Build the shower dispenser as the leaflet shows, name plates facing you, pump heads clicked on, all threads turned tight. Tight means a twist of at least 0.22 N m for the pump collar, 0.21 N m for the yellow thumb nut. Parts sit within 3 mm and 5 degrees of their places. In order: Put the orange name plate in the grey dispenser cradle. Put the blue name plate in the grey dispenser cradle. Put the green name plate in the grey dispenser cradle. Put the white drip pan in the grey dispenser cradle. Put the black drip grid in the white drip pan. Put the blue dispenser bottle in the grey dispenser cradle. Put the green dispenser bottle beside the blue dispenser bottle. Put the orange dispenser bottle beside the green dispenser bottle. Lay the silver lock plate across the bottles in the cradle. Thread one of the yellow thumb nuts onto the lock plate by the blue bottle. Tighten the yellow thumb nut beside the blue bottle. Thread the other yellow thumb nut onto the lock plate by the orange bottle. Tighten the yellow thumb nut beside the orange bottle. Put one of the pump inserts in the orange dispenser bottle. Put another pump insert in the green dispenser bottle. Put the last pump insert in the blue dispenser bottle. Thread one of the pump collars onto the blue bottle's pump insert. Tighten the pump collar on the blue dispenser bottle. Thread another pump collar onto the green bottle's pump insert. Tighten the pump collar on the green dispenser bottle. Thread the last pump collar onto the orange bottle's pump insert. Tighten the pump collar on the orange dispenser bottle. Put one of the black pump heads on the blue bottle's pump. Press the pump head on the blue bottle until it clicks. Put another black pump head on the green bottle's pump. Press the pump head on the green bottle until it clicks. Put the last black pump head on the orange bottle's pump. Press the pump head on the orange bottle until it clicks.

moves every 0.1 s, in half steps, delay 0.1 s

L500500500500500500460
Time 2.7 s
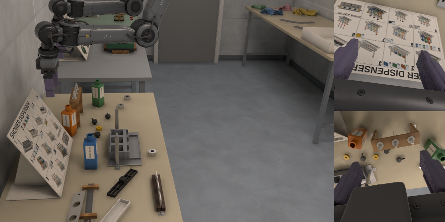C525 R381634677500600500489500599094e457583726 L396637576500600500511500401094e478588613

R509502508 L508504497500504500460
R521504521 L524512494500510500460
R544508541 L552528490500522500500
R565510560 L580546482500536500460
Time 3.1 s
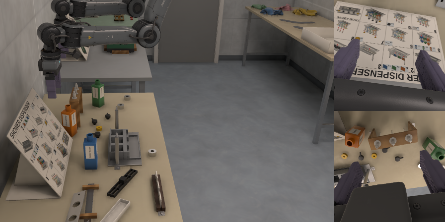C525 R384634680500600500489500599094e459584728 L399639575500600500505500400083e480589614

R580514573 L601562477500544500460
R584514577 L605570475500546500460
R583514578 L606576474500548500471
R581514577 L606576474500548500500
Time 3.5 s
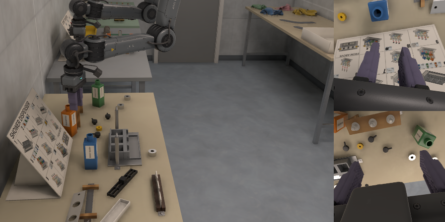C525 R401637696500600500489500599094e477593739 L421652570500600500472500404025e495594619

R583514578 L608578475500546500500
R583514578 L606578474499546499500
R583514578 L605576475499548499500
R581512577 L605574475500548500500
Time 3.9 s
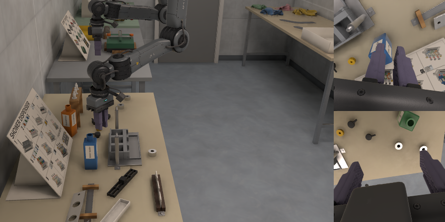C525 R419640714500600500489500599094e498596751 L444670564500600500440500420018e508596623

R581512577 L606576474500546500500
R583514578 L606576474500546500500
R584514577 L606576474499548501500
R581514577 L606576474499548501500e553484456
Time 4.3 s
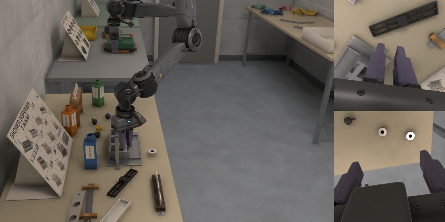C525 R438642731500600500489500599094e521592759 L468687559500600500415500447018e521595618

R581514577 L606570474500546500500e545482455
R578512574 L600558474500544500500e540480452
R568510562 L582542479500538500500e530482460
R548508545 L554526487500524500500
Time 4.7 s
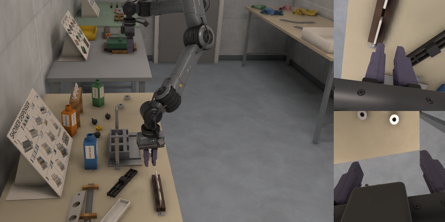C525 R457645749500600500489500599094e547579751 L492702553500600500402500482018e532590606

R524504527 L524514494500512500500
R509502511 L507504498
hold
hold
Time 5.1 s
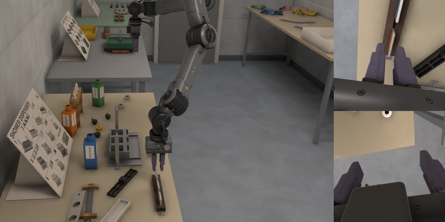C525 R460646753500600500489500599094e550576747 L496704552500600500401500488018e533589604

L499502501
L497508500
L493516499499500501500
L493528499
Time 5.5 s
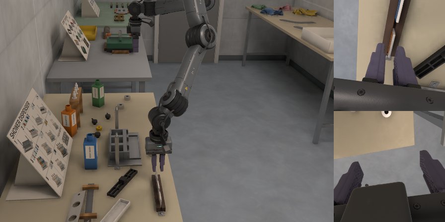C525 R461646753500600500489500599094e550576747 L495705552500600500401500487018e533589604

L497536500
L500530500
L501520499
L501510499
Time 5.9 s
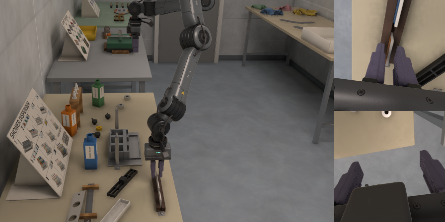C525 R460646752500600500489500599094e550576747 L495712552499600500401499487018e527589600

L500502500
hold
hold
L500500500500500500482
L500500500
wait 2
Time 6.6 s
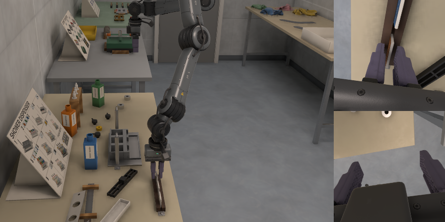C525 R460646752500600500489500599094e550576747 L495712552499600499401499487018e526589600

hold
hold
hold
hold
L500486500
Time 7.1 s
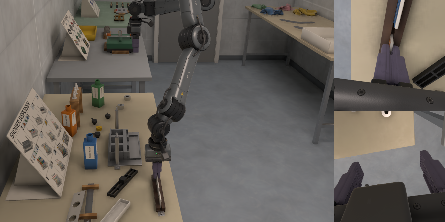C525 R460646752500600500489500599094e550576747 L495712552499600499401499487003e526589600

L499470501
L492448512e542500534
L482434527e546502548
L465444552e536504556
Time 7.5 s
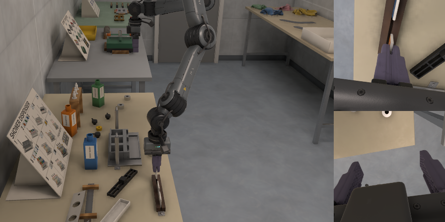C525 R460646752500600500489500599094e550576747 L493704553499600499401499487003e532589604

L451464574500502500500e519508557
L438484592
L432496598
L432500598
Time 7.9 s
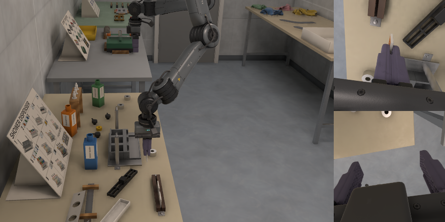C525 R460646753500600500489500599094e550577747 L482697570499600499401499488003e538590616

L435502595499502499500
L438504592e485506526
L443506583
L459514562
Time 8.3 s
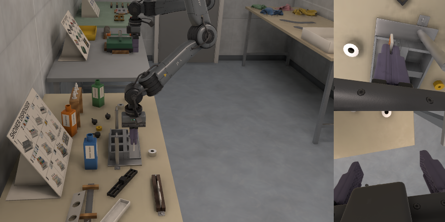C525 R460646752500600500489500599094e550576747 L468697591500600499401500489003e536592623

L477518535
L490512515
hold
hold
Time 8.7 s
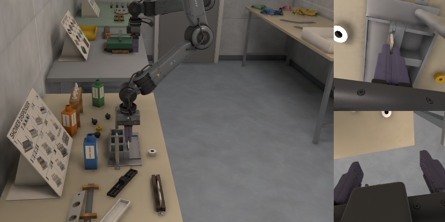C525 R460646752500600500489500599094e550576747 L464700598500600498401500489003e532593624

hold
L497506497
L496512496
L496510496501502501500
L499510499
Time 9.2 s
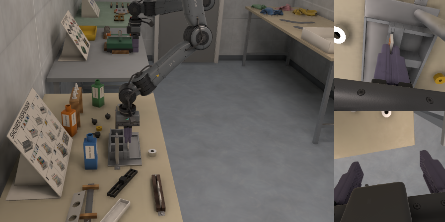C525 R460646752500600500489500599094e550576747 L463702597500600499401500489003e531593623

R500500500 L500518500500500500500
L500526500
L500522500
L500516500
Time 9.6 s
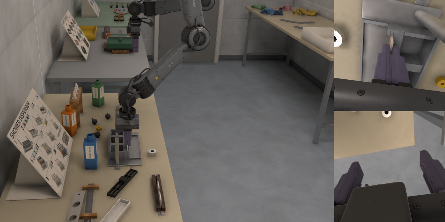C525 R460646752500600500489500599094e550576747 L463706597500600499401500490003e528594622

L500508500
hold
hold
L500502500500500500515
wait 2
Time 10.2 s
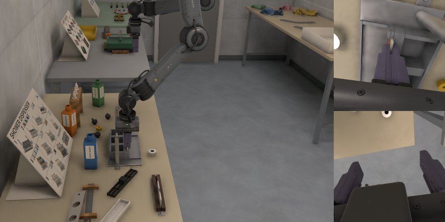C525 R460646752500600500489500599094e550576747 L463707597500600499401500490003e527594621

hold
hold
hold
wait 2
L501486499
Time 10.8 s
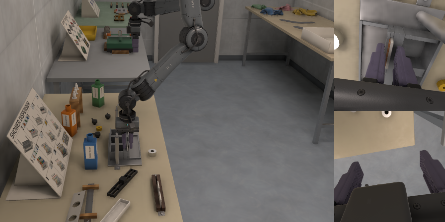C525 R460646752500600500489500599094e550576747 L463708597500600499401500490018e527594621

L504468493
L514440475e538494515
L526418456e545490521
L536408435
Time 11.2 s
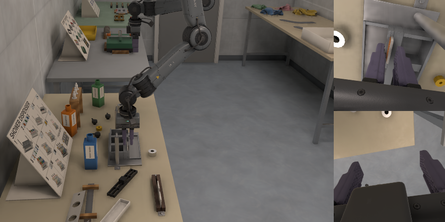C525 R460646753500600500489500599094e550577747 L464700595500600499401500490018e532593623

L543406421
L547412411
L552424407501498499500
L553446403e454514510
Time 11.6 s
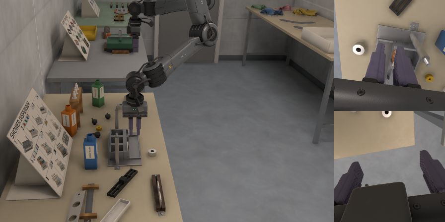C525 R460646752500600500489500599094e550576747 L473680579500600499401499490018e537591628

L557470399
L557488399501500501500
L557496396
L553500403
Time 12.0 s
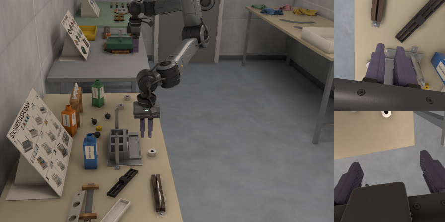C525 R460646752500600500489500599094e550576747 L485672557499600500401499489018e529594624

L548500412e496492432
L536500435
L520498462
L509498484
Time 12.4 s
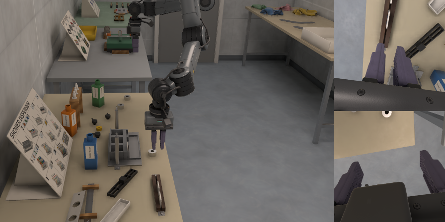C525 R460646752500600500489500599094e550577747 L495672538499600500401499489018e528592610

hold
hold
L500500500
L500502500
R500508500e498508496 L500508500e499508499
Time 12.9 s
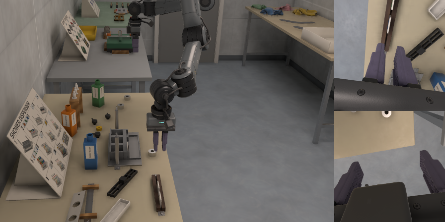C525 R460646752500600500489500599094e550577747 L497672536499600500401499489018e528592608

R500520500e498522496 L500520500e499520499
R500534500e499534499 L500534500e499534499
R500544500e499542501 L500546500e500540497
R500554500e499544501 L500554500e504540496
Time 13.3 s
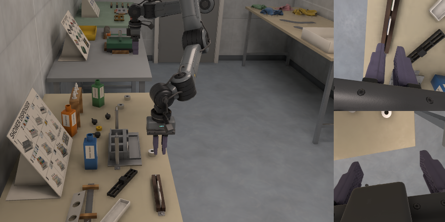C525 R460650752500600500489500599094e550581747 L497677536499600500401499489018e528596608

R500548500e497542500 L500548500e503540497
R500540500e500540500 L500540500e500540500
R499538499e500540500 L500538500e497540500
R500540500e500540500 L500540500e499540499
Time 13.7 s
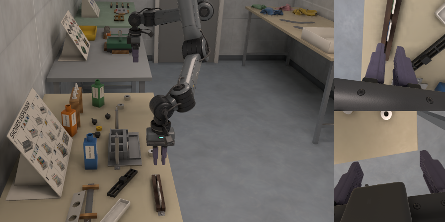C525 R460661752500600500489500599094e550590747 L496687536499600500401499489018e529605608

R500538500e500540500 L500540500e499540499
R500540500e500540500 L500540500e500540500
R500538500e500540500 L500538500e499540501
R500536500e500540500 L501536501e497540500
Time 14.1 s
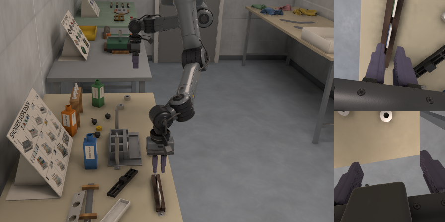C525 R460670752500600500489500599094e549599747 L496696536499600500401499489018e529613608

R500528500e501540499 L500528500e495542503
R500516500e501526499 L500516500e493530502
Re501510499
hold
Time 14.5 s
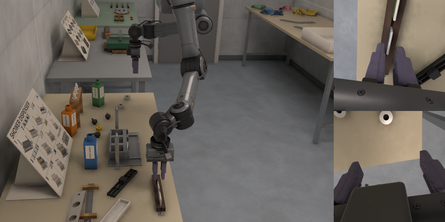C525 R460676752500600500489500599094e550607747 L497702536499600500401499489018e528622608

hold
L500506500500498500500
L500512500
L500514500
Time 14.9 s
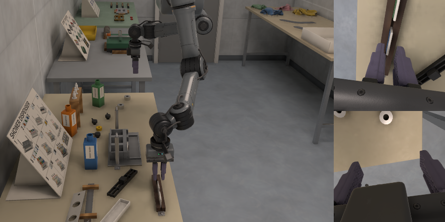C525 R460676752500600500489500599094e550607747 L496703536499600500401499488018e528622608

L501512499
hold
L500502500
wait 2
L500508500503500500500
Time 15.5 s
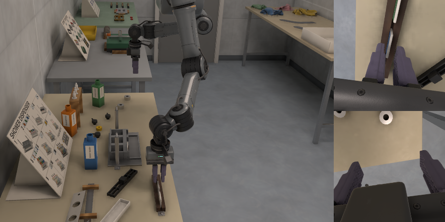C525 R460676752500600500489500599094e550607747 L497705536499600500401499488018e529621608

L500514500
L500524500500500500500
L501532501
L501528501
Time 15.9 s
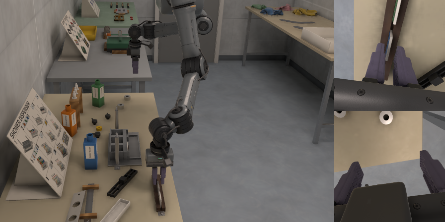C525 R460676752500600500489500599094e550607747 L496708536499600501401499488018e529621606

L499518499
hold
hold
hold
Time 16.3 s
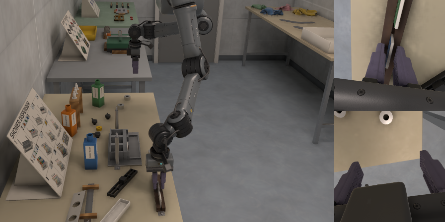C525 R460676752500600500489500599094e550607747 L497713536499600501401499488018e530620604

L500500500500500500482
hold
hold
hold
hold
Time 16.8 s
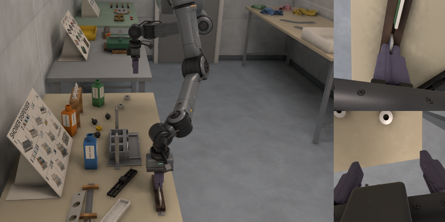C525 R460676752500600500489500599094e550607747 L497712536499600501401499488003e530620605

hold
hold
hold
L499490501
L497476503
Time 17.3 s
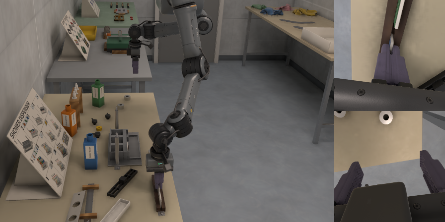C525 R460676752500600500489500599094e550607747 L497712536499600501401499488003e530620605

L495454512
L489434525
L479428551e456522568
L471434578e427526595
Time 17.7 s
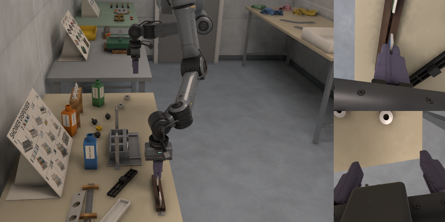C525 R460676752500600500489500599094e550607747 L495700540499600500401499488003e529622610

L462458600e432518608
L460478606e462506603
L460490606e503496591
L460498606e536490574
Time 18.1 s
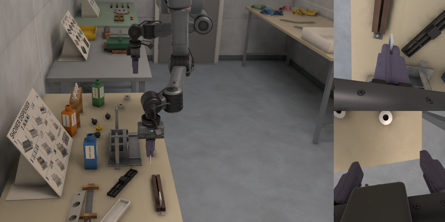C525 R460676753500600500489500599094e550607747 L486692561499600500401499488003e517626632

L458502607e558486552
L457502606500502500500e574484525
L458500605e578480508
L458500605
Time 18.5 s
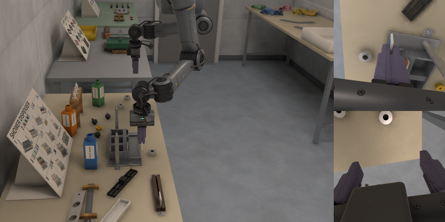C525 R460676752500600500489500599094e550607747 L477692584500600500401500489003e529623643

L457502606
L457502606
L457502606
L457506606
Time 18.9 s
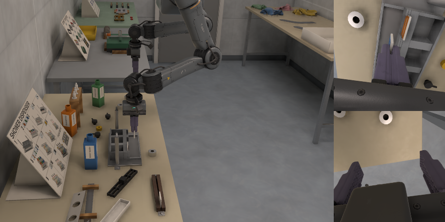C525 R460676752500600500489500599094e550607747 L468692608500600500401500489003e545618638

L459522600
L464536589
L474538563
L484532536
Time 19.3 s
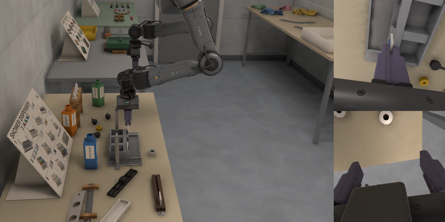C525 R460676752500600500489500599094e550607747 L460697629500600500401500489003e545618620

L492518515
hold
hold
L501500499
L501502499
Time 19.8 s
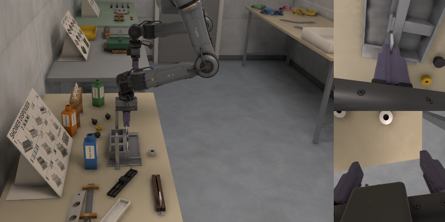C525 R460676752500600500489500599094e550607747 L459700632500600500401500489003e542619616

L501508499500502500500
L500514500
L500524500
L500532500
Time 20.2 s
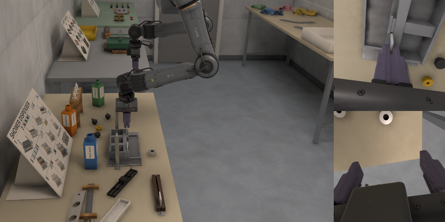C525 R460676752500600500489500599094e550607747 L459702632500600500401500490003e541619614

L500528500
L500518500
L500510500
hold
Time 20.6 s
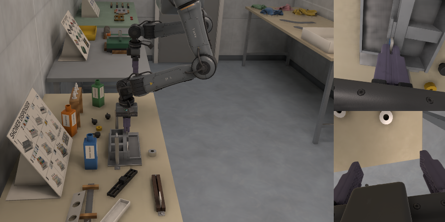C525 R460676752500600500489500599094e550607747 L459707632500600500401500490003e539619611

hold
L500502500500500500515
hold
hold
hold
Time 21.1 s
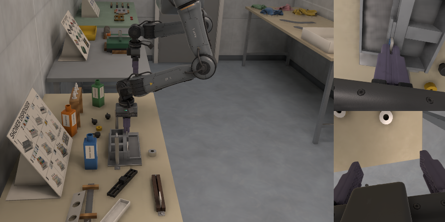C525 R460676752500600500489500599094e550607747 L459707632500600501401500490003e539619611

hold
hold
hold
hold
L501486499
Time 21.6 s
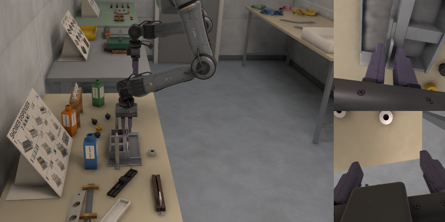C525 R460676752500600500489500599094e550607747 L459708632500600501401500490018e539619611

L504470493
L511456470
L519452442
L531468413e534492564
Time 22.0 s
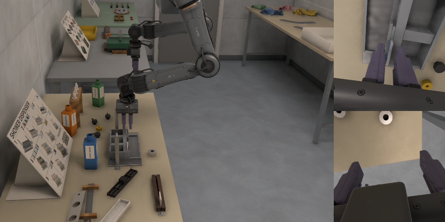C525 R460676752500600500489500599094e550607747 L460700627500600501401500490018e543618615

L539488393
L542498385
L539500383
L539500383
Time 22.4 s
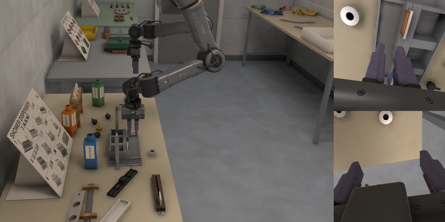C525 R460676752500600500489500599094e550607747 L470698601499600501401500490018e546618629

L539500383
L539500383
L539500383499498499500e476508455
L541504384e484500440
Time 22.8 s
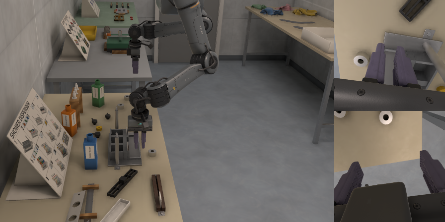C525 R460676752500600500489500599094e550607746 L479698575500600501401500489018e539621623

L540508386e493494427
L541514384e498486421
L541518384e499482419
L541520384e495478418
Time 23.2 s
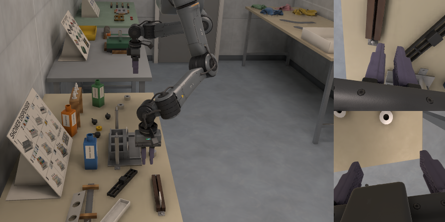C525 R460676752500600500489500599094e550607746 L487700553500600501401500489018e538619610

L540520386e491474417
L539516390e486470419
L536512399e480468426
L525508426499498501500
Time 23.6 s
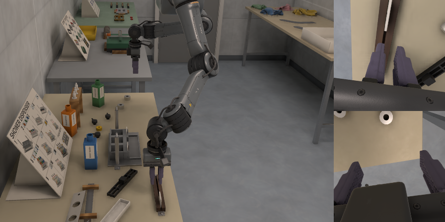C525 R460676752500600500489500599094e550607746 L496705526500600501401500489018e534612587

L514506457
L507504483
hold
hold
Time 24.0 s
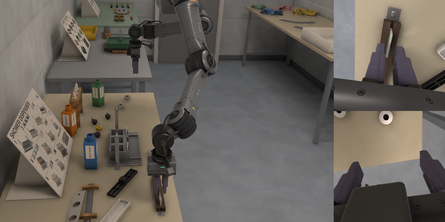C525 R460676752500600500489500599094e550607747 L498705520499600500401499488018e532609583

hold
L500500500500490500500
L500498500500474500500
L500494500500450500500
L501492501500428500500
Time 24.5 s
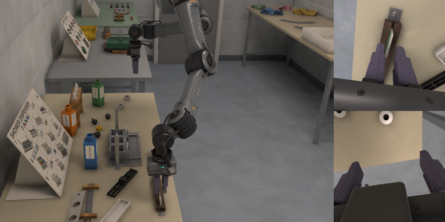C525 R460676752500600500489500599094e550607747 L498705520499600500402499479018e532610584

L501492501501414499500e477528535
L499494501501408499500e468530539
L499496501500406500500
L500498500500406500500
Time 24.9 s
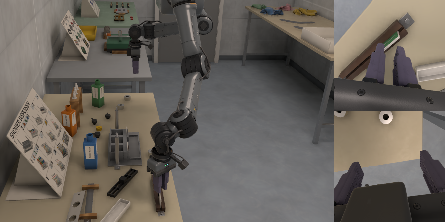C525 R460676752500600500489500599094e550607747 L498703520499600500439500420018e526617593

L500500500501406499500
L499500501501406499500
L500500500499406499500
L501500501499406499500
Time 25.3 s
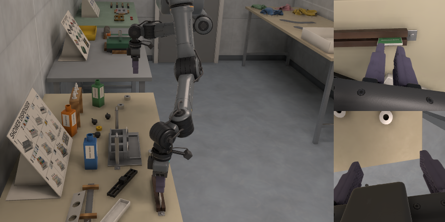C525 R460676752500600500489500599094e550607747 L498703520499600501499501400018e521620598

L500500500500408500500
L499500499500408500500
L500500500501406499500
L501504501501406499500
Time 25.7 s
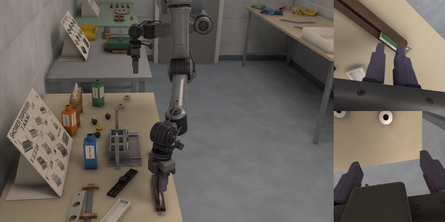C525 R460676752500600500489500599094e550607747 L498703520499600500565501424018e515622603

L499512501500408500500
L499524501500412500500
L500534500501428499500
L501538499500446497500
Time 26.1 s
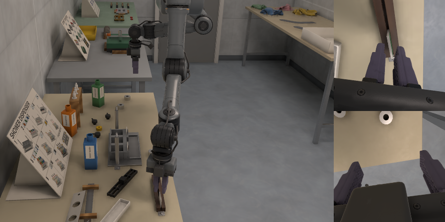C525 R460676752500600500489500599094e550607747 L498706520499600501599502484018e509623606

L501530499499470499500
L499520501500490500500
L500510500500498500500
hold
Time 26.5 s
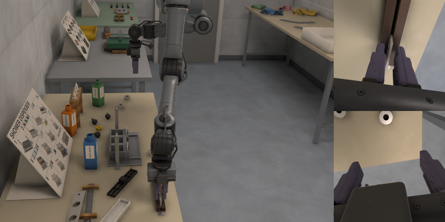C525 R460676752500600500489500599094e550607747 L498713520499600501599501511018e507622603

hold
hold
L500500500500500500482
hold
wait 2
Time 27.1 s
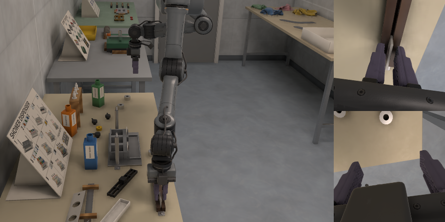C525 R460676752500600500489500599094e550607747 L498713520499600500599501511017e507622603

hold
hold
hold
hold
L500484500
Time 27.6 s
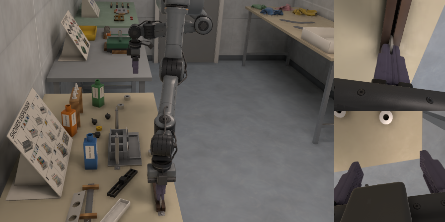C525 R460676752500600500489500599094e550607747 L498713520499600500599501511003e507622603

L497464500
L483436507
L466412518
L441404531
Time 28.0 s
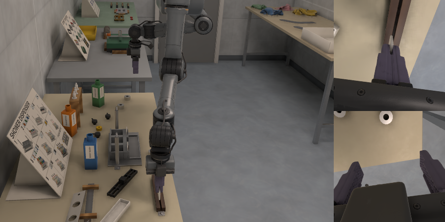C525 R460676752500600500489500599094e550607747 L496702521499600500599501511003e507623607

L425404543
L415406553
L414412558
L415426566
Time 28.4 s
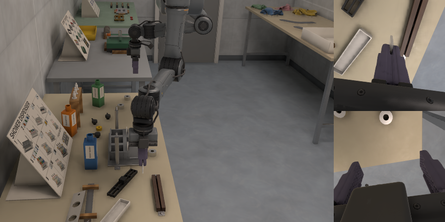C525 R460676752500600500489500599094e550607747 L480681531499600500599501511003e506625617

L417442576
L425468585
L433490591
L446500594
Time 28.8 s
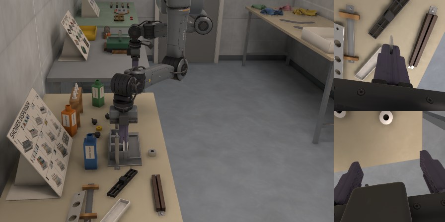C525 R460676752500600500489500599094e550607747 L462671548499600500599501511003e510626623

L456502598
L468502603501500499500
L478500606
L491500610500500500500
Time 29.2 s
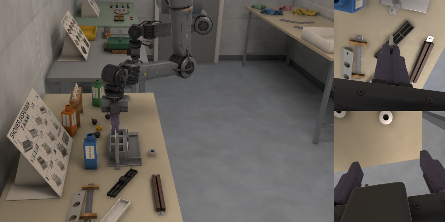C525 R460676752500600500489500599094e550607747 L454671570500600500599500511003e518626630

L501500613
L512502617
L521504618
L530514614
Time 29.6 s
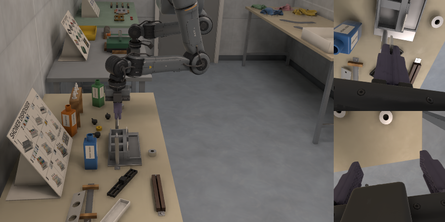C525 R460676752500600500489500599094e550607747 L455671595500600500599500511003e533623636

L535532603
L526564571
L515590537
L505602515
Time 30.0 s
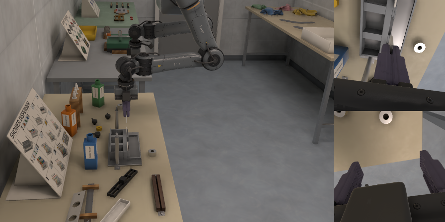C525 R461676752500600500489500599094e550607747 L461681614500600500599500511003e548617635

L502600504
L501574499
L499542499
L500520497
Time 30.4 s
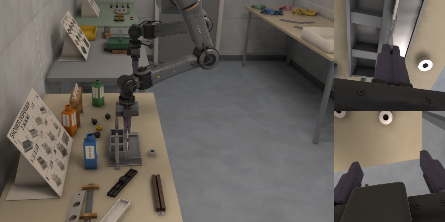C525 R460676752500600500489500599094e550607747 L461700615500600500599500511003e543618642

hold
hold
hold
L500504500
L499510501
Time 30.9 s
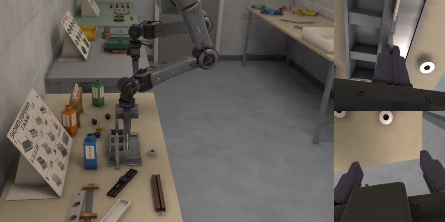C525 R460676752500600500489500599094e550607747 L461701615500600500599500511003e543618642

L499522501
L499530501
L500528500
L501518499
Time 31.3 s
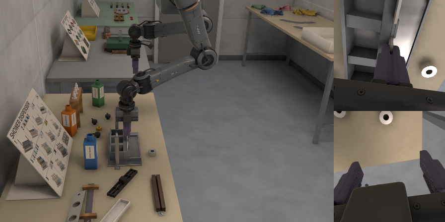C525 R460676752500600500489500599094e550607747 L461706616500600500599500511003e540619643

L500508500
hold
hold
L500500500
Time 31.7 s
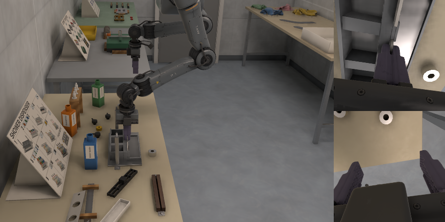C525 R460676752500600500489500599094e550607747 L461708615500600500599500511003e540619643

L500500500500498500515
hold
L500500500500500500500
hold
hold
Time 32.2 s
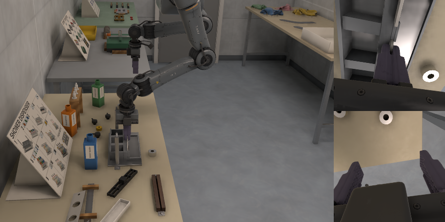C525 R460676752500600500489500599094e550607747 L461708615500600500599500512008e540619643

hold
hold
hold
L500486500
L500468500
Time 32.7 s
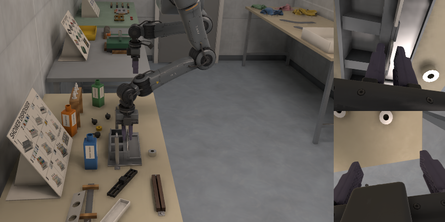C525 R460676752500600500489500599094e550607747 L461708615500600500599500512018e540619643

L501438499
L501412496500498500500
L499398483500492500500
L496398465500482500500
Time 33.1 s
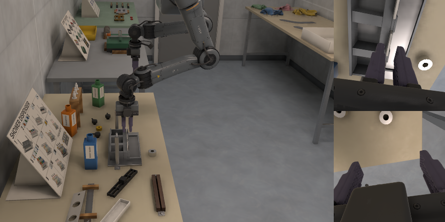C525 R460676752500600500489500599094e550607747 L461695615500600500599500512018e545618641

L496418432500462500500
L498446400501444499500
L500472382501432499500
L505492379500426500500
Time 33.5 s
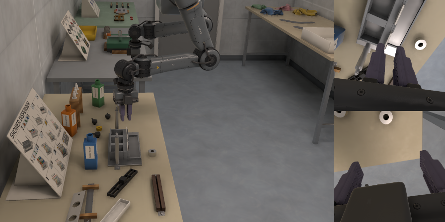C525 R461676752500600500489500599094e550607747 L461677601500600500592500538018e542619639

L515500380499426499500
L525500384499426499500
L531500386499424499500
L536502393499424499500
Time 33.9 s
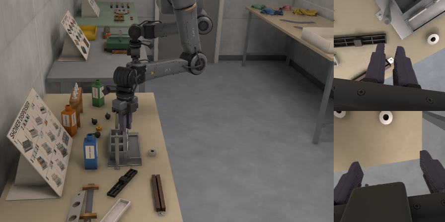C525 R460676752500600500489500599094e550607747 L464676575500600500559500581018e528624635

L545506401499426499500
L553512403499428499500
L559524408500426500500
L565536414500426500500
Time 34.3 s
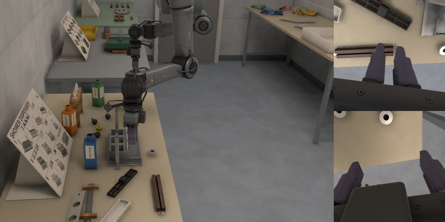C525 R460676752500600500489500599094e550607746 L475678550500600500499500600018e516626624

L574552419499426499500
L582562423497428497500
L586566429499428499500e438490456
L594568436499428499500
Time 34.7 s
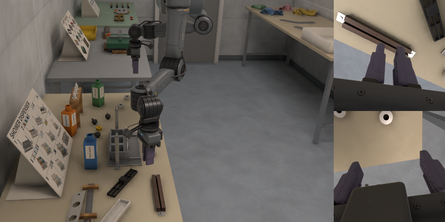C525 R460676752500600500489500599094e550607746 L489688534500600500451499587018e506625618

L603568441499428499500
L606564447499430499500
L606552452500432497500
L604540458500438497500
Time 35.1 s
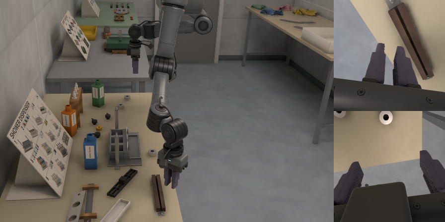C525 R460676752500600500489500599094e550607746 L510702521499600500413499549018e496621602

L577526470499454499500
L548516481499472499500
L522508493499488499500
hold
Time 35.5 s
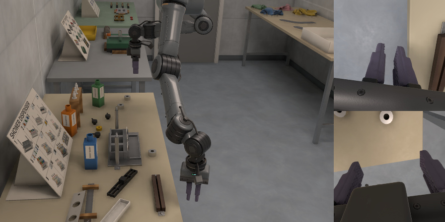C525 R460676752500600500489500599094e550607747 L527709515499600501401499515018e501615587

hold
hold
B503501495
B511503482
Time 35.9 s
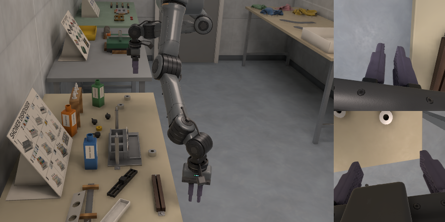C525 R460676752500600500489500599094e550607746 L528709514500600500401500514018e500615587

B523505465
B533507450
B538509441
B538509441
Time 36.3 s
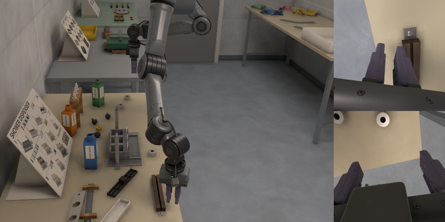C525 R458676754500600500498500600094e546607740 L503709511500600500403500523018e483615586

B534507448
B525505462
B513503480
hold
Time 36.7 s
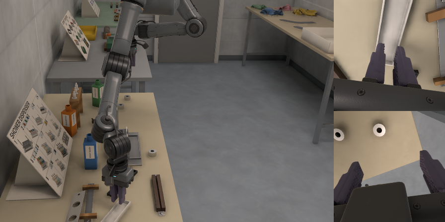C525 R453676758499600500514500599094e539607729 L459709510500600500408500538018e452615587

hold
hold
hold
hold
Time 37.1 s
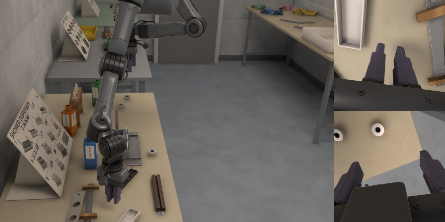C525 R454676758500600500515500599094e539607729 L458709510500600500408500539018e451615587

hold
L508490491
L516478479
L530456457500502500500
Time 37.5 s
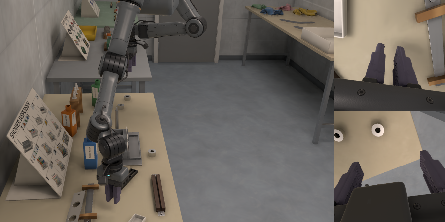C525 R454676758500600500515500599094e539607729 L459708510500600500408500539018e451615587

L540440442500504500500
L547430435
L544434438500502500500
L534452453
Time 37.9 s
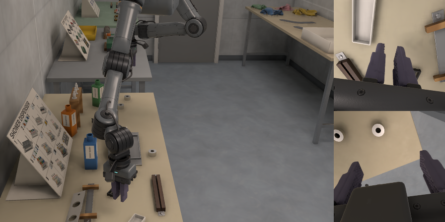C525 R454676758500600500515500599094e539607729 L467697498500600500409500541018e456611579

L520472472500502500500
L509488490
hold
L500500500
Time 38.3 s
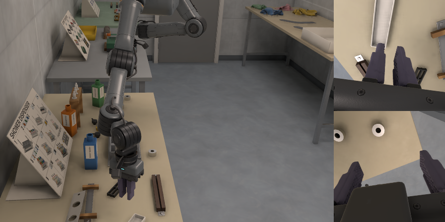C525 R454676758500600500515500599094e539607729 L472689491500600500409500542018e460607573

hold
hold
R500510500e500510500 L500510500e501510501
R500526500e500526500 L500526500e501526501
R500540500e500538500 L501540501e501538501
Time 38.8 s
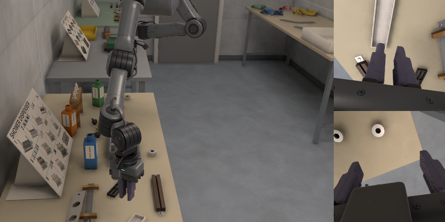C525 R454678758500600500515500599094e539607729 L472691491500600500409500542018e460608573

R500548500e499542501 L500550500e500538497
R500546500e499542501 L500548500e500538497
R500544500e500540500 L499542499e500540497
R500540500e500540500 L500538500e500542500
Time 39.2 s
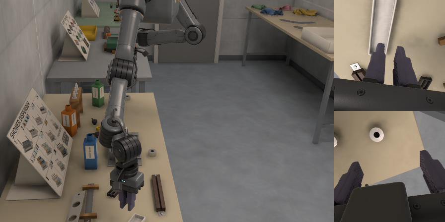C525 R454689758500600500515500599094e539618729 L472702491500600500409500542018e460618572

R500538500e500540500 L500538500e501542501
R500532500e501540499 L500534500e500542503
R500518500e501530499 L500520500e500534503
Le500516503
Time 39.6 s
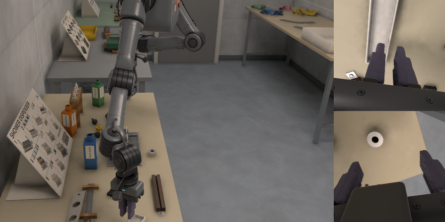C525 R454696758500600500515500599094e539625729 L472709491500600500409500542018e460625573

R500500500
hold
hold
L500502500
L500508497
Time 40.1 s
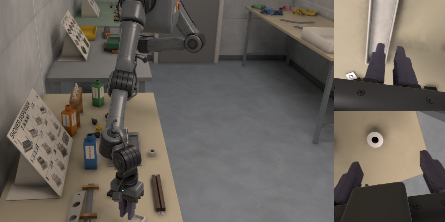C525 R454696758500600500515500599094e539626729 L472709491500600500409500542018e460627573

L498516496501500499500
L498528496
L500538497
L500532500
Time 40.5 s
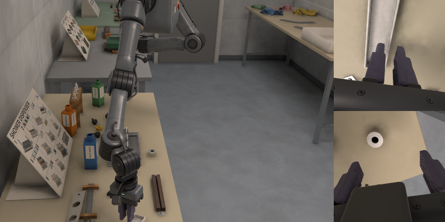C525 R454696758500600500515500599094e539626729 L472713490500600500409500542018e460625570

L499520501
L499510499
hold
hold
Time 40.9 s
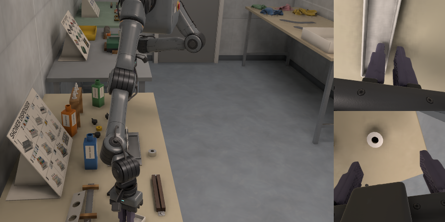C525 R454696758500600500515500599094e539626729 L471718490500600500409500542018e461623568

hold
hold
hold
L501500501
L503502503
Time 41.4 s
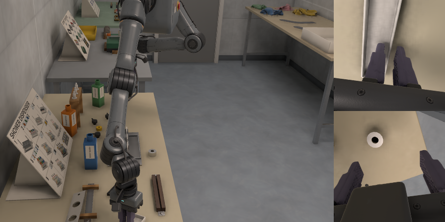C525 R454696758500600500515500599094e539626729 L472718490500600500409500542018e461623568

L501502501
hold
hold
L500500500500500500482
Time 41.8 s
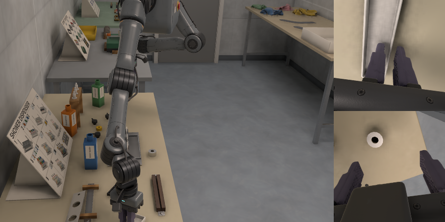C525 R454696758500600500515500599094e539626729 L472718490500600500409500542018e461623568

hold
hold
hold
hold
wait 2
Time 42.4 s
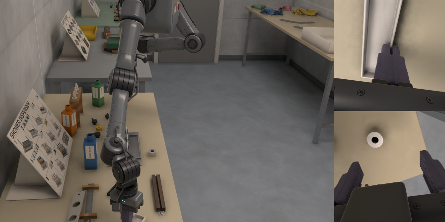C525 R454696758500600500515500599094e539626729 L472718490500600500409500542002e461623568

hold
L499486504500504500500
L497468513500512500500
L488452532500536500500
L475444558500560500500
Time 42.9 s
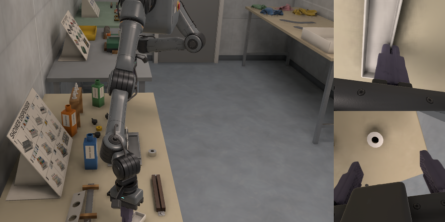C525 R454696758500600500515500599094e539626729 L472714492500600500411500546002e460626572

L464458580500580500500
L460482593501594501500
L462496594501596501500
L464498586501590501500
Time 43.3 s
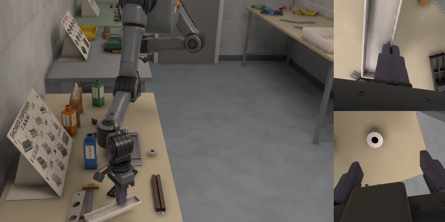C525 R454696758500600500515500599094e539626729 L465706507500600499450501586002e464640594

L474500563501566501500
L484500536500540500500
L492500515500518500500
L499500504500506500500
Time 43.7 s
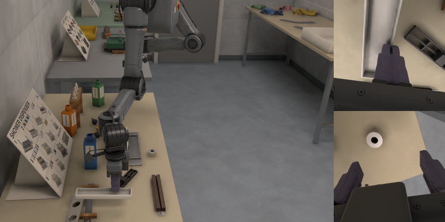C525 R454696758500600500515500599094e539626729 L459705522500600500498500600002e467644610

L500500500
hold
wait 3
L499500499
hold
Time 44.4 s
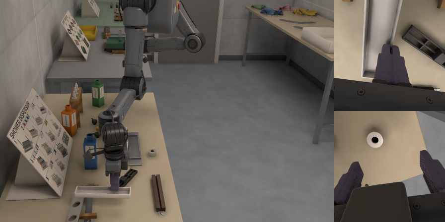C525 R454696758500600500515500599094e539626729 L458705522500600500500500600002e467645610

hold
hold
B499500501
B491499509
B477496523
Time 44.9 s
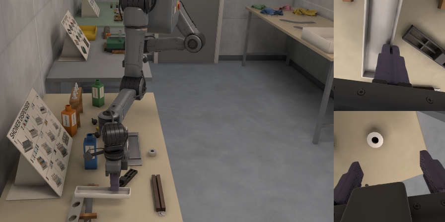C525 R454696758500600500514500599094e539626729 L459705522500600500500500600002e468645610

B463494538
B452492549
B447491554
B447490554
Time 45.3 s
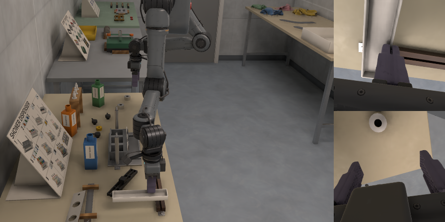C525 R465696753500600500500500600094e553627737 L504705520500600500486500599002e499645609

B452491549
B463494538
B477497523
hold
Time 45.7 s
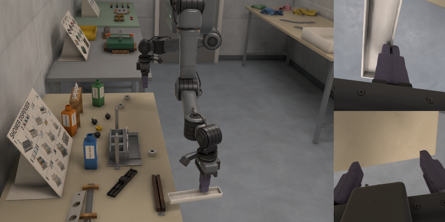C525 R475696751500600500489500599094e562626744 L540706524500600500474500597002e522645611

hold
hold
hold
hold
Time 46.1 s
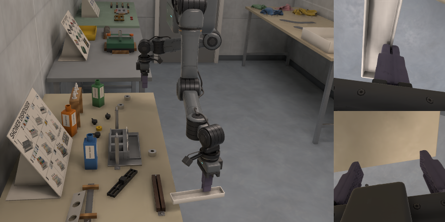C525 R473696750500600500488500599094e563626745 L539705524500600500474500597002e525645611

hold
hold
L485492508500506500500
L469482518500516500500
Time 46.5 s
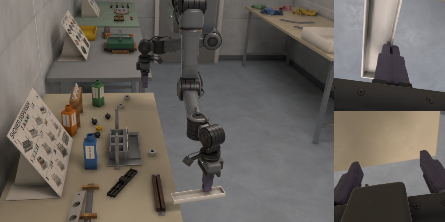C525 R474696750500600500488500599094e563626745 L538705524500600500476500597002e526645612

L441468533500530500500
L417454549500544500500
L406440561500550500500
L406430567501552501500
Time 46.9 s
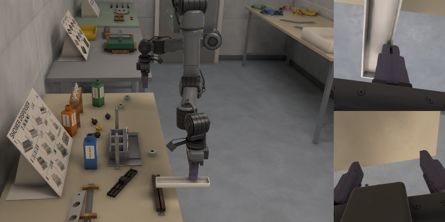C525 R474696750500600500488500599094e563626745 L525697533501600499501501600002e528646620

L411428571501554501500
L414434576501554501500
L417448582501554501500
L420464587501556501500
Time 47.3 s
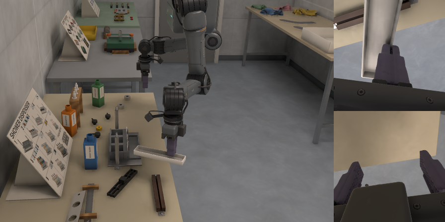C525 R474696750500600500488500599094e563626745 L505682549500600499540501592002e536645630

L428480591500556500500
L432492595500556500500
L438500600501556501500
L441506603501556501500
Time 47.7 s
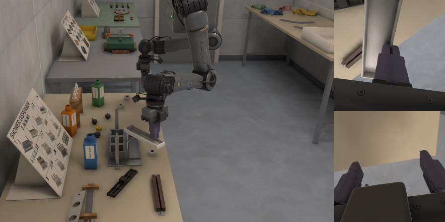C525 R474696750500600500488500599094e563626745 L490678569500600499574501567002e543643638

L447526605500554500500e549482517
L455552605500554500500e553480507
L465576600501550501500
L470592591501542501500
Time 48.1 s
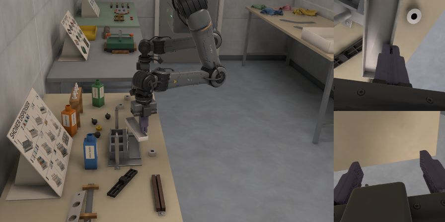C525 R474696750500600500488500599094e563626745 L479686592500600499595500532002e553639642

L479602569500532500500
L490600545500522500500
L496576520501510501500
L499548507
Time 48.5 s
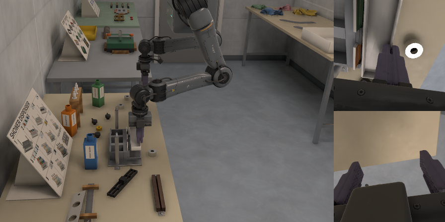C525 R474696750500600500488500599094e563626745 L475707605500600499599500511002e559637639

L500522500
hold
hold
hold
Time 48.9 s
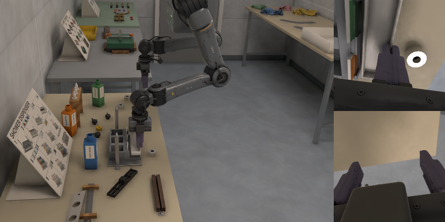C525 R474696750500600500488500599094e563626745 L475711606500600499599500511002e557638640

hold
hold
hold
L497500500
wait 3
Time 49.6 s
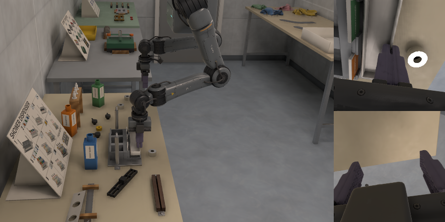C525 R474696750500600500488500599094e563626745 L475711606500600499599500511002e557638640

L494500498496500499500
L491502495491500498500
L497510495493500499500
L500518500
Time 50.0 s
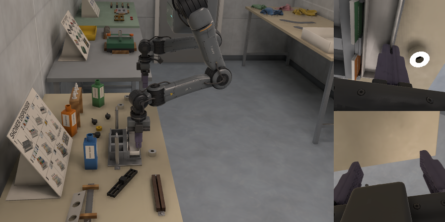C525 R474696750500600500488500599094e563626745 L474711605501600496599500511002e558638634

L499514510
L498504511
L499504504503500500500
L500506500504500501500
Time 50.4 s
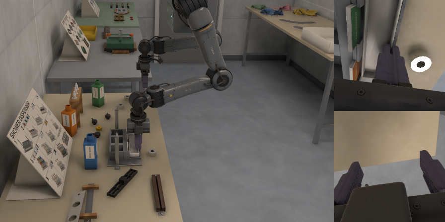C525 R474696750500600500488500599094e563626745 L474714606501600495599500511002e559638632

L500508500507500501500
L500508497
L498506496503500500500
L500504494
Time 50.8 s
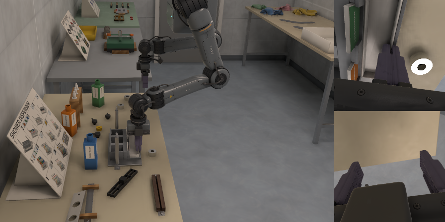C525 R474696750500600500488500599094e563626745 L474716606500600499599500511002e556639638

hold
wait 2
L500504497500500500538
hold
hold
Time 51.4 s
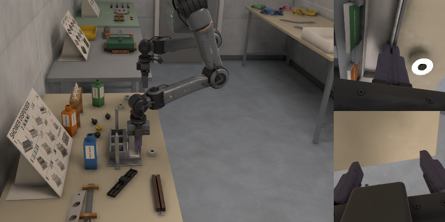C525 R474696750500600500488500599094e563626745 L474716606500600499599500511002e555639639

hold
hold
L500500500
hold
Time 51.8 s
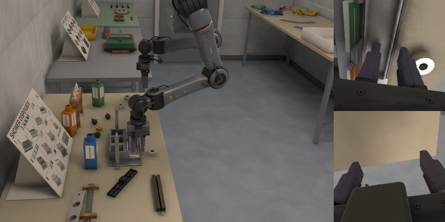C525 R474696750500600500488500599094e563626745 L474716605500600499599500511036e555639639

hold
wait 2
L500486500
L500470500
L500442500
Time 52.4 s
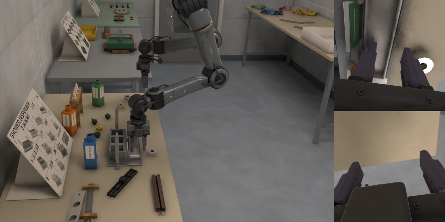C525 R474696750500600500488500599094e563626745 L474715606500600499599500511040e555639639

L500416500
L498398493500498500500
L496394483500492500500
L492406458500478500500e474512499
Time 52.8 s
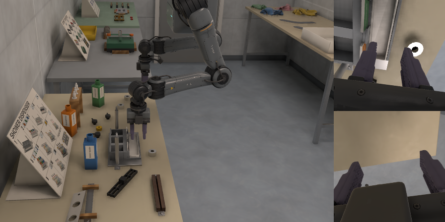C525 R474696750500600500488500599094e563626745 L474698605500600499599500511040e558638638

L486424431500462500500
L480452408500450500500
L478476392500444500500
L476492388500440500500
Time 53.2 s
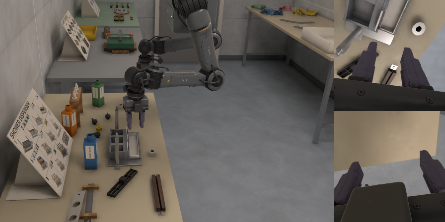C525 R474696750500600500488500599094e563626745 L470681589500600500591501542040e545643633

L476500388500440500500
L477516387500440500500
L479534391500442500500
L480564408499450499500
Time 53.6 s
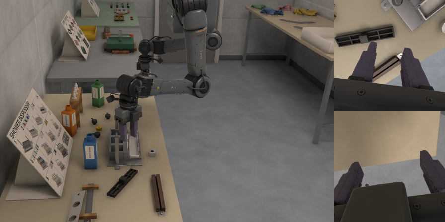C525 R474696750500600500488500599094e563626745 L466682567500600500567500574040e533645624

L484588427499462499500
L492598458497478500500
L498594485497490500500
L501572499
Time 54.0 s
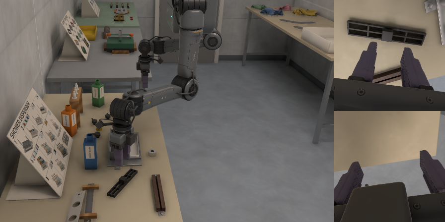C525 R474696750500600500488500599094e563626745 L462699551500600501543499590040e520645618

L500544500
L499518499
L500506500
hold
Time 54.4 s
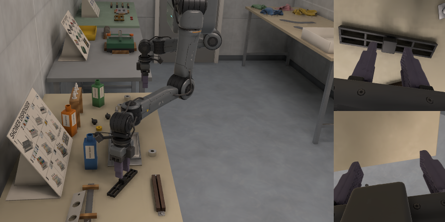C525 R474696750500600500488500599094e563626745 L462709550500600500541500591040e517645620

hold
L501506501
L500514500
L500526500
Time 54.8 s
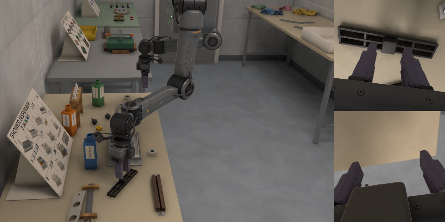C525 R474696750500600500488500599094e563626745 L462710550500600500542500591040e517645620

L500534500
L500528500
L500518500
hold
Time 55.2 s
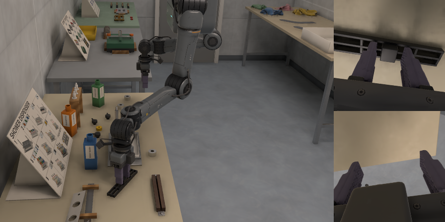C525 R474696750500600500488500599094e563626745 L462717550500600500542500591040e515645621

hold
hold
L500500500500500500460
hold
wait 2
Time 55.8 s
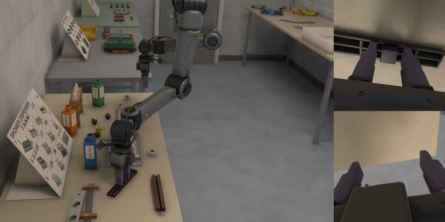C525 R474696750500600500488500599094e563626745 L462717550500600500542500591039e515645621

hold
hold
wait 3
Le489498501
Le480498501
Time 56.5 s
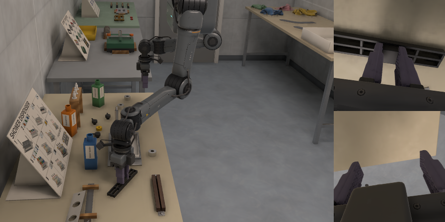C525 R474696750500600500488500599094e563626745 L462717550500600500542500591023e515645621

Le476498500
Le474496499
Le472494499
Le470494498
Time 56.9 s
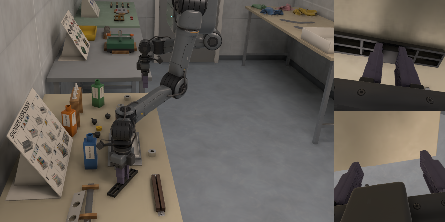C525 R474696750500600500488500599094e563626745 L462717550500600500542500591023e508644621

Le467494498
L503492500500502500500
L507480504500506500500
L529456512500520500500
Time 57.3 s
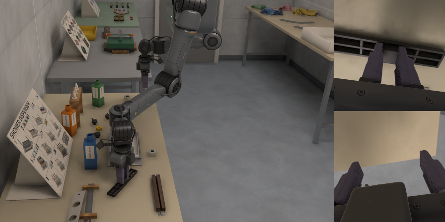C525 R474696750500600500488500599094e563627745 L462716551499600500542500591023e504644621

L553430528500538500500
L572422545500558500500
L582426562503576500500
L578444572503586500500
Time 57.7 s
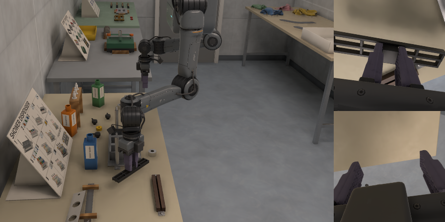C525 R474696750500600500488500599094e563627745 L472703556499600499565501576023e526646621

L569468577500592500500
L552486580500594500500
L538494581500594500500e557476569
L521498579500594500500e550474558
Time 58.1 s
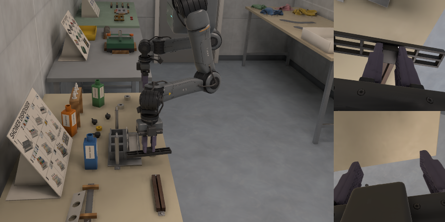C525 R474696750500600500488500599094e563627745 L487695573499600500598501518023e547642635

L504500581500594500500e548474540
L484502585499594501500e549476511
L468500584499594501500e546482487
L450500584500594500500e533490465
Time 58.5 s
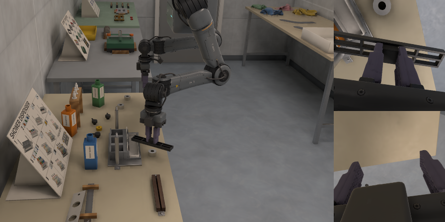C525 R474696750500600500488500599094e563626745 L488695591499600499586501448023e559636642

L432500586500592500500e512502444
L427504580499584501500
L430512567500568500500
L447532544501546501500
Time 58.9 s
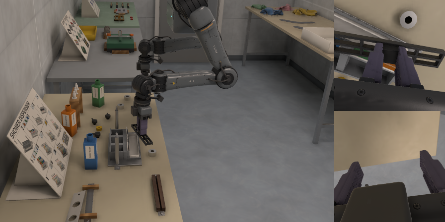C525 R474696750500600500488500599094e563626745 L476695609499600499533499406023e563636630

L470554522501522501500
L491558508500506500500
L497542500
L500522497
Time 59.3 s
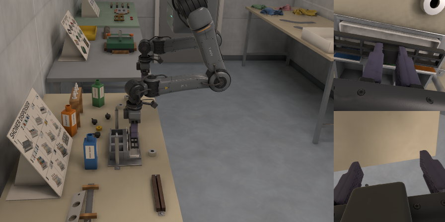C525 R474696751500600500488500599094e563626745 L468706616499600500511500401023e556639632

hold
L500502500500500500500
hold
hold
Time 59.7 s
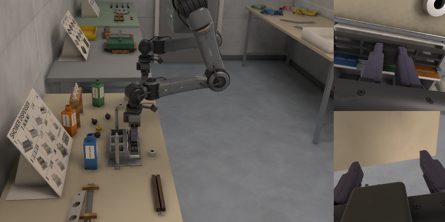C525 R474696750500600500488500599094e563626745 L468708616498600500511500401023e556639632

L501504499
L501510499500500503500
L500518500
L501524501
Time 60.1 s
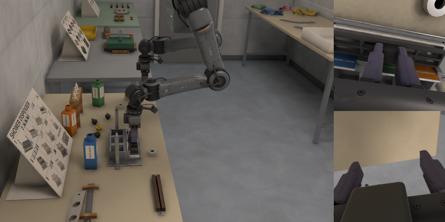C525 R474696750500600500488500599094e563626745 L468710616497600500511500401023e556639634

L500522500
L500516500
L500510500
hold
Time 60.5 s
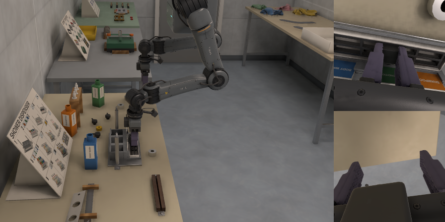C525 R474696750500600500488500599094e563626745 L468714616497600500511500401023e555639636

hold
L500502500500500500513
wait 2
L500502500
hold
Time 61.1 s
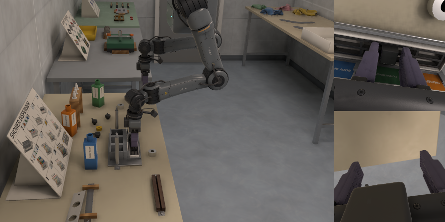C525 R474696750500600500488500599094e563627745 L468714616497600500511500401036e555639636

hold
hold
R500494500e500494500 L500494500e501494499
R500484500e500484500 L500484500e501484499
R500474500e500472500 L500474500e500472500
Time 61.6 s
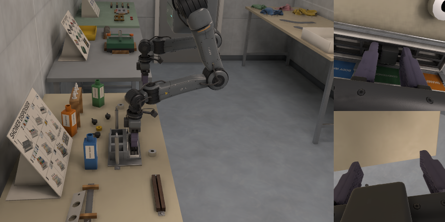C525 R474695750500600500488500599094e563626745 L468714616497600500511500401036e555639636

R500466500e500464500 L500464500e499464501
R500456500e500460500 L500456500e500460500
R500448500e501458499 L500448500e502460494
R500454500e501460499 L500454500e502460494
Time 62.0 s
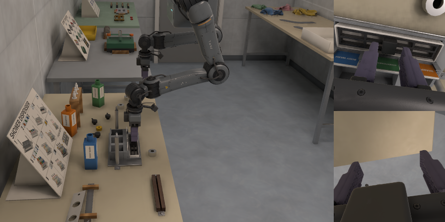C525 R474686750500600500488500599094e563616745 L468704616497600500511500401036e555629636

R500460500e500460500 L500462500e499460499
R500462500e500460500 L500462500e499460501
R500460500e500460500 L500460500e500460500
R500458500e500460500 L500458500e501460499
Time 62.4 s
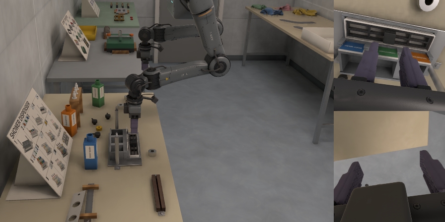C525 R474677750500600500488500599094e563608745 L468695616497600500511500401036e555620636

R500460500e500460500 L500460500e500460500
R500460500e500460500 L500460500e500460500
R500462500e500460500 L500462500e499460501
R500460500e500460500 L500460500e500460500
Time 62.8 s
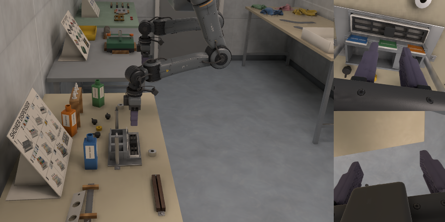C525 R474667750500600500488500599094e563599745 L468686616497600500511500401036e556612636

R500462500e499460501 L500462500e499460501
R500462500e500460500 L500462500e500460500
R500460500e500460500 L500460500e500460500
R500460500e500460500 L500462500e500460500
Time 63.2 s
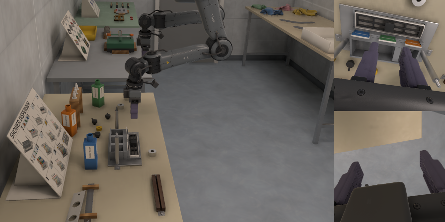C525 R474660750500600500488500599094e563592745 L468678616497600500511500401036e555605636

R500460500e500460500 L500460500e500460500
R500460500e500460500 L500460500e500460500
R500460500e500460500 L500460500e500460500
R500462500e500460500 L500462500e499460501
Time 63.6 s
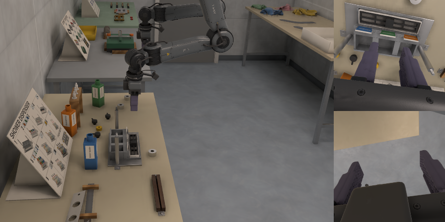C525 R474651750500600500488500599094e563583745 L468669616497600500511500401036e556596636

R500464500e499460501 L500464500e499460501
R500470500e499462501 L500470500e496460504
R500480500e499470501 L500478500e496470504
R499490501e499486501 Le499486501
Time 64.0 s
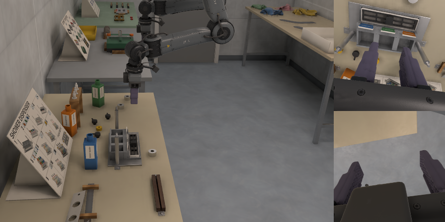C525 R474643750500600500488500599094e563574745 L468662616497600500511500401036e555587636

R500496500e500498500
hold
hold
hold
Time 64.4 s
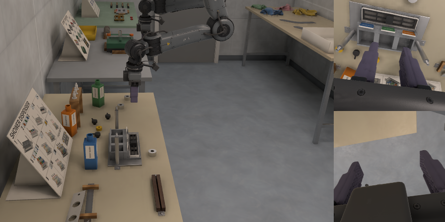C525 R474642750500600500488500599094e563573745 L468661616497600500511500401036e555585636

L490502491500500500530
L476508479
L452518458
L434528439499500499500
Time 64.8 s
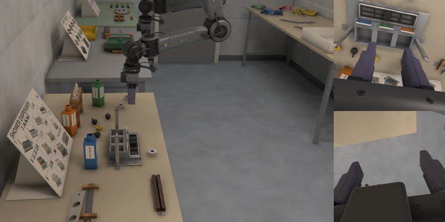C525 R474642750500600500488500599094e563573745 L465662612497600500511500401048e552587637

L420536427499502499500
L416544420
L414548422501500499500
L414546422
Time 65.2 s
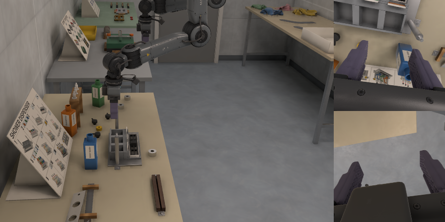C525 R474642750500600500488500599094e563573745 L447671596498600500510500401066e531592632

L417538424499502499500
L428528434
L449518449
L470512471
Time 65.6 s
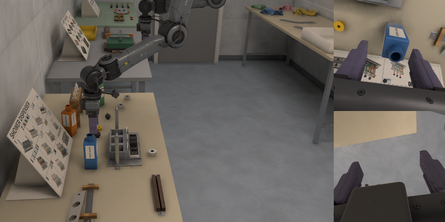C525 R474642750500600500488500599094e563573745 L430679581500600500509500400066e506590621

L489506488
hold
L500500500
hold
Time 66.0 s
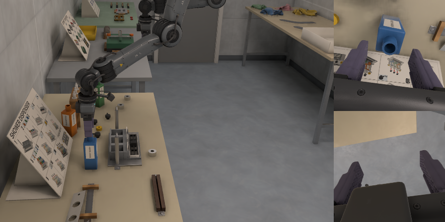C525 R474642750500600500488500599094e563573745 L427680578500600499509500400066e501588617

L500500500
L503506500501502499500
L503516500
L500530500
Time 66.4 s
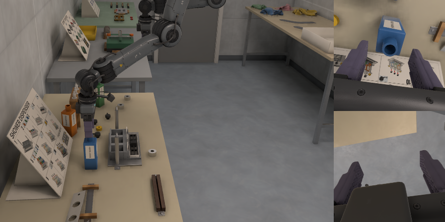C525 R474642750500600500488500599094e563573745 L428681578500600500509500400066e500588617

L500542500
L499550499
L499548499
L500534500
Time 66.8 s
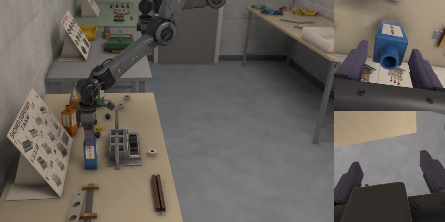C525 R474642750500600500488500599094e563573745 L427691578500600500509500400066e495586614

L501520501
L501508501
hold
L500500500
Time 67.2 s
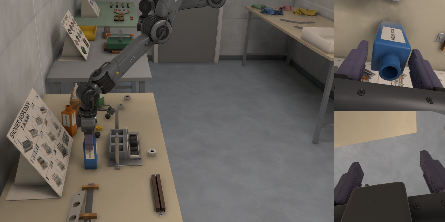C525 R474642750500600500488500599094e563573745 L427695578500600500509500400066e491584611

hold
L500500500500500500495
hold
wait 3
L500500500500500500495
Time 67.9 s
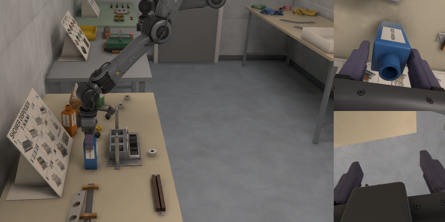C525 R474642750500600500488500599094e563573745 L428695578500600500509500400061e491584611

hold
L500500500500500500495
hold
L500500500500500500495
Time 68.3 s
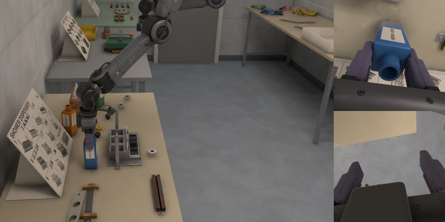C525 R474642750500600500488500599094e563573745 L428695578500600500509500400051e491584611

hold
L500500500500500500495
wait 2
L495488509500508500500
L492472525500516500500
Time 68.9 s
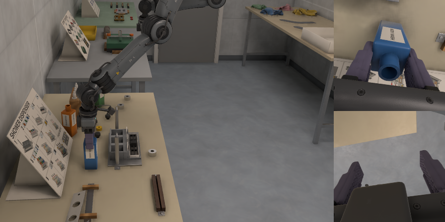C525 R474642750500600500488500599094e563573745 L428695578500600500509500400050e491584611

L486450552500534500500
L484430579500552500500e557524545
L486428600500568500500
L497440609500578500500
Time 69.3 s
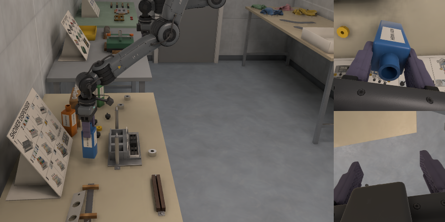C525 R474642750500600500488500599094e563573745 L425684589500600500484500401050e500588618

L518464607500582500500
L535484600501582499500
L554496593501584499500
L566500585501584499500
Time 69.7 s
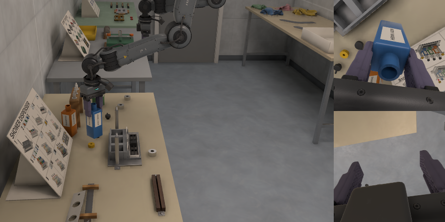C525 R474642750500600500488500599094e563572745 L428675612500600499430500428050e513591622

L578506574501576499500
L577510560500564500500
L558518538500544500500
L532522518501524499500
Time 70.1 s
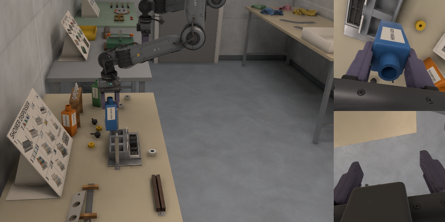C525 R474642750500600500488500599094e563572745 L444676628500600499403500477050e528591619

L510514506501510499500
hold
hold
L500500497
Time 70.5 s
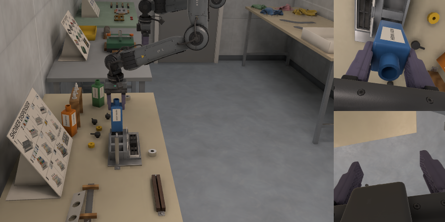C525 R474642750500600500488500599094e563572745 L448679631501600500401501489050e530591617

hold
L500506500
L500516500
L499528499
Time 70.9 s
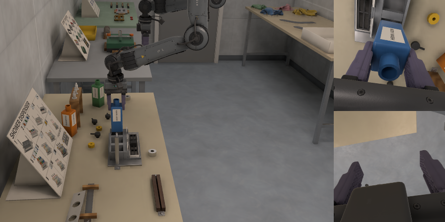C525 R474642750500600500488500599094e563572745 L448680631501600499401501488050e530591617

L499538499
L500544500
L500546500
L500534500e485500505
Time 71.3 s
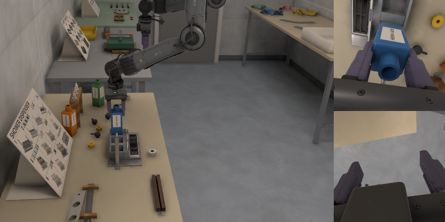C525 R474642750500600500488500599094e563572745 L448688631501600499401501488050e526591616

L500518500
L500508500
hold
hold
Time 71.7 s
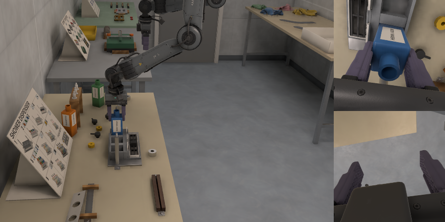C525 R474642750500600500488500599094e563572745 L448693631501600500401501489050e523591617

hold
L500502500499500501516
hold
hold
hold
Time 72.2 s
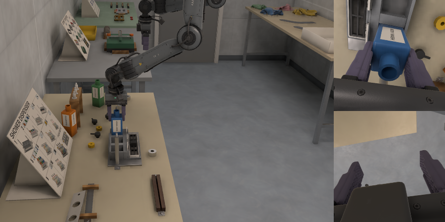C525 R474642750500600500488500599094e563572745 L448693631500600499401500489050e524591616

hold
hold
hold
hold
hold
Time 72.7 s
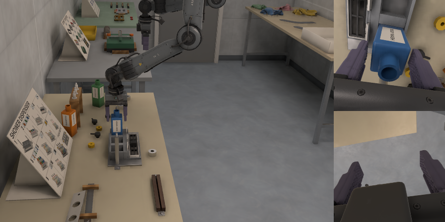C525 R474642750500600500488500599094e563572745 L448693631500600499401500488066e524591616

hold
L500488500500498500500
L499472501500494500500
L498448506500478500500
L495428512500458500500
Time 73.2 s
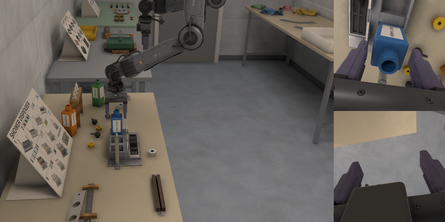C525 R474642750500600500488500599094e563572745 L448688631500600499401500484066e525591617

L490430518500436500500
L486444522500418500500
L486466525500414500500
L487486523500422500500
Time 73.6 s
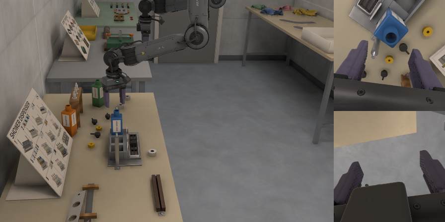C525 R474642750500600500488500599094e563572745 L445675635500600499422500437066e531591623

L490496515500444500500
L494500510500466500500
L497502503500484500500
hold
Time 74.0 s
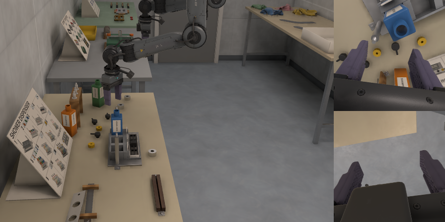C525 R474642750500600500488500599094e563572745 L443674638500600500451500413066e529592628

L500500500
hold
hold
hold
B501497498
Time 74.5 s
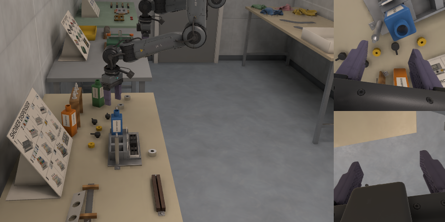C525 R474642750500600500488500599094e563572745 L443674638500600500451500413066e529592628

B504489493
B508477486
B511466480
B514456474
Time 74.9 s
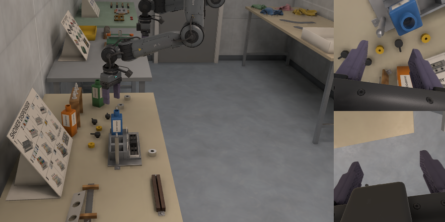C525 R473642758500600500491500600094e561572752 L439674646500600500449500414066e523592637

B516448469
B518443466
B519440465
B519440465
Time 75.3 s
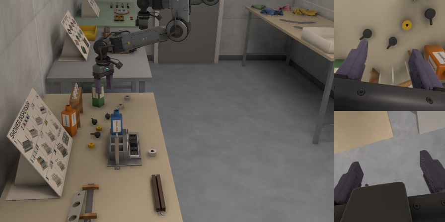C525 R470642782500600500499500600094e559572767 L427674674500600500442500419066e511592654

B517443466
B515449469
B514456473
B511466479
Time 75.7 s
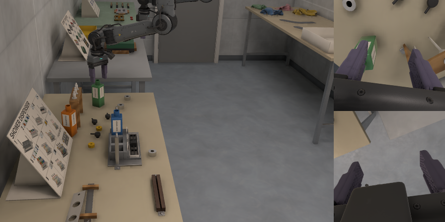C525 R470642812500600500510500600094e556572787 L416674709500600500434500425066e498592680

B508477486
B504489493
hold
hold
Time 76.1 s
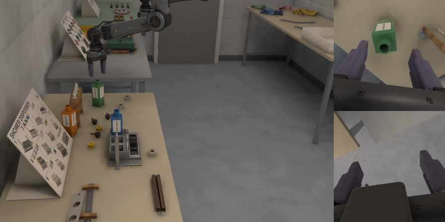C525 R471642825500600500515500599094e556572796 L412674725500600500430500429066e492592692

hold
hold
hold
hold
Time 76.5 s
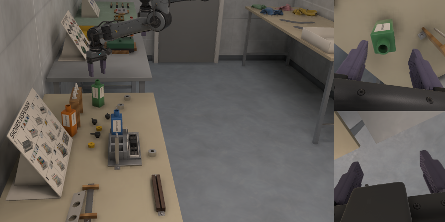C525 R471642824500600500514500599094e556572796 L412674724500600500430500428066e493592692

L499506504500492500500
L498512509500484500500
L497522516500470500500
L497528521500460500500
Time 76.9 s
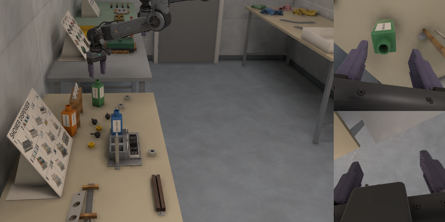C525 R471642824500600500515500599094e556572796 L412675725500600500435500424066e492592693

L497522519499466501500
L498514511499478501500
L500508503500490500500
L499502501
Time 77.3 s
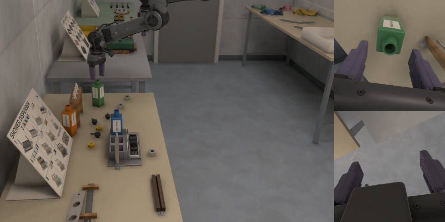C525 R471642824500600500514500599094e556572796 L412680728500600499455499411066e489592698

hold
hold
hold
hold
L501500499
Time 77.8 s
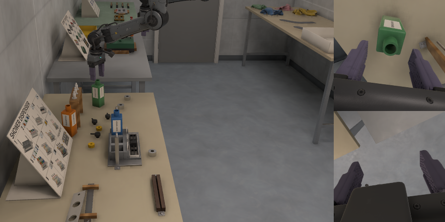C525 R471642824500600500514500599094e556572796 L411680728500600500455500411066e489592699

hold
hold
hold
L500506500501498501500
L500516497
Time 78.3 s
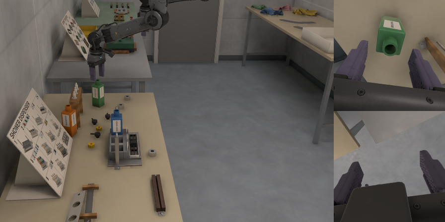C525 R471642824500600500515500599094e556572796 L412681728500600500455500410066e489592699

L501530499
L500542500
L500548500
L500546500
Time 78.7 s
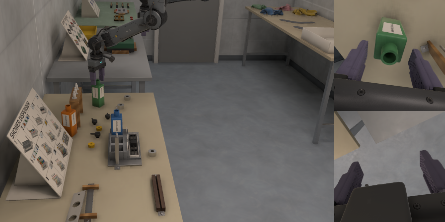C525 R471642824500600500515500599094e556572796 L412688728500600500456500410066e488591701

L500532500
L500520500
hold
hold
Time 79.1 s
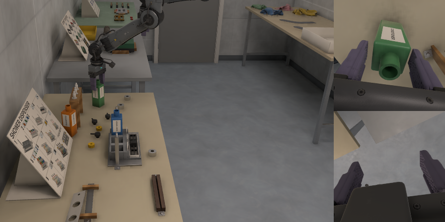C525 R471642824500600500514500599094e556572796 L412695728500600500456500410066e484591703

hold
hold
L500500500500500500495
hold
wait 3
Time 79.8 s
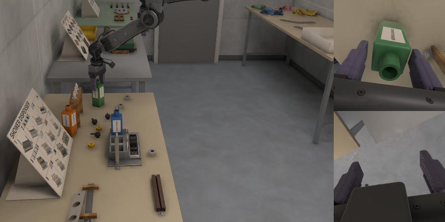C525 R471642824500600500514500599094e556572796 L412695728500600500456500410061e484591703

L500500500500500500495
hold
L500500500500500500495
hold
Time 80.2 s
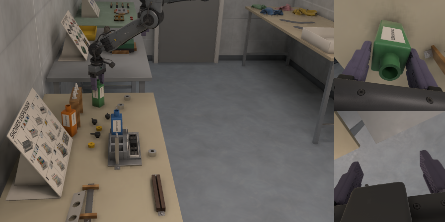C525 R471642824500600500515500599094e556572796 L412694728500600500456500410051e484591703

L500500500500500500495
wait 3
L499500499500500500495
hold
L500500500
hold
L499492492500496500500
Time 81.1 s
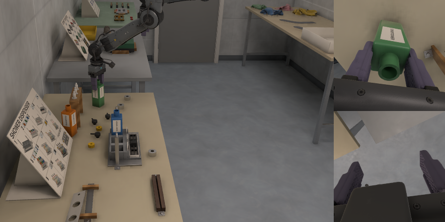C525 R471642824500600500514500599094e556572796 L411694728500600500456500410050e484591703

L498478475500490500500
L498456451500478500500
L499430422500462500500
L500412406500454500500
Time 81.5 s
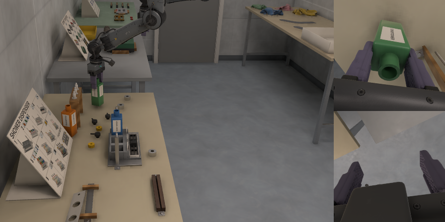C525 R471642824500600500514500599094e556572796 L411689722499600500464500407050e488591701

L502406401500452500500
L507406402499452499500
L511406403499452499500
L514408400500450500500
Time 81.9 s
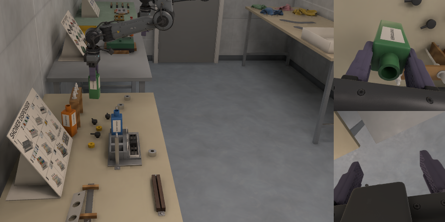C525 R471642824500600500515500599094e556572796 L412667699499600500504500400050e501591695

L518414395500446500500
L523432392500442500500
L529460389500440500500
L533482387500440497500
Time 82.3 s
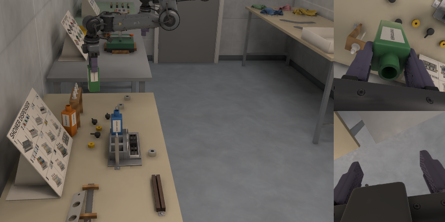C525 R471642824500600500515500599094e556572796 L417650675499600500544501410050e504590693

L537494389499440499500
L543500388500440500500
L550502392500438500500
L554502393499438499500
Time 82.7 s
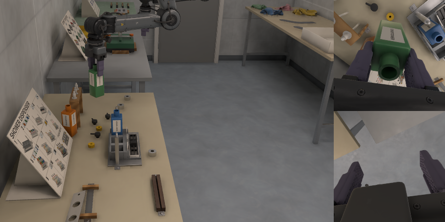C525 R471642824500600500515500599094e556572796 L426648651499600501579501439050e501591696

L560502393499440499500
L564502397500440500500
L567500399500440500500
L565508408499446499500
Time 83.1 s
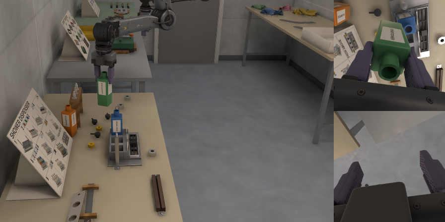C525 R471642824500600500514500599094e556572796 L437649630499600500597501476050e496591695

L558522426499456499500
L540548452500470500500
L520578478500484500500
L504600496
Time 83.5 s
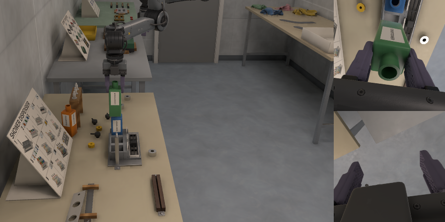C525 R471642824500600500515500599094e556572796 L450654614499600500600501509050e486592692

L499608501
L496592504
L495562503
L496532502
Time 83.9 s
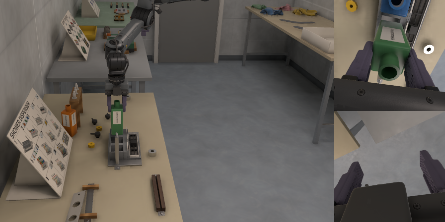C525 R471642824500600500514500599094e556572796 L450675613499600500599501512050e472591693

hold
L499502501
hold
hold
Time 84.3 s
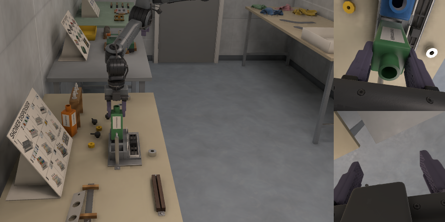C525 R471642824500600500515500599094e556572796 L450679614499600500599501512050e471590693

L499506499
L499514499501502499500
L499526499
L500536500500500500500
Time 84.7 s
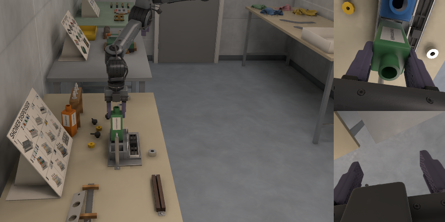C525 R471642824500600500514500599094e556572796 L450681614499600500599501511050e470590692

L501544501
L500546500
L500534500
L499518501
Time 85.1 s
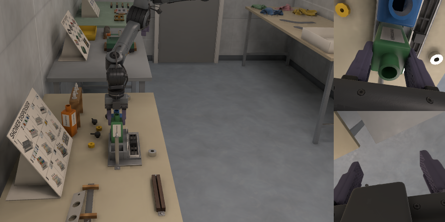C525 R471642824500600500514500599094e556572796 L450691614499600500599501511050e467589687

L500508500
L500502500
hold
hold
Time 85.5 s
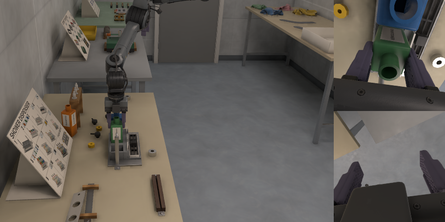C525 R471642824500600500515500599094e556572796 L450692614499600500599501511050e467589687

L500502500500500500516
hold
hold
hold
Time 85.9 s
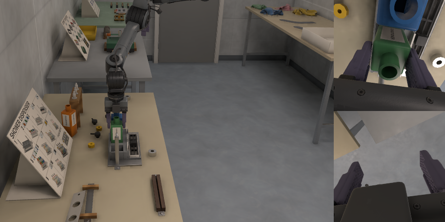C525 R471642824500600500514500599094e556572796 L450693614499600500599501511066e467589686

hold
hold
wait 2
L500484500
L499466501e500500518
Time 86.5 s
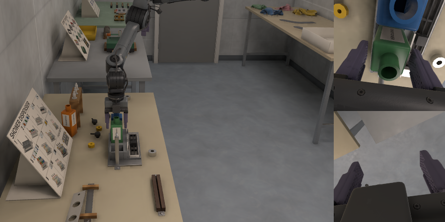C525 R471642824500600500514500599094e556572796 L450692614499600500599501511066e467589686

L497442503e505502528
L486422507500504500500
L462432519500508500500
L434454535501514499500
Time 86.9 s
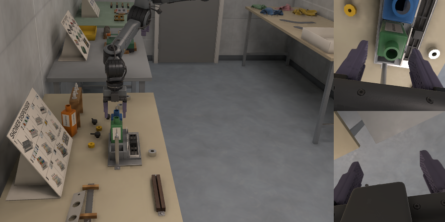C525 R471642824500600500514500599094e556572796 L446677616499600500600501508066e470590694

L411478547501520499500
L400494553500522500500
L393500558500522500500
L392500556500522500500
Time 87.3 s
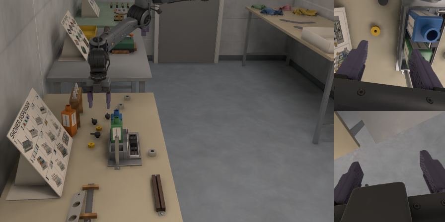C525 R471642824500600500515500599094e556572796 L425674627500600500600500492066e468590696

L394504553500522500500
L396508555500522500500
L397518553500522500500
L405526547500520500500
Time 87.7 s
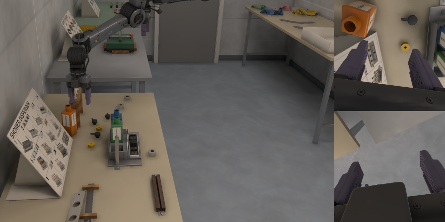C525 R471642824500600500514500599094e556572796 L404676638500600500597500478066e461588695

L431522535501514501500
L459514522501510501500
L484508510
hold
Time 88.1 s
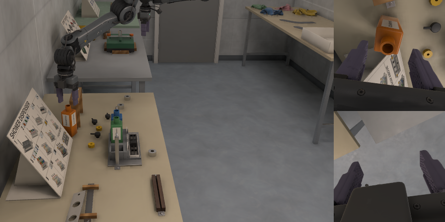C525 R471642824500600500514500599094e556572796 L391680644500600500595500468066e451584693

hold
hold
hold
hold
L500508500
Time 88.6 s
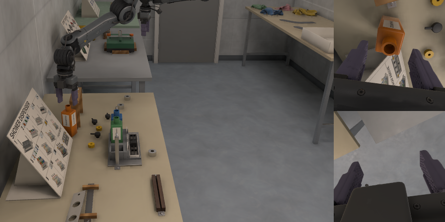C525 R471642824500600500515500599094e556572796 L391680644500600500595500468066e450584692

L500516500
L500530500499502501500
L500542500
L500548500500500500500
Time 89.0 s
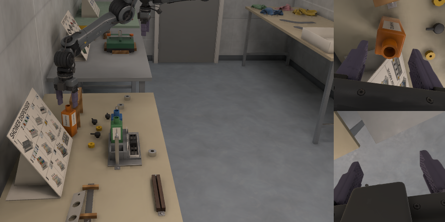C525 R471642824500600500514500599094e556572796 L391684644500600500595500467066e449583691

L499546499
L500534500
L499520501
hold
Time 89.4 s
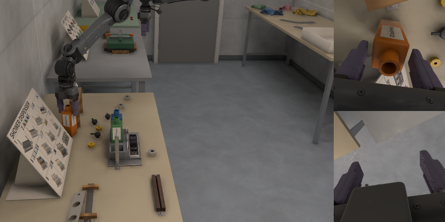C525 R471642824500600500514500599094e556572796 L391693644500600500595500467066e445580684

hold
L501500501
hold
L500500500500500500495
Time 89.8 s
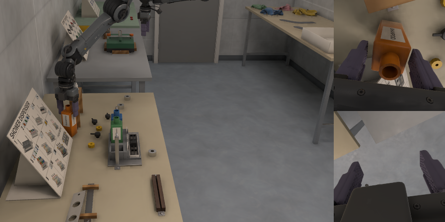C525 R471642824500600500515500599094e556572796 L391695644500600500595500467066e444580683

hold
hold
hold
hold
L500500500500500500495
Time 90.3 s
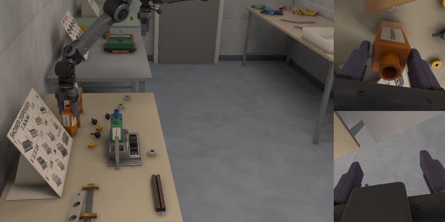C525 R471642824500600500514500599094e556572796 L391695644500600500595500467061e444580683

hold
L500500500500500500495
hold
L500500500500500500495
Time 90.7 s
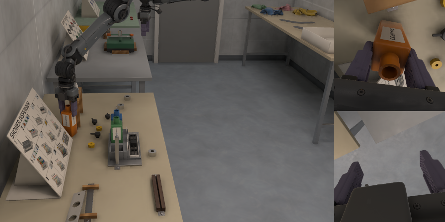C525 R471642824500600500514500599094e556572796 L391695644500600500595500467051e444580683

hold
L500500500500500500495
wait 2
L500486500
L501468499
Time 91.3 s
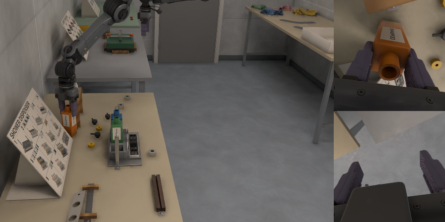C525 R471642824500600500514500599094e556572796 L391693644500600500595500467050e445580684

L505442497
L509414492499498499500
L527398478499494499500
L546394463500490500500
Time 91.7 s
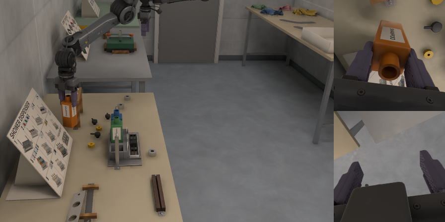C525 R471642824500600500515500599094e556572796 L393679643500600500595500468050e451584692

L563400449501486499500
L569406443501486499500
L577416437500484500500
L584428432500482500500
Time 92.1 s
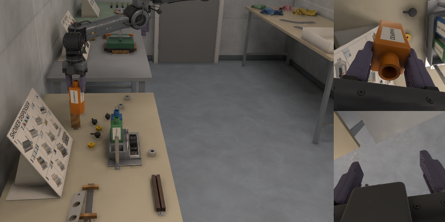C525 R471642824500600500514500599094e556572796 L409655630499600500598501480050e470590686

L589452429501482499500
L590476425501482499500
L590492425500480500500
L590498428500480500500
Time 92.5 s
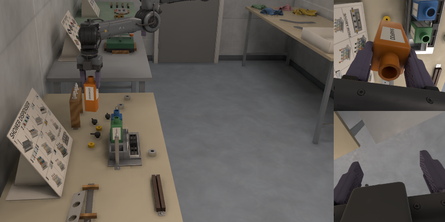C525 R471642824500600500515500599094e556572796 L426649617499600501600501492050e479591679

L590500428500480500500
L589502429499482499500
L576516439499484499500
L558538452500488497500
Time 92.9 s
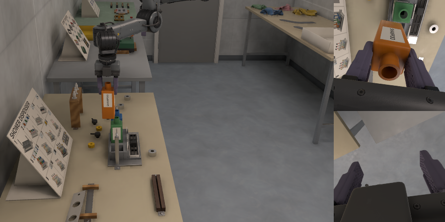C525 R471642824500600500514500599094e556572796 L446649601499600500600501506050e481590677

L534568471500492497500
L516592488e421488505
L503602500e428484500
L496594502
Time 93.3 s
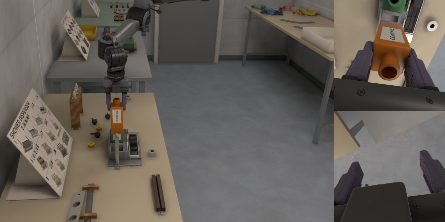C525 R471642824500600500515500599094e556572796 L452666596500600501599500512050e469589676

L497568500
L497542500499500501500
L497518500
L497504500
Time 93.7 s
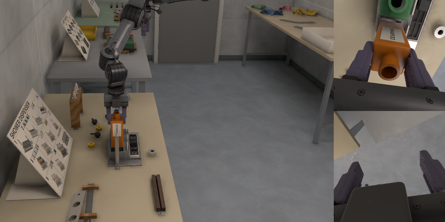C525 R471642824500600500515500599094e556572796 L452679596500600501599500512050e462586674

hold
hold
L500506500
L501514499
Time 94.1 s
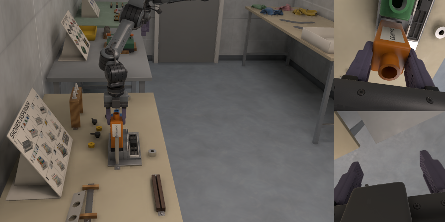C525 R471642824500600500515500599094e556572796 L452680596500600500599500512050e462586673

L501528499500502500500
L501538499
L500544500
L500546500
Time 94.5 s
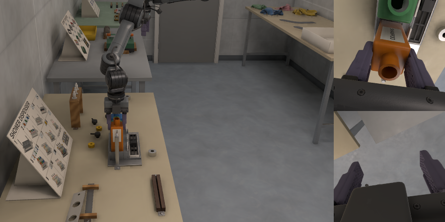C525 R471642824500600500514500599094e556572796 L452686596499600501599500511050e461585671

L500534500
L500518500
hold
hold
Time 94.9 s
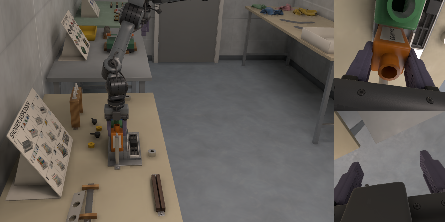C525 R471642824500600500515500599094e556572796 L452693596500600501599500511050e462584666

L500502500500500500514
hold
hold
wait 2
L500500500
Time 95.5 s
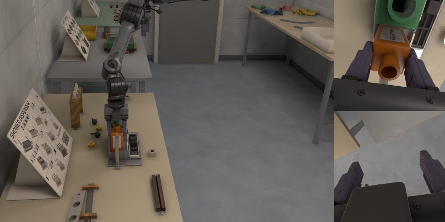C525 R471642824500600500514500599094e556572796 L452693596500600501599500511063e462584665

hold
hold
hold
L500488497
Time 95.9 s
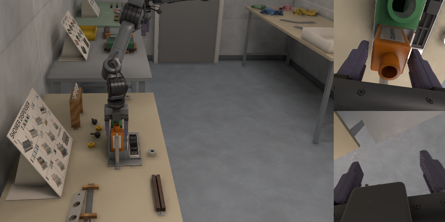C525 R471642824500600500514500599094e556572796 L452693596500600501599500511064e462584665

L501472490
L504446469500502500500
L505424446500504500500
L508412424500504500500
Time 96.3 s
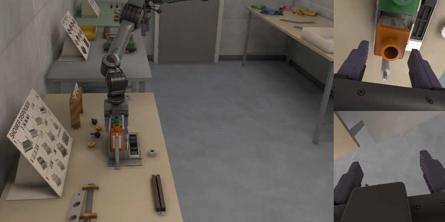C525 R471642824500600500514500599094e556572796 L453681589500600500600500509064e462584666

L509412417500504500500
L510414413500506500500
L509416412500506500500
L510428410500504500500
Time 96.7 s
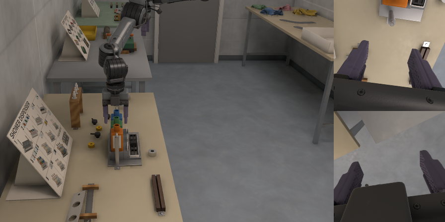C525 R471642824500600500514500599094e556572796 L454665573500600500600500506064e465581657

L509442414500504500500
L506466439500504500500
L503486463
L502498486500502500500
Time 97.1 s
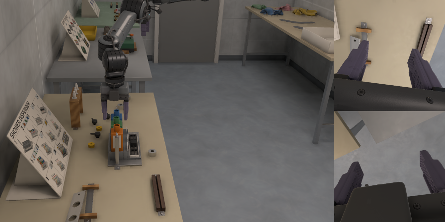C525 R471642824500600500515500599094e556572796 L456654557500600500600500503064e466572641

hold
hold
hold
B501503500
B503511500
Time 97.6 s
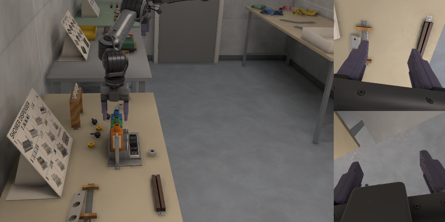C525 R471642824500600500515500599094e556572796 L456654556500600500600500502064e466570639

B506522500
B509534500
L498498496 B511544499
B514551499
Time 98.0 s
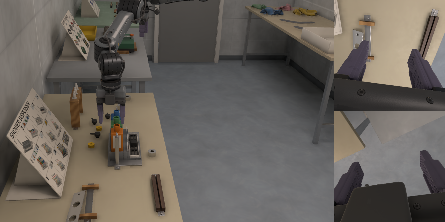C525 R467642816500600500514500599094e552572787 L453654548500600500600500502064e463570630

B515556499
B516560499
B517562499
B517561499
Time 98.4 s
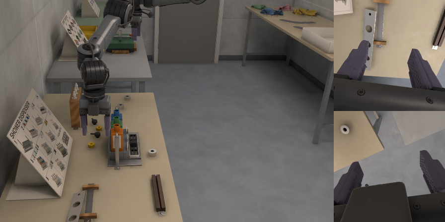C525 R458642793500600500515500599094e542572764 L442654525500600500600500502064e452570607

B516558499
B514553500
B512545500
B510536499
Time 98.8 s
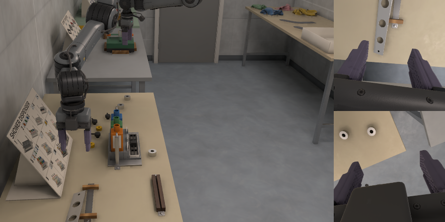C525 R447642768500600500515500599094e532572740 L431654500500600500600500502064e441570583

B507526499
B504515500
hold
hold
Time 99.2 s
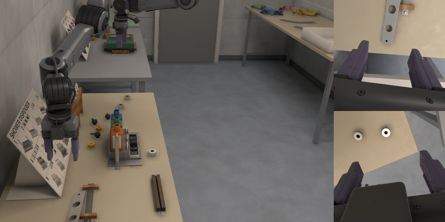C525 R442642756500600500515500599094e527572728 L425654488500600500600500502064e436570571

B500500500
R499504499 L500502497
R500512497e501512501 L500510497e500512500
R501524501e501526501 L500524500e500526500
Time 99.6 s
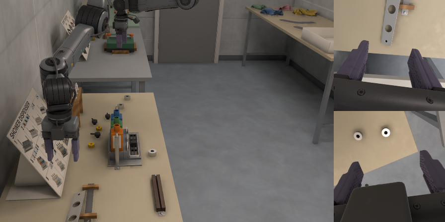C525 R442643757500600500515500599094e527573728 L425654488500600500600500502064e436571571

R500532503e500536500 L500536503e500538503
R499540499e500540500 L499540499e500538500
R499548499e499542501 L500548500e500538497
R500552500e499542501 L500550500e500536494
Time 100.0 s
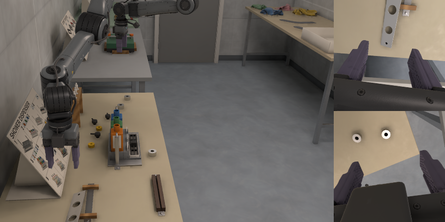C525 R442651757500600500515500599094e527582728 L425663488500600500600500501064e436579571

R500544500e500540500 L500544500e500538497
R500540500e500540500 L500540500e500540500
R500536500e500540500 L501538501e500542503
R500538500e500540500 L500540500e501542501
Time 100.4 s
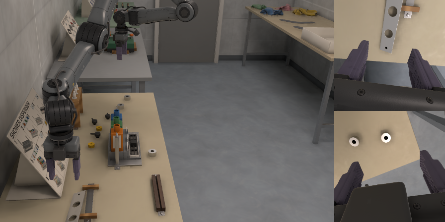C525 R442661757500600500515500599094e526591728 L425673488500600500600500502064e436587570

R500542500e500540500 L500542500e500540500
R500540500e500540500 L500540500e500540500
R500540500e500540500 L500540500e500540500
R500538500e500540500 L500538500e500540500
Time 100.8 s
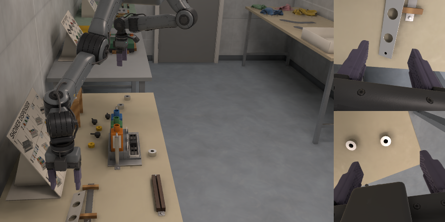C525 R442669757500600500515500599094e526597728 L425681488500600500600500502064e436594570

R500540500e500540500 L500538500e500540500
R500538500e500540500 L500538500e500540500
R500538500e500540500 L500540500e500540500
R500538500e500540500 L500538500e500540500
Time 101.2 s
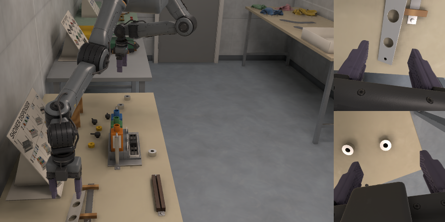C525 R442677757500600500515500599094e526606728 L425689488500600500600500502064e436603570

R500540500e500540500 L500540500e500540500
R500542500e500540500 L500540500e500540500
R500540500e500540500 L500540500e500540500
R500538500e500540500 L500538500e500540500
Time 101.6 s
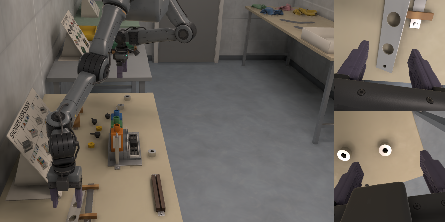C525 R442686757500600500515500599094e526615728 L425698489500600500600500502064e436612570

R500538500e500540500 L500538500e500540500
R500534500e501540499 L500534500e500542503
R500524500e501536499 L500524500e502542504
R500512500e501520499 L500514500e502526504
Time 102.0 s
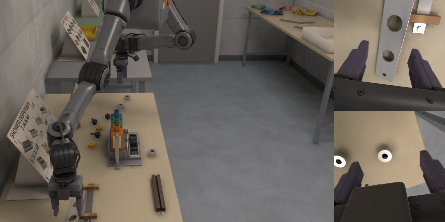C525 R442694757500600500515500599094e526624728 L425706488500600500600500502064e436621571

hold
hold
L500500500
hold
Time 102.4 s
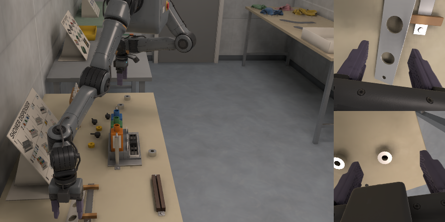C525 R442696757500600500515500599094e527626728 L425708488500600500600500502064e436624571

hold
L503506500500498500500
L507514498
L507526498
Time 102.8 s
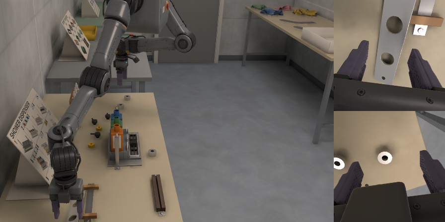C525 R442696757500600500515500599094e527626728 L426709488500600500600500502064e436624570

L503538500
L500544500
L499540499
L499528499
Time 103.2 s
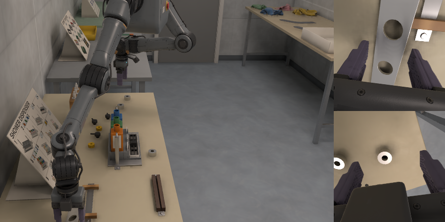C525 R442696757500600500515500599094e527626728 L426718488500600500600500502064e437619565

L500518500
hold
hold
hold
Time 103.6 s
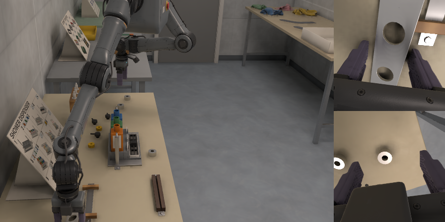C525 R442696757500600500515500599094e527626728 L426720488500600500600500502064e438616562

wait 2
L500500500500500500460
L500500500500500500460
L500500500500500500460
L500500500500500500460
L500500500500500500460
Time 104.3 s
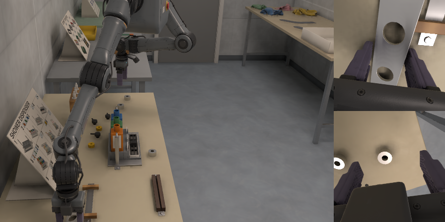C525 R442696757500600500515500599094e527626728 L426720488500600500600500502046e438617562

L500500500500500500490
L500500500501500499490
L500500500501500499490
hold
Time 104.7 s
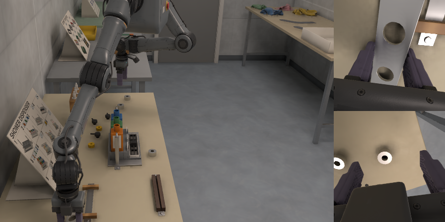C525 R442696757500600500515500599094e527626728 L426720488500600500600500503046e438615561

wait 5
L500502503
hold
hold
L502486504
L502470504
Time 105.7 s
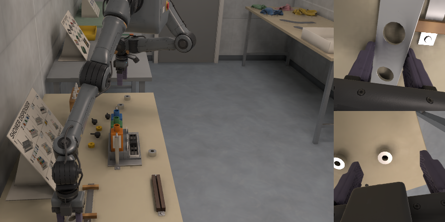C525 R442696757500600500515500599094e527626728 L426720488500600500600500503046e438616562

L501464511499498501500
L507464519499496504500
L515478540501496508500
L522490554501496511500
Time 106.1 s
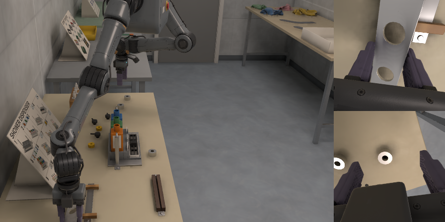C525 R442696757500600500515500599094e527626728 L427713491498600499600502504046e436625572

L525498562499494513500
L525498562499494513500
L524498561499494513500
L522498554501494511500
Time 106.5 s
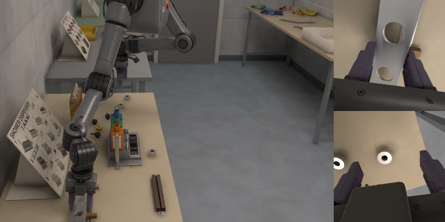C525 R442696757500600500515500599094e527626728 L433712505488599499599512508046e437637593

L515508540501496508500
L508516521
L502520507
L500522500
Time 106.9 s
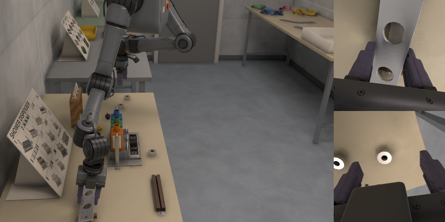C525 R442696757500600500515500599094e527626728 L436714513483598498598518510046e436639598

L500518500
L500514500
L500506500501500501500
hold
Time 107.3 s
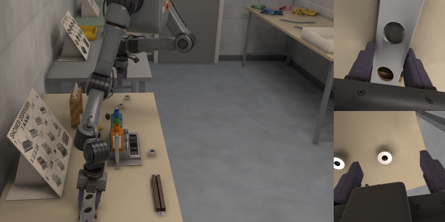C525 R442696757500600500515500599094e527626728 L436718513483598498598517510046e435639598

L500502500
hold
L500502500500500500518
hold
hold
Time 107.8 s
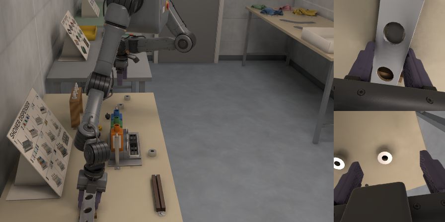C525 R442696757500600500515500599094e527626728 L436718513482598498598518510046e435639597

hold
hold
hold
hold
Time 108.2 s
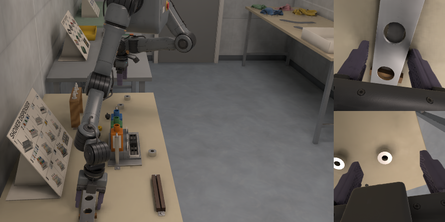C525 R442696757500600500515500599094e527626728 L436718513482598498598518510064e435639597

L500500500
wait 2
L499498513502500491500
L499496528502500483500
L498498536502500480500
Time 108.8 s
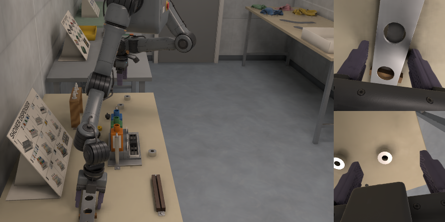C525 R442696756500600500515500599094e527626728 L436718514487599499599513510064e437640600

L498498536502498480500
L499498526502500486500
L498498517502500491500
L499498507501500496500
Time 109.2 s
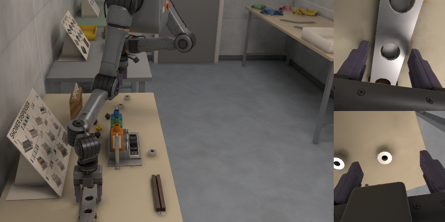C525 R442696757500600500515500599094e527626728 L435717521498600500599502511064e441642605

L500500503
hold
hold
hold
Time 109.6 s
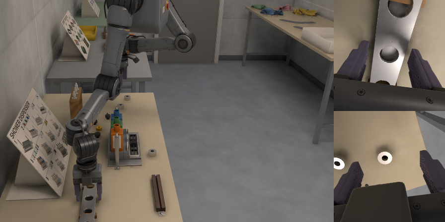C525 R442696757500600500515500599094e527626728 L435717522500600500599500511064e442642605

hold
L500500497
hold
hold
hold
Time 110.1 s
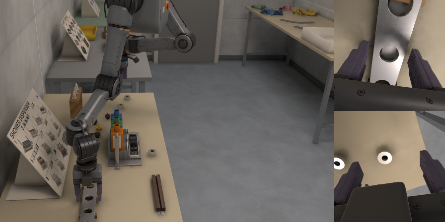C525 R442696757500600500515500599094e527626728 L435717522500600500599500511064e442642605

L500500500500500500460
L500500500500500500460
L499500499500500500460
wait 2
L500498500500500500460
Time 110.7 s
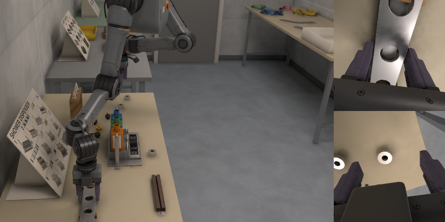C525 R442696757500600500515500599094e527626728 L435717521500600500599500511047e442642604

L501498501500500500490
L500500500500500500490
L500500500500500500490
hold
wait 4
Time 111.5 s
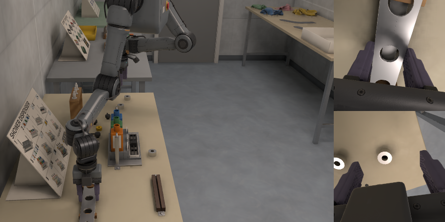C525 R442696757500600500515500599094e527626728 L435717522500600500599500511047e442642605

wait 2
L495488509500502500500
L486472522500506500500
L472456544500512500500
L457446564500518500500
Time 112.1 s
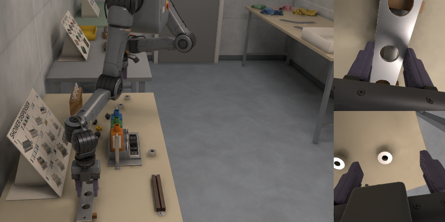C525 R442696757500600500515500599094e527626728 L433713525500600500600500508047e444643607

L451458577501522499500
L452478575503520500500
L465492555501514501500
L478498531501510501500
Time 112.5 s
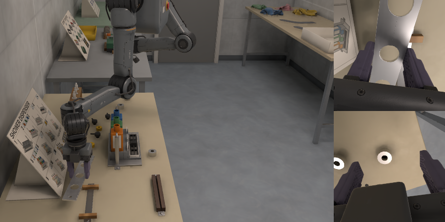C525 R442696757500600500515500599094e527626728 L423705541501600500600499493047e457645616

L491500513
hold
hold
hold
R500496500 L499494499
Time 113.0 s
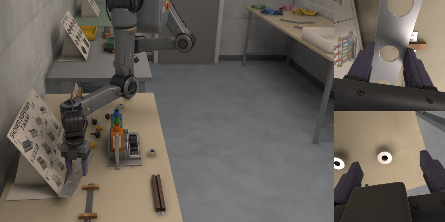C525 R442696757500600500515500599094e527626728 L421706544500600501600500490047e458646618

R500486500e500486500 L499484499e498486496
R500474500e500470500 L501472499e497470497
R500460500e500460500 L501458499e501460499
R500450500e501458499 L500450500e510458495
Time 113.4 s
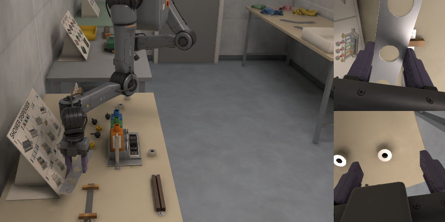C525 R442691757500600500515500599094e527623728 L421701543500600501599500490047e458642617

R501450499e501458499 L500450500e508458494
R500456500e500458500 L500454500e505458497
R500460500e500460500 L500458500e500458500
R500462500e499460501 L500460500e499460501
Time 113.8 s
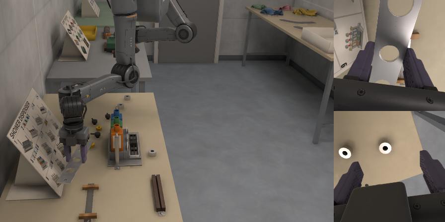C525 R442681757500600500515500599094e527614728 L421690543500600501600500490047e460633616

R500460500e500460500 L500460500e500460500
R500460500e500460500 L500460500e500460500
R500460500e500460500 L500460500e500460500
R500460500e500460500 L500460500e500460500
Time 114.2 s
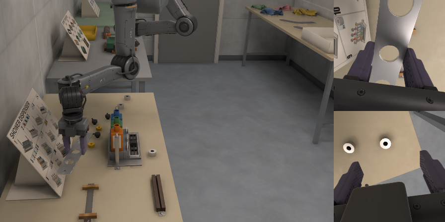C525 R442672757500600500515500599094e527605728 L421681543500600501600500490047e460624616

R499466499e499462501 L500466500e493460505
R499480499e497468503 L500478500e486466507
hold
hold
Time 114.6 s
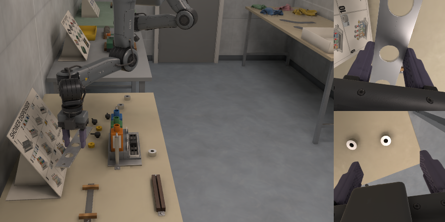C525 R442666757500600500515500599094e527597728 L421675544500600501599500490047e458616617

hold
hold
hold
B499499502
B497494511
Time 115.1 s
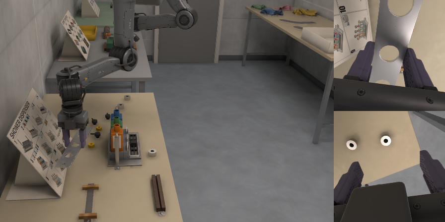C525 R442666757500600500515500599094e527597728 L421675543500600501600500490047e458616617

B492487524
B488479539
B484471551
B482465561
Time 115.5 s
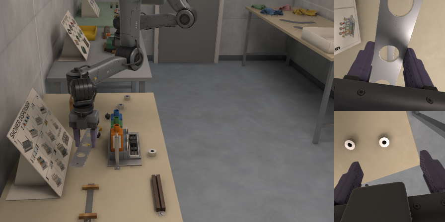C525 R440666759500600500506500600094e527597742 L439675545501600501600499499047e471616624

B480462567
B479460571
B479460572
B480462569
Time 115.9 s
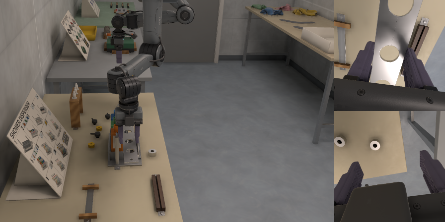C525 R437666765500600500488500599094e526597761 L474675554500600501599500517047e489616636

B482465564
B484469555
B487475544
B490483531
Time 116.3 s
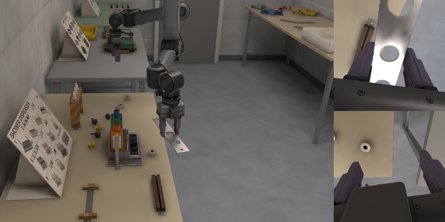C525 R431666771500600500469500595094e520597784 L509675571500600501593500536047e508616654

B495491518
hold
L498498496
hold
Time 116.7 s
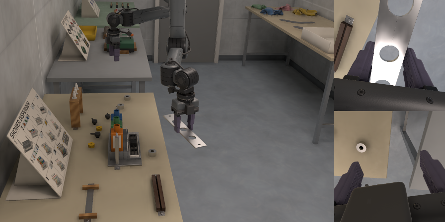C525 R429666772500600500463500593094e517597790 L519675578500600501591500542047e513616660

R501500501
hold
hold
hold
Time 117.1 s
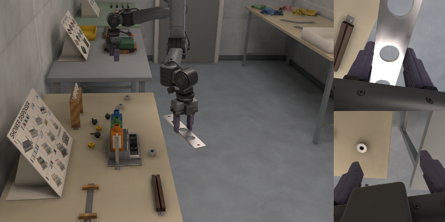C525 R429666772500600500463500593094e517596790 L519675578500600501591500542047e513616660

L489498506500502500500
L472498513500504500500
L446498527500506500500
L425498540500510500500
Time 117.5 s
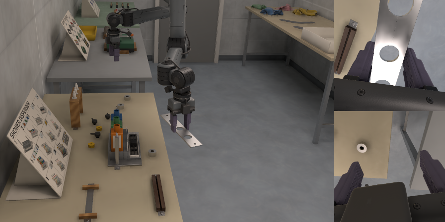C525 R429666772500600500463500593094e517596790 L515675580500600501592500540047e514616662

L409498548500512500500
L403496550501512501500
L401496551501514501500
L401496551500514503500
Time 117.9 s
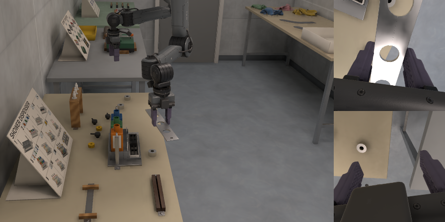C525 R429666772500600500463500593094e517596790 L492675592501600501595499530047e519615669

L398498552500514503500
L398498552500512500500
L403498550500512500500
L404500548501514501500
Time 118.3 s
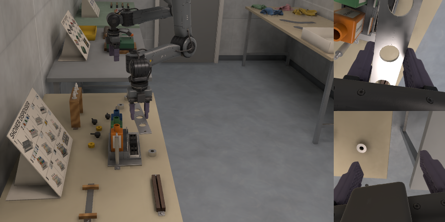C525 R429666772500600500463500593094e517596790 L473674602501600500598499522047e521615668

L405506547501514501500
L415512542500512500500
L438518531
L463520518500504503500
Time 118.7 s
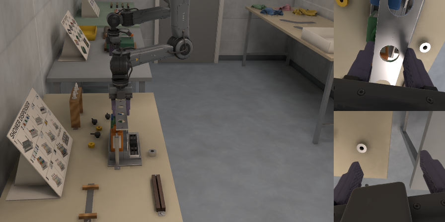C525 R429666772500600500463500593094e517596790 L453677612501600501599499513047e516616664

L484512510
hold
L501500499
hold
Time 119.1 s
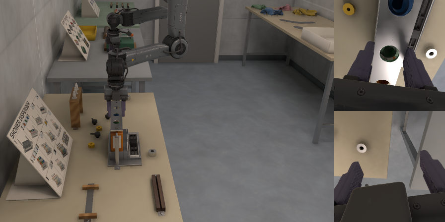C525 R429666772500600500463500593094e517596790 L450679614499600501599501511047e511616668

L500500500
L501504496
L502508494500500497500
L500508497
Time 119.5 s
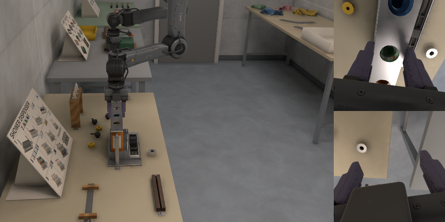C525 R429666772500600500463500593094e517596790 L450680613499600501599500511047e510616668

L499506499
L500508500
L500510500
hold
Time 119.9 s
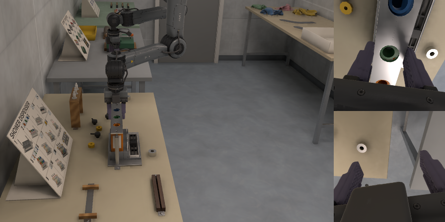C525 R429666772500600500463500593094e517596790 L450682613501600501599499511047e509616669

hold
hold
hold
hold
L500500500499500501500
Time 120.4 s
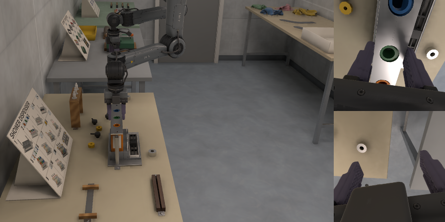C525 R429666772500600500463500593094e517596790 L450682613500600501599499511047e508616670

L500502500
hold
L500506500
L500510500
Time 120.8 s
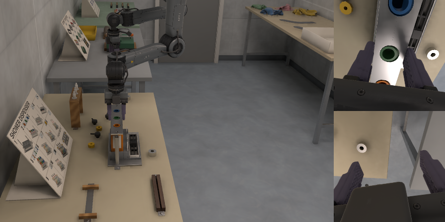C525 R429666772500600500463500593094e517596790 L450683613500600500599500511047e508616671

hold
hold
hold
L501508499
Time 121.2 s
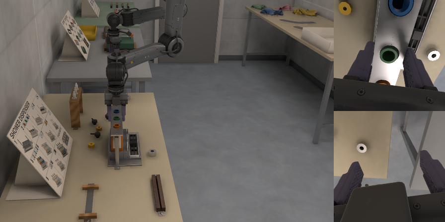C525 R429666772500600500463500593094e517596790 L450684613500600500599500511047e506615673

L500518500e475498513
L499516501e477498511
L500510500e489498506
Le496498502
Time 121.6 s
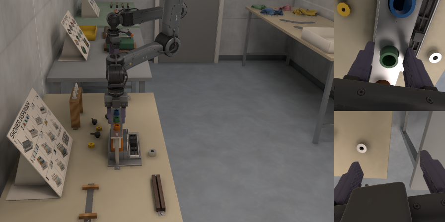C525 R429666772500600500463500593094e517597790 L450687613500600500599500511047e502615675

hold
hold
L500502500500500500513
hold
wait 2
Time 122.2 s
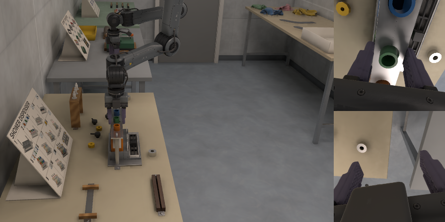C525 R429666772500600500463500593094e517597790 L450687613500600500599500511047e502615675

hold
hold
hold
hold
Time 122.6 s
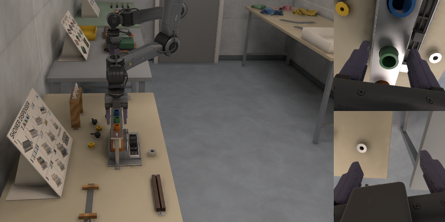C525 R429666772500600500463500593094e517597790 L450688613500600500599500511060e502615676

hold
Le511500496
Le525502493
Le534502492
Le532500497
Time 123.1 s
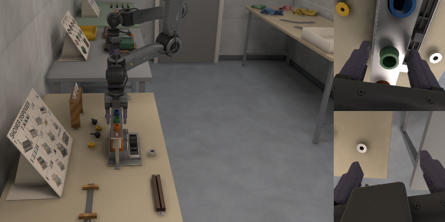C525 R429666772500600500463500593094e517597790 L450687613500600500599500511060e505615675

Le528498498
Le524498497
Le521500497
Le524500497
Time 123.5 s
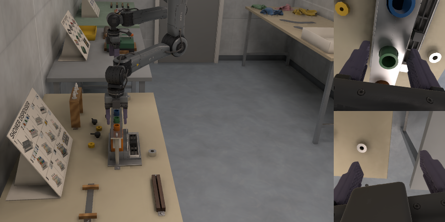C525 R429666772500600500463500593094e517596790 L450688613500600500599500511060e511615674

L500500500500500500500
Le521500494
hold
Le512498495
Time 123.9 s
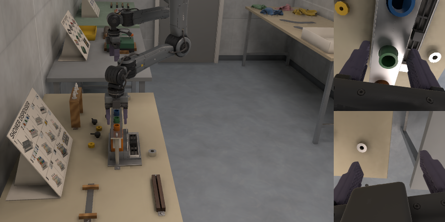C525 R429666772500600500463500593094e517597790 L450687613500600500599500511060e515615673

L500490500
L501476499
L490458499
L479444500500498500500
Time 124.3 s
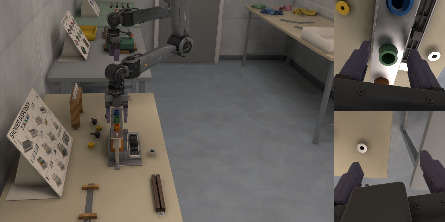C525 R429666772500600500463500593094e517596790 L450685613500600500599500511060e517615672

L446452498500492500500
L412472500500488500500
L391488508500484500500
L389496517500482500500
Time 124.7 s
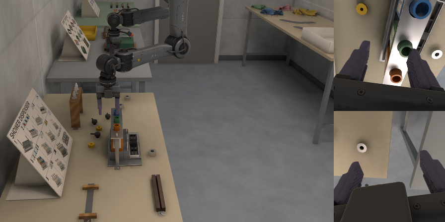C525 R429666772500600500463500593094e517596790 L439676613500600500599500517060e512616667

L406500531500482500500
L423502544500480500500
L448516558500480500500
L468532570500480500500
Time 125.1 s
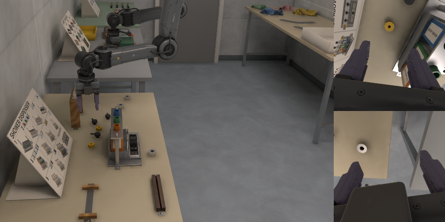C525 R429666772500600500463500593094e517596790 L418675620501600500595499531060e498615660

L489556581501482501500
L505578588500484503500e518504534
L524588591499484501500
L534588589500486500500
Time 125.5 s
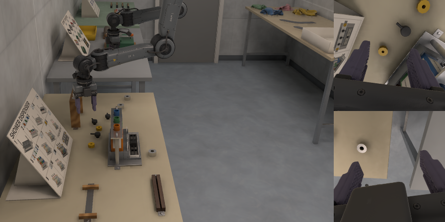C525 R429666772500600500463500593094e517596791 L414687637500600500590500544060e498615665

L536586580500488500500
L535584569500490500500
L525568544500494500500
L510544519
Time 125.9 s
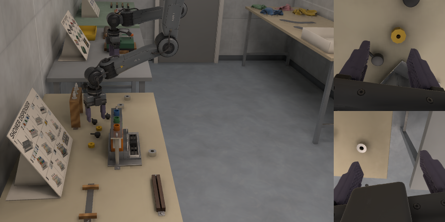C525 R429666772500600500463500593094e517596790 L422706654501600500585499552060e502615673

L499520501
hold
L501500501
hold
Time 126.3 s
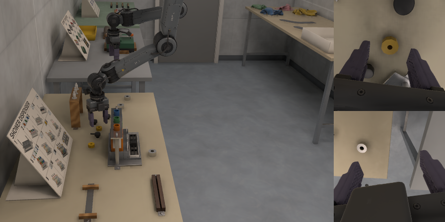C525 R429666772500600500463500593094e517596790 L423712657500600500585500553060e500615674

L500500500500500500484
L500504500
L499510501
L499522501
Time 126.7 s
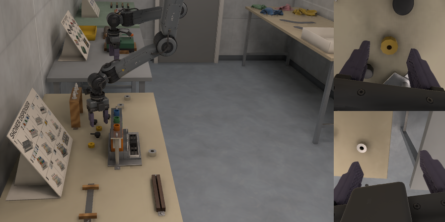C525 R429666772500600500463500593094e517596790 L423713657500600500585500553060e500615675

L500532500
L501530499
L500520500
L500510500
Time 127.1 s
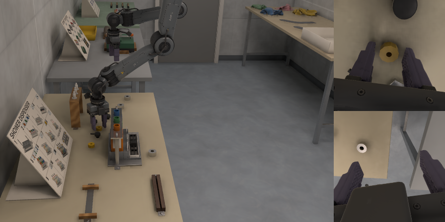C525 R429666772500600500463500593094e517596790 L423719657501600500585500553044e496614674

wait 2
L500500500500500500460
L500500500500500500460
L500500500500500500460
hold
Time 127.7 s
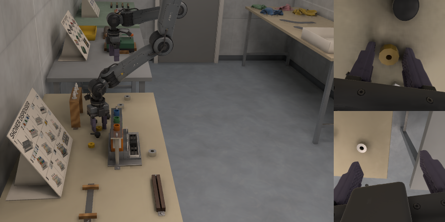C525 R429666772500600500463500593094e517596790 L423720657500600500585500553044e495614674

hold
L500500500500500500468
hold
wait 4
L500486500
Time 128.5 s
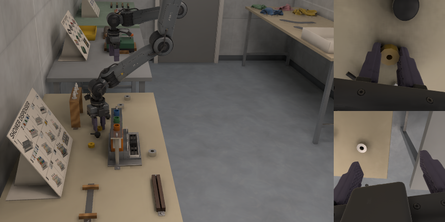C525 R429666772500600500463500593094e517596790 L423720657500600500585500553028e495614674

L500468500
L500440500e540506500
L501414499500498500500e549506496
L503396497500496500500e549504490
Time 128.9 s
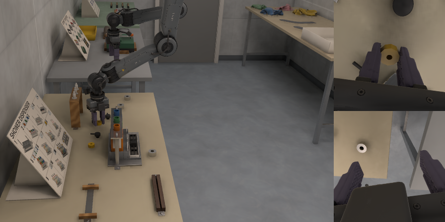C525 R429666772500600500463500593094e517597790 L423710657500600500585500553028e500615674

L504390498500492500500e544502480
L515390492500474500500
L530396484501450499500
L544420477501428499500
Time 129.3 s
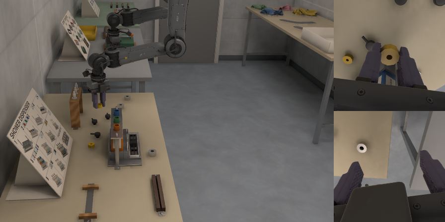C525 R429666772500600500463500593094e517596790 L426686655499600500576501565028e511616671

L552448474500414497500
L556474472500406497500
L555494471501406499500
L552506471501410499500
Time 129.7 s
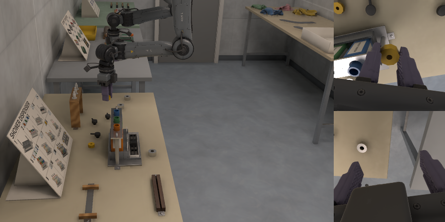C525 R429666772500600500463500593094e517596790 L438676649500600501512499599028e521615664

L547510474499418499500
L533516481499442499500
L521522489499466499500
L508516497499484499500
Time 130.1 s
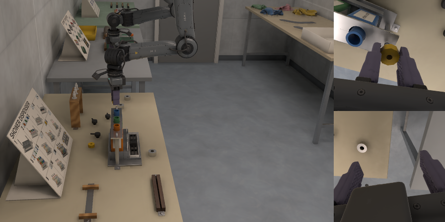C525 R429666772500600500463500593094e517596790 L446679645500600501468499595028e523615668

hold
hold
hold
hold
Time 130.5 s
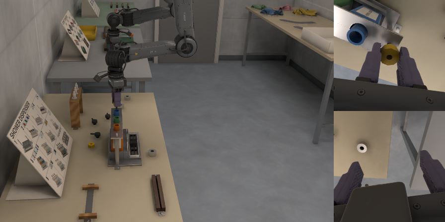C525 R429666772500600500463500593094e517596790 L446680644501600500464500593028e523615670

hold
Le510500501
hold
L503500500e516496503
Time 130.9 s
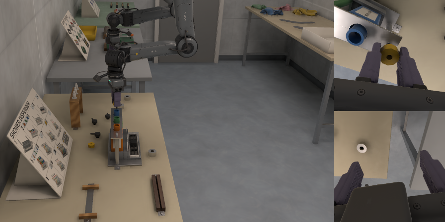C525 R429666772500600500463500593094e517597790 L446680644501600500464500593028e524615670

Le519496506
L501502501500500503500
L499504501495500517500e515488577
L502508504492500525500
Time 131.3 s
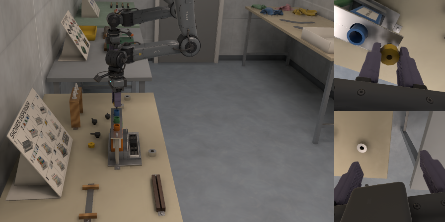C525 R429666772500600500463500593094e517597790 L446680644495600499464499593028e527613677

L509510502494500516500
L503508497
L494504495499500501500
L493502496500500500500
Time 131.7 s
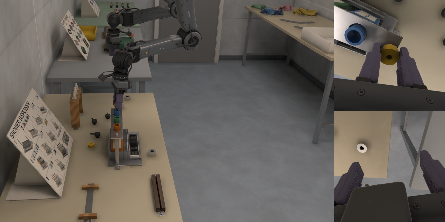C525 R429666772500600500463500593094e517597790 L447682645488599497464499593028e528611689

L493502499502500491500
L493504499505500483500
L499504499506500481500
L500502500506500487500
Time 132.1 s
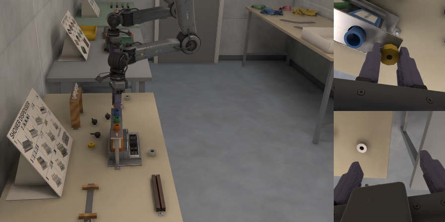C525 R429666772500600500463500593094e517597790 L446683644497600499464500593028e527613679

L501504501
hold
L501502501
hold
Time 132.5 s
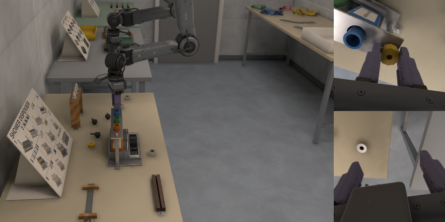C525 R429666772500600500463500593094e517597790 L446683645501600501464500593028e525614674

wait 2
L500504500
L500508500500508500500
L500506500500548500500
L500502500500590500500
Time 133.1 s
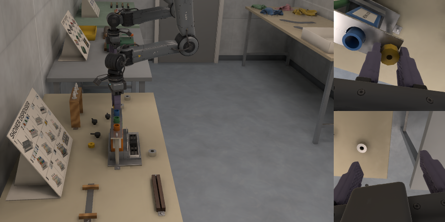C525 R429666772500600500463500593094e517597790 L446684644501600501471499596028e525614675

L501502499500608500500
L501502499499612499500
L501502499499612499500
L501502499500612500500
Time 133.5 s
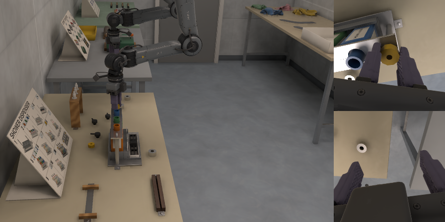C525 R429666772500600500463500593094e517597790 L446684644501600500540500592028e528613673

L501502499500612500500
L501502499499614501500
L500502497500612500500
L500502497500612500500
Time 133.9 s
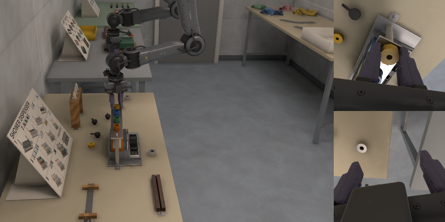C525 R429666772500600500463500593094e517597790 L446684645500600499595500531028e531613671

L500502497499612501500
L500502497500612500500
L500502497500612500500e493502481
L500502497499614501500
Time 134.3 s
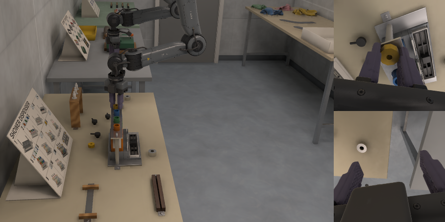C525 R429666772500600500463500593094e517596790 L446684645499600499580500441028e531613669

L500502497499614501500
L499502499500612500500
L499502499500612500500
L499502499500612500500
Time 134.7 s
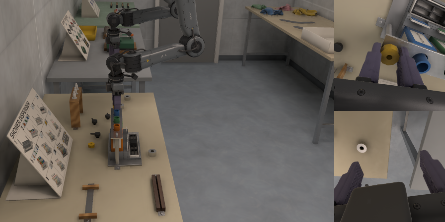C525 R429666772500600500463500593094e517596790 L446684645499600500519500402028e529613665

L499502499500612500500
L499502499500612500500e482498433
L499502499500614500500
L499502499501614501500
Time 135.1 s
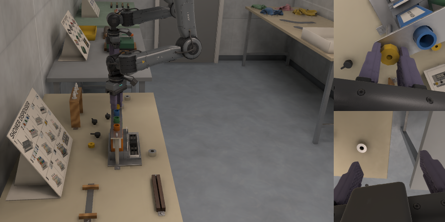C525 R429666772500600500463500593094e517596790 L446684645499600501439500421028e525614656

L499502499501612501500
L499502499500612500500e485482420
L499502499500612500500
L499502499500612500500
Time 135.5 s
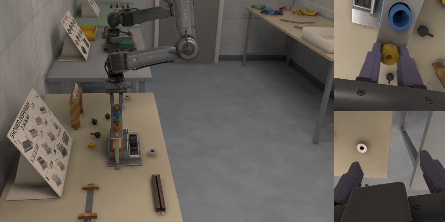C525 R429666772500600500463500593094e517596790 L446684645500600502400500494028e521610638

L499502499500612500500
L499502499500614500500e483476450
L499502499499612501500
L499502499499604501500
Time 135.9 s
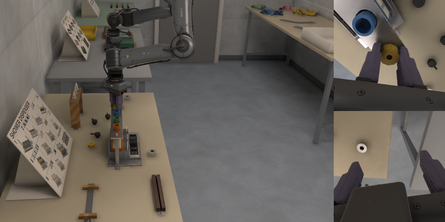C525 R429666772500600500463500593094e517596790 L446684645501600502430500571028e517605625

L499502499500566500500
L499502499500524500500
hold
hold
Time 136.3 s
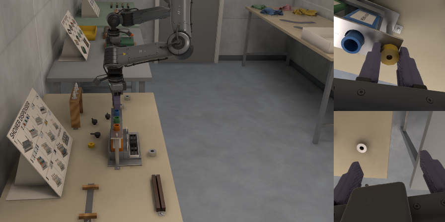C525 R429666772500600500463500593094e517596790 L446684645502600501473500596028e515602619

L499502499500500500510
hold
hold
hold
L500500500
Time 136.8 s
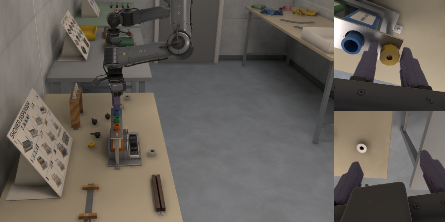C525 R429666772500600500463500593094e517596790 L446685644502600501473500596038e514602619

hold
L500500500500472500500
L500500500500424500500e516520530
L500500503500392500500
L501502501500384500500e523526552
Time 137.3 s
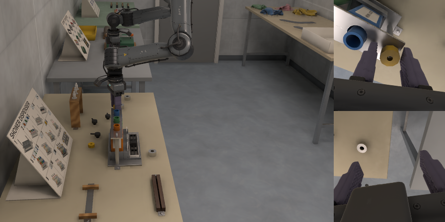C525 R429666772500600500463500593094e517596790 L446685644501600501448500586038e516604622

L499500499499382501500
L500500500500382500500
L499500499500384500500e518524570
L499500499500384500500
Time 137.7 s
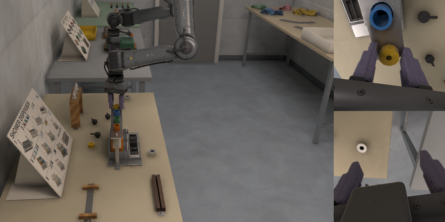C525 R429666772500600500463500593094e517596790 L446685645500600502401499514038e521609634

L501500501500382500500
L500500500499382501500e522514581
L499500499499384501500
L500500500500384500500
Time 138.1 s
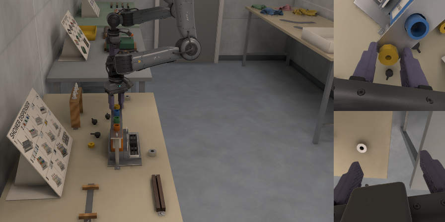C525 R429666772500600500463500593094e517597790 L446685644498600501436499423038e526614656

L499498499501384501500
L500498500500384503500
L501498499499382501500
L500500500500382500500
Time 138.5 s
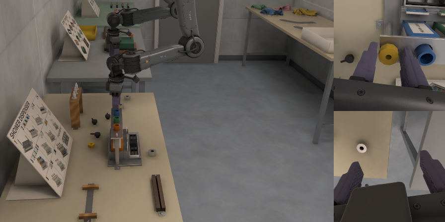C525 R429666772500600500463500593094e517597790 L446685644497600500509500400038e530614664

L497500500501384501500
L500500500501384501500
L500500500500384500500
L500500500500384500500
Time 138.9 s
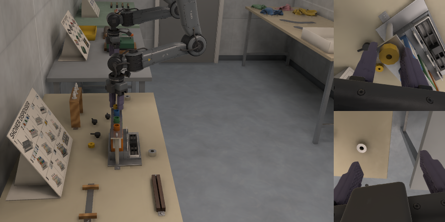C525 R429666772500600500463500593094e517597790 L446685644498600499584501445038e532613669

L500500500500384500500
L500500500501382501500
L500500500501382501500
L500500500500384500500
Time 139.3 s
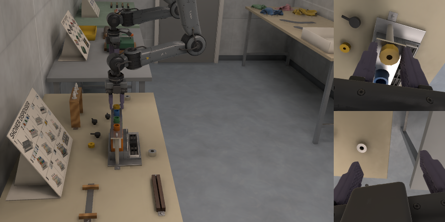C525 R429666772500600500463500593094e517597790 L446685644499600499591501541038e531613673

L500500500500384500500
L500498500500382500500
L500498500501382501500e482502508
L500500500501384501500
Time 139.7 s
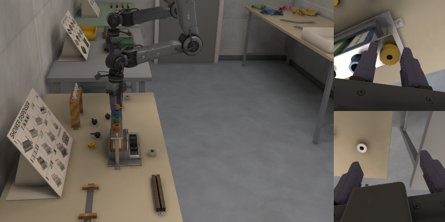C525 R429666772500600500463500593094e517597790 L446684644500600499535501594038e528613674

L500502500501410499500
L499500501501458499500
hold
hold
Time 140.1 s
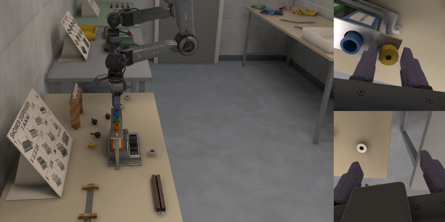C525 R429666772500600500463500593094e517597790 L446684645500600501473499596038e524614676

hold
L499500499500500500462
hold
L500500500
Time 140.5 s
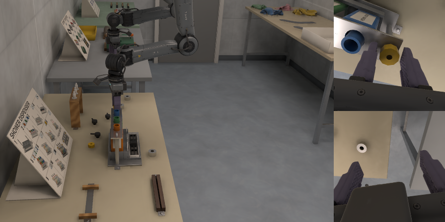C525 R429666772500600500463500593094e517597790 L446684644500600501472500596038e524614676

hold
hold
hold
L500500500500528500500
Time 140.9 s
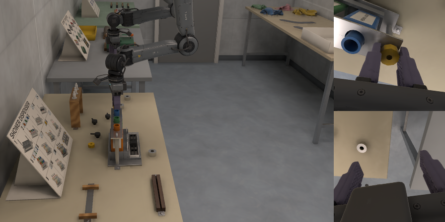C525 R429666772500600500463500593094e517597790 L446684644500600500473500596028e524614676

L500502500500574500500
L500502500499606501500
L501502499499618501500
L501502499500620500500
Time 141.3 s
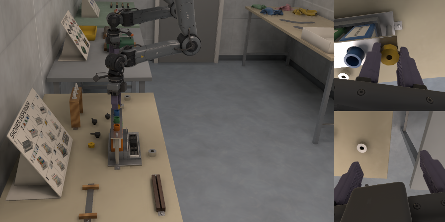C525 R429666772500600500463500593094e517597790 L446684645500600500531500595028e527614675

L501502499500618500500
L501502499500618500500
L501502499500618500500
L501502499500618500500
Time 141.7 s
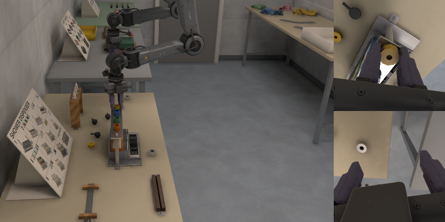C525 R429666772500600500463500593094e517597790 L446684645500600500594500535028e530613674

L501502499500620500500
L501502499500620500500
L500502497500618500500
L500502497500618500500e492502479
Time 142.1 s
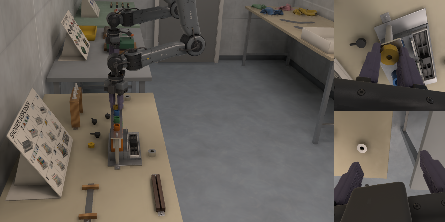C525 R429666772500600500463500593094e517597790 L446684645500600500586500449028e531613672

L500502497500620500500
L500502497500620500500
L500502497500618500500
L500502497500618500500e481504462
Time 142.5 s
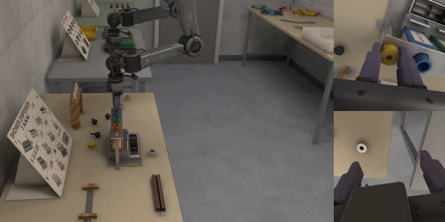C525 R429666772500600500463500593094e517596790 L446684645500600500514500401028e529613667

L500502497500620500500
L499502499500618500500
L499502499500618500500
L499502499500620500500
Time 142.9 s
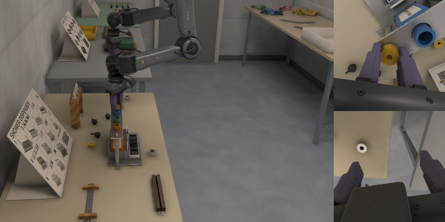C525 R429666772500600500463500593094e517596790 L446685644500600500431500427028e525614659

L499502499500620500500e486486416
L499502499500618500500
L499502499500618500500
L499502499500620500500e484474422
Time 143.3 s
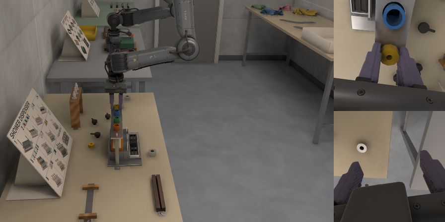C525 R429666772500600500463500593094e517596790 L446685644500600500400500509028e522611641

L499502499500620500500
L499502499500618500500
L500502500500618500500e478472446
L500502500499592499500
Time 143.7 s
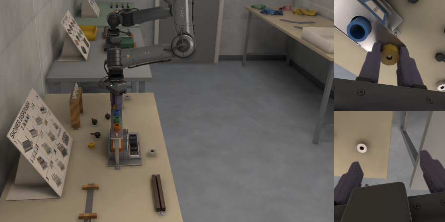C525 R429666772500600500463500593094e517597790 L446685645500600500445499583028e518605625

L500502500499544499500
L500502500500512500500
hold
hold
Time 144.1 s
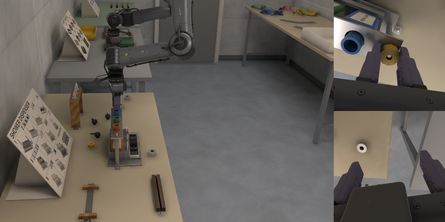C525 R429666772500600500463500593094e517597790 L446685645500600500473499596028e517602620

L500502500499500499510
hold
hold
L500502500500498500500
hold
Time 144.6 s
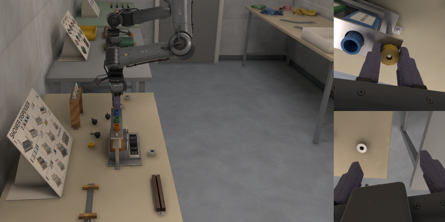C525 R429666772500600500463500593094e517597790 L446685645500600500473500596032e516603620

L499500499
L499500499500474500500
L500500500500426500500e513518533
L501500501500392500500
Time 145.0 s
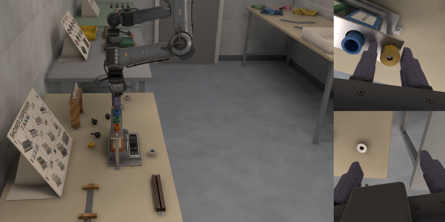C525 R429666772500600500463500593094e517597790 L446685644500600500465500594038e517603621

L501500501500384500500e519528560
L499500499500382500500
L500500500500382500500
L500500500499382499500e514524581
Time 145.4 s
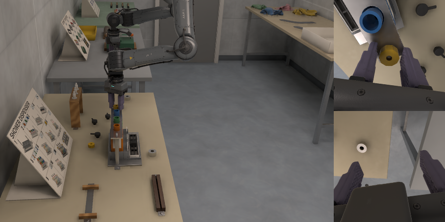C525 R429666772500600500463500593094e517597790 L446685644500600501407499536038e521609633

L499500499499382499500e515524598
L500500500500384500500e519520605
L503500500500384500500
L503500500499382499500
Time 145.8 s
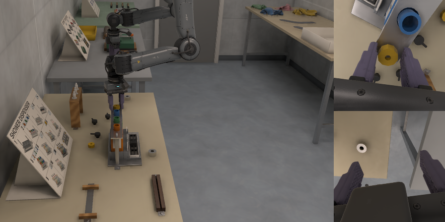C525 R429666772500600500463500593094e517596790 L446685644500600501420500440038e525614658

L499498499497382500500
L499498499499384501500
L501500501500384500500
L500500500500384500500
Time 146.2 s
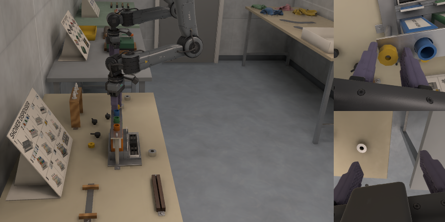C525 R429666772500600500463500593094e517596790 L447685644500600500487500401038e528614666

L499500501499384501500
L500500500497384500500
L500500500499382499500
L499500499500382500500
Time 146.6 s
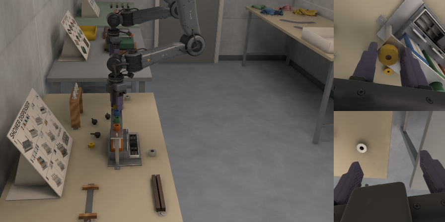C525 R429666772500600500463500593094e517596790 L447685644500600500569500427038e531613670

L499500501499384501500
L500500500499384501500
L501500499500384500500
L500500500500384500500
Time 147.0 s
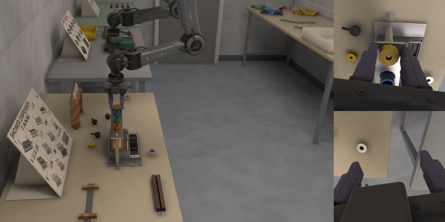C525 R429666772500600500463500593094e517596790 L447685644500600500600500509038e531613673

L497500500500382500500
L499500499500382500500e489502501
L499500499499382499500
L501500499499384499500
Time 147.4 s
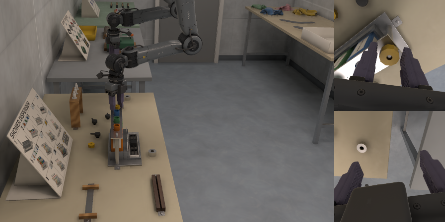C525 R429666772500600500463500593094e517596790 L446685645499600500555500583038e528613675

L499500501500384500500
L499500501500410500500
L500500500500456500500
hold
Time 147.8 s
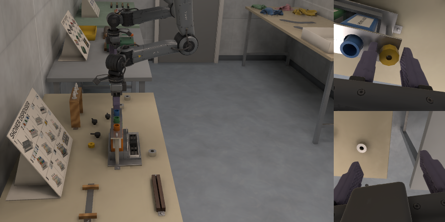C525 R429666772500600500463500593094e517596790 L446685645500600500477500597038e523614677

hold
hold
L500500500500502500462
hold
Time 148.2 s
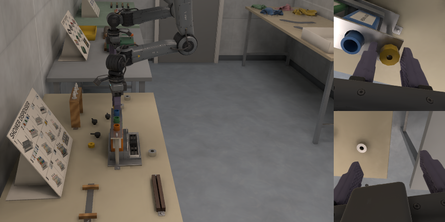C525 R429666772500600500463500593094e517596790 L446685644500600500473500596038e523614678

hold
hold
hold
hold
L501500499500526500500
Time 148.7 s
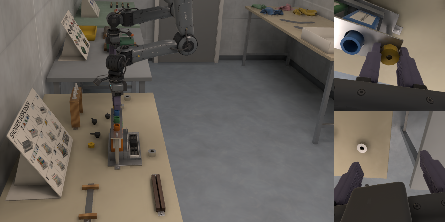C525 R429666772500600500463500593094e517596790 L446685644500600500473500596028e523614678

L501500499500574500500
L501500499500608500500
L501500499500618500500
L501500499500618500500
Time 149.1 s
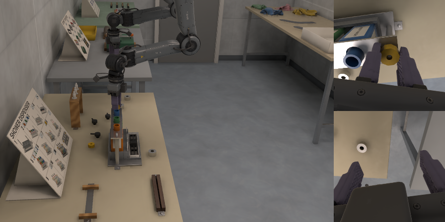C525 R429666772500600500463500593094e517596790 L446685644500600500531500595028e526613676

L501500499500620500500
L501500499500620500500
L501500499500620500500
L501500499500618500500
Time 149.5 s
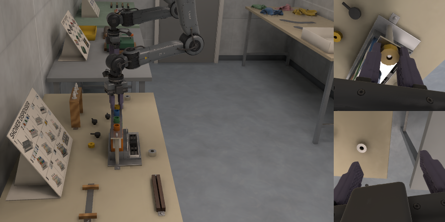C525 R429666772500600500463500593094e517597790 L446685644500600500597500525028e530613674

L501500499500618500500
L501500499500620500500
L500500497500620500500
L500500497500620500500
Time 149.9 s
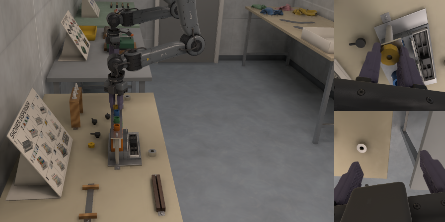C525 R429666772500600500463500593094e517597790 L446685644500600500586500449028e531613672

L500500497500620500500e491504474
L500500497500620500500
L500500497500620500500
L500500497500618500500
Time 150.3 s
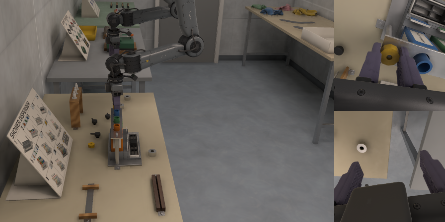C525 R429666772500600500463500593094e517596790 L446685645500600500502500400028e528614666

L500500497500618500500
L500500497500620500500
L500500497500620500500e480498432
L500500497500620500500
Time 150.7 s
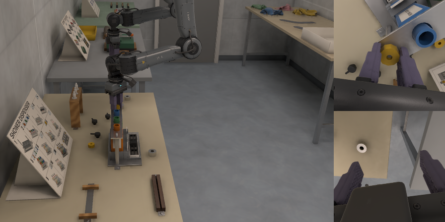C525 R429666772500600500463500593094e517596790 L446685645500600500424500435028e525614655

L500500497500620500500
L500500497500620500500e487478409
L500500497500620500500
L500500497500618500500
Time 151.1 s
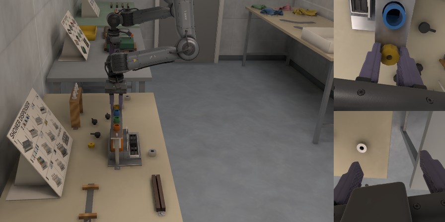C525 R429666772500600500463500593094e517596790 L446685645500600500400500509028e522611641

L500500497500618500500e482474430
L500500497500620500500
L499500499500620500500
L500500497500592500500
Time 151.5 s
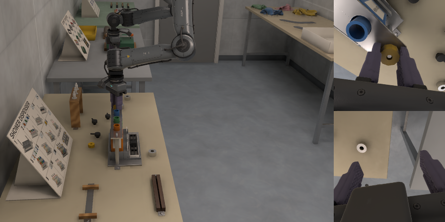C525 R429666772500600500463500593094e517597790 L446685645500600500445500583028e518605625

L500500497500544500500e493490486
L500500497500512500500
hold
hold
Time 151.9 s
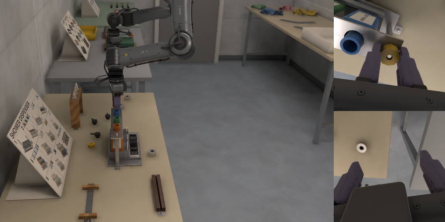C525 R429666772500600500463500593094e517596790 L446685645500600500473500596028e516602620

L500500497500500500510
hold
hold
hold
L499500501500474500500
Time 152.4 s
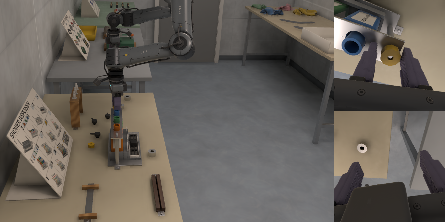C525 R429666772500600500463500593094e517596790 L446685644500600500473500596038e516602620

L499500501500426500500
L500502503500392500500e520526550
L501502501500384500500
L501500499500384500500e520528565
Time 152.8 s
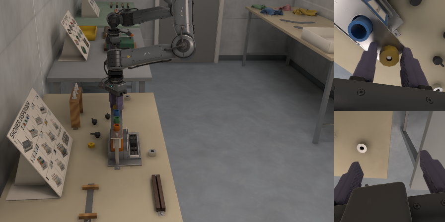C525 R429666772500600500463500593094e517596790 L446685644500600500423500564038e519605626

L500498497500382500500
L501500501499382499500
L499500501499382499500e514524587
L500500500500382500500
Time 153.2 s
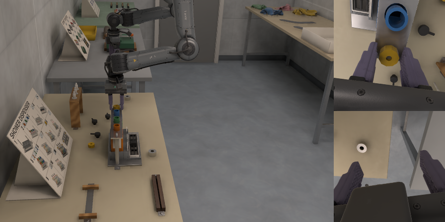C525 R429666772500600500463500593094e517596790 L446685644500600500402500480038e522611641

L503500500500384500500
L501500499497384500500
L500500500497384500500
L500498500500384500500
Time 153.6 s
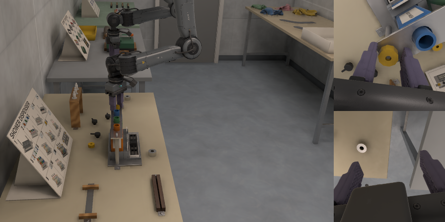C525 R429666772500600500463500593094e517596790 L447685644500600500455500411038e526614658

L499498501500384500500
L499500501500384500500
L500500500499384501500
L501500499497384500500
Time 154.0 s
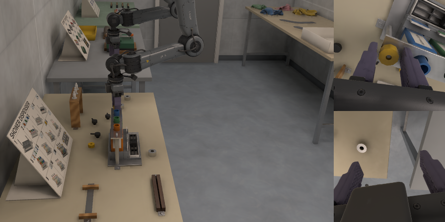C525 R429666772500600500463500593094e517596790 L447685644500600501551501414038e530613669

L499498499499382499500
L497500500500382500500
L499500501499384501500
L501500499497384500500
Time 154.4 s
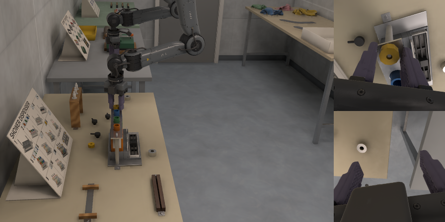C525 R429666772500600500463500593094e517596790 L446685644500600501597500476038e530613672

L501500499500384500500
L500500500500382500500
L499500501500382500500
L499500499499384499500
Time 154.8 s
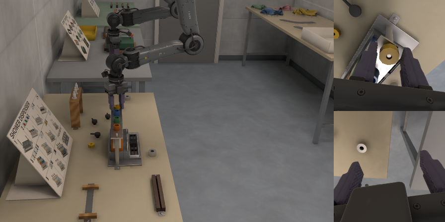C525 R429666772500600500463500593094e517596790 L447685644500600500580500561038e530613675

L499500499499384499500e489504501
L500500500500382500500
L501500501500382500500
L499498501499410499500
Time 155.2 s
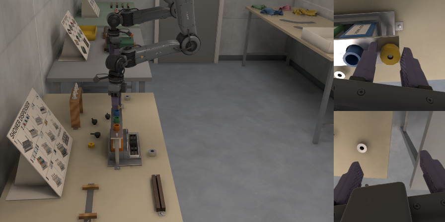C525 R429666772500600500463500593094e517596790 L447685644500600501502499600038e526613677

L499498499499458499500
hold
hold
hold
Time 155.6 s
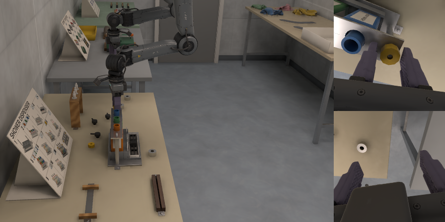C525 R429666772500600500463500593094e517596790 L446685644500600500472500596038e523614677

hold
L500500500500500500462
hold
hold
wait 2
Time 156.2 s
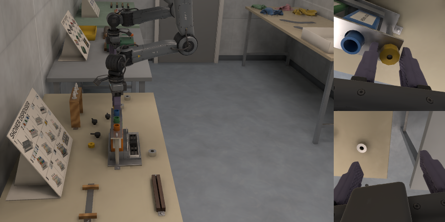C525 R429666772500600500463500593094e517596790 L446685644500600500472500596028e523614677

hold
L501500499500508500500
L501502499500548500500
L501502499500590500500
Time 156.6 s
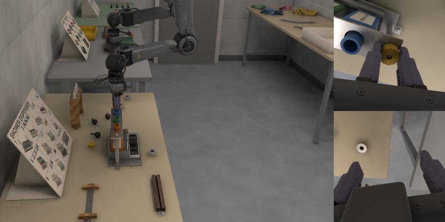C525 R429666772500600500463500593094e517596790 L446685644500600500475500597028e523614677

L501502499500608500500
L501502499500612500500
L501502499500614500500
L501502499500614500500
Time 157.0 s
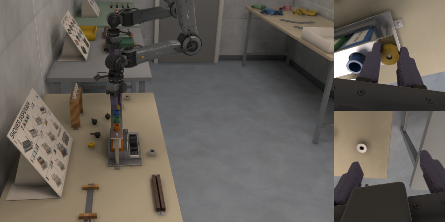C525 R429666772500600500463500593094e517596790 L446685644500600500547500588028e528613675

L501502499500614500500
L501502499500612500500
L501502499500612500500
L501502499500614500500
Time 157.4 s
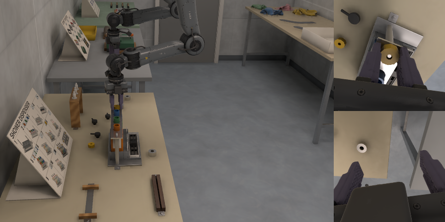C525 R429666772500600500463500593094e517596790 L446685645500600500597500522028e531613673

L501502499500614500500
L501502499500612500500
L501502499500612500500
L501502499500614500500e489504477
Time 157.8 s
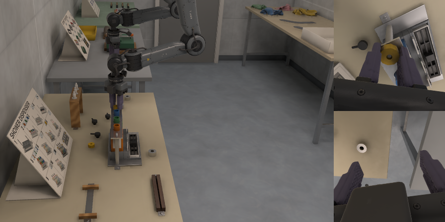C525 R429666772500600500463500593094e517596790 L446685645500600500581500442028e531613671

L500502497500614500500
L500502497500614500500
L500502497500614500500
L500502497500612500500
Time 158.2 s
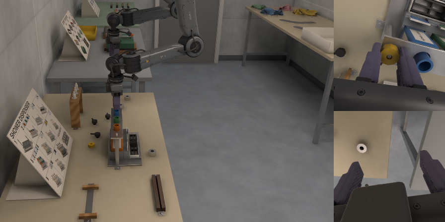C525 R429666772500600500463500593094e517596790 L446685645500600500498500400028e528614664

L500502497500612500500
L500502497500614500500
L500502497500614500500
L500502497500612500500
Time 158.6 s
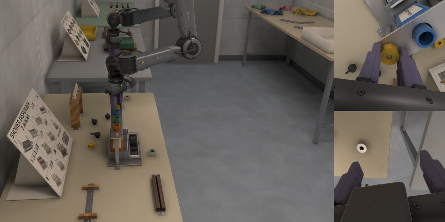C525 R429666772500600500463500593094e517596790 L446685645500600500431500427028e525614657

L500502497500612500500
L500502497500614500500
L500502497500614500500
L500502497500612500500
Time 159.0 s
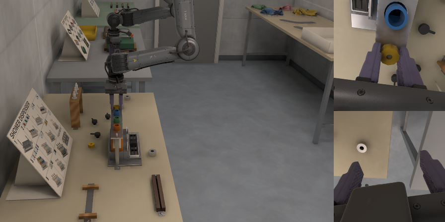C525 R429666772500600500463500593094e517596790 L446685645500600500400500504028e522611638

L500502497499612499500e483474437
L500502497499610501500
L500502497500590500500
L500502497500566500500
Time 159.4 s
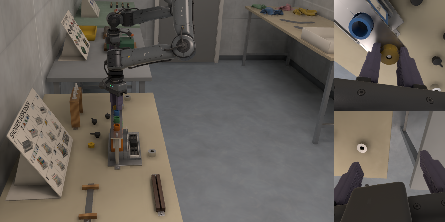C525 R429666772500600500463500593094e517596790 L446685645500600500436500577028e518605624

L500502497499546501500
L500502497499532501500
L501502499499524499500
L501502499499518499500
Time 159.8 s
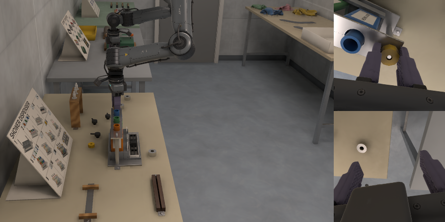C525 R429666772500600500463500593094e517596790 L446685644499600500469500595027e516602619

L501502499499512499500
L501502499500510500500e500502503
hold
hold
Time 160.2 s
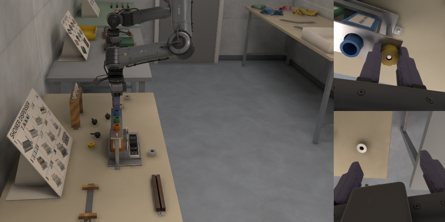C525 R429666772500600500463500593094e517596790 L446685645500600500478500598027e516601618

hold
L501502499499510499500
L503502497499518499500
L503502497500520500500
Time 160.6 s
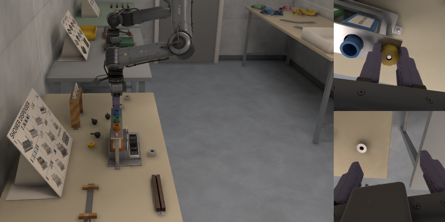C525 R429666772500600500463500593094e517597790 L446685645500600500481500598027e515601618

L503502497500514500500
L503502497500508500500
hold
hold
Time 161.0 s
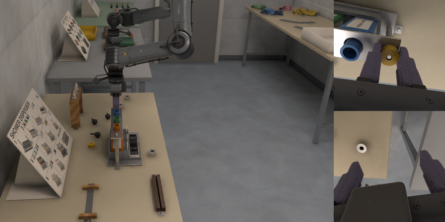C525 R429666772500600500463500593094e517597790 L446685645500600500490500600027e515601617

L503502497499504499517
hold
hold
hold
hold
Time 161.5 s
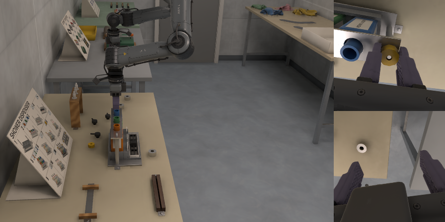C525 R429666772500600500463500593094e517597790 L446685645500600500491500600027e515601617

hold
hold
hold
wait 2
L499486501
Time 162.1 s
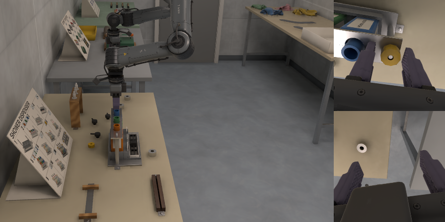C525 R429666772500600500463500593094e517597790 L447686644500600500492500600044e515601617

L499470499500498500500
L501456487500492500500e491482476
L504450474500482500500e487464454
L504464445500458500500e490448435
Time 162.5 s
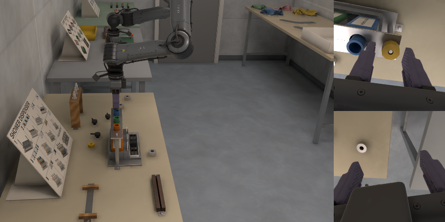C525 R429666773500600500463500593094e517596790 L446680643500600500489500599044e514599615

L499484419501432499500e494436431
L486494410501414499500e487444446
L467498417500404500500e475460465
L444502437500402500500e459486486
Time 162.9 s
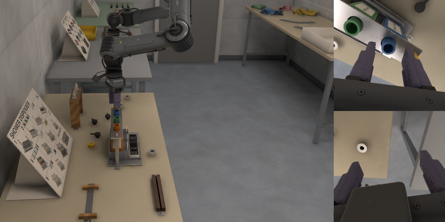C525 R429666772500600500463500593094e517596790 L446674628500600500445500584044e511587601

L426500454500404500500e441498501
L413504474500410500500e429512517
L413514487500422500500
L436540500500446500500
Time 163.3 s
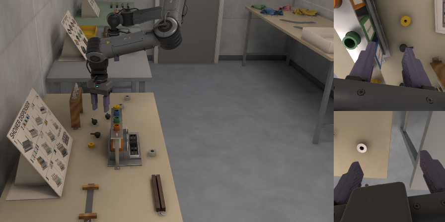C525 R429666772500600500463500593094e517596790 L430675617500600500404500527044e499586601

L465568501499472501500
L487594502499488501500
L499610501
L501612501
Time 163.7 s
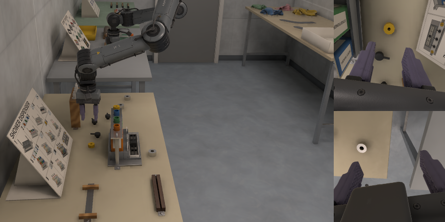C525 R429666772500600500463500593094e517596791 L421689617500600501400500499044e489592609

L503602500
L503574500
L503546500
L501522499
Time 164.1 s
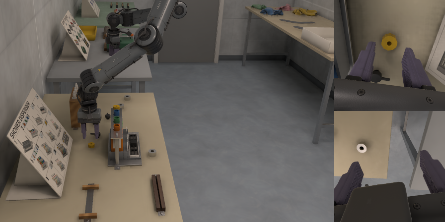C525 R429666772500600500463500593094e517596791 L421710617500600501400500499044e483596618

hold
hold
hold
L500506500
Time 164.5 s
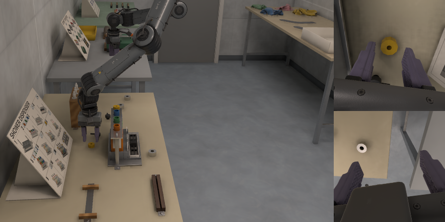C525 R429666772500600500463500593094e517596790 L421712617500600500400500499044e481597620

L500514500
L499526501
L500532500
L499526501
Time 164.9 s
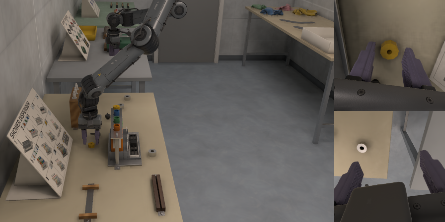C525 R429666772500600500463500593094e517596790 L421717617500600500400500499044e479598622

L500518500
hold
hold
hold
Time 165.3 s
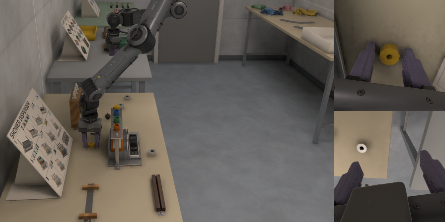C525 R429666772500600500463500593094e517596790 L421720617499600500400499499044e475598626

hold
L500500500499500499460
L500500500499500499460
L500500500500500500460
hold
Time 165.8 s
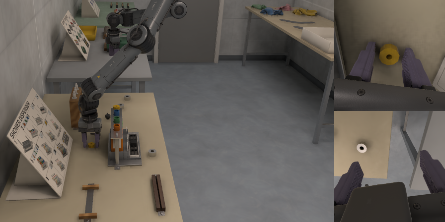C525 R429666772500600500463500593094e517596790 L421720617500600500400500499044e475598626

hold
L500500500500500500467
hold
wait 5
L498492493500486500500
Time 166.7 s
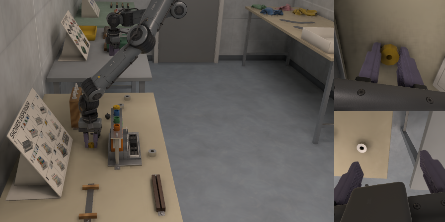C525 R429666772500600500463500593094e517596790 L421720617500600500400500499029e475598626

L493478483500470500500
L488458468500444500500
L486438458500420500500
L486422453500406500500
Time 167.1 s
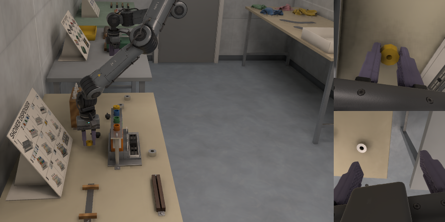C525 R429666772500600500463500593094e517596790 L419713612500600500405500467029e478598623

L487412451503402500500
L489408453503400500500
L490408454500398500500
L492412458500398500500
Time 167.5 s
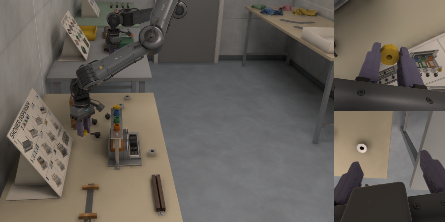C525 R429666772500600500463500593094e517596790 L416693601499600500453500412029e485597617

L496420462501398499500
L499440465501400499500
L501460466501400499500
L502482470501398499500
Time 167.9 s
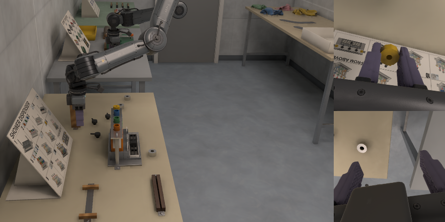C525 R429666772500600500463500593094e517596790 L416678592500600500528500404029e487597617

L504494471500398500500
L508500473500398500500
L511500475500398500500
L513502477499400499500
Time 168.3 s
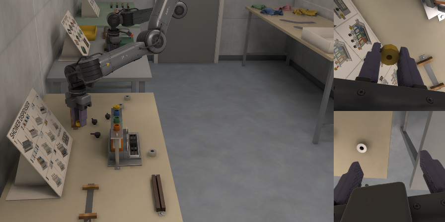C525 R429666772500600500463500593094e517596790 L417676585500600501592501460029e485600622

L513502479499400499500
L517500481500400500500
L522500484500400500500
L523500486499400499500
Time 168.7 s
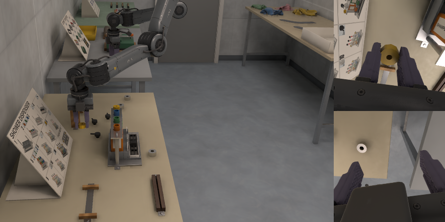C525 R429666772500600500463500593094e517596790 L421676581500600501594500535029e487605630

L525500487499400499500
L528500490499400499500
L529500494499400499500
L531500495499400499500
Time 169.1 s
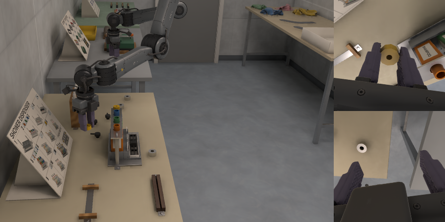C525 R429666772500600500463500593094e517596790 L426676579500600501551499586029e489608636

L534500495499400499500
L537500498499400499500
L540500500499400499500e517514541
L541500505500400500500e511510539
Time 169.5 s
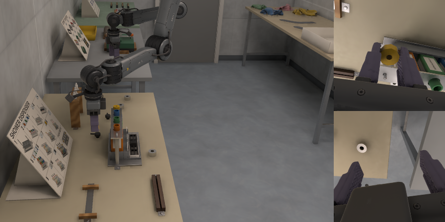C525 R429666772500600500463500593094e517596790 L434676578500600501477499597029e493611644

L546500508500394500500e507506528
L549500508499398499500e504504514
L547502510498402496500e499502504
L548504513500404497500e491498498
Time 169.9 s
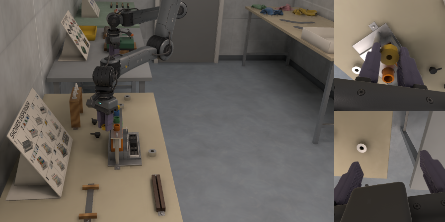C525 R429666772500600500463500593094e517596790 L444676580499600501415499553029e494613650

L546506511500412497500e483496498
L535514509501436499500e478496504
L522522506501462499500
L510516504500482497500
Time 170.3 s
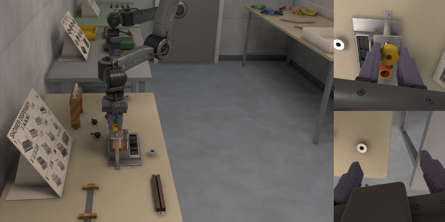C525 R429666772500600500463500593094e517596790 L453679582499600501400499498029e491613652

L503506500
hold
hold
L499504501488502511500
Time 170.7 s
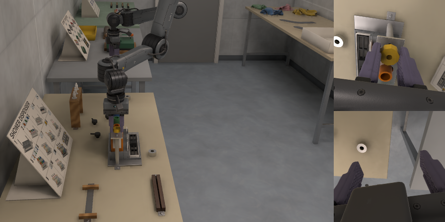C525 R429666772500600500463500593094e517596790 L454680582500600500400500493029e489612653

L500506503477502517500
L503510508482500511500
L503508500
L499502492497500500500
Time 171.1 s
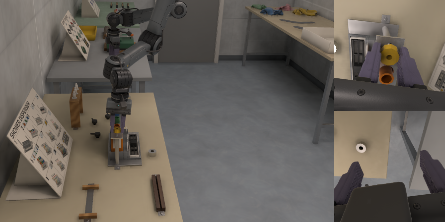C525 R429666773500600500463500593094e517596790 L454682583492599490401491494029e483612666

L495502493
L497502497508500494500
L499500499515500489500e501498442
L500500497515500489500
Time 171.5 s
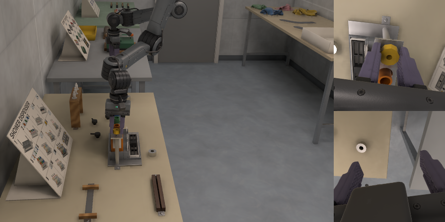C525 R429666773500600500463500593094e517596790 L454682582495600493400495494029e483612664

L500502500512500492500
L500504500
L500504500503500500500
hold
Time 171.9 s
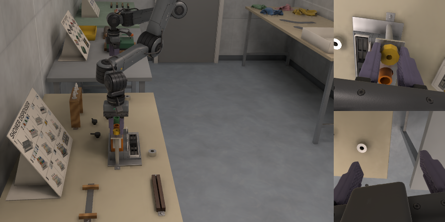C525 R429666772500600500463500593094e517596790 L454683582500600500400500494029e483611655

L500500500
hold
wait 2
L500506500
L500508500500508500500
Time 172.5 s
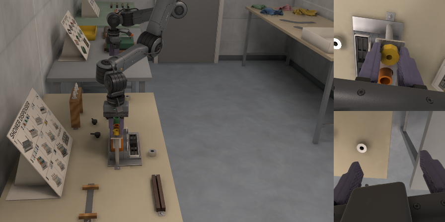C525 R429666772500600500463500593094e517596790 L454683582500600501400500494029e483611654

L500506500500546500500
L500502500500588500500
L500502500499608501500
L500502500500614500500
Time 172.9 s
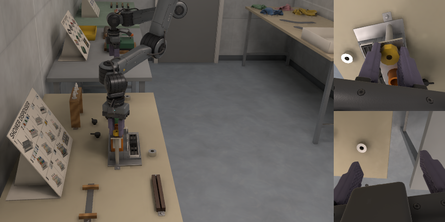C525 R429666772500600500463500593094e517596790 L453684582500600501407500538029e487612655

L500502500500614500500
L500502500500614500500
L500502500500614500500
L501502501500612500500
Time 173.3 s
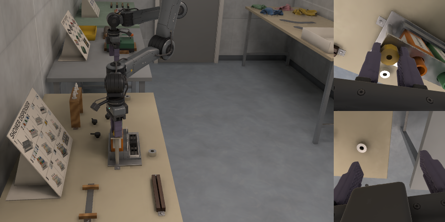C525 R429666772500600500463500593094e517596790 L453684582500600500468500595029e496614656

L501502501500612500500
L501502501500614500500
L503502500500614500500
L503502500500612500500
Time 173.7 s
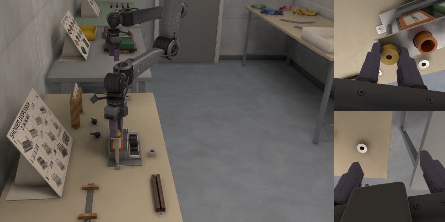C525 R429666772500600500463500593094e517596790 L453684582500600500550500587029e501615657

L503502500500612500500
L503502500500614500500
L501502499500614500500
L501502499500614500500e512498481
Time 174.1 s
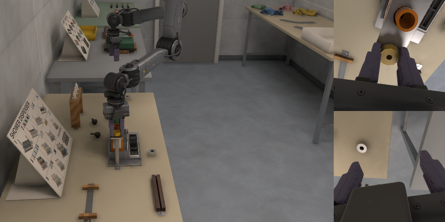C525 R429666772500600500463500593094e517596790 L453684583500600499598500520029e504615657

L501502499500612500500
L501502499500612500500
L501502499500612500500
L501502499500614500500
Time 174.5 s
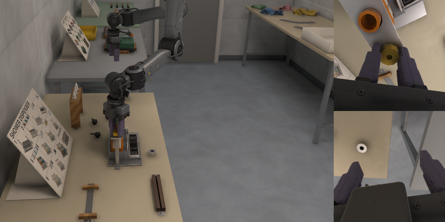C525 R429666772500600500463500593094e517596790 L454684583499600499580500440029e506615653

L501502499500614500500
L501502499500614500500
L501502499500612500500e515486444
L500502497500612500500
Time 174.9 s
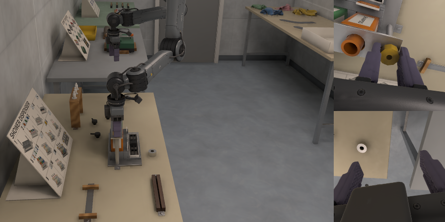C525 R429666772500600500463500593094e517596790 L454684582499600500507500400029e508613646

L500502497500614500500
L500502497499614499500
L500502497499612499500e526474443
L500502497500612500500
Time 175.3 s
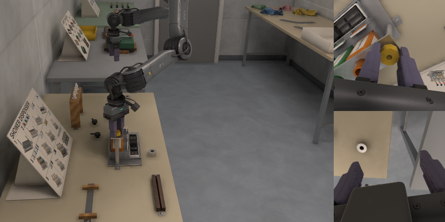C525 R429666772500600500463500593094e517596790 L454684582499600500430500429029e512609632

L500502497500614500500
L500502497499606499500e518474455
L501502499499564499500
L501502499500522500500
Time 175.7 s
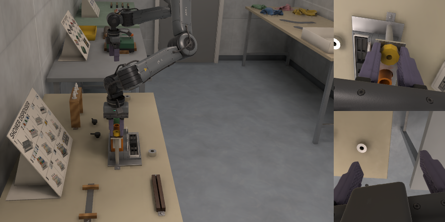C525 R429666772500600500463500593094e517597790 L453684582500600501400500500029e517603620

hold
hold
L501502499500500500510
L501502499499500499509
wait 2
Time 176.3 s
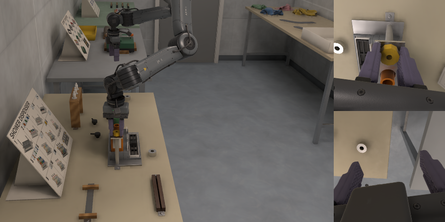C525 R429666772500600500463500593094e517596790 L453684582500600501400500502029e517602620

L500500500500492500500
L499500499500452500500
L500500500500406500500
L500500503500386500500e482530554
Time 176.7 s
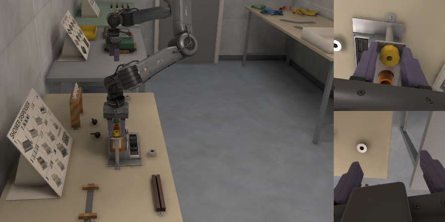C525 R429666772500600500463500593094e517596790 L454684582500600500401500487038e516603621

L501500501500382500500
L499502501500382500500e476530564
L500500500499384499500
L501500501499384499500
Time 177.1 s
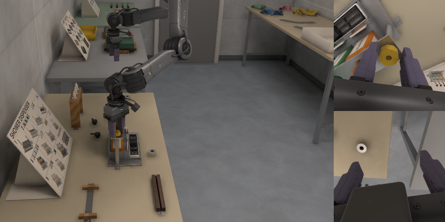C525 R429666772500600500463500593094e517596790 L453684582499600501448500415038e511610634

L500500500497382500500
L501500501500382500500
L501500501500384500500
L497500500499384499500
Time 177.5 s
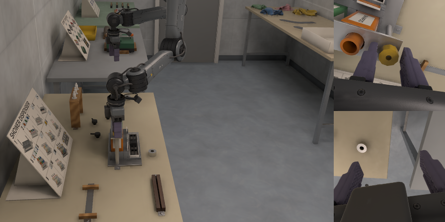C525 R429666772500600500463500593094e517596790 L454684582499600500534500406038e507614646

L500500500499384499500
L500500500497384500500
L500500500497382500500
L499500501499382501500
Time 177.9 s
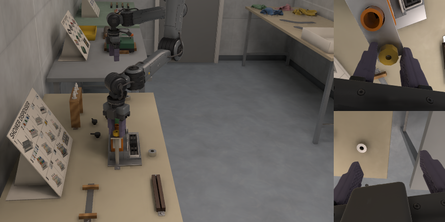C525 R429666772500600500463500593094e517596790 L454684582500600499595500468038e506615653

L499498499500384500500
L499500499500384500500
L499500499500382500500
L500500500500382500500
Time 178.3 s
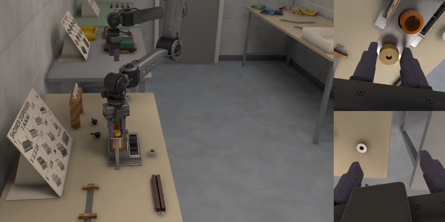C525 R429666772500600500463500593094e517596790 L453684582500600500578500563038e503615657

L500500500499384499500
L500500500499384499500
L500500500500384500500
L499500499500382500500e479498497
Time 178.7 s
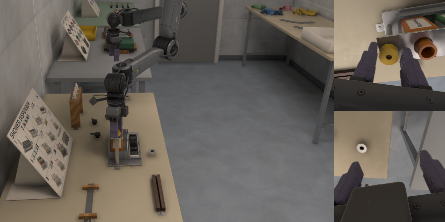C525 R429666772500600500463500593094e517596790 L454684582500600500510500599038e500615657

L501500499500382500500
L503498497499384499500
L500498500500384500500
L500500500500382500500
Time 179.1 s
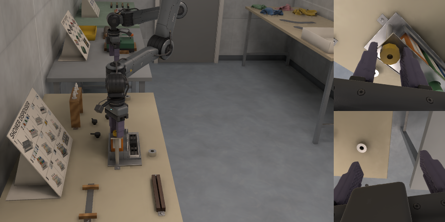C525 R429666772500600500463500593094e517596790 L454684582500600500429500570038e493614656

L500502500501392499500
L500500500501434499500
L500500500499478499500
hold
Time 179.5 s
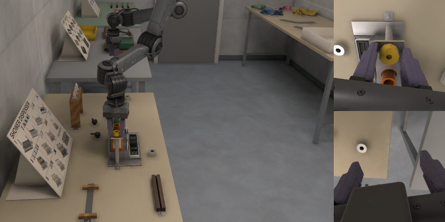C525 R429666772500600500463500593094e517596790 L453684582499600500400499504038e483611655

hold
hold
hold
L500500500500500500462
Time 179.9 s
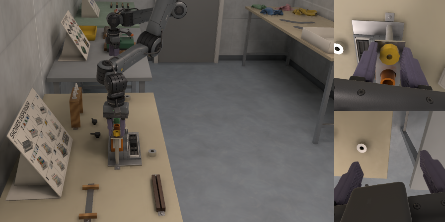C525 R429666772500600500463500593094e517596790 L454684582500600499400500503038e483611656

hold
hold
hold
hold
hold
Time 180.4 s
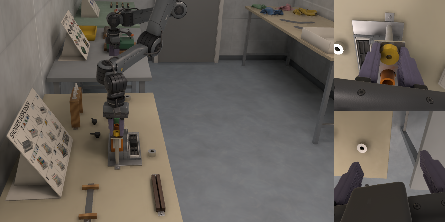C525 R429666772500600500463500593094e517597790 L454684582500600499400500503029e483611656

L500500500501526501500e523506499
L501500499500574500500
L503500500500608500500
L503500500500618500500
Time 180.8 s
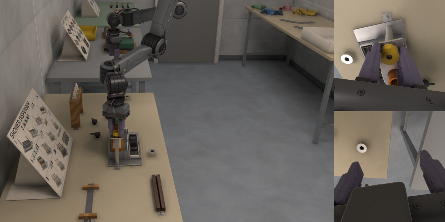C525 R429666772500600500463500593094e517596790 L453684582500600500408500538029e487612656

L503500500500618500500
L503500500500618500500
L503500500500620500500
L503500500500620500500
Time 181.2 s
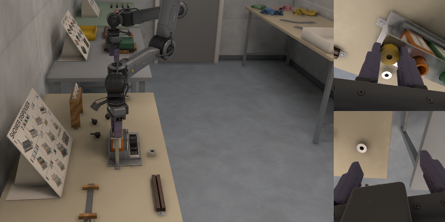C525 R429666772500600500463500593094e517596790 L453684582500600500483500599029e498615657

L504500498500620500500
L504500498500620500500
L504500498500618500500
L504500498500618500500
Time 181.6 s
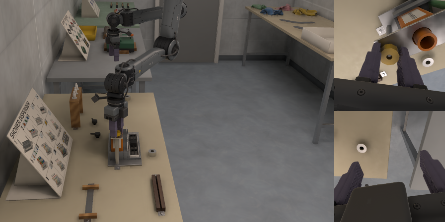C525 R429666772500600500463500593094e517596790 L453684582500600500566500575029e502615657

L503500497500620500500
L503500497500620500500
L503500497500618500500
L503500497500618500500e513498474
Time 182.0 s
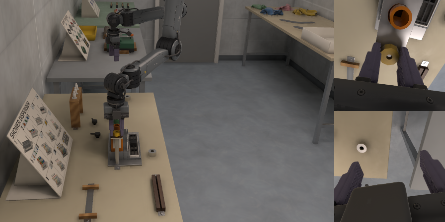C525 R429666772500600500463500593094e517596790 L453684582500600500600500506029e504615656

L503500497500620500500
L503500497500620500500
L501500496500618500500
L501500496500618500500
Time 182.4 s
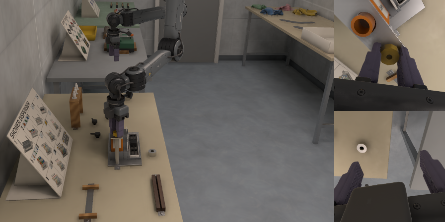C525 R429666772500600500463500593094e517597790 L453684582500600500567500426029e506615650

L501500496500620500500
L500500497500620500500
L500500497500618500500
L500500497500620500500
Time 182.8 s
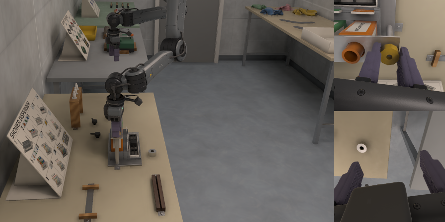C525 R429666772500600500463500593094e517597790 L453684582500600500484500401029e508613641

L500500497500620500500
L500500497500618500500
L500500497500620500500
L501500499500620500500e522468448
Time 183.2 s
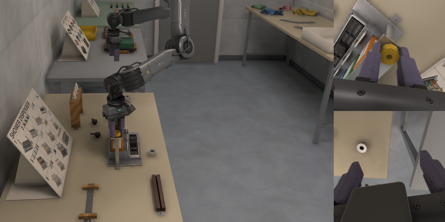C525 R429666772500600500463500593094e517596790 L453684582500600500413500451029e514607628

L501500499500592500500
L501500499500544500500
hold
hold
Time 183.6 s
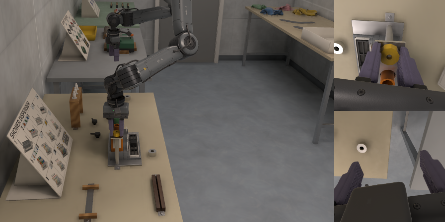C525 R429666772500600500463500593094e517596790 L453685582500600500400500502029e518602620

L501500499500500500510
L501500499500500500509
hold
hold
hold
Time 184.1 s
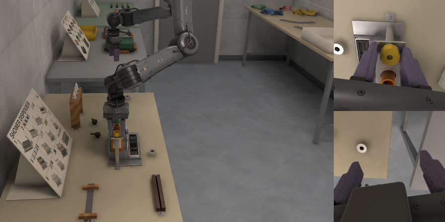C525 R429666772500600500463500593094e517596790 L454685582500600500400500502038e518602620

hold
L500500500500492500500
L499500499500450500500
L497500500500406500500e484526539
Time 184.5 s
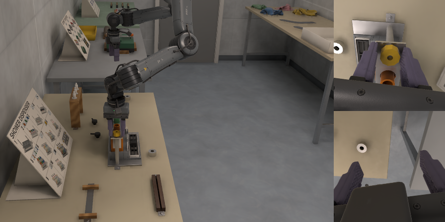C525 R429666772500600500463500593094e517596790 L454684582500600500400500495038e518602620

L499500501500386500500
L501500501500384500500e477530557
L501500499500384500500
L500502500500382500500
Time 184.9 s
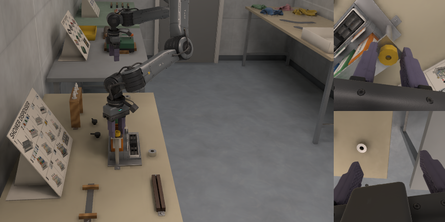C525 R429666772500600500463500593094e517596790 L454684582500600500438500421038e513608630

L500500500499382499500
L501500501499384499500
L501500501500384500500
L501500499500384500500
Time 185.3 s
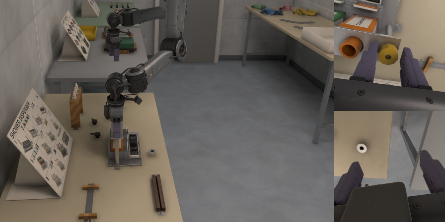C525 R429666772500600500463500593094e517596790 L454685582500600500523500403038e508613642

L501500499499384499500
L500500500499382499500
L500500500500382500500
L500500500500384500500
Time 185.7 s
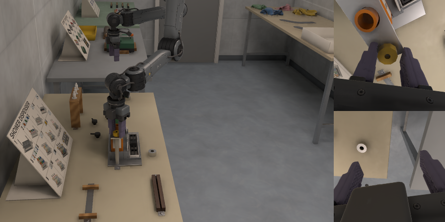C525 R429666772500600500463500593094e517596790 L454685582500600501591500458038e506615651

L500498500499384499500
L500500500499384499500
L500500500499382499500
L500500500499382499500
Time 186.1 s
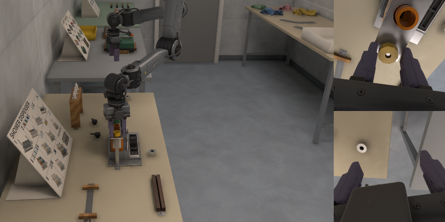C525 R429666772500600500463500593094e517596790 L454685582500600501590500544038e504615656

L500498500499384499500
L500500500500384500500
L500500500500384500500
L500500500499382499500
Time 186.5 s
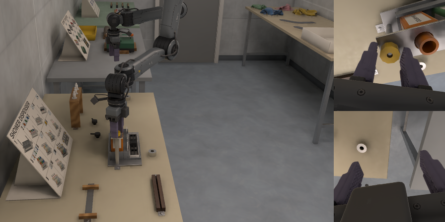C525 R429666772500600500463500593094e517596790 L454684582500600501522499598038e501615657

L499500499499382499500e480498496
L500500500500384500500
L500500500500384500500
L500500500501382499500
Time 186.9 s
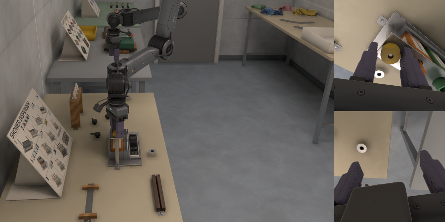C525 R429666772500600500463500593094e517597790 L454684582499600500429499570038e493614657

L497500500501382499500e455488490
L499500499500392497500
L500500500500434497500
L500498500500478500500
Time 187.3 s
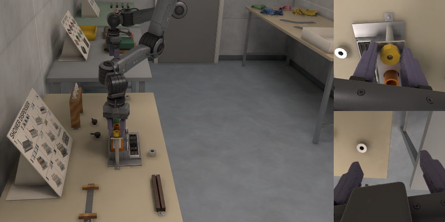C525 R429666772500600500463500593094e517596790 L454684582500600500400500506038e485612655

hold
hold
hold
hold
L500502500500500500462
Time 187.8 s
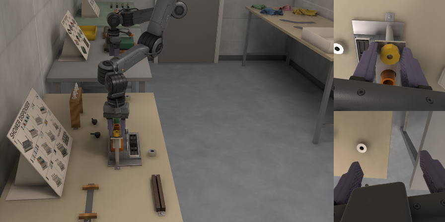C525 R429666772500600500463500593094e517596790 L454684582500600500400500503038e484611655

hold
hold
hold
hold
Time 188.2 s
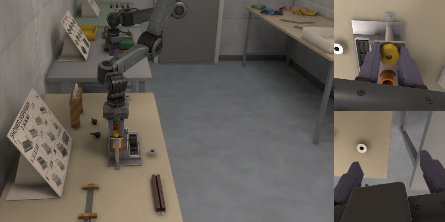C525 R429666772500600500463500593094e517596790 L453684582500600500400500503029e484611655

hold
L503500500499526499500
L503500500499574499500
L503500500500608500500
L503500500500618500500
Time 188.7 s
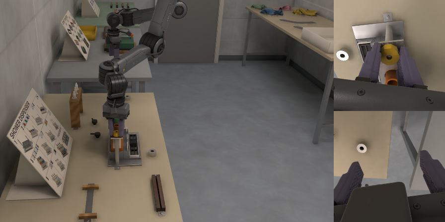C525 R429666772500600500463500593094e517596790 L453684582499600500408499538029e489613656

L503500500500620500500
L503500500499620499500
L504500498499618499500
L504500498500618500500
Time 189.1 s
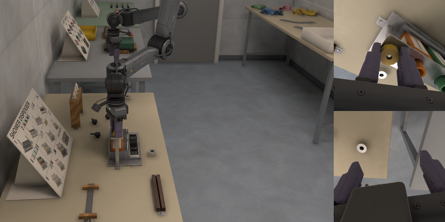C525 R429666772500600500463500593094e517596790 L453684582500600500462500592029e496614657

L504500498500620500500
L504500498499620499500
L504500498499618499500
L504500498500618500500
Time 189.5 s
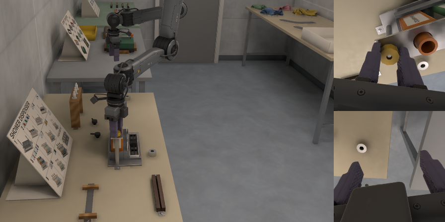C525 R429666772500600500463500593094e517596790 L453684582500600500548500588029e501615657

L503500497500620500500
L503500497500620500500
L503500497500620500500e516498479
L503500497500620500500
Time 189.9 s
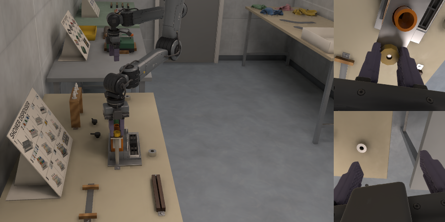C525 R429666772500600500463500593094e517596790 L453685583500600500600500506029e505615655

L503500497500618500500
L503500497500618500500
L501500496500620500500
L501500496500620500500
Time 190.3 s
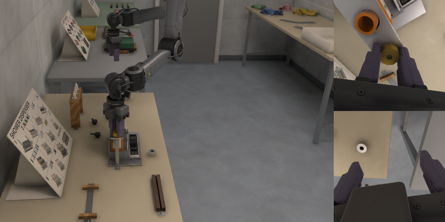C525 R429666772500600500463500593094e517596790 L454685583500600500575500434029e506615651

L501500496500618500500
L501500496500618500500e518484441
L500500497500620500500
L500500497500620500500
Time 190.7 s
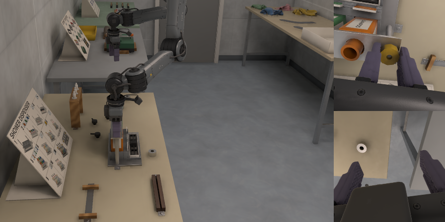C525 R429666772500600500463500593094e517596790 L454685582500600500495500400029e509612641

L500500497500620500500
L500500497500620500500e525470439
L501500499500618500500
L501500499500618500500
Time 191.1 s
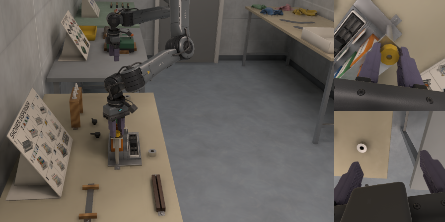C525 R429666772500600500463500593094e517596790 L454685582500600500418500442029e515607627

L501500499501592499500e512476462
L501500499501546499500
hold
hold
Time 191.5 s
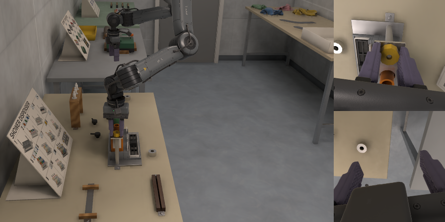C525 R429666772500600500463500593094e517596790 L453685582500600500400500503029e518602619

L503500500500500500510
L503500500499500499509
hold
L501500499
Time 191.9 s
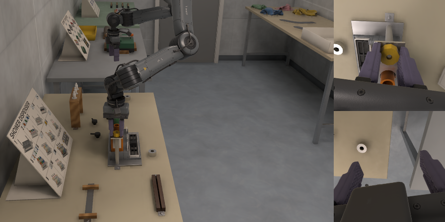C525 R429666772500600500463500593094e517596790 L454685582500600500400500503034e518602619

L499500499500492500500
L497500500501450501500
L499500501501406501500
L501500501500386500500e479532551
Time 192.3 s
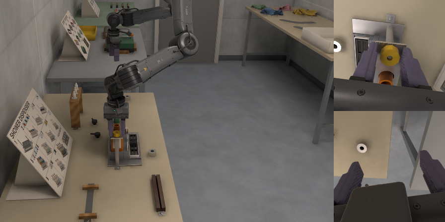C525 R429666772500600500463500593094e517596790 L454685582500600500403500476038e517604623

L500500500500382500500
L499502501500382500500
L500500500499384499500e473526561
L500500500499384499500
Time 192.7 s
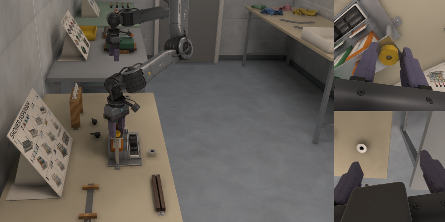C525 R429666772500600500463500593094e517597790 L454685582499600500448500415038e513609632

L500500503500382500500
L500500500500382500500
L501500499499384499500
L501500499499384499500
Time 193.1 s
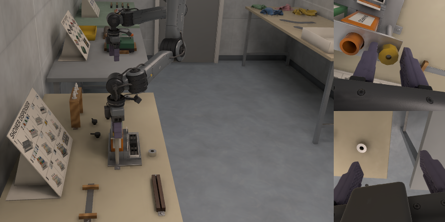C525 R429666772500600500463500593094e517597790 L454685582500600500545500411038e507614647

L500500500500384500500
L500500500500384500500
L500500500499384499500
L500500500499384499500
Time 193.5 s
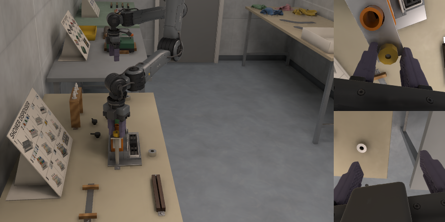C525 R429666772500600500463500593094e517597790 L454685582500600501595500468038e505615653

L500500500499384499500
L499500499497382500500
L499500499497382500500
L500500500500384500500
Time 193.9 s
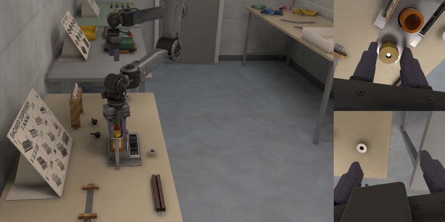C525 R429666772500600500463500593094e517597790 L454685582500600500577500563038e503615657

L500500500500384500500
L500500500500382500500
L500500500500382500500
L500500500499384499500e480496496
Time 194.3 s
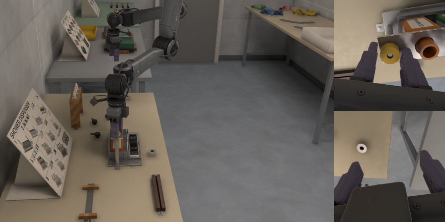C525 R429666772500600500463500593094e517597790 L454685582499600500510500599038e499615657

L500500500500384497500
L501500499501382499500
L499500499500382500500
L500500500499384499500e459490495
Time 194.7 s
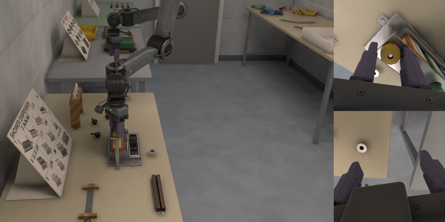C525 R429666772500600500463500593094e517596790 L454685582500600500428500570038e493614656

L500500503501392499500
L501500501501434499500
L499500499500478500500
hold
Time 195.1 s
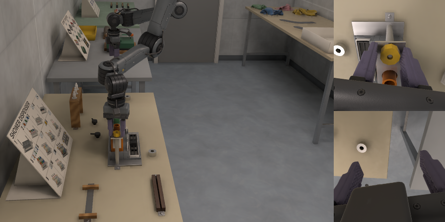C525 R429666772500600500463500593094e517597790 L454685582500600500400500504038e484611655

hold
L500498500499502499462
hold
L500500500500500500500
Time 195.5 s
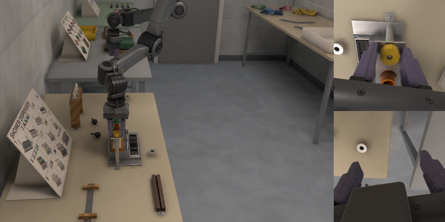C525 R429666772500600500463500593094e517597790 L454685582500600500400500503038e484611656

hold
hold
hold
L503500500500508500500
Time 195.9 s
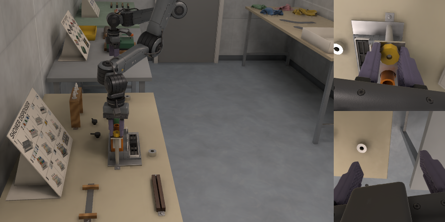C525 R429666772500600500463500593094e517597790 L454685582500600500400500503029e483611656

L501502499500548500500
L501502499500590500500
L503502500500608500500
L503502500500612500500
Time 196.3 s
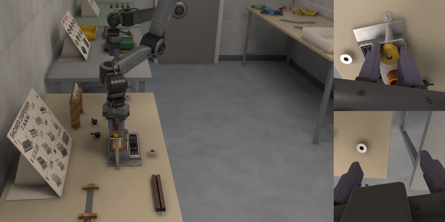C525 R429666772500600500463500593094e517597790 L453685582500600500411500546029e490613656

L503502500500614500500
L503502500500614500500
L504502498500612500500
L504502498500614500500
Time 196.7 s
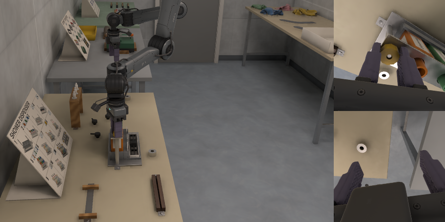C525 R429666772500600500463500593094e517597790 L453685582500600500466500594029e496615657

L504502498500614500500
L504502498500614500500
L504502498500612500500
L504502498500612500500
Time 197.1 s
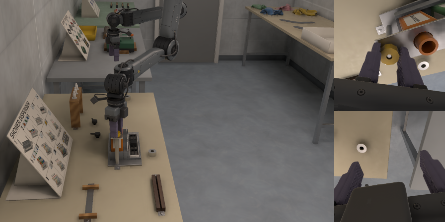C525 R429666772500600500463500593094e517597790 L453685582500600500548500587029e501615657

L503502497500614500500
L503502497500614500500e517498483
L503502497500612500500
L503502497500614500500
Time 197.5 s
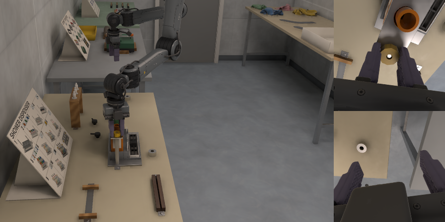C525 R429666772500600500463500593094e517596790 L453685582500600500599500511029e505615654

L503502497500614500500
L503502497500614500500
L503502497500612500500
L503502497500612500500
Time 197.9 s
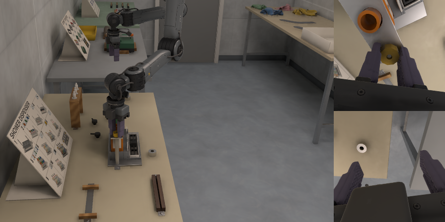C525 R429666772500600500463500593094e517596790 L453685582500600500580500441029e506615651

L503502497500614500500
L501502496500614500500e518486446
L501502496500614500500
L501502496500614500500
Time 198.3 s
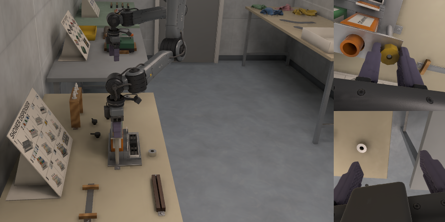C525 R429666772500600500463500593094e517596790 L454685582500600500509500400029e509613642

L500502497500614500500
L501502499500614500500
L501502499500612500500
L501502499500610500500e521472449
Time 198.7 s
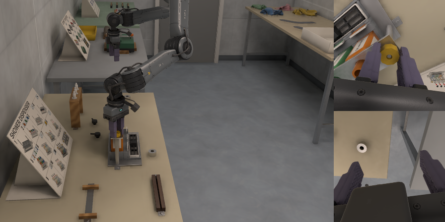C525 R429666772500600500463500593094e517596790 L454685582500600500431500428029e514607629

L501502499500590500500
L501502499500566500500
L501502499500546500500
L503502497500534500500
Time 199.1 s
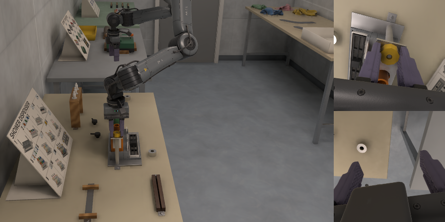C525 R429666772500600500463500593094e517596790 L453685582500600500400500491029e518602619

L503502497500524500500
L503502497500518500500
L501502499500514500500
L503502497499510499500
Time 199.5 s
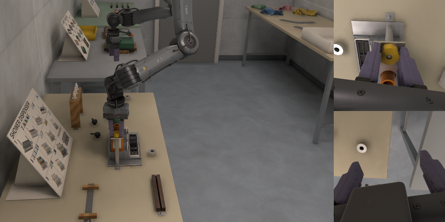C525 R429666772500600500463500593094e517596790 L453685582500600500400500506029e518600617

hold
hold
L503502497499504499510
L503502497499504499509
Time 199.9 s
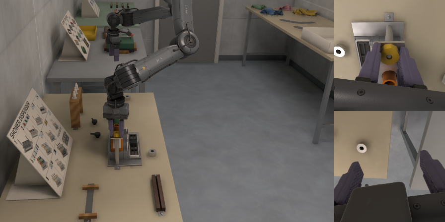C525 R429666772500600500463500593094e517596790 L453685582500600500400500508029e518600617

hold
hold
hold
L500500500
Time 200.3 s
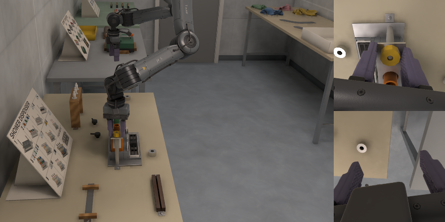C525 R429666772500600500463500593094e517596790 L454685582500600500400500509038e518600617

hold
hold
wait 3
R500496500 L500496500
R500486500e500486500 L500484500e499488504
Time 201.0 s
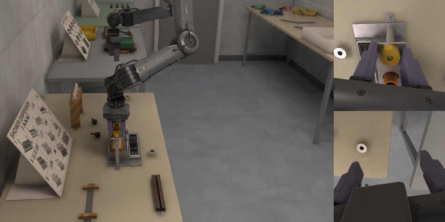C525 R429666772500600500463500593094e517596790 L454685582500600500400500510038e518600617

R500470500e500468500 L500470500e499470504
R500456500e500458500 L499456501e499458501
R500448500e501456499 L500448500e500458500
R500450500e501458499 L500450500e500458500
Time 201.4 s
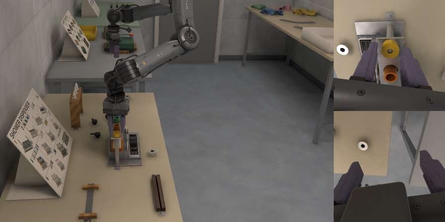C525 R429660772500600500463500593094e517591790 L454679582500600500400500510038e518595617

R500458500e500458500 L500458500e500458500
R500460500e500458500 L500460500e500458500
R500460500e500458500 L500460500e500458500
R500460500e500458500 L500460500e500458500
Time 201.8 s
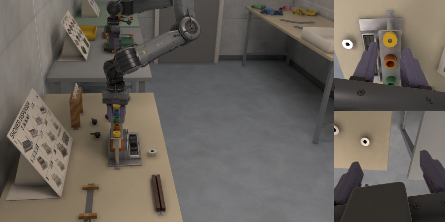C525 R429649772500600500463500593094e517581790 L454668582500600500400500510038e518585617

R500466500e499460501 L500466500e500458500
R500480500e497468503 L500478500e499466501
hold
hold
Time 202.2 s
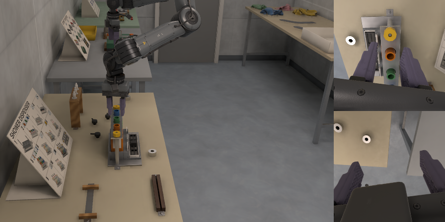C525 R429642772500600500463500593094e517572790 L454661582500600500400500510038e518576618

hold
hold
R500498500
L496500504500500500492
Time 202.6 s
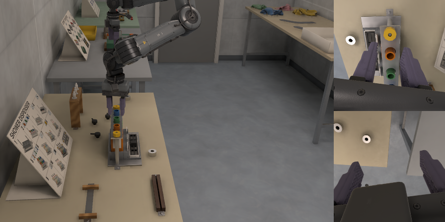C525 R429642772500600500463500593094e517572790 L454661582500600500400500510038e518577618

L490500515
L474500536
L457500561
L443500580501498501500
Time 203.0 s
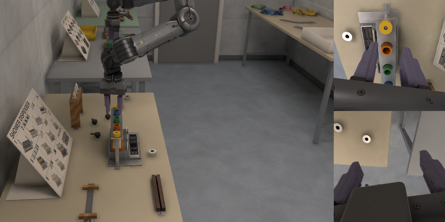C525 R429642772500600500463500593094e517572790 L450661588500600500400500510030e517578619

L436500590e463526542
L435500592e459526546
L432498595e455522545
L435498595e453520544
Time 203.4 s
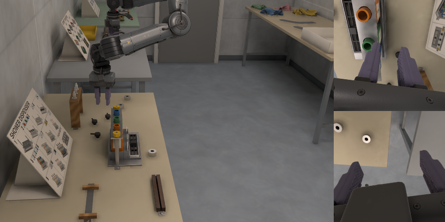C525 R429642772500600500463500593094e517572791 L436661607500600500400500509030e510583628

L434500593500498500500e453516544
L435502595
L432504595
L432510595
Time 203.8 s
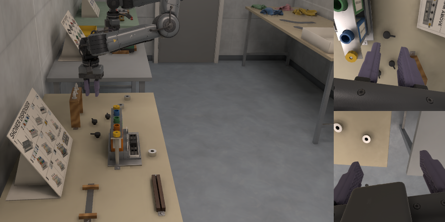C525 R429642772500600500463500593094e517572791 L421661629500600500400500508030e499586637

L434518593
L435526595500498500500
L435532595
L435532592
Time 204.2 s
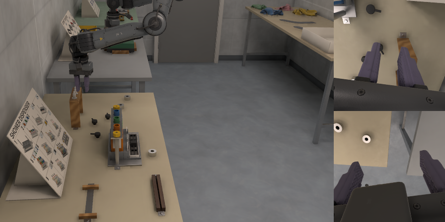C525 R429642772500600500463500593094e517572791 L407666650500600500400500507030e488586643

L439526585
L449520573
L466512550
L482506527
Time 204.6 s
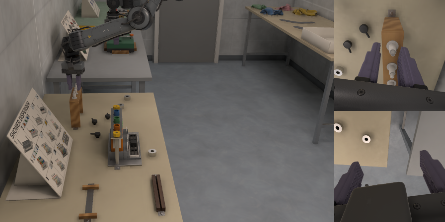C525 R429642773500600500463500593094e517572791 L394672668500600500400500507030e471582651

hold
hold
L500500500501498501500
L500500500
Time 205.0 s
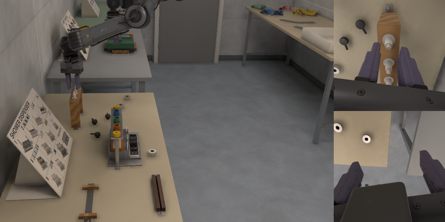C525 R429642772500600500463500593094e517572790 L393672669500600500400500507030e470581652

hold
L500504500
L501512499
L503522500
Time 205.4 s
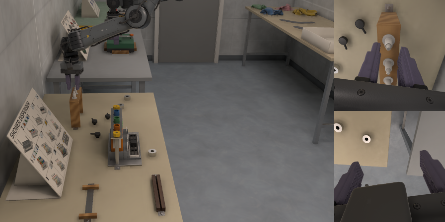C525 R429642772500600500463500593094e517573790 L393673669500600501400500506030e470581652

L503538500
L500542500
L500532500
L500518500
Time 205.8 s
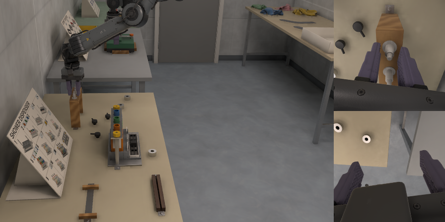C525 R429642772500600500463500593094e517573790 L393681669500600501400500506030e467580653

hold
hold
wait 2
L500500500500500500470
hold
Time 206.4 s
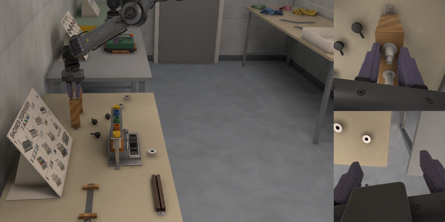C525 R429642772500600500463500593094e517573790 L393682669500600501400500506030e466579654

hold
hold
hold
hold
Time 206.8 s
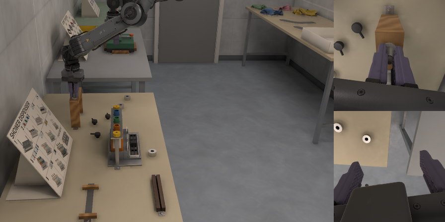C525 R429642772500600500463500593094e517573790 L393682669500600501400500506012e466579654

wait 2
L500486500
L500466500
L500436500
L500410500e538520499
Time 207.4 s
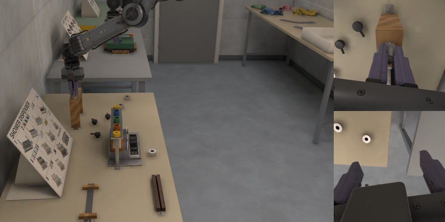C525 R429642772500600500463500593094e517573790 L393678669499600501400499506012e468580652

L500392500
L501388501
L499396499
L501414496
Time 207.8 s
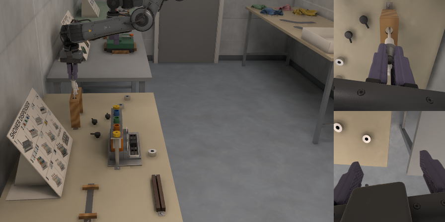C525 R429642772500600500463500593094e517573790 L393656669499600501400499506012e475584655

L506444484499496499500
L509474465499490499500
L519490434501480499500
L525496408501470499500
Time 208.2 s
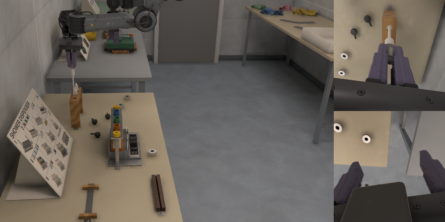C525 R429642772500600500463500593094e517573790 L395643663499600500400499501012e477586665

L536500393500466500500
L544502392499464501500
L553502395499462499500
L557500399499462499500
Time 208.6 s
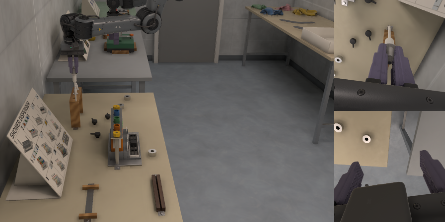C525 R429642772500600500463500593094e517573790 L402643643499600501402499478012e482587663

L563498404500464500500
L571500411500464500500
L578502417499462499500
L583500421499464499500
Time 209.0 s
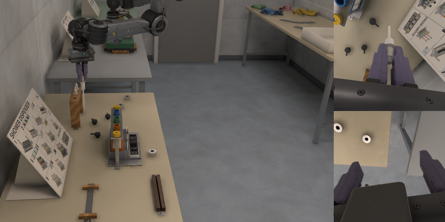C525 R429642772500600500463500593094e517573790 L416643621499600501413500451012e487589663

L589500426499464499500
L595500432499464499500
L598500440500464500500
L593500449500468500500
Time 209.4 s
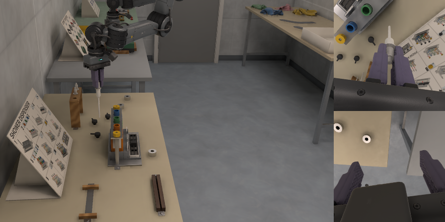C525 R429642772500600500463500593094e517573790 L436643605500600500430500429012e493590665

L571504464499476499500
L544504477499486499500
L519504490
L504502498500498500500
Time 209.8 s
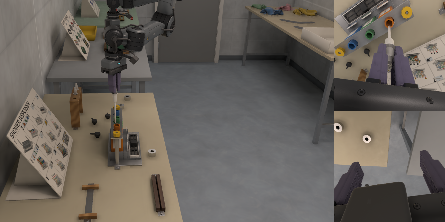C525 R429642772500600500463500593094e517573790 L451643596499600500444499417012e497591667

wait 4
L499500501
hold
hold
hold
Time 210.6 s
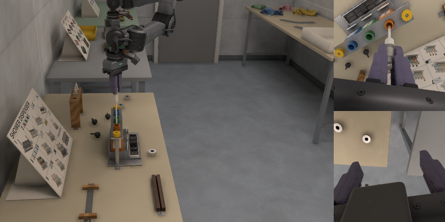C525 R429642772500600500463500593094e517573790 L452644596499600500445499416012e497591667

L500506500
L499514499
L499530499
L499546499
L500568500
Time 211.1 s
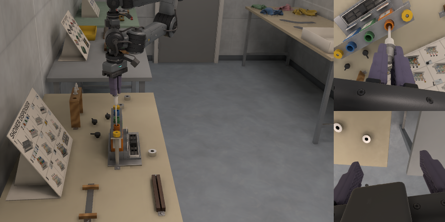C525 R429642772500600500463500593094e517573790 L451649596500600500445500417012e503592663

L500584500
L501592501
L500588500
L500576500
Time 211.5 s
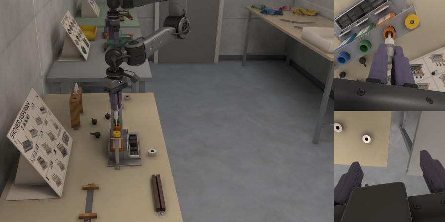C525 R429642772500600500463500593094e517573790 L452667596500600500445500417012e514590650

L500558500
L500538500
L499522499
L499508499
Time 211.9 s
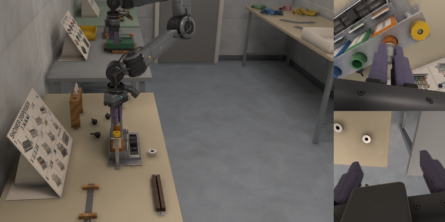C525 R429642772500600500463500593094e517573790 L452678596500600500445500416012e516589645

hold
hold
L500502500500502500518
hold
hold
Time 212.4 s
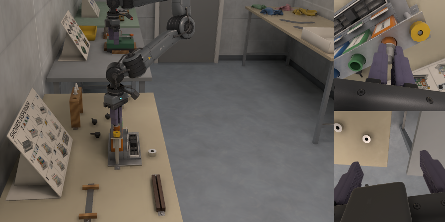C525 R429642772500600500463500593094e517573790 L452679596500600500445500417012e515589645

hold
hold
hold
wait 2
L501488501500490500500
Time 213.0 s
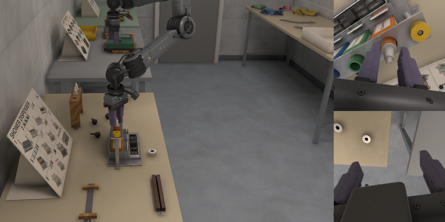C525 R429642772500600500463500593094e517573790 L452679596500600500444500417030e515589645

L499474501500478500500
L497454503500466500500
L499438499500458500500
L501448499501468499500
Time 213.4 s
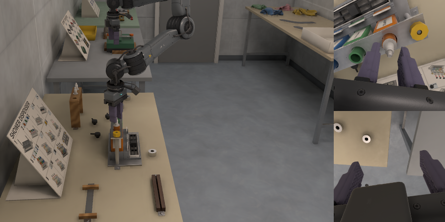C525 R429642772500600500463500593094e517573790 L451673596499600500458499409030e515590650

L501466501501482499500
L500484500
hold
L500500500
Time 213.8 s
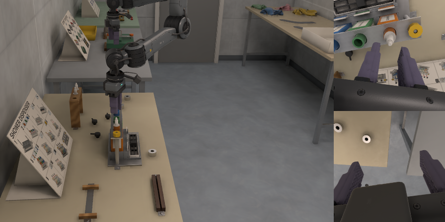C525 R429642772500600500463500593094e517573790 L452665596500600500473500404030e512591656

hold
B500500499
B498499494
B493496484
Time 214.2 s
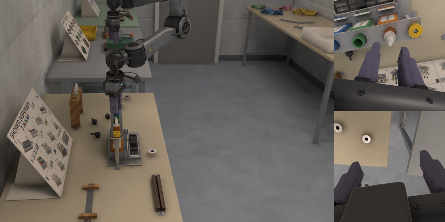C525 R430642773500600500464500593094e517573790 L451665596500600500472500404030e512591656

B488492472
B483489461
B478487452
B474485443
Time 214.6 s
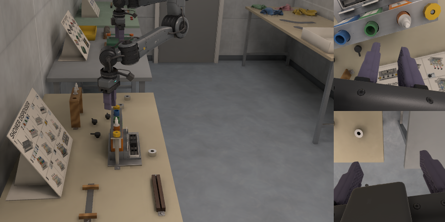C525 R438642784500600500472500596094e525573793 L443665607500600500464500407030e510591659

B471483436
B469482430
B467481426
B465481423
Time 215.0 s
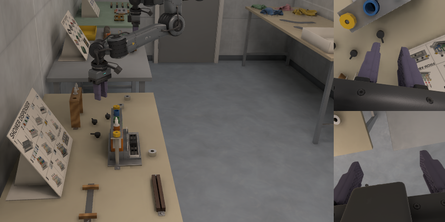C525 R461642806500600500492500600094e547573797 L430665631500600500446500416030e506591669

B465481422
B466481424
B467482427
B469483431
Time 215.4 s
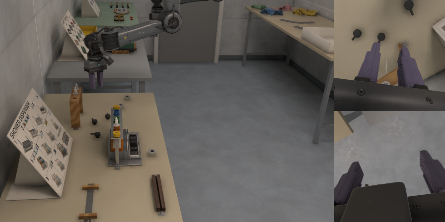C525 R492642825500600500516500599094e574572796 L421665662500600500428500431030e504591681

B472484437
B476485446
B480488454
B484491464
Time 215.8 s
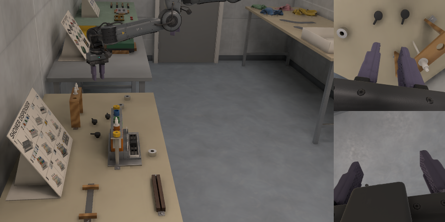C525 R522642835500600500535500594094e599572789 L420665690500600500415500447030e505591693

B489493475
B494496487
hold
hold
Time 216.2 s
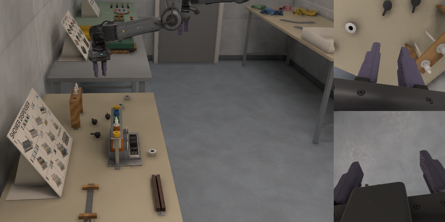C525 R530642837500600500540500592094e604572787 L421665696500600500413500451030e505591695

hold
hold
hold
hold
L487500494500494500500
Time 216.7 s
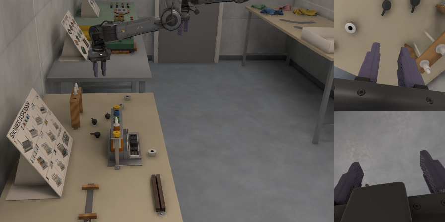C525 R529642836500600500540500592094e604573787 L420665696500600500413500451030e505591695

L468500485500484500500
L437502471500472500500
L414510459500460500500
L402522454500454500500
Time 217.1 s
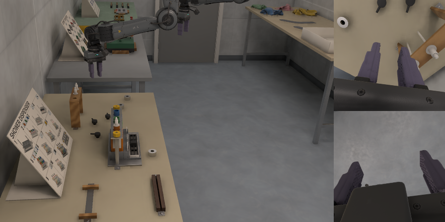C525 R529642836500600500540500592094e604573787 L413666693500600500419500441030e498591695

L405532456499456501500
L430530468499468501500
L458520479499480501500
L484512491500490500500
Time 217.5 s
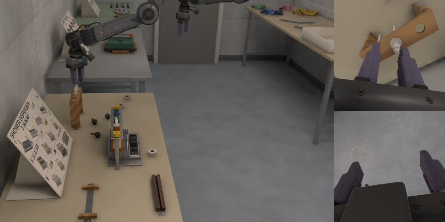C525 R529642836500600500540500592094e604572787 L394671684500600500441500419030e477584690

hold
L500500500
hold
L500502500
L500508500
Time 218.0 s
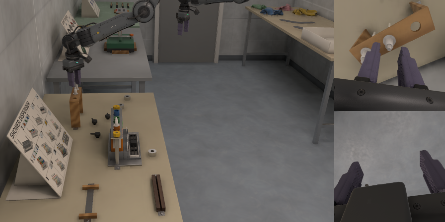C525 R529642836500600500540500592094e604573787 L392673682500600500445500417030e473582690

L500516500499500501500
L499530501
L500540503
L500534500
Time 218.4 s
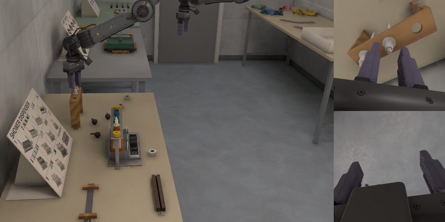C525 R529642836500600500540500592094e604573787 L392678683500600500445500417030e470581690

L500522497
L500510500
hold
L500500500
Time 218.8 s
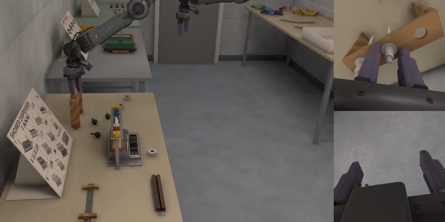C525 R529642836500600500540500592094e604573787 L392682682500600500445500417030e468579690

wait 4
L501500499
hold
hold
hold
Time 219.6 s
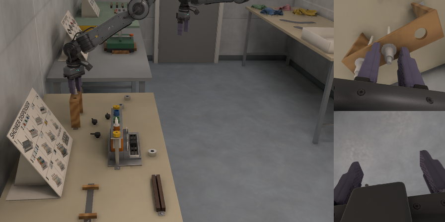C525 R529642836500600500540500592094e604573787 L392682682500600500445500417030e468580690

L500500500500500500470
hold
hold
hold
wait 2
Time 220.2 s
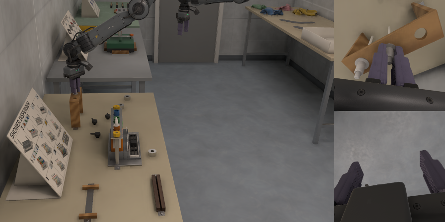C525 R529642836500600500540500592094e604573787 L392682682500600500445500417012e468580690

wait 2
L499484501
L499464501
L501436501
L500408500
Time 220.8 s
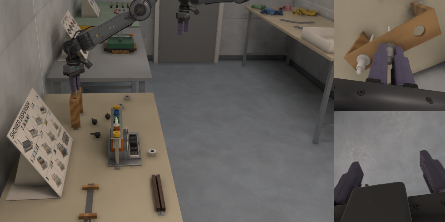C525 R529642836500600500540500592094e604573787 L392678682500600500444499417012e471581690

L501390499
L501384499
L501392499
L504404496
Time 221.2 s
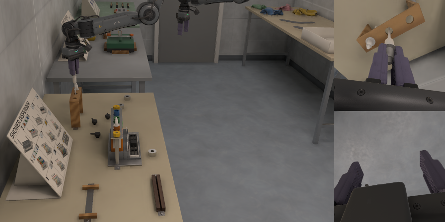C525 R529642836500600500540500592094e604573787 L392655682499600500444499417012e479586693

L514434481
L532466461
L554486436
L570496418
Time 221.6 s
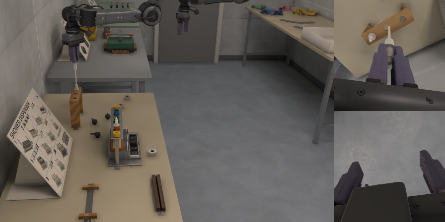C525 R529642836500600500540500592094e604573787 L395640678499600500445499417012e482587698

L578502409
L579502407
L578500406
L578500406
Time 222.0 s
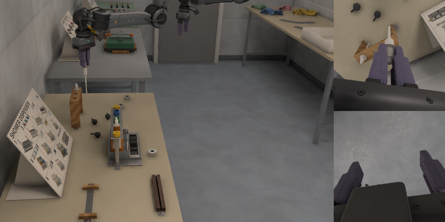C525 R529642836500600500540500592094e604573787 L412640658499600500444500417012e489589699

L579500407
L579500407
L578500406
L578500406
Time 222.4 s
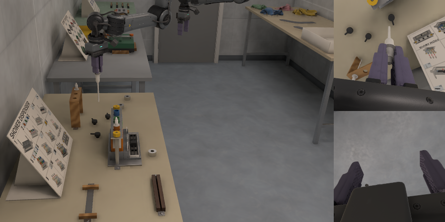C525 R529642836500600500540500592094e604573787 L431640635499600500444500417012e492590696

L577502410
L569506419
L550514440499500499500
L530520463
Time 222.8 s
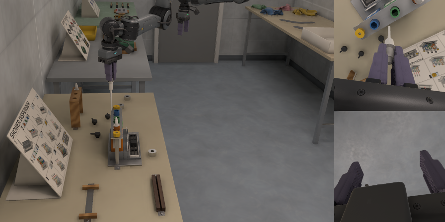C525 R529642836500600500540500592094e604573787 L446641618499600500444500417012e493589690

L513514485
L504504496
hold
hold
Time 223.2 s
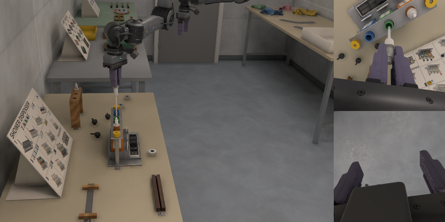C525 R529642836500600500540500592094e604573787 L450644613500600500444499417012e496589686

L500506500
L499514501
L500530500
L500548500
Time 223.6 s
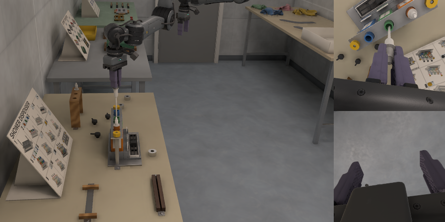C525 R529642836500600500540500592094e604573787 L450646613500600499444499417012e497589686

L500568500
L499584501
L500590500
L500588500
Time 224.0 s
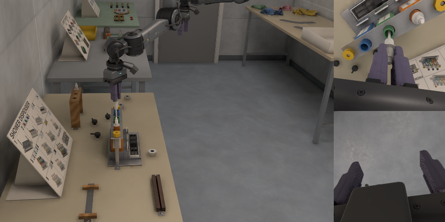C525 R529642836500600500540500592094e604573787 L450662613500600500444500417012e503588680

L500576500
L500560500
L500538500
L500520500
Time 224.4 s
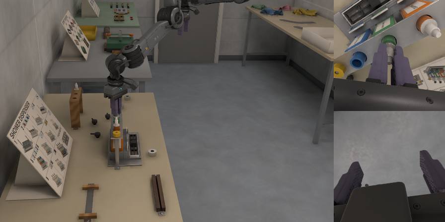C525 R529642836500600500540500592094e604573787 L450677613500600500444500417012e504586673

L500508500
L500502500
hold
hold
L500502500500500500518
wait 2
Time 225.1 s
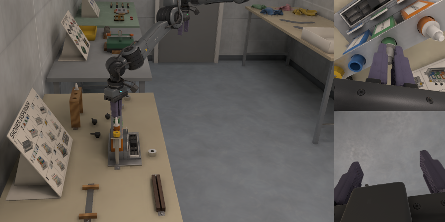C525 R529642836500600500540500592094e604573787 L450679613500600500444500417012e504585672

hold
hold
hold
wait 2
L497486503
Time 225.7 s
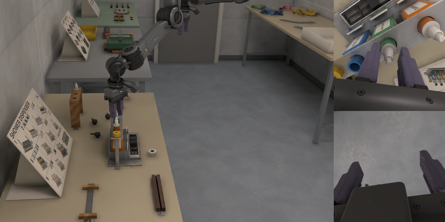C525 R529642836500600500540500592094e604573787 L450679613500600500444500417030e504585672

L492472506
L469464518
L444462533
L417474552
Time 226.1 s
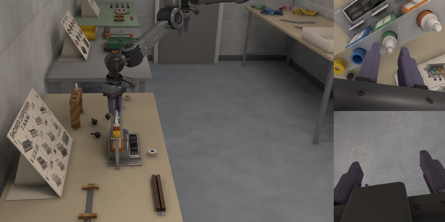C525 R529642836500600500540500592094e604573787 L447674615500600500445500417030e504586674

L405492565
L403500574
L409500579
L415500585
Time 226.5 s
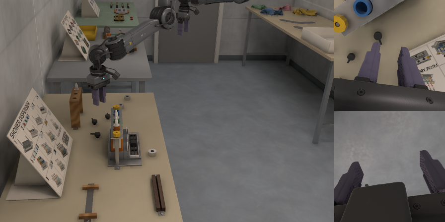C525 R529642836500600500540500592094e604573787 L427671628500600500444500417030e495587678

L420500587
L426500592
L432500598
L438500603
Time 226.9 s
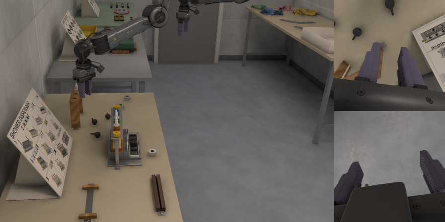C525 R529642836500600500540500592094e604573787 L410671648500600499444500417030e487586683

L444500605
L452500609
L458500615
L464500613
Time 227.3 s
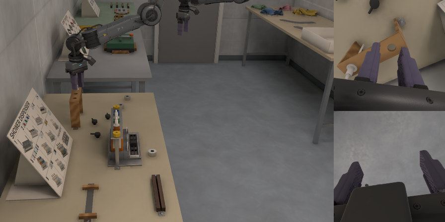C525 R529642836500600500540500592094e604573787 L397671671500600500445500417030e480585690

L471502605
L481508579
L489512549
L497510521
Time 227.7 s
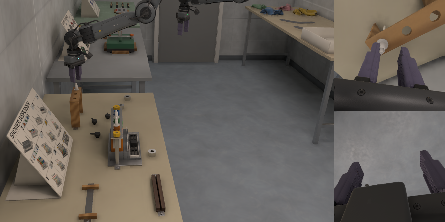C525 R529642836500600500540500592094e604573787 L390672694500600499444500417030e475584698

L499504507
L500500500
hold
L501502499
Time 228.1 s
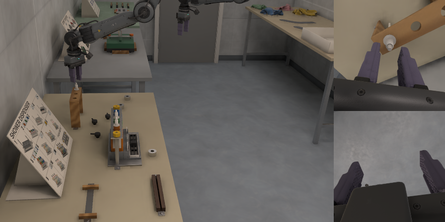C525 R529642836500600500540500592094e604573787 L390672696500600500445500417030e474584699

L501508499
L499516499
L497530500
L499540501
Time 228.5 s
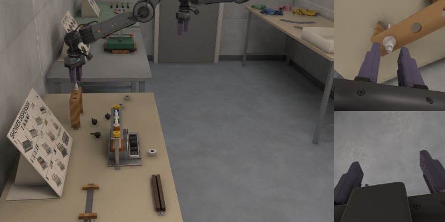C525 R529642836500600500540500592094e604573787 L390674696500600500444500417030e473583699

L500534500
L500522497
L501510499
hold
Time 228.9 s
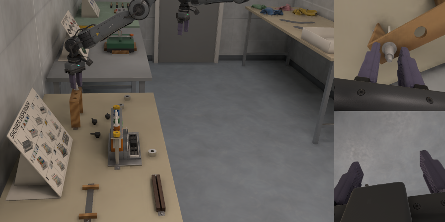C525 R529642836500600500540500592094e604573787 L390681696500600500444500417030e468581699

hold
hold
L500500500500500500470
hold
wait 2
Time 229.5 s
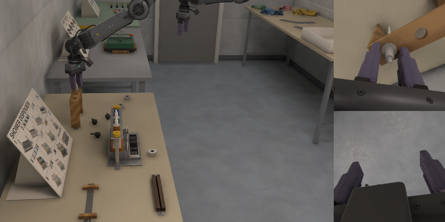C525 R529642836500600500540500592094e604573787 L390682696500600500444500417030e468581699

hold
hold
hold
hold
L500486500
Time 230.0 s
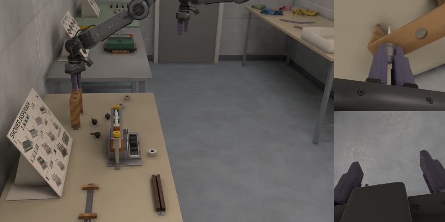C525 R529642836500600500540500592094e604573787 L390682696500600500444500417012e468581699

L499466501
L500436500
L499408499
L500392500
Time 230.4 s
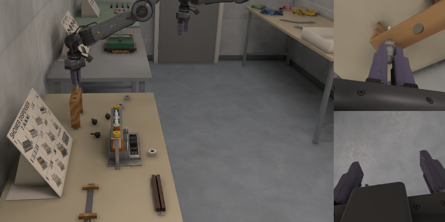C525 R529642836500600500540500592094e604573787 L390674696499600500444499417012e474584699

L500386500501500499500
L501392499
L503406497
L515438484
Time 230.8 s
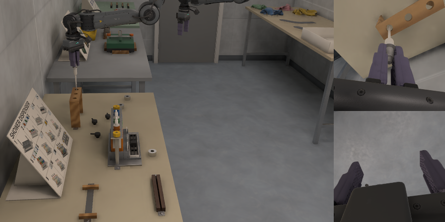C525 R529642836500600500540500592094e604573787 L390650696499600500444500417012e480587701

L530468466
L552488442
L568496424
L578502414
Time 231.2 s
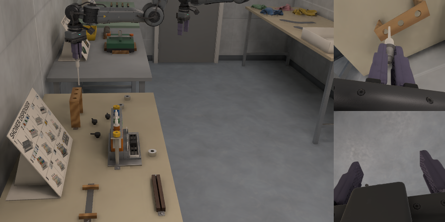C525 R529642836500600500540500592094e604573787 L397641688500600500444500417012e486588702

L581502411
L579500410
L579500410
L579500410499500499500e535504499
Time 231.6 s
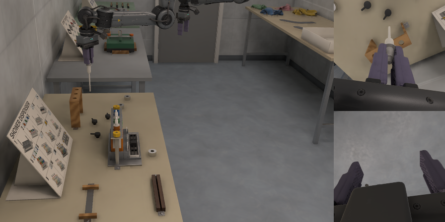C525 R529642836500600500540500592094e604573787 L414641669500600501444500417012e497591703

L579500410
L578500412
L577500413
L575500415499498499500
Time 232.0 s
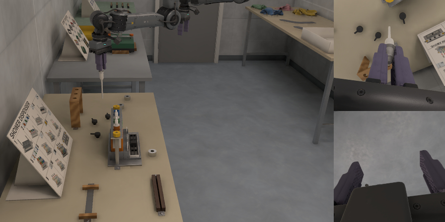C525 R529642836500600500540500592094e604572787 L434641647500600500444500417012e503592704

L569502422
L550510443
L530516466
L513512485
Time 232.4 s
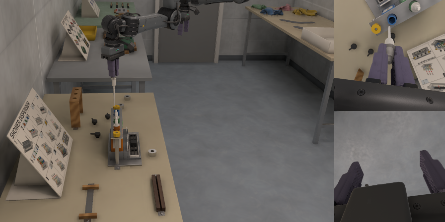C525 R529642836500600500540500592094e604572787 L446642633500600500445500416012e503592702

hold
hold
hold
L500506500
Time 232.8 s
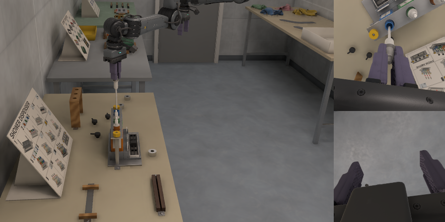C525 R529642836500600500540500592094e604572787 L448643631501600500445500416012e504592701

L499516499
L499532499500502500500
L500546500
L500568500
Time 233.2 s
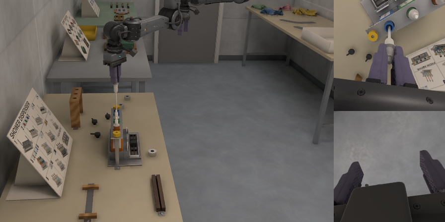C525 R529642836500600500540500592094e604572787 L448648631501600500444500417012e505592700

L500584500
L500590500
L500588500
L500574500
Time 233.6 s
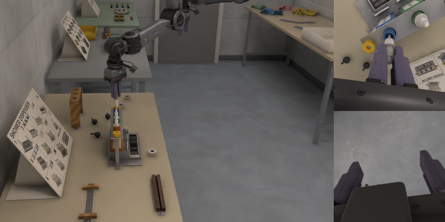C525 R529642836500600500540500592094e604572787 L448667631501600500444500417012e508591695

L501558501
L500538500
L500520500
L500508500
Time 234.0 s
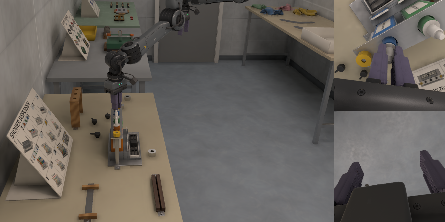C525 R529642836500600500540500592094e604572787 L448679631501600500444500417012e507591690

L500502500
hold
hold
L500502500500500500540
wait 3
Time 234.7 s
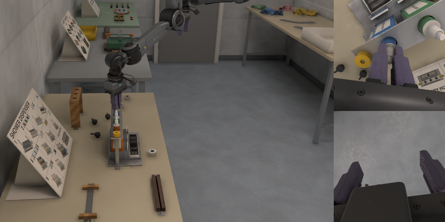C525 R529642836500600500540500592094e604572787 L448679631500600500444500417016e507591690

hold
hold
hold
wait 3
L500484503500496500500
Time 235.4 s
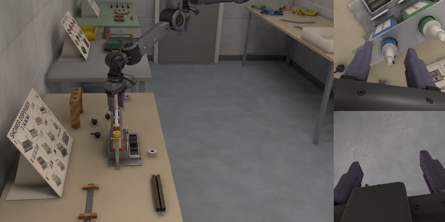C525 R529642836500600500540500592094e604572787 L448679631500600500444500417052e507591690

L499464510500486500500
L497434524500464500500
L498408541500442500500
L498402557500422500500
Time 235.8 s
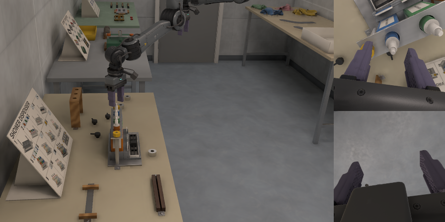C525 R529642836500600500540500592094e604572787 L448671633500600500456500410052e508591695

L497412567500408500500
L497440567500406500500
L497470561501414499500
L498490544501436499500
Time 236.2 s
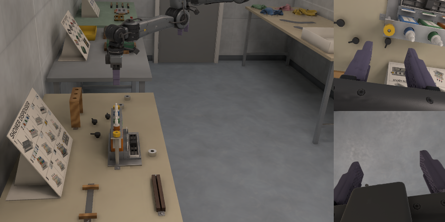C525 R529642836500600500540500592094e604572787 L447652646500600499519499402052e515592707

L499498526500460500500
L499500513500482500500
hold
L500500500500500500500
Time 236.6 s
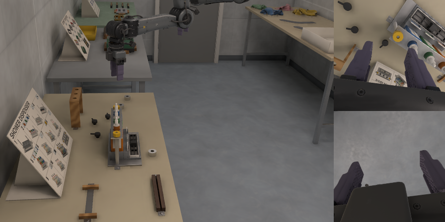C525 R529642836500600500540500592094e604572787 L447651653500600500551499414052e518591708

hold
L500502500
R500508500e500510500 L500510500e499510499
R500524500e500524500 L500522500e499524499
R500538500e500536500 L500536500e499536499
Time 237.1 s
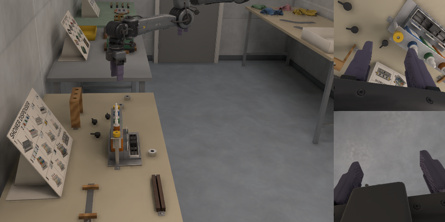C525 R529643836500600500540500592094e604573787 L447652653500600500551500414052e518592708

R500548500e499542501 L500548500e497540500
R500550500e499542501 L500552500e496542502
R500542500e500540500 L500544500e499540501
R500540500e500540500 L500540500e500540500
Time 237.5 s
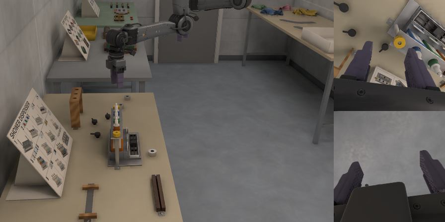C525 R529653836500600500540500592094e604582787 L447662653500600500551500414052e518601708

R500540500e500540500 L500538500e500540500
R500540500e500540500 L500538500e500540500
R500538500e500540500 L501538501e500540500
R500532500e501540499 L501532501e501540499
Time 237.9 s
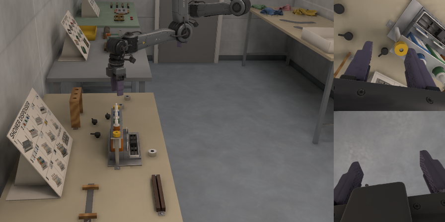C525 R529663836500600500540500592094e604593787 L447671653500600500551499414052e518612708

R500516500e501530499 L500518500e503532497
hold
R500500500
hold
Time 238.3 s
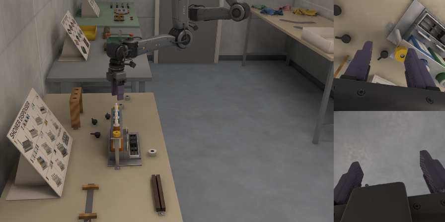C525 R529666836500600500540500592094e604597787 L447675653500600499551499414052e518616708

hold
hold
hold
Le498500509
hold
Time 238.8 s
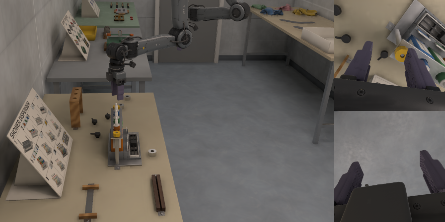C525 R529666836500600500540500592094e604597787 L447675653500600500551499414052e518616708

Le494500510
hold
Le488500508
hold
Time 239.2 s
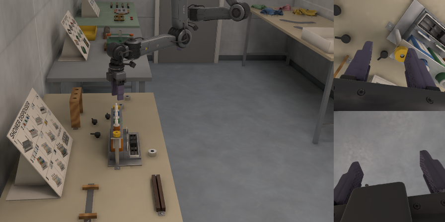C525 R529666836500600500540500592094e604597787 L447675653500600499551499414052e518616710

Le485500505
hold
Le482500500
Le476500497
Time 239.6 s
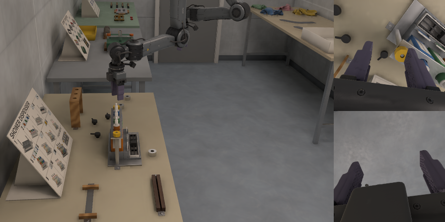C525 R529666836500600500540500592094e604596787 L447675653500600500551499414052e514616710

hold
Le477502496
Le470500492
Le471500493
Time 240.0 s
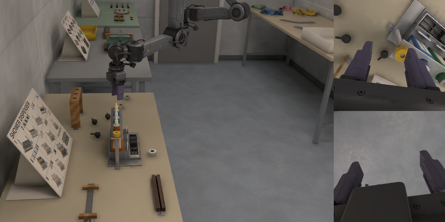C525 R529666836500600500540500592094e604597787 L447675653500600499551499414052e511616710

L499500513500492500500
L499500531500478500500
L498502562501456499500
L493502593500434500500
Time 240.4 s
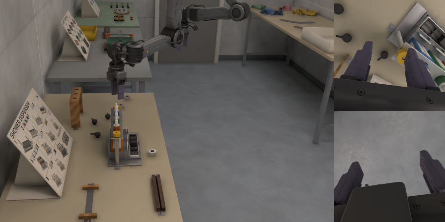C525 R529666836500600500540500592094e604597787 L447675658500600499561499421052e511616712

L491510612499422501500
L493524619501416501500
L493548617501416501500
L491572612501420501500
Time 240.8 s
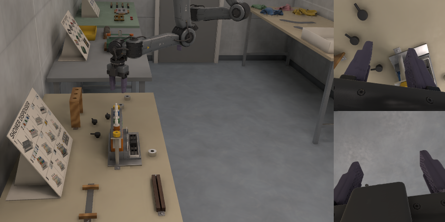C525 R529666836500600500540500592094e604597787 L445677679501600500592499461052e525614713

L495590608501424501500
L495596605500426500500e491500450
L496596601500428500500
L493592595500430503500
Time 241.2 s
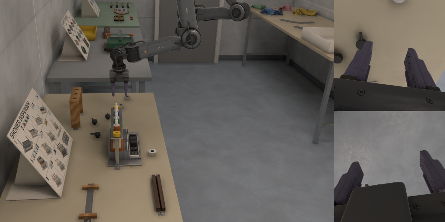C525 R529666836500600500540500592094e604597787 L444695704501600500598499519052e529614699

L495572578500444503500
L496546553500464500500
L497522524500482500500
hold
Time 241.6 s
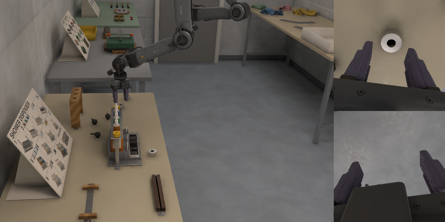C525 R529666837500600500540500592094e604597787 L443711721500600500582499557052e522615704

hold
hold
L499506499
L499514499
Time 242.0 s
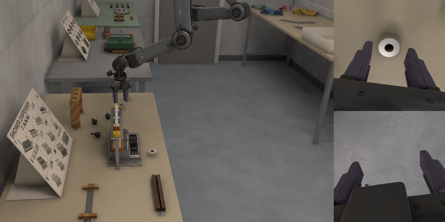C525 R529666836500600500540500592094e604597787 L443712722500600500580500559052e522615705

L500526500
L500534500
L500528500
L500518500
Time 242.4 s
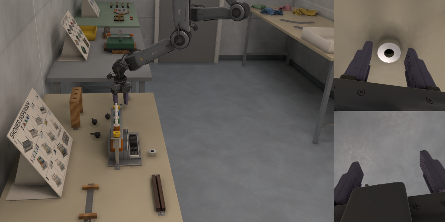C525 R529666836500600500540500592094e604597787 L443717722500600500581500559052e519616706

L499508499
hold
hold
hold
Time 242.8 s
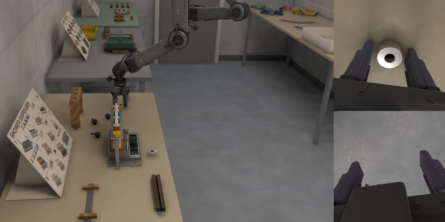C525 R529666836500600500540500592094e604597787 L443719721500600500581500559052e517616706

L501500501500500500460
L501500501500500500460
L500500500500500500460
L500500500500500500460
L500500500500500500465
hold
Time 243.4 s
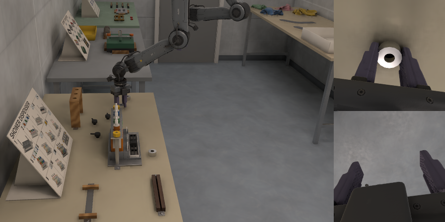C525 R529666836500600500540500592094e604597787 L443719721500600500581500559035e518616706

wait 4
L493488486500492500500e502500491
L487474470500482500500
L475452443500468500500
L470432425500456500500
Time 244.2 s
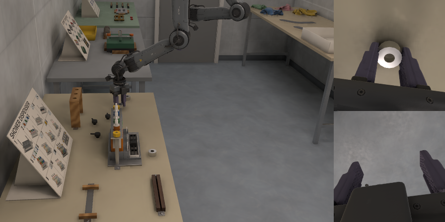C525 R529666836500600500540500592094e604597787 L441717718500600500576500564035e518616705

L470420413500450500500
L476416409499450499500
L482414409499448499500
L484412409500448500500
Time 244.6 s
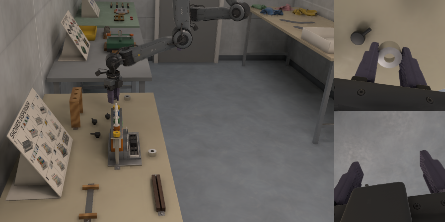C525 R529666836500600500540500592094e604597787 L435698698500600500544500590035e520615708

L490412409500446500500
L493412408499446499500
L500416406499446499500
L507422402499444499500
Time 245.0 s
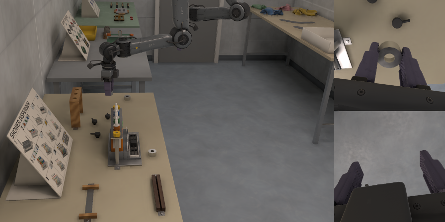C525 R529666836500600500540500592094e604597787 L433680680499600500510500600035e518616707

L515440398500440500500
L522460397500438500500e479500479
L530480396499438499500
L539496396499438499500
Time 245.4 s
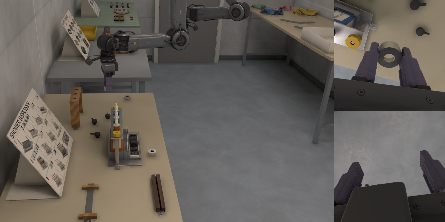C525 R529666836500600500540500592094e604596787 L437666655499600500459499591035e513616700

L543502400500442500500
L543506412500448500500e482498469
L534514437499462499500e488498471
L522518463499478499500
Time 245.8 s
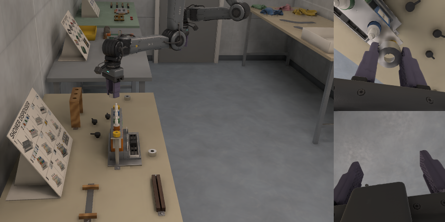C525 R529666836500600500540500592094e604596787 L445667636499600501428499569035e509616696

L510512485499490499500
hold
hold
hold
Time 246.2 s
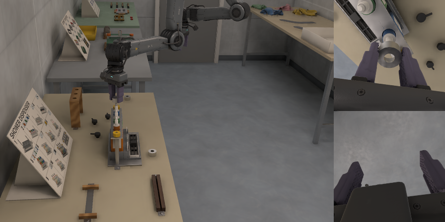C525 R529666836500600500540500592094e604597787 L448669631500600500421500561035e508615694

L499504499
L499510499
L499522499
L500534500
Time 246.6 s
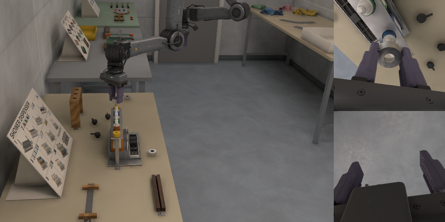C525 R529666836500600500540500592094e604597787 L448670631500600500421500561035e507615695

L500538500
L500536500499500501500
L500524500491500508500
L501512501484500512500
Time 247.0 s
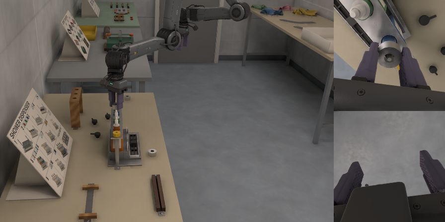C525 R529666836500600500540500592094e604597787 L448678631500600500421500561035e503616698

L503508503488500511500
L500506500
L496502496
L495502493500500497500
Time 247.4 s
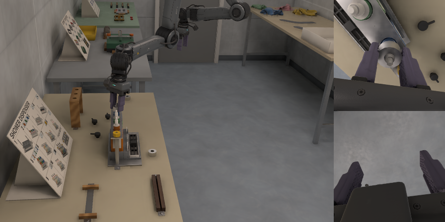C525 R529666836500600500540500592094e604597787 L448680631493599492421499561035e502616707

L498502496505500494500
L498500496509500492500
L499500499509500492500
L500502500508500494500
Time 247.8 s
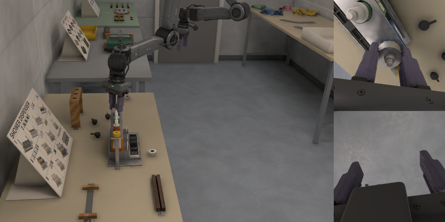C525 R529666836500600500540500592094e604597787 L448681630497600496421500561035e502616702

L501504501504500496500
L501504501501500499500
L501502501
hold
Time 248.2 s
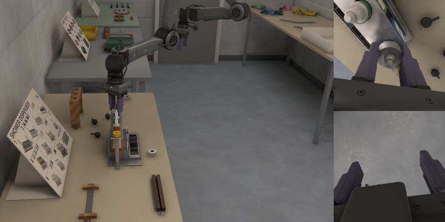C525 R529666836500600500540500592094e604597787 L448681630500600500421500561035e502615699

hold
L500502500
L500504500500508500500
L500504500500548500500
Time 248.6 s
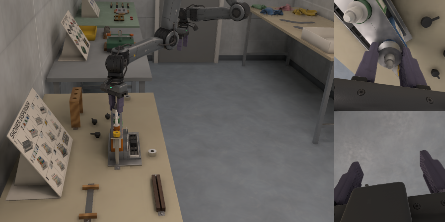C525 R529666836500600500540500592094e604597787 L448682631500600500422500563035e501615699

L500504500500590500500
L501504501500608500500
L500504500500612500500
L500504500500612500500
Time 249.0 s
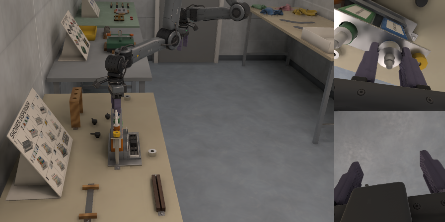C525 R529666836500600500540500592094e604597787 L448682631500600500475500597035e504616699

L500504500499614501500
L500504500499614501500
L500504500499614501500
L500504500499614501500
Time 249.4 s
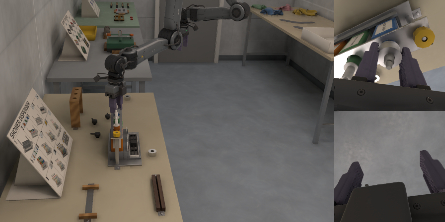C525 R529666836500600500540500592094e604597787 L448682631500600500557500582035e506616699

L499504499499612501500
L499502499500612500500e502498480
L499502499500614500500
L500504500500614503500
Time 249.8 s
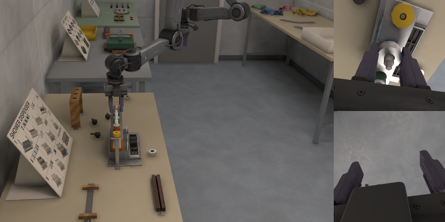C525 R529666836500600500540500592094e604596787 L448682631500600500599500512035e506616697

L499504501499614501500
L499504501500614500500
L500502500501612501500e498494460
L500502500501612501500
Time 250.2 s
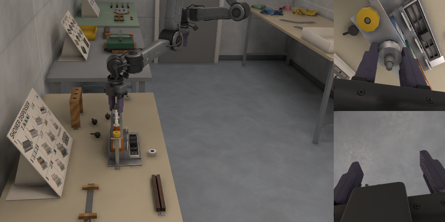C525 R529666836500600500540500592094e604596787 L448682631500600500575500433035e506615692

L500502500500614500500
L499504501500614500500
L500504500500612500500e505494473
L500502500500612500500e504498493
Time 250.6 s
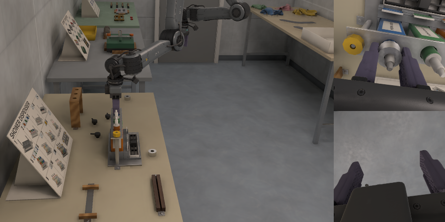C525 R529666836500600500540500592094e604597787 L448682631500600501489501401035e507613681

L500504503500612500500e505500497
L500504500500614500500e504498496
L500502500500614500500e504498496
L501504501500612500500e505498494
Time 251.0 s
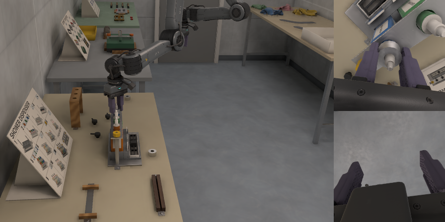C525 R529666836500600500540500592094e604597787 L448682631500600500424500435035e508613681

L501504501500612500500e504498496
L500502500500612500500e504500496
L500502500500612500500e505498494
L500504500500612500500e507498493
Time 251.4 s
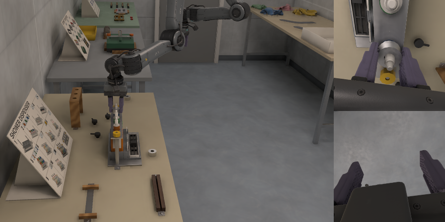C525 R529666836500600500540500592094e604597787 L448682631500600500401500514035e508612680

L500504500500604500500e507498493
L501502501500564500500
L501502501500522500500e506500500
L500502500500504500500
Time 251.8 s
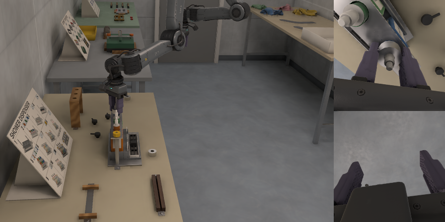C525 R529666836500600500540500592094e604597787 L448682631500600500426500568035e509612678

L500502500
L500502500500500500510
hold
hold
hold
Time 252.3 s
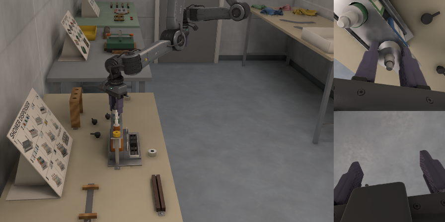C525 R529666836500600500540500592094e604596787 L448682631500600500427500569035e509612679

hold
hold
L500500500500492500500
L500500500500452500500
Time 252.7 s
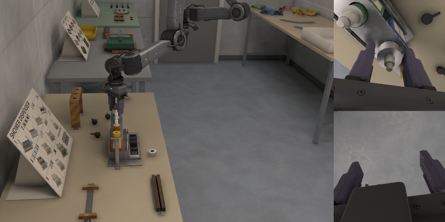C525 R529666836500600500540500592094e604596787 L448683631500600500426500567045e509612679

L499500501500410500500
L500500503500392500500
L500500500499390499500
L500500500499390499500
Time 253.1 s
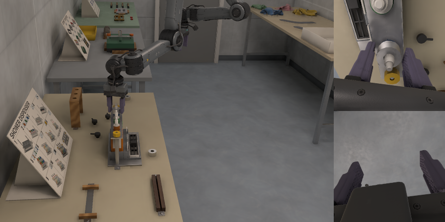C525 R529666836500600500540500592094e604596787 L448683631500600500400500508045e507614686

L500500500500390500500
L500500500500390500500
L500500500500392500500
L499500499499392499500
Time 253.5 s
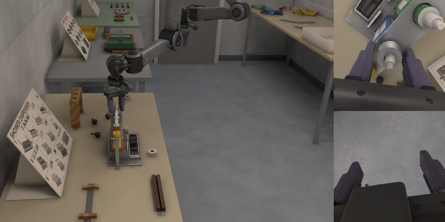C525 R529666836500600500540500592094e604596787 L448683631500600501428500431045e506615694

L500500500499390499500
L500498500500390500500
L500500500500390500500
L500500500500392500500
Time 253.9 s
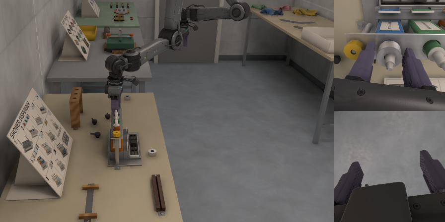C525 R529666836500600500540500592094e604596787 L448682631499600501503501400045e506616698

L499500499500392500500
L499500499501390499500
L500500500501390499500
L500500500499390499500
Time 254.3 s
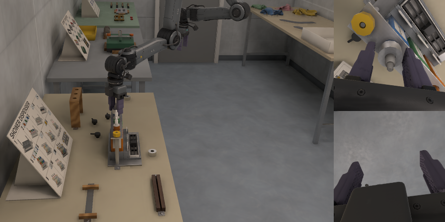C525 R529666836500600500540500592094e604596787 L447682631499600501577501436045e505616700

L500500500499390499500
L501500499500390500500
L499500499500390500500
L500500500501390499500
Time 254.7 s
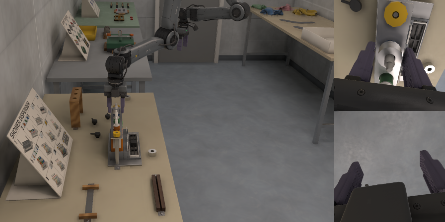C525 R529666836500600500540500592094e604596787 L448682631499600500599501515045e502615700

L501500499501390499500
L501498499500390500500e461494492
L500500500500392500500
L499500501501392499500
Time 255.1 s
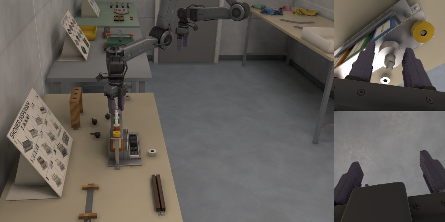C525 R529666836500600500540500592094e604596787 L448682630499600500555501584045e495614699

L501500501501390499500e460490497
L500500500500390497500e483494498
L501500501500390497500e497498497
L503500500501390499500e501500499
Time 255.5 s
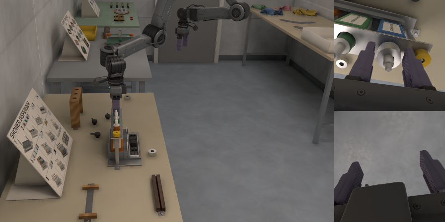C525 R529666836500600500540500592094e604596787 L448682631500600500465500594045e487613698

L500500500500398500500e504502498
L500500500500436500500
Le503502500
hold
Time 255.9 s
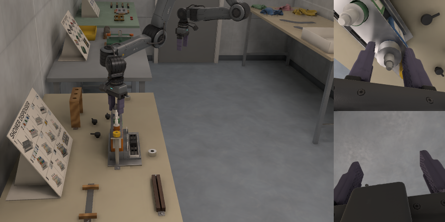C525 R529666836500600500540500592094e604597787 L448682631500600500424499565045e487613698

hold
L500500500500500500460
L500500500500500500460
L500500500500500500460
hold
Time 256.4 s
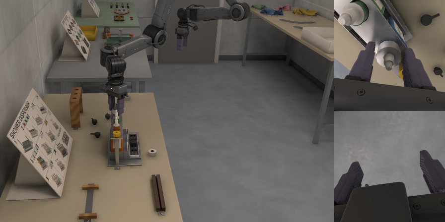C525 R529666836500600500540500592094e604597787 L448682631500600500424500565045e488613698

L500500500500500500461
hold
L499500499500508500500
L499500499500548500500
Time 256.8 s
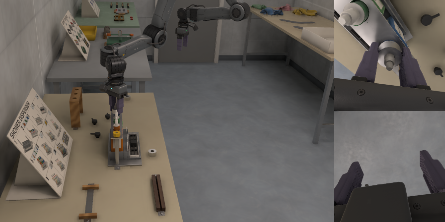C525 R529666836500600500540500592094e604597787 L448682631500600500424500565035e488613698

L500500500500588500500
L501502501499606501500
L500502500499610501500
L500500500499610501500
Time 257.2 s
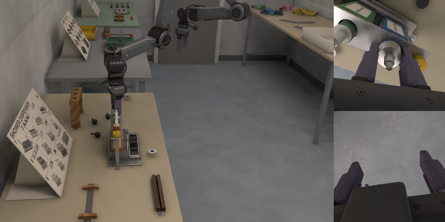C525 R529666836500600500540500592094e604597787 L448682631500600501470500596035e495614698

L500500500499612501500
L500502500499610501500
L500500500500608500500
L500500500500610500500
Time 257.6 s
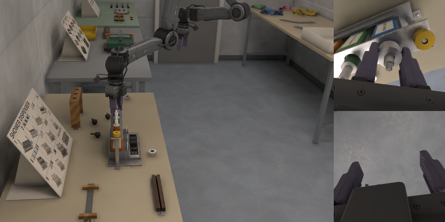C525 R529666836500600500540500592094e604597787 L448683631500600500552500585035e501616699

L500500500500610503500
L501500499500610503500
L501500499500610500500
L500502500500610500500
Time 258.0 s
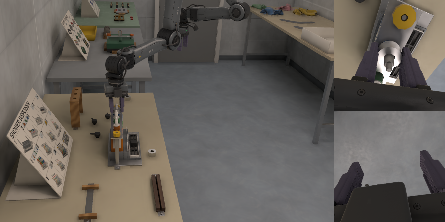C525 R529666836500600500540500592094e604597787 L448683631500600500600500508035e506616699

L500502500500610500500
L500500500500610500500
L501500499501610501500
L500502497500610500500
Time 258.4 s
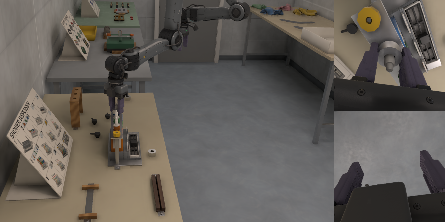C525 R529666836500600500540500592094e604597787 L448683631500600500579500439035e507616699

L500502497500610500500
L501502499500610500500e498496472
L500502500500610500500
L500502497500610500500
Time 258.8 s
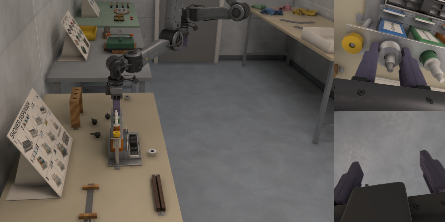C525 R529666836500600500540500592094e604597787 L448683631500600500507500400035e507615695

L500502497500610500500
L500502497500610500500
L499502499499608499500
L499500499499608499500
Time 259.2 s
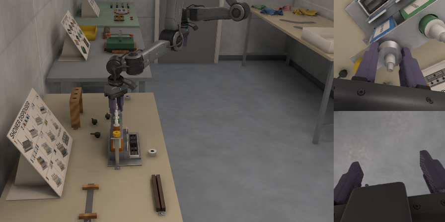C525 R529666836500600500540500592094e604597787 L448683631500600500430500429035e507614687

L500500497500610500500
L500500497500610500500
L499500499500610500500e526474435
L499500499499610499500
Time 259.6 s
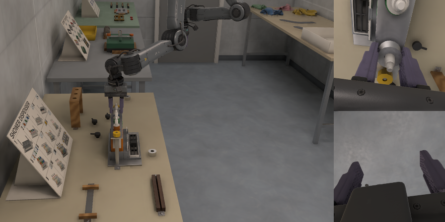C525 R529666836500600500540500592094e604597787 L448683631500600500400500504035e511610674

L499500499499602499500e521472446
L500500497500564500500
hold
hold
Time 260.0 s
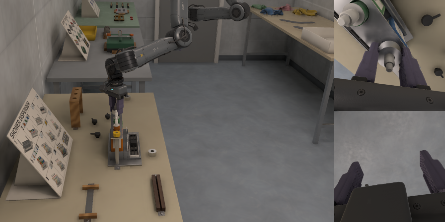C525 R529666836500600500540500592094e604596787 L448683631500600501426499567035e515605663

L499500499
hold
L499500499499500499500
L499500499499500499510
hold
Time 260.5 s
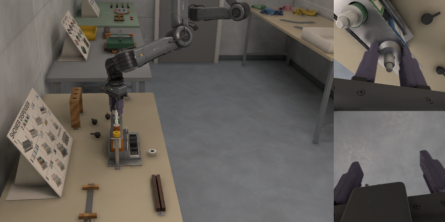C525 R529666836500600500540500592094e604596787 L448683631500600501427499568035e515605663

hold
hold
hold
hold
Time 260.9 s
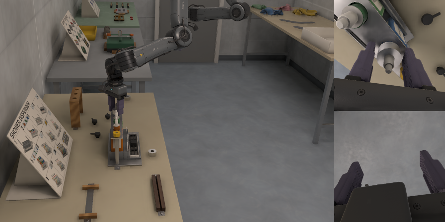C525 R529666836500600500540500592094e604596787 L448683631500600500427500568045e515605663

L500500500500476500500
L500500500500430500500e491520537
L501502501500400500500
L501502501500390500500e480528562
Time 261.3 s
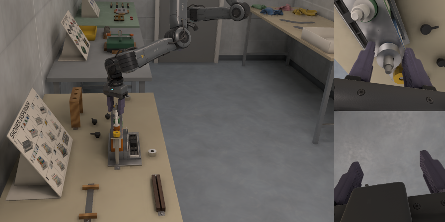C525 R529666836500600500540500592094e604596787 L448683630500600500408500539045e513607666

L501500499500390500500
L500500500500390500500
L500500500499390499500
L501500501499390499500
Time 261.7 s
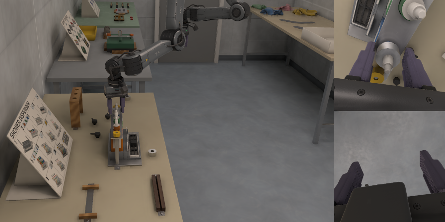C525 R529666836500600500540500592094e604596787 L448683630499600501410500457045e509612679

L501500501499390499500
L501500499499392499500
L501500499500392500500
L503500500500392500500
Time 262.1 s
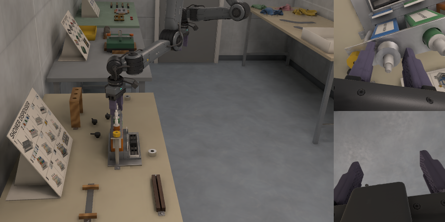C525 R529666836500600500540500592094e604596787 L448683630500600500472500404045e507615690

L501500501499390499500
L499500501499390499500
L500500500499392499500
L500500500499392499500
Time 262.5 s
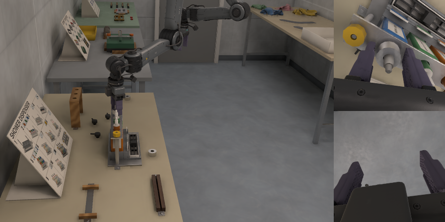C525 R529666836500600500540500592094e604596787 L448683631500600501553500415045e507615696

L500500500499390501500
L500500500499390501500
L500500500500390500500
L500500500499390499500
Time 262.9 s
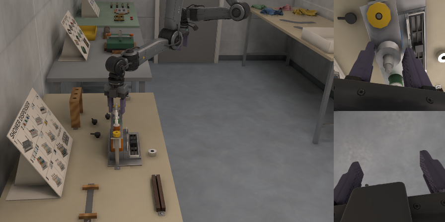C525 R529666836500600500540500592094e604596787 L448683631500600500599500483045e506616699

L499500501499390499500
L500500500500390500500
L499500499500390500500
L499500499500392500500
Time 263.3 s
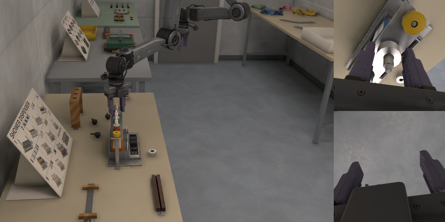C525 R529666836500600500540500592094e604596787 L448683631500600500578500563045e504616700

L499500499500392500500
L500500500501390499500
L500500500501390499500
L500500500499390499500
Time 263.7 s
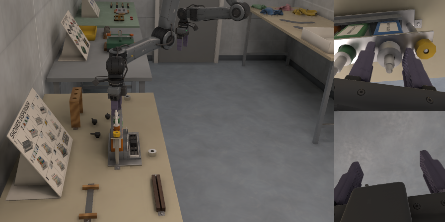C525 R529666836500600500540500592094e604596787 L448683631500600501506499600045e498615699

L500500500499390499500e466494496
L500500500501392499500
L500500497501416499500
L497500500500460500500
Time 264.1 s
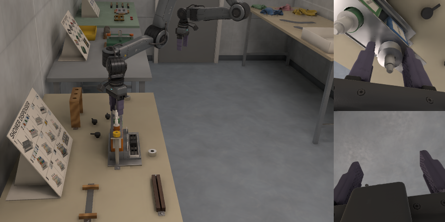C525 R529666836500600500540500592094e604597787 L448683631500600500431499572045e489613699

hold
L503500500
hold
L500500500500502500460
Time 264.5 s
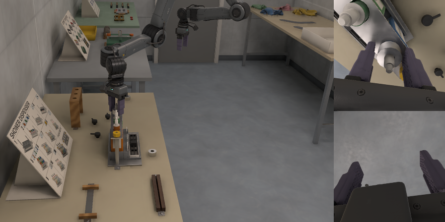C525 R529666836500600500540500592094e604597787 L448683631500600500424500565045e486612699

L500500500500500500460
L500500500500500500460
hold
L500500500500500500490
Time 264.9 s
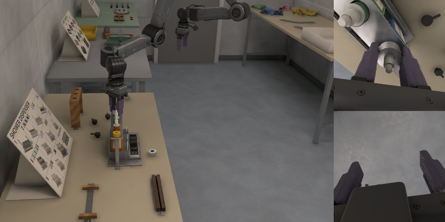C525 R529666836500600500540500592094e604597787 L448683631500600500424500565035e486612699

L500500500500500500490
L500500500500526500490
L500500500500570500500
L500502500500602500500
L500502500500610500500
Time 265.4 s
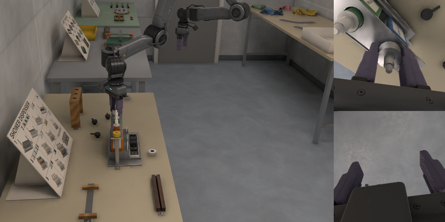C525 R529666836500600500540500592094e604597787 L448683631500600500443500582035e490613698

L503502500500612500500
L503502500499612501500
L503502500499612501500
L501502499500612500500
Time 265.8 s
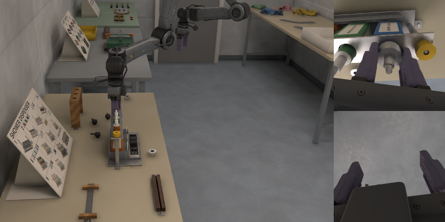C525 R529666836500600500540500592094e604597787 L448683631500600500524500597035e499615699

L501502499500610500500
L501502499500610500500
L501502499500612500500
L501502499500612500500
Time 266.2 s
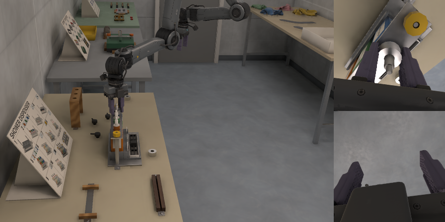C525 R529666836500600500540500592094e604597787 L448683631500600501589500547035e503616700

L501502499500610500500
L501502499500610500500
L501502499500612500500
L501502499499612499500
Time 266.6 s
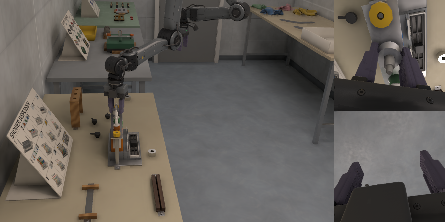C525 R529666836500600500540500592094e604597787 L448683631500600501593500464035e506616699

L501502499500610500500
L500502497500610500500
L500502497499610499500e505496470
L501502499499610499500
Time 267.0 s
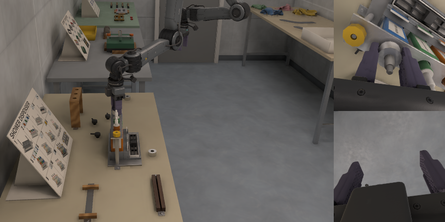C525 R529666836500600500540500592094e604596787 L448684631500600501524501403035e507615695

L500502497500612500500
L500502497500612500500
L499502499499610501500
L499502499499610501500
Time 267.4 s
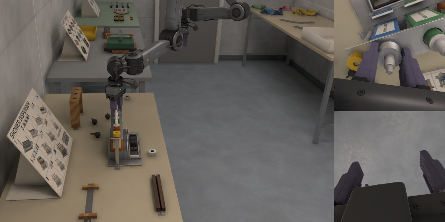C525 R529666836500600500540500592094e604596787 L448684631500600501452501412035e507615689

L499502499499610499500
L499502499499612499500
L500502497500612500500
L500502497500610500500
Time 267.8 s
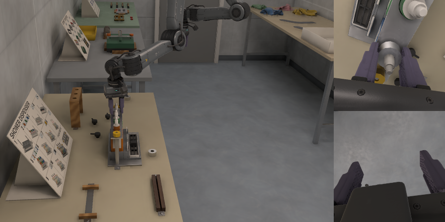C525 R529666836500600500540500592094e604596787 L448684631500600500402500478035e510612678

L500502500500596500500
L500502500500574500500
L500502500500554500500e508486473
L500500500500538500500
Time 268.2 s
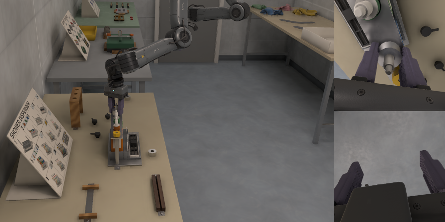C525 R529666836500600500540500592094e604596787 L448684631500600500412499548035e515606664

L500500500499526499500
L500500500499518499500
L501500499500514500500
L500500497500512500500
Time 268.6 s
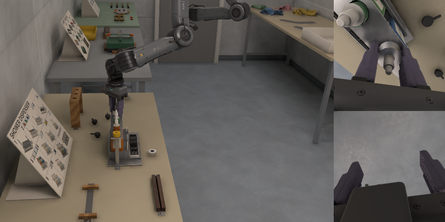C525 R529666836500600500540500592094e604597787 L448684631500600500425500566035e516604662

hold
hold
L501500499499504499517
hold
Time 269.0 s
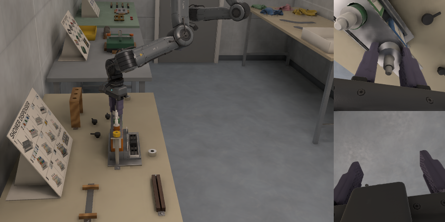C525 R529666836500600500540500592094e604597787 L448684631500600500428499569035e516604661

hold
L500500500500502500500
hold
hold
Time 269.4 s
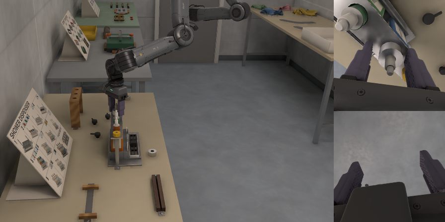C525 R529666836500600500540500592094e604597787 L448684631500600500429500570052e516604660

hold
L500488500
L497470497e499492489
L496444496499500501500e511452433
L501430499500498500500e523416392
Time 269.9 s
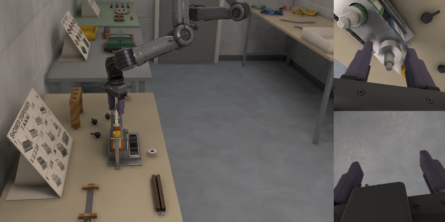C525 R529666836500600500540500592094e604596787 L448681631500600500429500570052e516603659

L520442507501492499500e529422413
L537464522501482499500e539444449
L569484537503462500500e569452473
L597496541503442500500e594446481
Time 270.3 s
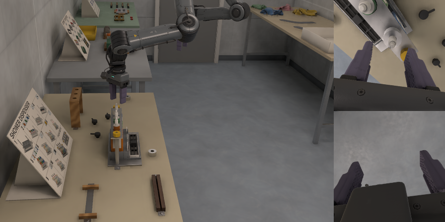C525 R529666836500600500540500592094e604597787 L451669632500600499424500565052e523588642

L610504533501430499500e600448495
L605514520500422500500e598474525
L591538500501420501500e587512558
L578566478501422501500e564536573
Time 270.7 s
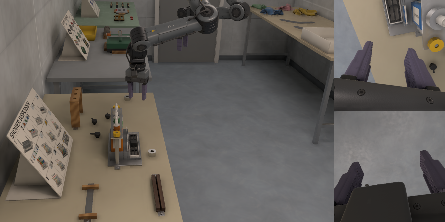C525 R529666836500600500540500592094e604596787 L473669639500600499402500520052e544579642

L562588456500424500500e531542562
L546598439500426500500e500540543
L531598423500430500500e470540522
L520594414500436500500e447538506
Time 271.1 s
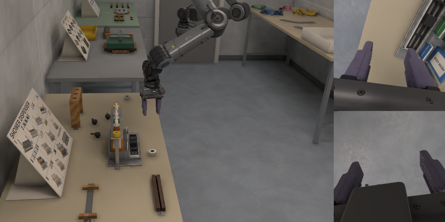C525 R529666836500600500540500592094e604597787 L487687631500600501407500462052e551587655

L507582407499442499500
L499574408499448499500
L492556421497460500500
L492538440497472500500
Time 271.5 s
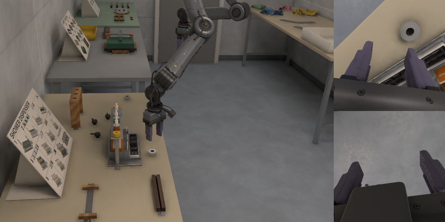C525 R529666836500600500540500592094e604596787 L491706611500600501434501425052e536594654

L494520465499486501500
L495504485499496501500
hold
hold
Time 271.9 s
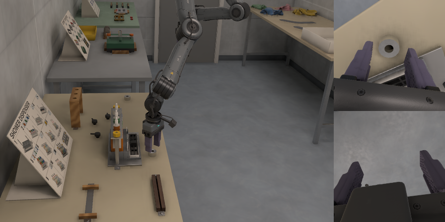C525 R529666836500600500540500592094e604596787 L489712603499600500445500417052e525595651

hold
hold
L499508501
L497516503
L497526503
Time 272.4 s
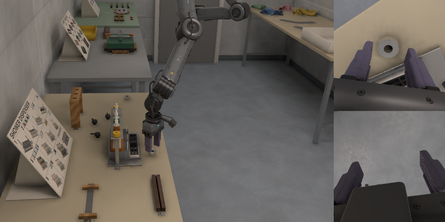C525 R529666836500600500540500592094e604596787 L489712603499600500444500417052e524595651

L499532501
L500528500
L500518500
hold
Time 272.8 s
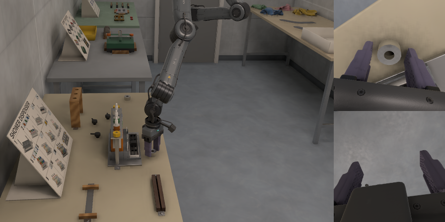C525 R529666836500600500540500592094e604596787 L489719603499600500444500417052e516597650

hold
hold
L500500500501500499460
L500500500501500499460
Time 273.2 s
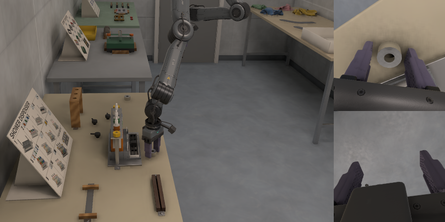C525 R529666836500600500540500592094e604596787 L489719603499600500444500417052e516597651

L499500499500500500460
hold
hold
L500500500500500500460
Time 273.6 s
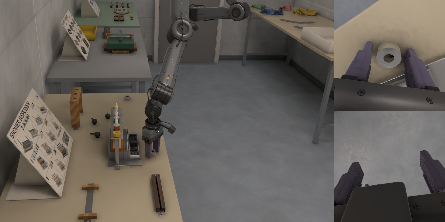C525 R529666836500600500540500592094e604596787 L489719603500600500444500417043e515597650

L500500500500500500490
L500500500500500500490
L500500500500500500490
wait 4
L495490506500486500500
L491476513500470500500
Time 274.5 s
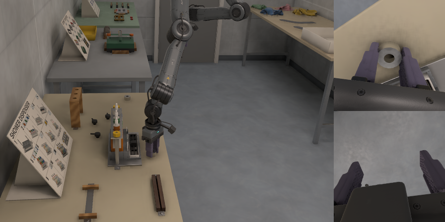C525 R529666836500600500540500592094e604596787 L489719604500600500446500416035e515597650

L489454525500444500500
L485432532500420500500
L481414534500408500500
L478404531500402500500
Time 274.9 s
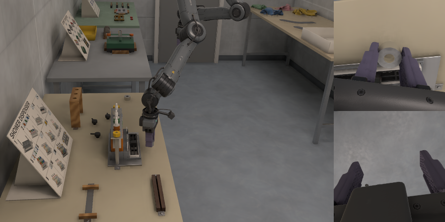C525 R529666836500600500540500592094e604596787 L486707609500600500491500400035e529599657

L475400528503400500500
L477406525503404500500
L484434518501430499500e458534551
L492464512501458499500
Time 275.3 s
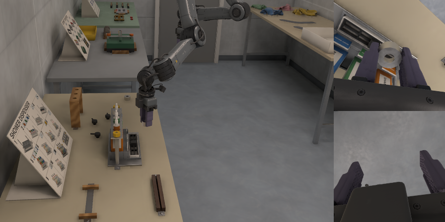C525 R529666836500600500540500592094e604596787 L481685615500600500561500421035e529608674

L492476509501472499500
L487474502500476500500e453518526
L487472499499476501500e410530562
L493476507500474500500e397526574
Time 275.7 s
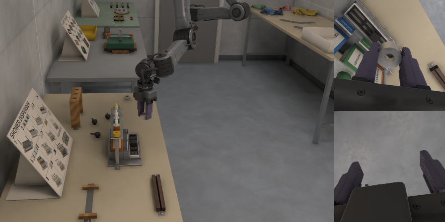C525 R529666836500600500540500592094e604596787 L480680615499600499574500433035e522611678

L495480517503474497500e418514556
L494472510500468497500e436506545
L485452508500440500500e434502559
L475440516500414500500e440498562
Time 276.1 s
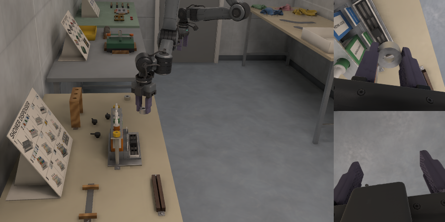C525 R529666836500600500540500592094e604597787 L478674617500600500589500454035e503615691

L470452516501402499500e472498544
L472472510501400499500e500502524
L473488506500400500500e515502513
L469496505499400499500e522504506
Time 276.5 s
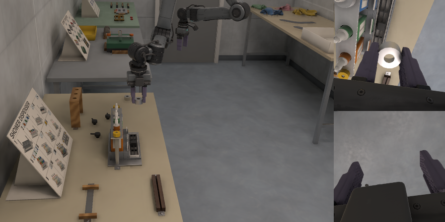C525 R529666836500600500540500592094e604597787 L472665620500600501596500527035e495615701

L469500502499400499500
L470500498500400500500
L470500495499400501500
L467500492497400500500
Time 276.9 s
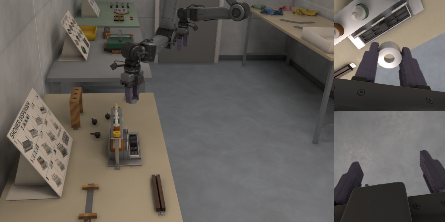C525 R529666836500600500540500592094e604597787 L466664621500600501551499586035e500615701

L465500491499400499500
L467500486500400500500
L466500484500400500500
L465500482500400500500
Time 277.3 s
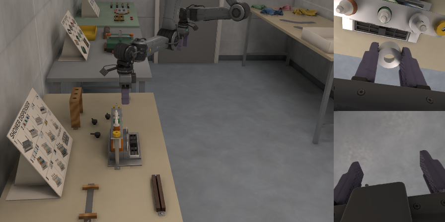C525 R529666836500600500540500592094e604597787 L458665618500600501477499597035e503615697

L465506480499404499500
L468512479499414499500e492492458
L479520484500438500500e488492468
L487522491500462500500
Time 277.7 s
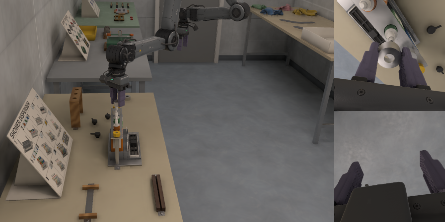C525 R529666836500600500540500592094e604597787 L451666614500600501421500561035e502614688

L494514498
L499504499500496500500
hold
hold
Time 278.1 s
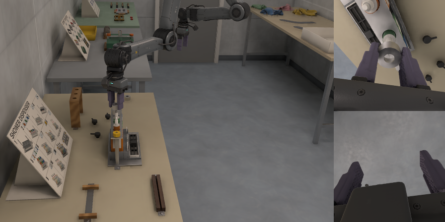C525 R529666836500600500540500592094e604597787 L450669613500600501414500552035e500613686

L500504500
L500510500497500500500
L500522500
L500532500500500500500e483498501
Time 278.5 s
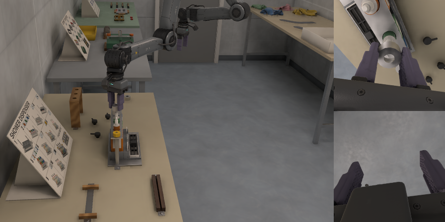C525 R529666836500600500540500592094e604597787 L450671613500600500414500552035e500614687

L500536500e476496500
L497534500499500501500e476498506
L501526501490500505500e486502528
L503514503482500511500
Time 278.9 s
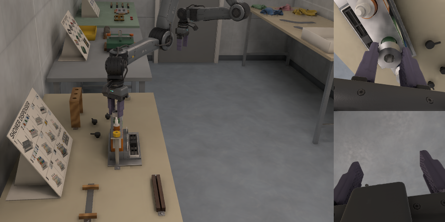C525 R529666836500600500540500592094e604597787 L450678613499600499414500552035e495613688

L503508503
L499506501495500503500
L495502493
L495502493501500499500
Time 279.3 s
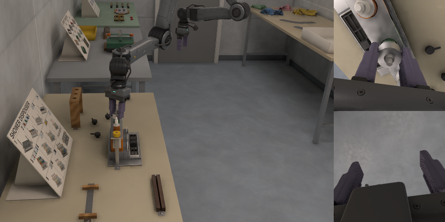C525 R529666836500600500540500592094e604596787 L450680613494599491414499552035e494614695

L498502496507500495500
L500500497511500494500
L499500499511500494500
L500502500508500494500
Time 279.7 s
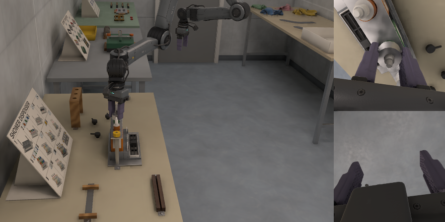C525 R529666836500600500540500592094e604596787 L450681613498600497414500552035e493613690

L501504501
L502504504501500499500
hold
hold
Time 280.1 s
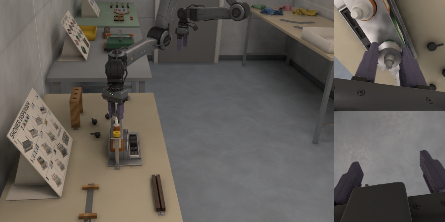C525 R529666836500600500540500592094e604596787 L450681613501600500414500552035e493613688

hold
L499502499
L499504499500508500500
L500504500500548500500
L501504501500590500500
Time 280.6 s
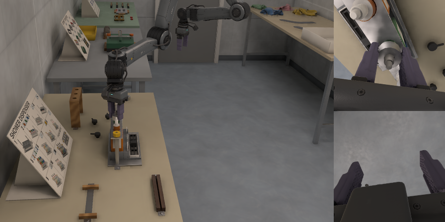C525 R529666836500600500540500592094e604596787 L450681613501600500415500553035e493612687

L501504501501608501500
L501504501501612501500
L501504501500612500500
L500504503500612500500
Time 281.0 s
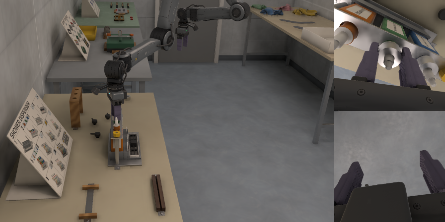C525 R529666836500600500540500592094e604596787 L450681613500600500474500597035e497613688

L501504501500614500500
L501504501500614500500
L501504501500614500500
L503504500500614500500
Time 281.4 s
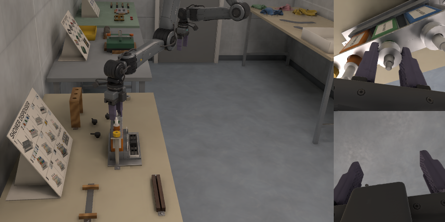C525 R529666836500600500540500592094e604596787 L449682613500600499564500577035e501614687

L503504500500612500500e510498480
L503504500500612500500
L503504500500614500500
L503504500500614500500
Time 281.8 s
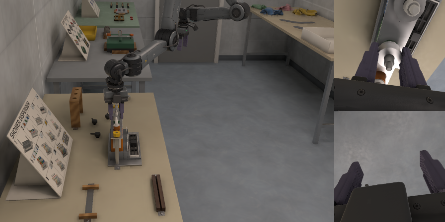C525 R529666836500600500540500592094e604597787 L450682613500600499599500514035e502613684

L503504500500614500500e510490461
L503504500500614500500
L501504499500614500500
L501504499500612500500
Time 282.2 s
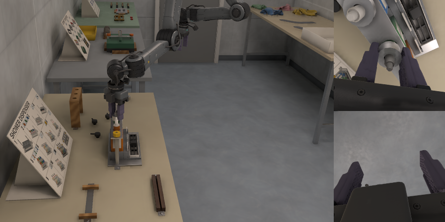C525 R529666836500600500540500592094e604597787 L450682613499600500575501434035e504611677

L501504499500612500500
L501504499499614499500
L501504499499614499500
L501504499500612500500
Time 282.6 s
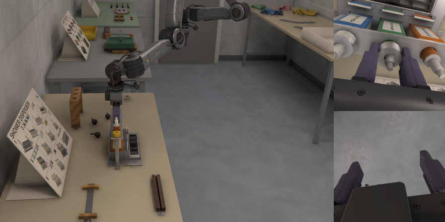C525 R529666836500600500540500592094e604597787 L450682613499600500501500400035e507606665

L501504499500612500500
L501504499499614501500
L501504499499614501500e516468458
L500504500497614500500
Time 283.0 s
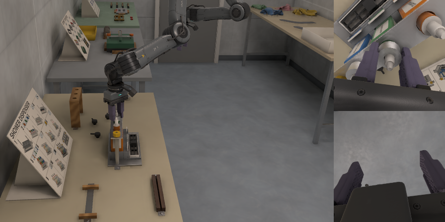C525 R529666836500600500540500592094e604597787 L450682613500600501425500433035e512599653

L500504500497612500500
L500504500500612500500e504466466
L500504500500614500500
L500504500500606500500
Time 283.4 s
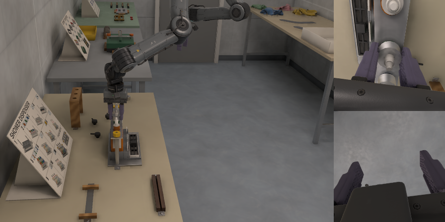C525 R529666836500600500540500592094e604596787 L450682613500600501401500512035e513591644

L500504500500566500500
hold
hold
hold
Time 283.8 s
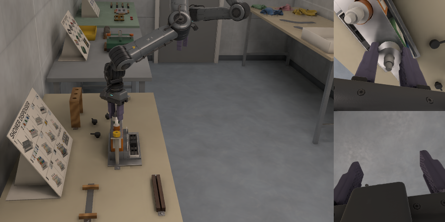C525 R529666836500600500540500592094e604596787 L450682613500600501419500558035e513586640

L501504499500502500510
hold
hold
hold
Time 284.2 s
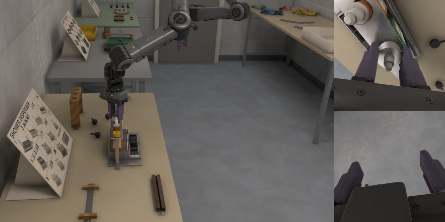C525 R529666836500600500540500592094e604596787 L450682613500600501419500559036e513586640

L501502501
hold
L500500500500492500500
L500500500500452500500e503522518
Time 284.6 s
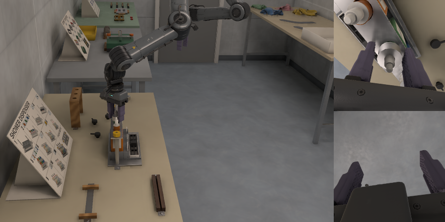C525 R529666836500600500540500592094e604596787 L450683613500600501419500558045e513586640

L500500500500412500500
L501500501500394500500
L500500500500390500500e498536538
L500500500500388500500
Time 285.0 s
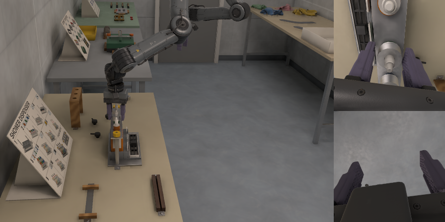C525 R529666836500600500540500592094e604597787 L450682613500600501400500497045e513592645

L503502503500390500500
L503500500499390499500e491534543
L501500501499390499500
L500500503500390500500
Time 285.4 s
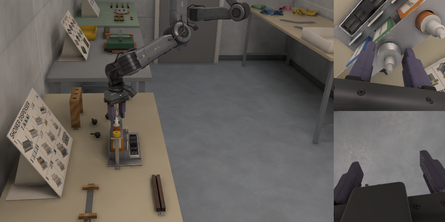C525 R529666836500600500540500592094e604597787 L450682613500600500436500423045e512600654

L500500500500390500500e482530551
L499500501500390500500
L499502504500390500500
L501500501500390500500
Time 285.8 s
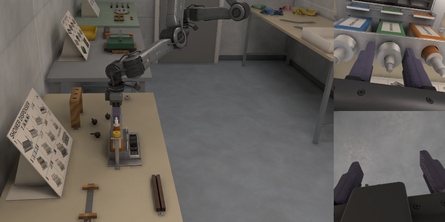C525 R529666836500600500540500592094e604596787 L450683614499600500525501403045e507608668

L500500500500390500500
L499500501499390499500
L499500501499392499500
L500500500500392500500
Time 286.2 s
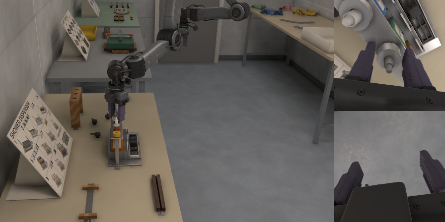C525 R529666836500600500540500592094e604596787 L450682614499600500584500446045e504611676

L499500499500390500500
L499498499500390500500
L497500500497392500500
L499500499499392499500
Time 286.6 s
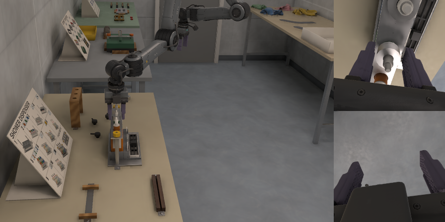C525 R529666836500600500540500592094e604596787 L450682614499600500596501527045e502613684

L499500499500390500500
L499498499500390500500
L500500500500392500500
L501500499500390500500
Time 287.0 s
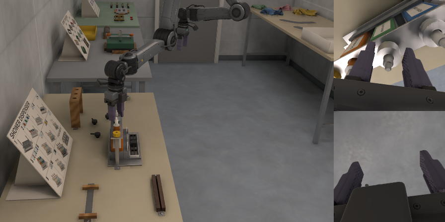C525 R529666836500600500540500592094e604596787 L450682614500600500545500589045e500614688

L501500499499390499500
L500500497499392499500e490498499
L501500499500390500500
L501500499500390500500
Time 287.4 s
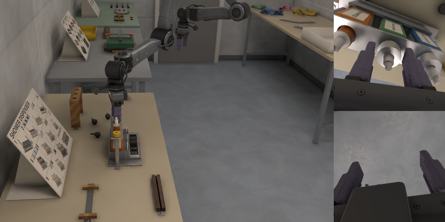C525 R529666836500600500540500592094e604596787 L450682613500600500463500593045e497614689

L497500500500398500500
L500500500501438499500
L501500499501480499500
L503500500
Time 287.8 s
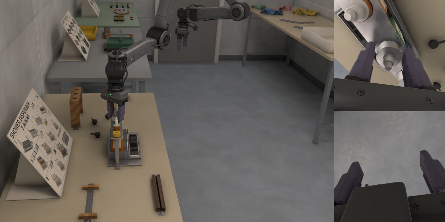C525 R529666836500600500540500592094e604596787 L450682613500600500417500556045e492612688

hold
L500500500500500500460
L500500500500500500460
L500500500500500500460
hold
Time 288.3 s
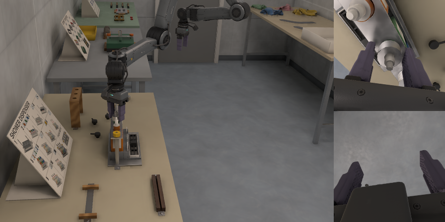C525 R529666836500600500540500592094e604596787 L450682613500600500417500556045e492612688

L500500500500500500464
hold
L500500500500508500500
L500502500500548500500
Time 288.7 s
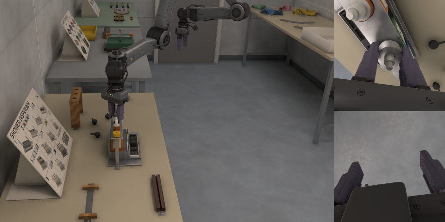C525 R529666836500600500540500592094e604596787 L450682613500600500417500556034e492612688

L500502500500588500500
L500502500499606501500
L500502500499612501500
L500502500500612500500
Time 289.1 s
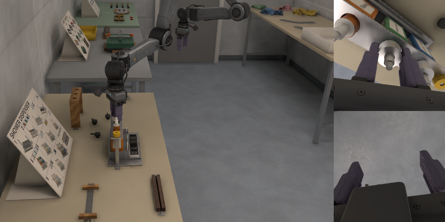C525 R529666836500600500540500592094e604596787 L450682613500600500459500591034e496613688

L500502500500610500500
L500502500500610500500
L501502501501610501500
L501502501501610501500e515500486
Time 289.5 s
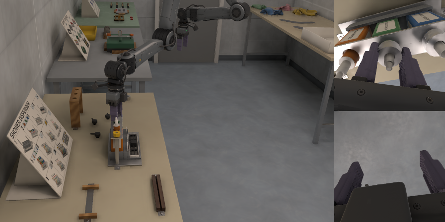C525 R529666836500600500540500592094e604596787 L450682613500600500541500591034e499614688

L500502500500610500500
L500502500500610500500
L500502500500610500500
L500502500501610501500
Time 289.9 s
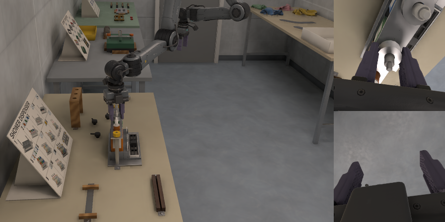C525 R529666836500600500540500592094e604597787 L450682613500600500595500530034e502613684

L500502500500610500500
L500502500500610500500e512488460
L501502499500610500500
L501502499500610500500
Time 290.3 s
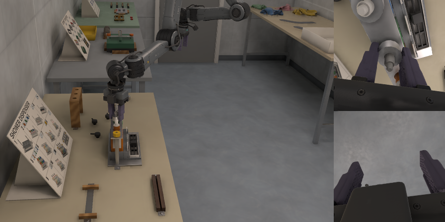C525 R529666836500600500540500592094e604597787 L450683613500600500586500449034e504612678

L501502499500610500500
L501502499500610500500
L501502499500610500500
L501502499499610499500
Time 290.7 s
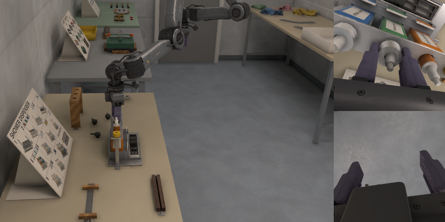C525 R529666836500600500540500592094e604597787 L450683613499600500519500402034e507607667

L501502499499610499500
L501502499499610499500
L501502499499610499500e513468455
L500502497499610499500
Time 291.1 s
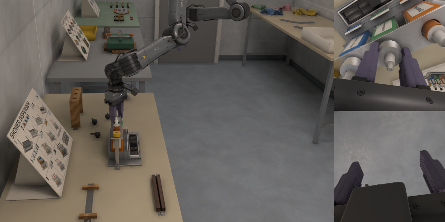C525 R529666836500600500540500592094e604597787 L450683614500600500439500421034e512600655

L500502497500610500500
L500502497500610500500e506468463
L500502497499610499500
L500502500497610500500
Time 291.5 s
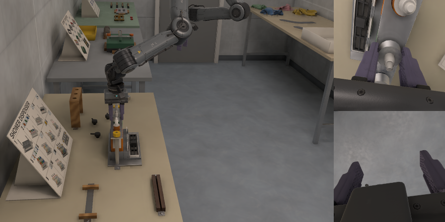C525 R529666836500600500540500592094e604597787 L450683613500600501400500503034e514591644

L501502499500602500500
L500502497499564499500e496480483
L499502499499522499500
hold
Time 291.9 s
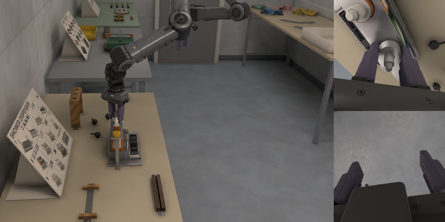C525 R529666836500600500540500592094e604597787 L450683613500600501419499558034e514586640

hold
L500502497500498500510
hold
hold
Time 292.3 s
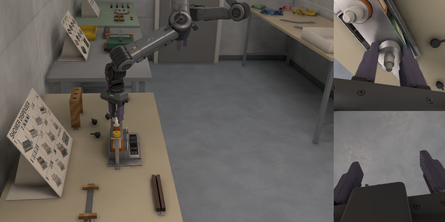C525 R529666836500600500540500592094e604597787 L450683613500600501420499559034e514586640

hold
L497500500497492500500
L497498500497452500500
L500500500500410500500
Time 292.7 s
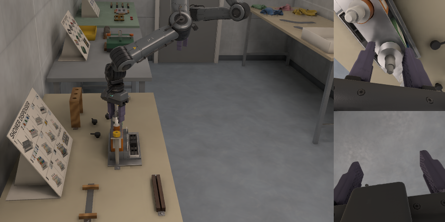C525 R529666836500600500540500592094e604597787 L450683613500600500415500553044e514587640

L500502500501392501500e498536536
L500500500500390500500
L501500501500390500500
L500500500500390500500e493536542
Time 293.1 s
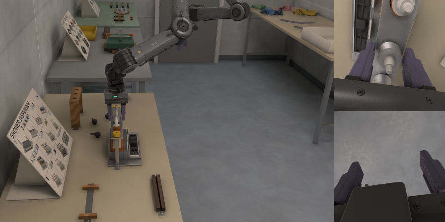C525 R529666836500600500540500592094e604596787 L450683613500600500403500476044e514593647

L500500500500390500500
L499502501500390500500
L500500500500390500500e483532546
L500500500500390500500
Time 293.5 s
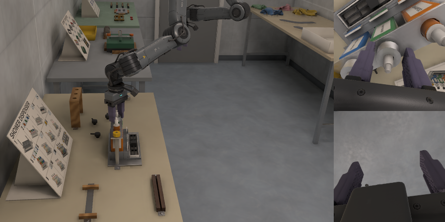C525 R529666836500600500540500592094e604596787 L450683613499600500453500412044e512601655

L501502501499390499500
L501500501499390499500
L500500500500390500500
L500500500500390500500
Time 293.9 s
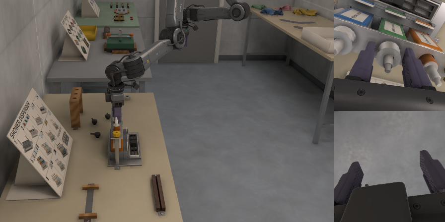C525 R529666836500600500540500592094e604596787 L450683613500600500535500406044e508607667

L500500500500390500500
L499500501500390500500
L499500501499392499500
L500500500499392499500
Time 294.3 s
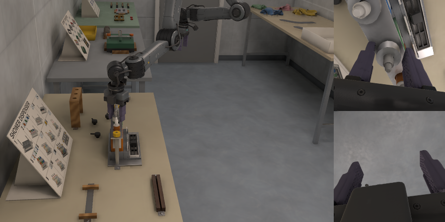C525 R529666836500600500540500592094e604596787 L450683614500600501594500465044e503612678

L500500500500390500500
L500500500499390501500
L499500499499392499500
L500500500499392499500
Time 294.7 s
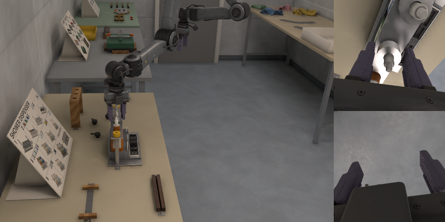C525 R529666836500600500540500592094e604596787 L450683614500600500589500546044e502613685

L499500499499390499500
L500500500500390500500
L499500499500390500500
L499500499499390499500
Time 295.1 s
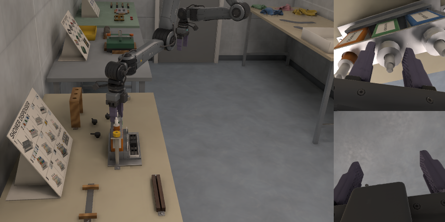C525 R529666836500600500540500592094e604596787 L450683614500600501525500597044e499614688

L501500499499390499500
L501500499500392500500e487498499
L500500500500392500500
L501500499499398499500
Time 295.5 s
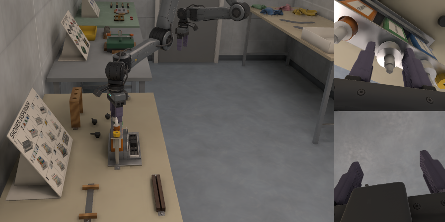C525 R529666836500600500540500592094e604596787 L450683613499600500445499583044e495613689

L500500500499436499500
L500500500500478500500
hold
L500500500
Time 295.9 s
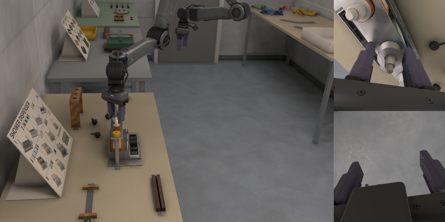C525 R529666836500600500540500592094e604596787 L450683613499600500417500555044e492613689

L500500500501502499460
L500500500501502499460
L500500500500500500460
hold
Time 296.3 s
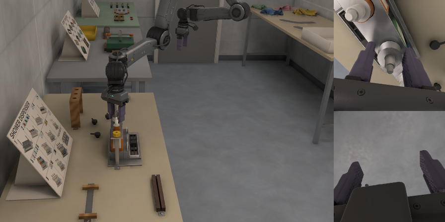C525 R529666836500600500540500592094e604596787 L450683613500600500417500556044e492613688

L500500500500500500460
hold
L500500500500508500500
L500500500500548500500
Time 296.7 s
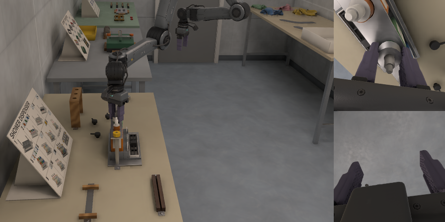C525 R529666836500600500540500592094e604596787 L450683613500600500417500556034e492613688

L500500500500590500500
L501500499500608500500
L501500499500610500500
L501502499500610500500
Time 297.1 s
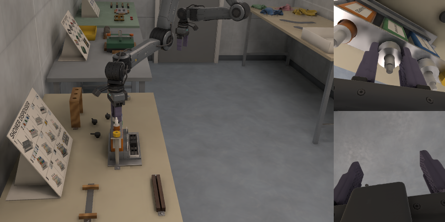C525 R529666836500600500540500592094e604596787 L450683613500600500470500595034e496613689

L500502500500612500500
L501500499500612500500
L501500499500610500500
L501502499500610500500
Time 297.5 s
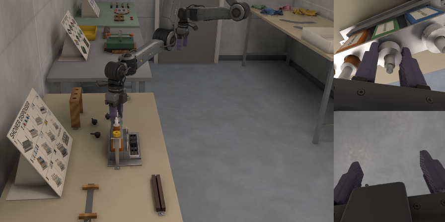C525 R529666836500600500540500592094e604596787 L450683613500600500561500580034e500614687

L501502499500612500500e513496477
L501502499500612500500
L501502499500610500500
L501502499501610499500
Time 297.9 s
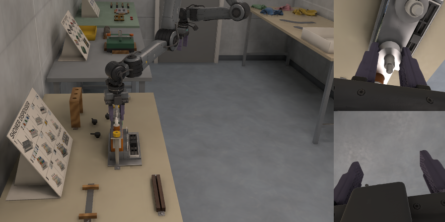C525 R529666836500600500540500592094e604596787 L450683613499600500598501517034e502613684

L501502499501612499500
L501502499499610499500
L500502500499610499500e517486451
L501500499499610499500
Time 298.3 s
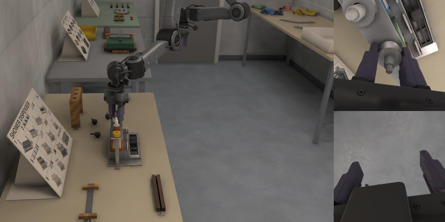C525 R529666836500600500540500592094e604596787 L450684613499600500578501438034e504611677

L501500499500612500500
L500500497499612499500
L500500497499610499500
L500500497499610499500
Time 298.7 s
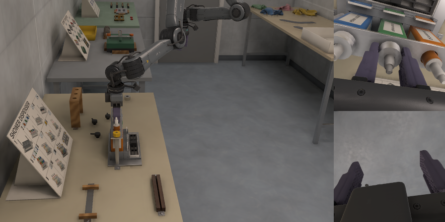C525 R529666836500600500540500592094e604597787 L450684614500600500505500400034e508607665

L500500497499612499500
L500500497499612499500
L500500497500610500500e513468458
L499500499500610500500
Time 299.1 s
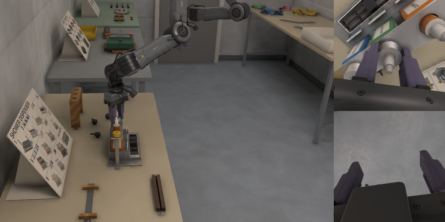C525 R529666836500600500540500592094e604597787 L450684613500600500428500431034e512599653

L500500500500612500500
L500500500500612500500
L500500500500606500500e502468467
L500500500500588500500
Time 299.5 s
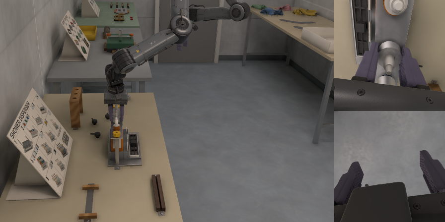C525 R529666836500600500540500592094e604597787 L450684613500600500402500517034e514590643

L500500500499564499500
L501500499500544500500
L501500499500532500500
L501500499499522499500
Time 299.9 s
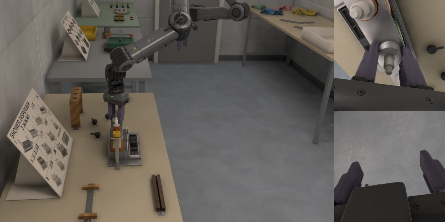C525 R529666836500600500540500592094e604597787 L450684613500600500414499550034e514587640

L500500500499516499500
L501500499500514500500
L501500499500512500500
hold
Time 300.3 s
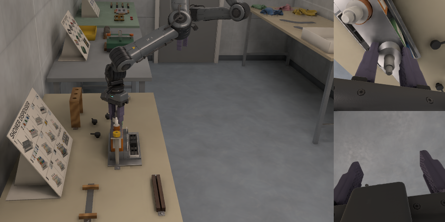C525 R529666836500600500540500592094e604597787 L450684613500600500419499559034e513585639

hold
L501500499499504499517
hold
hold
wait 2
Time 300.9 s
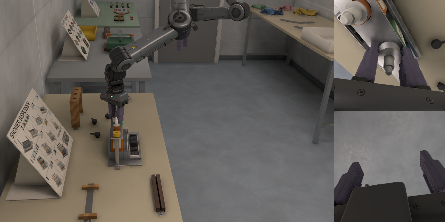C525 R529666836500600500540500592094e604597787 L450684613500600500420500560043e513585638

hold
hold
hold
L500486500
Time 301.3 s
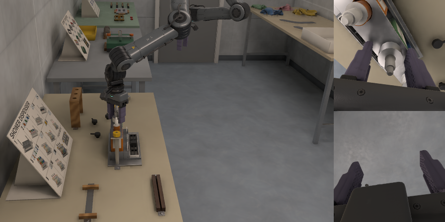C525 R529666836500600500540500592094e604597787 L450684613500600500421500561051e513585638

L499468501e510496498
L500442500e516486490
L503426503501498501500e521462473
L519434517500490500500e535450469
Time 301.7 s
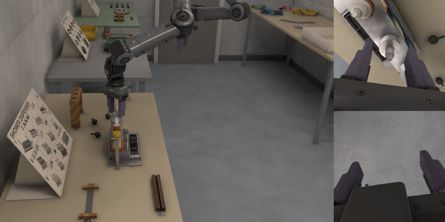C525 R529666836500600500540500592094e604597787 L450675613500600499421500561051e516583637

L542454540501480499500e554454478
L569480569503468500500e578476499
L588496588501458499500
L590502598500454500500
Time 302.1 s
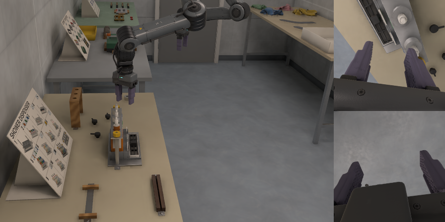C525 R529666836500600500540500592094e604597787 L461666624500600500411500545051e528575633

L583500603501452501500
L573500602501450501500
L564502602501450499500
L553502603501450499500e552508546
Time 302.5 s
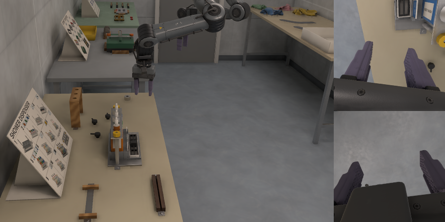C525 R529666836500600500540500592094e604597787 L479666646499600500400500510051e548578644

L543500602500450500500e545500537
L536500601500450500500e535508539
L528502602501450499500e529526549
L516510602503450500500
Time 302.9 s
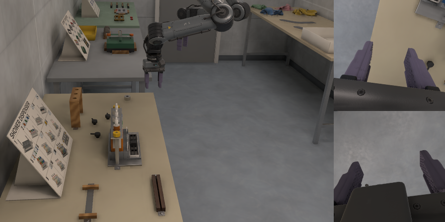C525 R529666836500600500540500592094e604596787 L488666669500600499404500472051e559579654

L506518602500452500500
L496532601500452500500
L487546603501450501500
L478560601501452501500e486522519
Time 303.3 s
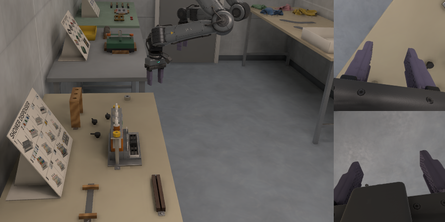C525 R529666836500600500540500592094e604596787 L489671692500600500421500438051e562588669

L471568597500454500500e453528480
L460572593500452500500e428544479
L452574596500452500500e416556501
L444574597500454500500
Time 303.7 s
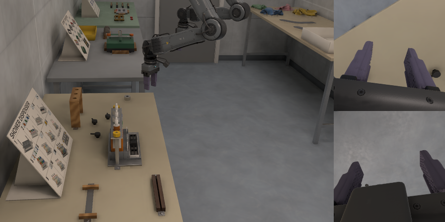C525 R529666836500600500540500592094e604597787 L482687713500600500449500414051e554596670

L436572593501454501500
L429570592500454503500
L425564591499456501500
L418554587500458500500
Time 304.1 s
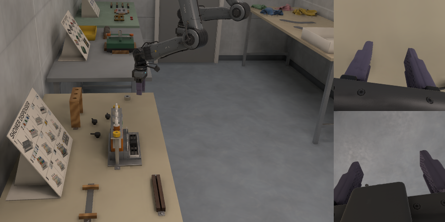C525 R529666836500600500540500592094e604596787 L465704737500600499486500401051e530612686

L416544583501460501500
L433530564501470501500
L457518540500480500500
L480510517
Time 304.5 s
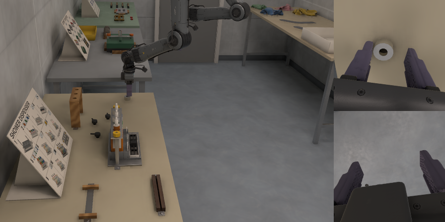C525 R529666837500600500540500592094e604596787 L451711750500600500508500400051e517616700

hold
hold
hold
L499506499
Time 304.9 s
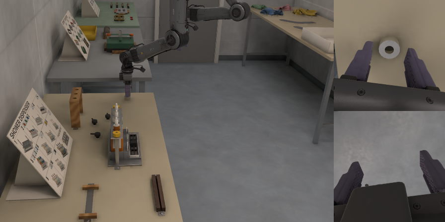C525 R529666836500600500540500592094e604597787 L450712752500600500511500401051e514616703

L497514497500498500500
L499524499
L500530500
L500526500
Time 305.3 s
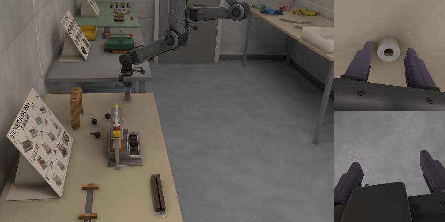C525 R529666836500600500540500592094e604597787 L449717751500600500512500401051e512616705

L500516500
L500508500
hold
hold
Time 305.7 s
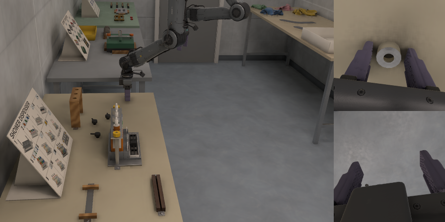C525 R529666836500600500540500592094e604597787 L449719751500600500512500401051e511616706

hold
L500500500500500500460
L500500500500500500460
L500500500500500500460
L500500500500500500460
L500500500500500500465
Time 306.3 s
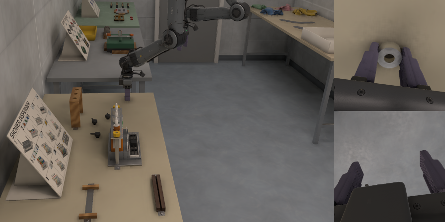C525 R529666836500600500540500592094e604597787 L449719751500600500512500401035e511616706

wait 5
L501486487500490500500
L501468469500476500500
L502444440500456500500
L502422419500440500500
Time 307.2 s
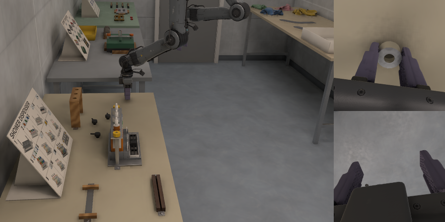C525 R529666836500600500540500592094e604597787 L449716748500600500520500402034e515616704

L501412408500432500500
L501410408500428500500
L501408408499426499500
L503408406499428499500
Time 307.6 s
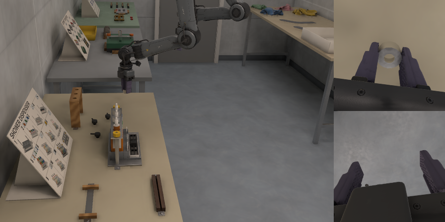C525 R529666836500600500540500592094e604597787 L450697729500600501564501423034e531613701

L501408405499428499500
L501408405499426499500
L501414402499424499500
L501424397500420500500
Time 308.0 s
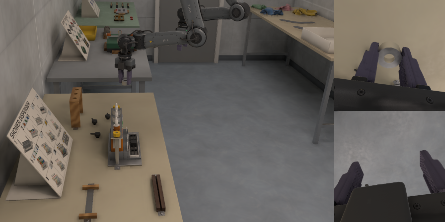C525 R529666836500600500540500592094e604597787 L450677708500600501595500469034e539611701

L500446391500416500500
L500470388499412499500
L498488384499410499500
L501496381499410499500
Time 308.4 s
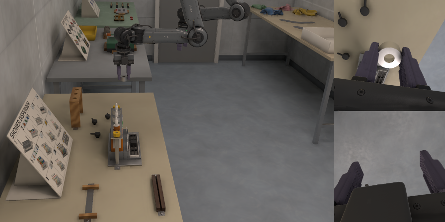C525 R529666836500600500540500592094e604597787 L451665685500600501595500531034e537611700

L501500384499410499500
L500502382499410499500
L500500382499410499500
L501500384497410500500
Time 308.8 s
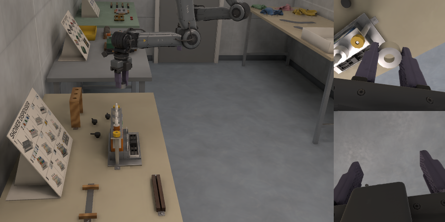C525 R529666836500600500540500592094e604597787 L451664659500600501553499585034e527614698

L501500384497412500500
L501500384500412500500
L503500382500412500500
L503500382499412499500
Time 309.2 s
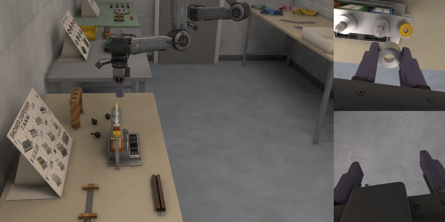C525 R529666836500600500540500592094e604597787 L451665633500600501488499599034e513614688

L501500384499412499500
L501500387499414499500
L502504401499424499500
L501512421499440499500
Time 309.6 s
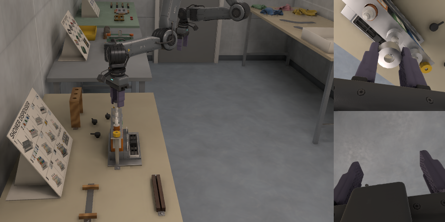C525 R529666836500600500540500592094e604597787 L452665605500600501423499564034e492608672

L501520453499464499500
L500522479499484499500
L501516496
hold
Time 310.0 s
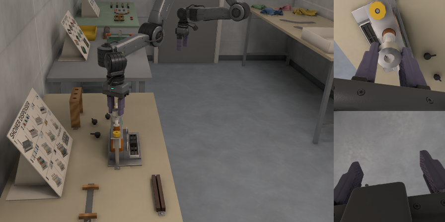C525 R529666836500600500540500592094e604597787 L452669596500600501410500543034e483604670

hold
hold
L500506500
L499512499499500501500
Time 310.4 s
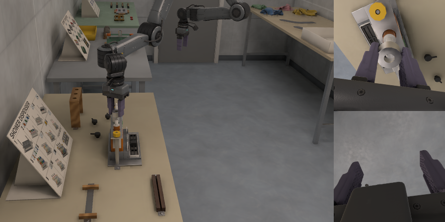C525 R529666836500600500540500592094e604597787 L452669596500600500410500544034e483604670

L499522499
L500532500
L501536501
L500536500497500500500e489500512
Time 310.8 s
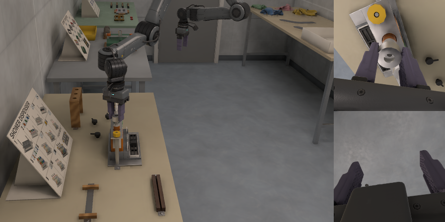C525 R529666836500600500540500592094e604597787 L452675596499600500410499544034e480603672

L500526500489500504500e495512533
L500512503482500508500
L502508504486500507500
L500506500495500503500
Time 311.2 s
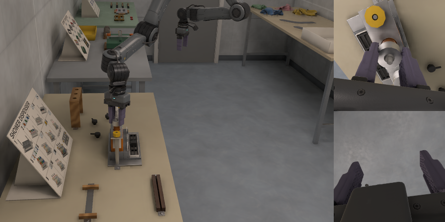C525 R529666836500600500540500592094e604597787 L452679596496600492410500544034e478605678

L498502493
L497502495
L496502496505500497500
L499500499511500494500
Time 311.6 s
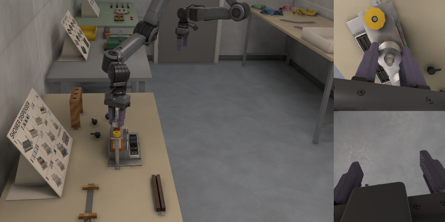C525 R529666836500600500540500592094e604597787 L452680595495600491410500544034e477605680

L501500499514500493500
L503502500510500495500
L501504501505500497500
L502504504
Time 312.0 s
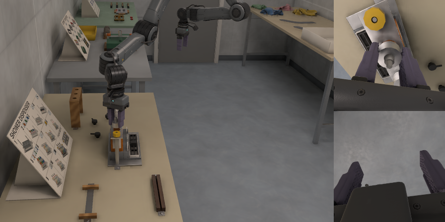C525 R529666836500600500540500592094e604597787 L452681595500600499410500544034e477603673

hold
hold
hold
hold
L500502500
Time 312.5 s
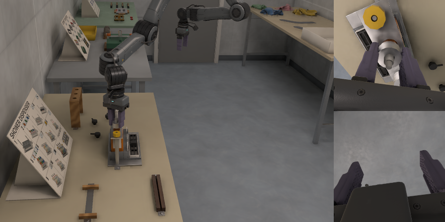C525 R529666836500600500540500592094e604597787 L452681596500600500410500544034e477603672

L500504500500508500500
L499504499500546500500
L500504500500588500500
L501504501499608501500
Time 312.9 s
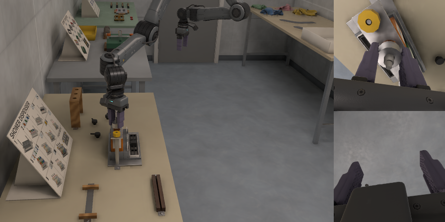C525 R529666836500600500540500592094e604597787 L452681596500600500430500571034e480604673

L500504503499614501500
L499504501500614500500
L500504500500612500500
L501504501499612501500
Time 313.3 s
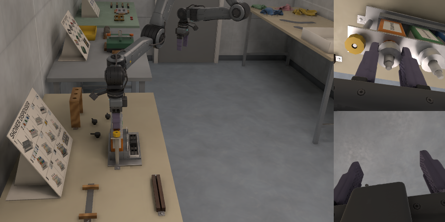C525 R529666836500600500540500592094e604597787 L452681596500600500496500600034e486607674

L501504501499614501500
L501504501500614500500
L501504501500614500500
L501504501500612500500e526500488
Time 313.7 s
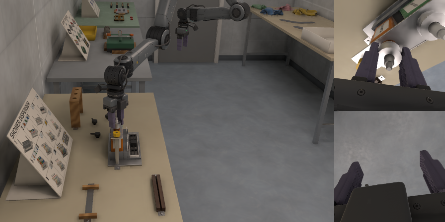C525 R529666836500600500540500592094e604597787 L452682596500600500573500569034e492609675

L501504501500612500500
L501504501501614501500
L501504501500614500500
L501504501500612500500
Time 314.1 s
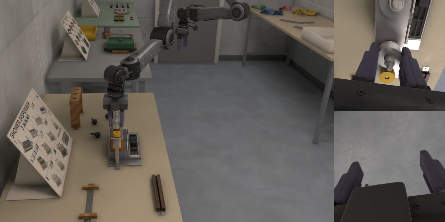C525 R529666836500600500540500592094e604596787 L452682596500600500598500480034e497608671

L503504500500612500500
L503504500500614500500
L503504500500614500500
L501504499500614500500
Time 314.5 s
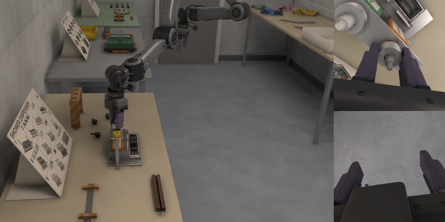C525 R529666836500600500540500592094e604596787 L452682596500600500559500419034e500606666

L501504499500614500500
L501504499500612500500
L500504500500612500500
L500504500499614499500
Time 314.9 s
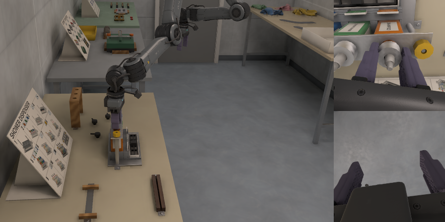C525 R529666836500600500540500592094e604596787 L452682596500600500479500402034e503601656

L503504500500614500500
L503504500500612500500
L501504499500612500500
L500504500500614500500
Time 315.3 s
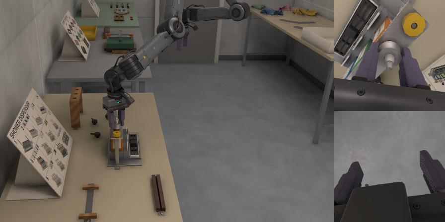C525 R529666836500600500540500592094e604596787 L452682596500600500412500452034e505593647

L500504500500614500500e504474474
L501504501500612500500
L501504501500604500500
L503504500500566500500
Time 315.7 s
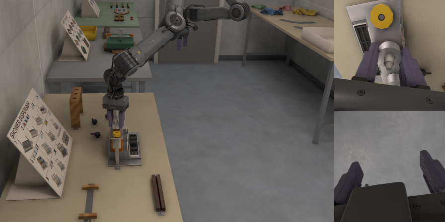C525 R529666836500600500540500592094e604597787 L452682596500600500409500542034e506585639

L503504500500524500500
hold
hold
L501504501499500499510
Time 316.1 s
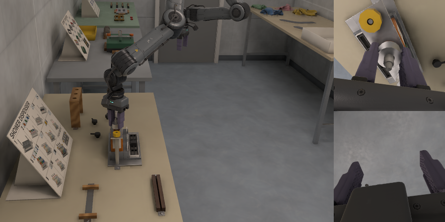C525 R529666836500600500540500592094e604597787 L452682596500600500414499551034e506584638

hold
L503504500
hold
hold
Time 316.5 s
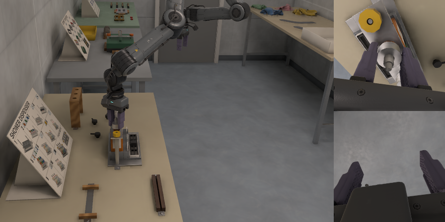C525 R529666836500600500540500592094e604597787 L452682596500600500414500551043e506584638

hold
L500500500500492500500
L500500500500452500500
L500500500500412500500e501526523
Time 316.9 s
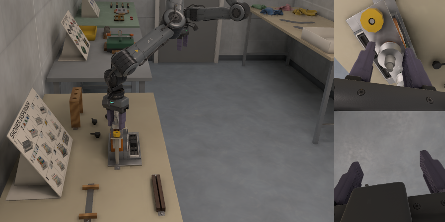C525 R529666836500600500540500592094e604597787 L452683596500600500411500545044e506585638

L501500501500394500500
L501502501500390500500
L500500500500388500500
L500500500500390500500e497532537
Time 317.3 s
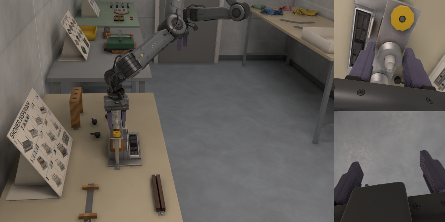C525 R529666836500600500540500592094e604597787 L452683596500600500406500467044e506590643

L500500503500390500500
L502502504500390500500
L500500500499390499500
L500500500499390499500
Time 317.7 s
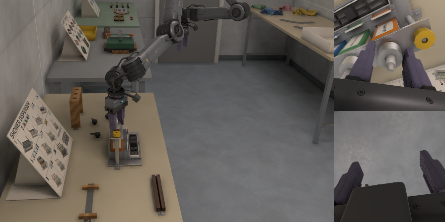C525 R529666836500600500540500592094e604596787 L452683596500600500462500407044e505597651

L499500501500390500500e486532549
L499500501500390500500
L499500501500392500500
L500500500499392499500
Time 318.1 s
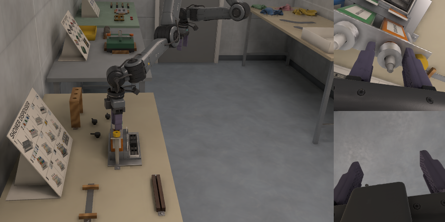C525 R529666836500600500540500592094e604596787 L452682596500600501553501415044e501605663

L500500500499390499500
L499500501500390500500
L497500500500390500500
L499500499499390499500
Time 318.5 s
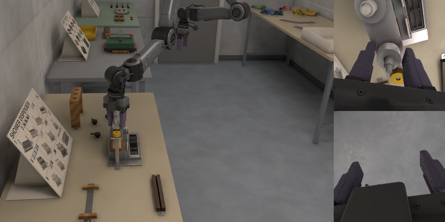C525 R529666836500600500540500592094e604596787 L452682596499600501596501473044e498608669

L500500500499392499500
L499500499499392499500
L499500499500390500500
L499500499500390500500
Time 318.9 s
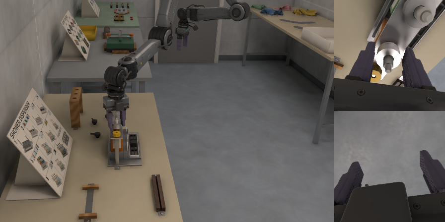C525 R529666836500600500540500592094e604596787 L452682596500600500584500554044e495609674

L501500499499390499500
L501500499500390497500
L500500500500390500500e479494497
L499498499500392500500
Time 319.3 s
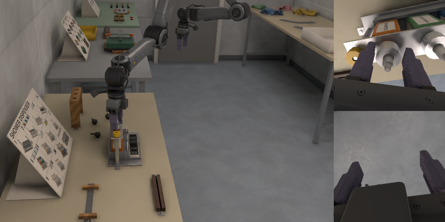C525 R529666836500600500540500592094e604596787 L452683596500600500516500599044e489608675

L501500499500392500500
L500500497499390499500
L500500500500390497500
L500498500501398499500e465482488
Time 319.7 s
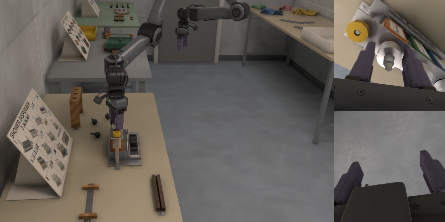C525 R529666836500600500540500592094e604596787 L452682596499600500437500577044e482606674

L501498501501438499500
L503500500
L501502499500498500500
L500500500
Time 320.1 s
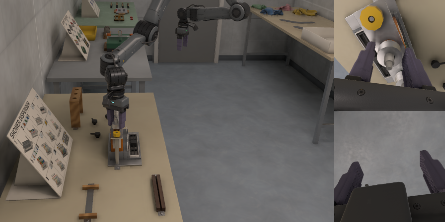C525 R529666836500600500540500592094e604597787 L452682596500600500412500548044e478603673

hold
hold
L500500500500500500460
L500500500500500500460
L500500500500500500460
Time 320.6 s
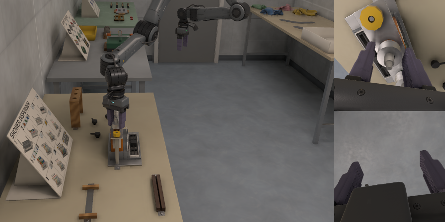C525 R529666836500600500540500592094e604597787 L452682596500600500412500548044e478603673

L500500500500500500461
hold
hold
L500500500500508500500
L500500500500548500500
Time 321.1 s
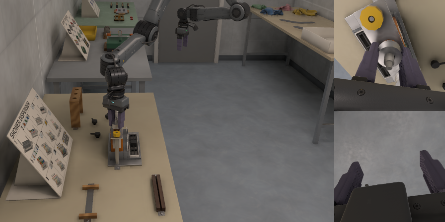C525 R529666836500600500540500592094e604597787 L452682596500600500412500548034e478603673

L500502500500588500500
L500502500500606500500
L500502500499610501500
L500502500499612501500
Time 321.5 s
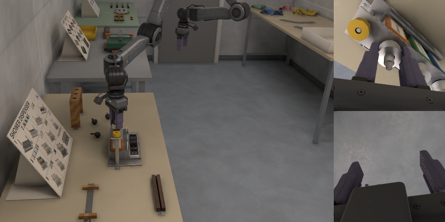C525 R529666836500600500540500592094e604597787 L452682596500600500460500592034e485607674

L500502500500610500500
L500502500500610500500
L501502501499610501500
L501502501501610501500
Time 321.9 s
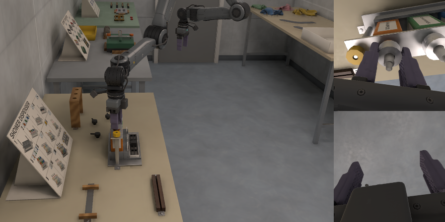C525 R529666836500600500540500592094e604597787 L452682596500600500543500591034e492609675

L500502500501610501500
L500502500500610500500
L501502501500610500500e523498483
L501502501500610500500
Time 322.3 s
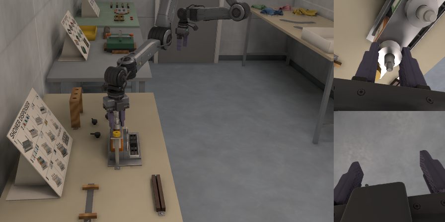C525 R529666836500600500540500592094e604597787 L452683596500600500592500538034e495609674

L503502500501610501500
L501502499501608499500
L501502499501608499500
L503502500500610500500
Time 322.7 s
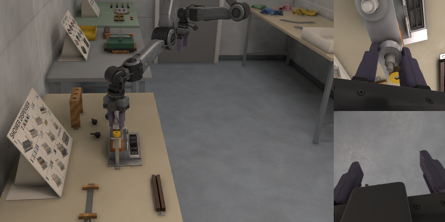C525 R529666836500600500540500592094e604597787 L452683596500600500590500457034e499607669

L503502500500610500500
L501502499501610499500
L501502499500610497500
L501502499500610500500
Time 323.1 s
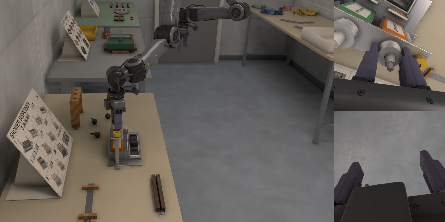C525 R529666836500600500540500592094e604597787 L452683596500600500528500404034e502604661

L501502499500610500500
L501502499500610500500
L501502499499610499500
L501502499499608499500
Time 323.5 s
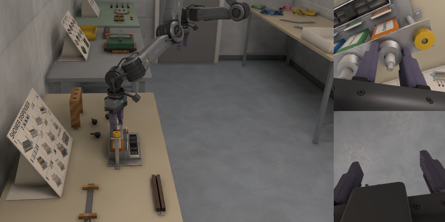C525 R529666836500600500540500592094e604597787 L452683596499600500446500416034e505597651

L501502499500610500500
L501502499500610500500
L500502497499610499500e500472473
L500502497499610499500
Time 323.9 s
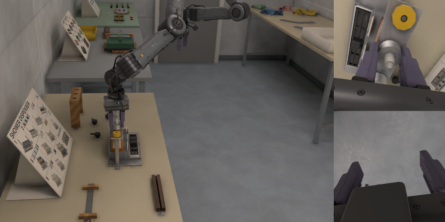C525 R529666836500600500540500592094e604597787 L452683596499600500401499483034e506589642

L501502499499602499500
L501502499499562499500
L500502497499522499500
hold
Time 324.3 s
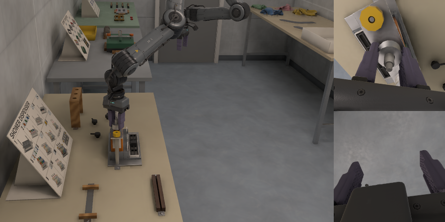C525 R529666836500600500540500592094e604597787 L452683596500600500413499550034e506584638

hold
L500502497499498499511
hold
hold
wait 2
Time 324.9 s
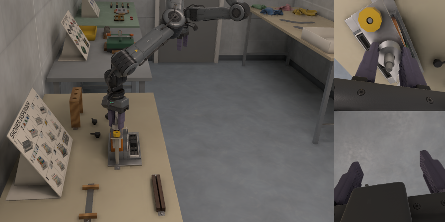C525 R529666836500600500540500592094e604597787 L452683596500600501414499552034e506584638

L499500499
L497498500500492500500
L499500499500454500500
L499500499499412501500e503528524
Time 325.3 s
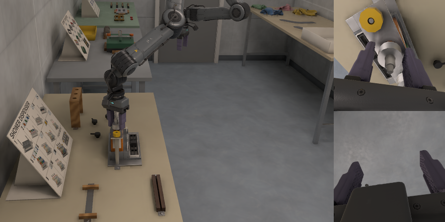C525 R529666836500600500540500592094e604597787 L452683596500600500413500549045e505584638

L499500501500392500500
L501502501500388500500
L499500499500390500500
L501500499500390500500e496534534
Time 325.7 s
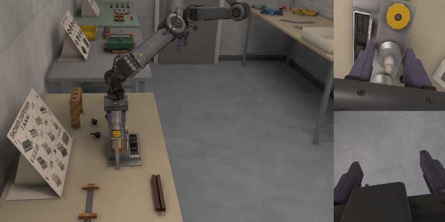C525 R529666836500600500540500592094e604596787 L452683596500600500403500477045e506590643

L501500501499390499500
L503502503499390499500
L499500499500390500500
L499500499500390500500
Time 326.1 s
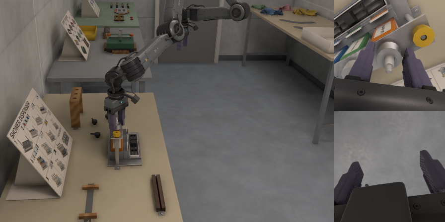C525 R529666836500600500540500592094e604597787 L452683596500600500452500412045e505597651

L500500500500390500500
L501502501500390500500
L501502501499390499500
L500500500499390499500
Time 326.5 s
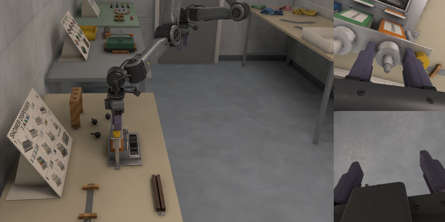C525 R529666836500600500540500592094e604597787 L452683596500600501534501406045e502603659

L499500501500392500500
L499500501500392500500
L500500500499390499500
L500500500499390499500
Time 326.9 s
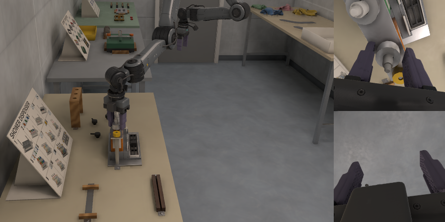C525 R529666836500600500540500592094e604597787 L452683596500600501593501463045e499607668

L500500500499392499500
L500500500499392499500
L499498499499390499500
L500500500500390500500
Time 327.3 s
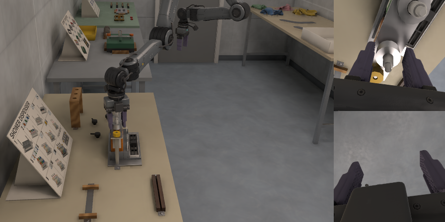C525 R529666836500600500540500592094e604597787 L452683596500600500584500554045e494609674

L499500501500390500500
L500502500499390499500
L499500499499390499500
L499498499500392500500
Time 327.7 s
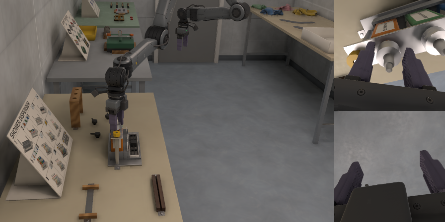C525 R529666836500600500540500592094e604597787 L452683596500600500526500597045e490608675

L499500499500392500500
L500500500500390497500e467486492
L500500500500390497500
L501500499500398500500
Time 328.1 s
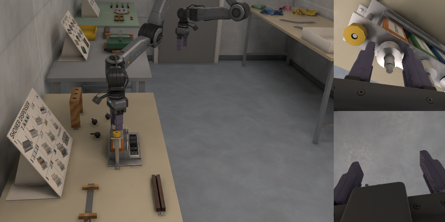C525 R529666836500600500540500592094e604597787 L452683596500600500445500584045e482606674

L500500500500438500500
hold
hold
hold
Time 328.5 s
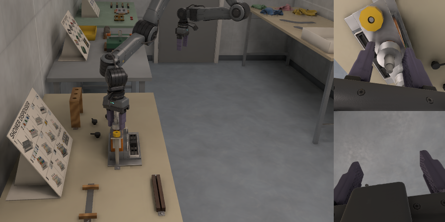C525 R529666836500600500540500592094e604597787 L452683596500600500412500548045e477603673

L499498499500500500460
L500500500500500500460
L500500500500500500460
hold
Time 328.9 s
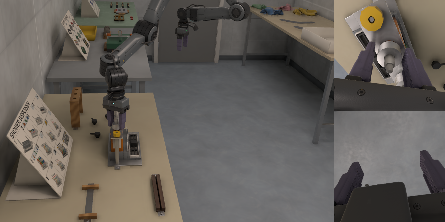C525 R529666836500600500540500592094e604597787 L452683596500600500412500548037e477603673

L500500500500500500490
L500500500500500500490
L500500500500508500490
L500500500500548500500
L500500500500590500500
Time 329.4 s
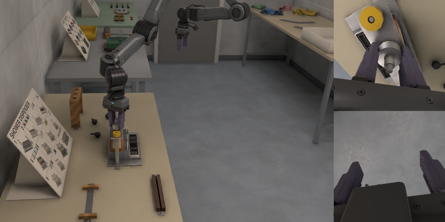C525 R529666836500600500540500592094e604597787 L452683596500600500413500550034e477603673

L501500499500608500500e546522511
L501500499500610500500
L501500499500612500500
L500500500500612500500
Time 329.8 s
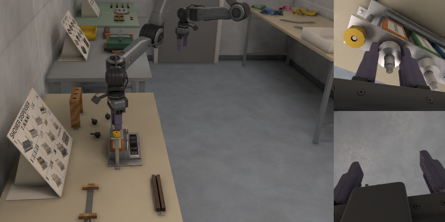C525 R529666836500600500540500592094e604597787 L452683596500600500471500596034e485607674

L500500500500610500500
L501500499501610501500
L501500499501612501500
L500500500500612500500
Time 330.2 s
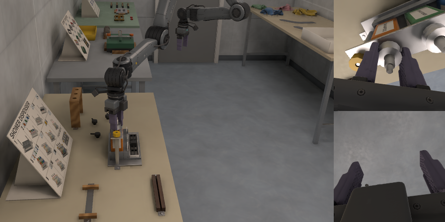C525 R529666836500600500540500592094e604597787 L452683596500600500553500585034e492609675

L500502500500610500500
L500502500500610500500
L500500500500610500500e523492475
L501500499500610500500
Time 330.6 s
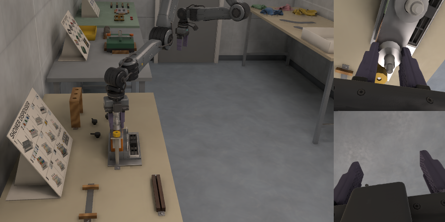C525 R529666836500600500540500592094e604597787 L452684596500600500600500506034e497608671

L501500499500612500500
L500500500501612499500
L500500500499610499500
L501500499499610499500
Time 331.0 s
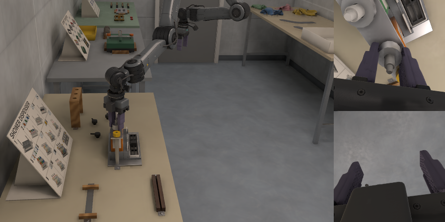C525 R529666836500600500540500592094e604597787 L452684596499600500577501436034e500606666

L500500497499610499500
L500500497500610500500
L501500499499612499500
L501500499499612499500
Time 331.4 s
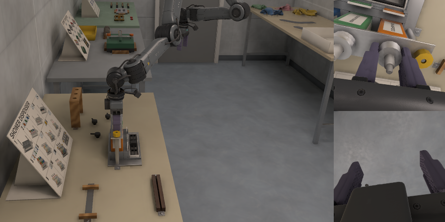C525 R529666836500600500540500592094e604597787 L452684596499600501503501400034e503601656

L500500497499610499500
L500500497499610499500
L500500497499610499500e504472469
L500500497500610500500
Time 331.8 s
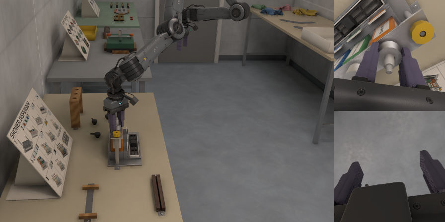C525 R529666836500600500540500592094e604597787 L452684596500600500427500432034e505594647

L500500497500610500500
L501500499499608499500
L500500500497588500500
L500500500500564500500e501488490
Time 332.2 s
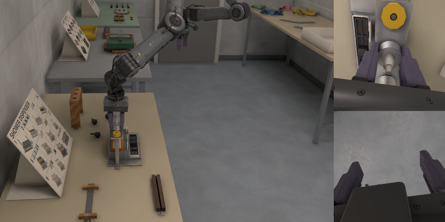C525 R529666836500600500540500592094e604597787 L452684596500600501400500508034e505587640

L499500499500544500500
L499500499500532500500
L501500499500522500500
L501500499500516500500
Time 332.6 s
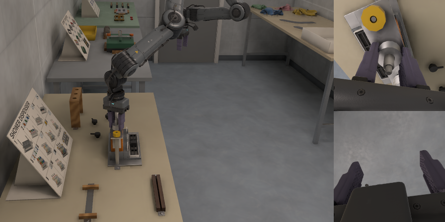C525 R529666836500600500540500592094e604597787 L452684596500600501410500545034e505585638

L500500500500514500500
L500500500500512500500
hold
hold
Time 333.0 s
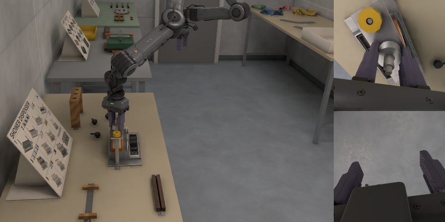C525 R529666836500600500540500592094e604597787 L452684596500600500414500552034e505584638

L501500499500504500511
hold
hold
hold
hold
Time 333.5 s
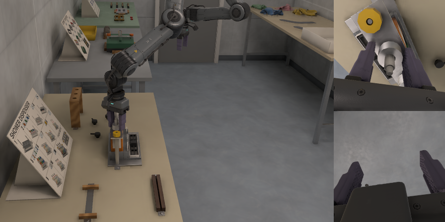C525 R529666836500600500540500592094e604597787 L452684596500600500415500553045e505584638

hold
L500486500
L499468499
L499444499
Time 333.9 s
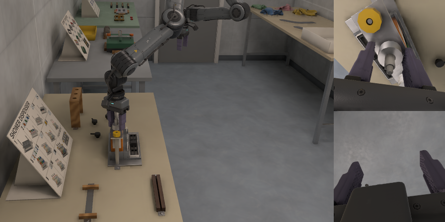C525 R529666836500600500540500592094e604597787 L452682596500600500415500553045e507583637

L496426502500498500500
L485432505500488500500
L463452512500474500500
L425476527500450500500
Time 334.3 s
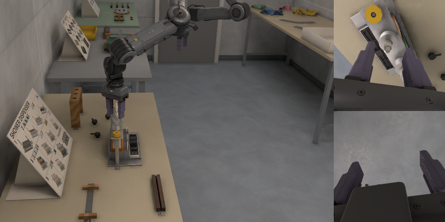C525 R529666836500600500540500592094e604597787 L451669596500600500413500550045e510580634

L398494540500428500500
L387500550500414500500
L390500555500406500500
L399498560500402500500e415522548
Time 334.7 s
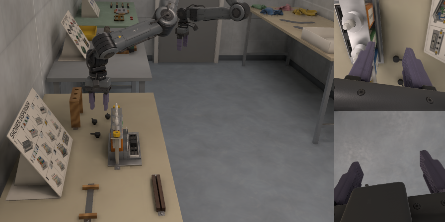C525 R529666836500600500540500592094e604597787 L431666604500600500400500503045e494583638

L410500562500402500500e427524553
L423502566501402501500e444526554
L436500569500402500500
L449500573500402500500
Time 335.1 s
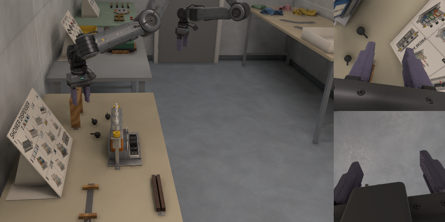C525 R529666836500600500540500592094e604596787 L409666620500600500431500427045e476589652

L461500575499404501500e483546570
L475502577500404500500e495562597
L489502581500402500500e504564610
L504502586500402500500
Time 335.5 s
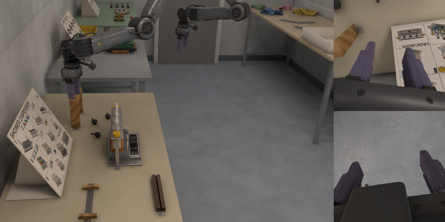C525 R529666836500600500540500592094e604596787 L401666636500600500498500400045e474601672

L514502584500402500500
L527508588500402500500
L537520591500404500500
L548544593500408500500
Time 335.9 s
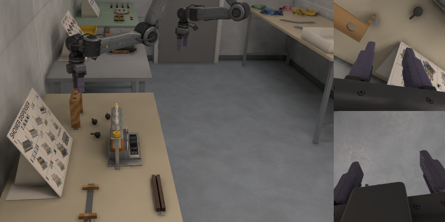C525 R529666836500600500540500592094e604596787 L404666653500600500560500420045e480609689

L555566589500412500500
L562580584500418500500
L563588580500426500500
L563592571500434500500
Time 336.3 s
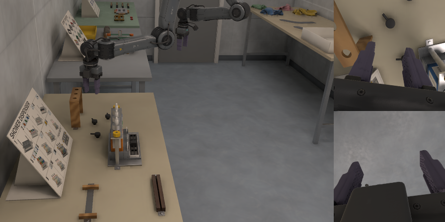C525 R529666836500600500540500592094e604597787 L416679673500600500597500475045e500615698

L559596563500442500500
L544600544500458500500e532500488
L526596528499476501500e502498483
L509570508500490503500e489498488
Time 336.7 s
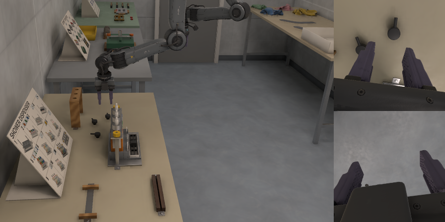C525 R529666837500600500540500592094e604597787 L428701687501600500598499518045e512616698

L501542501501498501500
L500520500
hold
hold
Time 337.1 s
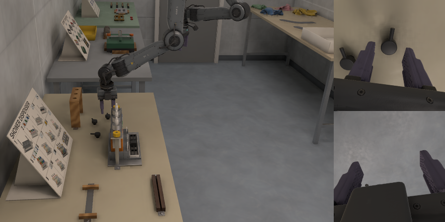C525 R529666836500600500540500592094e604596787 L430712688500600500598500522045e510615696

L500504500
L500514500
L499526499
L499532499
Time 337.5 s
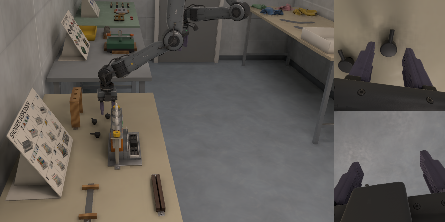C525 R529666836500600500540500592094e604596787 L430714688500600500598500522045e509615696

L499528501
L501518501
L500508500
hold
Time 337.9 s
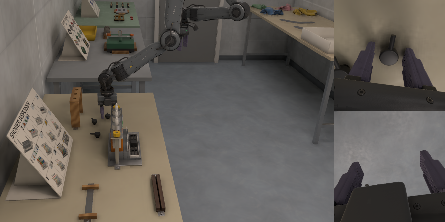C525 R529666836500600500540500592094e604596787 L430719688500600500598500522045e505615695

hold
hold
L500500500500498500460
L500500500500498500460
L500500500500500500460
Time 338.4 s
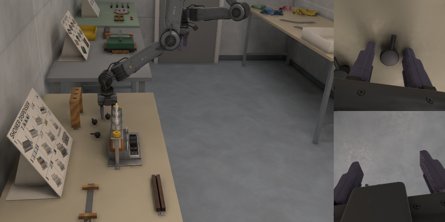C525 R529666836500600500540500592094e604596787 L430719688500600500597500523045e505615695

hold
L500500500500500500470
hold
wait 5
Le502502525
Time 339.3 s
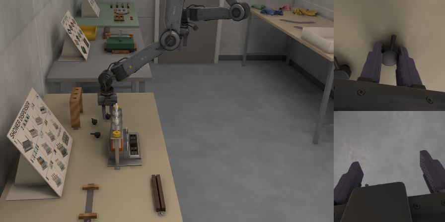C525 R529666836500600500540500592094e604596787 L430719688500600500597500523026e505615695

Le498504544
Le497502546
Le493500542
Le489498543
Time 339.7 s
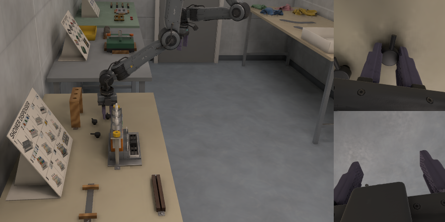C525 R529666836500600500540500592094e604597787 L429719688500600501597500523026e505616702

Le486498541
L501498501e487496536
L501484501e499498523
L500466500
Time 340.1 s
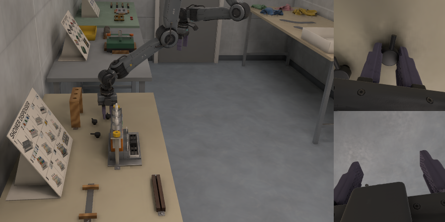C525 R529666836500600500540500592094e604597787 L430719688500600500597500523026e502615711

L501436493500504500500
L505408486500512500500
L512394465500532500500
L518394441500550500500
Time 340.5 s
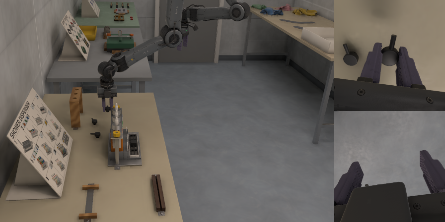C525 R529666836500600500540500592094e604596787 L430706687499600500598501519026e509615712

L525398421501564499500
L527402412500574497500
L530406406499578499500
L531412402500580500500
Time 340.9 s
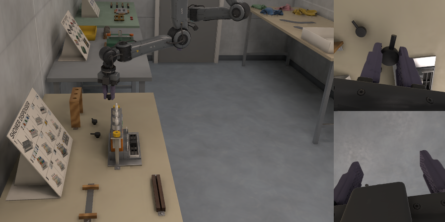C525 R529666836500600500540500592094e604596787 L436680669500600500594500466026e517616708

L532430397500586500500
L533450393499592499500
L534472392499592499500
L532490397500586500500
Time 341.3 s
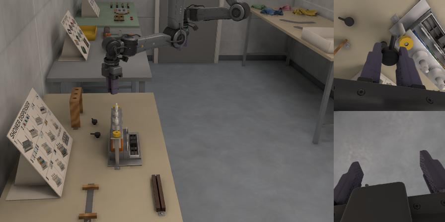C525 R529666836500600500540500592094e604596787 L442667649499600500560500420026e510616709

L525502423500566500500
L517506451499544499500
L508514475499522499500
L504518493
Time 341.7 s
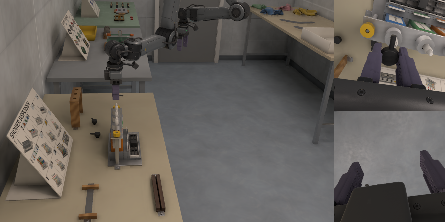C525 R529666836500600500540500592094e604596787 L447667632500600500514500401026e501615702

L500512500
hold
hold
hold
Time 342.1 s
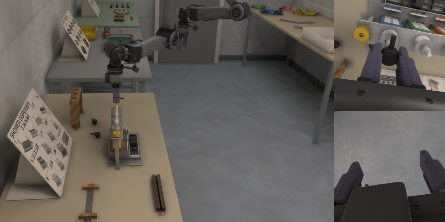C525 R529666836500600500540500592094e604596787 L448669631500600500511500401026e502615701

L500504500
L500508500
L500508500
L500506500
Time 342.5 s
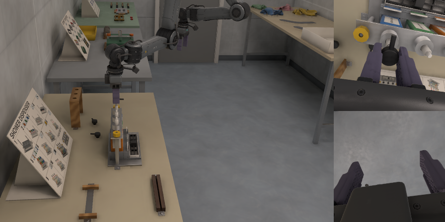C525 R529666836500600500540500592094e604596787 L448670631500600500511500401026e503616700

L501510501
L503512503
L502512504
L502512504
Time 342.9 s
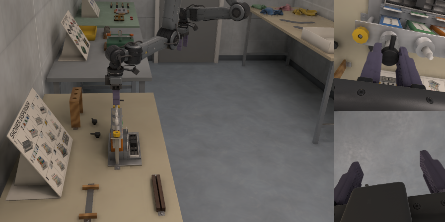C525 R529666836500600500540500592094e604596787 L448672631500600500511500401026e503616700

L503510503
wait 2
L503514505
L503520505
L505522507
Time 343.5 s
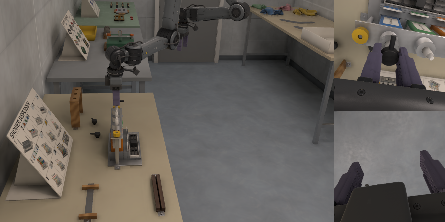C525 R529666836500600500540500592094e604596787 L448672631500600500511500401026e504616700

L506526508
hold
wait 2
L505520507
L503514505
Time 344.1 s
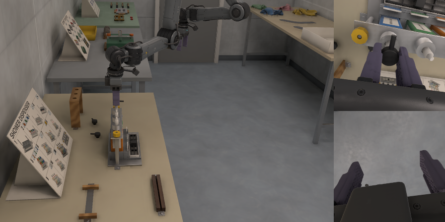C525 R529666836500600500540500592094e604596787 L448673631500600500511500401026e504616700

L500506503
L501500501
L500500500
hold
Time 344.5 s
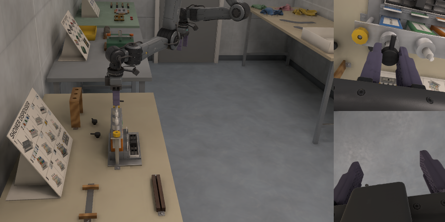C525 R529666836500600500540500592094e604597787 L448673631500600500511500401026e504616700

hold
hold
L500500500500500500514
hold
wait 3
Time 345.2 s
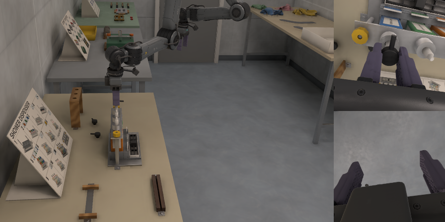C525 R529666836500600500540500592094e604596787 L448672631500600500511500401026e504616700

hold
hold
hold
L500492500
L500476500
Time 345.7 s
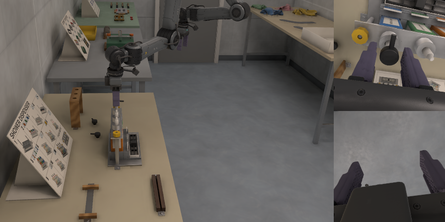C525 R529666836500600500540500592094e604596787 L448672631500600500511500401040e504616700

L500470500
L500476500
L501486501
hold
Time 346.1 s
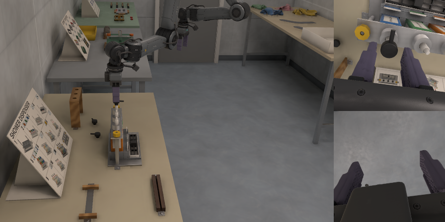C525 R529666836500600500540500592094e604596787 L448667631500600500511500401040e501615701

hold
hold
L500500500500500500460
hold
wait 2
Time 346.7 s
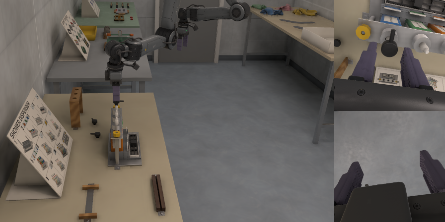C525 R529666836500600500540500592094e604596787 L448666631500600500511500401040e501615701

hold
hold
hold
hold
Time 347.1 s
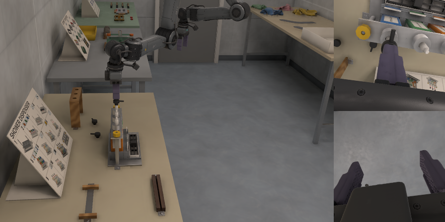C525 R529666836500600500540500592094e604596787 L448666631500600500511500401000e501615701

L500504500
L500508500
L500510500
L500512500
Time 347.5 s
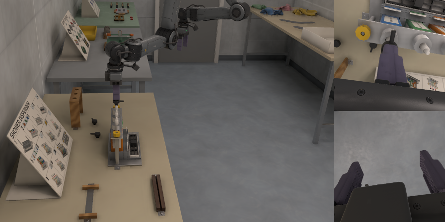C525 R529666836500600500540500592094e604596787 L448668631500600500511500401000e502615701

L501512501
L503516505
L506522508
L506526508
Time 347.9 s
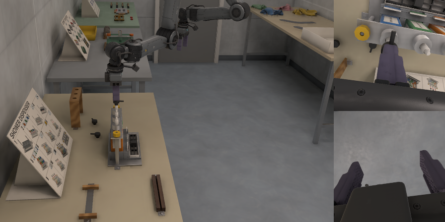C525 R529666836500600500540500592094e604596787 L448668631500600500511500401000e502615701

L508532509
L509538514
L509540514
hold
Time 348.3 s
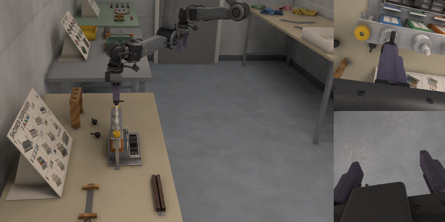C525 R529666836500600500540500592094e604596787 L448668631499600499511499401000e503615702

L509532511
L505520507
L502508504
L501496501
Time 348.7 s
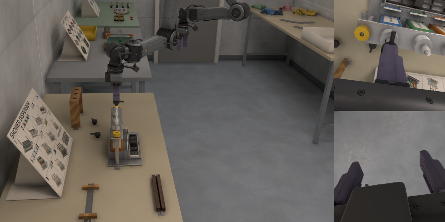C525 R529666836500600500540500592094e604597787 L448669631500600500511500401000e503616701

L499488499
L497486497
L499492499
hold
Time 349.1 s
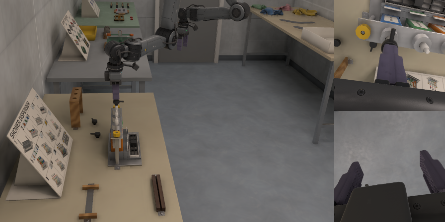C525 R529666836500600500540500592094e604597787 L448667631500600500512500401000e501616701

hold
hold
L500500500500500500540
hold
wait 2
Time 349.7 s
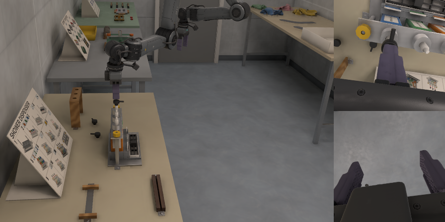C525 R529666836500600500540500592094e604596787 L448666631500600500511500401000e501615701

hold
hold
hold
hold
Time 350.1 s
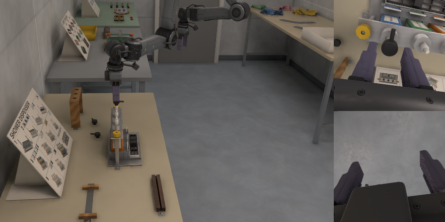C525 R529666836500600500540500592094e604596787 L448666631500600500511500401040e501615701

L500504500
L500518500
L500532500
L501534499
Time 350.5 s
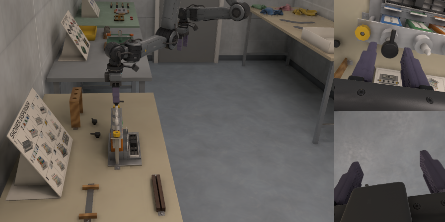C525 R529666836500600500540500592094e604596787 L448669631500600500511500401040e502615701

L500524500
L500512500
hold
hold
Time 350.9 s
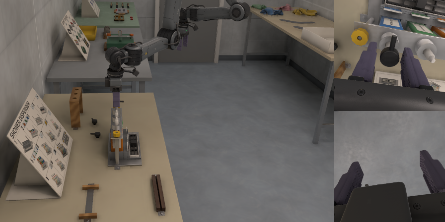C525 R529666836500600500540500592094e604596787 L448674631500600500512500401040e504616699

hold
L500500500500500500460
hold
hold
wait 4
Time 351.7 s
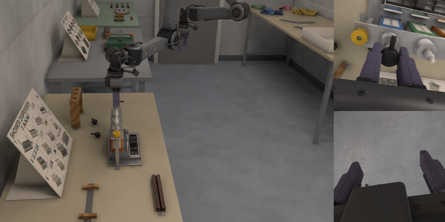C525 R529666836500600500540500592094e604596787 L448674631500600500512500401026e504616699

hold
hold
hold
L500500500500500500514
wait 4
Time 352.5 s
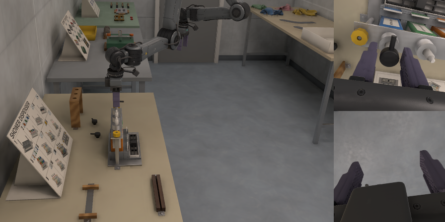C525 R529666836500600500540500592094e604596787 L448674631500600500512500401040e504616699

hold
L500490500
L500474500
L499466501
L500474500
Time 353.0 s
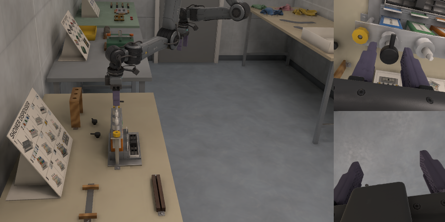C525 R529666836500600500540500592094e604596787 L448671631500600500512500401040e503616700

L500486500
L500494500
hold
hold
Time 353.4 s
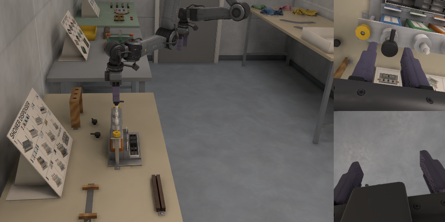C525 R529666836500600500540500592094e604596787 L448667631500600500512500401040e502615701

hold
L500500500500500500460
hold
hold
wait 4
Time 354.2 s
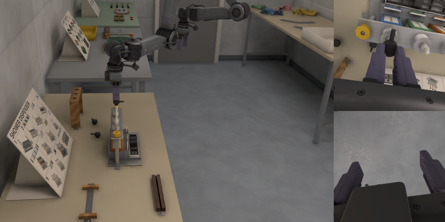C525 R529666836500600500540500592094e604596787 L448667631500600500512500401010e502615701

hold
L500504500
L500508500
L501510501
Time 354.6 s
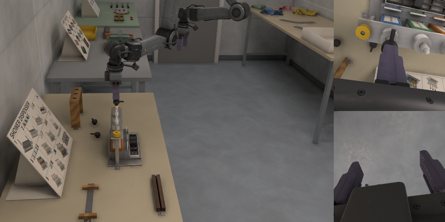C525 R529666836500600500540500592094e604596787 L448667631500600500512500401000e502615701

L503514503
L504516504
L505520507
L508526509
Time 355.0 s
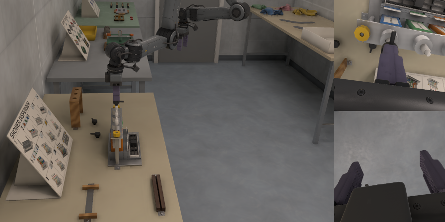C525 R529666836500600500540500592094e604596787 L448669631500600500511500401000e503615701

L509532511
L511540512
L512546516
L514548518
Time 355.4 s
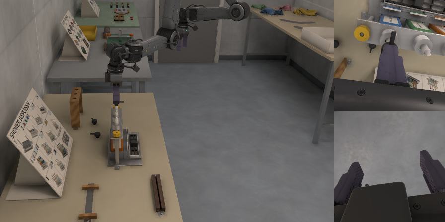C525 R529666836500600500540500592094e604596787 L448669631499600499511499401000e504615702

hold
L512540513
L509532511
L506522508
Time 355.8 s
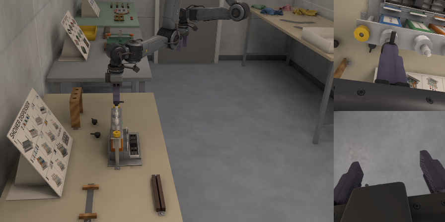C525 R529667836500600500540500592094e604596787 L448669631499600499512499401000e504616702

L504512504
L501502501
L500492500
L499486499
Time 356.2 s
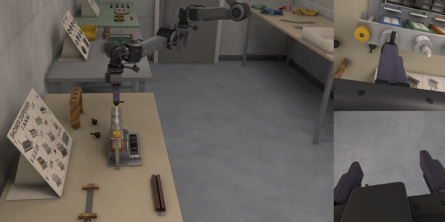C525 R529666836500600500540500592094e604597787 L448669631500600500512500401000e503616701

L497486497
L499492499
hold
hold
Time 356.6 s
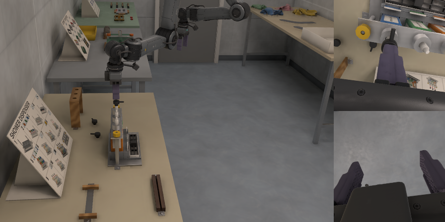C525 R529666836500600500540500592094e604597787 L448667631500600500512500401000e501615701

hold
L500500500500500500540
hold
hold
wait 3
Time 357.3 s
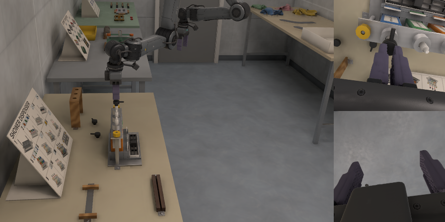C525 R529666836500600500540500592094e604596787 L448666631500600500512500401017e501615701

hold
hold
L500510500
L500528500
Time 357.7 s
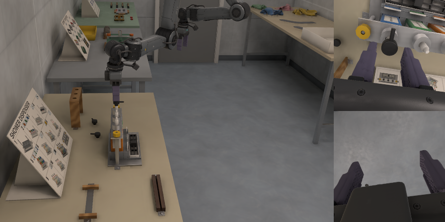C525 R529666836500600500540500592094e604596787 L448667631500600500512500401040e502615701

L503536500
L501530501
L500516500
L499506499
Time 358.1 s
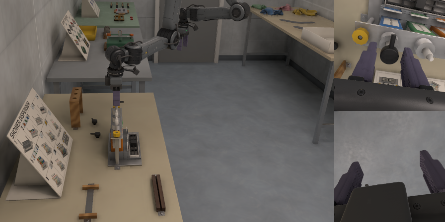C525 R529666836500600500540500592094e604596787 L448673631500600500512500401040e504616700

hold
hold
hold
L500500500500500500460
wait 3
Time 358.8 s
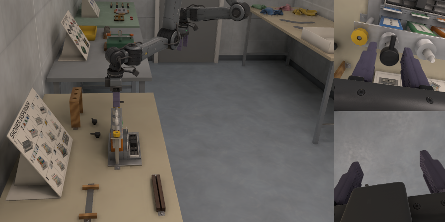C525 R529666836500600500540500592094e604596787 L448674631500600500512500401040e504616699

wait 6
L500498500
L499494499
hold
hold
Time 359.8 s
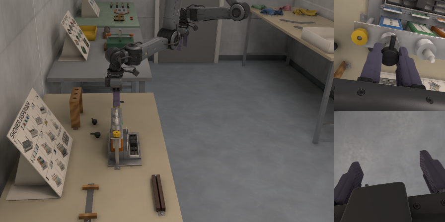C525 R529666836500600500540500592094e604597787 L448673631500600500512500401026e504616699

hold
L499496499500500500518
hold
hold
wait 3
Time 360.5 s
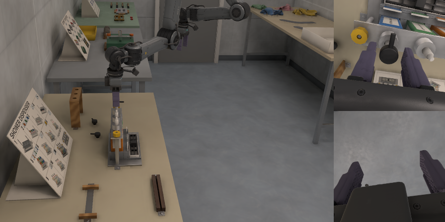C525 R529666836500600500540500592094e604596787 L448673631500600500512500401044e504616699

hold
hold
hold
L500486500500498500500
L497470497500494500500
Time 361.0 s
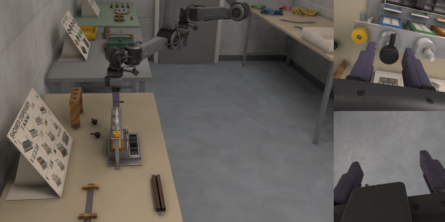C525 R529666836500600500540500592094e604596787 L448672631500600500512500401044e503616700

L487456491500474500500
L478450480500452500500
L467464474500428500500
L460486473500412500500
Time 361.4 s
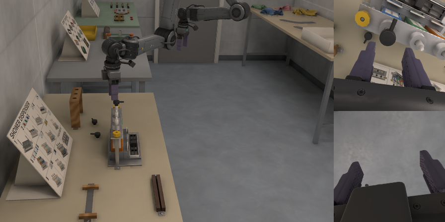C525 R529666836500600500540500592094e604596787 L443663627500600500545500411044e499615697

L462498477500404500500
L464500484500402500500
L465500491500400500500
L467500498500400500500
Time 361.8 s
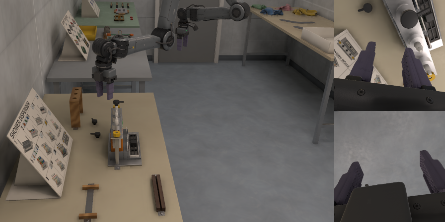C525 R529666836500600500540500592094e604596787 L436662623500600500590500457044e497614691

L472502505500402500500
L474510512500402500500
L476534519500402500500
L477560525500402500500
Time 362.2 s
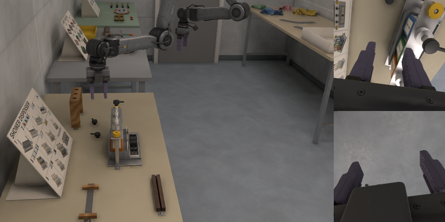C525 R529666836500600500540500592094e604596787 L430664625500600500595500530044e495613687

L481586534500402500500
L483604541499402499500e463498536
L486612543499406499500
L490612545499414501500
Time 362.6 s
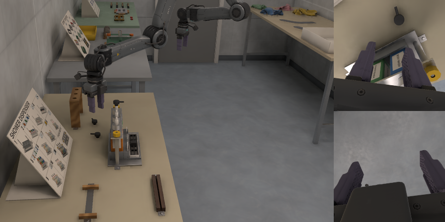C525 R529666836500600500540500592094e604597787 L425684632500600500549500587044e488612692

L492606536499438501500
L496596526500464500500
L498568511500482500500
L499540504
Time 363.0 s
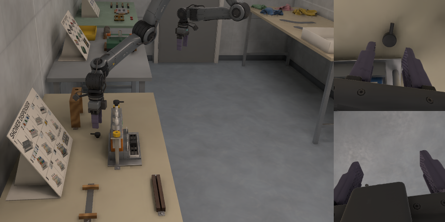C525 R529666836500600500540500592094e604597787 L424706639500600501510499600044e475608697

L499518501
hold
hold
L501506499
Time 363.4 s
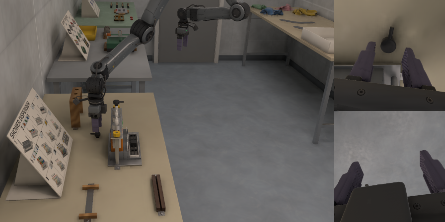C525 R529666836500600500540500592094e604597787 L424710639500600500509500600044e473607695

L500516497
L500526497
L500534497
L500528500
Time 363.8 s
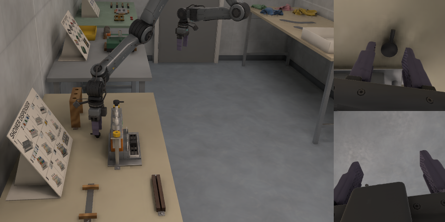C525 R529666836500600500540500592094e604597787 L424716639500600500509500600044e471605690

L500518500
L499508501
hold
hold
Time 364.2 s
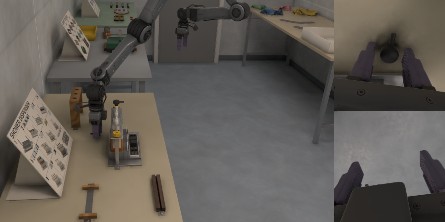C525 R529666836500600500540500592094e604597787 L424718639500600500509500600044e470604687

hold
L500500500500500500460
L500500500500500500460
L500500500500500500460
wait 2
L500500500500500500469
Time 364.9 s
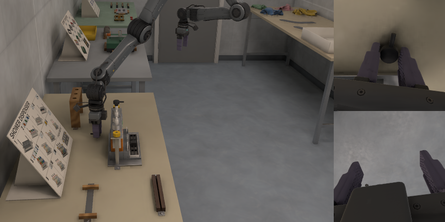C525 R529666836500600500540500592094e604597787 L424718639500600500509500600027e470604688

hold
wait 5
L500486500
L501466499
L501438499499502499500e528520546
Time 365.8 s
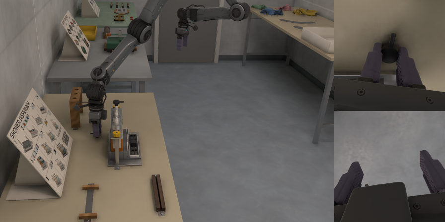C525 R529666836500600500540500592094e604597787 L424717639500600500509500600026e471605689

L500410494499508499500
L497392482500526500500
L495384466500548500500
L497380452501572499500
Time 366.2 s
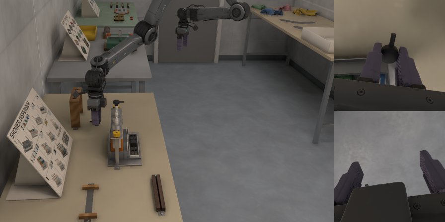C525 R529666837500600500540500592094e604596787 L424698637500600499518501598026e478609697

L501384445501590499500
L506394444501598499500
L511412448501600499500
L517442454501600499500
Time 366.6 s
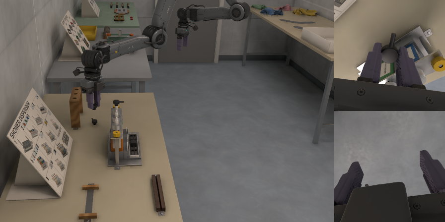C525 R529666836500600500540500592094e604596787 L424673627500600499572501569026e488611687

L521472458500600500500
L526490464500598500500
L531498471500598500500
L537500476500598500500
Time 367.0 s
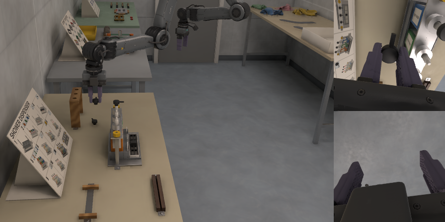C525 R529666836500600500540500592094e604596787 L428665618500600500600500500026e491611683

L543502482500598500500
L549502487500598500500
L552500493501598499500
L554500497501594499500
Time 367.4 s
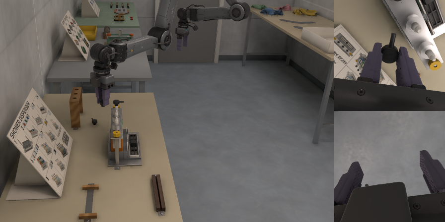C525 R529666836500600500540500592094e604596787 L438665613500600500573500432026e494612684

L552504501500586500500
L541510505500562500500
L526514504500538500500
L510510501500518500500
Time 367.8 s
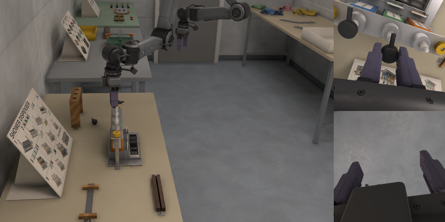C525 R529666836500600500540500592094e604596787 L448666613500600500520500402026e497613688

L503504500
hold
L500500500500500500500
hold
L500504500
L500508500500502500500
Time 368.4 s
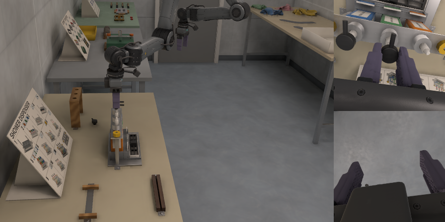C525 R529666836500600500540500592094e604596787 L450668613500600500512500401026e497613688

L500508500
L500506500
L501510501
L502514504
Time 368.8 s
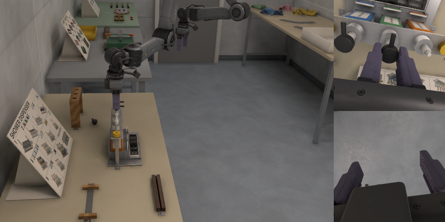C525 R529666836500600500540500592094e604596787 L450669613500600500511500401026e498613688

L502512504
L503514505
hold
hold
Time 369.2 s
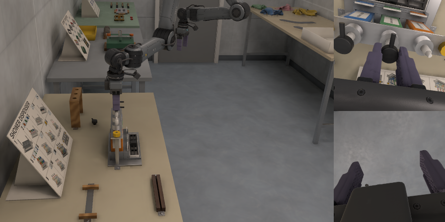C525 R529666836500600500540500592094e604596787 L450670613500600500511500401026e499614688

hold
L503510505501500499514
hold
hold
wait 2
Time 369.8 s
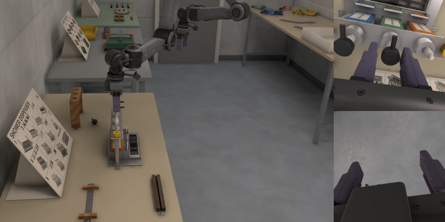C525 R529666836500600500540500592094e604597787 L450672614500600500511500401040e499614688

hold
L499492499
L500478497
L498470496
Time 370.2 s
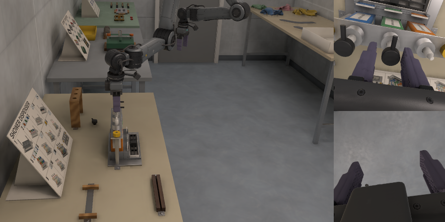C525 R529666836500600500540500592094e604596787 L450670614500600500511500401040e499614688

L497476497
L499486499
hold
hold
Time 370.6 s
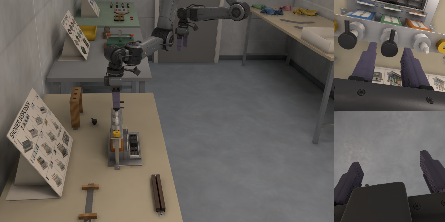C525 R529666836500600500540500592094e604596787 L450666613500600500511500401040e497613688

hold
L500500500500498500460
hold
hold
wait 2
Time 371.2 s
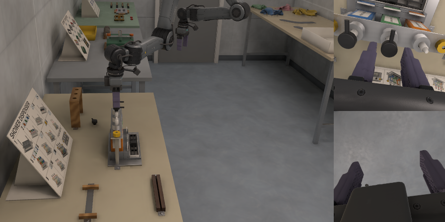C525 R529666836500600500540500592094e604596787 L450666613500600500512500401040e497613688

hold
hold
hold
L500504500
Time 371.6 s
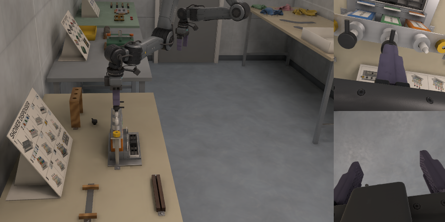C525 R529666836500600500540500592094e604596787 L450666613500600500512500401000e497613688

L500508500
L500510500
L500512500
L501514501
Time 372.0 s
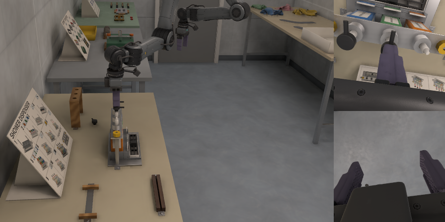C525 R529666836500600500540500592094e604596787 L450667613500600500512500401000e497613688

L503518505
L505524510
L506528511
L508532512
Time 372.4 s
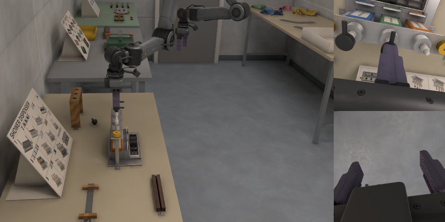C525 R529666836500600500540500592094e604596787 L450668613500600500511500401000e498613688

L510538516
L511542518
L513540519
L514546520
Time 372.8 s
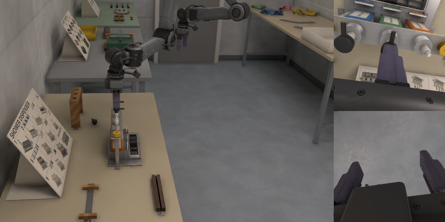C525 R529666836500600500540500592094e604596787 L450669614499600499511499401000e499614689

L514552523
L516554525
L516556525
L514550523
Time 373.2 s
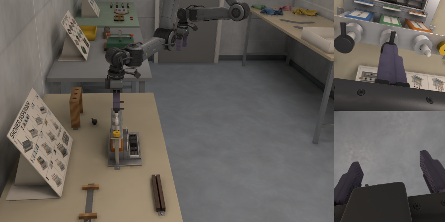C525 R528667835500600500540500592094e604596787 L450669614499600498512498401000e500614690

L511538518
L508526512
L506516508
L502504504
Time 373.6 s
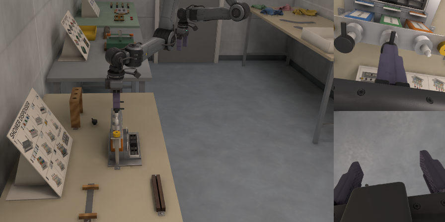C525 R529666836500600500540500592094e604597787 L450669614499600499512499401000e499614689

L501492501
L500486497
L498486496
L499492499
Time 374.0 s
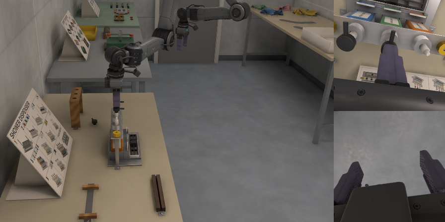C525 R529666836500600500540500592094e604597787 L450667613500600500511500401000e497614688

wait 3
L500502500500500500540
hold
hold
L500500500
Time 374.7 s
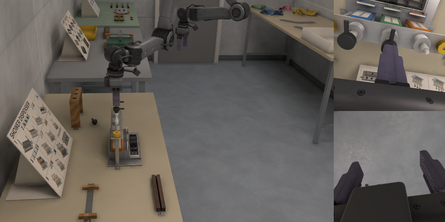C525 R529666836500600500540500592094e604596787 L450667613500600500512500401000e497613688

hold
hold
hold
hold
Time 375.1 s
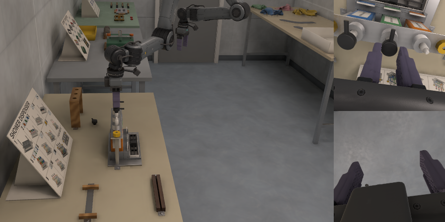C525 R529666836500600500540500592094e604596787 L450667613500600500512500401033e497613688

hold
hold
L500510500
L500528500
L500536500
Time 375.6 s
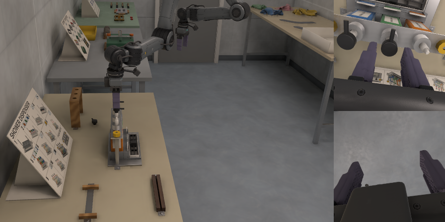C525 R529666836500600500540500592094e604596787 L450667613500600500511500401040e497613688

L500528500
L500516500
hold
L500502500
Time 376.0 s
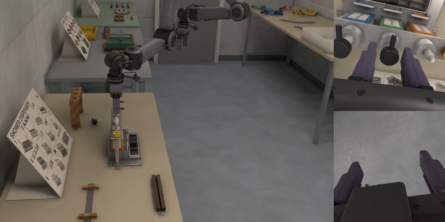C525 R529666836500600500540500592094e604596787 L450673614500600500511500401040e500613687

hold
hold
L500500500500500500460
hold
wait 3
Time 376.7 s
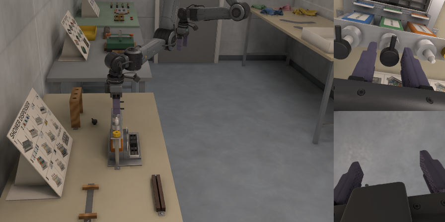C525 R529666836500600500540500592094e604596787 L450674614500600500512500401033e500613687

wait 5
L499498499
L499496499
hold
L499496499
hold
hold
L499496499499500501518
hold
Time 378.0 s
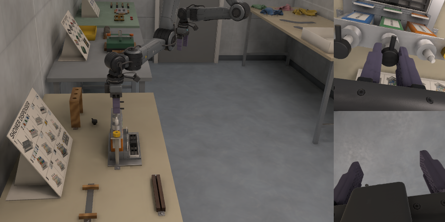C525 R529666836500600500540500592094e604596787 L450674613500600500512500401026e499613687

L499496499500500500500
hold
hold
hold
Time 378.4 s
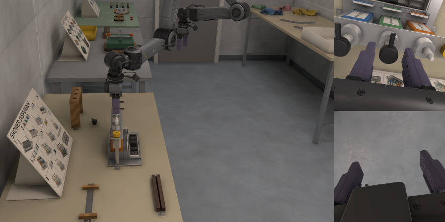C525 R529666836500600500540500592094e604596787 L450673613500600500512500401044e499613687

hold
hold
L500488500
L500474503
L491458516501504501500
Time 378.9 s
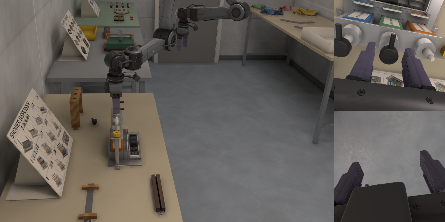C525 R529666836500600500540500592094e604596787 L450672613500600500512500401044e499613687

L481448534503512503500e467500532
L463460560503520505500e465500546
L451482582502526507500e474502557
L445496596503530508500e483502562
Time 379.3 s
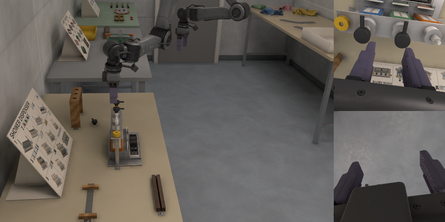C525 R529666836500600500540500592094e604596787 L445662621497600501503501400044e493614694

L442502599505532510500
L440514599505532510500
L441532597502532510500
L445556593502530510500
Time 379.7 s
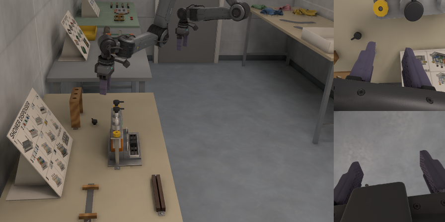C525 R529666836500600500540500592094e604597787 L431664645491599505476503403044e493614709

L449576585502528510500
L451586580502526510500
L455592575502526510500
L463602563501520508500
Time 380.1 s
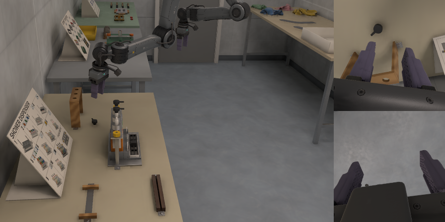C525 R529666836500600500540500592094e604597787 L421678662486599508458502409044e500615705

L473608546501514508500
L487606523500508506500
L498596506
L501568496
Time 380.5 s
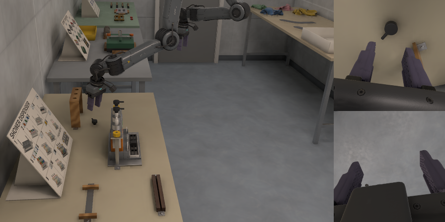C525 R529666836500600500540500592094e604597787 L415701673482598511447500415044e502615694

L502540494
L500518497
hold
hold
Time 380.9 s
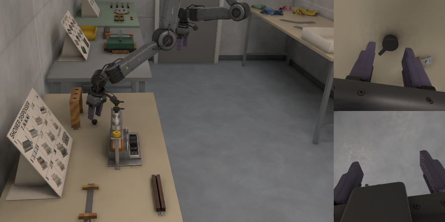C525 R529666836500600500540500592094e604597787 L415711672482598511447500415044e499614691

L501500499
L501502499
L500508500
L500514500
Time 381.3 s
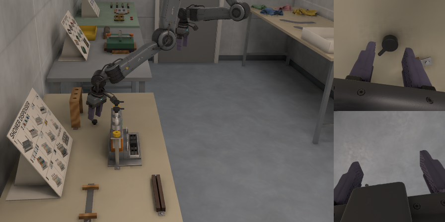C525 R529666836500600500540500592094e604597787 L415712672482598511448500415044e499614691

L500526500
L500534497
L500528497
L500518500
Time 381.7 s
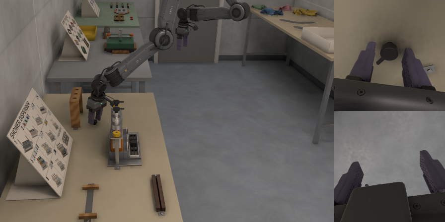C525 R529666836500600500540500592094e604597787 L415717672482598511448500415044e495613689

hold
hold
hold
L500500500500500500460
L500500500500500500460
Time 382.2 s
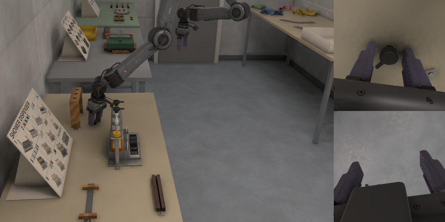C525 R529666836500600500540500592094e604597787 L415719672482598511448500415044e494613689

L500500500500500500460
hold
L500500500500500500463
hold
hold
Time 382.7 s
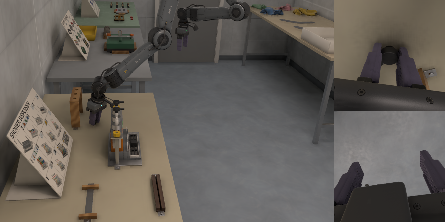C525 R529666836500600500540500592094e604597787 L415719672482598511448500415026e494613689

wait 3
L500486500
L499464499500498500500
L499434492503488497500e528508525
L497406479505472494500e524508540
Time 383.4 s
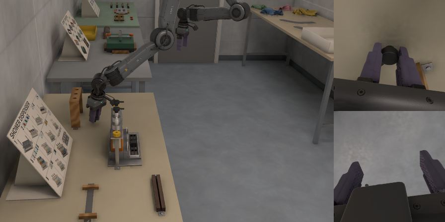C525 R529666836500600500540500592094e604597787 L415713672482598511449500414026e496614690

L497390458509446490500
L499384438512424484500
L501382429513410482500
L503384430514404481500
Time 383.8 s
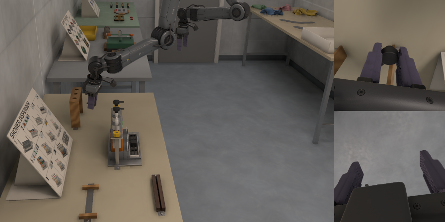C525 R529666836500600500540500592094e604596787 L415686659486598510501511401026e495615702

L508390430513402479500
L511400430510402480500
L514428430507400480500
L514460433507400480500
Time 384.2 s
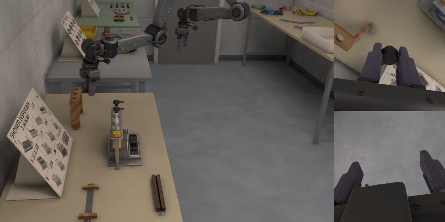C525 R529666836500600500540500592094e604596787 L417666646492599511563513423026e489613702

L519484434506402481500
L523496435503402481500
L529500437502402480500
L530500439499400480500
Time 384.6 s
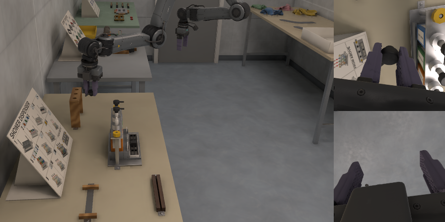C525 R529666836500600500540500592094e604596787 L422663630500599511600501498026e486611687

L533500441497400482500
L538500442497402482500
L540500442496402480500
L542498444494402479500
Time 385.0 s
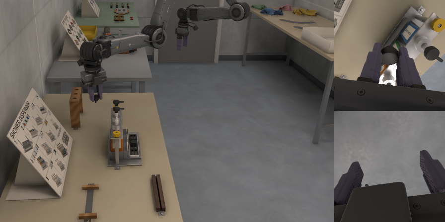C525 R529666836500600500540500592094e604596787 L429663618505599511579490560026e486609680

L548500446493402481500
L551500449490402481500
L555500450489402479500
L555500450487404481500
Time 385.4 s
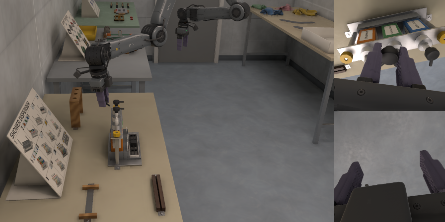C525 R529666836500600500540500592094e604596787 L440663607511599511514487598026e487605669

L555508455487412481500
L550518464488422484500
L534526477491446489500
L518528486495472493500
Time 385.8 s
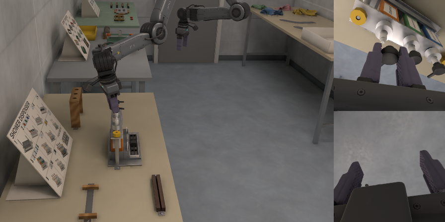C525 R529666836500600500540500592094e604596787 L452667597516598511449498586026e485600661

L507518495498490496500
hold
hold
hold
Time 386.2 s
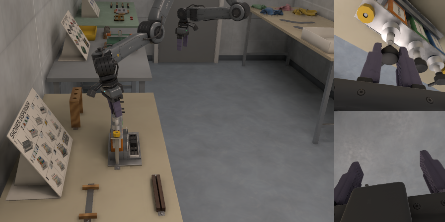C525 R529666836500600500540500592094e604596787 L453669596518598511445500584026e484599661

L497504500
L499508499
L500508500
L500506500e503506505
L501510501
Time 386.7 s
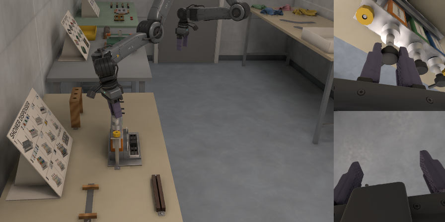C525 R529666836500600500540500592094e604596787 L452670596518598512445500584026e483599661

L503512503
L502512504
L503514505
hold
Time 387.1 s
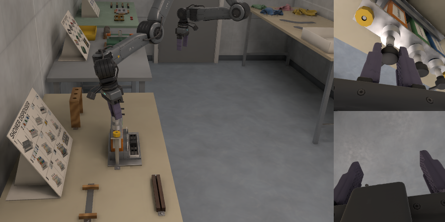C525 R529666836500600500540500592094e604596787 L452671596517598511445500584026e483599662

hold
L503510505500500500514
hold
hold
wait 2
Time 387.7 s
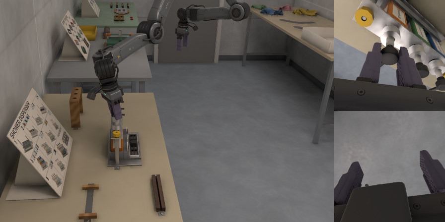C525 R529666836500600500540500592094e604597787 L453673597518598511445500584040e483600662

hold
L499494499
L499480499
L498464496
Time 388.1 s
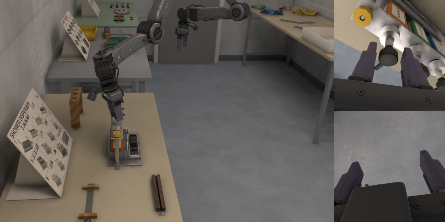C525 R529666836500600500540500592094e604597787 L453673597517598511445500584040e483600662

L497464495498500506500
L497474497492500512500
L499492501487500521500
L497504500483500528500
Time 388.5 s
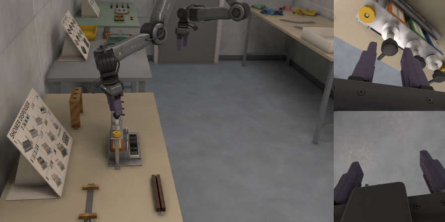C525 R529666836500600500540500592094e604597787 L452666596513599508445500584040e487601662

L500506500488500519500
L501502499495500506500
hold
hold
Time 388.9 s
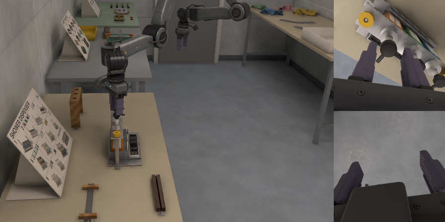C525 R529666836500600500540500592094e604596787 L452666596499600500445500584040e488606671

L499500501500500500460
hold
L500500500
hold
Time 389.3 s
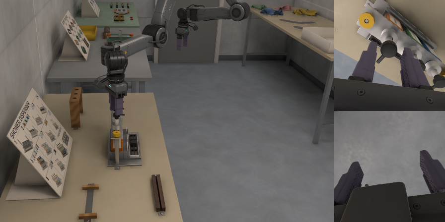C525 R529666836500600500540500592094e604597787 L452666596499600500445500584033e488606671

hold
hold
hold
L500504500
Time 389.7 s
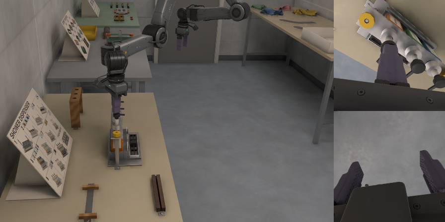C525 R529666836500600500540500592094e604597787 L452666596499600500445500584000e488606671

L500510500
L501514501
L500516503
L502516507
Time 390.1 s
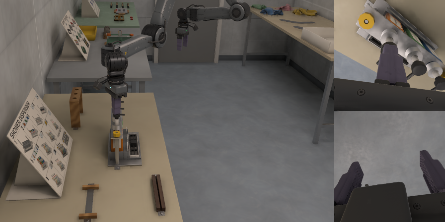C525 R529666836500600500540500592094e604596787 L452668596499600500445500584000e487606672

L506524511
L508530512
L508534515501500499500
L510540519
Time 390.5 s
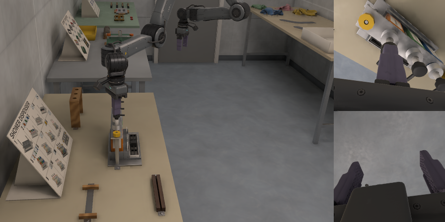C525 R529666836500600500540500592094e604596787 L452668596499600499445500584000e487606672

L511540521
L513546525
L515552529
L516560530
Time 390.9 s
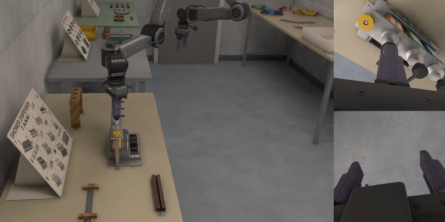C525 R529666835500600500540500592094e604596787 L452669596499600498445501584000e486607674

L518564534
L518566534
hold
R505498512 L505508512501500499510
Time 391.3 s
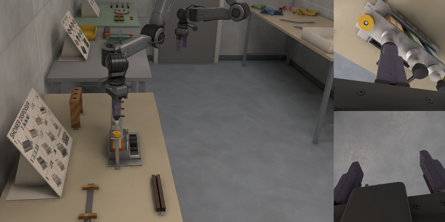C525 R528667835500600500540500592094e604596787 L452669596498600497445502584000e486607675

L505508512501500499505
R505496507
R500498497
hold
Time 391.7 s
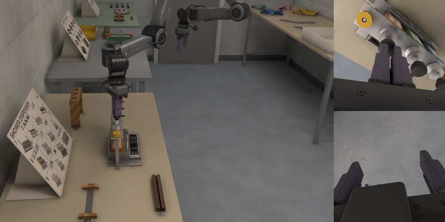C525 R529666836500600500540500592094e604597787 L452669597499600497445502584009e487607674

L506508502500500500500
L506506502
L504504504
L503502503
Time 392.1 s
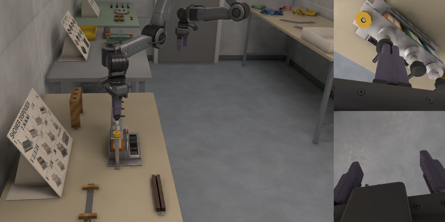C525 R529666836500600500540500592094e604597787 L452669598499600498445501584001e487607674

hold
hold
L503502500500500500540
hold
hold
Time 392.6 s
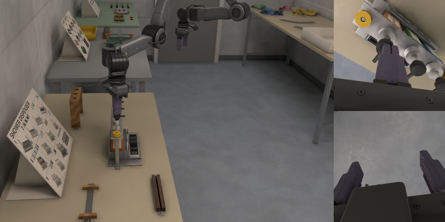C525 R529666836500600500540500592094e604597787 L453669598498600498445501584000e487607675

hold
hold
hold
hold
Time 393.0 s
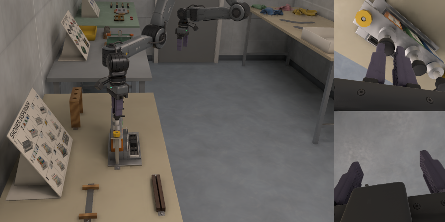C525 R529666836500600500540500592094e604597787 L453669598499600498445501584031e487607675

hold
L499504499
L498516493501500499500
L498524490504500498500
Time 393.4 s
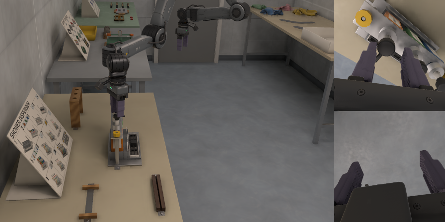C525 R529666836500600500540500592094e604597787 L453670598499600498445501584040e487607675

L497520492
L500512494501500499500
hold
hold
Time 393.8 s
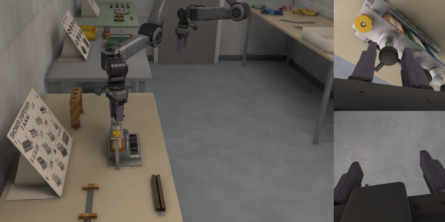C525 R529666836500600500540500592094e604596787 L452674596500600500445500584040e483605673

hold
hold
L500500500500500500460
hold
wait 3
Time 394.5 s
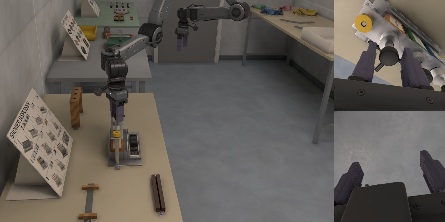C525 R529666836500600500540500592094e604597787 L452674596500600500445500584035e483605673

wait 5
L499498499
L500496497
L500496497501500499500
hold
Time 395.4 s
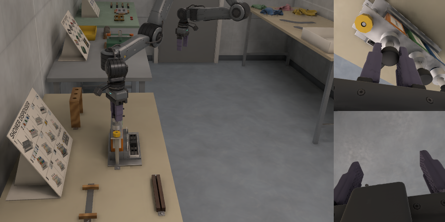C525 R529666836500600500540500592094e604597787 L452674596500600500445500584026e483605673

hold
L500496497499500501534
hold
hold
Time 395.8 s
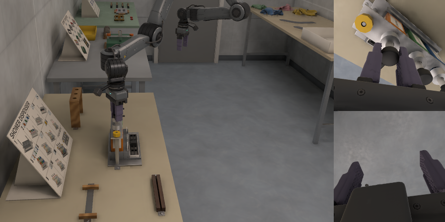C525 R529666837500600500540500592094e604597787 L452674596500600500445500584026e483605672

hold
hold
hold
hold
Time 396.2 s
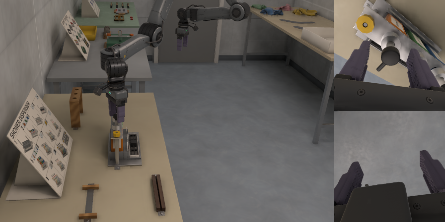C525 R529666836500600500540500592094e604596787 L452673596500600500445500584060e483605672

hold
L501486501
L506470500
L528450493
L549434487
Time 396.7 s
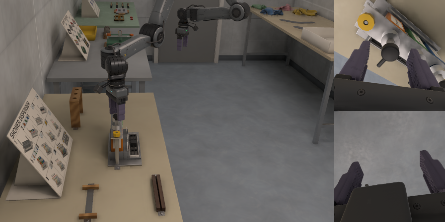C525 R529666836500600500540500592094e604597787 L453670596500600500445500584060e485606671

L577446482
L595466477
L601486477
L592496477
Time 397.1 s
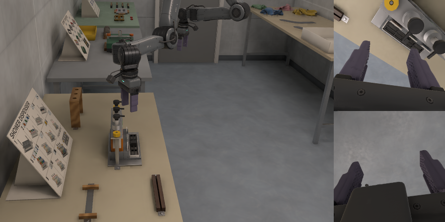C525 R529666836500600500540500592094e604597787 L468659592500600500445500584060e501607667

L567500484
L542500492
L517500496
L504500498
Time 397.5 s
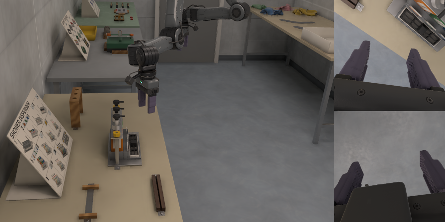C525 R529666836500600500540500592094e604597787 L484658588500600500445500584060e507607667

hold
hold
hold
hold
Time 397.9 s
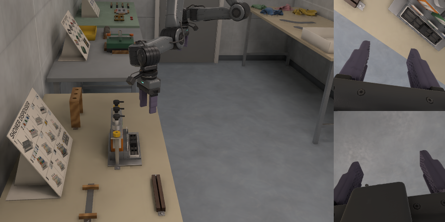C525 R529666836500600500540500592094e604597787 L484658588500600500445500584060e507607667

hold
hold
hold
hold
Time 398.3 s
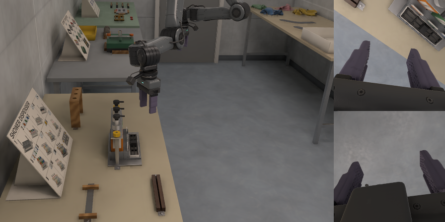C525 R529666836500600500540500592094e604597787 L484658588500600500445500584060e507607667

hold
hold
hold
hold
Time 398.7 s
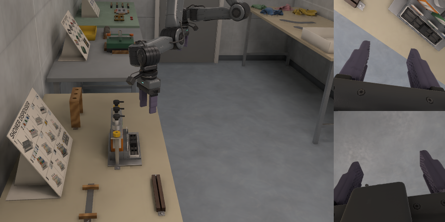C525 R529666836500600500540500592094e604597787 L484658588500600500445500584060e507607667

done
